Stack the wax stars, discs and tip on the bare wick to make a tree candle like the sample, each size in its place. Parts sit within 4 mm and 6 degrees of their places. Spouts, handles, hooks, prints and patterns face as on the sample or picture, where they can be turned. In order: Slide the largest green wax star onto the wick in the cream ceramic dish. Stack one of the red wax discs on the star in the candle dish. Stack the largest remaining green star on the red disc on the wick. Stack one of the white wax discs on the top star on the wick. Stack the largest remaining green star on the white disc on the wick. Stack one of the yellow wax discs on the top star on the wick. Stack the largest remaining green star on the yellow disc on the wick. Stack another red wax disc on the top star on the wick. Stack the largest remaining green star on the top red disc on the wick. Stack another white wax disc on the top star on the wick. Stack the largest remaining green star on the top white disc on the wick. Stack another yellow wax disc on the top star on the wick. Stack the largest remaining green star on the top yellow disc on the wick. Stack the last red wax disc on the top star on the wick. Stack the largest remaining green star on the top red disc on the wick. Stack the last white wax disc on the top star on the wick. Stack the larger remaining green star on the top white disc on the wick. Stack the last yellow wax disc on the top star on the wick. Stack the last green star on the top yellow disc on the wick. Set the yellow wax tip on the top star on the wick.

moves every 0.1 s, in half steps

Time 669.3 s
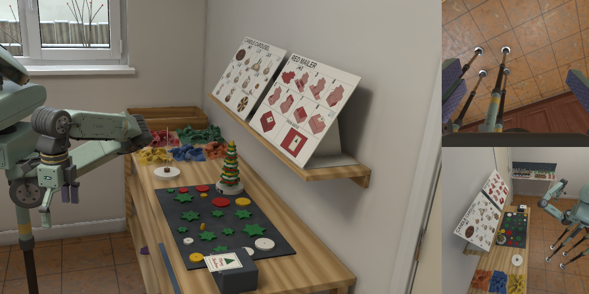C520 R407645502500600500489500401120e440615580

hold
B500501504
B502503514
B503506528
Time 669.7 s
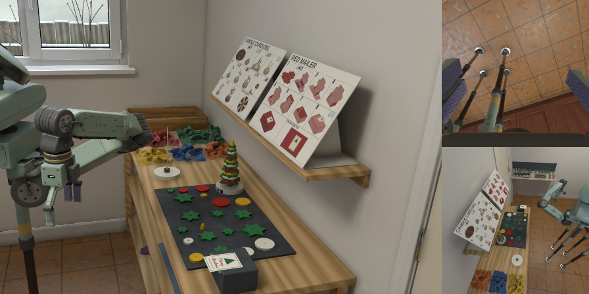C520 R409644505500600500492500400120e440615582

B504509540
B505512551
B506514560
B507516567
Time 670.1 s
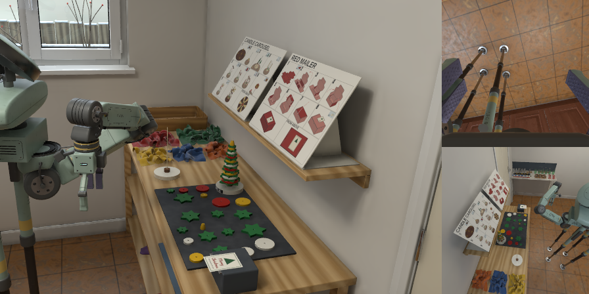C520 R420645524500600500505500400120e440615607

B507517572
B507516571
B507516568
B506515564
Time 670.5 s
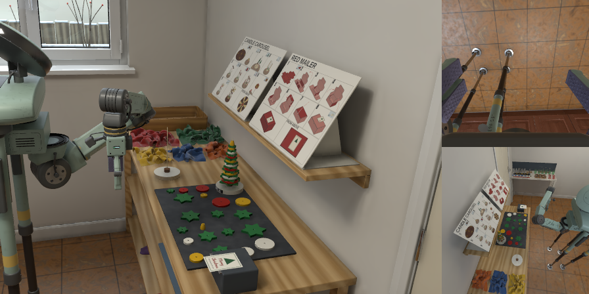C520 R432645561500600500529500404120e433615642

B505513556
B504510547
B504507534
B502504519
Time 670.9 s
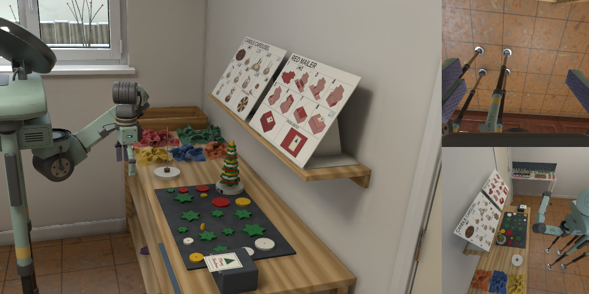C520 R434644581500600500541500409120e424615664

hold
hold
hold
hold
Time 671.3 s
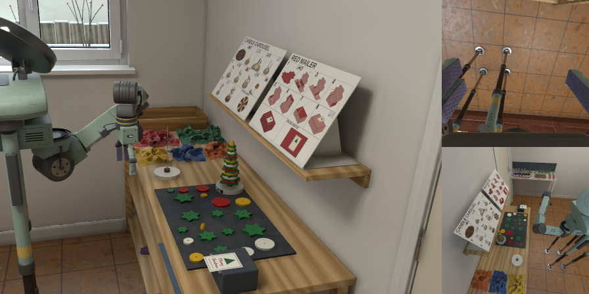C520 R434645581500600500541500409120e423615665

hold
hold
R512506502500502500486
R527512507501502498500
R549524512499506496500
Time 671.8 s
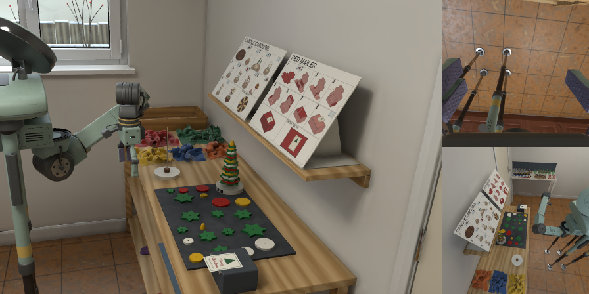C520 R436645582500600500541500409119e424616665

R568536517501510492500
R584544520501514490500
R590546522503518486500
R592550523501522484500e499524516
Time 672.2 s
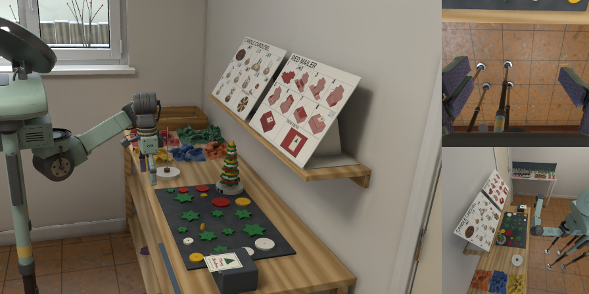C520 R451653585506600500533498405106e427625668

R592548521502524482500e487506519
R593546524503526480500e494520519
R592548523501526477500e500536517
R593550524501528477500
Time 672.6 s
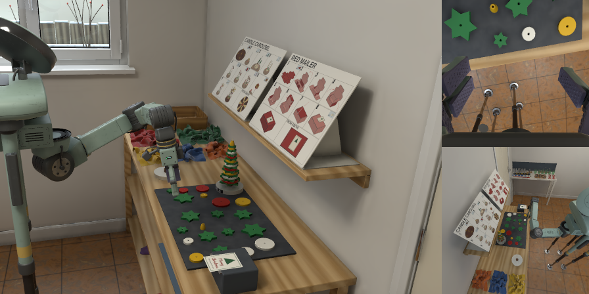C520 R474665591520598499512497401106e426630671

R593548524501528477500
R592546521501528477500
R592546521503528478500
R593548524503528478500
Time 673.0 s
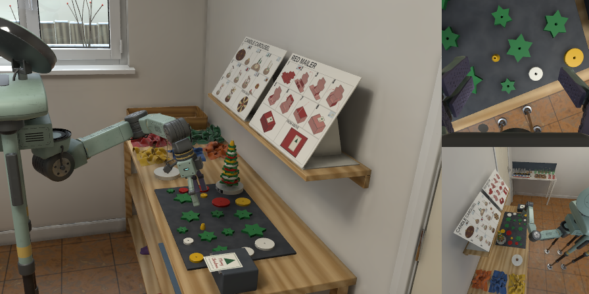C520 R494676596534594495490498400106e427639674

R592546521501528477500
R592546521501526479500
R592546523502524482500
R592546523501520484500
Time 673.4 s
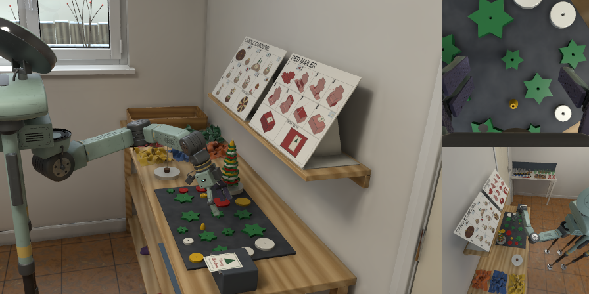C520 R514686601545588488471502404106e428648675

R592546523501518485500
R588544520500514487500e518544483
R580540519499510489500
R557528513501506492500
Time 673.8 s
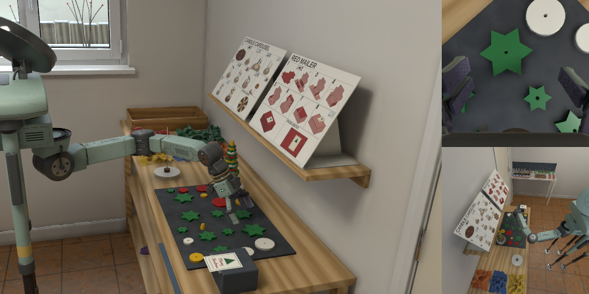C520 R530695604550585484461505408106e432657672

R535518510
R516506503
R506500502
hold
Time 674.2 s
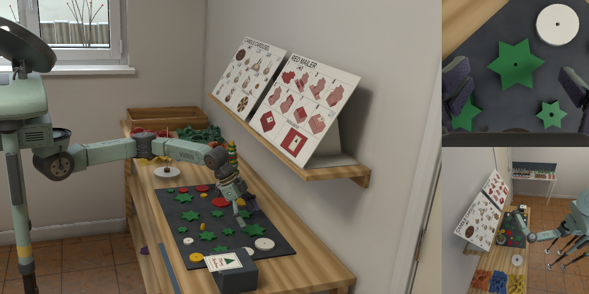C520 R537698606552584483460507409106e433658670

hold
hold
hold
R507510498
R515524494
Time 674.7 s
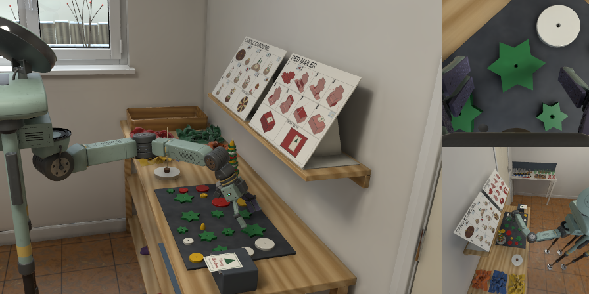C520 R538699606552584483460507409106e433658670

R522538491
R524542491
R520532492
R512518496
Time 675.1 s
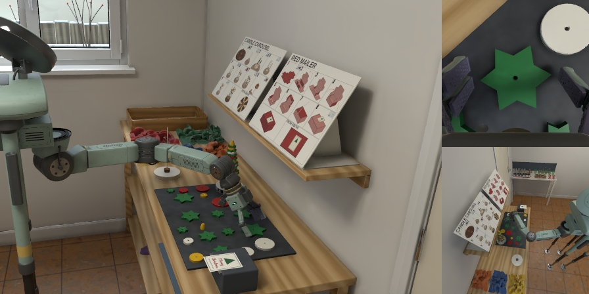C520 R543707604552584483460507409106e436662666

hold
hold
hold
R500500500500502500482
hold
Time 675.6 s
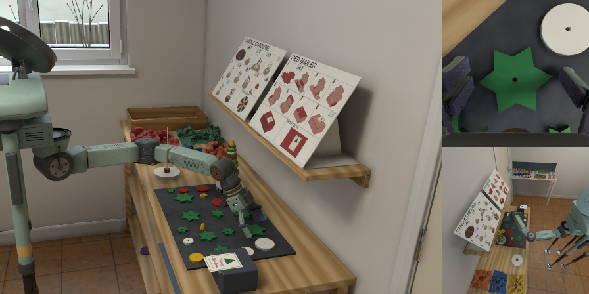C520 R543708604552584483459507409106e436662665

hold
hold
hold
hold
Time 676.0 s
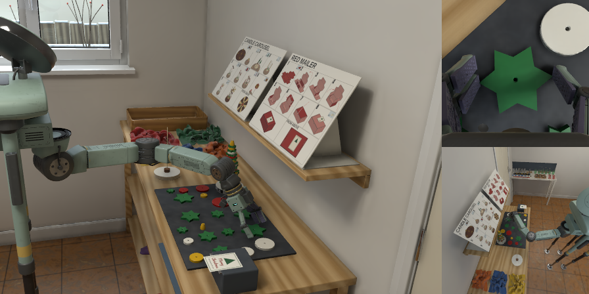C520 R543708604552584483459507409093e436662665

hold
R500500500500500500495
R497494503
R493484508
R478470522500498500500
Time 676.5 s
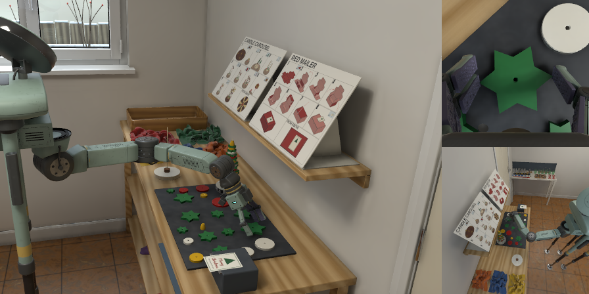C520 R542705605552584483459507409092e436662666

R455458539500496500500
R439452555500492500500
R429452565499488502500e442484565
R425456570499482502500
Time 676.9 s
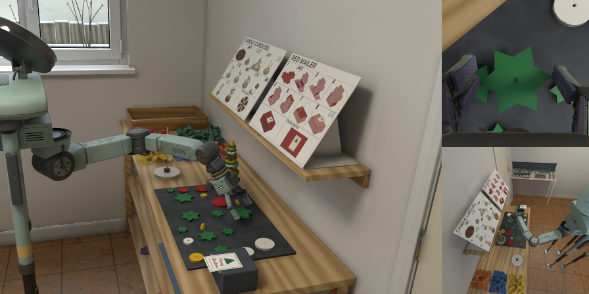C520 R528696618554583487466507406092e426657678

R425458570499480502500
R423460571499476502500
R423462571499474502500
R422462573499472502500
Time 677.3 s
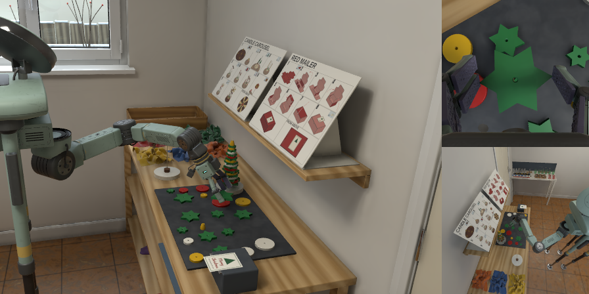C520 R511687633555583496484506401092e411652690

R423464571499470502500e430482537
R423464571502468501500e430480533
R422466573501468503500e429476528
R422466573499466502500e428476524
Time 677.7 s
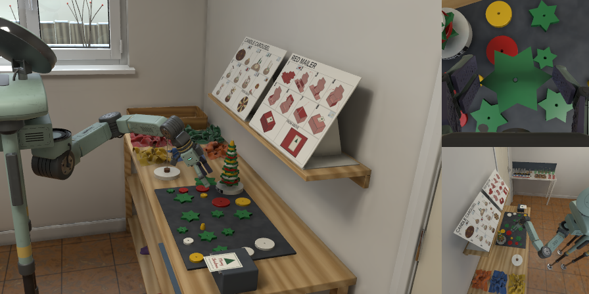C520 R497680646555583508504506400092e395648698

R422466575499466502500e425480523
R422468573499466502500e426480517
R422468573501466503500e425478515
R423466571502466501500e427482511
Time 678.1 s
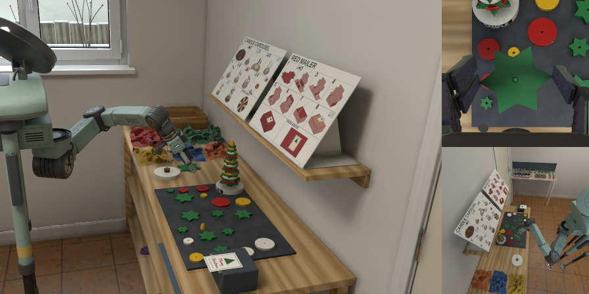C520 R478672664550584523532506405092e378644702

R420464572500466500500
R420468574499468502500
R422468573499470502500
R420466574499470502500
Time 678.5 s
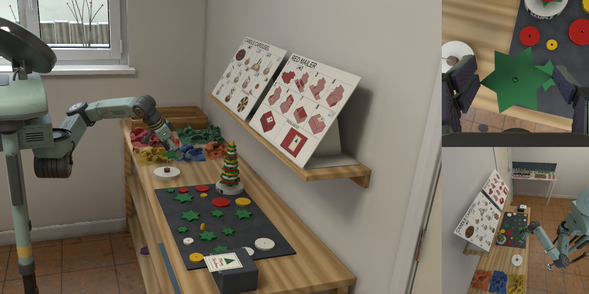C520 R460665679544584533553506415092e361641703

R420464574500472500500
R420466574502476501500
R420468572501478503500
R424468569499482502500e415478475
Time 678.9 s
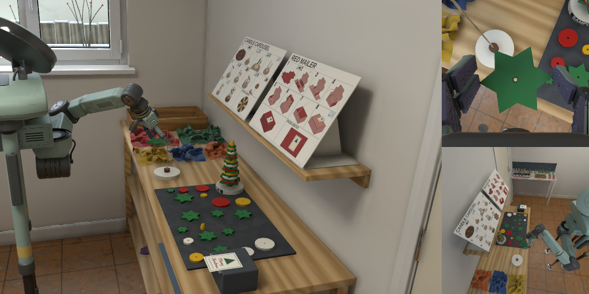C520 R445659693538584540566506425092e343640700

R429470565500486500500e419480472
R441474554500490500500
R460482537
R478490520
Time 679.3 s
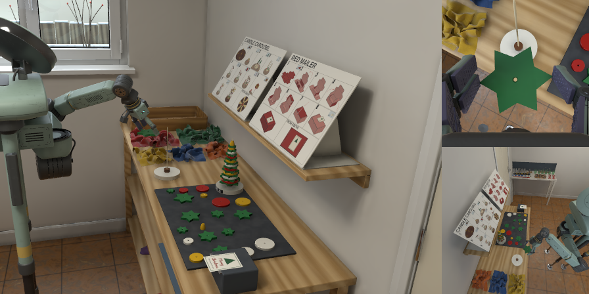C520 R432653705535584542571506430092e330638696

hold
hold
hold
hold
R508492507
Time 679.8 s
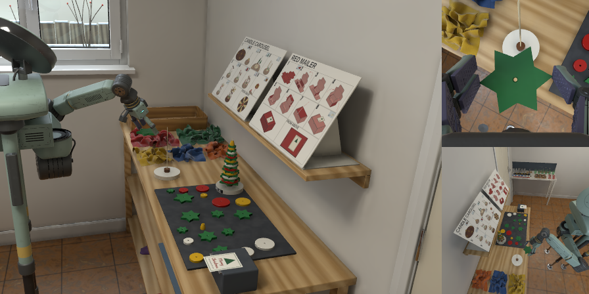C520 R431653706534584542571506430092e329638695

R519480517
R539466534
R555460550
R564466560
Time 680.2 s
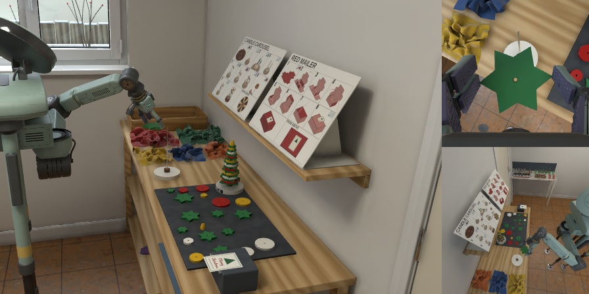C520 R439646713534584541571506430092e337633697

R566476561
R551486547
R532496530
R516498516
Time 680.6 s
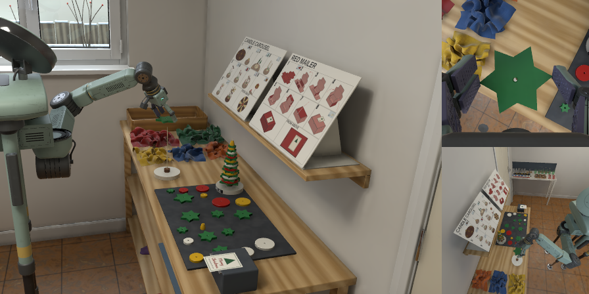C520 R450643723534584542571506430092e347630699

hold
R500500500
hold
R498504499
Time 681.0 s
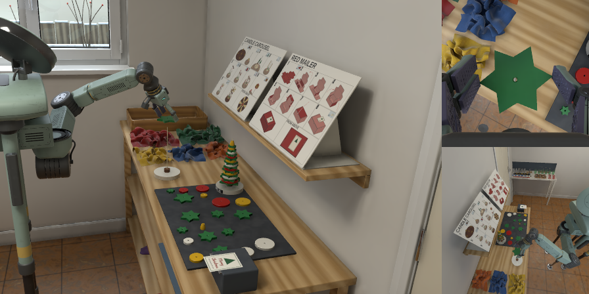C520 R451643723535584542571506430092e348630699

R500514500
R500526500
R499536502
R499538502
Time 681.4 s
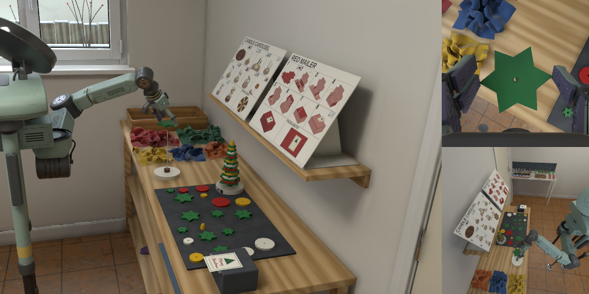C520 R450649724534584542571506430092e346633699

R500532500
R501530498
R500538500
R500548500e494530506
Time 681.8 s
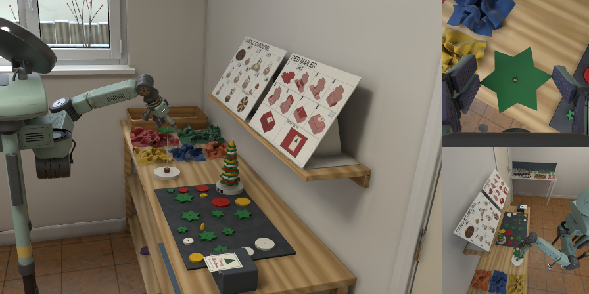C520 R451656723534584542571506430092e345637700

R500570500e489542507
R500588500e487548506
R500596500e488548504
R500598500e486554504
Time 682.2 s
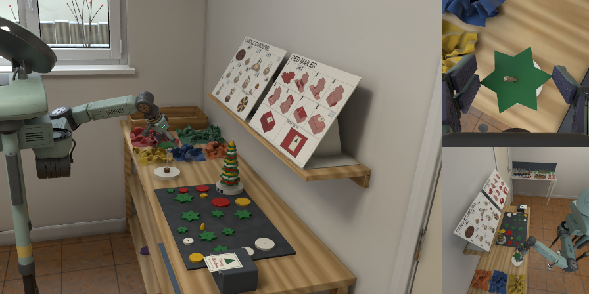C520 R451673724534584542571506430092e343646701

R500598500
R500598500
R500586500
R500568500
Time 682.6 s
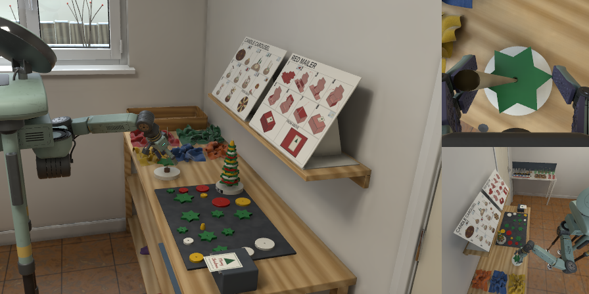C520 R451696724535584542571506430092e340657701

R499548497
R498530499
R500512500
hold
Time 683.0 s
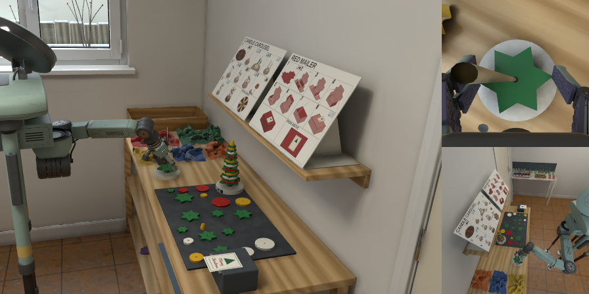C520 R451701723535584542571506430092e340660701

hold
R500500500502500501510
hold
R500500500500500500500
hold
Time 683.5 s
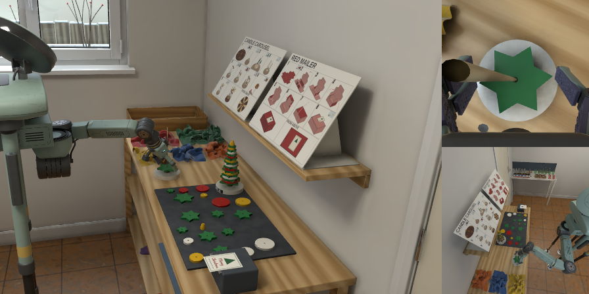C520 R451701723534584543571507430103e340660701

hold
hold
R499494497
R496484494e498502499
R489476483e494494498
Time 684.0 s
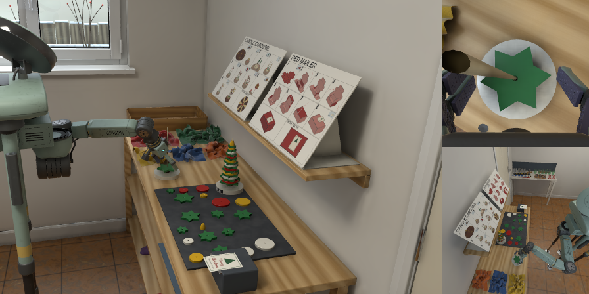C520 R450700723534584543571507430103e340660701

R480476466e482486496
R488478447e492484499
R509486429500502500500e521490505
R534492419500504500500e547492512
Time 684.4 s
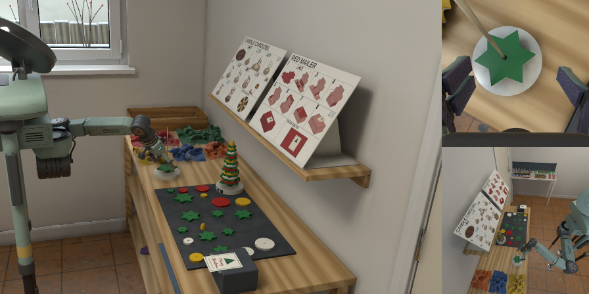C520 R448695714535584543571507430103e339658701

R554498417500508500500
R563504420499510502500
R568506424499512502500
R572506425500514500500e589498505
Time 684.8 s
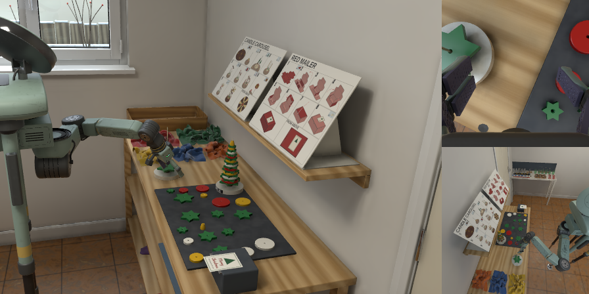C520 R462695695537584540565507425103e356655704

R573506428500514500500e586500502
R573506430500516500500e588500496
R575504429500516500500e587496492
R575504430501516498500e585498487
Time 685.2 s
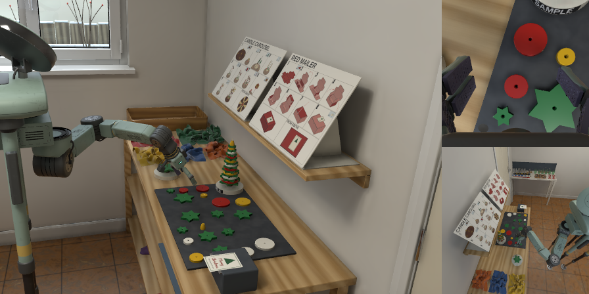C520 R476696681540584537558508419103e375654703

R576504431500516500500e587500481
R576500433500514500500e589496475
R579504430500514500500e588500471
R577502436501512498500e583498467
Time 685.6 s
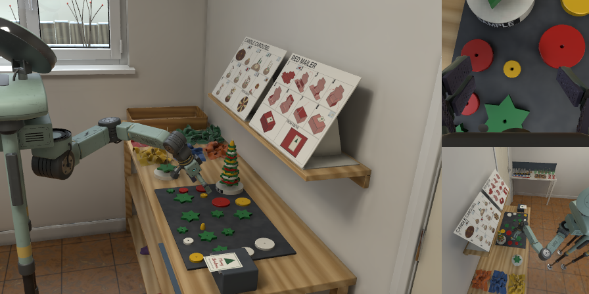C520 R495697664544584532547508412103e395654698

R571502442499508497500e572500468
R558498454499506497500e559496470
R538502471e539500478
R520500484e521504488
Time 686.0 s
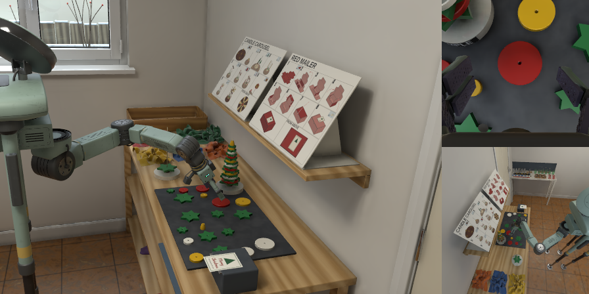C520 R507698654546584530543508410103e408653692

Re505500498
hold
R499502502500500500500
hold
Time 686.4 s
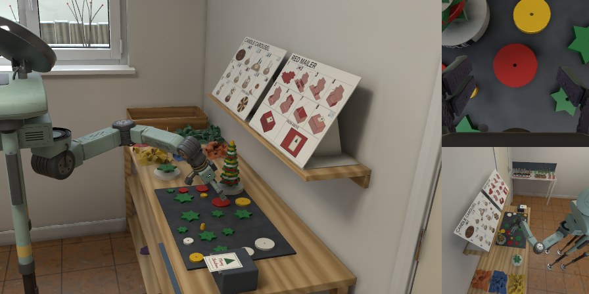C520 R508697653546583530544508410103e409653691

R504506501500500500483
R509516505
R515530512
R520540515
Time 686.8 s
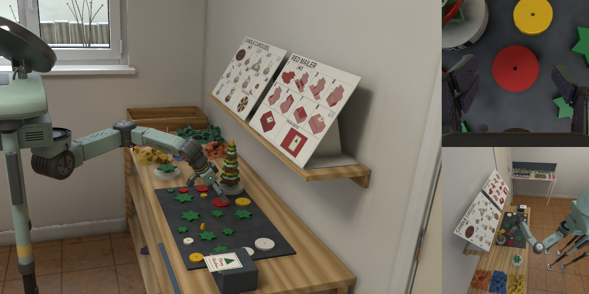C520 R509700654546584530543508410091e410655691

R521538513
R514526509
R507512504
hold
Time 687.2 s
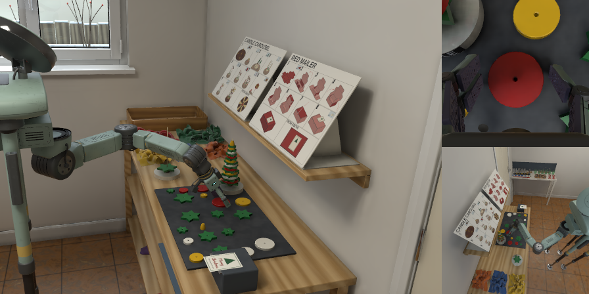C520 R513707657546584530544508410086e411658690

hold
hold
R500500500500500500481
hold
hold
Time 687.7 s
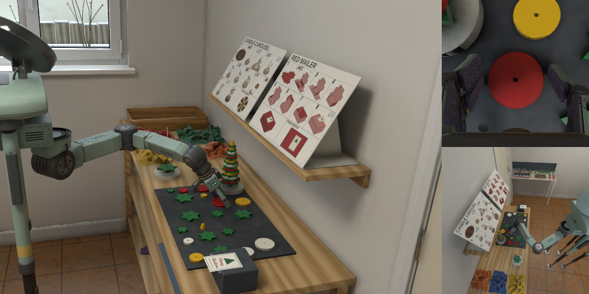C520 R513707657546584530543508410083e411658690

hold
hold
hold
R499494502
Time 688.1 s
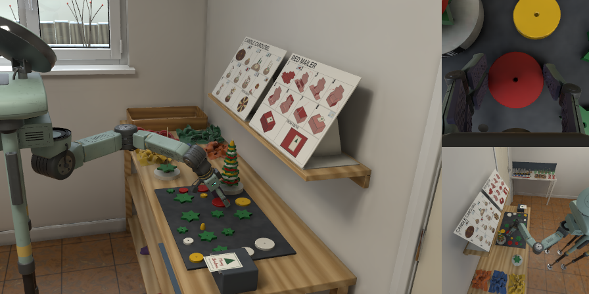C520 R513707657546584530544508410070e411658690

R496482505
R487464514e484490509
R474448527500498500500
R461436540500496500500
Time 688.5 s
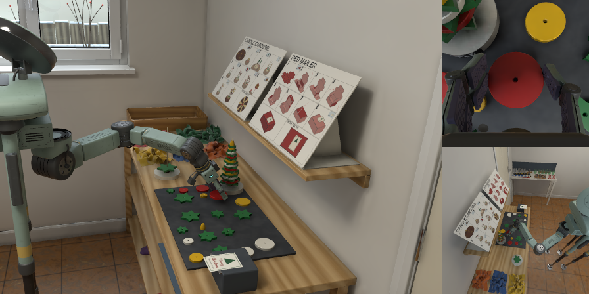C520 R509698661546583530544508411070e407655692

R453428551500494500500
R449432556499494502500
R448434560499492502500
R446436560500490500500e443474518
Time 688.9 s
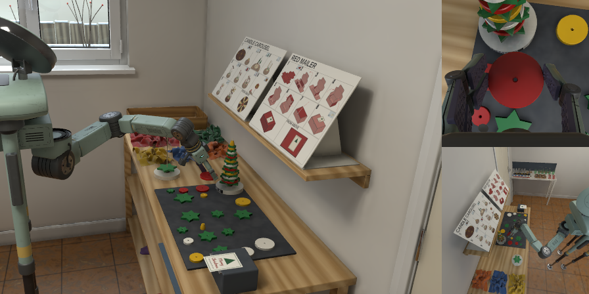C520 R498683673545584532549507413070e395648698

R443436561500490500500e444482517
R446440560502490501500
R446440560502488501500
R445440562499486502500
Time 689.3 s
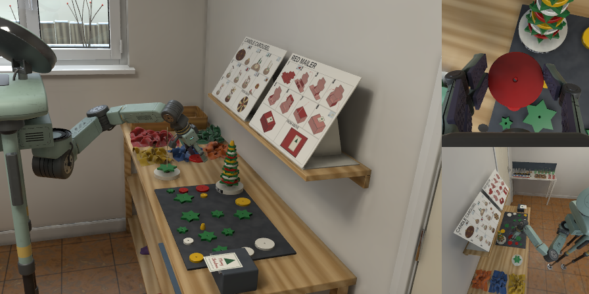C520 R486670686542583536556508417070e382643701

R444440563499488502500
R442440565500488500500
R443442563500488500500
R443442563500488500500e451484500
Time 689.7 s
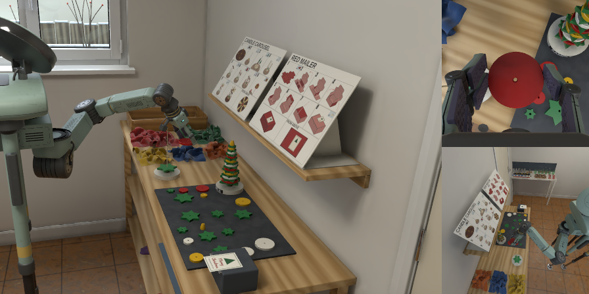C520 R475658698539584539562507422070e370637702

R443444563500488500500e454486499
R440446564502490501500e453482496
R440446564502492501500e451484496
R441450560500494500500e457490496
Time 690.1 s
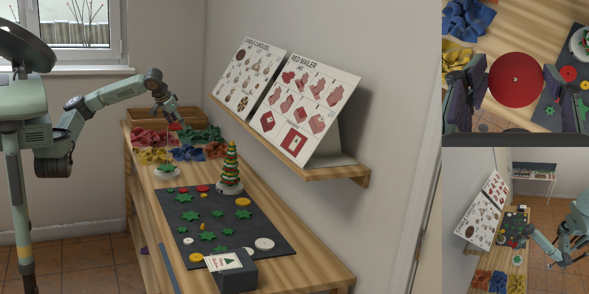C520 R460645714536583542568507427070e359634701

R444456559500494500500
R453470550
R466484533
R482494517
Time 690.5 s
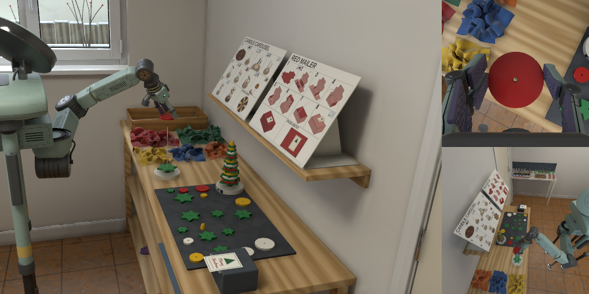C520 R451639723535584542569507428070e352633700

hold
hold
hold
R500500500
R500502500
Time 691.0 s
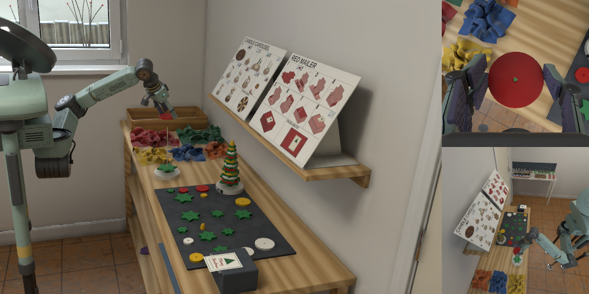C520 R451639723535583543569508428070e351633700

R500512500
R500524500
R500540500
R500550500
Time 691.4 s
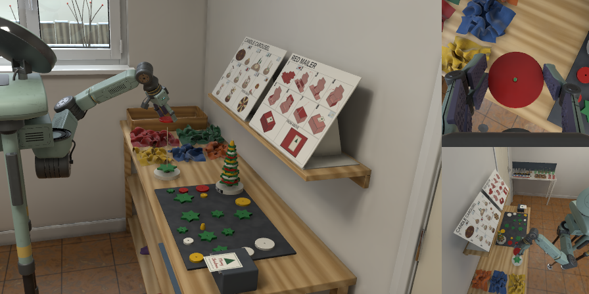C520 R451644723535583543569508428070e350636701

R500544500499498502500
R500530500
R500526500
R500528500
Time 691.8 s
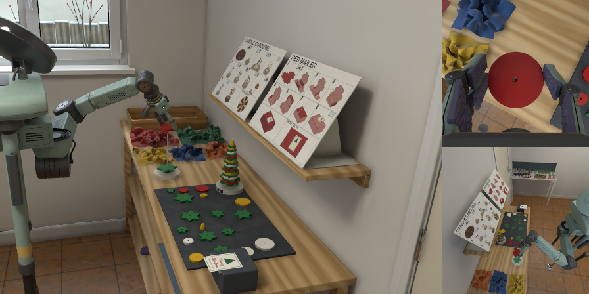C520 R451652723534584543570508429070e348640701

R500540500
R500554500e490538505
R500572500
R500584500
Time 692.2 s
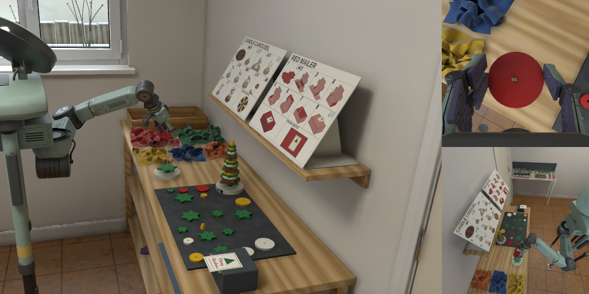C520 R451664723534584543570508429070e346647702

R500590500
R500590500
R500590500
R500588500
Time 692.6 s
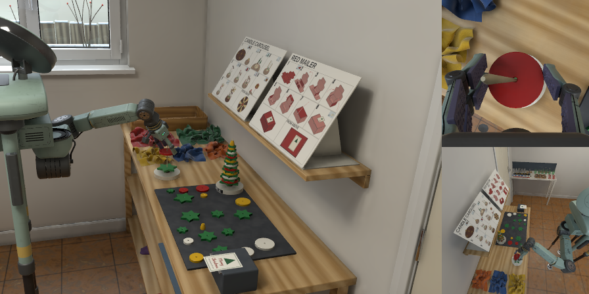C520 R451681724534584543570508429070e343657702

R500576500e492550497
R498560499
R498540499
R500522500
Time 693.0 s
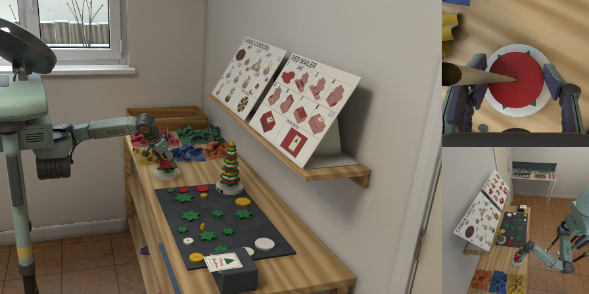C520 R451697723534584543570508429070e342665702

R500510500
hold
R500500500
hold
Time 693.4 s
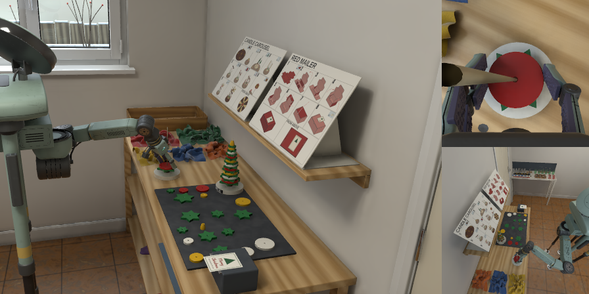C520 R451698723534584543570508429070e341666701

R500500500500500500529
hold
hold
hold
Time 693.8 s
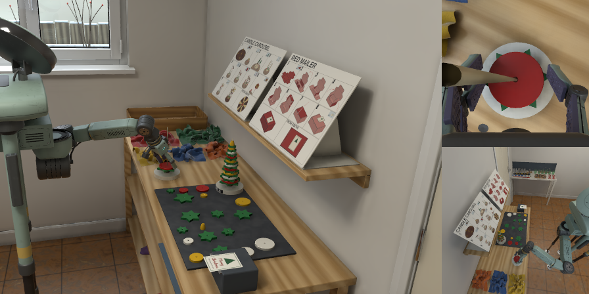C520 R451698723534584543570508429084e341666701

hold
hold
R500498500
R496488494
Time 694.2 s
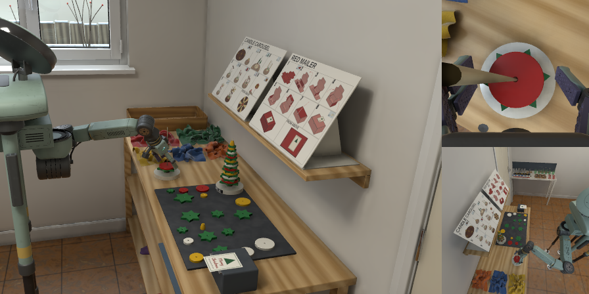C520 R451698723534584543570508429099e341665701

R490476486
R482472466
R480478442
R494488418e508496503
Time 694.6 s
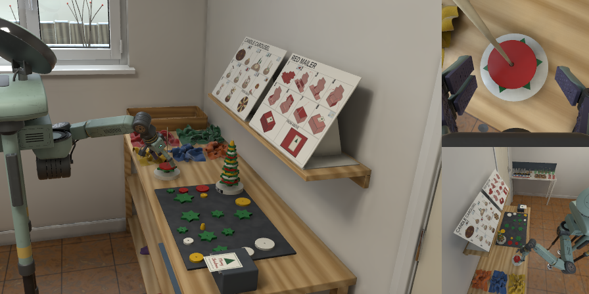C520 R447693716534584543570508429099e339663701

R515496400e539494509
R534506393e565492514
R542512396e582490513
R548512396498498499500e598494510
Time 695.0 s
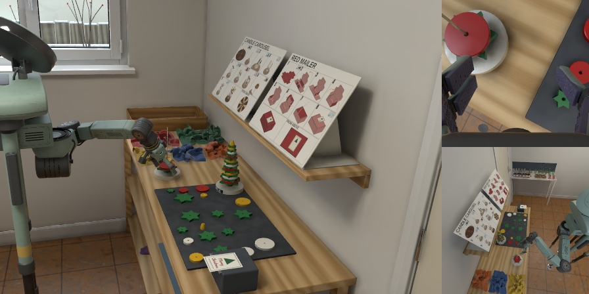C520 R452693697534584543570508429099e351661703

R549514400e602492505
R550514403
R551512401e607448490
R545512406e596424484
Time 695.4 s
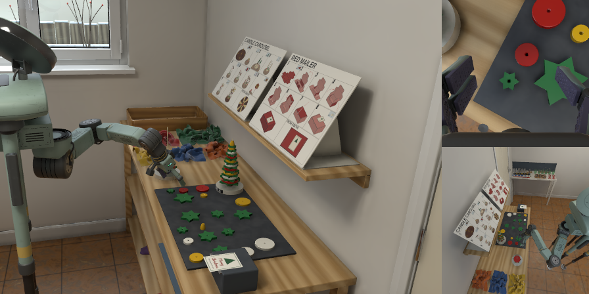C520 R463696675534584543571507430099e374656703

R540510414499500497500e590448478
R531506434e573478478
R519506458498500499500e546482484
R508502482e520482490
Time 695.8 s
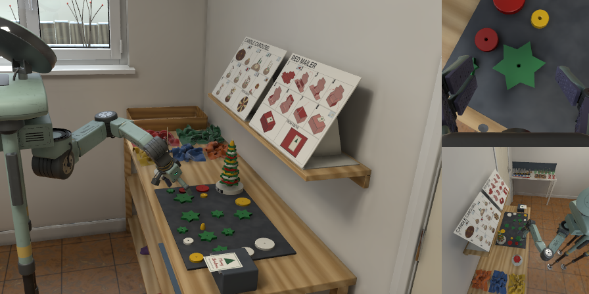C520 R471698658534583543571507430099e390647699

hold
hold
hold
R504512506
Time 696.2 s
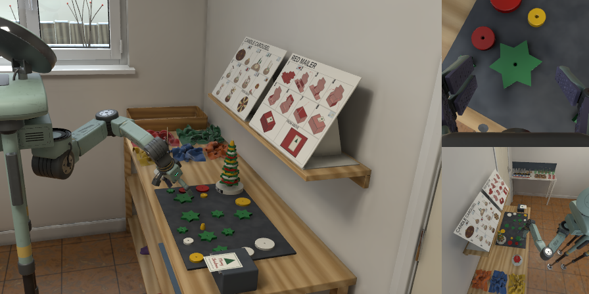C520 R471698658534584543571507430099e390646699

R509524511
R515534518
R518540521
R513532517
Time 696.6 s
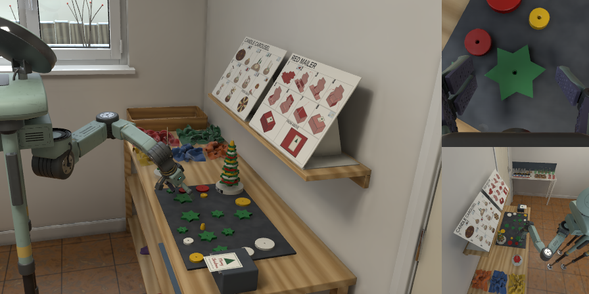C520 R474705661534584543571507430099e390649699

R507520511
hold
hold
hold
R500500500
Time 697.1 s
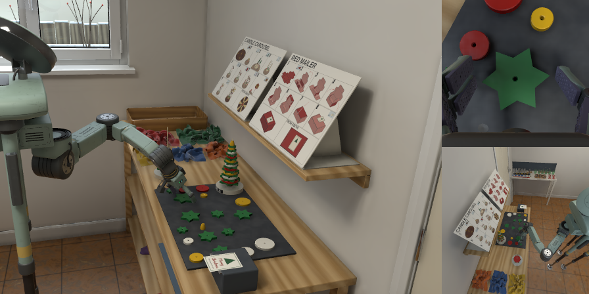C520 R475708662534584543571507430099e390650700

R500500500500500500482
hold
hold
hold
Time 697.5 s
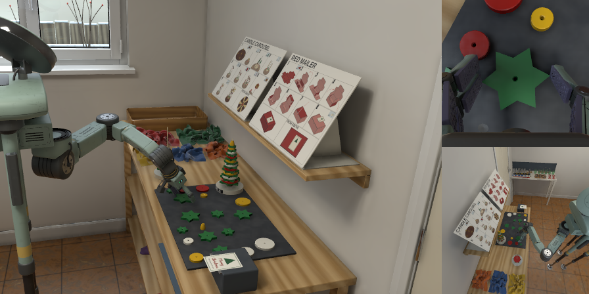C520 R475708662534584543571507430087e390650700

hold
hold
R500498500500500500495
R499488502
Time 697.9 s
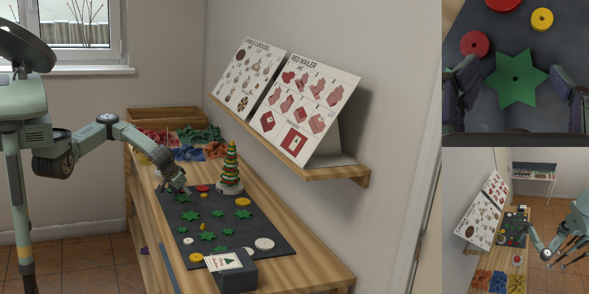C520 R475707662534584543571507430086e390650700

R497472508
R494448523500498500500e477480505
R489428538500496500500e466472505
R485418550500492500500e463466504
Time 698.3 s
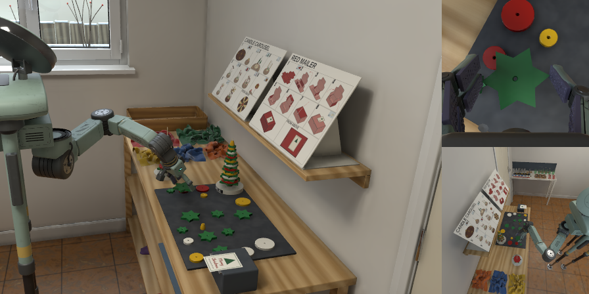C520 R473695668533584543573506432086e385646701

R482414557502486501500
R480418563502482501500
R481416568500480500500
R482418566500478500500e467448493
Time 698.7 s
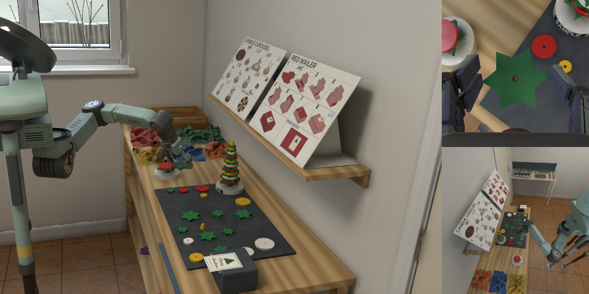C520 R469676682527584547581506442086e377637701

R481418568500476500500e467430485
R479420569502476501500
R476420570502476501500
R475424572500476500500
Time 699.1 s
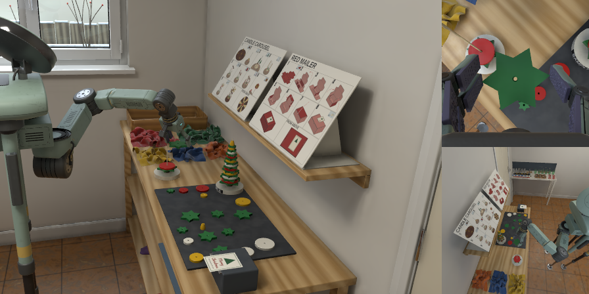C520 R464659697518584552590507457086e371625698

R475426574500476500500
R470432576502480501500
R464438581502482501500
R459454577503486499500
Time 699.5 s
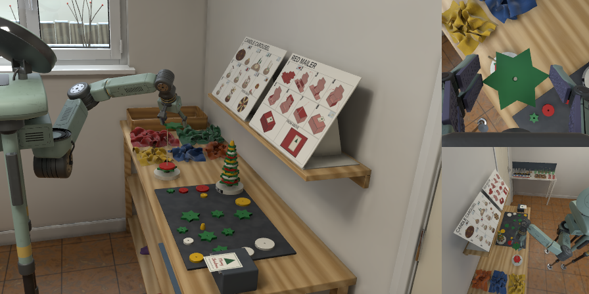C520 R457645714510584553595507471086e366619696

R457472570503490499500
R465490552
R476504532e479514506
R489506513
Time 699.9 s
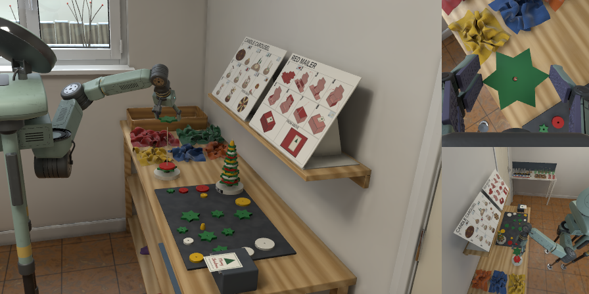C520 R450643724509584554596507474086e359620696

hold
hold
hold
R500514500
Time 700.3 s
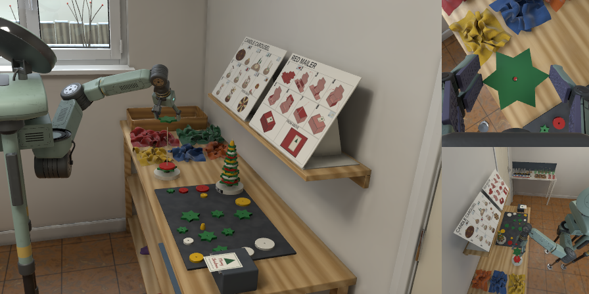C520 R450643724509583555596507474086e359620696

R500526500
R500534500
R500536500498500499500
R500532500
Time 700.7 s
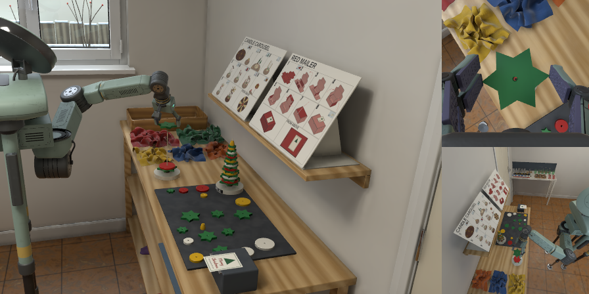C520 R450650724509584554596507474086e358623697

R500528500
R501532498
R501542498
R500560500
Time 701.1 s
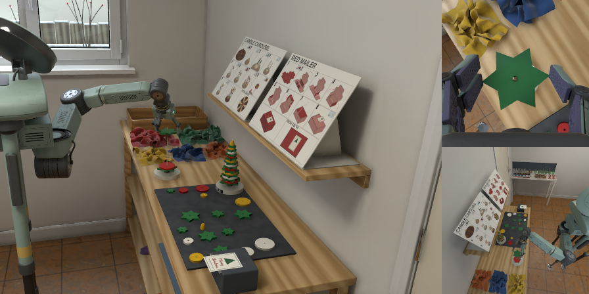C520 R450659724509584554596506474086e357626698

R499578502
R498590499e493546514
R500592500e495548513
R500594500e496546511
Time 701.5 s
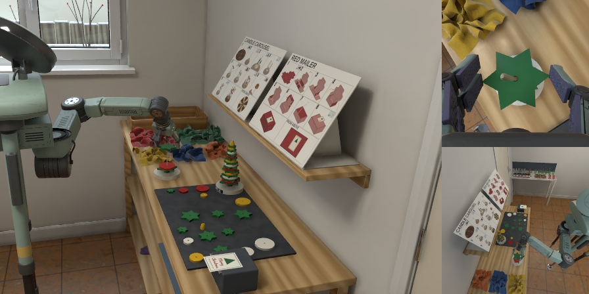C520 R450678724509584554596507474086e356635701

R500592500e497544509
R500578500e502538507
R501562498
R501544498
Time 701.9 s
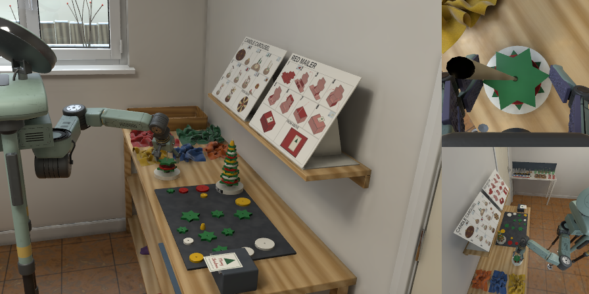C520 R450694724509584554596507474086e355643703

R500524500
R498510499
hold
R500500500
hold
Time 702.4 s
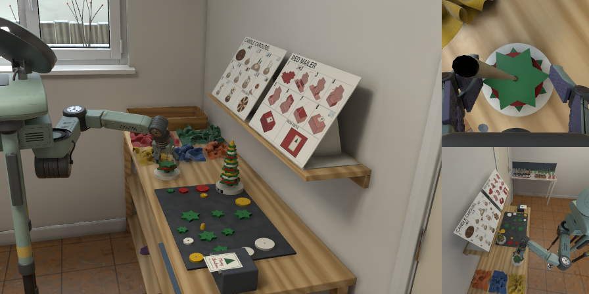C520 R450697724509584554596506474086e355645703

R500500500500500500510
hold
hold
hold
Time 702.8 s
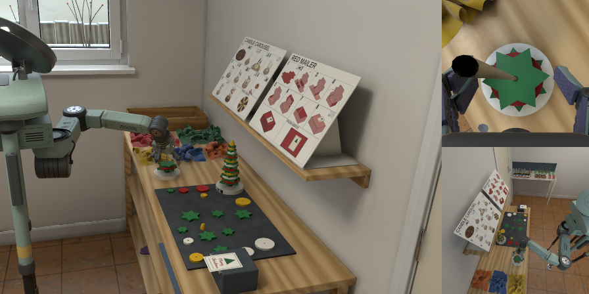C520 R450697724509584554596506474096e355645703

R501498498
R500490494
R499480485
R497474459
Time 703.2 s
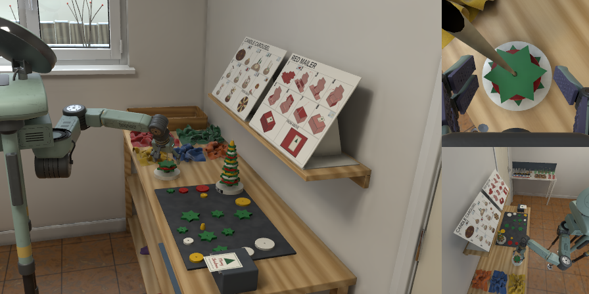C520 R450694721509584554596506474096e355644703

R502478433
R517484413500502500500e538490500
R534492406499506502500e557492500
R549498407499512502500e570470492
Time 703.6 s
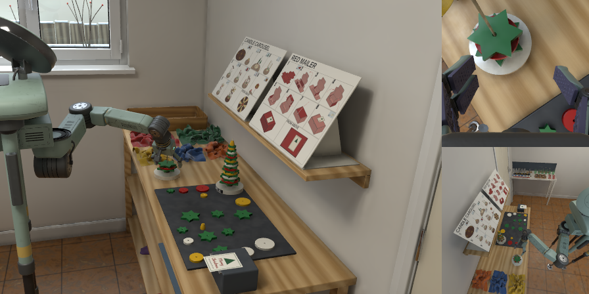C520 R455691702510584554595507471096e362641703

R556500409500514500500e575456485
R561500413500516500500e577472486
R565504415500518500500e580496487
R567506417500522500500
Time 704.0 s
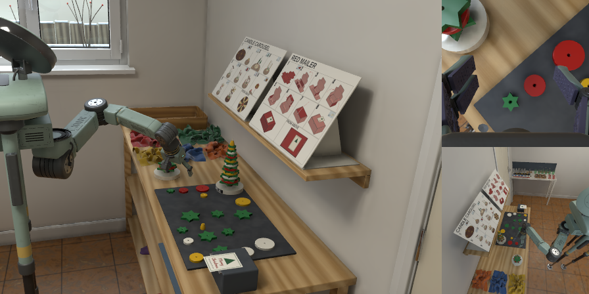C520 R468691683517583553591507459096e379635700

R566506419500524500500
R566504419498524499500
R568506418498526499500
R568506418500526500500
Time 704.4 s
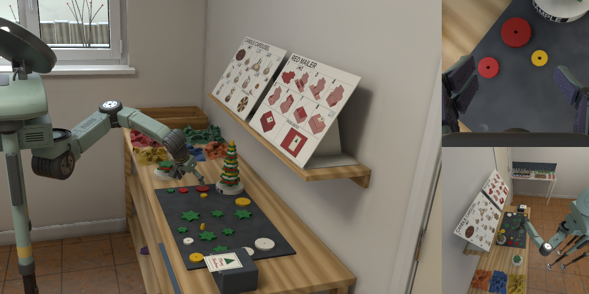C520 R483692666526584548582507443096e396635695

R567506417500528500500e570510469
R565506416500528500500e566512468
R567506415500530500500e562510466
R567504415500530500500e562508462
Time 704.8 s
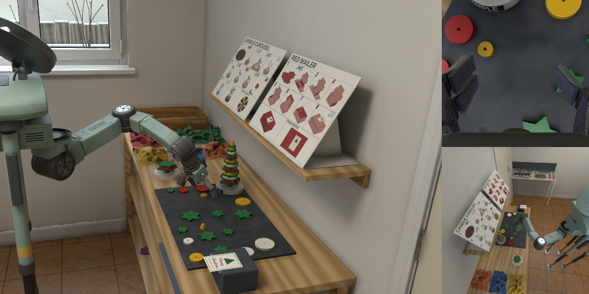C520 R497694648535584542568508427096e411637687

R565504415501528498500
R563506414499528497500
R563506414498530499500
R563506416500528500500
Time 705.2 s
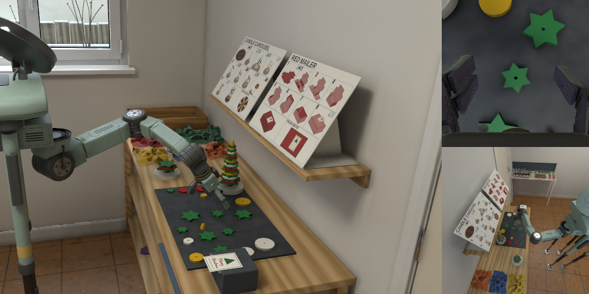C520 R511695629543584534551508414096e424638677

R563504414500526500500
R561504415500524500500e550516445
R561504415501524498500
R561504415499522497500
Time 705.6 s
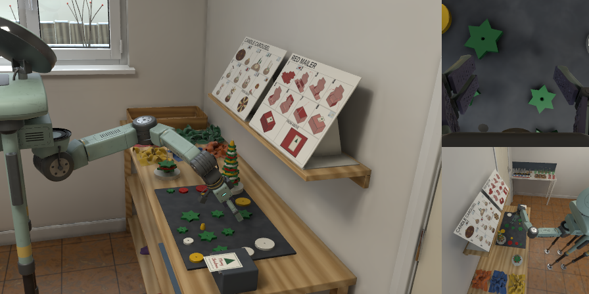C520 R525696610548584526535509407096e435641665

R561504413498522499500
R561506415500518500500
R561506413501516498500
R556504418499514497500
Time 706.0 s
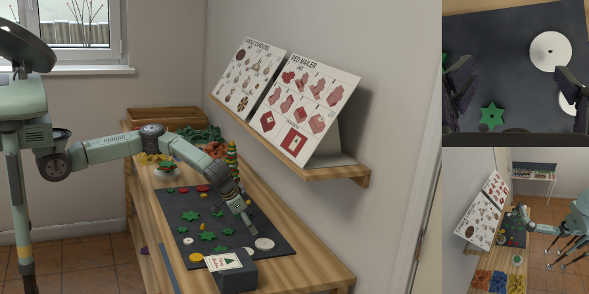C520 R538697591551584519522509403096e445643648

R549502430499510497500
R536502449
R524502468500502500500
R511500487
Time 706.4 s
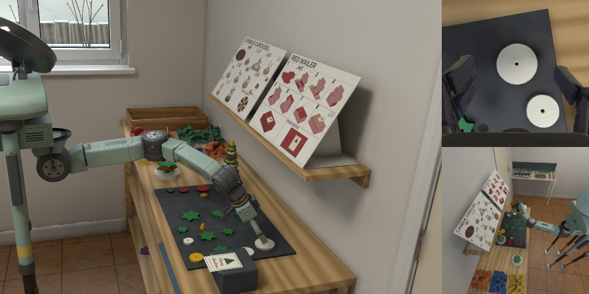C520 R545697581551584517519509402096e449645635

R503500497
hold
hold
R508510503500500500484
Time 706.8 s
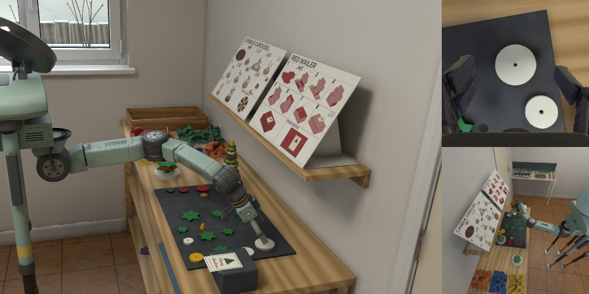C520 R545698581552584517518509402096e450645634

R515522505
R523536508
R525540508
R519532506
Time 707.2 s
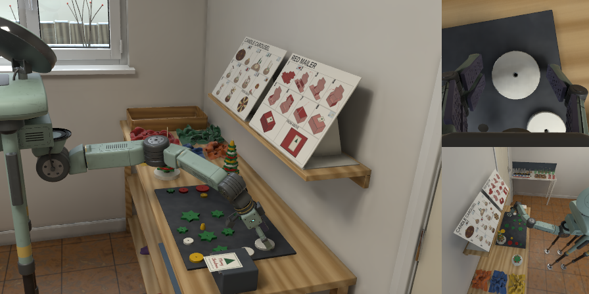C520 R550705583551584517519509402080e451649632

R511518504499500497500
R506508502
hold
R500500500
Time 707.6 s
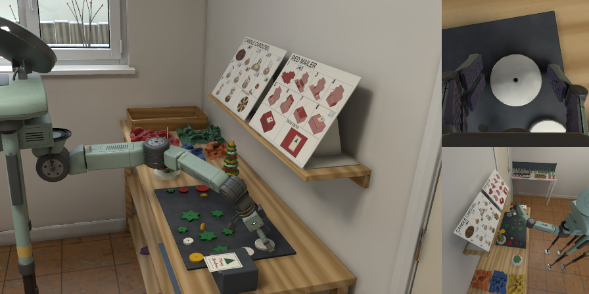C520 R551707583552584517519508402080e451651632

Re499506502
hold
hold
R500498500500500500482
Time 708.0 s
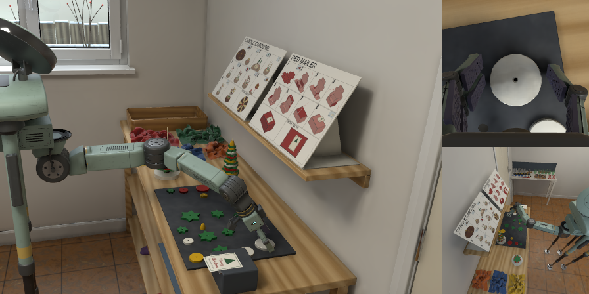C520 R551707583552583517519508402080e451651632

hold
hold
hold
hold
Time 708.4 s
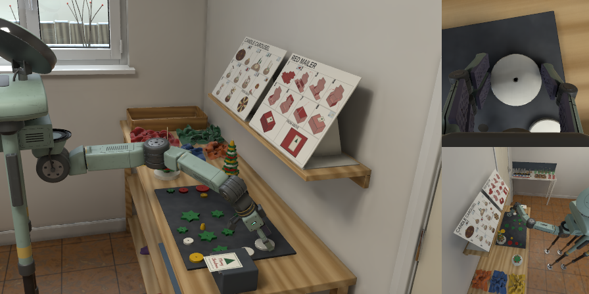C520 R551707583552584517519508402065e451651632

hold
R499498502500500500496
R496488505
R488476515
R473462535
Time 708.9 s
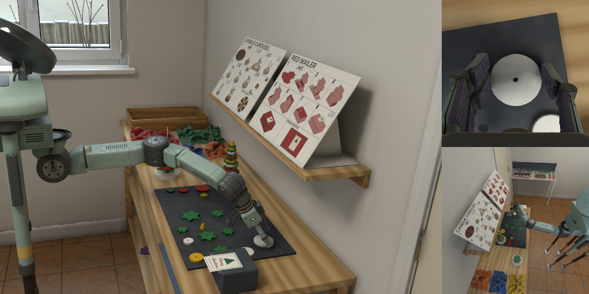C520 R549703585553583517519508402065e450650634

R459452558500498500500
R449450574499496502500
R442452582501494503500e463470584
R441456586501492503500
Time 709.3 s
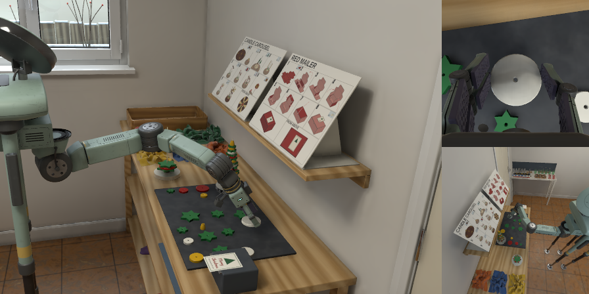C520 R539694599552583518521508403065e443643651

R441460586500490500500
R438462589500488500500
R439462587499488502500
R439464587499488502500
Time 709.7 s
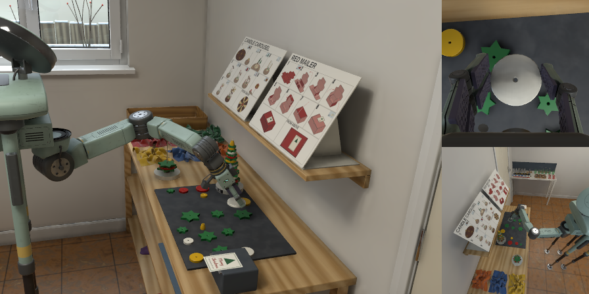C520 R525684620551583523529508405065e432636668

R439464587499488502500e439482561
R439464587501488503500
R438466589501486503500
R439466587500486500500
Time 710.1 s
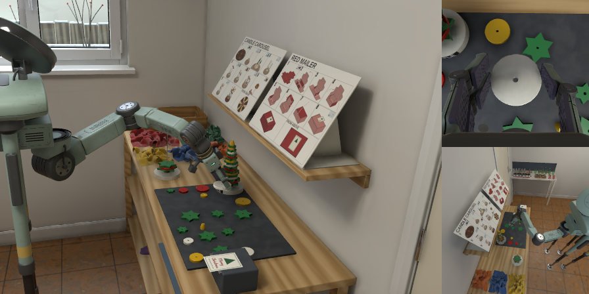C520 R511677639548583527538508408065e417632681

R439466587500486500500
R438466589499484502500e426488542
R439464587499484502500e428490537
R438464589500484500500e423488533
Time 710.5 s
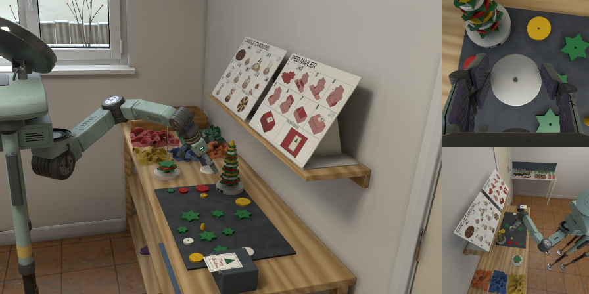C520 R498669657545584532548508413065e401629691

R439464587502486501500e423488528
R439466585501486503500e426492523
R440464587499486502500
R440464587500486500500
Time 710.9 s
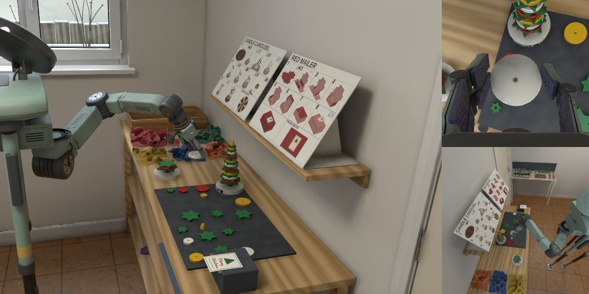C520 R486663674541584536556508417065e384627696

R439464587500486500500
R439464585500488500500
R439464585502488501500
R440464583502488501500
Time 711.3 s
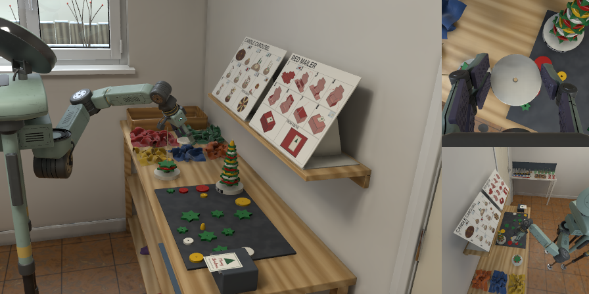C520 R471654695537584540564508424065e367626698

R439462585500490500500e440504503
R442460584500492500500e447506501
R441460586500492500500
R443462580502492501500
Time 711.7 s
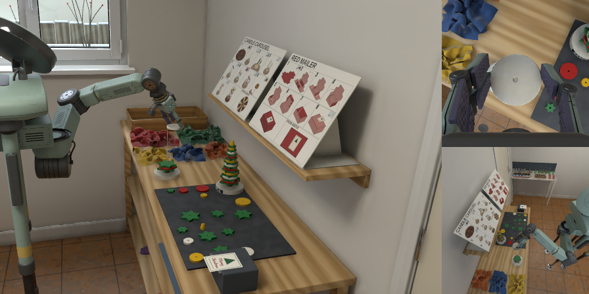C520 R458645713535584542569508428065e354627698

R448464573502494501500
R463474553
R478484533
R490492516
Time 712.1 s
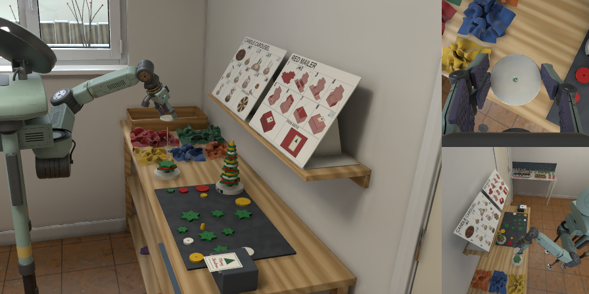C520 R451640723534583543570508429065e348627697

hold
hold
hold
hold
R500514500
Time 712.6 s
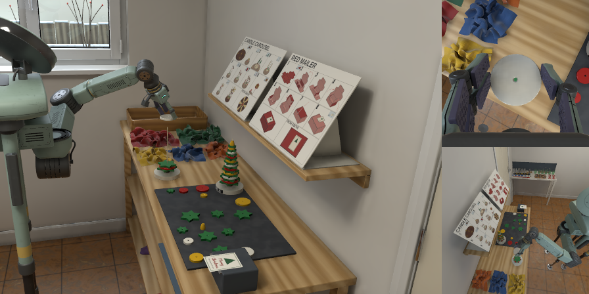C520 R451640724534583543570508429065e348627697

R500528500
R500540500498500499500
R500544500
R498540499
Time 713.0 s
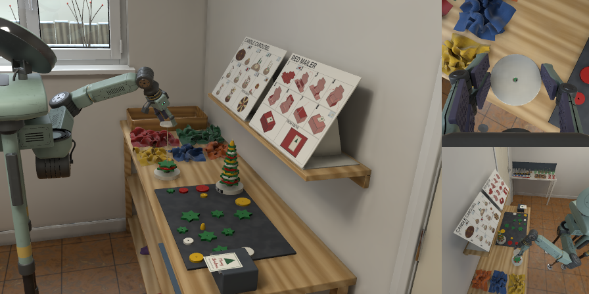C520 R451649724534584543570508429065e346631698

R501532498
R500528500
R500534500
R500552500
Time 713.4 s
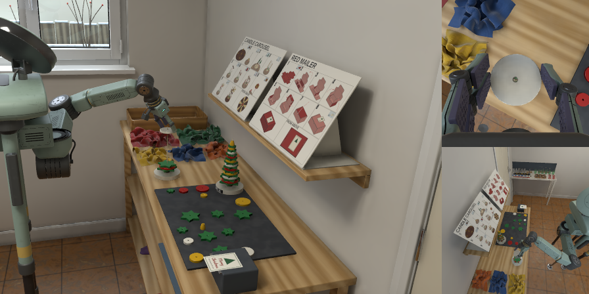C520 R451655723534584543570508429065e344634699

R500570500e491538508
R500584500e489548509
R500590500e489550507
R498594499e490550505
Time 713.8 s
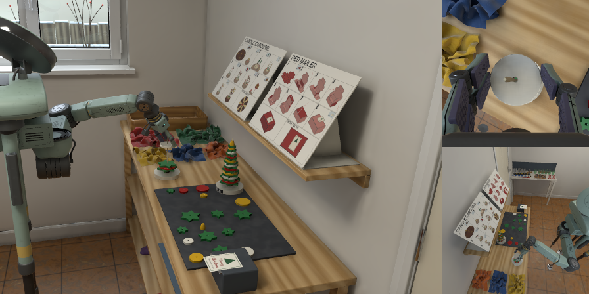C520 R451675724534584543570508429065e342643701

R500594500
R500580500
R501564498
R500544500
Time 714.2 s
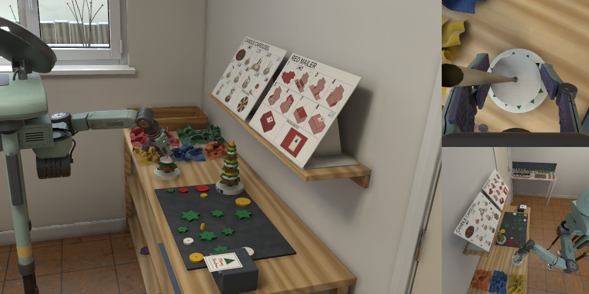C520 R451690723534584543570508429065e340652701

R498526499
R498512499
R500502500
hold
hold
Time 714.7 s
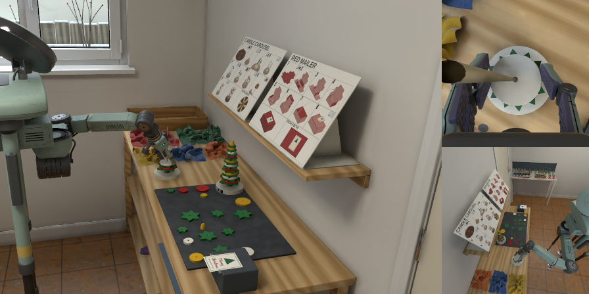C520 R451693723534584543570508429065e340654701

R500500500500500500528
hold
hold
hold
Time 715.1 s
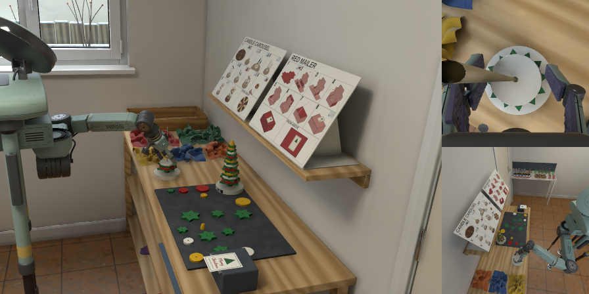C520 R451693723534584543570508429077e340654701

hold
hold
hold
hold
R499494497
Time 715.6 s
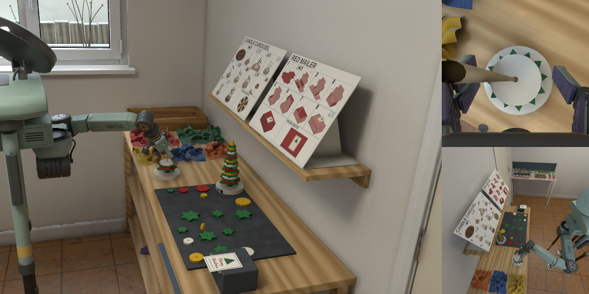C520 R451693723534584543570508429093e340654701

R494482492
R485476476
R474476453
R478484427499504502500e489494496
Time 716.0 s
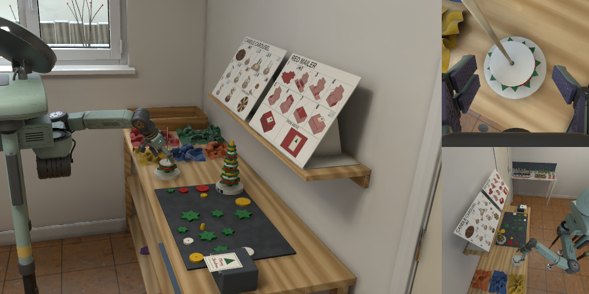C520 R447689718534584543570508429093e337651700

R497492404499510502500
R515504393500516500500
R528508393500522500500
R537510392498530499500
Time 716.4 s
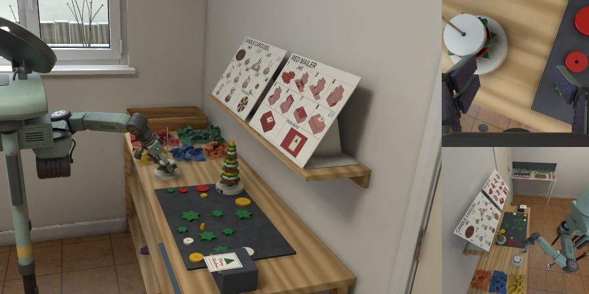C520 R451689693540583538559508420093e341650701

R541512398498534499500e547508510
R540514402500536500500e552512509
R538514403499538502500e550508509
R536512407498538499500e551510505
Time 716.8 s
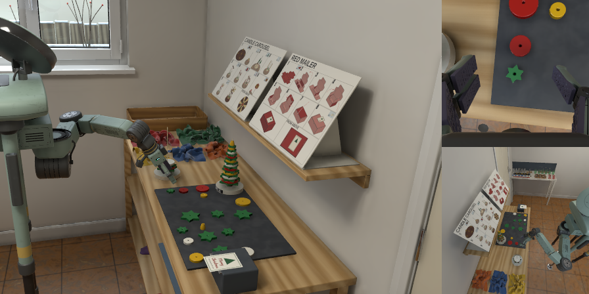C520 R459692672548584526535508407093e352651703

R536510409498536499500e553512506
R539512405498538499500
R539514404500538500500
R539512399500536500500
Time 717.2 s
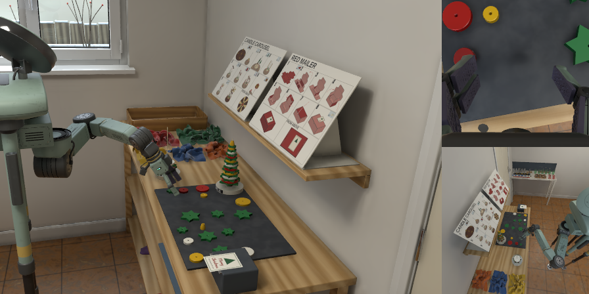C520 R467694651553584511508508401093e365652704

R538512401498532499500
R538512403498528499500e582508490
R537512405498522499500e588508484
R532510420500514500500e580506483
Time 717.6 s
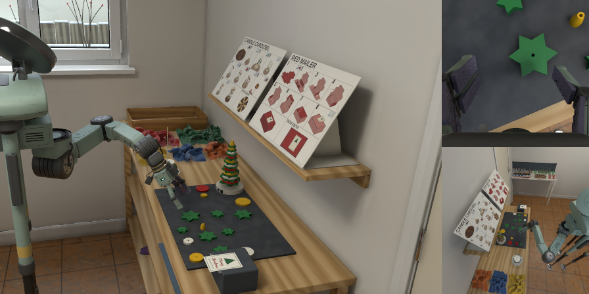C520 R475697630555584501490507401093e384653701

R522506448500506500500e556502485
R512504472e528496493
Re510498497
hold
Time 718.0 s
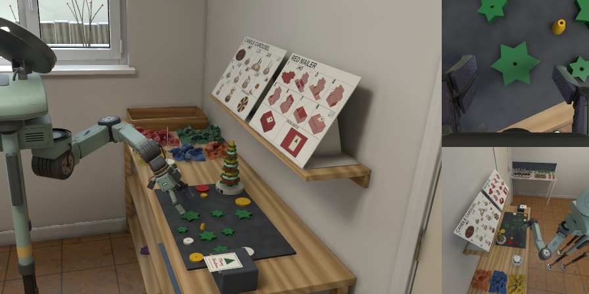C520 R478698625555584500488508401093e393653699

hold
hold
R506510500
R515522499
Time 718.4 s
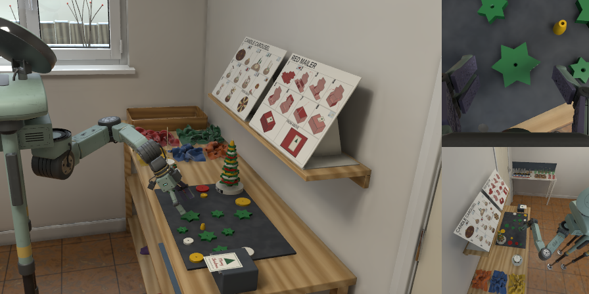C520 R479699625555584500488507401093e393653699

R523536500
R527542501
R521532501
R511518499
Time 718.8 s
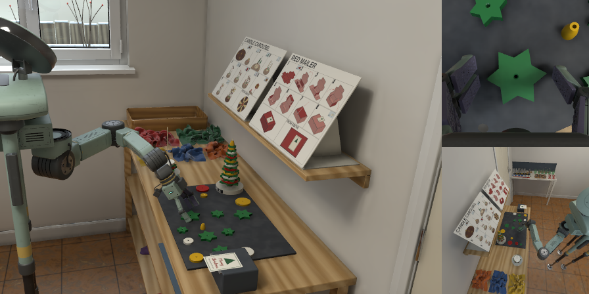C520 R483707625554584500488507401093e396657698

R504506499
hold
hold
hold
R500500500500500500482
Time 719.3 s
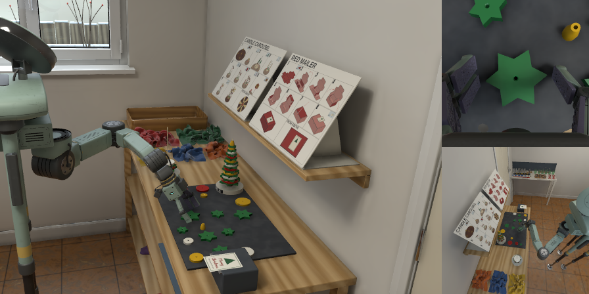C520 R484707625555584500488507401093e396657698

hold
hold
hold
hold
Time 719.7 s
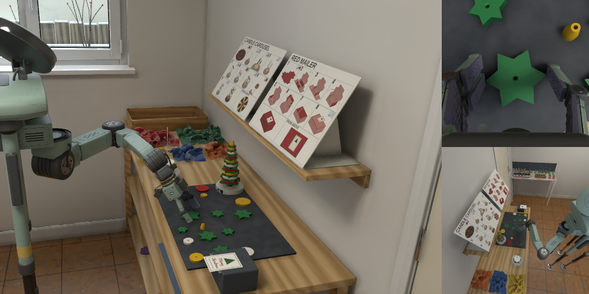C520 R484707625555584500488507401080e396657698

hold
R499494502500500500495
R497480503
R490458516
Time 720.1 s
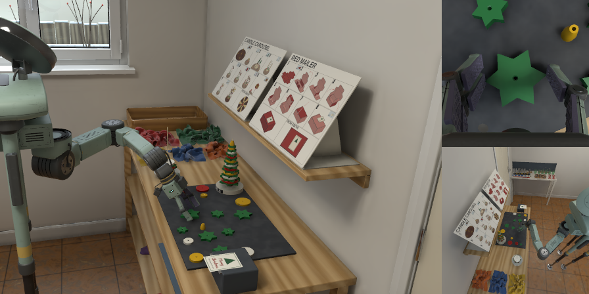C520 R483704626555584500488507401079e396656698

R483436537500496500500e461476514
R473422554500490500500
R468420563500486500500
R466422569500482500500
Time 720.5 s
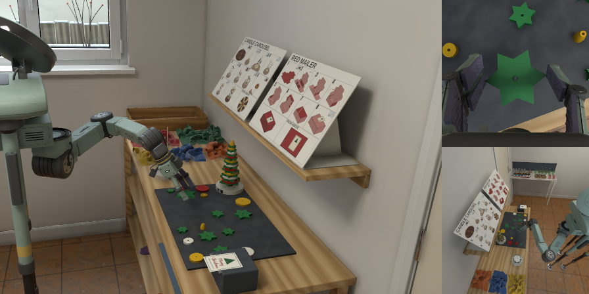C520 R477688637555584504496507400079e385649701

R464424574500476500500
R463426576500474500500
R463430578500472500500
R463432583502468501500e448470499
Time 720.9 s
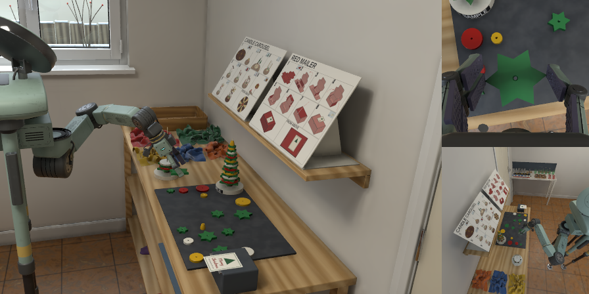C520 R469672654553584514516507401079e371641702

R464434585502466501500
R465438590499466502500
R467442590500468500500
R468446595502466501500
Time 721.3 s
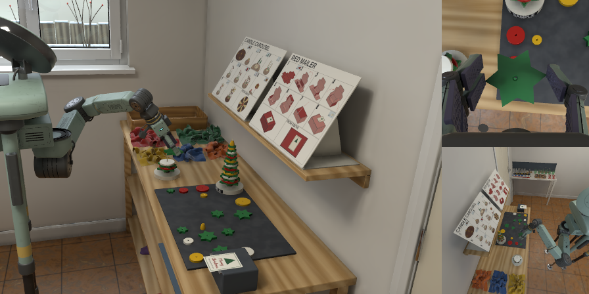C520 R461658673548584527539507408079e360636702

R469452595502466501500
R471454602500468500500
R474460601500472500500
R476464606502474501500
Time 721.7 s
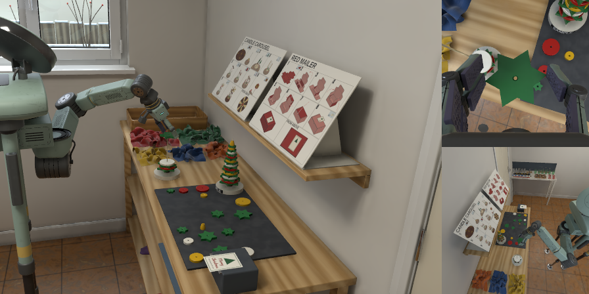C520 R455649695540584537559507420079e352631700

R478470607502476501500e480494495
R480476601503480499500e486500497
R483482600503484499500e487506500
R486488584500490500500e494502500
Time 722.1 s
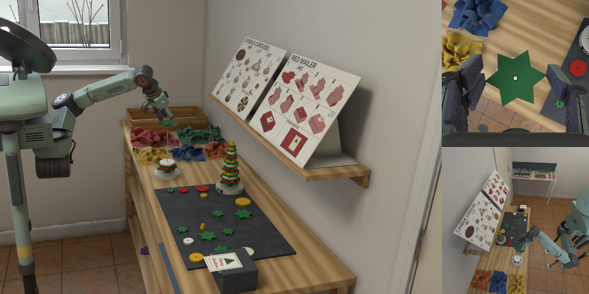C520 R451644717535584542569507428079e348631699

R491494556500496500500e496504501
R498496531
R501500511
R501500503
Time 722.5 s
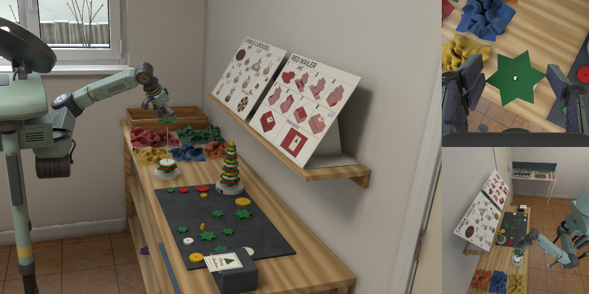C520 R450643723534584542570507429079e348631699

R500500500
hold
R501508498
R501520498
R500530500
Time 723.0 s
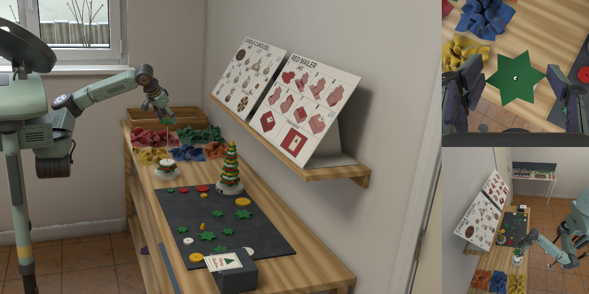C520 R450645723535584543570507429079e347633699

R500534500
R500532500
R500528500
R500534500
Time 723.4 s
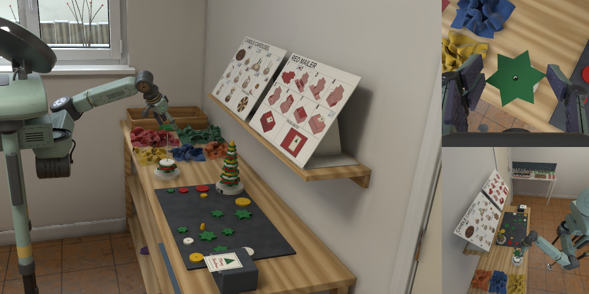C520 R450652723535584543570507429079e346636700

R500548500
R500566500
R500584500
R498596499
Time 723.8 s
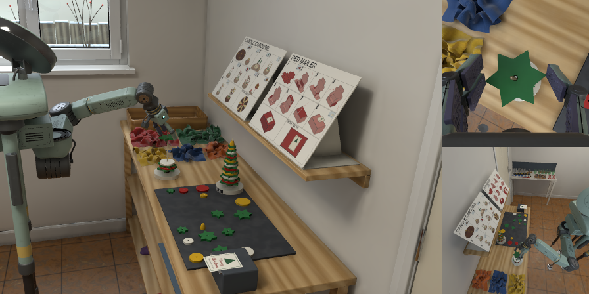C520 R450666723534584543570507429079e343643701

R500600500e488556504
R500592500e490554503
R498578499e496542501
R499560497
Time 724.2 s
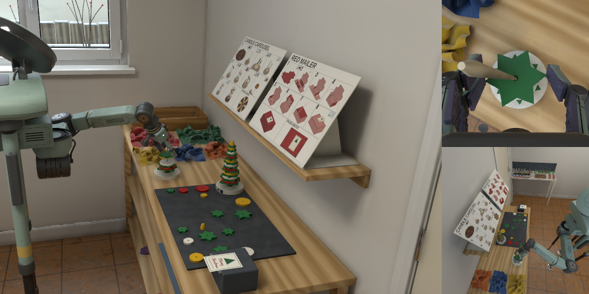C520 R450684723535584542570507429079e341654702

R500538500
R500520500
hold
hold
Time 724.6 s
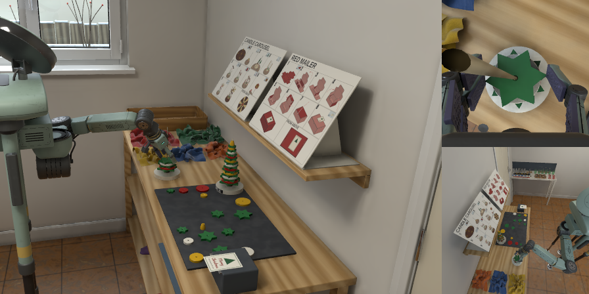C520 R450692723535584543570507429079e340657701

hold
R500500500500500500510
hold
hold
hold
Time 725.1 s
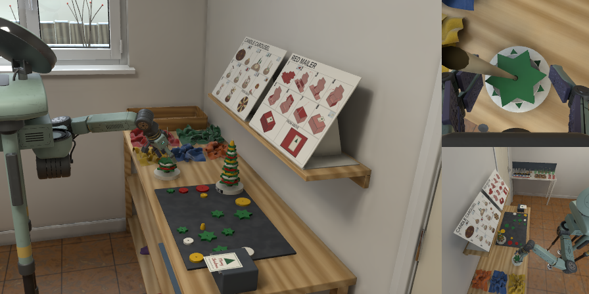C520 R450692723535584543570507429086e340657701

R500498500
R498488495
R491478489
R484476471
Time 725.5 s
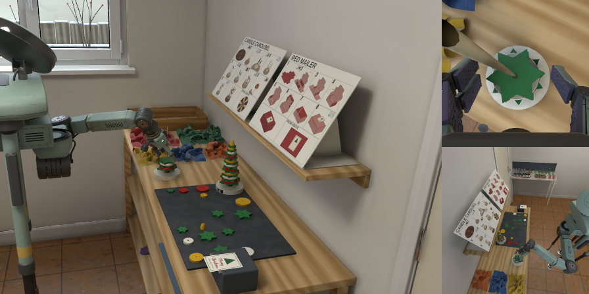C520 R449689722535584543570507429090e340655701

R485480452
R505484430
R531488416499502502500e549482511
R554494411499506502500e573486515
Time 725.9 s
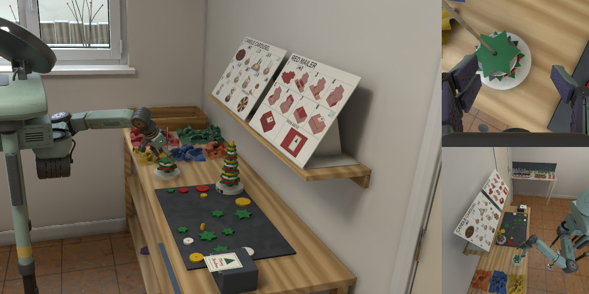C520 R449686710535583543570507429089e343652702

R565496415500508500500e585486512
R570498418500510500500e590484508
R573500422500512500500e592482502
R578502425500512500500e596486497
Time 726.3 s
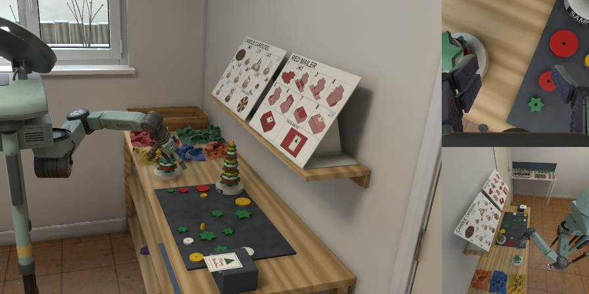C520 R464685692537584541565508425089e362648704

R582502427500514500500e600492492
R587504431500514500500e599496488
R588508435500514500500e595496482
R590514440500514500500e590502478
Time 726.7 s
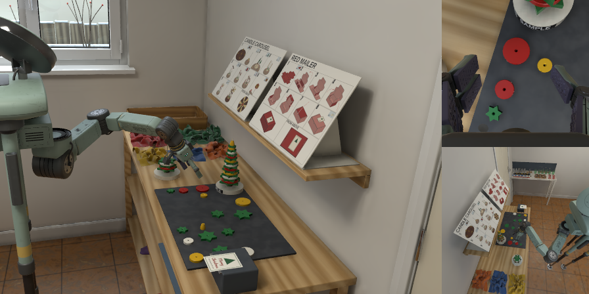C520 R484686675540584537557509418089e384646701

R593514445501514498500e588506473
R595518450501514498500e585506468
R598520455501514498500e584512463
R600522460501512498500
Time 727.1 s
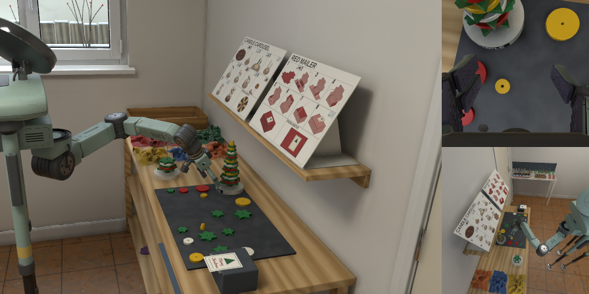C520 R502689665543584533549509413089e403648694

R598526466501510498500
R594528473500508500500
R585526481501506498500
R563520488501504498500
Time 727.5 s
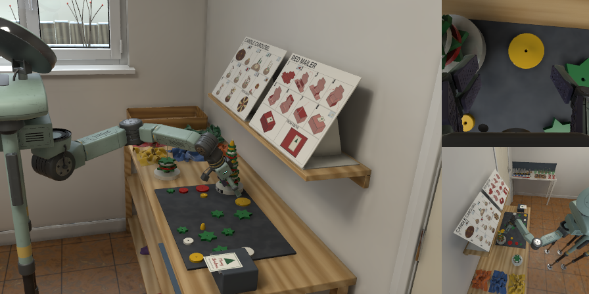C520 R525696657545584530543509410089e419650684

R540512495
R519506500
hold
R499500502
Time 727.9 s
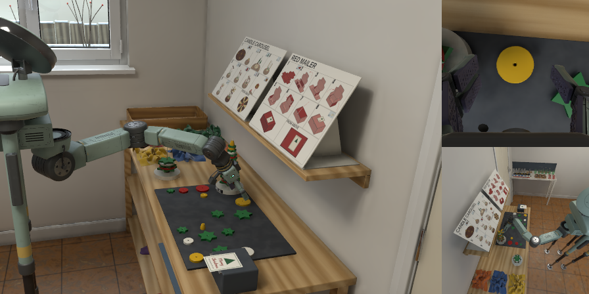C520 R530697656546584530542509410089e423651681

hold
R501502503500500500485
R507510504
R512522508
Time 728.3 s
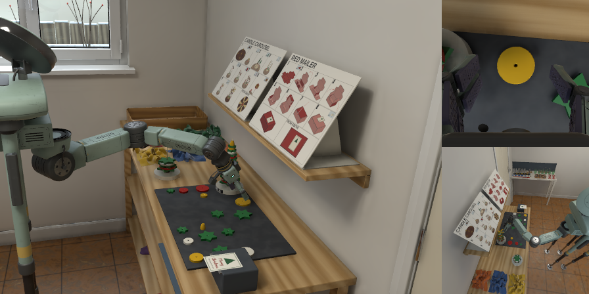C520 R531698657546584530542509410085e423652681

R519536513
R523542514
R517532512
R510518508
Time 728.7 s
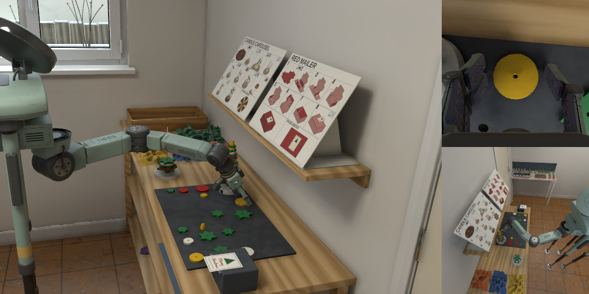C520 R535706660546584530542509410075e425655679

hold
hold
hold
hold
R500500500500500500482
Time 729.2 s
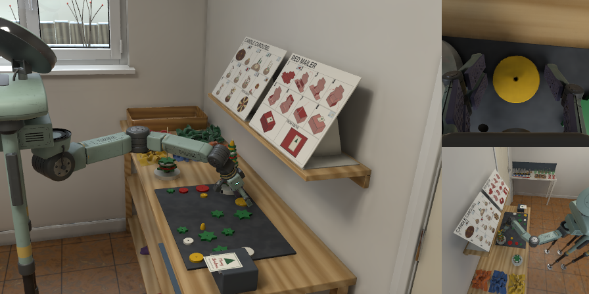C520 R535707660546584530542509410074e425656679

hold
hold
hold
hold
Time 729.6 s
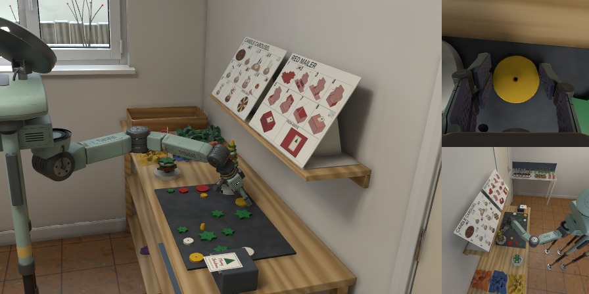C520 R535707660546584530542509410060e425656679

hold
R500498500500500500496
R498486499
R494470500e497494503
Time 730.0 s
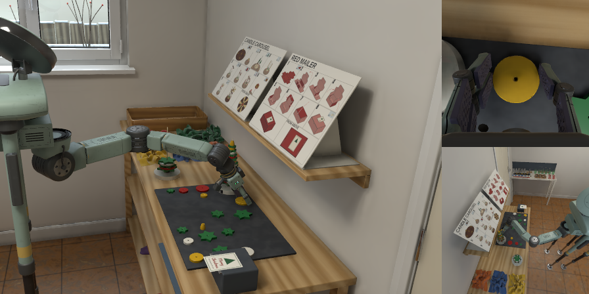C520 R535704660546584530542509410060e425655679

R480448504
R463430509500498500500
R447416512500496500500
R437418512500494500500
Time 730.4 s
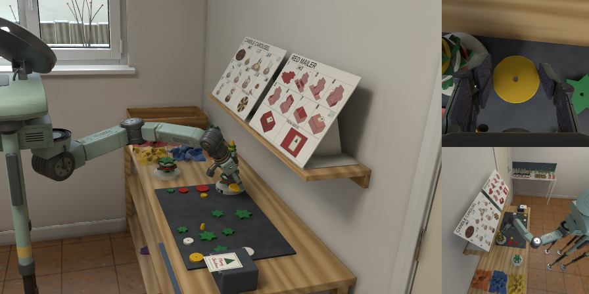C520 R526689662546583531544509411060e420649683

R431424516499492502500
R425424523499492502500
R424430531499492502500e443470531
R423438539499490502500
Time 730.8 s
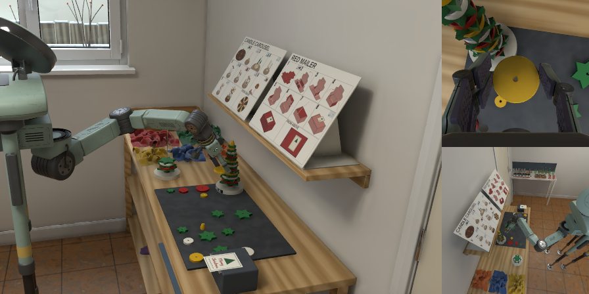C520 R510673667544583533549509413060e408640690

R424444548499488502500
R424448554500488500500
R424450563500488500500
R425454563499488502500
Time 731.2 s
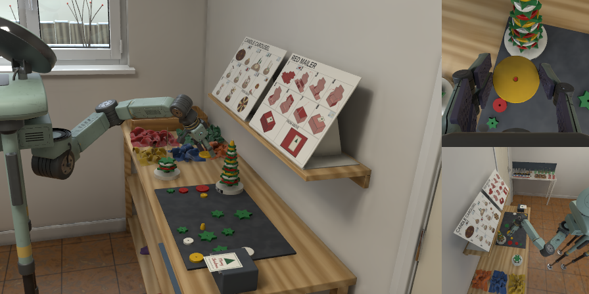C520 R494662679541583537556509418060e393635696

R425456565499488502500e432492519
R426460568499488502500
R427462570499488502500
R429462573502488501500
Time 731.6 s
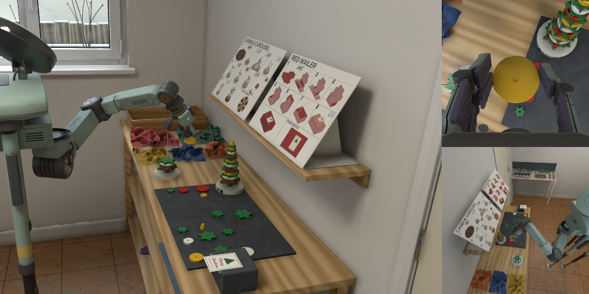C520 R478653694538584540563509423060e377633700

R430464573502490501500
R429466577500490500500
R430468575500490500500e437504504
R432472574499492502500
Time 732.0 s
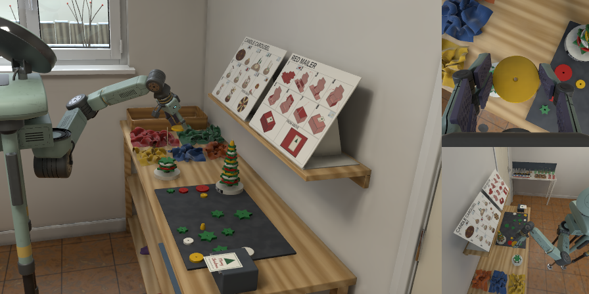C520 R464647708535583542568509427060e362633701

R435472573499494502500
R441474567500496500500
R458482547
R475490530502498501500
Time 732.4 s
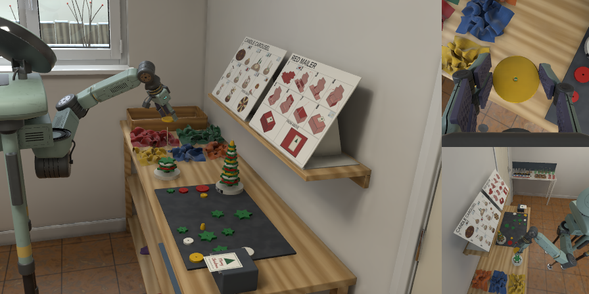C520 R451641722534584543570508429060e352633700

R488496515
hold
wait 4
R501500498
hold
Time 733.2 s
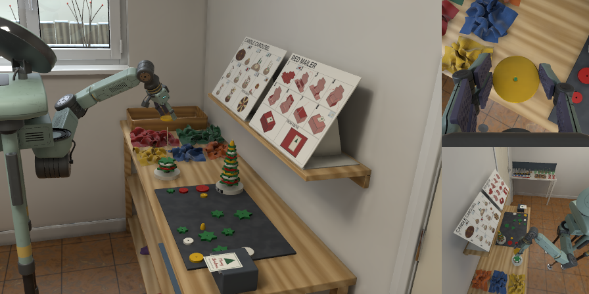C520 R451641723533583544570509429060e351633700

hold
hold
R500514500
R500530500
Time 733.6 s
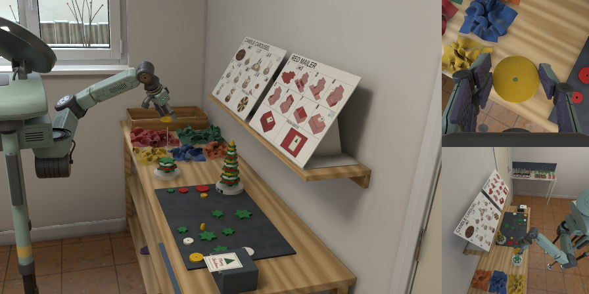C520 R451642723533584544570509429060e351633700

R500540500
R498542499499500502500
R498536499e496524505
R500530500
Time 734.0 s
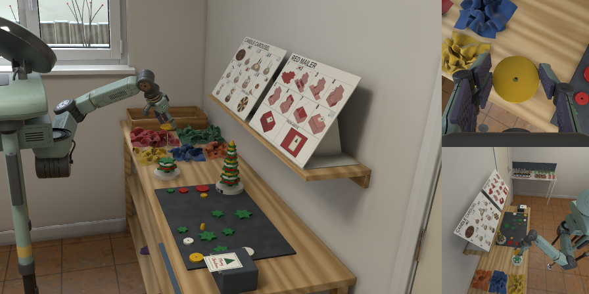C520 R451651723533584544570510429060e349638701

R500534500
R500546500
R500566500
R500586500
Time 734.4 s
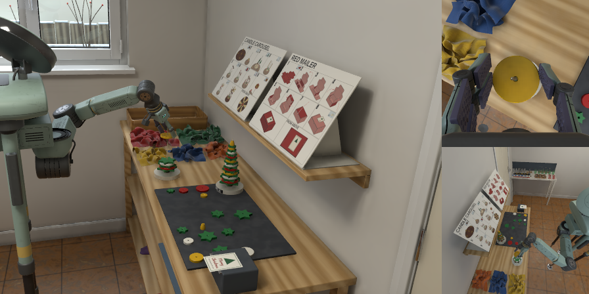C520 R451661723532584544570510429060e347644702

R500596500e486558504
R500596500
R501586498
R501574498
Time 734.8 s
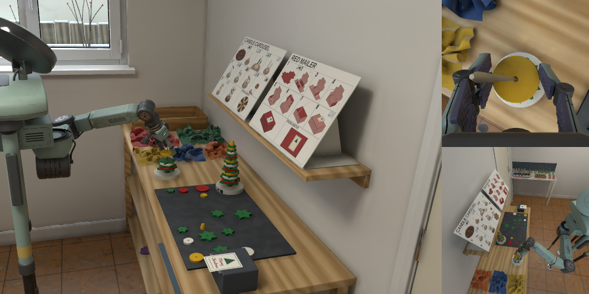C520 R451681723532584544570510429060e344655702

R500548500
R500528500
R498512499
hold
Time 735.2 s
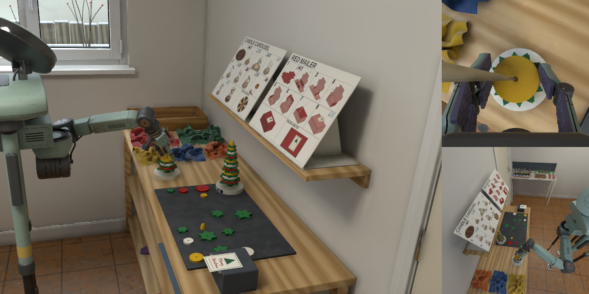C520 R451689723533584544570510429060e343659702

R500500500
hold
R500500500500500500526
hold
hold
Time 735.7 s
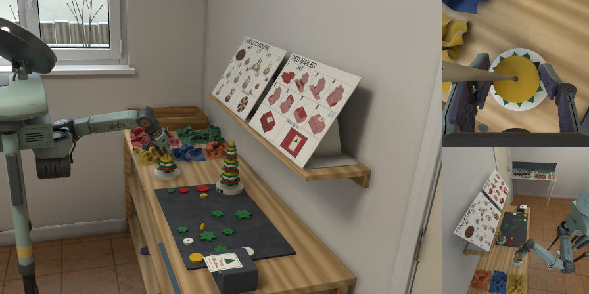C520 R450689723533584544570510429067e343659702

hold
hold
hold
R501498498
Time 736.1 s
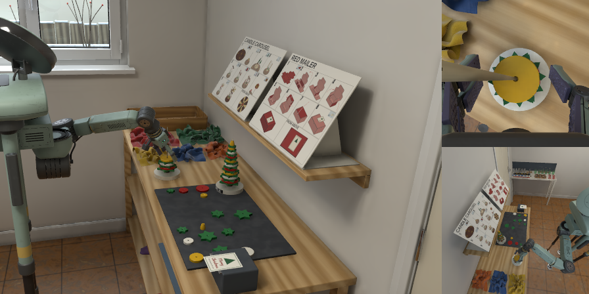C520 R450689723533584544570510429086e343659702

R498488495
R492480487
R483478469
R484482448e492498499
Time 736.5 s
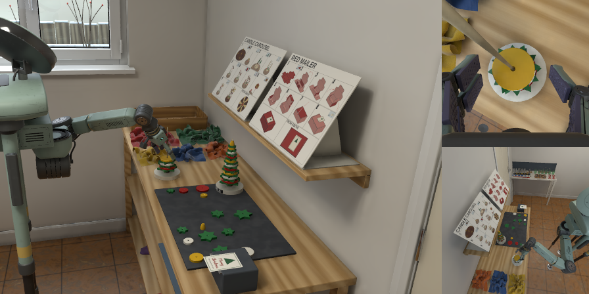C520 R448685718533584544570510429086e342657702

R504490425
R530500413
R552506410500502500500
R564508412500504500500e587492511
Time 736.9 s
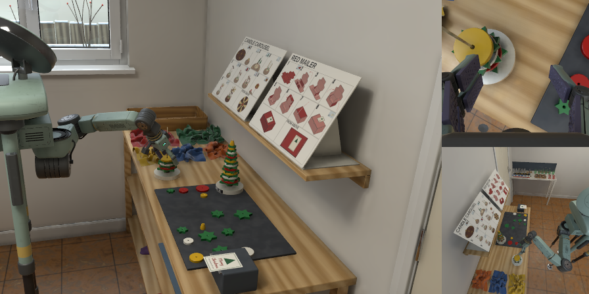C520 R456685700533583544570510429086e350655703

R572510415498506499500
R572512419498506499500
R576512420500506500500
R575512424500506500500e601496488
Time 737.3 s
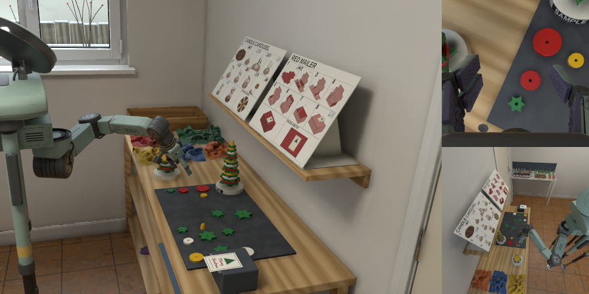C520 R472687682535584542567510426086e372652704

R577512423498508499500e601502482
R577512425499508497500e595498476
R579514424501508498500e594500471
R578514425500508500500
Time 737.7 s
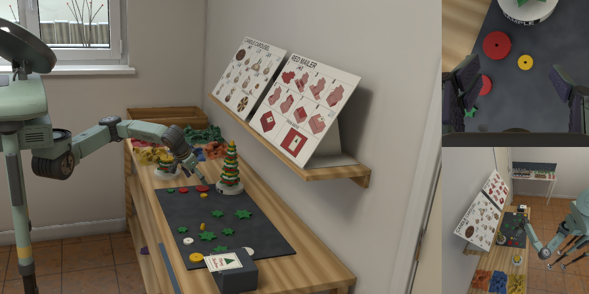C520 R489690665537584540562509422086e394652698

R578512425498508499500
R578514427499506497500
R580514428501506498500e583504450
R582514429501506498500e580506445
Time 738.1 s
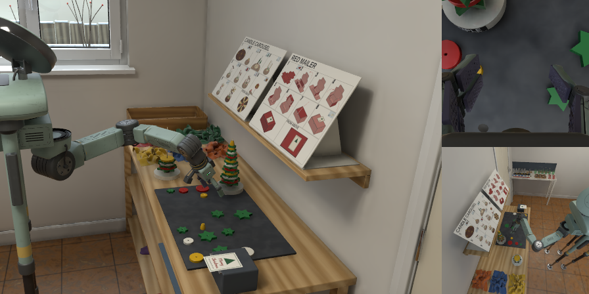C520 R506693649539584538559509420086e414652688

R582514429499506497500e575508441
R582514429499506497500e573508436
R578514432
R569514441501504498500
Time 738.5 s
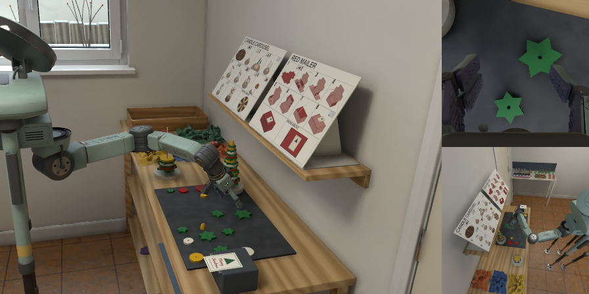C520 R521696636540584537557509418086e430653674

R551510456
R532506473
R515502488
R505500498
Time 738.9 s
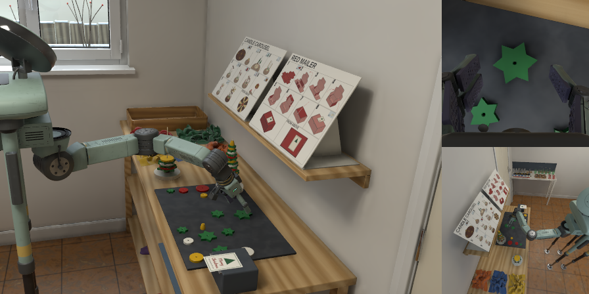C520 R529698629541583537556509417086e436653666

hold
hold
hold
hold
R505510504
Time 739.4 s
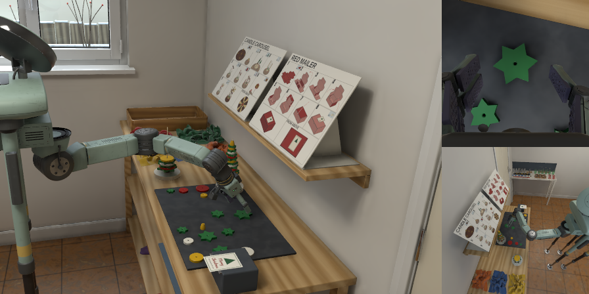C520 R529698629542583536556508417086e436653666

R511524510
R518536515
R521542518
R516532514
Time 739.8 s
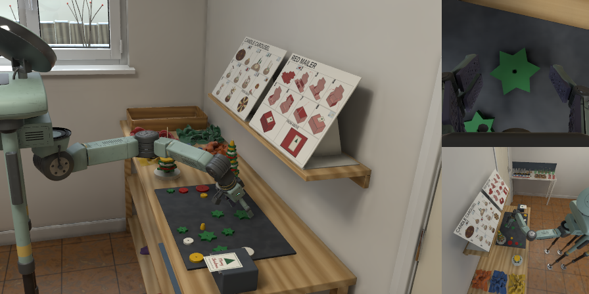C520 R533705632541583536556508417086e436656666

R508518507
R503508503
Re501508503
hold
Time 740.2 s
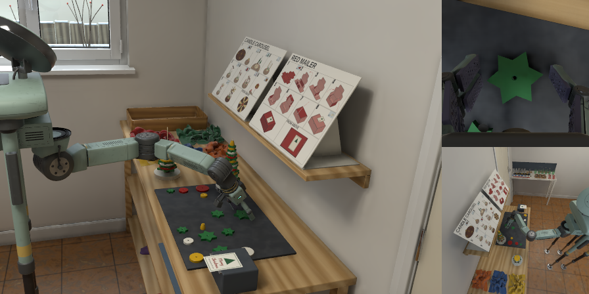C520 R534707633542583536556508417086e437658665

hold
hold
hold
R500500500500500500482
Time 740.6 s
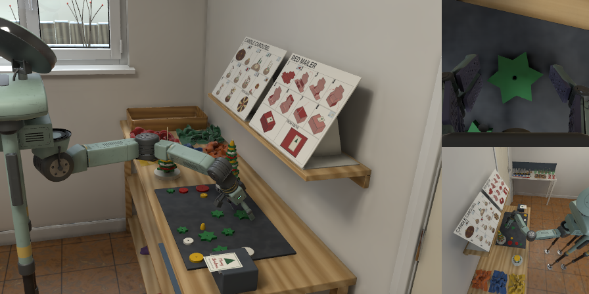C520 R534707633542583536556508417086e437658666

hold
hold
hold
hold
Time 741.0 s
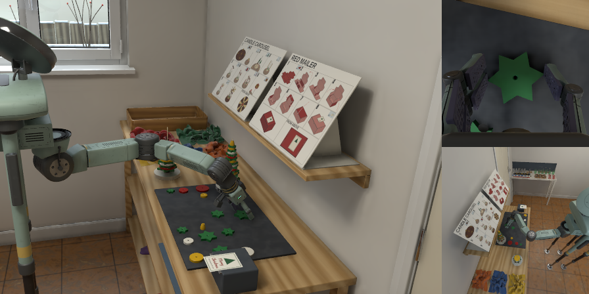C520 R534707633542583536556508417073e437658666

hold
R499494504
R496484507
R485468518
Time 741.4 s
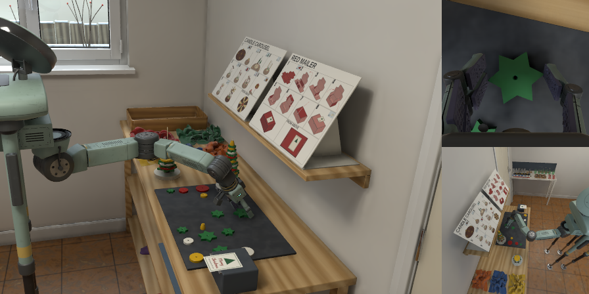C520 R533705634542583536556508417073e436657666

R469452534499498502500
R455442550499496502500
R446442560500492500500e455478550
R444442565500488500500
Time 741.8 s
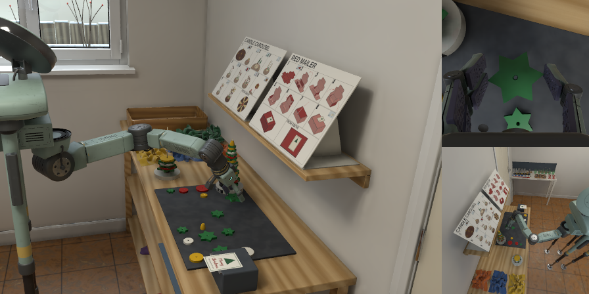C520 R523692645540583538559508420073e428652675

R441444568499486502500
R439448568499484502500
R439448568500482500500
R441450568500480500500
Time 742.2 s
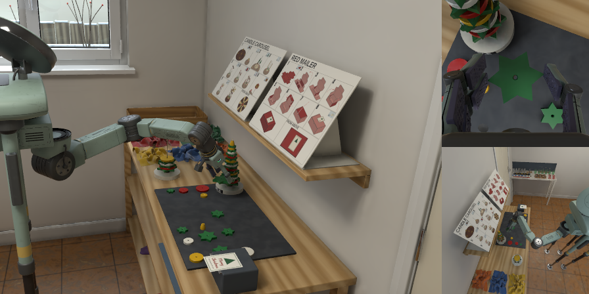C520 R510681660536584542568507427073e417646685

R438448570501480503500e443450529
R437450572501480503500e442450527
R437450572500478500500e437446523
R438452570500478500500e435444518
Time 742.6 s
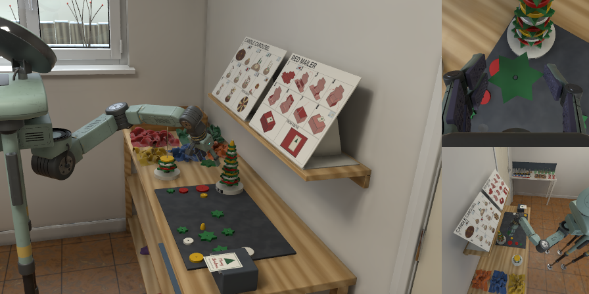C520 R497670675529583547579508439073e404636691

R437452572499478502500e438454515
R436454569499478502500e444470515
R436454569500478500500e444478515
R438454570502478501500e446478511
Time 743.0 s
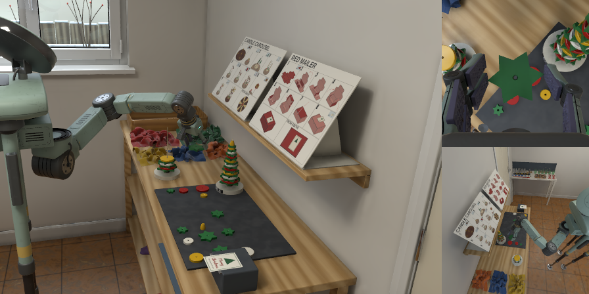C520 R484661689522584550586508450073e390628695

R438456570500480500500e446482509
R436458569500482500500e446486509
R434458568499482502500
R431460572501484503500
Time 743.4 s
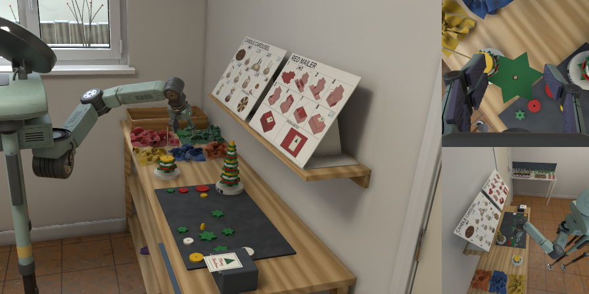C520 R468650706513584553593508464073e378625697

R434462570502486501500
R432468568500488500500
R436474563500492500500
R444484553502494501500e452506505
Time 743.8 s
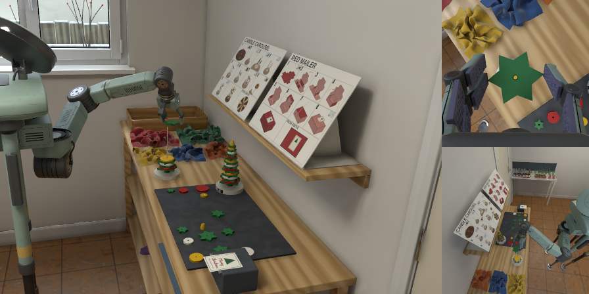C520 R454644720509584554596508471073e365623697

R462494531
R480502516
R492502506
hold
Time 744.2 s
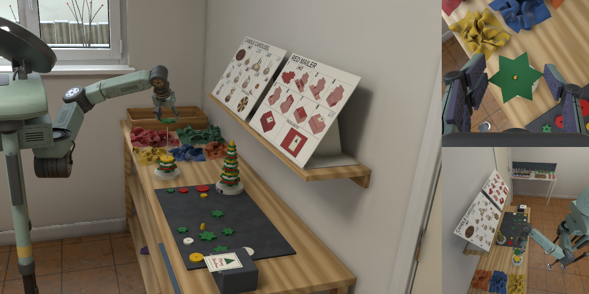C520 R450644723509583554596508472073e360624698

hold
hold
R502512501
R502526501
R500532500
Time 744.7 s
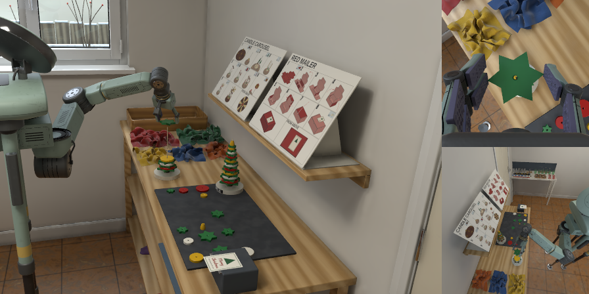C520 R450647723509583554596508472073e360625698

R500528500
R500526500
R500528500
R498536499
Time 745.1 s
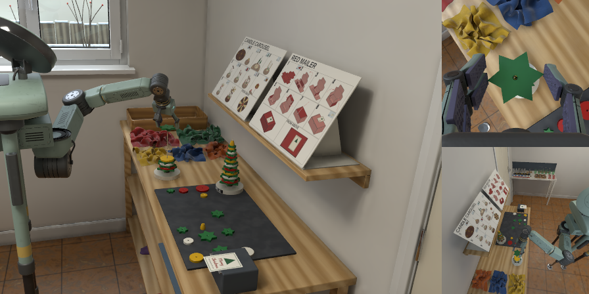C520 R450653723509583554596508472073e359628699

R500546500
R500564500e487504500
R500582500e485508501
R500592500
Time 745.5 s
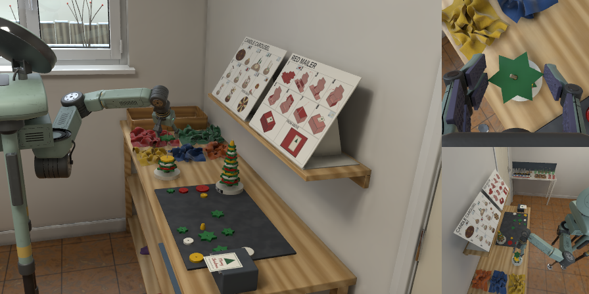C520 R450666723508583555596509472073e356631700

R500592500
R500578500
R501562498
R501540498
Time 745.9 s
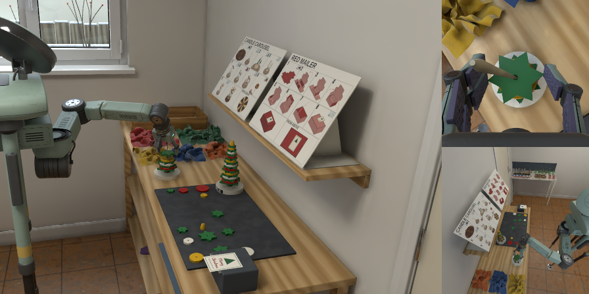C520 R450684723508583555596508472073e355638702

R500522500
R500510500
hold
hold
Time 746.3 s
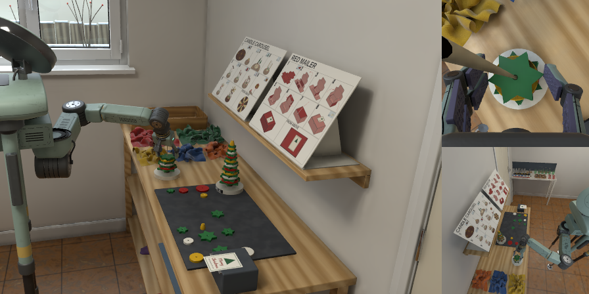C520 R450687723509583554596508472073e355639702

hold
R500500500500500500510
hold
hold
hold
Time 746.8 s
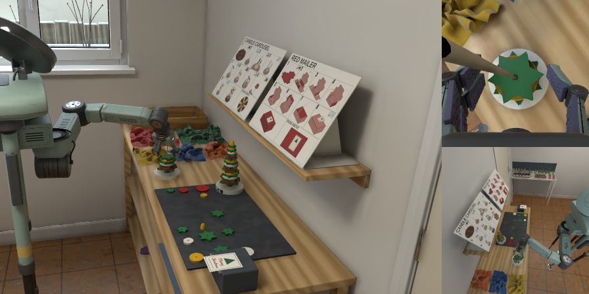C520 R450687723509583554596508472083e355639702

hold
hold
R499494497
R498484493
R496478473
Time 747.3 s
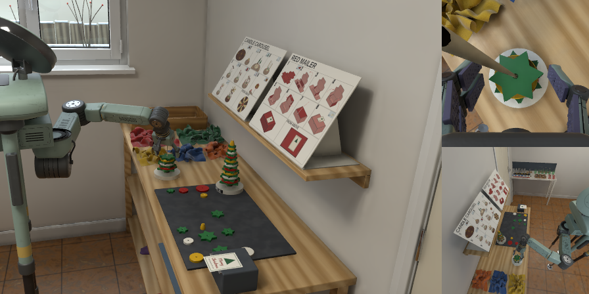C520 R450685722509583554596508472083e355638702

R497480448e509492499
R510488427500504500500
R530502417500512500500
R547512425499520502500
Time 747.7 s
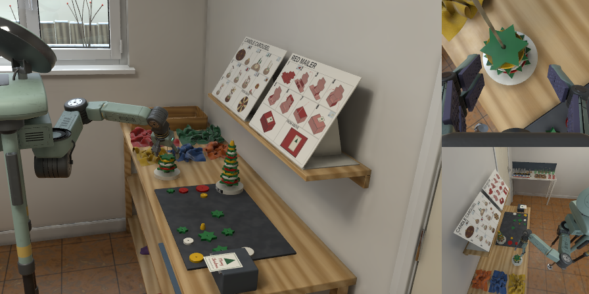C520 R452683708511583554595508469083e359637702

R556518437499528502500
R555520451500532500500
R550520460500534500500e527522503
R549520462500536500500e522524503
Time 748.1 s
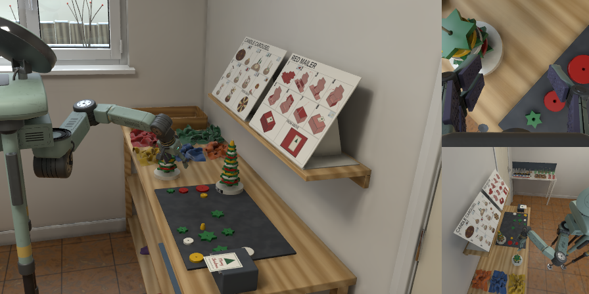C520 R464687697522583551585509448083e368639702

R552520465500536500500
R552520467500534500500
R553522468500534500500
R558524465500534500500
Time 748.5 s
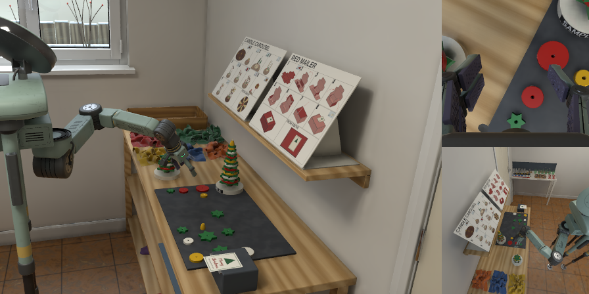C520 R474691690533583545571510430083e374642702

R563528464500528500500
R557526469500520500500
R541518478500510500500
R522508486
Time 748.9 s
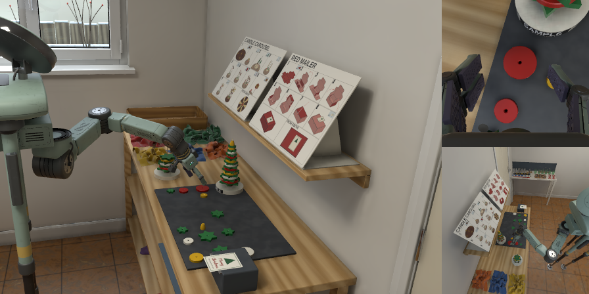C520 R487697683540584538556511418083e383645701

R508502494
hold
hold
hold
hold
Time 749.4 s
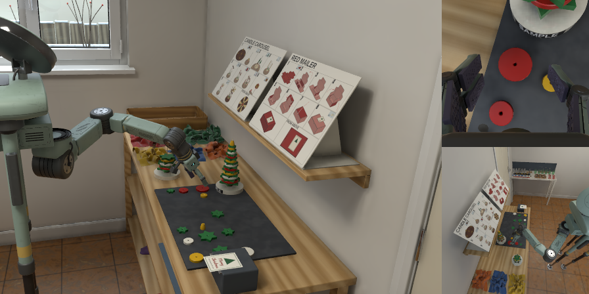C520 R488697682540583538556510418083e384645701

R504510506500500500486
R511522512
R518536517
R519542517e510532501
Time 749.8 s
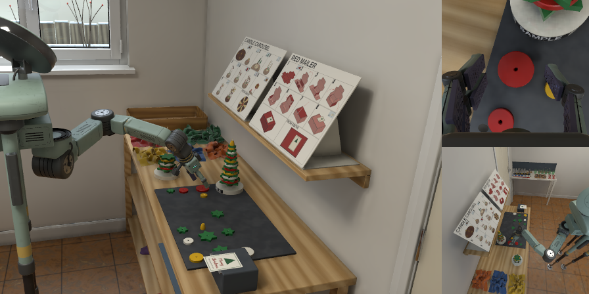C520 R491701684540584538556510418071e385647701

R516534514e508528501
R508518507e502512501
R503506503
hold
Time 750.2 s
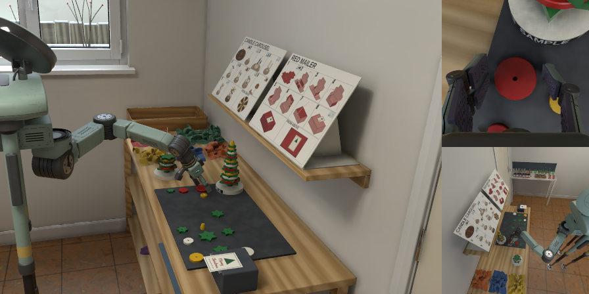C520 R493706686540584538556510418069e386651701

hold
R500500500500500500482
hold
hold
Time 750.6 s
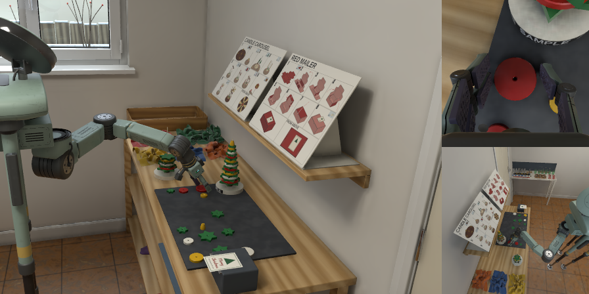C520 R493707686540584538556510418063e386651701

hold
hold
hold
R499498502
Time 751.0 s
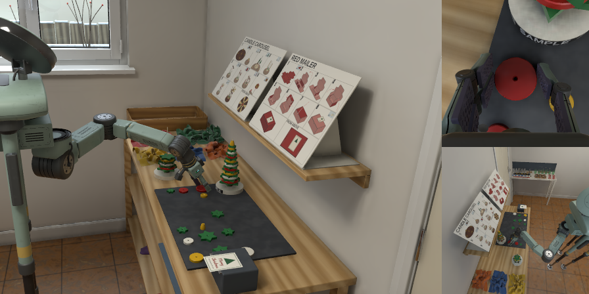C520 R493706686540584538556510418056e386651701

R499486504
R496468505
R487442514
R476424526500498500500
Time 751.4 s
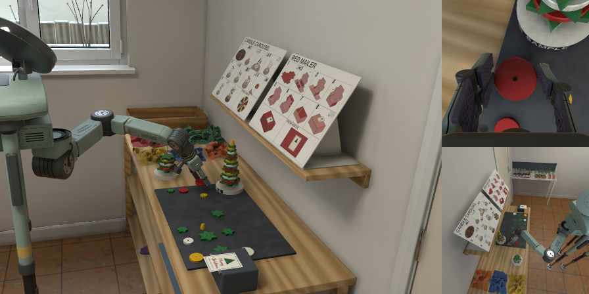C520 R492700688540583538556510418056e384647701

R466408537498496499500
R462406542498494499500
R460408548500492500500e458466500
R458412547502490501500
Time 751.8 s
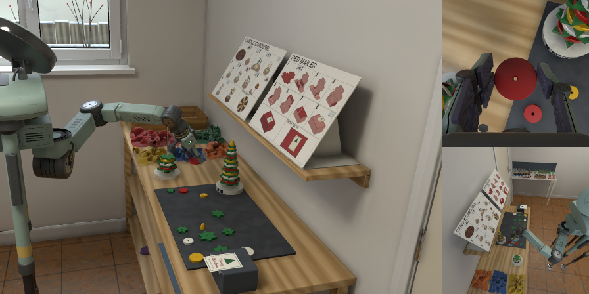C520 R484679697539583539560509420056e374638701

R456412548502490501500
R455412550500490500500
R450412553500490500500
R448418552499490502500
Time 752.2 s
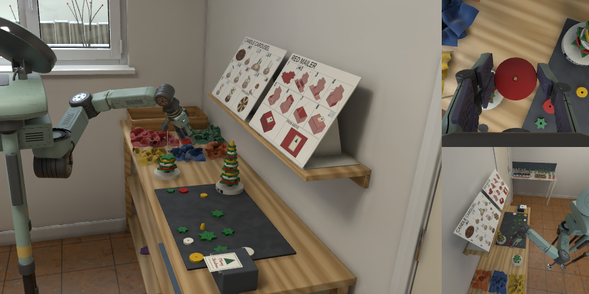C520 R472658709536583542566510425056e365630700

R442420552500490500500
R436428550500492500500
R428442549502494501500
R428456545502496501500
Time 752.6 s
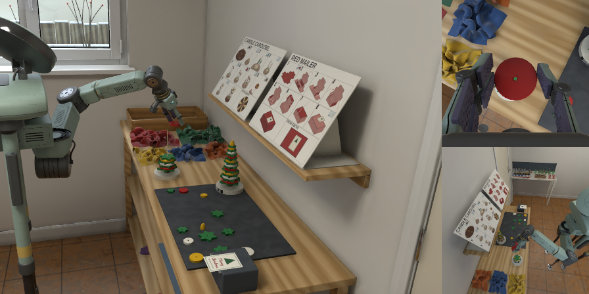C520 R458644720533583544570510429056e354625698

R443476531
R460492518499498502500e471508498
R483500507
R495502502
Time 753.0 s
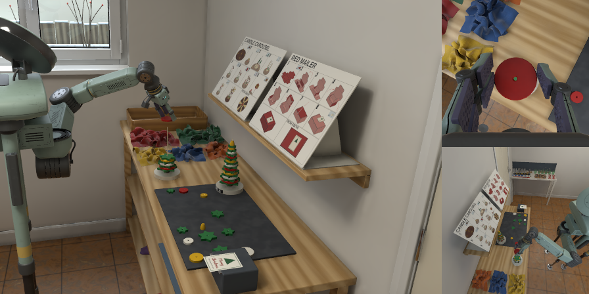C520 R451642723532584544570510430056e347625697

hold
hold
R500512500
R500526500
R500536500
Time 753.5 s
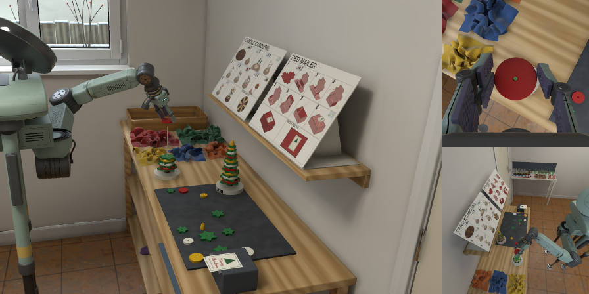C520 R450643723532584544570510430056e347627697

R500538500
R501532498
R500528500
R500532500
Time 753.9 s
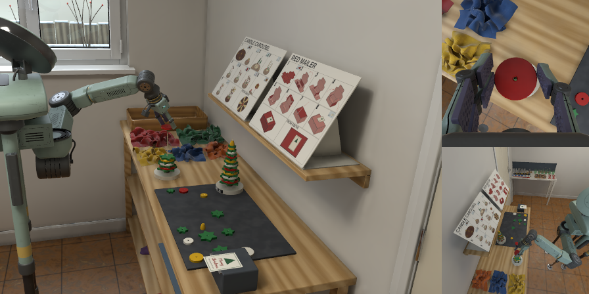C520 R450652723532584544570510430056e345630698

R500540500
R500558500
R500576500
R500586500
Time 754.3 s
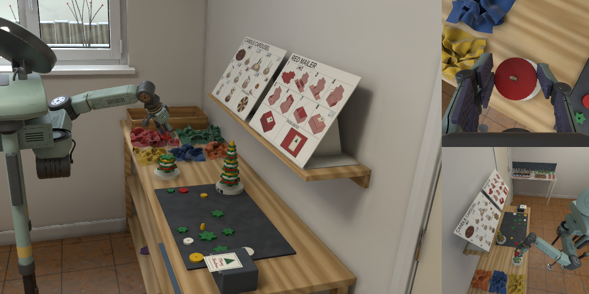C520 R450664723532584544570510430056e343636699

R500588500e493546508
R500578500e496542507
R498566499e494536504
R498544499
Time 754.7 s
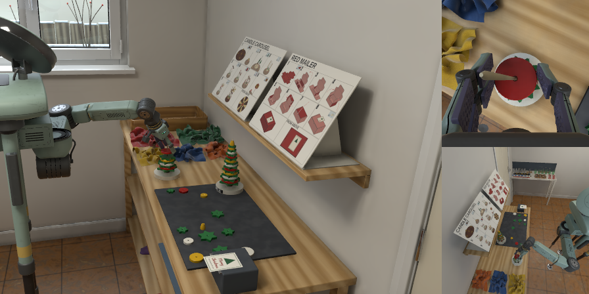C520 R451679723532584544570510430056e342644701

R499524497
R500510500
hold
hold
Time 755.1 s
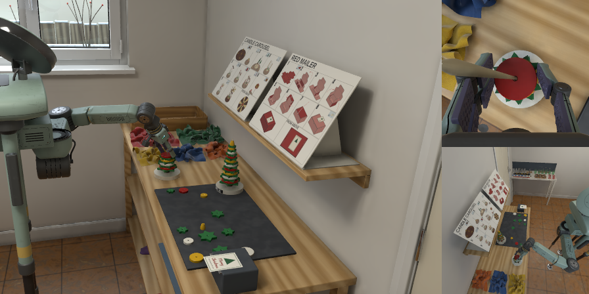C520 R450684723532584544570510430056e341646701

R500500500500500500524
hold
hold
hold
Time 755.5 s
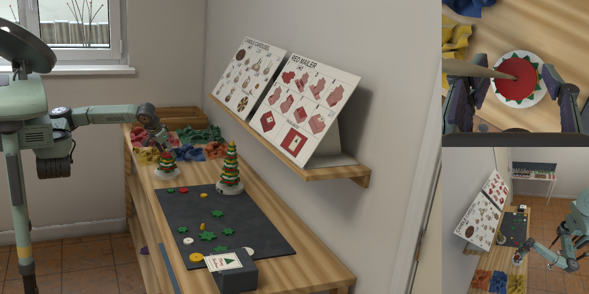C520 R450684723532584544570510430068e341646701

hold
hold
R501498498
R498490495
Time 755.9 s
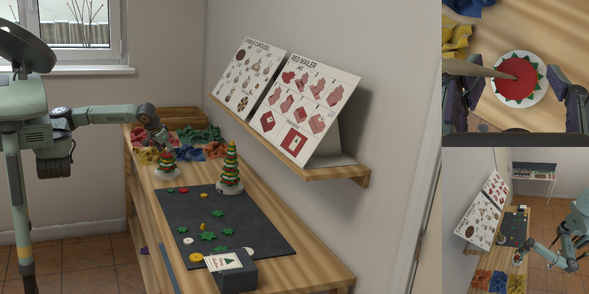C520 R450684723532584544570510430080e341646701

R492480487
R484480467
R481486445
R494496420500498500500
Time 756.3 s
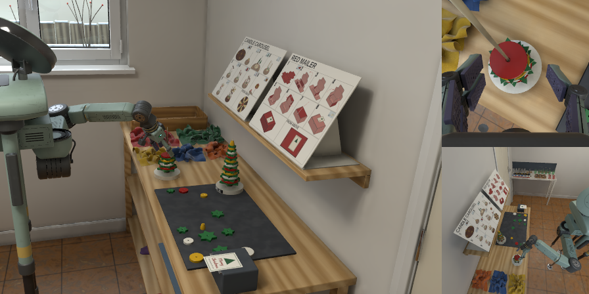C520 R447680714532583545571510430080e339643700

R510504404500496500500
R527510397499494502500e562482511
R537512398499494502500e583484511
R542514402500492500500e595480507
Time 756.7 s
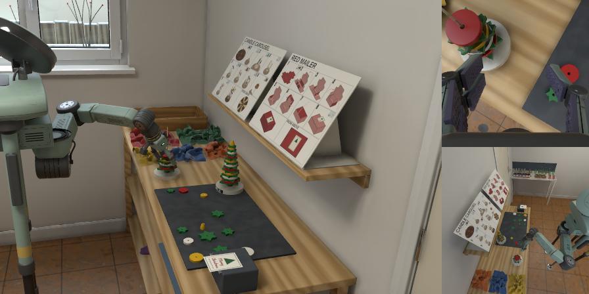C520 R453682692530583546574511433080e351639702

R546516402498490499500e605480502
R545516406498490499500e612484494
R546514404500490500500e618486488
R544514403500488500500
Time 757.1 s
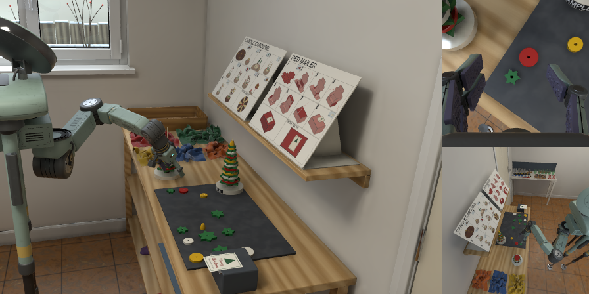C520 R462685674527583548578510438080e375635701

R543514405498486499500e616468464
R543514405498486499500e610456451
R544512403498488499500
R542514402498488499500
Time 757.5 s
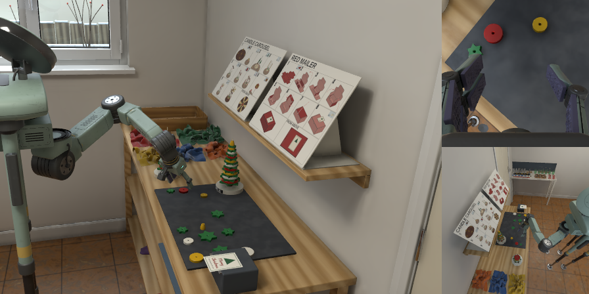C520 R472689650521584551585510448080e400629691

R542514402500486500500
R543514400500486500500
R542514402498488499500
R542514402498488499500e582492414
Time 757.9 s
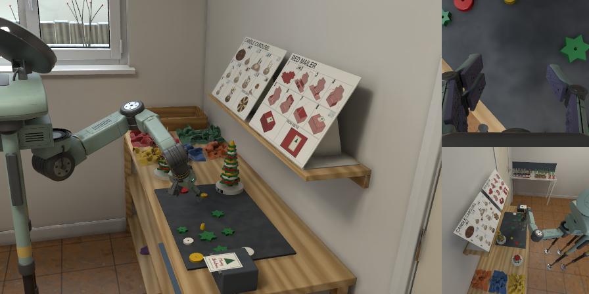C520 R480691632516584552589510456080e422629675

R542512402501488498500e574486409
R542512402501490498500
R540514402498490499500
R540514402498492499500
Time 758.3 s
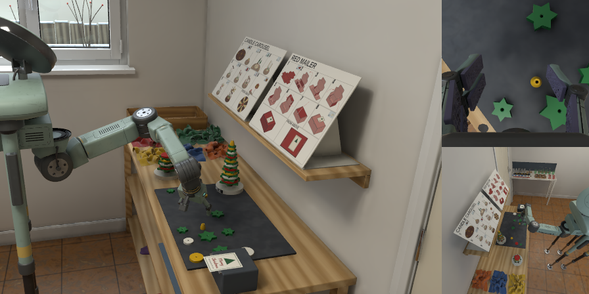C520 R491695608511583554593510465080e438630655

R539512404499492497500e543496400
R537512409499494497500e536498402
R535508417e529510415
R525508441500498500500
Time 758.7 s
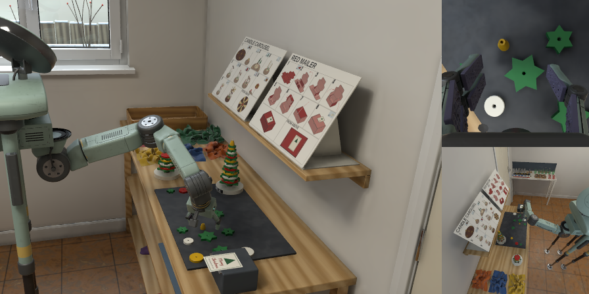C520 R498697589510583554595509469080e446631634

R517506463
R508502484
R502500494
hold
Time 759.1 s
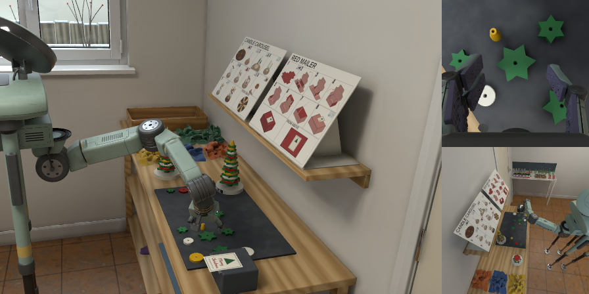C520 R500697585509583555595509470080e448633628

hold
hold
hold
R502512507
R503524516
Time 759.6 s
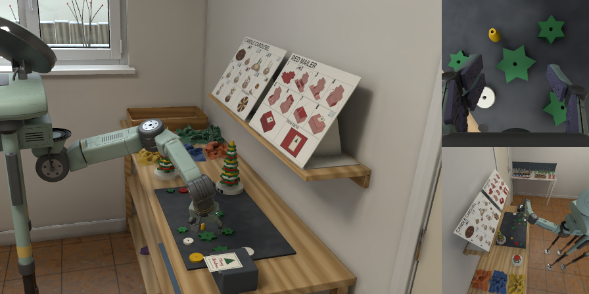C520 R500699586509583554595509470080e448633629

R504536525
R505540527
R504532520
R502520511
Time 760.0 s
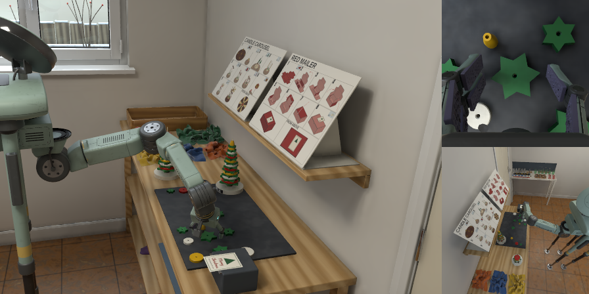C520 R501706591509583554595509470080e448636633

hold
hold
hold
R500500500498502499482
hold
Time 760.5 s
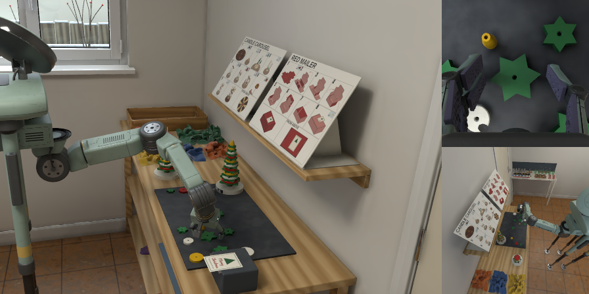C520 R501707591510584554595509469079e448637633

R500500500500500500500
hold
R500500500
hold
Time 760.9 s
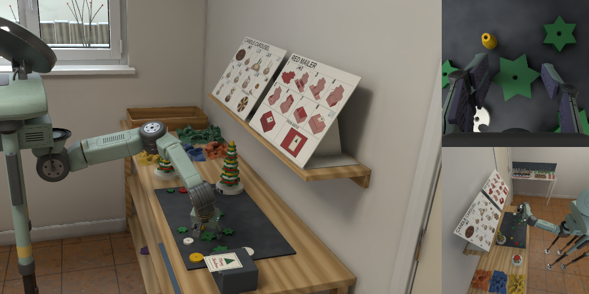C520 R501707591510584554595509469066e448637633

R500494500
R499480502
R498456506
R495432515
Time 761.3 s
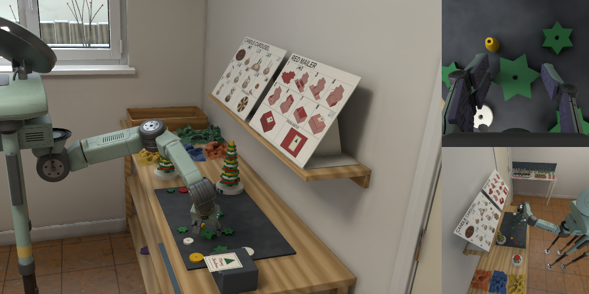C520 R501702592510584554595509469066e447634634

R488416528500502500500
R484412541500504500500
R479416556502506501500
R475426566502508501500
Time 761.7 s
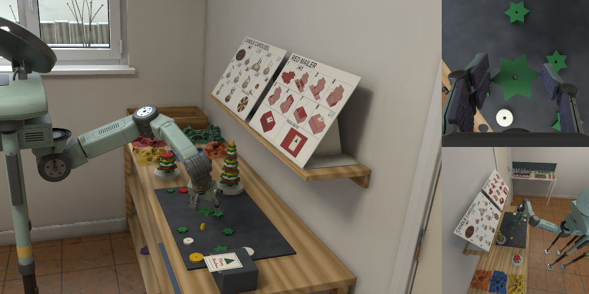C520 R497684601512584554594508466066e441623643

R473434573500508500500
R468438580499508502500
R466446586501510503500
R466452588502510501500
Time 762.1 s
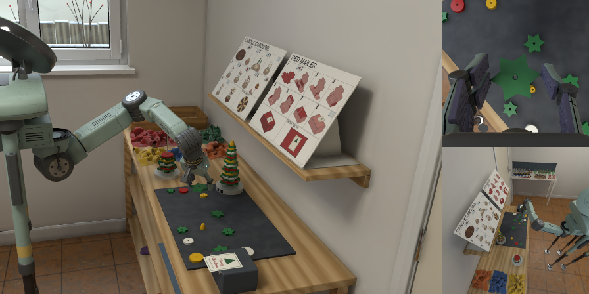C520 R492671615515584552591508460066e428613658

R465458590502510501500e435498579
R464462591500510500500e438520582
R466468594499512502500e427514577
R466470594501512503500e418502565
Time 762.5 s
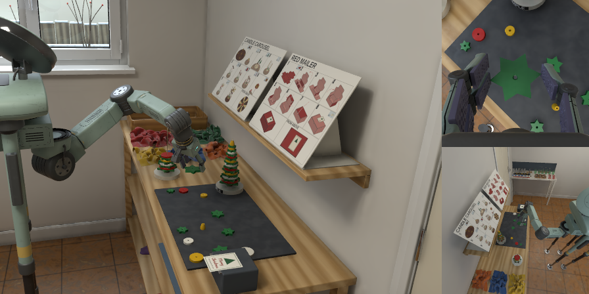C520 R483662637521584550587508451066e412614675

R462470597502512501500e412502561
R462472597502512501500
R464476593500512500500
R464476593500512500500
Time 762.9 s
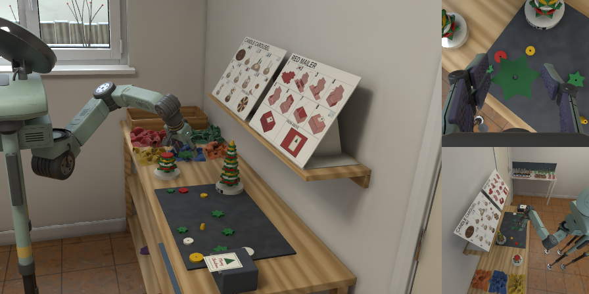C520 R476656656525584549582509444066e392615688

R462476597500512500500
R462478597502512501500
R462478597502510501500
R462478597500510500500e425530523
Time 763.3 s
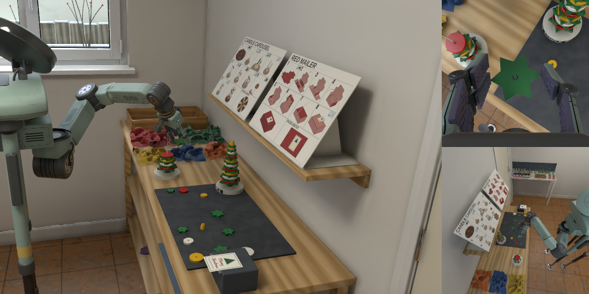C520 R467650679530584546576509436066e373620695

R462480597500510500500e423522516
R463482595500508500500e426512506
R462480599502508501500e433518504
R462482599502508501500
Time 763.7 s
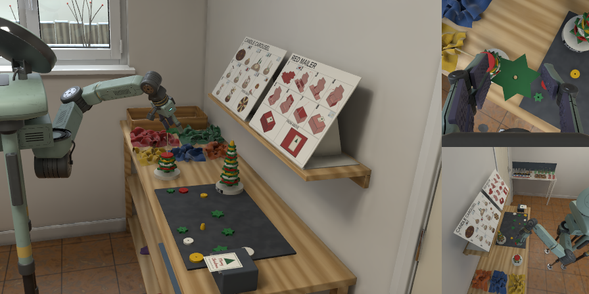C520 R459646700533584544571509430066e357625698

R464486593500506500500
R466490588500504500500
R473494573
R482498551
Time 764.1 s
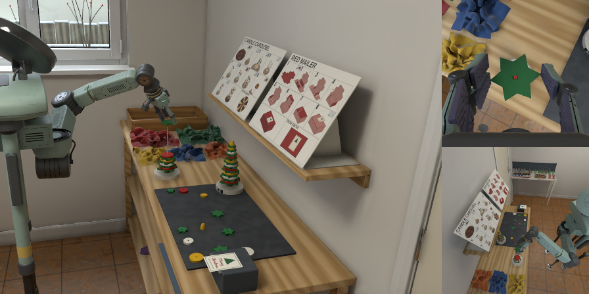C520 R451644719534584542568508427066e348629698

R491500526
hold
hold
R500500500
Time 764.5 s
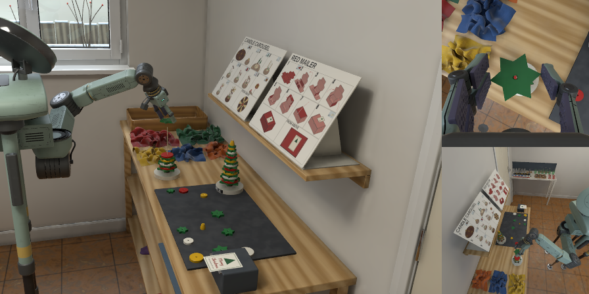C520 R450644723534584543569509428066e347630698

R500500500
R500508500
R500520500
R500530500
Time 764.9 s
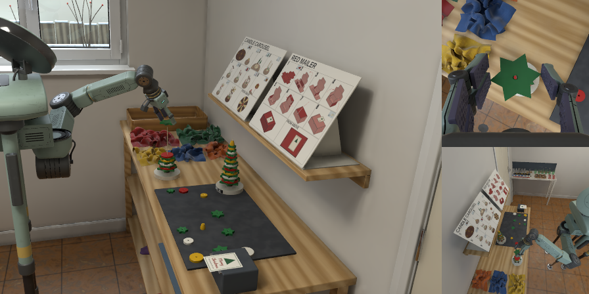C520 R450647723534584543569509428066e346631699

R501532498500502500500
R500530500
R500528500
R500538500
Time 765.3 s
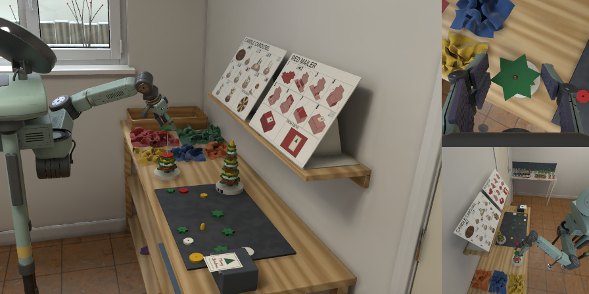C520 R450653723534584543568509427066e345634699

R500554500
R500572500
R500588500e487552508
R500590500
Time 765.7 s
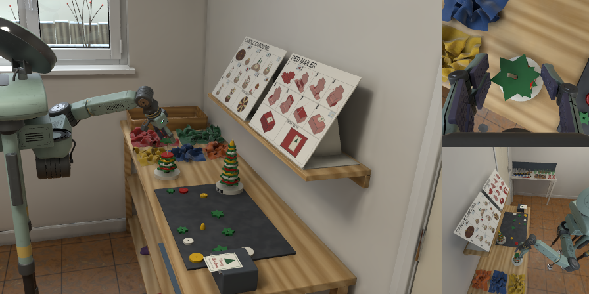C520 R450667723534584543568509427066e343642701

R500584500
R500562500
R500538500
R498518499
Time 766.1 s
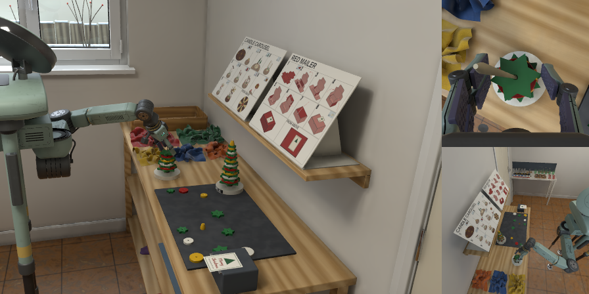C520 R450681723534584543568509427066e341649701

R498508499
hold
hold
R501500498500500500510
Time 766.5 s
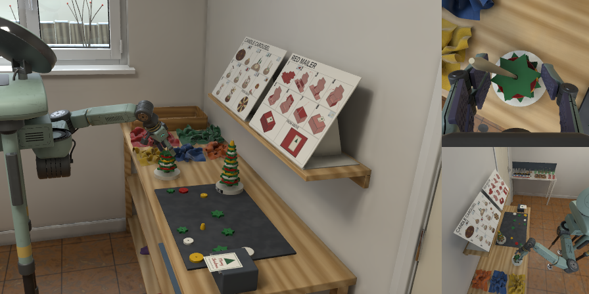C520 R450682723534584543568509427066e341650701

hold
hold
hold
R500498500
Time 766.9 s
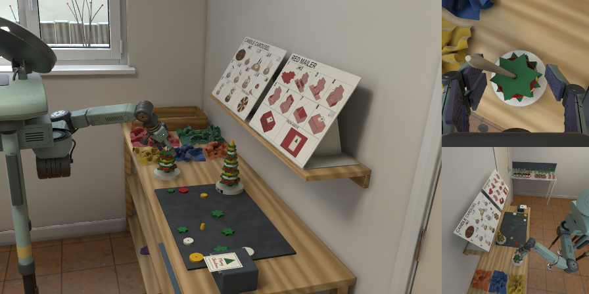C520 R450682723534584543568509427076e341650701

R497488497
R493480489
R484482471
R483488450
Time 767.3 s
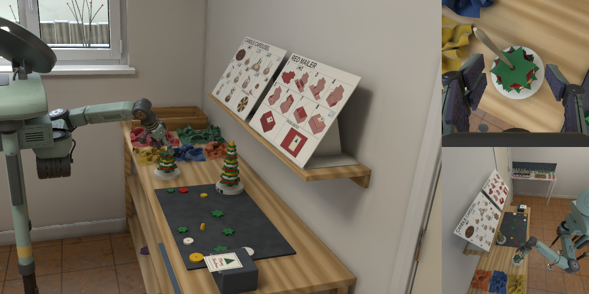C520 R448679718535584543568509427076e339648701

R498496425500502500500e508494501
R519502407500504500500e532492507
R536510400500508500500e552488509
R546512402500512500500e562488511
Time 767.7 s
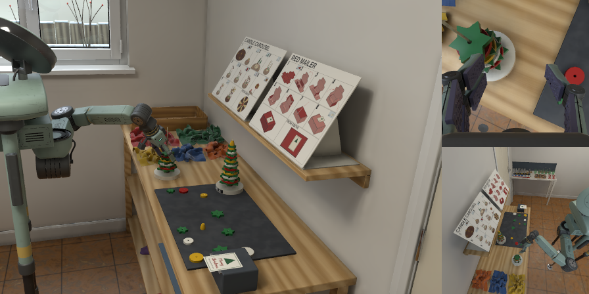C520 R451679701536583542566509425076e345646702

R551512406499516502500e573492510
R554512404499518502500e575494509
R556512405500520500500e576496505
R556514409500522500500
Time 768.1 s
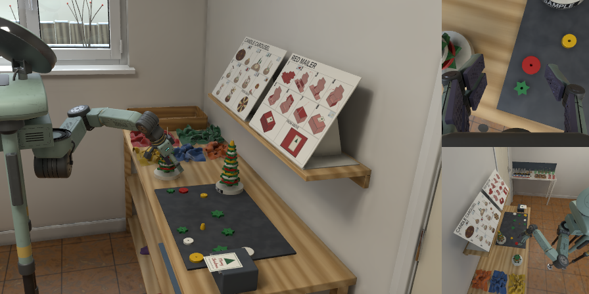C520 R463682680541583537556510417076e361644703

R557514408498524499500
R556512409498526499500
R556512409500526500500
R556512409500526500500e584506484
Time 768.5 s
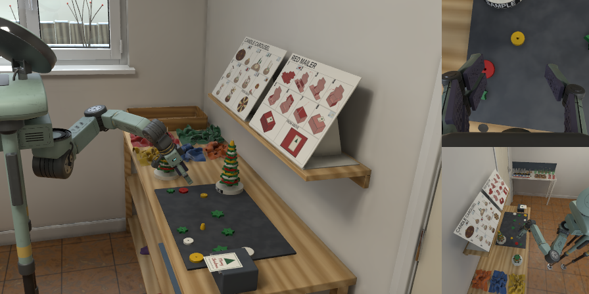C520 R477685658547584528537510408076e379643701

R557512408501528498500e580508481
R557514408500530500500e577508478
R555512407500528500500e577504473
R556512405498528499500e576508469
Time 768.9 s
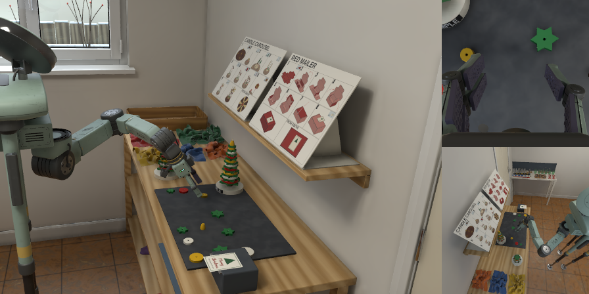C520 R488688640551584519519510402076e397644696

R556512405499528497500e573508466
R555512407501528498500e572510461
R553512408500528500500
R554514404500528500500
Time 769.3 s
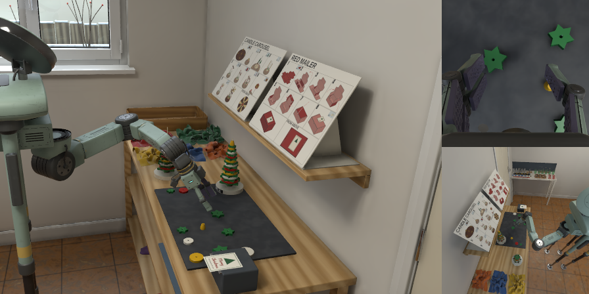C520 R501691617554584507496510401076e414646687

R553512406500524500500
R554512404498524499500
R553512408499522497500e562518441
R552510410501520498500
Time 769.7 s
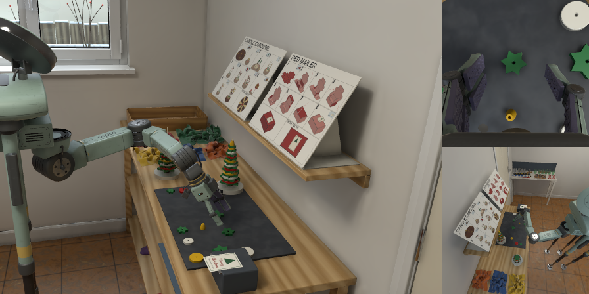C520 R513694596555584497479511403076e428647675

R553510406501518498500
R553510408498516499500
R551512412498514499500
R545510424501510498500
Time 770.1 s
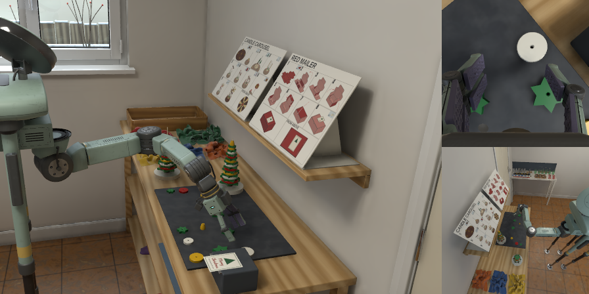C520 R523696579554584492469510406076e440649659

R532506443
R521504463
R512502485498500499500
R503500497
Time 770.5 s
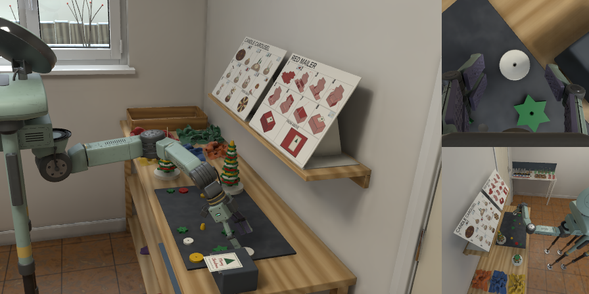C520 R528697569554584490467511406076e445649650

hold
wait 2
R500500500
R504506499500500500487
R511516498e504516493
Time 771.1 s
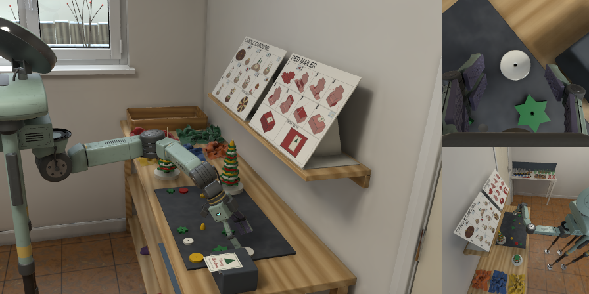C520 R528697570554583490467511406076e445650651

R518530498
R525540496
R523538495
R516526497
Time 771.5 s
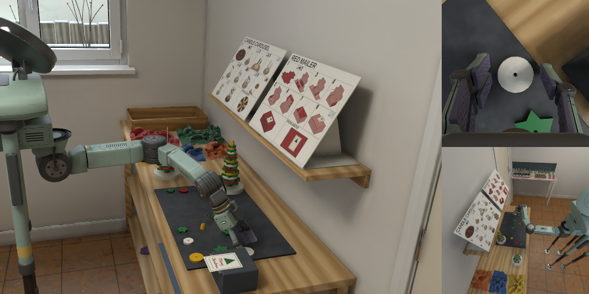C520 R533705569554584490467511406063e446654648

R509512499
hold
hold
hold
hold
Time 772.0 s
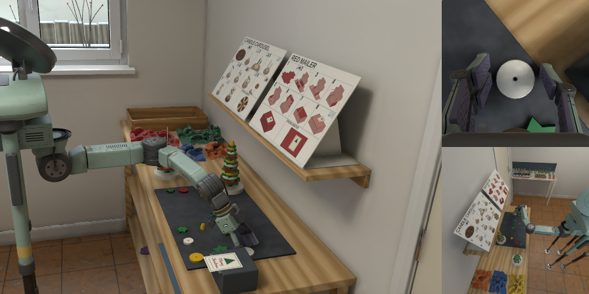C520 R534706569554583490467511406063e447655647

R500500500500500500482
hold
hold
hold
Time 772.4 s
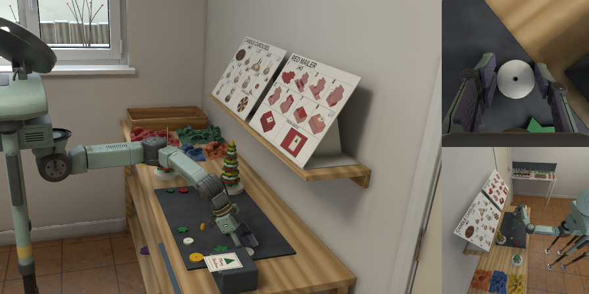C520 R534706569554583490467511406049e447655647

hold
hold
R499498502
R499488504
R494474511
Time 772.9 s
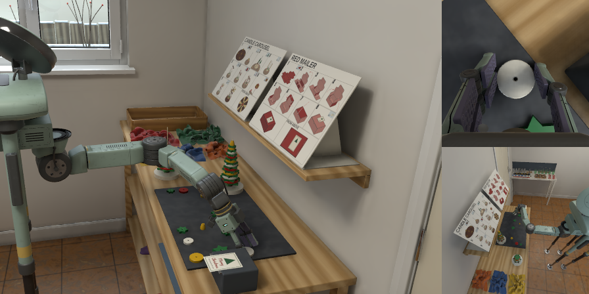C520 R534705569554583490467511406049e446655647

R483458530500498500500
R472446552
R461442569500494500500
R456448578500490500500e460476567
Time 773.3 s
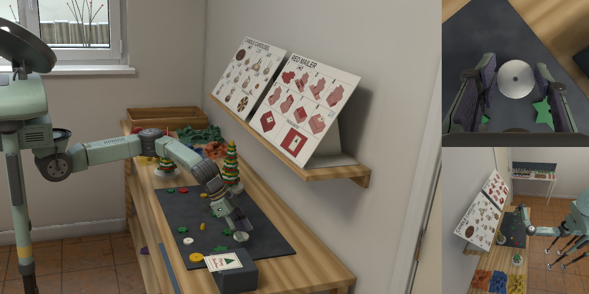C520 R528695579555583491469511406049e441649657

R455452582499488502500e456480565
R456456584499488502500e453478562
R453458588501486503500e450478561
R452460589502484501500
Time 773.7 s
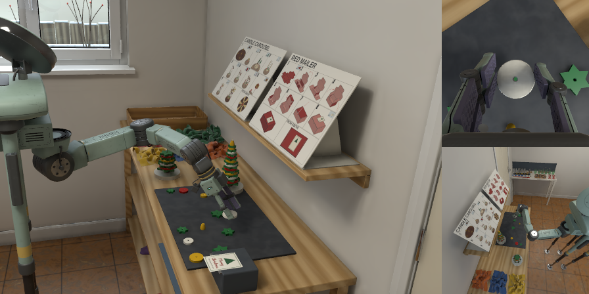C520 R518685597555583496478511403049e431644672

R454462586500484500500
R453464588499482502500
R452464589499480502500
R452464589502480501500
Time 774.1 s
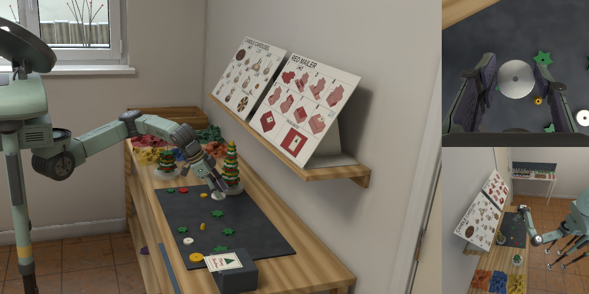C520 R509678614555583502489510401049e417640683

R452464591502478501500e434486543
R453466588499478502500
R452468591499478502500
R452468589500478500500
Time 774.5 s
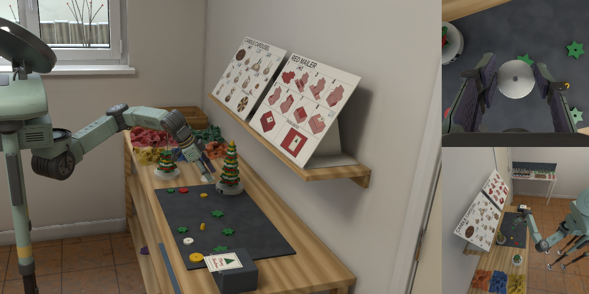C520 R498669635554583512506510401049e403637692

R452468591502478501500
R452470589501478503500
R452470591499478502500e436496520
R452470589500478500500e434500520
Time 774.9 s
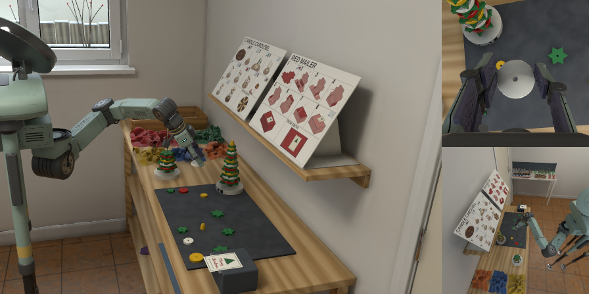C520 R487662655551583521522510403049e388634697

R451470593500478500500e433496515
R452472591500478500500e437496512
R452472589502480501500e440498509
R452472591502480501500
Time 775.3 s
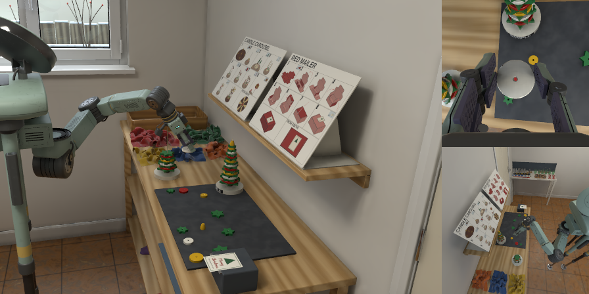C520 R478657673548583528536510407049e373634701

R452472591500482500500
R452472589500484500500
R452474591500484500500
R452474591502484501500
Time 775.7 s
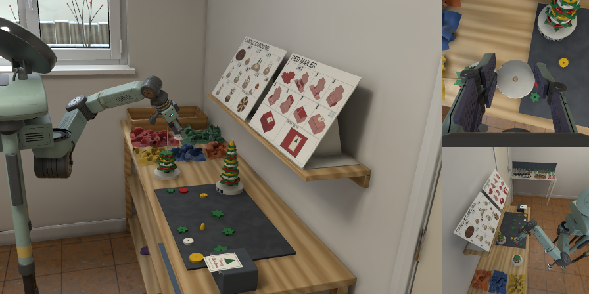C520 R466650695543583534549510413049e360634701

R452474591502486501500
R452474589500488500500e460508499
R454476584500490500500
R459478577
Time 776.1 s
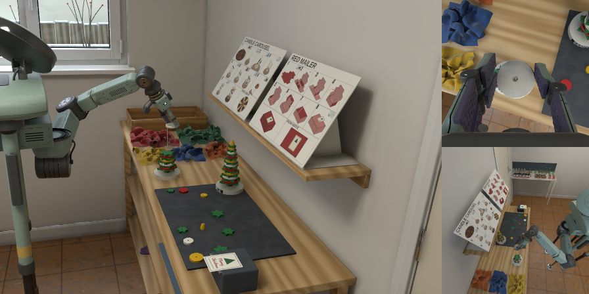C520 R455645714540584538556510418049e351635701

R470484555502496501500
R481490536
R492496516
hold
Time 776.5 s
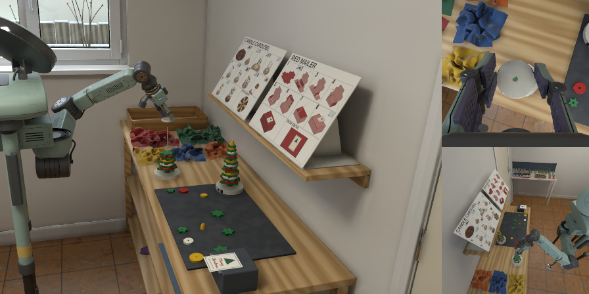C520 R451642723539583539558510419049e348635700

R500500500
hold
R500502500
R500514500
R500528500499500502500
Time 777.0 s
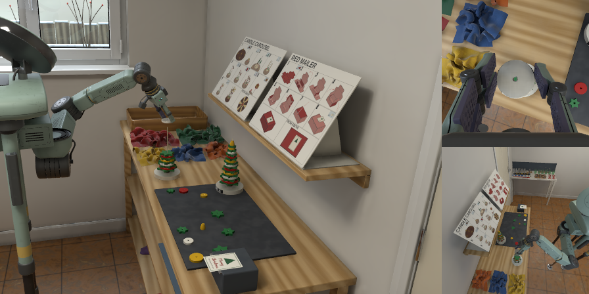C520 R450644723539583539558511419049e347636700

R500536500
R500536500
R500532500
R500530500
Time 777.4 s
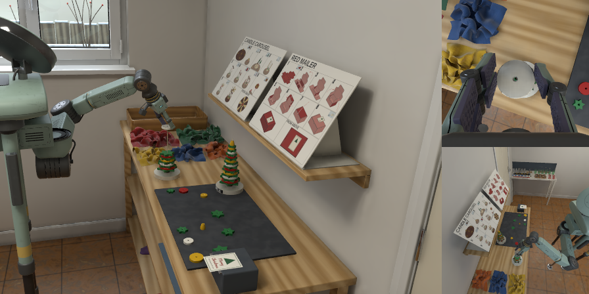C520 R451651723539584539558511419049e346639701

R500538500
R500554500
R500574500e488546504
R500588500e486556504
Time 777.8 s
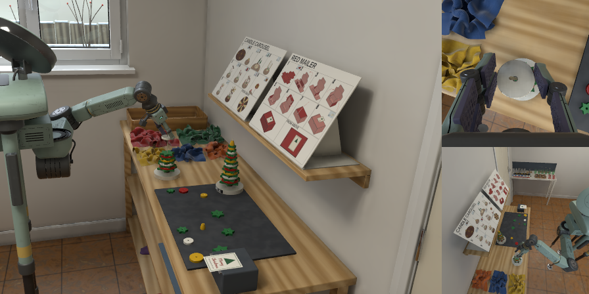C520 R451663723539584539558511419049e344646702

R500584500
R500572500
R500550500
R500530500
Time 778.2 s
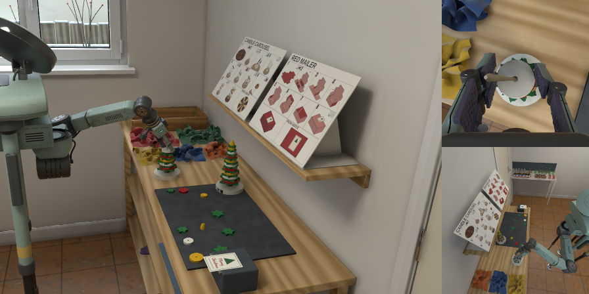C520 R451679723539584539558511419049e341655702

hold
R500504500
hold
R500500500
R500500500500500500524
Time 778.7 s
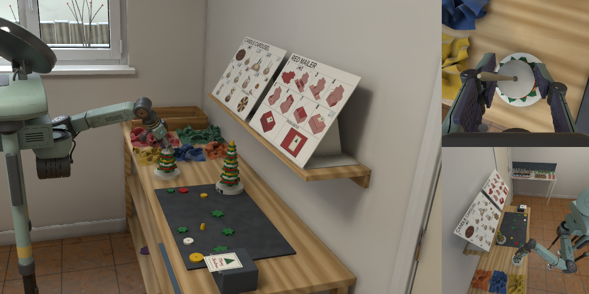C520 R451680723539584539558511419049e341656702

hold
hold
hold
hold
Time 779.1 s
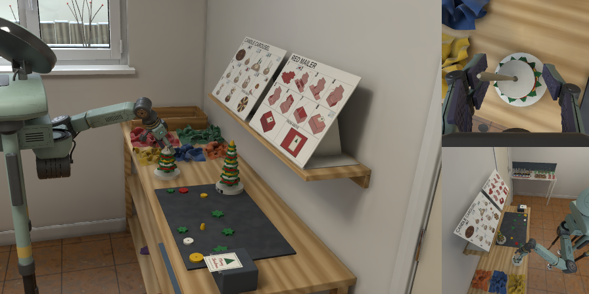C520 R451680723539584539558511419073e341656702

hold
R500498500
R497490497
R491482489
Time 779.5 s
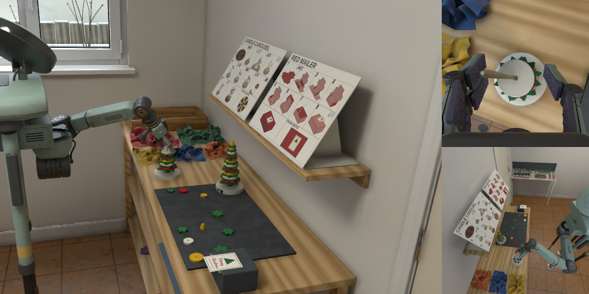C520 R450678723539584539558511419073e341655702

R482482473
R476488454
R489498428e492500499
R506506409500502500500e518496504
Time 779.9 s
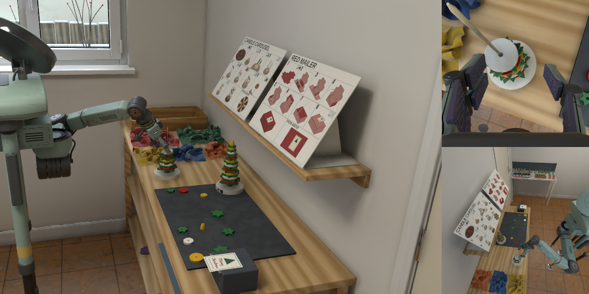C520 R447676710539583539557511419073e338654701

R524510398499504502500e537492510
R532510401497504501500
R538512401498506499500
R542514402500506500500
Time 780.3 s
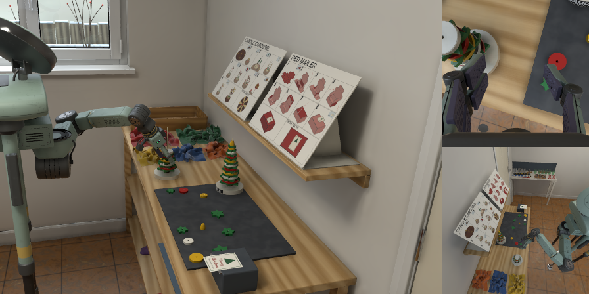C520 R454679689540584537555511417073e348651703

R543514405500508500500e583484505
R546512404498508499500e588488503
R545512406498508499500e589488499
R546514404500510500500e596488493
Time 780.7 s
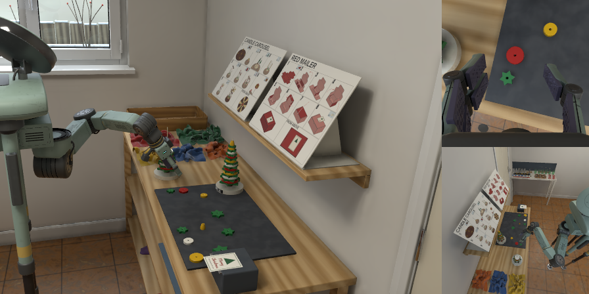C520 R464682668542584535550511414073e367648704

R543514405500510500500e593486488
R543514405498510499500e596490480
R544512403498510499500e597494476
R543514405500510500500
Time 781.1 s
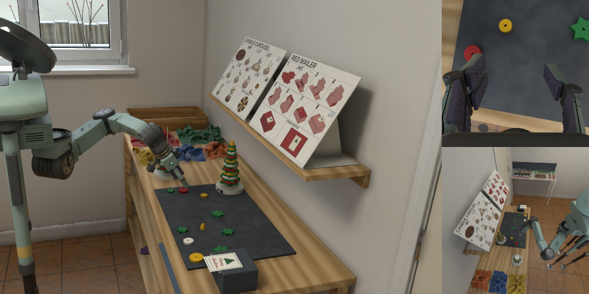C520 R472684650544584532544510411073e388645700

R545514401500512500500
R543514405498512499500
R541514406498510499500e585500455
R541514406498510499500e586504445
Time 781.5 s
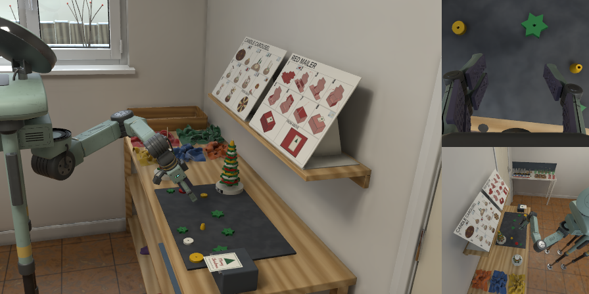C520 R482687629547584528537510408073e409643690

R543514400500510500500e586504441
R540516402501510498500
R540514402499510497500
R540514402498510499500
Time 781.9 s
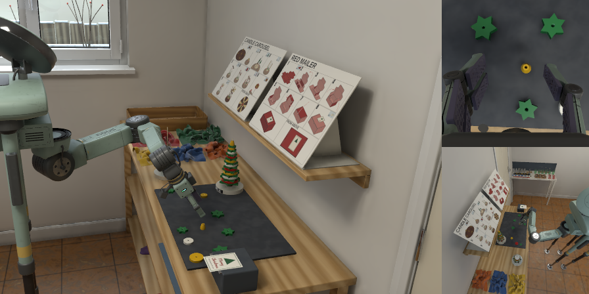C520 R492691605549584525530510405073e427643676

R539514404498508499500e564508425
R540516402498508499500e561514420
R540516402500508500500e556514416
R539516404501506498500
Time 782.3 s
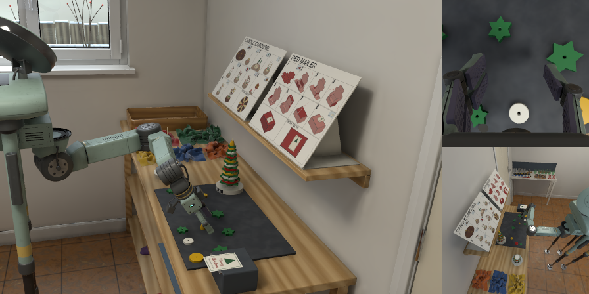C520 R501695583550584522525511404073e440645658

R537514411499504497500
R534512421498504499500
R525510439
R515506463
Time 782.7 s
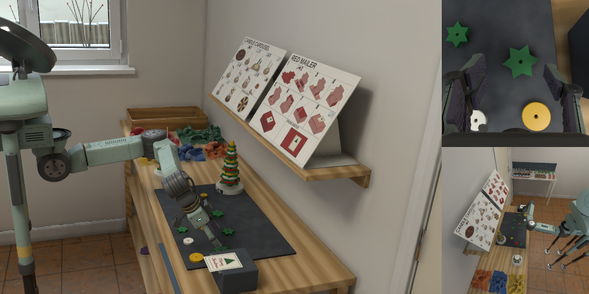C520 R507697568550584521523510403073e448646642

R508502484
hold
hold
hold
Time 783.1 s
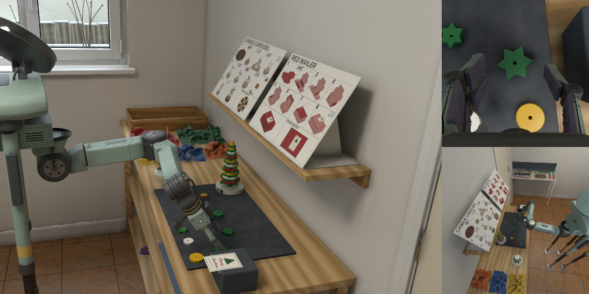C520 R507697567551584521523510403073e448646640

hold
hold
R499500502
hold
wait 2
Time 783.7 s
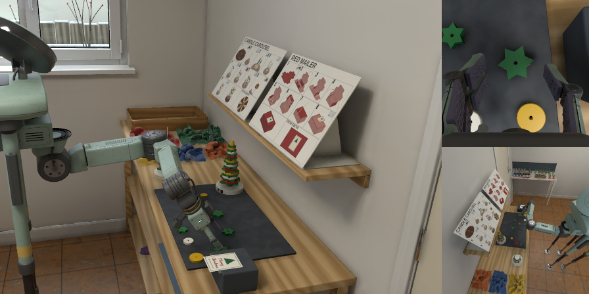C520 R507697567551584521523510403073e448646640

R506512502
R513524506
R522536510
R526540511
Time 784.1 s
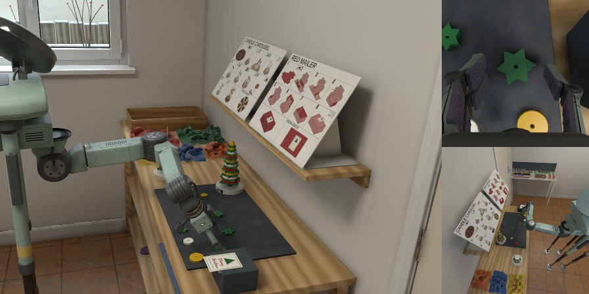C520 R509700568551584521523510403073e448648640

R520534509
R511520504
R504508501
hold
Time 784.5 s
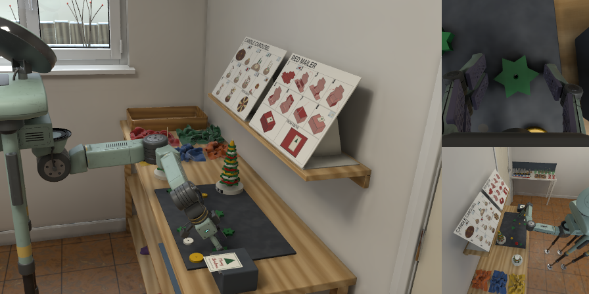C520 R513707569551584521523510403073e449651641

hold
hold
R500498500501500498482
Re499506502
R500500500
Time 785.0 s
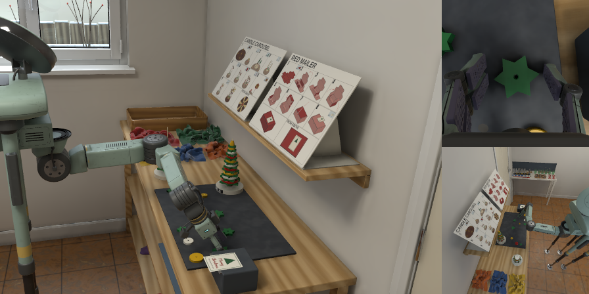C520 R513706569552583521523510403070e448651641

hold
hold
hold
hold
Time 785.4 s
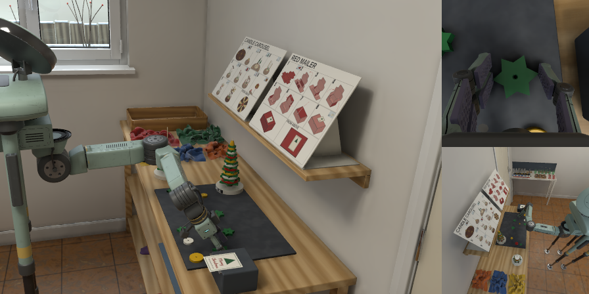C520 R513707569551583521523510403059e448651641

hold
R499494504
R495484509
R489470526
R481458550499498502500
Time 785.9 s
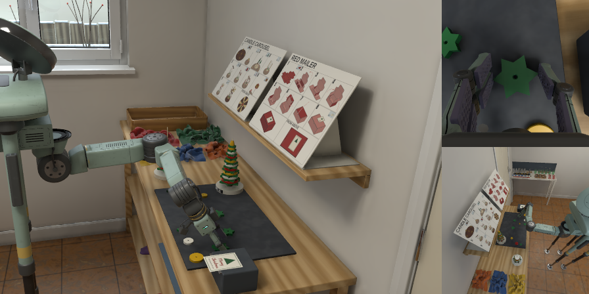C520 R512704571552583521523510403059e447649643

R472450571499494502500
R467450584500490500500e465476571
R463452589500488500500e461480571
R464456591502486501500e458480566
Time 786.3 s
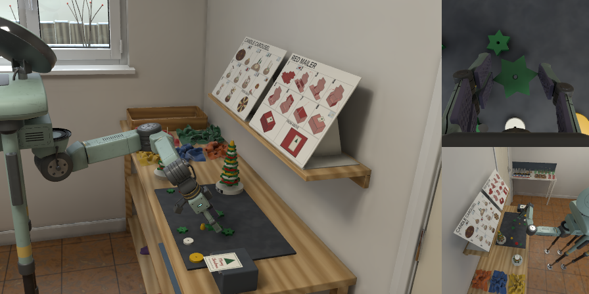C520 R506694586551583523528509404059e440644659

R464458593501482503500
R462456593499480502500
R462458593500480500500e441448556
R462460593502478501500e439444549
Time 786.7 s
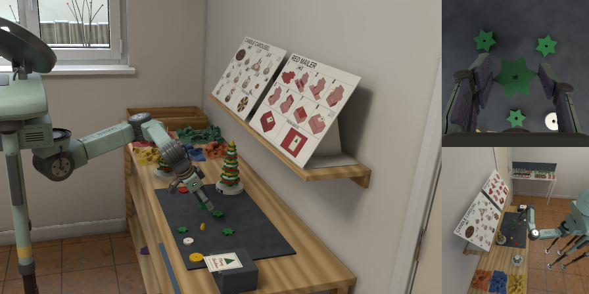C520 R498684606547584528539509408059e428637672

R461460595501476503500
R463460595499476502500
R463462595500476500500
R461460595502474501500
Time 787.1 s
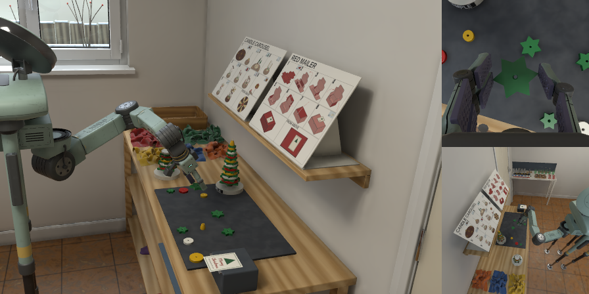C520 R488675629541583537556509418059e415631682

R462462593502474501500e441488537
R461462595500474500500e440492534
R461464595500474500500e439490530
R461462595502474501500e429468522
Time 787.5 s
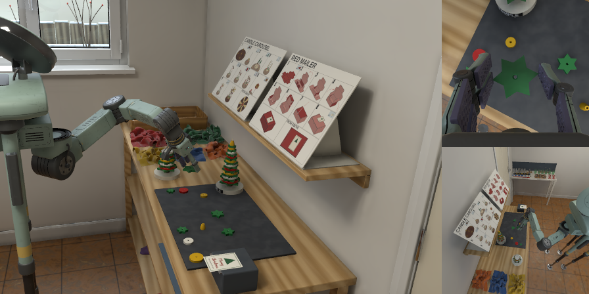C520 R481667647534583543569509428059e401628690

R462464593502474501500e425456515
R462464593499474502500e430466514
R461464595499476502500e436484514
R462464593502478501500e440492513
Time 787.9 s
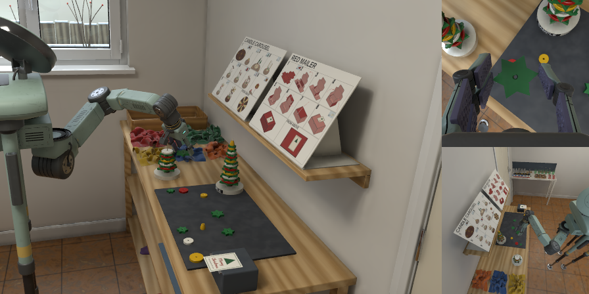C520 R472659667525584549581509442059e386622693

R461466595502478501500e444494510
R461464595500478500500e446494509
R461468595500480500500e449496508
R461468595502482501500e454496505
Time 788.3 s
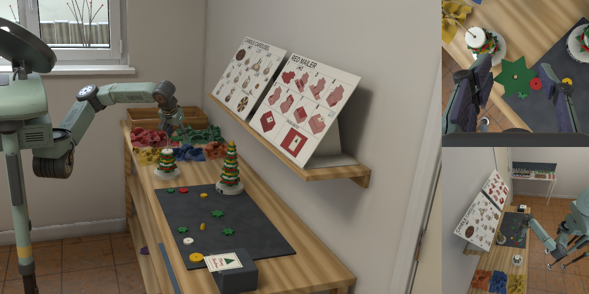C520 R463651691515584552590510458059e373621696

R462470593502482501500
R461472595503484499500
R463476595503488499500
R465480590500490500500
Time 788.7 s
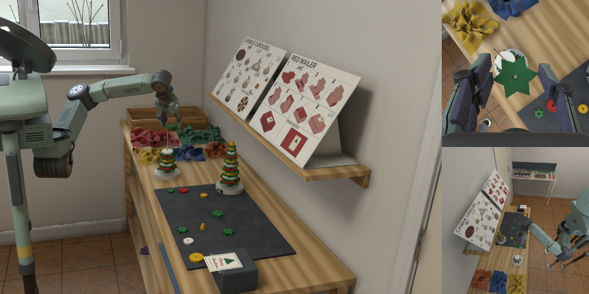C520 R455645709510584554594510468059e364620696

R471490572
R481500550502498501500
R491506526
hold
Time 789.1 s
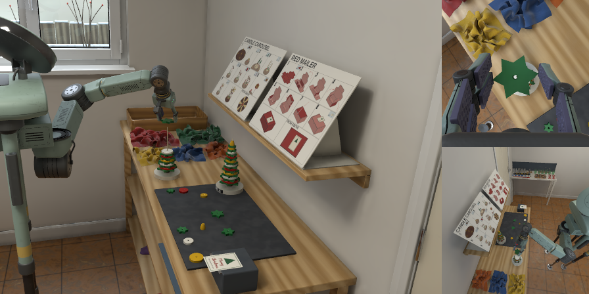C520 R450644723508584554595510471059e360621697

hold
hold
hold
R500512500
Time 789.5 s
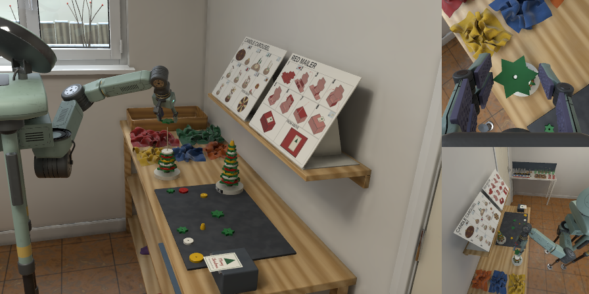C520 R450644723508583555595510471059e359621697

R500524500
R500530500500502500500e495522509
R501528498
R501526498
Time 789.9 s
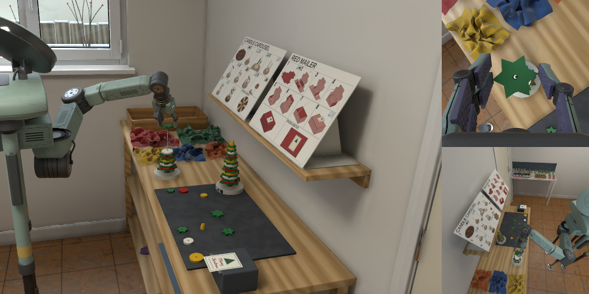C520 R450651723508583555595510470059e359625698

R500528500
R500538500
R500550500
R500570500
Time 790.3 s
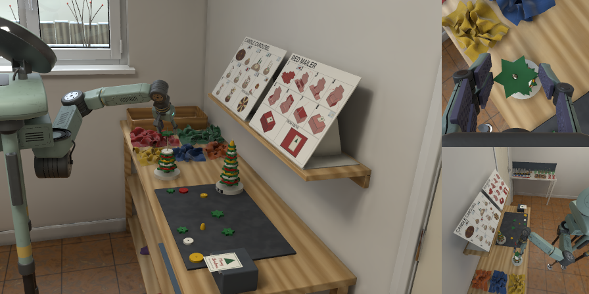C520 R450658723508583555595510470059e358629699

R500580500
R500576500
R500564500e497538509
R500544500e496528507
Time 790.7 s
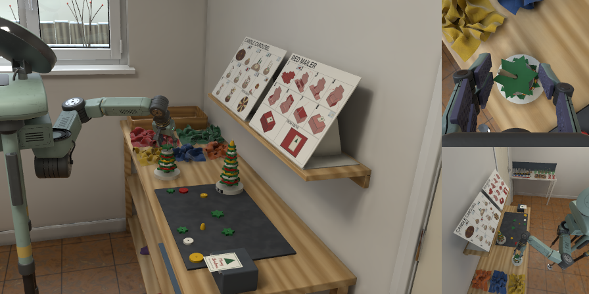C520 R450674723508583555595510470059e356636701

R500526500
R500510500
hold
hold
R500500500500500500510
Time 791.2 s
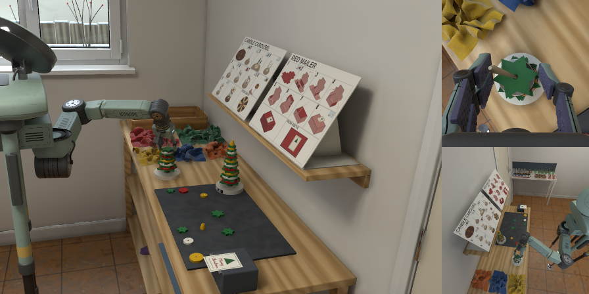C520 R450678723508583555595510470059e356638702

hold
hold
hold
hold
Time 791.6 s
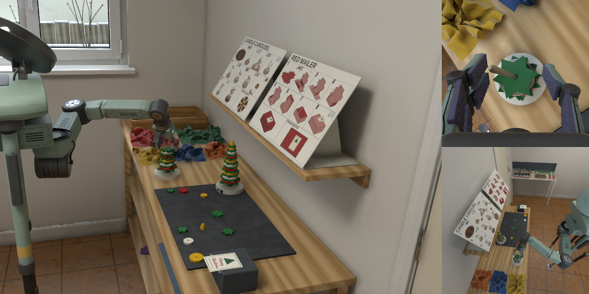C520 R450678723508583555595510470070e356638702

hold
R499494496
R498484487
R495482465
R492486432e501468492
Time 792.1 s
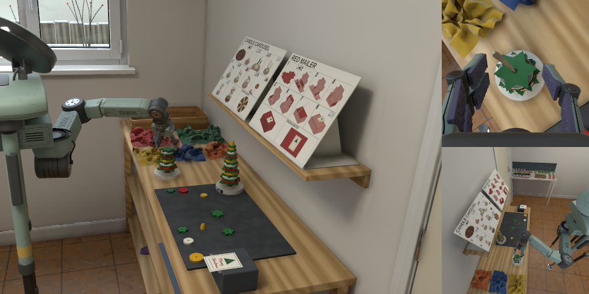C520 R450676721508583555595510470070e356636701

R494494407500502500500e506454487
R502500395500506500500
R512508392499512502500
R518512392499518502500
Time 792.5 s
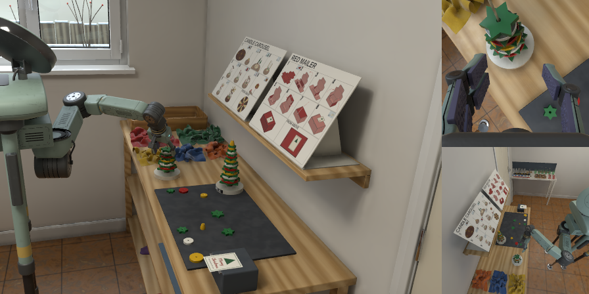C520 R449675701510583555594510467070e360629700

R522514391498522499500
R527516391498524499500
R531518392499526502500
R532518395499528502500e570502492
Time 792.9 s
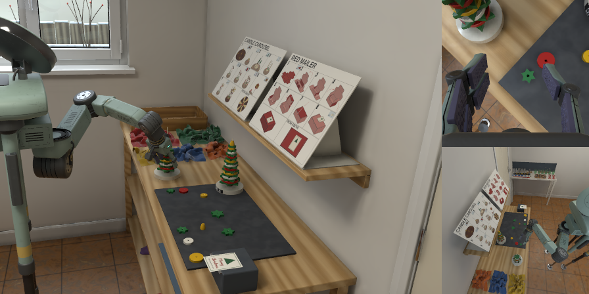C520 R455678674520583552586511450070e372627698

R532518395498530499500e571508490
R534518395498532499500e572504487
R534518393500534500500e577500480
R533518393500536500500e576502475
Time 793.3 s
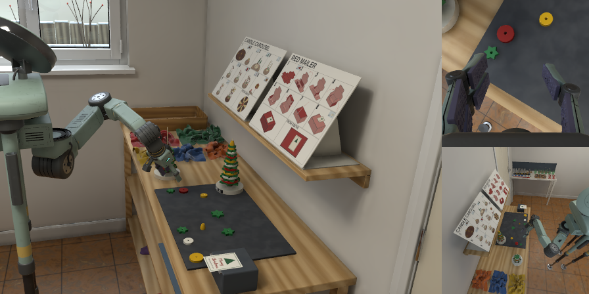C520 R462682652532583546572511431070e388627695

R533518393499536502500e577504472
R532518395499536502500
R530518394498536499500
R528516393498536499500e572514463
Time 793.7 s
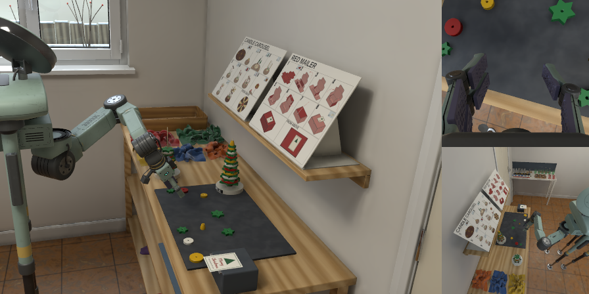C520 R469686628542583536551511415070e405628688

R528516393500536500500e577528461
R530516394500534500500e575524454
R527518395498532499500e566512449
R526516393498532499500e564510444
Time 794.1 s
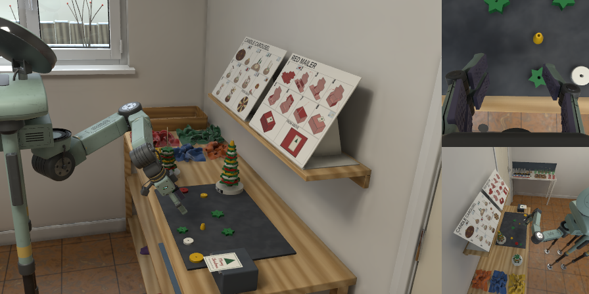C520 R476690605550583525528512405070e422632677

R527516391500532500500e563512439
R529516391500528500500e561512434
R526516393498524499500e556512430
R526514393498524499500e551510426
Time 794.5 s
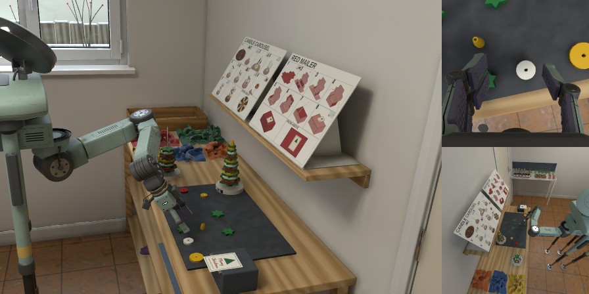C520 R481693581554583514507512401070e435634662

R524514398500520500500e546512427
R523514402500516500500
R518512422498510499500
R512508445
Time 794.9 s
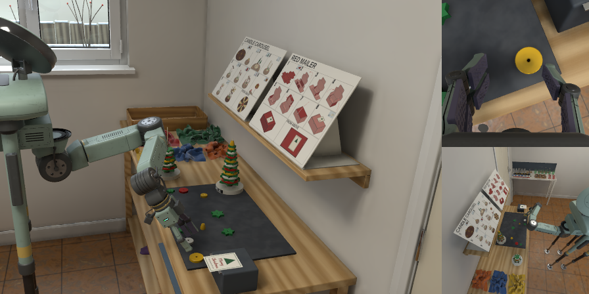C520 R486696561555583507495512401070e444636646

R507504473
R503500491
hold
hold
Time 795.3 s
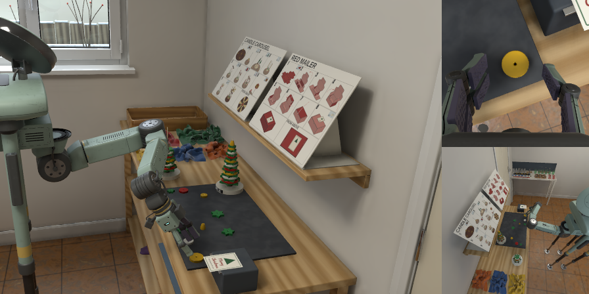C520 R487697557555583507495511401070e446637642

hold
R508512501500500500489
R516524501
R524536504
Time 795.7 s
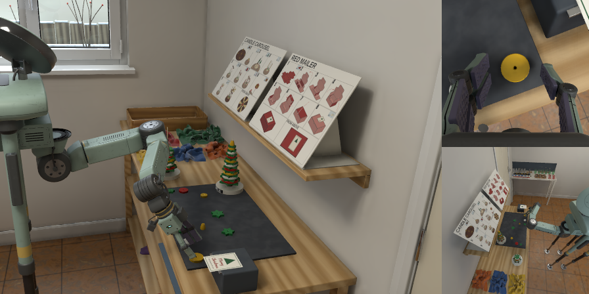C520 R489700557555583507495511401062e446638642

R526540505
R520532503
R513518500
R506508500
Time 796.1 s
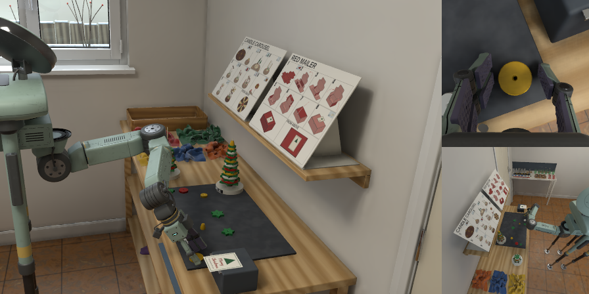C520 R493706557555583507495511401059e447641642

hold
hold
hold
R500500500500500500481
hold
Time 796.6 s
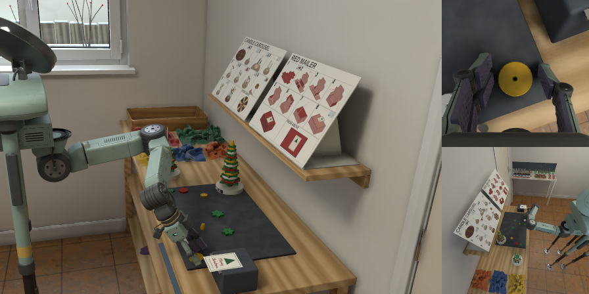C520 R493706558555583507495511401058e447642642

hold
hold
hold
hold
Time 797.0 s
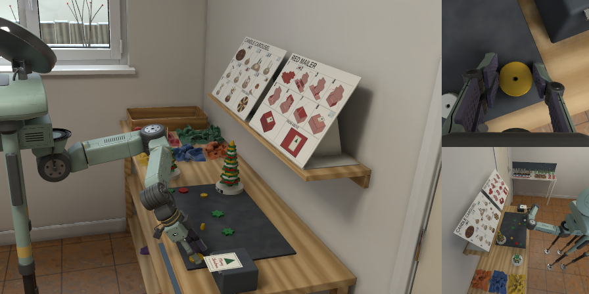C520 R493706558555583507495511401044e447642642

R499494504
R496482511
R492468531
R486456554e473478554
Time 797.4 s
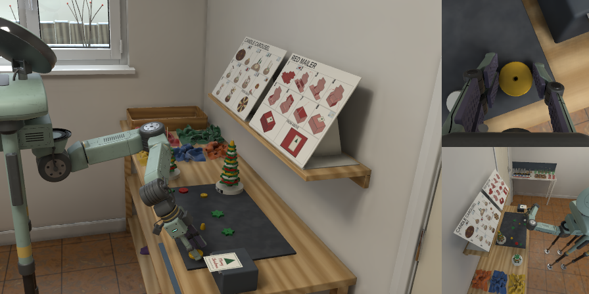C520 R493704559555583507495511401044e445639645

R482452578500496500500e463478572
R478452590500494500500e454478579
R476454595502492501500
R474456599502490501500
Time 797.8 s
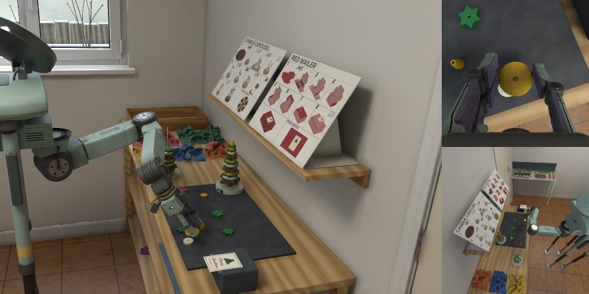C520 R488692579555583508499511401044e435634662

R474458599501488503500
R476460600500488500500
R476460600500486500500e428492568
R476460602502486501500
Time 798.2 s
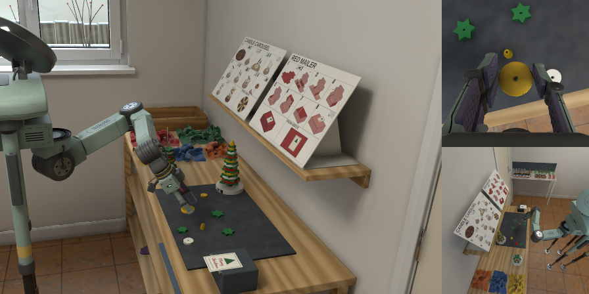C520 R483684598554583512506511401044e420631678

R475462597501486503500
R474462601500484500500
R475462604500484500500
R476464600502484501500
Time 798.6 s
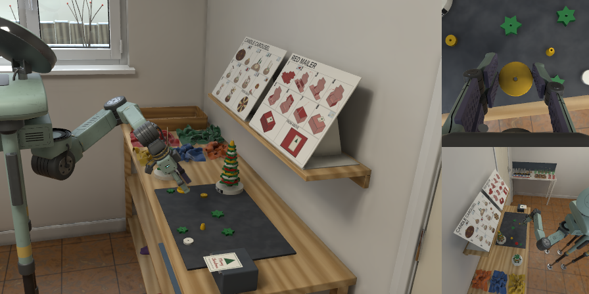C520 R477675623552583519518511402044e401629690

R476464600502482501500e423504535
R474462601500482500500
R474464601500482500500
R476464602502484501500
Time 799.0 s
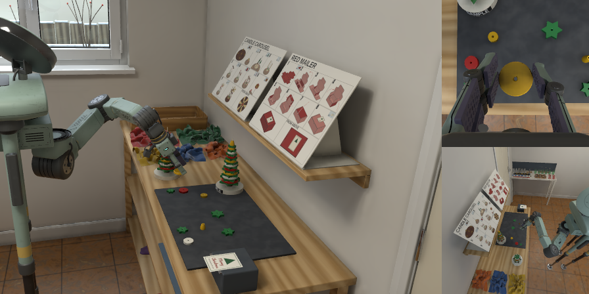C520 R471667644549583525530511405044e384630697

R476464602502484501500
R474464601500484500500
R474466601500484500500e437512510
R474466601500484500500
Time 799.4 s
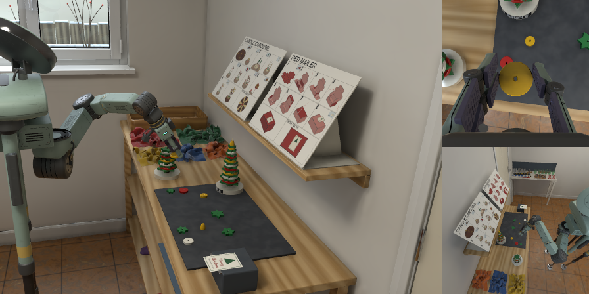C520 R465659666546583531541511409044e368632700

R474466601502484501500
R473464603502486501500
R474466599502488501500
R476468600500488500500
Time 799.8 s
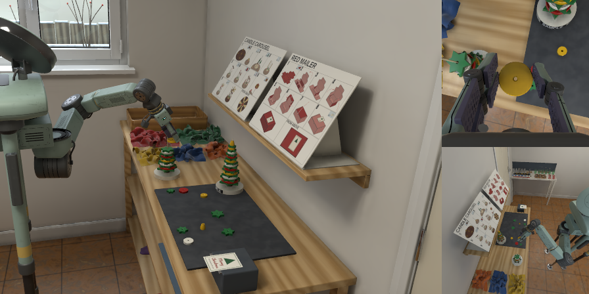C520 R460652688542584535550511414044e357633701

R476468602501488498500
R473468603503490499500
R473472598502492501500e475504498
R476476595502492501500e483508500
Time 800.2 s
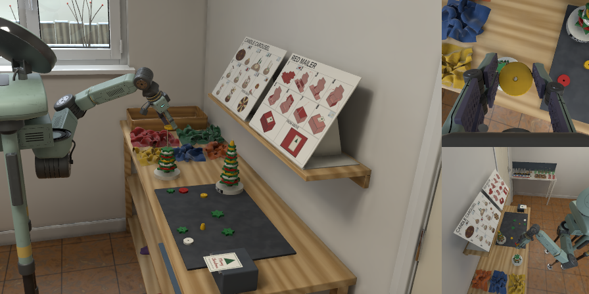C520 R455646708540583538555511417044e350634700

R480484578
R486492552
R493498527
R497500509
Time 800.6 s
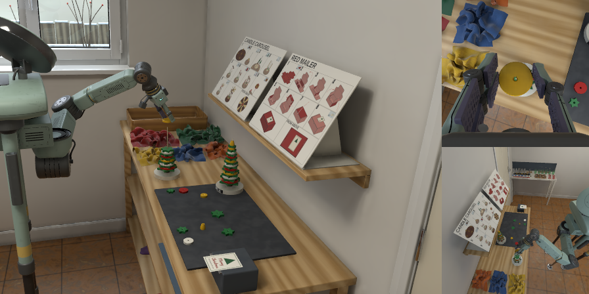C520 R451643723539583539557512419044e348635700

R499500502
R500500500
hold
R500506500
R500518500
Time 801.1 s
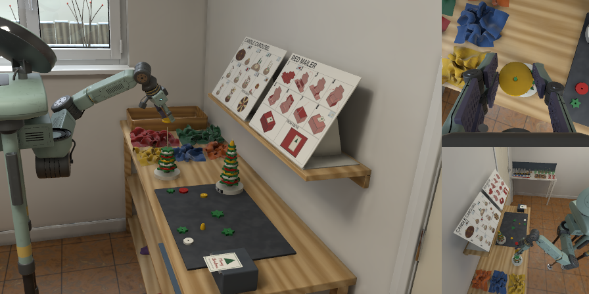C520 R451643723539583540558512419044e347635700

R500528500498500499500
R500532500
R498532499
R500528500
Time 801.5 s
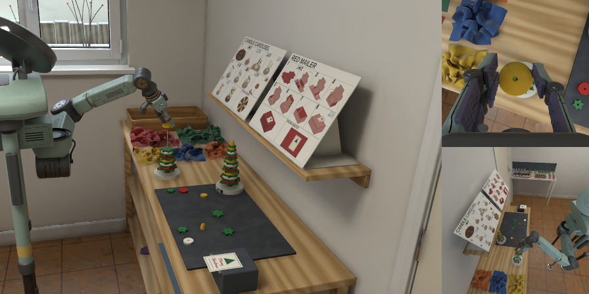C520 R450650723539583539558511419044e346639701

R500528500
R500536500
R500554500
R500572500
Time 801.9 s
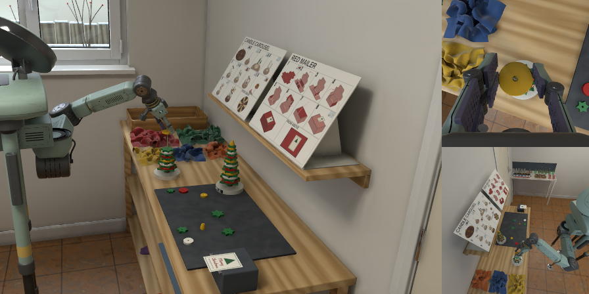C520 R451658723539583539558511419044e344643701

R500578500
R500570500e489546502
R500552500
R500534500
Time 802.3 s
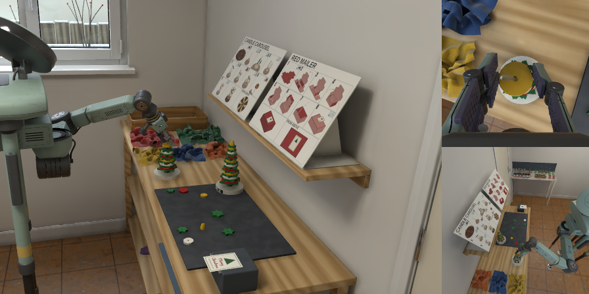C520 R451673723539583539558511419044e342652702

R499516497
hold
R500500500
hold
hold
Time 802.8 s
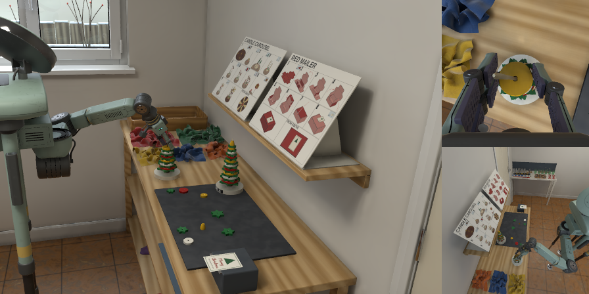C520 R451675723539583539558511419044e341653702

R500500500500500500523
hold
hold
hold
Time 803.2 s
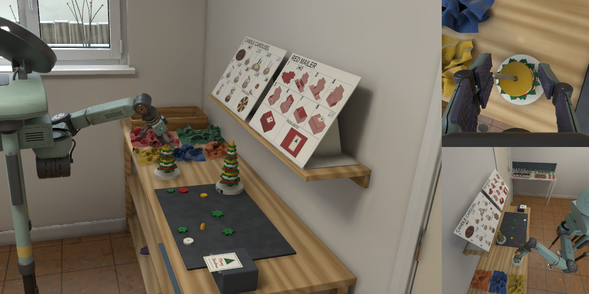C520 R451675723539583539558511419063e341653702

hold
hold
R498494499
R494484494
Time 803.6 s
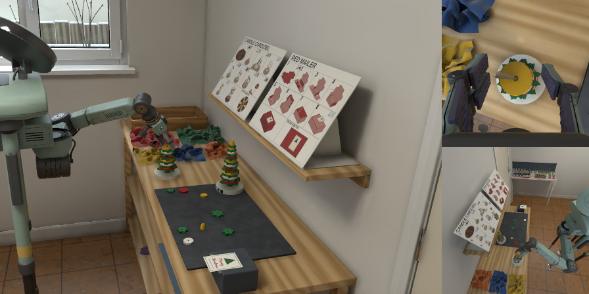C520 R450674723539584539558511419067e341653702

R486482480
R473486461
R480496440
R504504421500502500500
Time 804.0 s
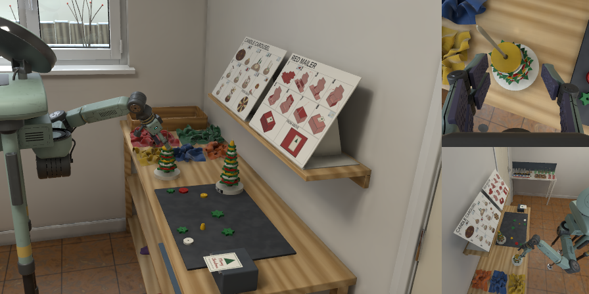C520 R446672713539583539558511419067e338651701

R532512407499506502500e541492510
R549516407499510504500e563490513
R558518412496514505500e572486512
R562520411496516505500e579490510
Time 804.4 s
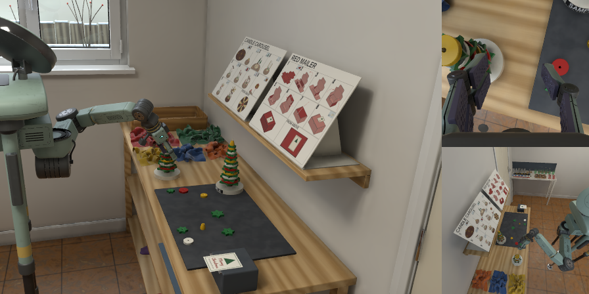C520 R457675693540585535551512414067e349648703

R564522412496518505500e582494507
R563524414496520505500e583498503
R563524414496520505500e585500499
R565526415496522505500e589504494
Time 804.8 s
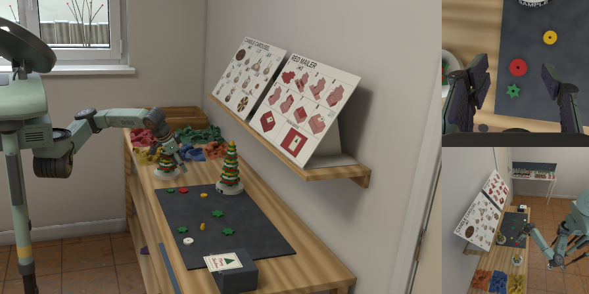C520 R469680676541587528539511409067e368647703

R564526418496522505500
R565528415496522505500
R562528418497520503500
R565530416497520503500
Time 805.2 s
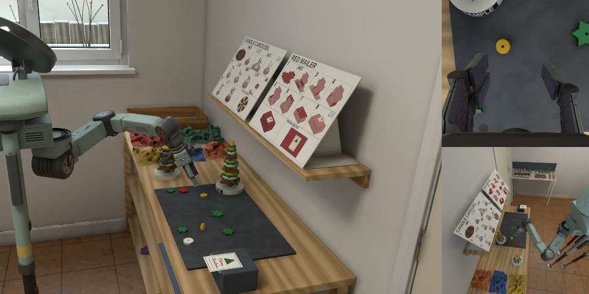C520 R483686658541589520523511403067e388647700

R563530420497518503500
R564530418497516503500e586514464
R561528421497514503500e581518462
R557526426497510501500e576514458
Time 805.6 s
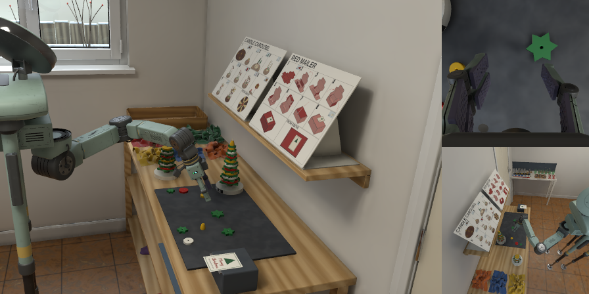C520 R499693638540591512510509401067e406650693

R549524438497508501500
R533516460
R517508481
R507502492
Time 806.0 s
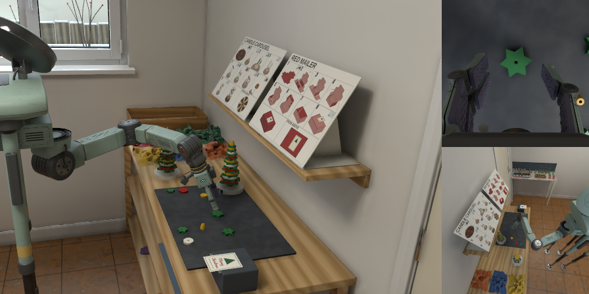C520 R505696631539591511508508401067e416651686

R501500498
hold
hold
R506512502
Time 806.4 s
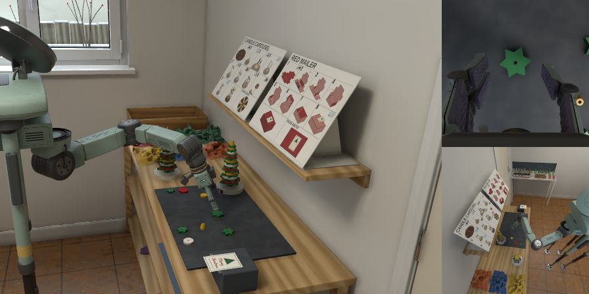C520 R505697631540591511508508401067e416651686

R511526504
R518540504
R520544505
R516534503
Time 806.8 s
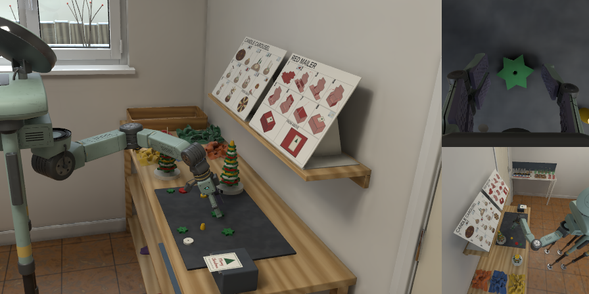C520 R509705631540591510508508401067e417655686

R508520503
R503508503
hold
R500500500
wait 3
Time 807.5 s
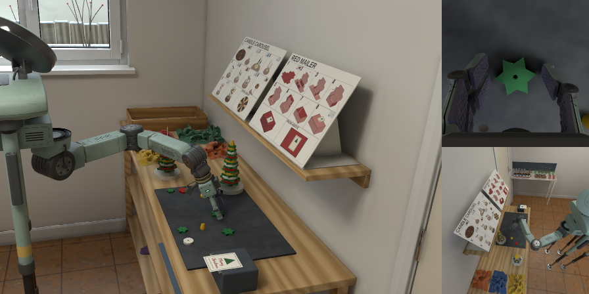C520 R510707632540591511508508401067e418656685

R500500500500500500481
hold
hold
hold
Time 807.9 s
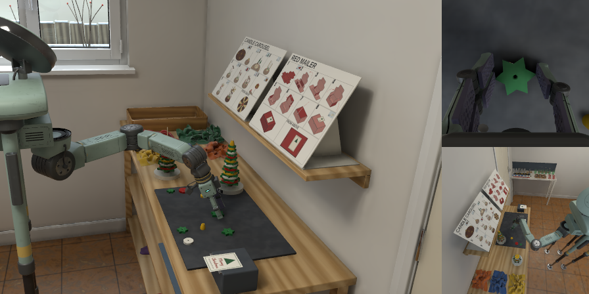C520 R510707632540591511508508401054e418656685

hold
hold
R499494502
R496482505
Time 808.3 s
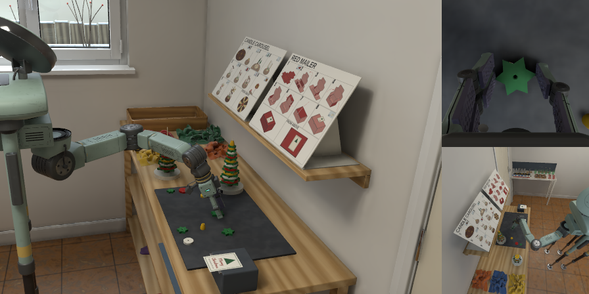C520 R509706632540591510508508401053e418656685

R487466519
R477450536500498500500
R467440552500494500500e459480526
R459436564500490500500
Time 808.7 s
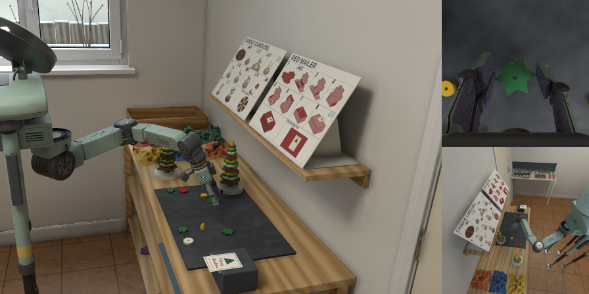C520 R505696639540591511510508401053e412651689

R454438571500488500500
R454442571500486500500
R454444573501482503500
R453444575501480503500
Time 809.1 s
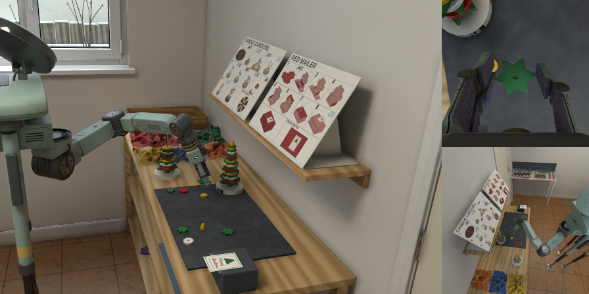C520 R494682657538591516522508403053e399645696

R453444577500480500500
R453446577500480500500e446480515
R451446576500478500500e447482513
R451448576499476502500e450482510
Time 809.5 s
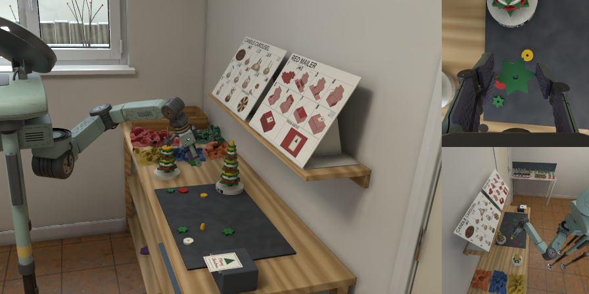C520 R483670673536591522537508408053e386641699

R453450577501476503500
R453448577502478501500
R453448575500478500500
R451450576500478500500
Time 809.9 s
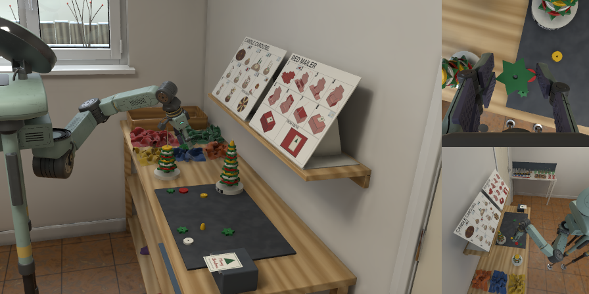C520 R472658690531591527552507415053e375636701

R451452576502480501500
R447454579502482501500e451466494
R449454580500484500500e444458489
R450458578500484500500
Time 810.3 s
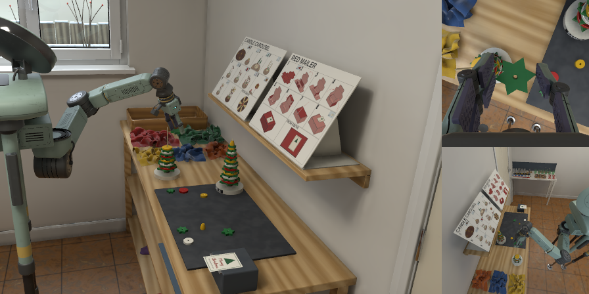C520 R461648707527591531563508423053e364629700

R450464578500486500500
R451472574502490501500
R460482560502494501500
R473494542
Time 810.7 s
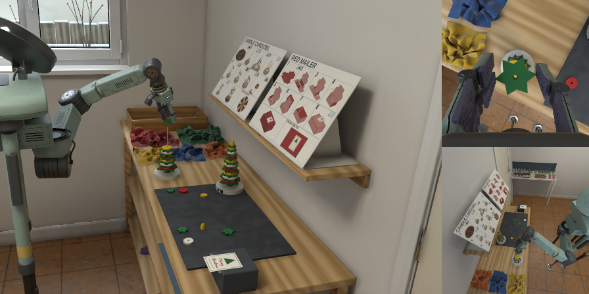C520 R452643721525591533568508427053e356627699

R487502521
R495502509
hold
hold
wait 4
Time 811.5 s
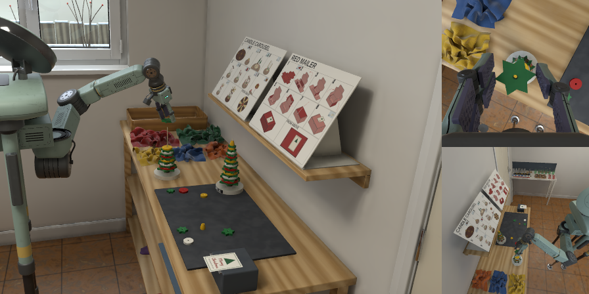C520 R450643723524591534568508427053e354627699

R501512498
R501524498
R500530500
R499532502
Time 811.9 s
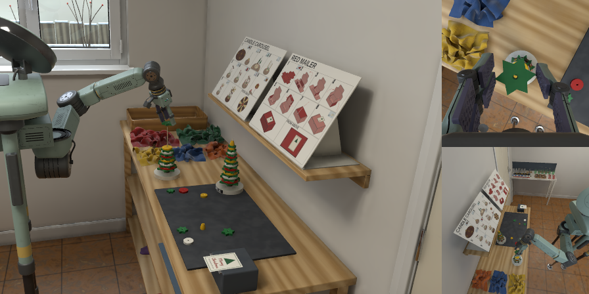C520 R451648723525591534568508427053e353629699

R500528500
R500524500
R500530500
R500540500
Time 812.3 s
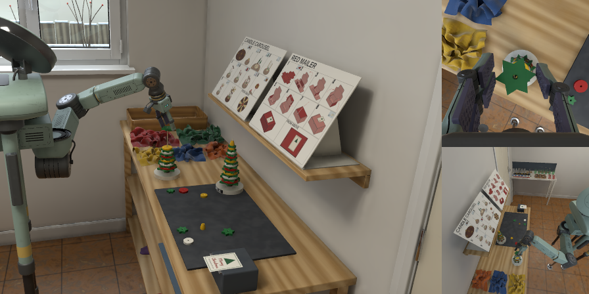C520 R451654723525591534568508427053e352633700

R500558500
R500570500
R500570500
R500556500
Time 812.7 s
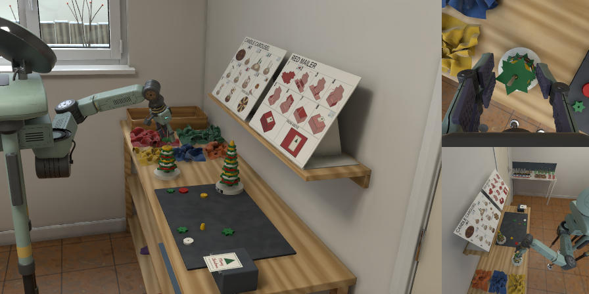C520 R451666723524591534568509427053e350639701

R500538500
R500522500
R500508500
hold
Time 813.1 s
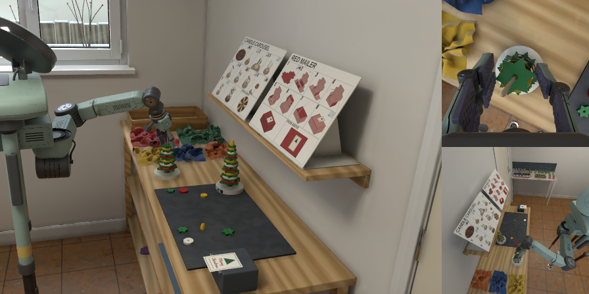C520 R451673723525591533568508427053e349642702

hold
R500500500500500500510
hold
hold
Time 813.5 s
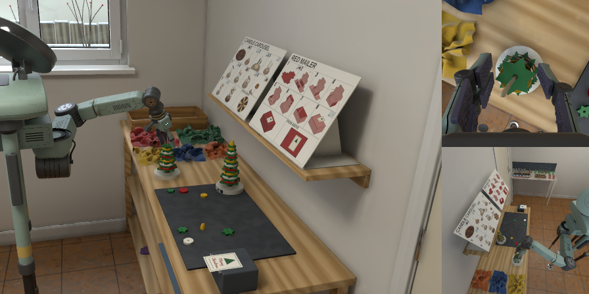C520 R451673723525591534568508427061e349642702

hold
R499498497
R496490494e500502500
R491482489
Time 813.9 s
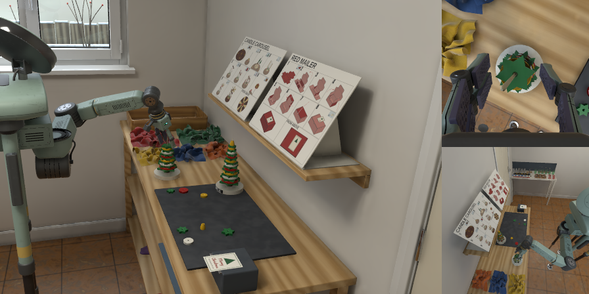C520 R450672722525591533568508427063e348642702

R481484468
R474490447
R483498426
R503508417499502502500
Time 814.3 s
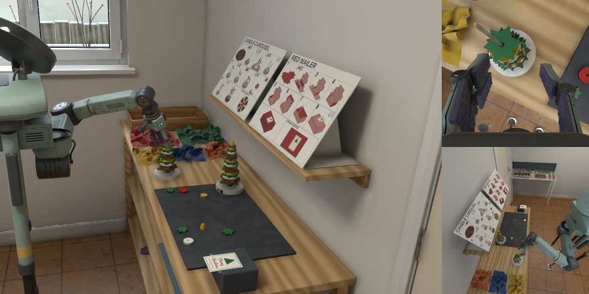C520 R446670710525591534568509427063e345641701

R527522414499506502500
R542534419500508500500
R551546425500508500500
R553554432500510500500e563518509
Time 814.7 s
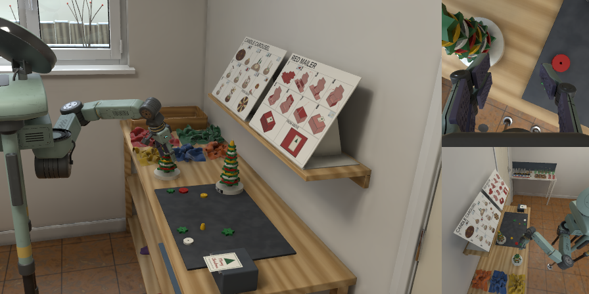C520 R456679692526591533564509424063e355640702

R551560437497510501500e565528508
R552562442498508499500
R550560445500508500500
R543552454500506500500
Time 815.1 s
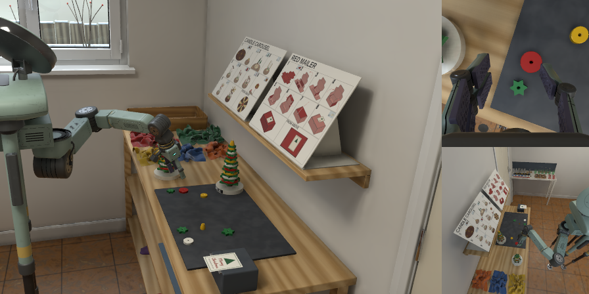C520 R467692680527591531559510420063e369645703

R530540468
R520526479
hold
R503502497
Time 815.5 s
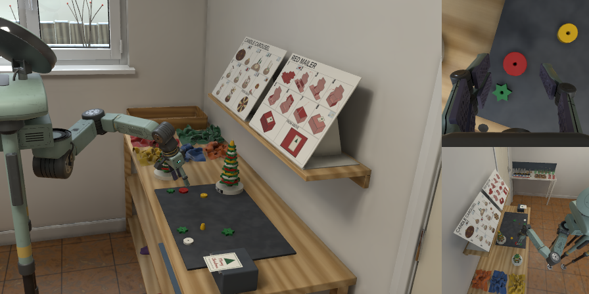C520 R470696676528591531559509420063e375647703

hold
hold
R502512505500500500489
R508526509
R513538513
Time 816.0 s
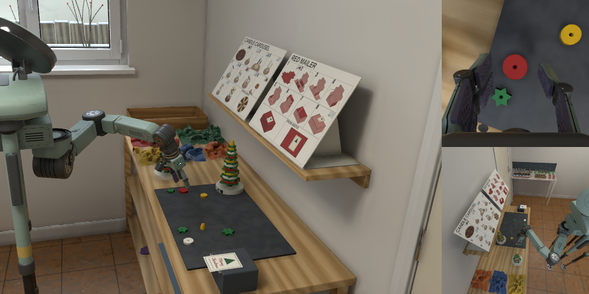C520 R472700678528591531559509420055e375648703

R516544516
R513536513
R506520506
R501508503
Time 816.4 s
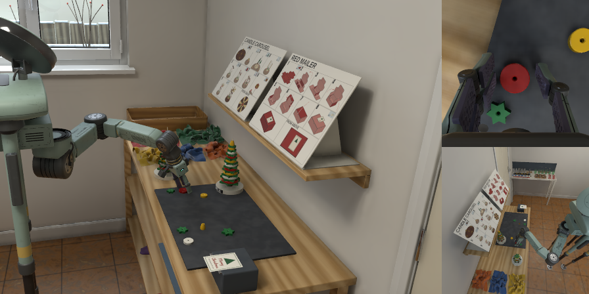C520 R474707680528591531559509420052e377652703

hold
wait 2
R500500500500500500482
hold
hold
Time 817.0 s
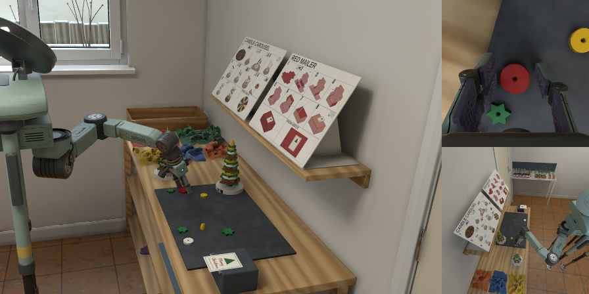C520 R474707680528591531559509420048e376652703

hold
hold
hold
R500492500
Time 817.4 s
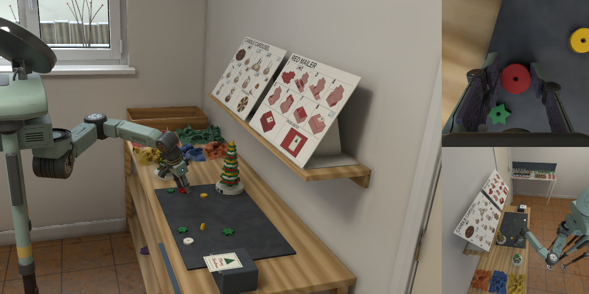C520 R474707680528591531559509420039e376652703

R499480502
R494460511e489486501
R487436521e478478501
R481418531500498500500
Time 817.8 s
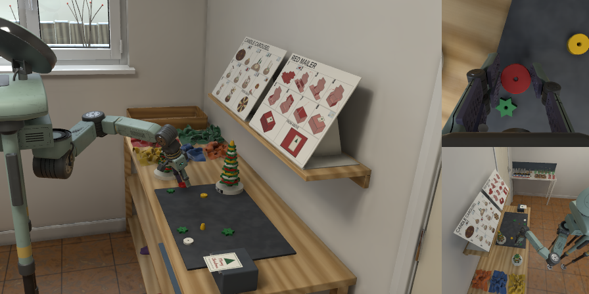C520 R472698682528591531559509420039e374649703

R476408538500496500500
R472408543500494500500
R470410545500494500500
R469412547500494500500
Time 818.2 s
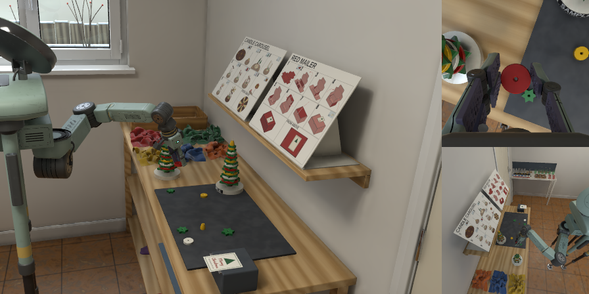C520 R466678691527591531562509422039e366639702

R470412549502492501500e472470495
R470414551502492501500e479470493
R469414555500492500500
R467420559500494500500
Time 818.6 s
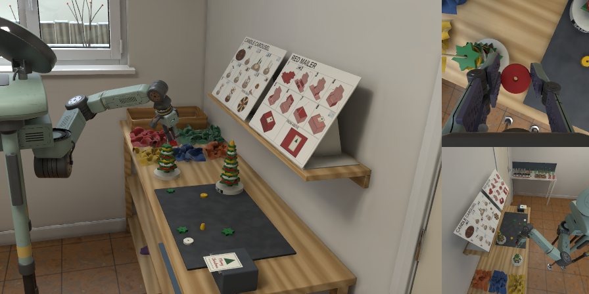C520 R460659702526591533566509425039e360632701

R470424564502494501500
R470432568502494501500
R473446571500496500500
R478464564500498500500
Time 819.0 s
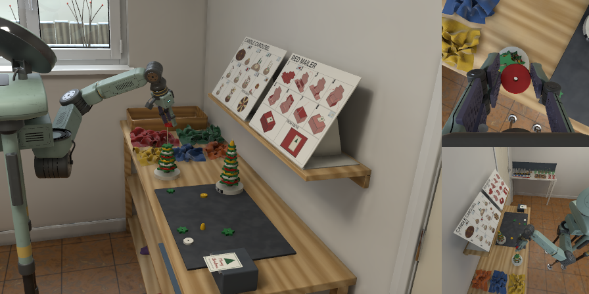C520 R453644717524591534568509427039e357627699

R486482546
R493494527
R498498512
hold
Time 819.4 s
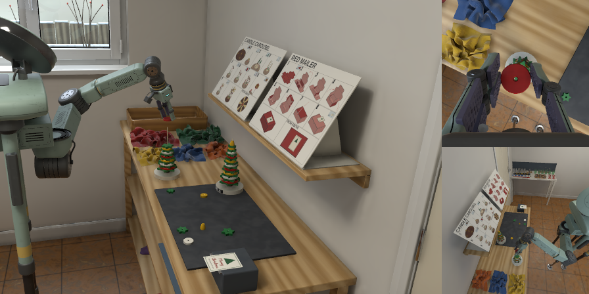C520 R451642724524591534569509428039e356626698

hold
hold
R500512500
R500524500
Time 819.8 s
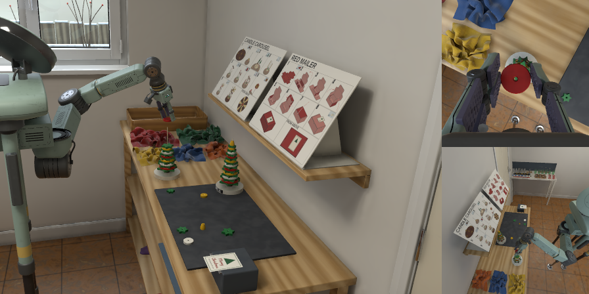C520 R451642724524591534569509428039e356627699

R500536500499498502500
R500538500
R500532500
R498526499
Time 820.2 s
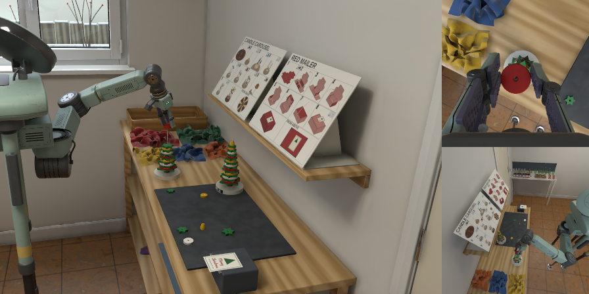C520 R451651724523591534569509428039e354630700

R500526500
R500534500
R500550500
R500564500
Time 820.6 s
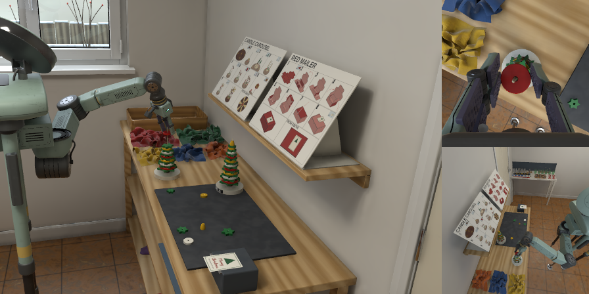C520 R451658724523591534569510428039e353634701

R500564500e489542509
R500556500
R500538500
R500522500
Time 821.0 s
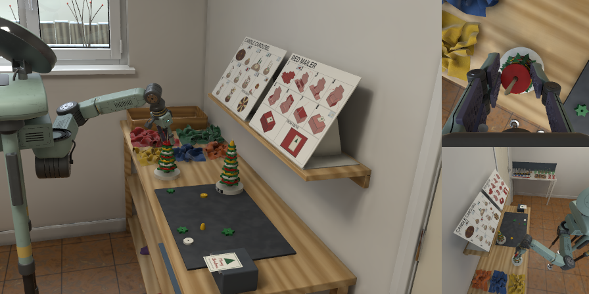C520 R451670724523591534569509428039e351641702

R501510498
hold
R500500500
hold
R500500500500500500522
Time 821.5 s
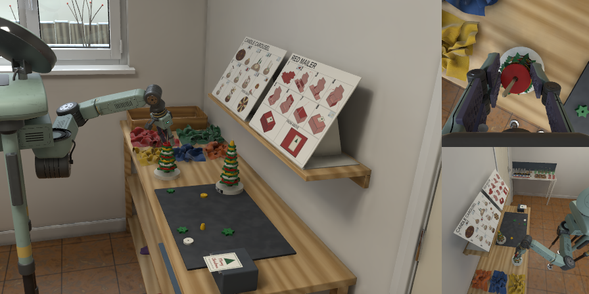C520 R451671724523591534569509428039e351642702

hold
hold
hold
hold
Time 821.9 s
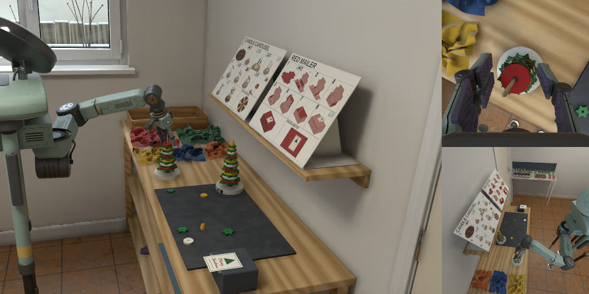C520 R451671724523591534569510428057e351642702

hold
R498498499
R497490497
R493482489
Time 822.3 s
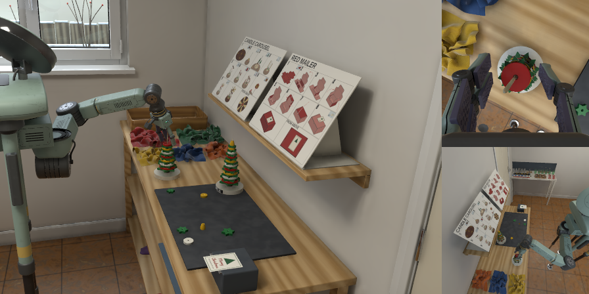C520 R451670723523591534569509428061e350641702

R486482468
R483490445
R499500423500502500500
R519506407
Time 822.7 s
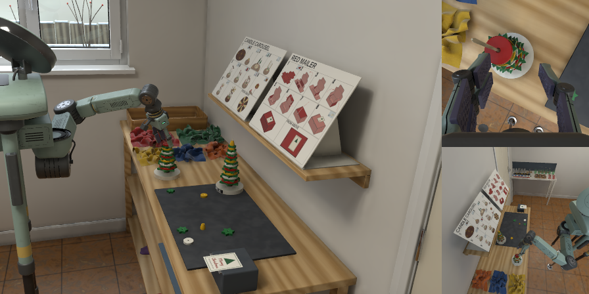C520 R449668712523591534569509428061e349639701

R538510403
R547512406497502501500
R554514411497504501500e573492502
R558516410500504500500e583494499
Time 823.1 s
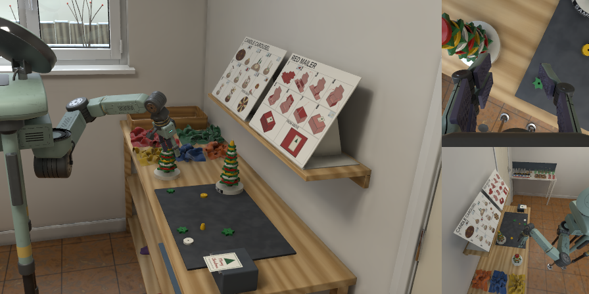C520 R460671689523591533567510427061e361636702

R558518410500504500500
R556518411498506499500
R555518413498506499500
R555518413501506498500
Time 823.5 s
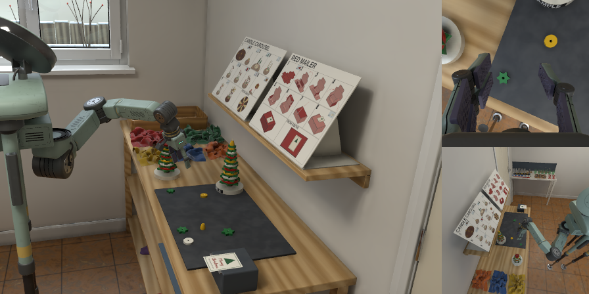C520 R472675670525591533565510424061e380634699

R556520411501506498500
R553522413498506499500
R553524413498506499500e585506468
R554524411e587508462
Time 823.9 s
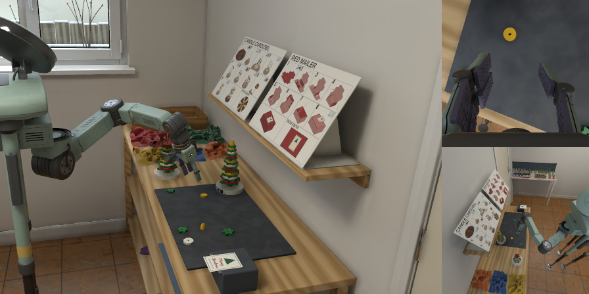C520 R484680650526591532562509422061e399633693

R553524413501506498500e583506456
R553524413e580508451
R551526412498506499500
R551526412498506499500
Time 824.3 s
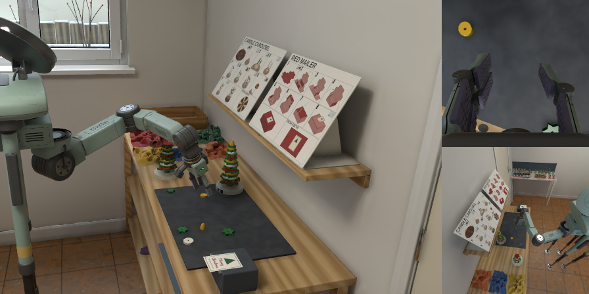C520 R496685631527591530559509420061e417634682

R552528410
R551528412501504498500
R554528411501506498500
R551526414
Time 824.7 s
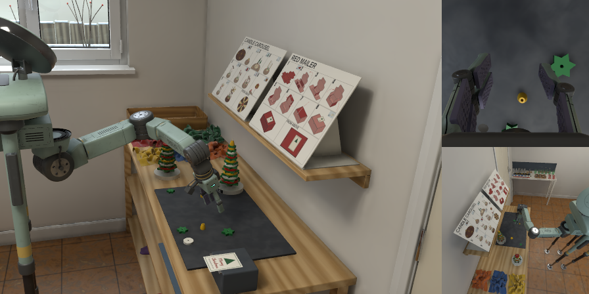C520 R507692612528591530556510418061e432636667

R548526417498504499500
R544524426e544520435
R533518446e532520450
R520510467
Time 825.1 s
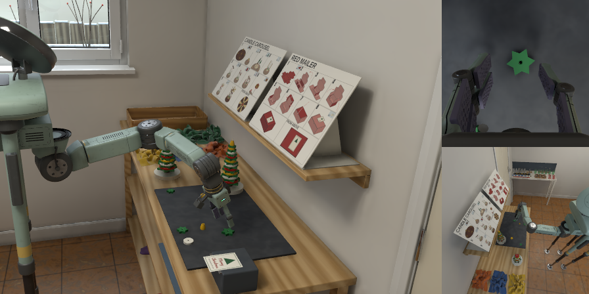C520 R515696598529591529555509417061e442640652

R509504486
hold
R500500500
hold
hold
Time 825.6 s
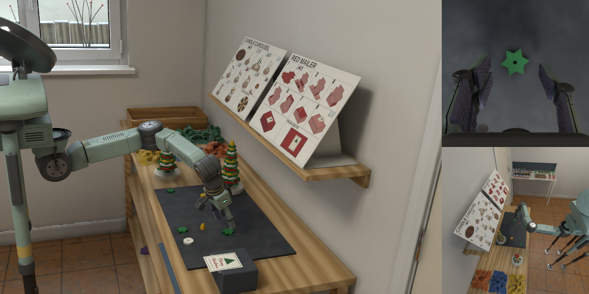C520 R516696597529591529555509417061e443641651

hold
R502512505
R508526509
R513540511
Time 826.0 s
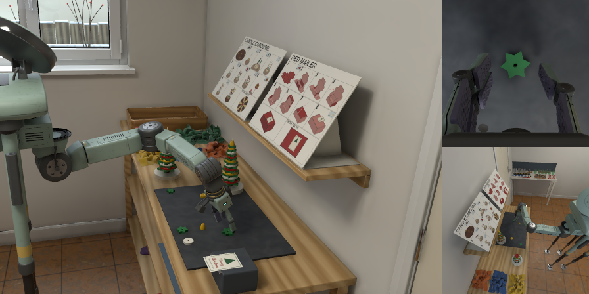C520 R517700598529591529555509417061e443642651

R514544513
R511534510
R508520507
R503508503
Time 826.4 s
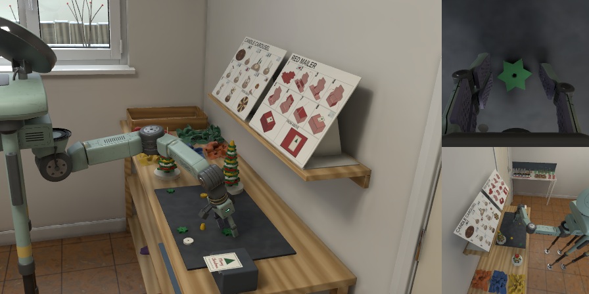C520 R519706600529591529555509417061e444646651

hold
hold
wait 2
R500500500500500500481
hold
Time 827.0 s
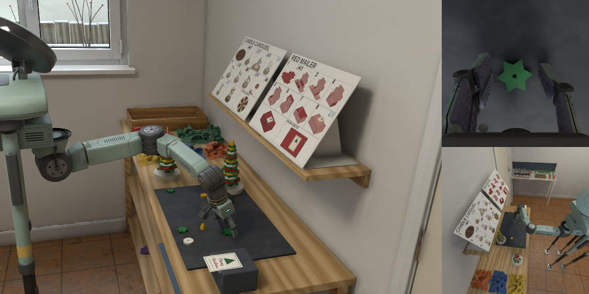C520 R519707600529591529555509417057e444646651

hold
hold
hold
hold
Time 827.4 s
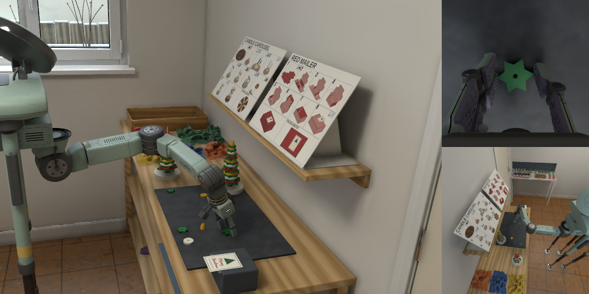C520 R519707600529591529555509417047e444646651

R499494504
R495482509
R486468523
R474454546500498500500
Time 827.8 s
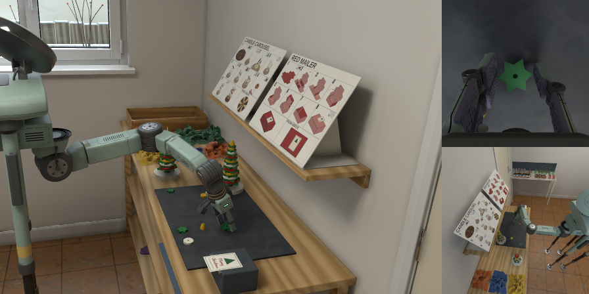C520 R517702603529591529555509417047e442644654

R465446564500496500500
R459442577500492500500e453472564
R455448582499490502500e451478562
R452450585501488503500
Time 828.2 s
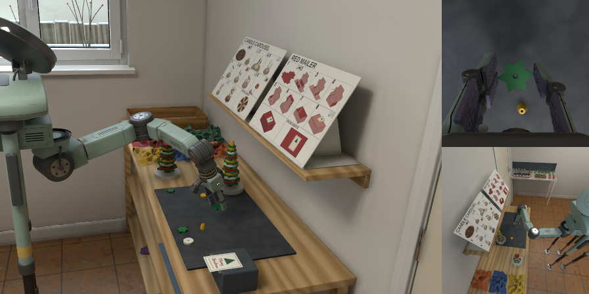C520 R508690620528591530560508420047e432638667

R452450583502486501500
R452452585502484501500
R453452588499482502500
R452454589499482502500
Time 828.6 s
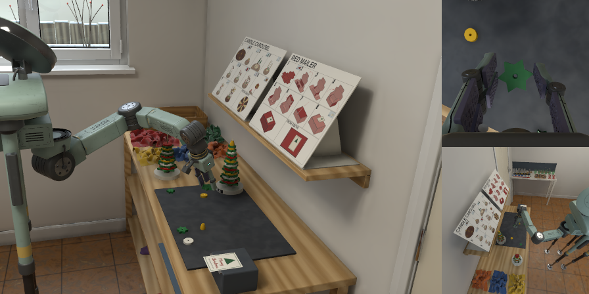C520 R498679639524591534569508428047e419631679

R452456585500482500500
R452456585502480501500e438486538
R452456585501480503500
R451458587499480502500
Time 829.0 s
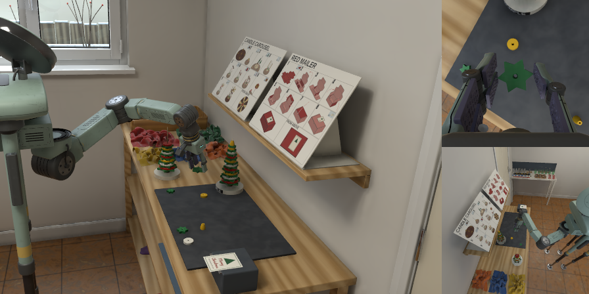C520 R487670657519591537578509438047e406628687

R451456589500480500500
R451456587502480501500
R453458588502480501500
R451458587500482500500
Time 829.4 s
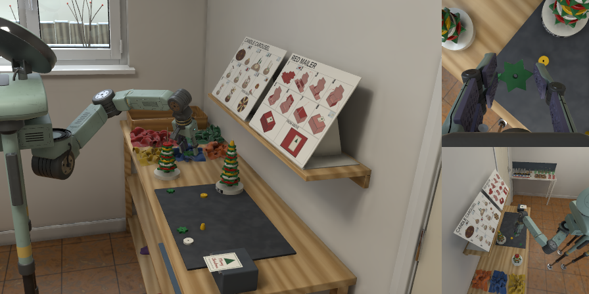C520 R478661674514591539586508449047e391624693

R451458589500482500500
R451460587502482501500e447494512
R452462585502484501500
R451464587502484501500
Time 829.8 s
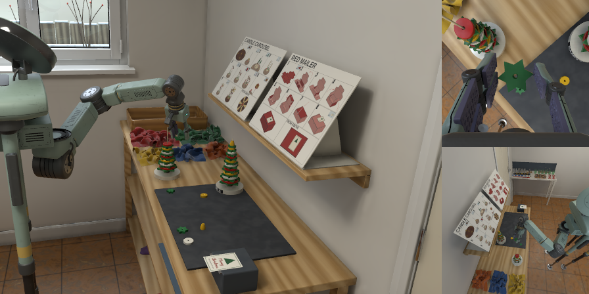C520 R466652695509591540592508462047e379622695

R451464589500486500500
R449464593500488500500
R453472588502490501500
R456478586502492501500
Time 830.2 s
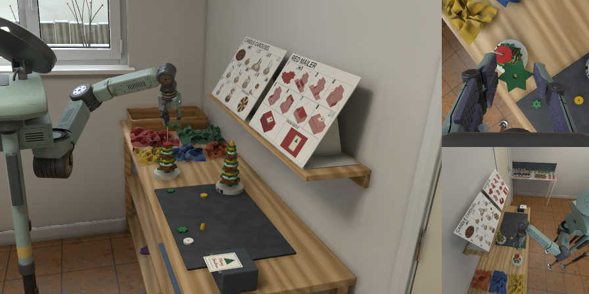C520 R456645712506591541595508469047e368621696

R463488570
R476498547500498500500
R487504525
hold
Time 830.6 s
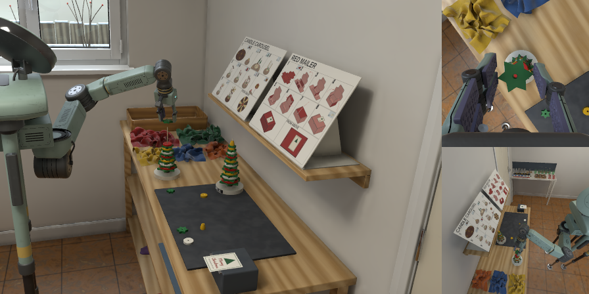C520 R450644723505591541595508471047e363621697

hold
hold
R500512500
R500526500499500502500
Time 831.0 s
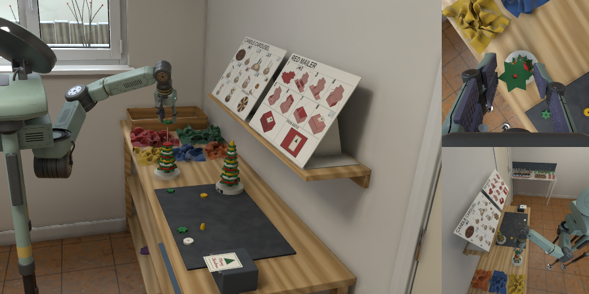C520 R450645723505591541595508471047e363622697

R500530500
R500528500
R498526499e497518508
R500528500e497520508
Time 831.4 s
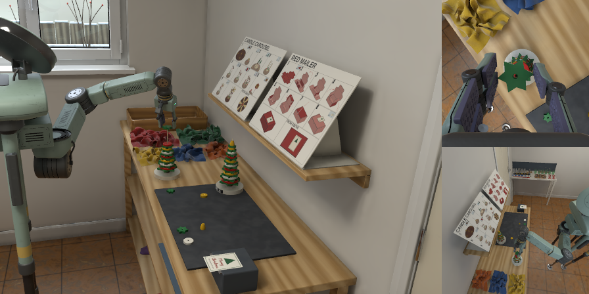C520 R450652723504591541595509471047e362625698

R500540500e495524509
R500552500
R500560500
R499560502
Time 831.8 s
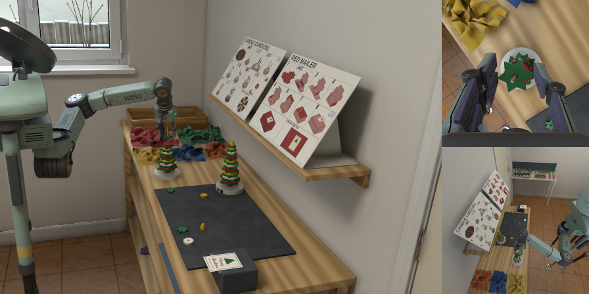C520 R450664724504591541595509471047e361631700

R500544500
R500526500e494498500
R500512500
hold
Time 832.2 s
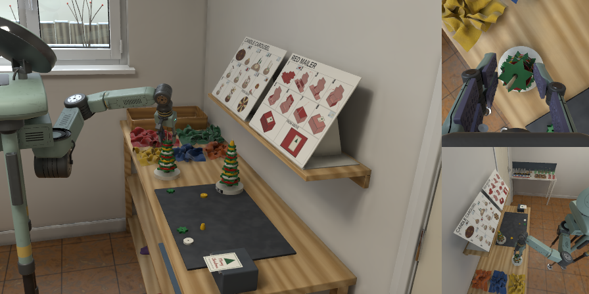C520 R450669723504591541595509471047e360632701

hold
R500500500500500500510
hold
hold
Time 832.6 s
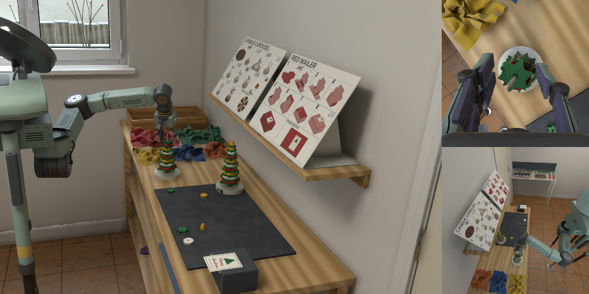C520 R450669724504591541595509471053e359632701

hold
R499494496
R498486489
R496482467
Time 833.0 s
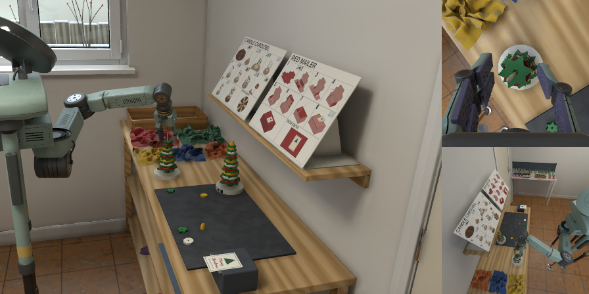C520 R450667722504591541595509471057e359631700

R496486437
R498494415500502500500
R502504401500506500500
R510510396500512500500
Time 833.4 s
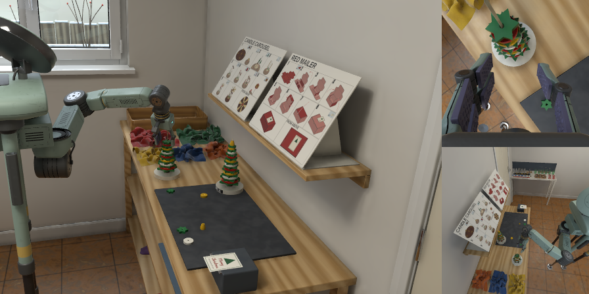C520 R450666703506591541594509468057e360628699

R517516396499516502500
R521522402499520502500
R526526399498524499500
R529526402498526499500e549510500
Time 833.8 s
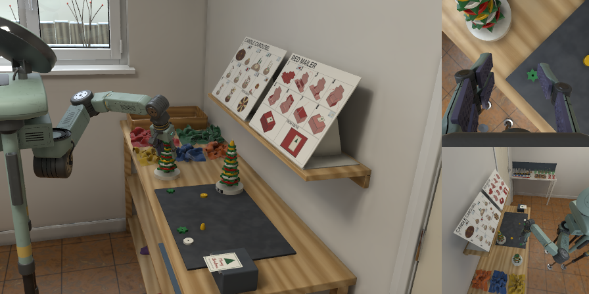C520 R455671681512591540588509453057e367627699

R531528403497528501500e556512498
R531530405499530502500e559510495
R529528402500534500500
R530528400500534500500
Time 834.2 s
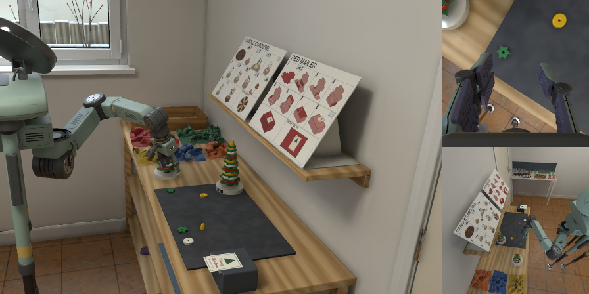C520 R461677660520591537575510434057e380629698

R529526402498534499500
R528526400498536499500
R525526403500536500500
R526524401500536500500
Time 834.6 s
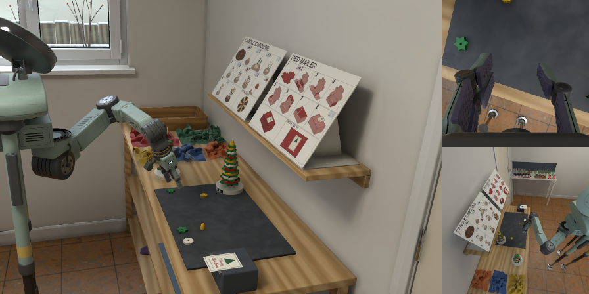C520 R467683638529591531555510417057e395630694

R528524400498534499500
R526524401498532499500e573514466
R524524398500532500500e574514462
R524524398500532500500e573512453
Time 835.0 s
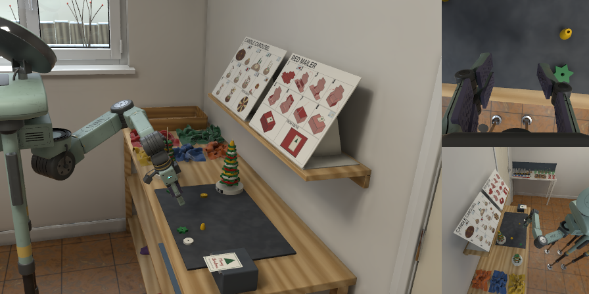C520 R473688616535591523533511406057e411632686

R526524399498528499500
R524522400498524499500
R523522402498522499500
R522520406500520500500
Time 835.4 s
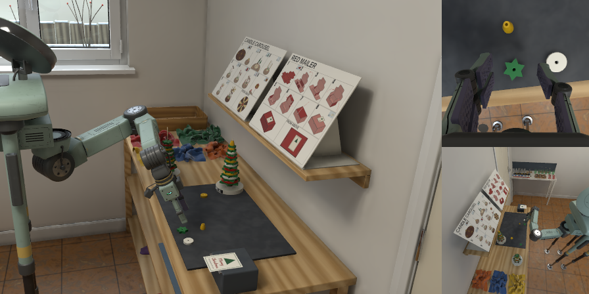C520 R478693595539591516516510402057e426633673

R520520412500516500500
R518516424498510499500
R513510450498504499500
R507504475
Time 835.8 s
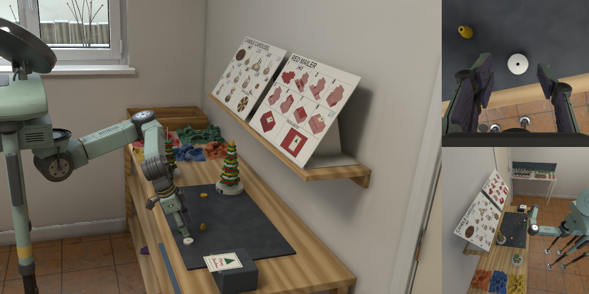C520 R481696581539591513510510401057e436634661

R501502492
hold
hold
R500500500
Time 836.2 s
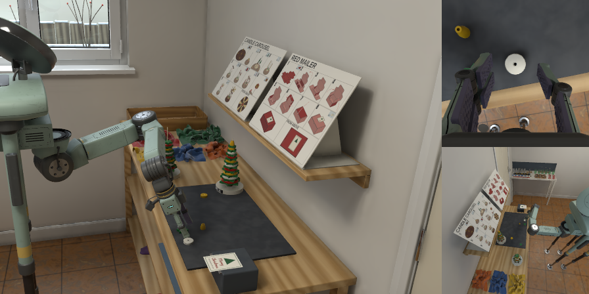C520 R481696580540591513510510401057e437634660

R504506501500500500490
R508518503e504514501
R513532505e506522502
R519544506e506526502
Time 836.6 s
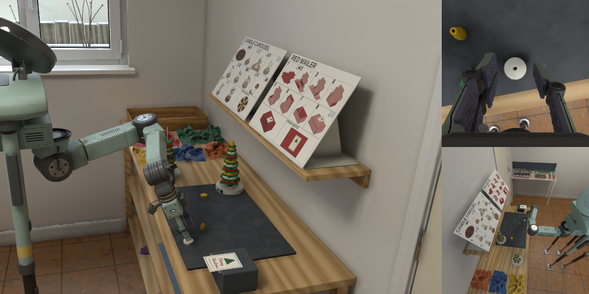C520 R483701581539591513510510401047e437637660

R519542506e506526502
R511526504e504516501
R506512502
hold
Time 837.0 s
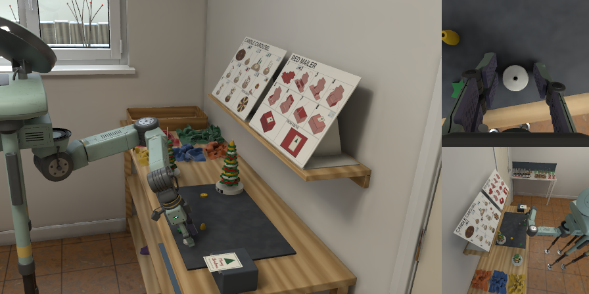C520 R486707582540591513510510401047e438641660

hold
R500500500
hold
R500500500500500500482
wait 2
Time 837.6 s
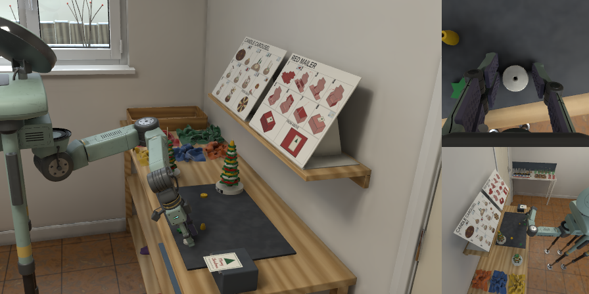C520 R486707582540591513510510401043e438641660

hold
hold
hold
R499494504
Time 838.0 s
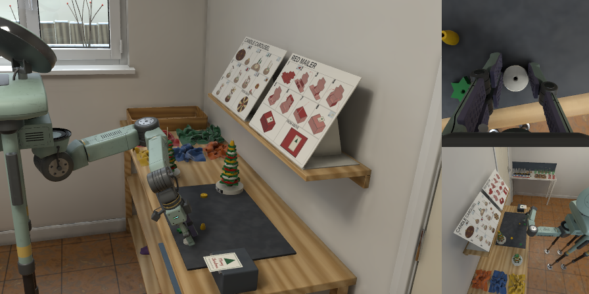C520 R486707582540591513510510401033e438641660

R499482510
R494468530
R486454554
R480446576500496500500
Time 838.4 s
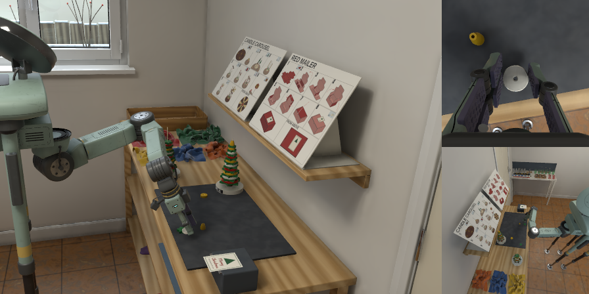C520 R484700588540591513510510401033e433637666

R478448588500494500500
R478450594502492501500e430486567
R478452594502492501500e425486563
R478454596501490503500e424486556
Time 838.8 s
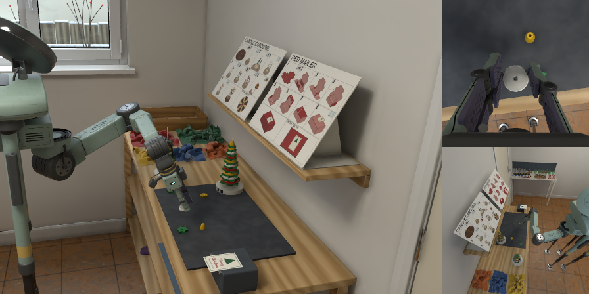C520 R479688611539591515515510402033e418633681

R477454598499488502500
R476454600500488500500
R476456600502486501500
R477458598502486501500
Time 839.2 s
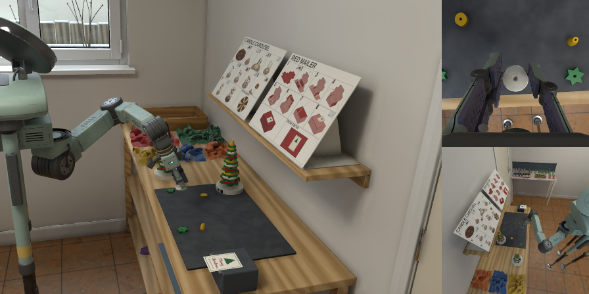C520 R474678632537591519524510404033e399631692

R478458600500486500500
R478458602500486500500
R476458602502486501500
R476460600502486501500e433504517
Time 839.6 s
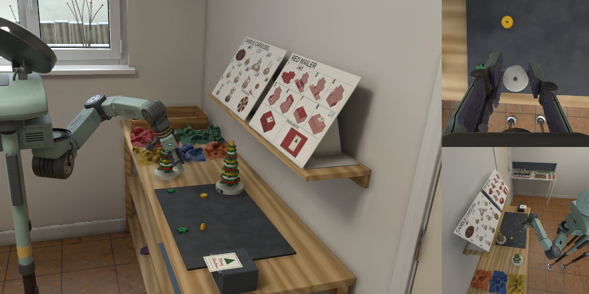C520 R468668654535591522534510406033e382630698

R477460598502484501500e438506515
R477460598500486500500
R476458600500486500500
R476460602502486501500
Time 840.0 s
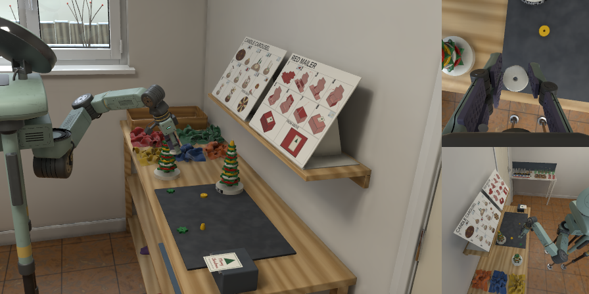C520 R463659675533591525544509410033e368632700

R476462600502486501500
R476460602502488501500
R474460601500490500500
R475462597500490500500
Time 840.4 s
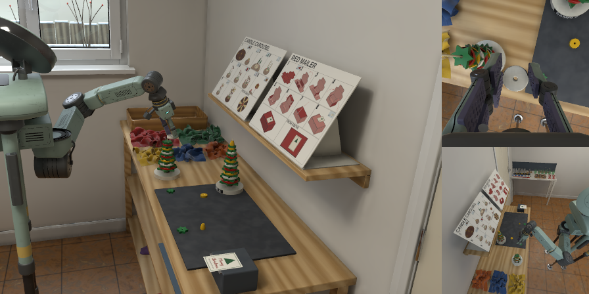C520 R458652695530591528550509414033e359631700

R477464598503490499500
R476466600503492499500
R476470595502494501500
R478478577502496501500
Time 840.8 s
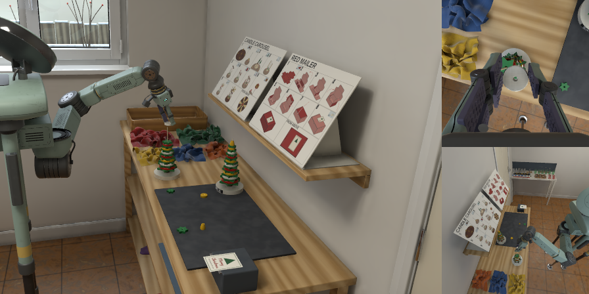C520 R453645716529591529555510417033e355630699

R484490552
R493498527
R499500510
hold
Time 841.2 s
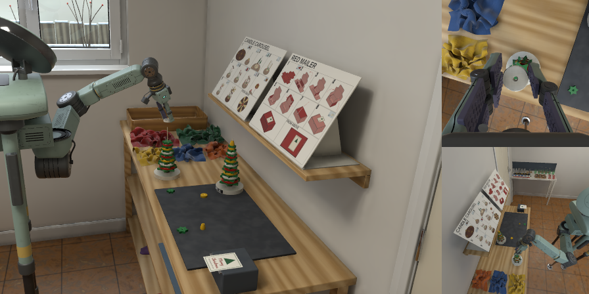C520 R451643724529591531556510417033e353630699

hold
hold
R500512500
R501526498
R500532500497500501500e500522506
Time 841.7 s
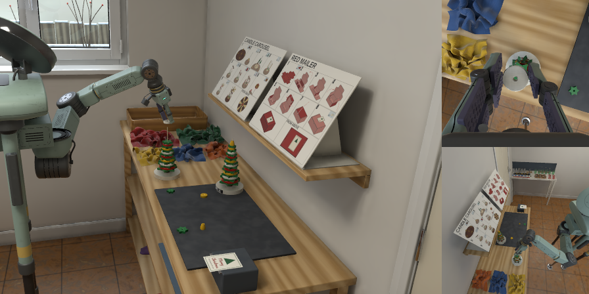C520 R451646723528591531556510418033e353631700

R500532500
R502530501
R500526500
R500534500
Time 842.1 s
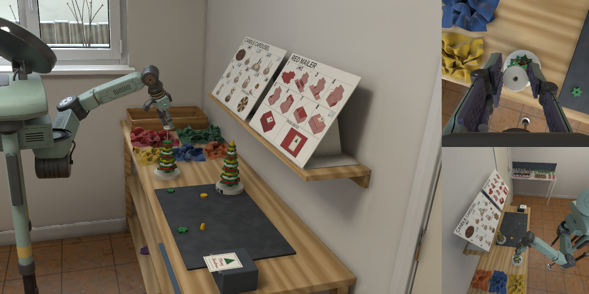C520 R451652724528591530555510417033e352635701

R500544500
R500552500
R501554498
R500542500
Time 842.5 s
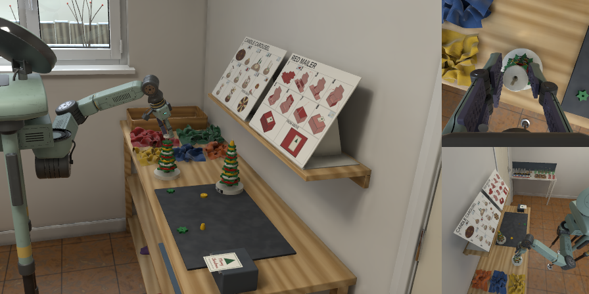C520 R451662723528591530555510417033e350641702

R500526500
R498512499
hold
R500500500
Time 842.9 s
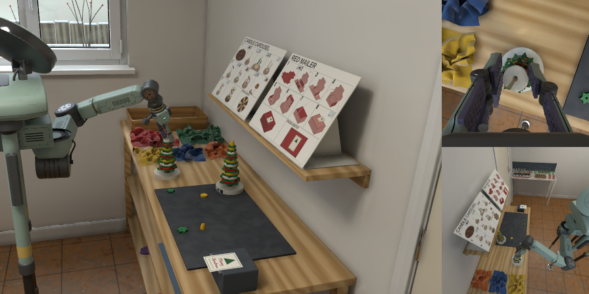C520 R451667723528591530555510417033e349643702

hold
R500500500500500500520
hold
hold
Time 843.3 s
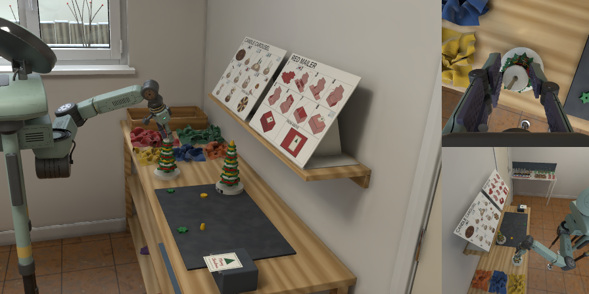C520 R451667723528591530556510417039e349643702

hold
hold
hold
R500498500
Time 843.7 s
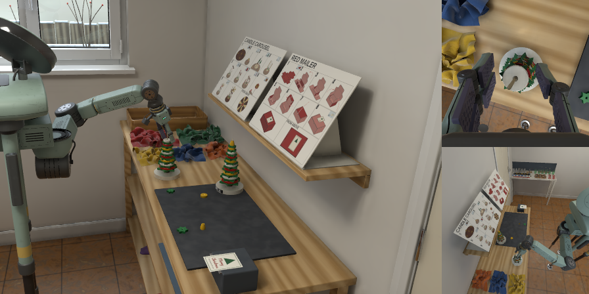C520 R451667723528591530555510417053e349643702

R497490497
R491482489
R479484469
R471492448
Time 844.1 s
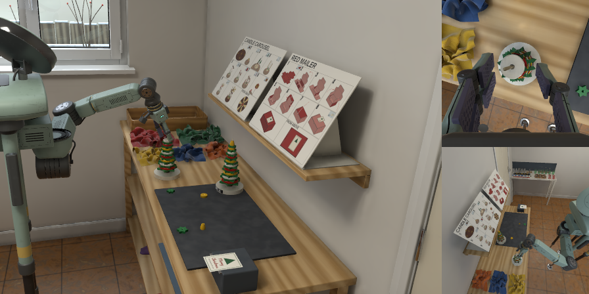C520 R449664720528591530555510417053e347641701

R479504425
R494516407e502502501
R511522400499502502500e520502505
R521524402500504500500
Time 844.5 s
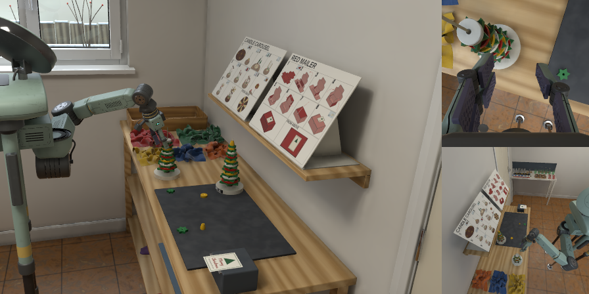C520 R447666702528591530555510417053e346641701

R528528400500504500500
R529528402498504499500
R529528402497506501500
R527528402498506499500
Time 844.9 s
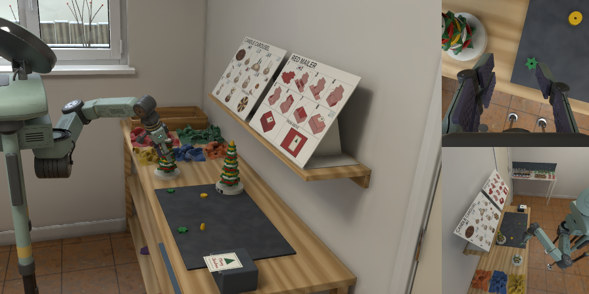C520 R453672680529591529553510416053e357639702

R527528402500506500500
R527528403500506500500e575492496
R527528402498508499500e580496494
R527528402498508499500e585494487
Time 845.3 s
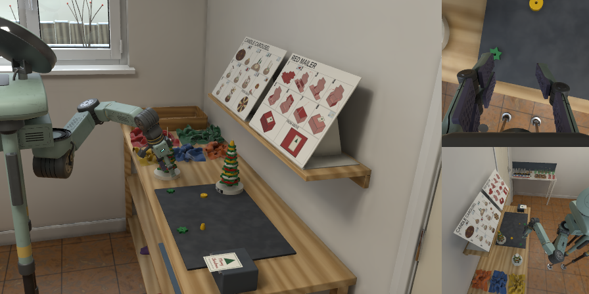C520 R460679656531591528548510413053e373636701

R526528401498506499500
R526528401498506499500
R526528401500508500500
R526530401500506500500
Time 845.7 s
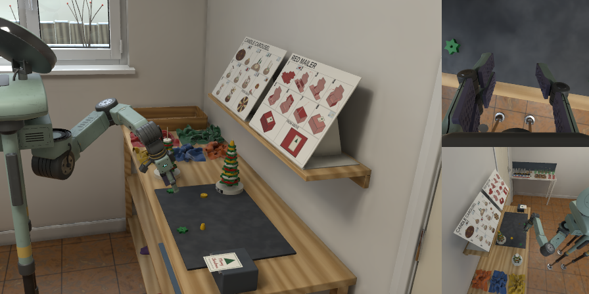C520 R464684637532591527544510411053e393633695

R525528403498506499500
R525528403498506499500e593504450
R526528401e596506442
R525528403500504500500e590504434
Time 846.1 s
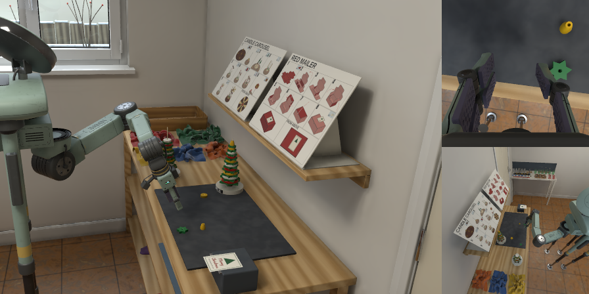C520 R471692613533591525541510410053e414633684

R522526410
R520522418498504499500
R514516439
R509510463
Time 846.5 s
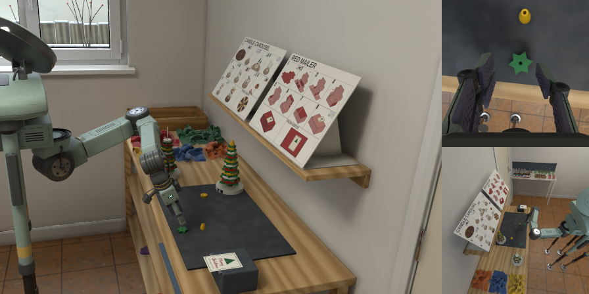C520 R474696598534591525539510409053e429634671

R504504482
hold
R500500500
hold
hold
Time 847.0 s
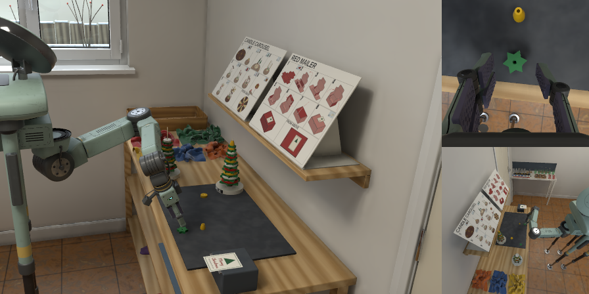C520 R475696597534591524539510409053e430634669

hold
R503512503
R508526507
R515540512
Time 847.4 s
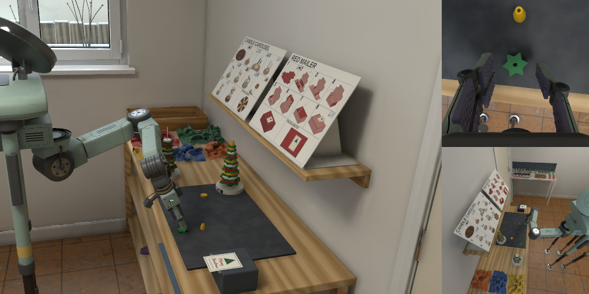C520 R476700598534591524539510409053e430635669

R517544512
R513536511
R507520504
R504508501
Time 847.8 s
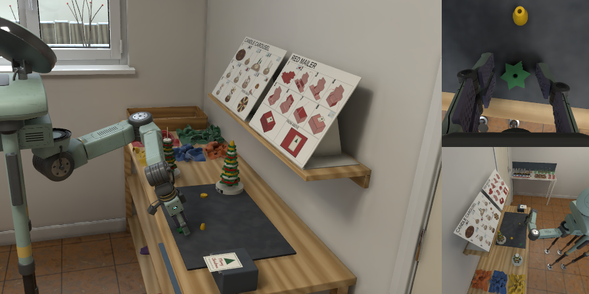C520 R478706599534591524539510409053e431639670

hold
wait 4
R497500501
hold
hold
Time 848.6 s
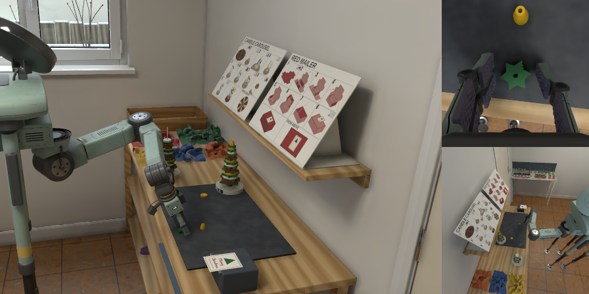C520 R478707600534591524539510409053e430639670

hold
R500500500500500500482
hold
hold
hold
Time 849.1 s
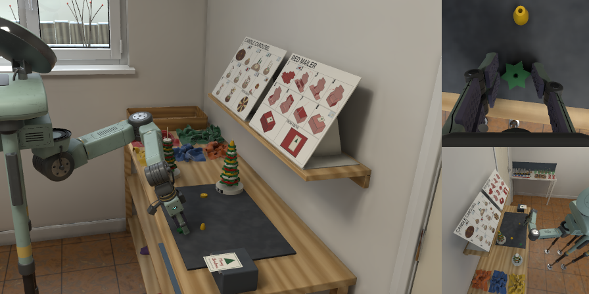C520 R478707600534591524539510409041e430639670

hold
hold
hold
hold
R499494502
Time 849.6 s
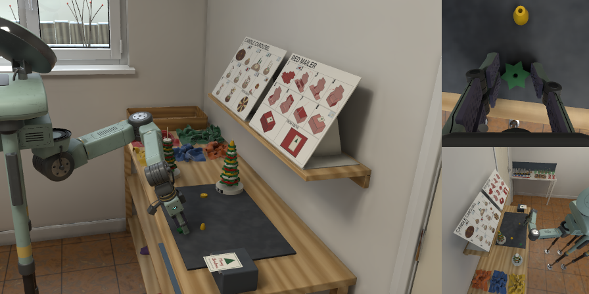C520 R478706600534591524539510409040e430639670

R499482508
R495466526e478490522
R489452549
R485444569500498500500
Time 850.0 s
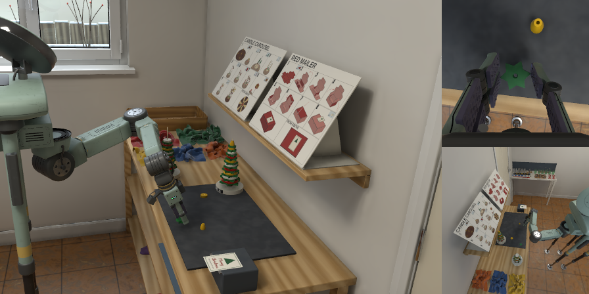C520 R477698607534591524539509409040e425636675

R483442581500496500500
R481444586502494501500
R480444590502492501500
R480448588500492500500e421492545
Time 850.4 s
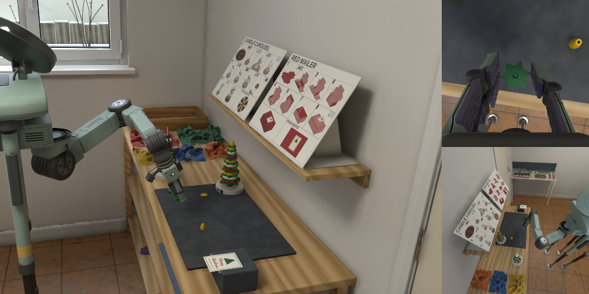C520 R472686626533591525543509410040e408631687

R481450591500492500500e423498539
R481450593502490501500e423494535
R480450595502490501500
R480452595502490501500
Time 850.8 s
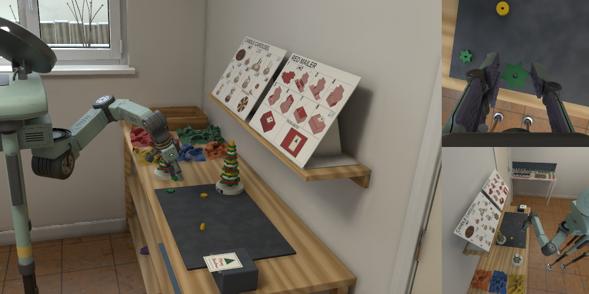C520 R468675646531591528549509413040e391630695

R480452595500488500500
R480452595500488500500
R480452595502490501500
R480454595502490501500
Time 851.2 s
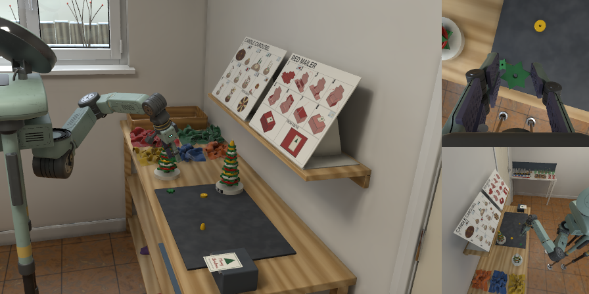C520 R464666664529591530555509417040e375629699

R479456592500490500500
R478456596500490500500e454502503
R480456597502490501500e461502503
R480458595502490501500
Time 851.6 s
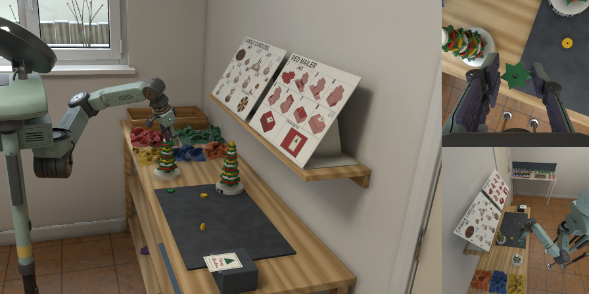C520 R459655688526591531562509422040e365630700

R478458594502490501500
R477458598503492499500
R480462597503494499500
R478470596500494500500
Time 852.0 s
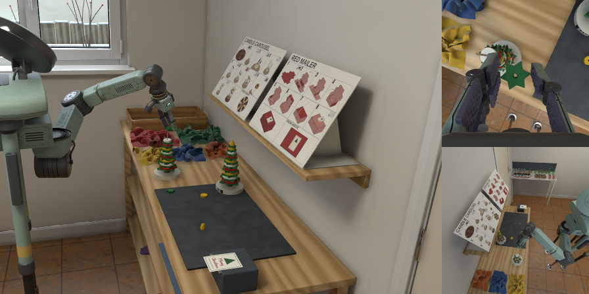C520 R454646709525591533566509425040e358628699

R478478590500496500500
R480488576
R487500550503498499500
R493506525
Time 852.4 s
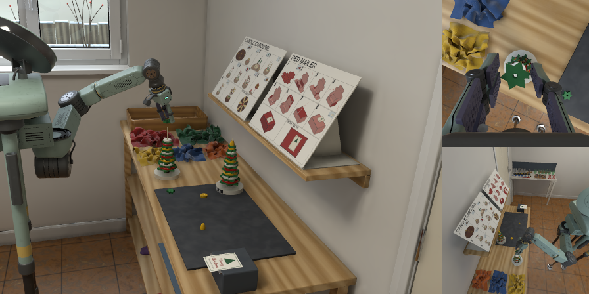C520 R450644723524591534567509427040e355629699

R497504508
R500502500
hold
hold
hold
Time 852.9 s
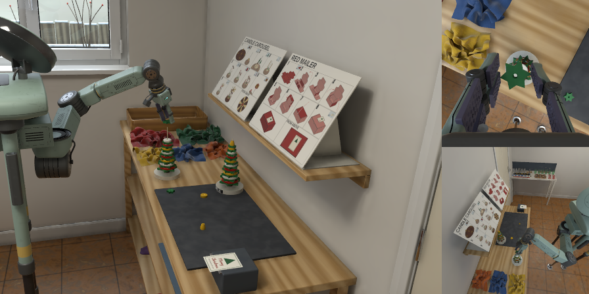C520 R450645723524591534567510427040e354629699

R501510498
R499520497
R498526499
R500524500
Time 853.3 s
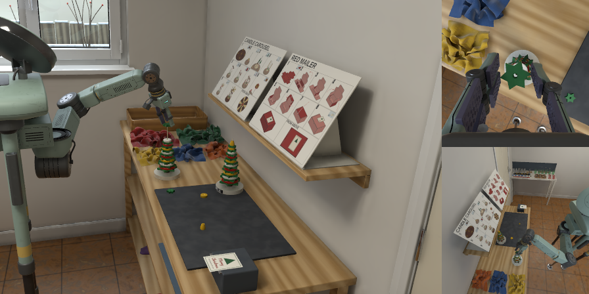C520 R450649723524591534567510427040e353631700

R500524500
R500524500
R500530500
R500538500e496530507
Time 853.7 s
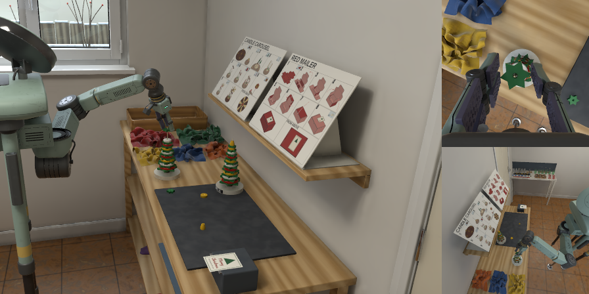C520 R450655723524591534567510427040e352634701

R500544500e494532506
R500546500
R500536500
R500520500
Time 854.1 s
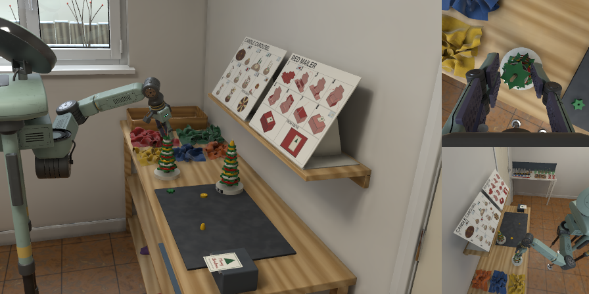C520 R450663723524591534567510427040e351640702

R500508500
hold
hold
R500500500500500500510
hold
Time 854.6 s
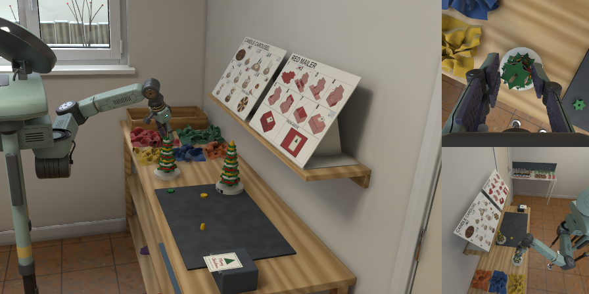C520 R450664723524591534567510427040e351640702

hold
hold
hold
R498492495
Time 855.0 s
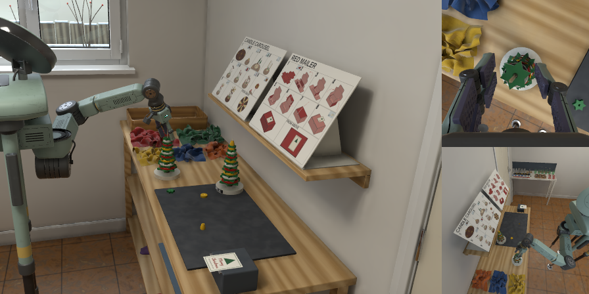C520 R450664723524591534567510427050e351640702

R491482489
R481482470
R475488449
R492500432
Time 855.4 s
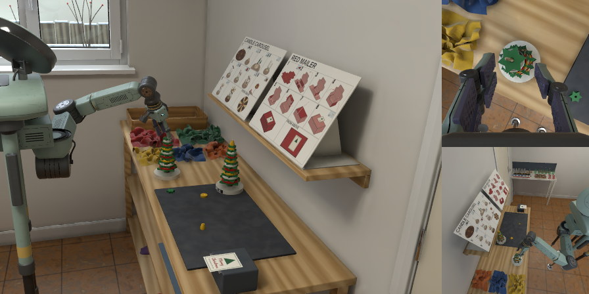C520 R447661718524591534567510427050e348639701

R517510419499502502500e516476497
R543520418499504502500e535460495
R556528422499506502500e551470499
R563536428500508500500
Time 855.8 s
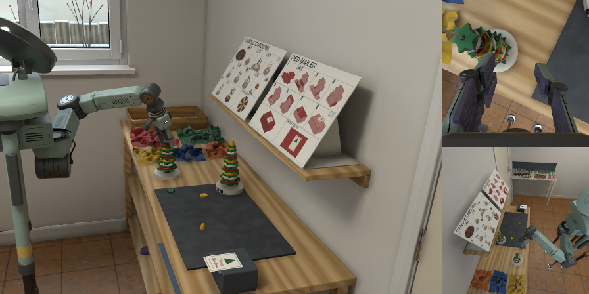C520 R454665699524591534565511425050e355632700

R564542435500508500500
R566548438500508500500
R567552440500508500500
R566554444500510500500
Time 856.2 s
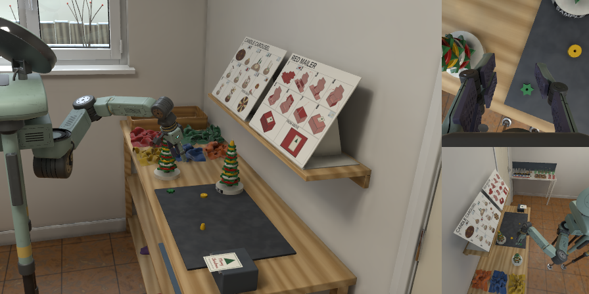C520 R469675686526591533561511421050e371633701

R566554444500510500500
R566558444500508500500
R564558448500506500500
R561556451500506500500e570528486
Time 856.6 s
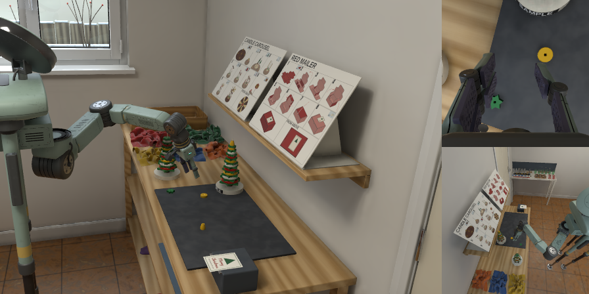C520 R483688674527591532556512418050e387637698

R553550457e562530485
R538538469499502497500
R525522483
R511510491
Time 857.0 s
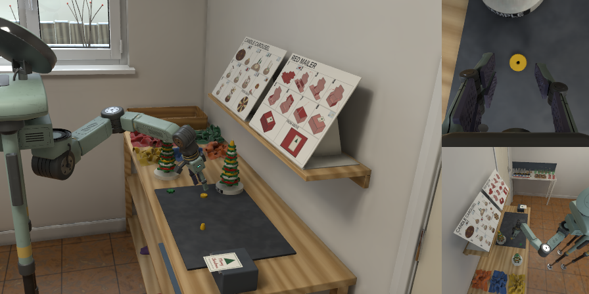C520 R492696667528591531555511417050e398642696

hold
hold
hold
R505510504500502500492
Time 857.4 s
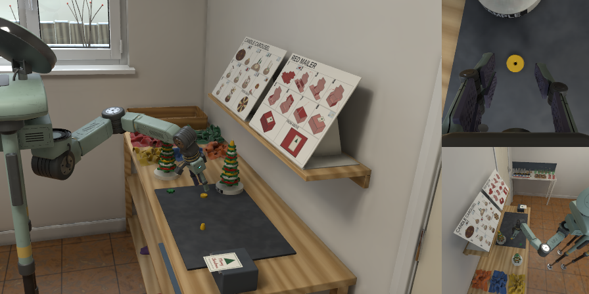C520 R492697667529591531554511417050e398642695

R509524510
R513540513
R514546513
R511536510
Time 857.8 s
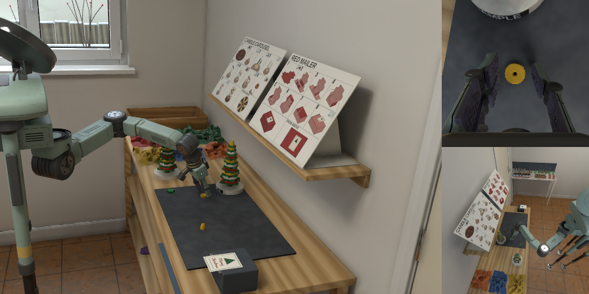C520 R495705669528591531554511416042e399646696

R506518506
R501508504
hold
R500500500
hold
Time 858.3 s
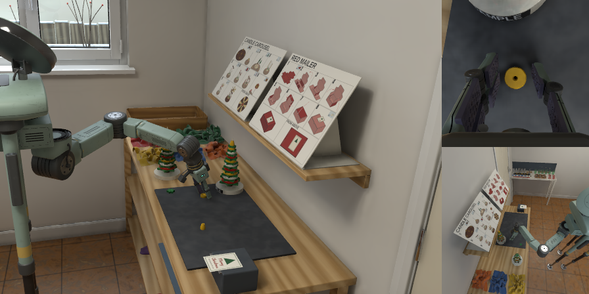C520 R495707670529591531554511416042e399647696

R500500500500500500481
R500500500
hold
hold
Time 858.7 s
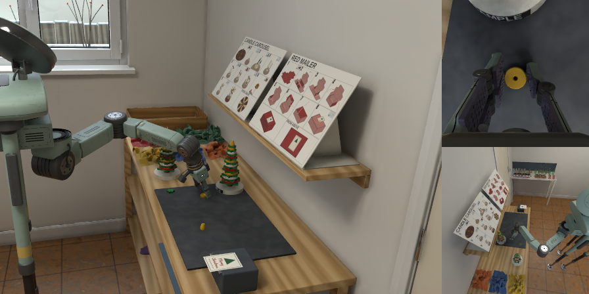C520 R495707670529591531554511416029e399647696

hold
hold
R500498500
R499488502
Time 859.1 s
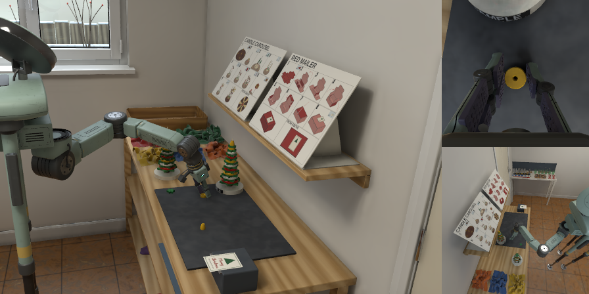C520 R495706670529591531554511416028e399647696

R494472506
R483450519500498500500
R472432533
R463420546500496500500e454468512
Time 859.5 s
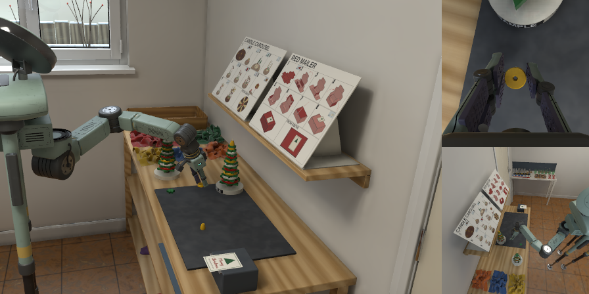C520 R491694675529591531555511417028e394642697

R459420552500494500500
R456420555502494501500
R453422556501492503500
R451422557499490502500
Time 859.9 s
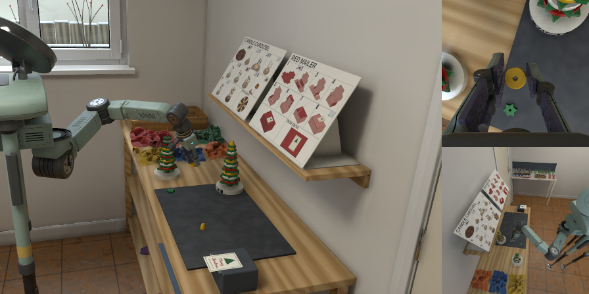C520 R481677687527591533559511420028e382634699

R452426560500490500500
R452426560500492500500
R450428559500492500500
R449428563502490501500
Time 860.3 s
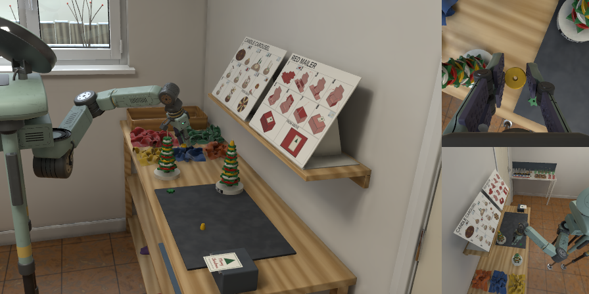C520 R470661700525591534564511424028e371628699

R449432563502490501500e461480495
R448436565500492500500
R446440566499494502500
R446452566501494503500
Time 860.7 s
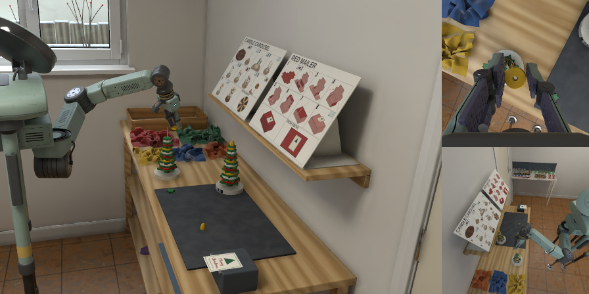C520 R460648713523591535568511427028e362624698

R447466562
R460486548
R475500530500498500500
R489506513
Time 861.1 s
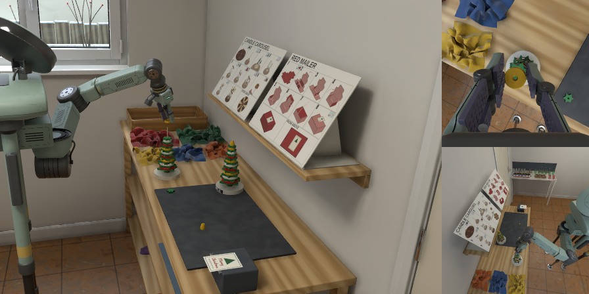C520 R451644723522591536569511429028e355624697

hold
R502500501
hold
R500502500
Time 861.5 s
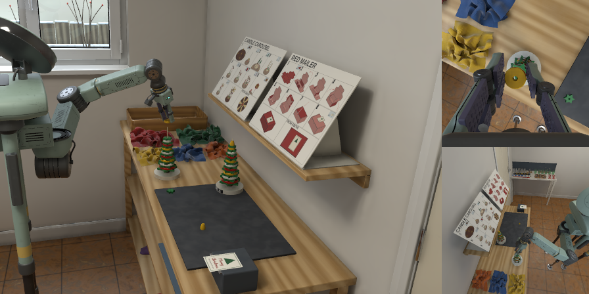C520 R451644724521591536569512429028e355624697

R500514500
R500526500499500502500
R500530500
R501528498
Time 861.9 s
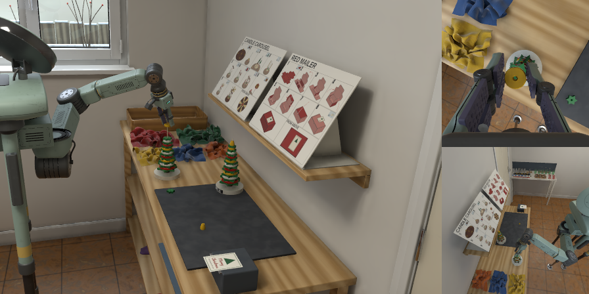C520 R451649724521591536569512429028e354626698

R500528500
R500530500
R500538500
R500546500
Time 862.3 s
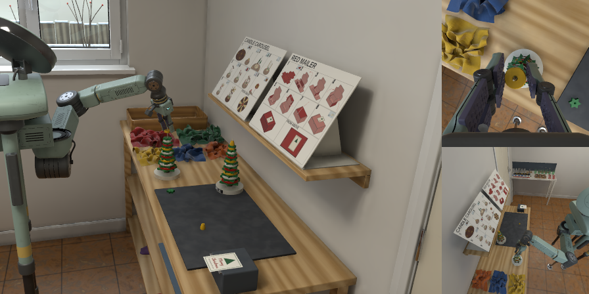C520 R451656723521591536569512429028e353629699

R500540500
R500528500
hold
hold
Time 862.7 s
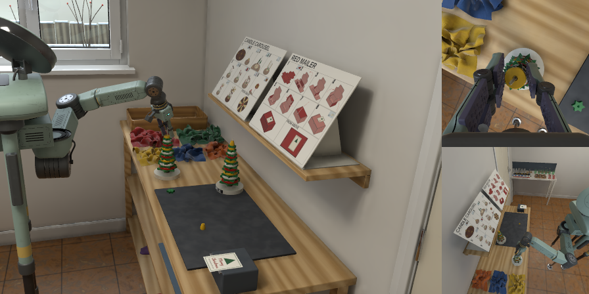C520 R451662723521591536569512429028e352632700

R500500500
hold
R500500500500500500519
hold
hold
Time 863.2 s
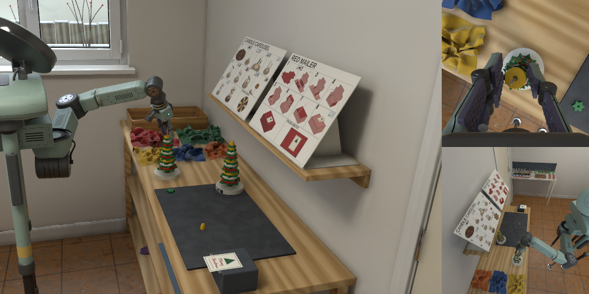C520 R451662723521591536569512429035e352632700

hold
hold
hold
R498498499
R496492494
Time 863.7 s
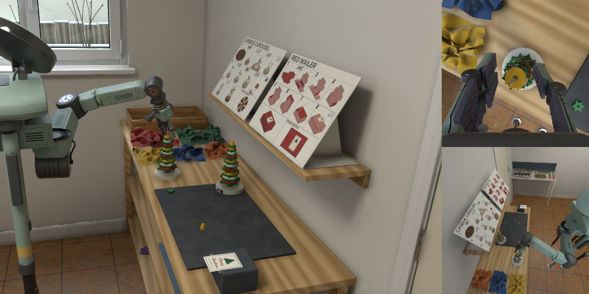C520 R451662723521591536569512429047e352632700

R492484487
R481484464
R471494442e476500496
R477516425500502500500
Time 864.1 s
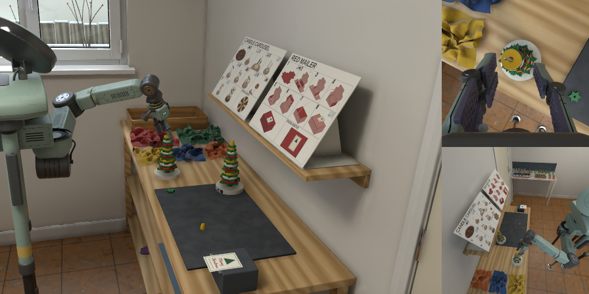C520 R447659716521591536569512429047e348631699

R491538416498506499500
R503556417498510499500
R514564422498514499500
R523570427498516499500
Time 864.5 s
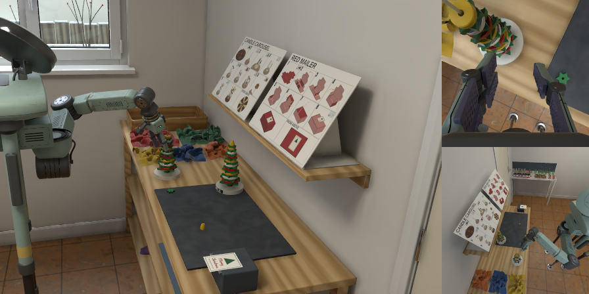C520 R447670698524591534564512424047e347635700

R527572429498516499500
R524572430500516500500
R523572432500516500500
R523566438498514499500
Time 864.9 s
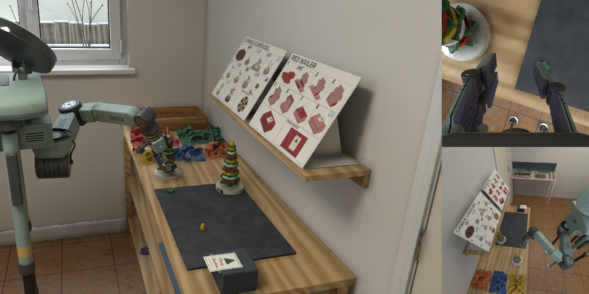C520 R452686683528591531555512417047e354640702

R522562442498510499500e537532510
R514544458
R507528473500502500500
R504512489
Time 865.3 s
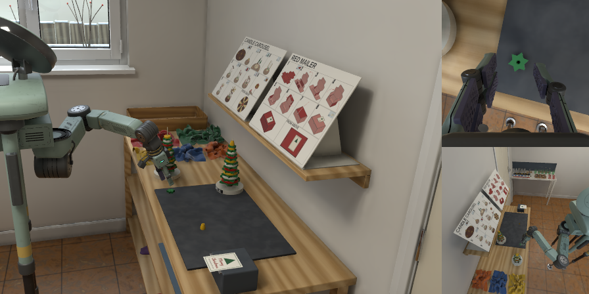C520 R456696674529591530551511415047e361644703

hold
R500500500
hold
R500502500
R505512504
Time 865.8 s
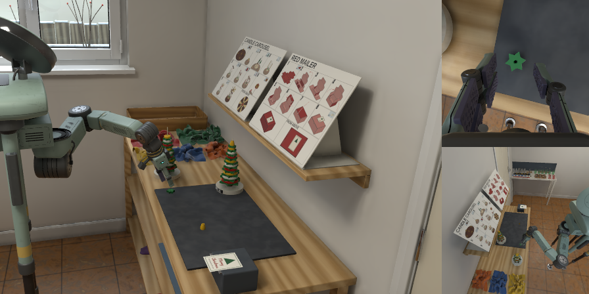C520 R456696673530591530551511415047e361645703

R509524510
R513538513
R514544513
R511536510
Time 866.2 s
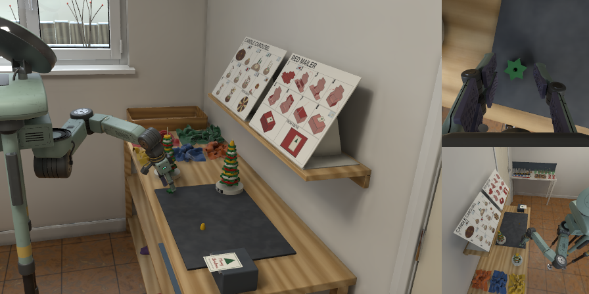C520 R458703675529591529551511415047e363648704

R506520506
R503508503
hold
hold
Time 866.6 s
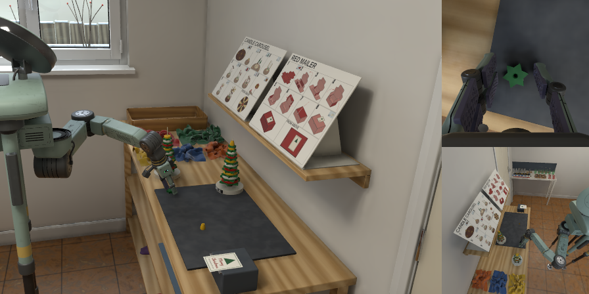C520 R459707677530591529551511415047e363649704

R500500500500500500481
hold
hold
hold
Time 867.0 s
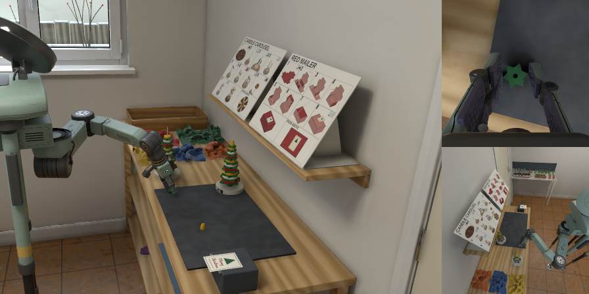C520 R459707677530591529551511415034e363649704

hold
hold
R500492500
R501480503
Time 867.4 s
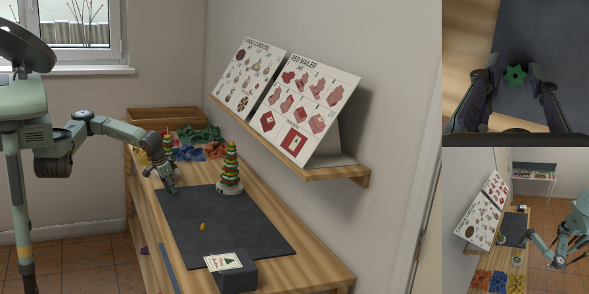C520 R459705677530591530551511415033e363649704

R498458512500498500500
R496434524500494500500e486474497
R495416534500488500500
R492410542500480500500
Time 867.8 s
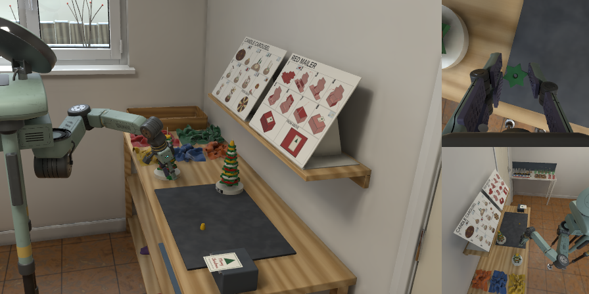C520 R459693681528591531555511417033e361643703

R491406550500474500500
R491410552500468500500
R491414550500466500500
R491416550502464501500
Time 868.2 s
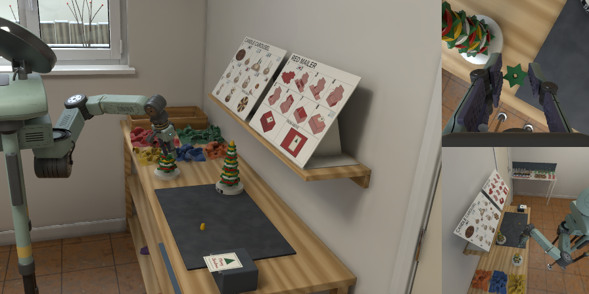C520 R457671693520591536574510434033e360632701

R491418552502464501500
R490420554500466500500e511462487
R487422561500466500500
R487424569502468501500
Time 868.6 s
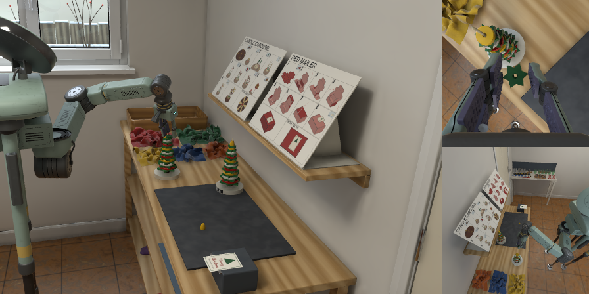C520 R454653706509591540589510455033e362623697

R485436573502472501500
R483450579503480499500
R485474569503488499500
R490496547
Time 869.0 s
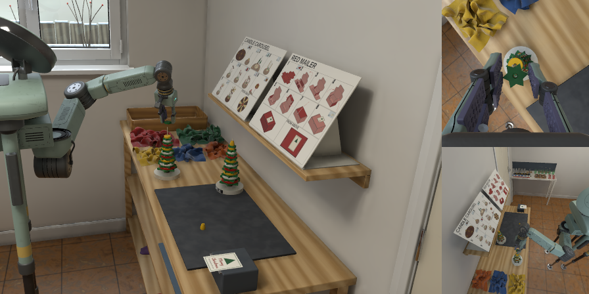C520 R451644721504591541594510468033e363618695

R495504528
R498504512
hold
hold
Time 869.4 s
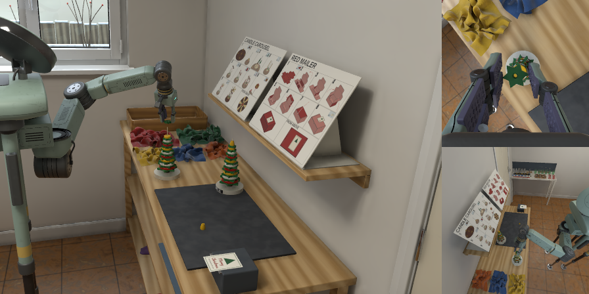C520 R450645724504591542594511467033e362619695

R498512499499500502500
R498522499
R500528500
R501526498
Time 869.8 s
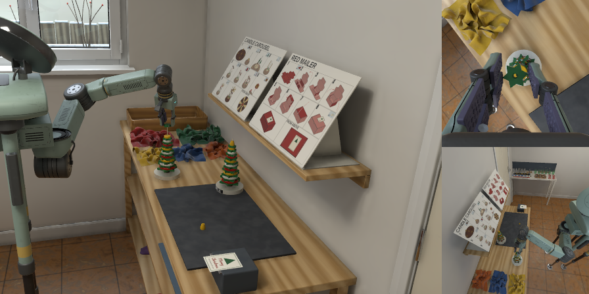C520 R450649723503591542594511468033e362620696

R501524498
R500526500
R499532502
R500538500
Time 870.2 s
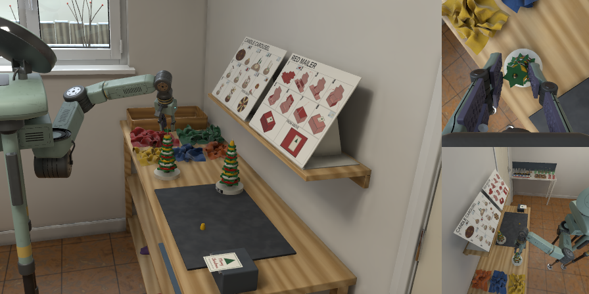C520 R450656723503591541594511467033e361623697

R500532500
R500520500
R500510500
hold
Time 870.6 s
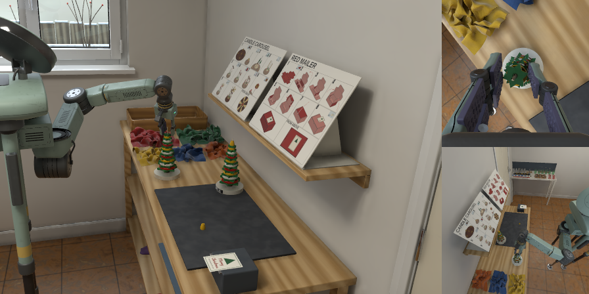C520 R450660723504591542594511467033e360625698

hold
R500500500500500500510
hold
hold
hold
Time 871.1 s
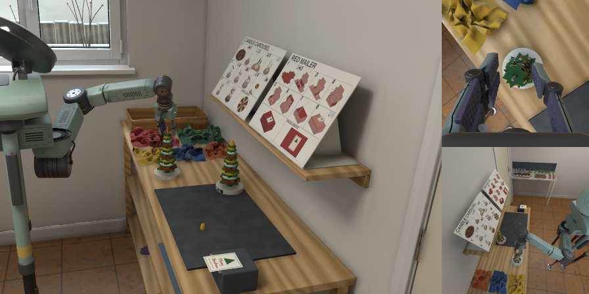C520 R450660723504591542594511467042e360625698

R501498498
R501490492
R498482480
R498484451
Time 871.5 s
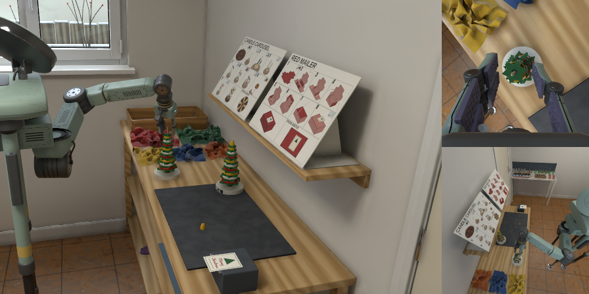C520 R450658721504591541594511467044e360624698

R501494424e508492496
R511506406499506502500e517498500
R524520400497510501500
R534530402497516501500
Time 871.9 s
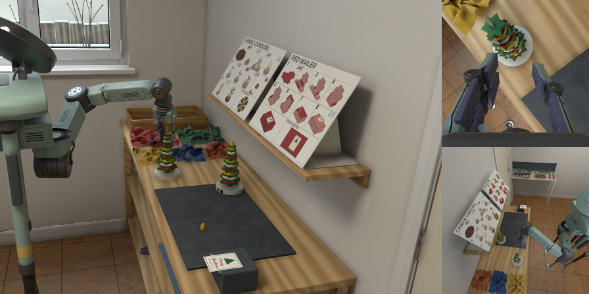C520 R452659703505591541593511464044e363623697

R541538404495522502500
R544540407493526502500
R546540410494528500500
R544542407493532502500
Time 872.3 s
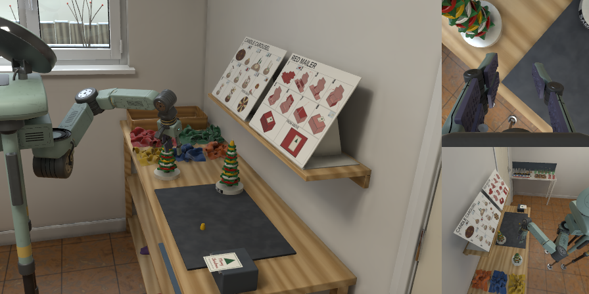C520 R462667682511592537584511447044e374625697

R544540407491532501500
R542536409491534501500
R541536404491536501500
R541536406493536502500e560530493
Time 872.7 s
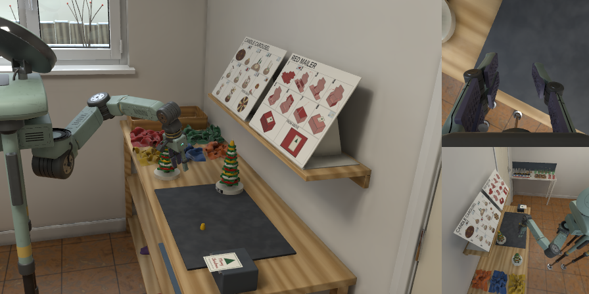C520 R471676662518594528568509427044e387629696

R541536406494536500500
R541536406492534499500
R539534405491534501500
R539534404493532502500
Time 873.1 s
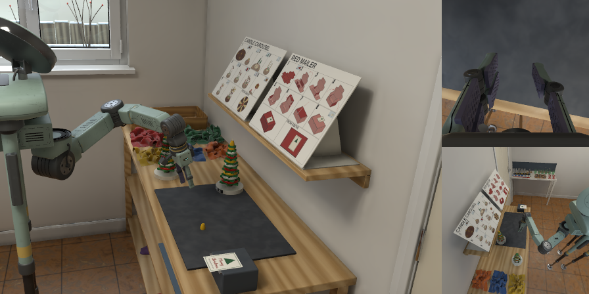C520 R480684641523596517546505411044e401634692

R539534404494530500500
R539534404494528500500
R538534403494524500500
R536530409496518501500
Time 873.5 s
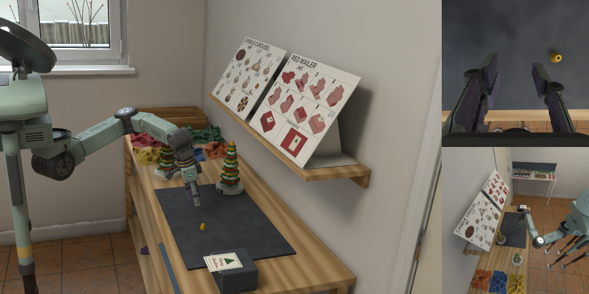C520 R488691620525597509527502404044e416639684

R532528418496514499500
R523520440498508499500
R514512465498504499500
R506504483e511512491
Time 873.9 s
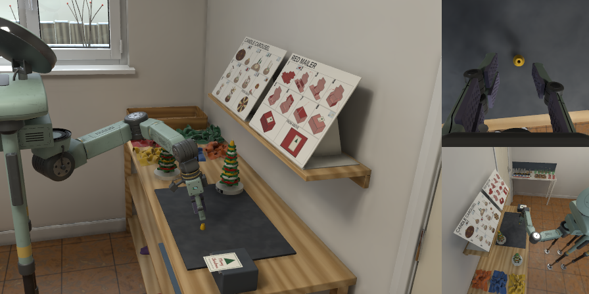C520 R493696607525597506520501402044e426641676

hold
R500500500
hold
R502502501500500500488
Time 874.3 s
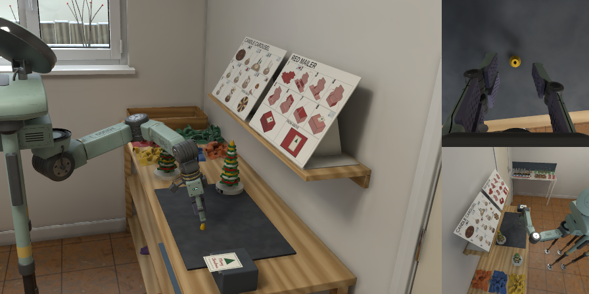C520 R494696605525597505520500402044e426642676

R504512501
R508526503
R512540502
R512548502
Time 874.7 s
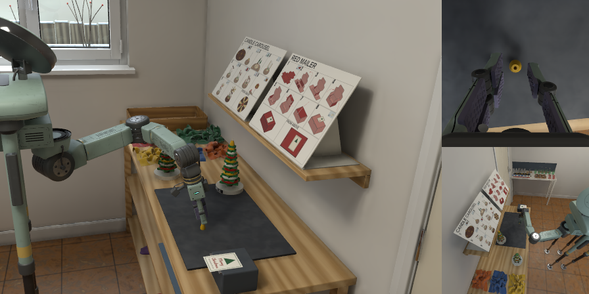C520 R495700606525597505520500402032e427644676

R509538503
R506524502
hold
R500502500
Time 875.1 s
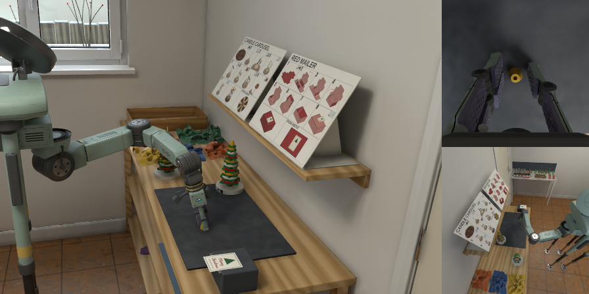C520 R497707606525597505520500402032e428647676

hold
hold
R500502500500500500481
hold
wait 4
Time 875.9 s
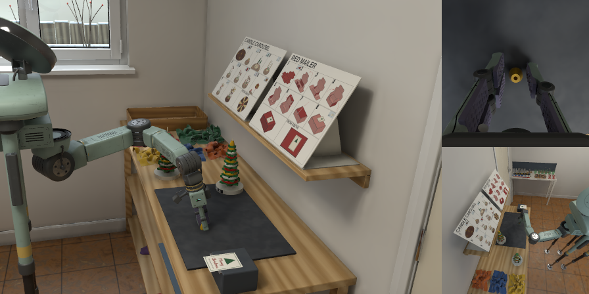C520 R497707606525597505520500402025e428647675

hold
hold
hold
hold
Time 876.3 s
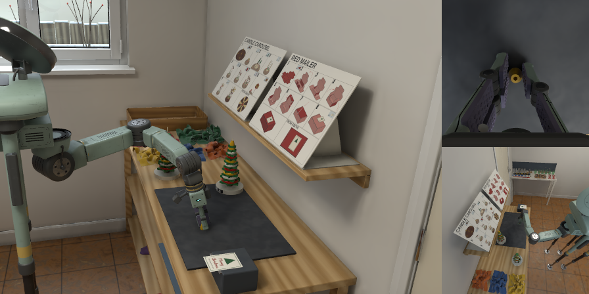C520 R497707606525597505520500402018e428647675

R499494504
R497484508
R492468525500498500500
R482452547
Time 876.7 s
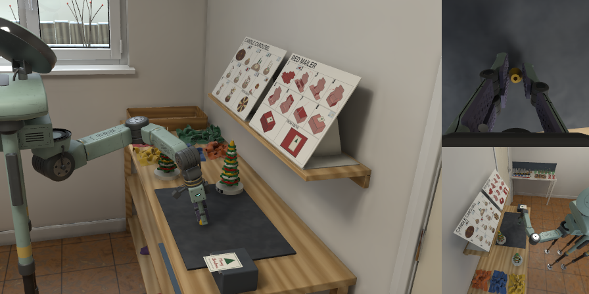C520 R495702610525597505520500402018e426645677

R474444563500496500500
R468442576500494500500
R465446583500492500500
R466448588500490500500
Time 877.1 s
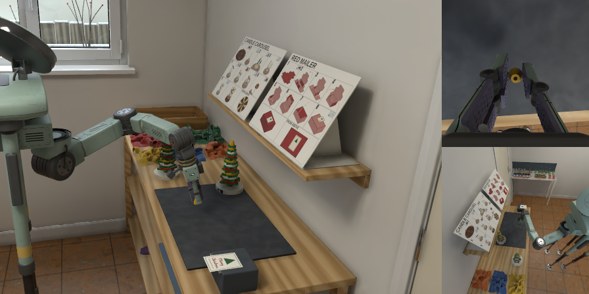C520 R488690627526596506525499403018e413640687

R466450588501488503500e435486537
R464452585501488503500
R464452587502486501500
R463450589500484500500
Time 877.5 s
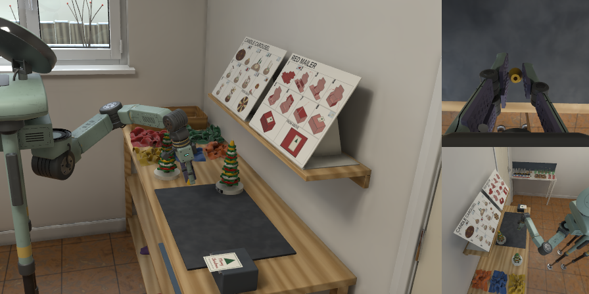C520 R481679645525596509534500406018e397636694

R465452590500484500500
R465456590499484502500
R464456591501484503500
R466454588502484501500
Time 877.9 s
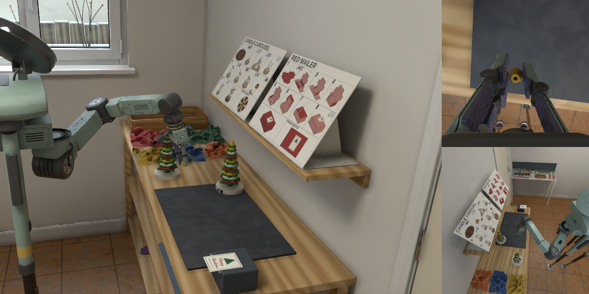C520 R473669665523597511545500411018e383634698

R464454587502484501500
R463456589500484500500
R463456591500484500500
R464458591500486500500
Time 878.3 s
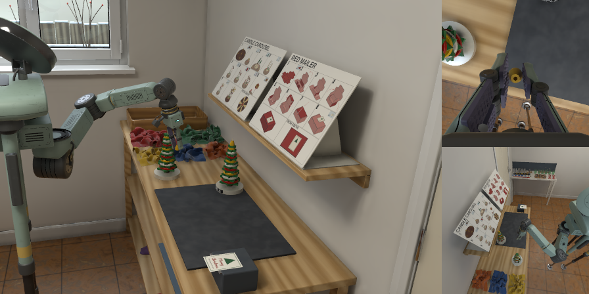C520 R465659684522597514556499417018e371631700

R464458593502486501500
R464460591502486501500
R465460590502488501500
R464462591500490500500
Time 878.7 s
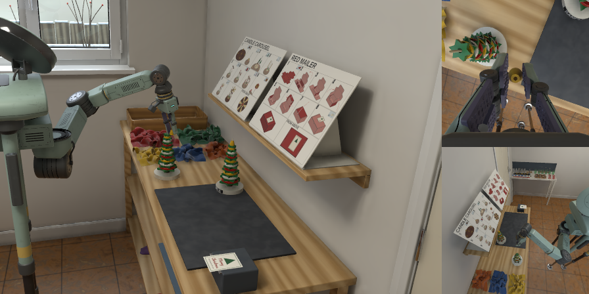C520 R457650704520597516563499422018e363629699

R468468588500492500500
R469472589502494501500
R477482573
R486494548502498501500
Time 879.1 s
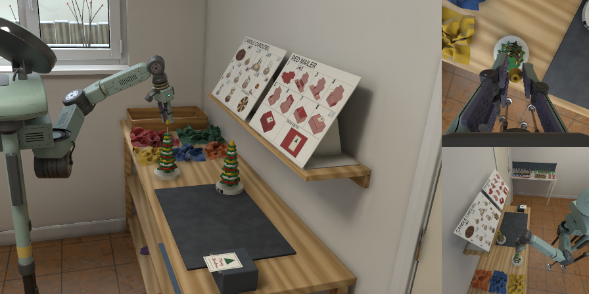C520 R451645722520597516566500425018e360627699

R493500527
hold
hold
hold
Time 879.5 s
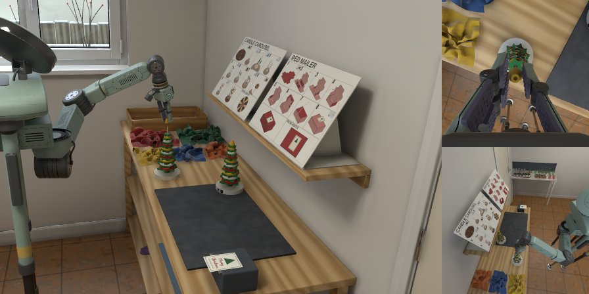C520 R450645724519597517566500425018e360627699

hold
R500510500
R501520498
R500526500
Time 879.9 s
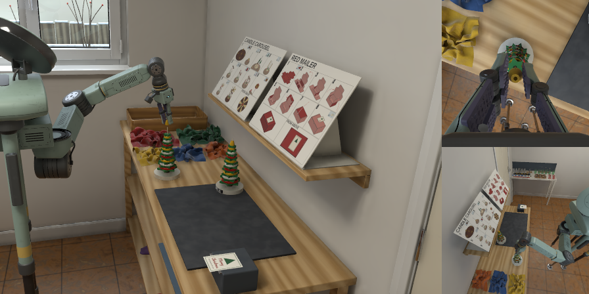C520 R450647724519597517566500425018e359628699

R500526500
R500524500
R500522500
R500526500
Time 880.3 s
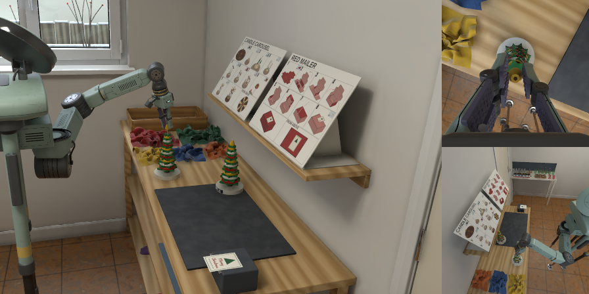C520 R450653724519597517566500425018e358631700

R500528500
R500524500
R500516500
R500510500
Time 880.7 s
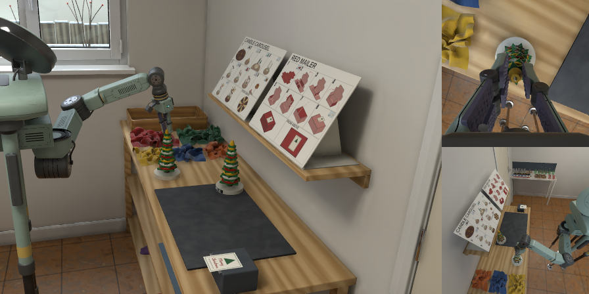C520 R450658724519597517566500425018e357634701

hold
hold
hold
R500500500500500500523
hold
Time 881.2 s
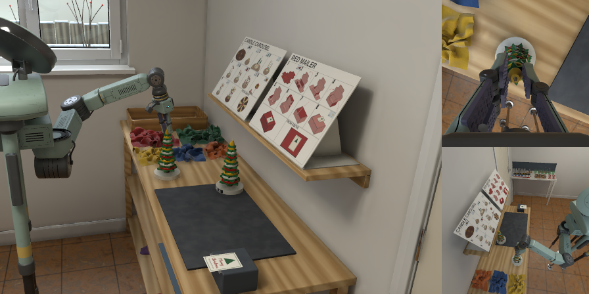C520 R450658724519597517566500425020e356634701

hold
hold
hold
hold
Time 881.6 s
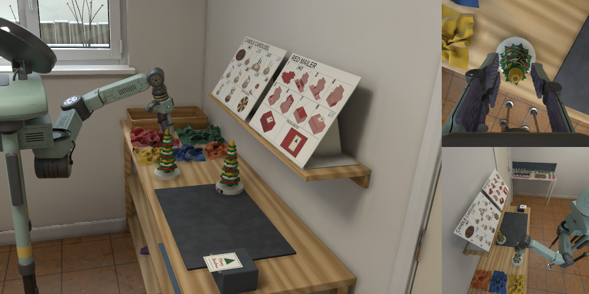C520 R450658724519597517566500425041e356634701

R498494499
R495482496
R482474485
R463472466e458468486
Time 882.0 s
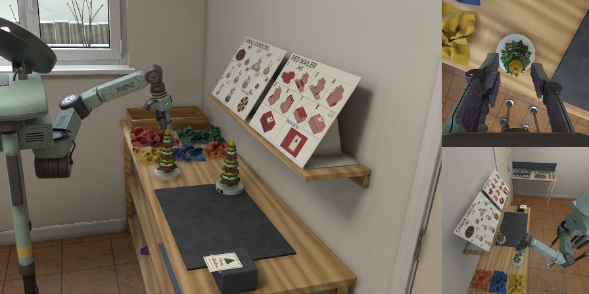C520 R448654721519597517566500425041e355633700

R445476450e438470483
R432480439e432484483
R428488437
R432490441
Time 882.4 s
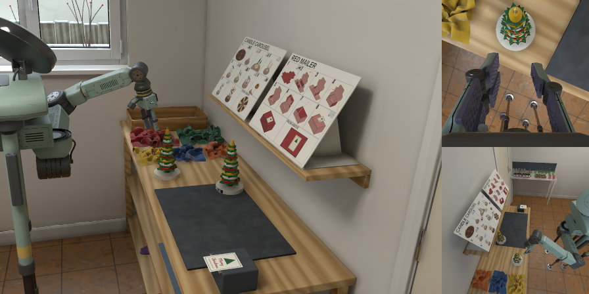C520 R433650708520596518566500425041e341628697

R444492449
R463496466
R481500483
R492500493
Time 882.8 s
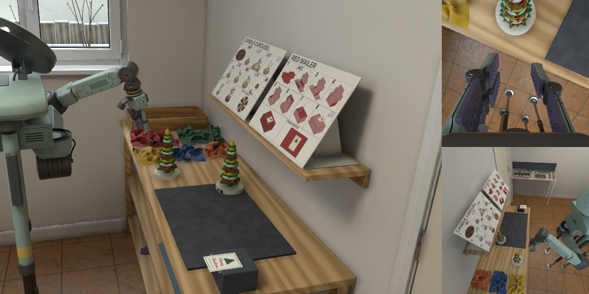C520 R426649702520596518566500425041e333629694

hold
hold
hold
hold
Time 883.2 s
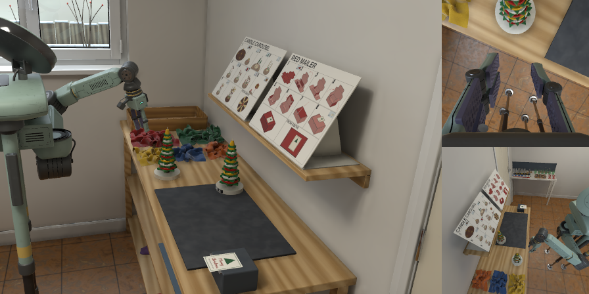C520 R426649702519597517566500425041e333629694

hold
hold
hold
hold
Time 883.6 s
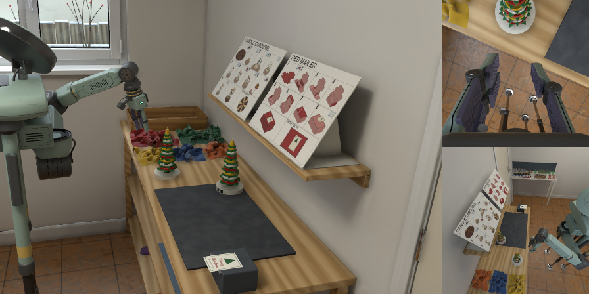C520 R426649702519597517566500425041e333629694

done
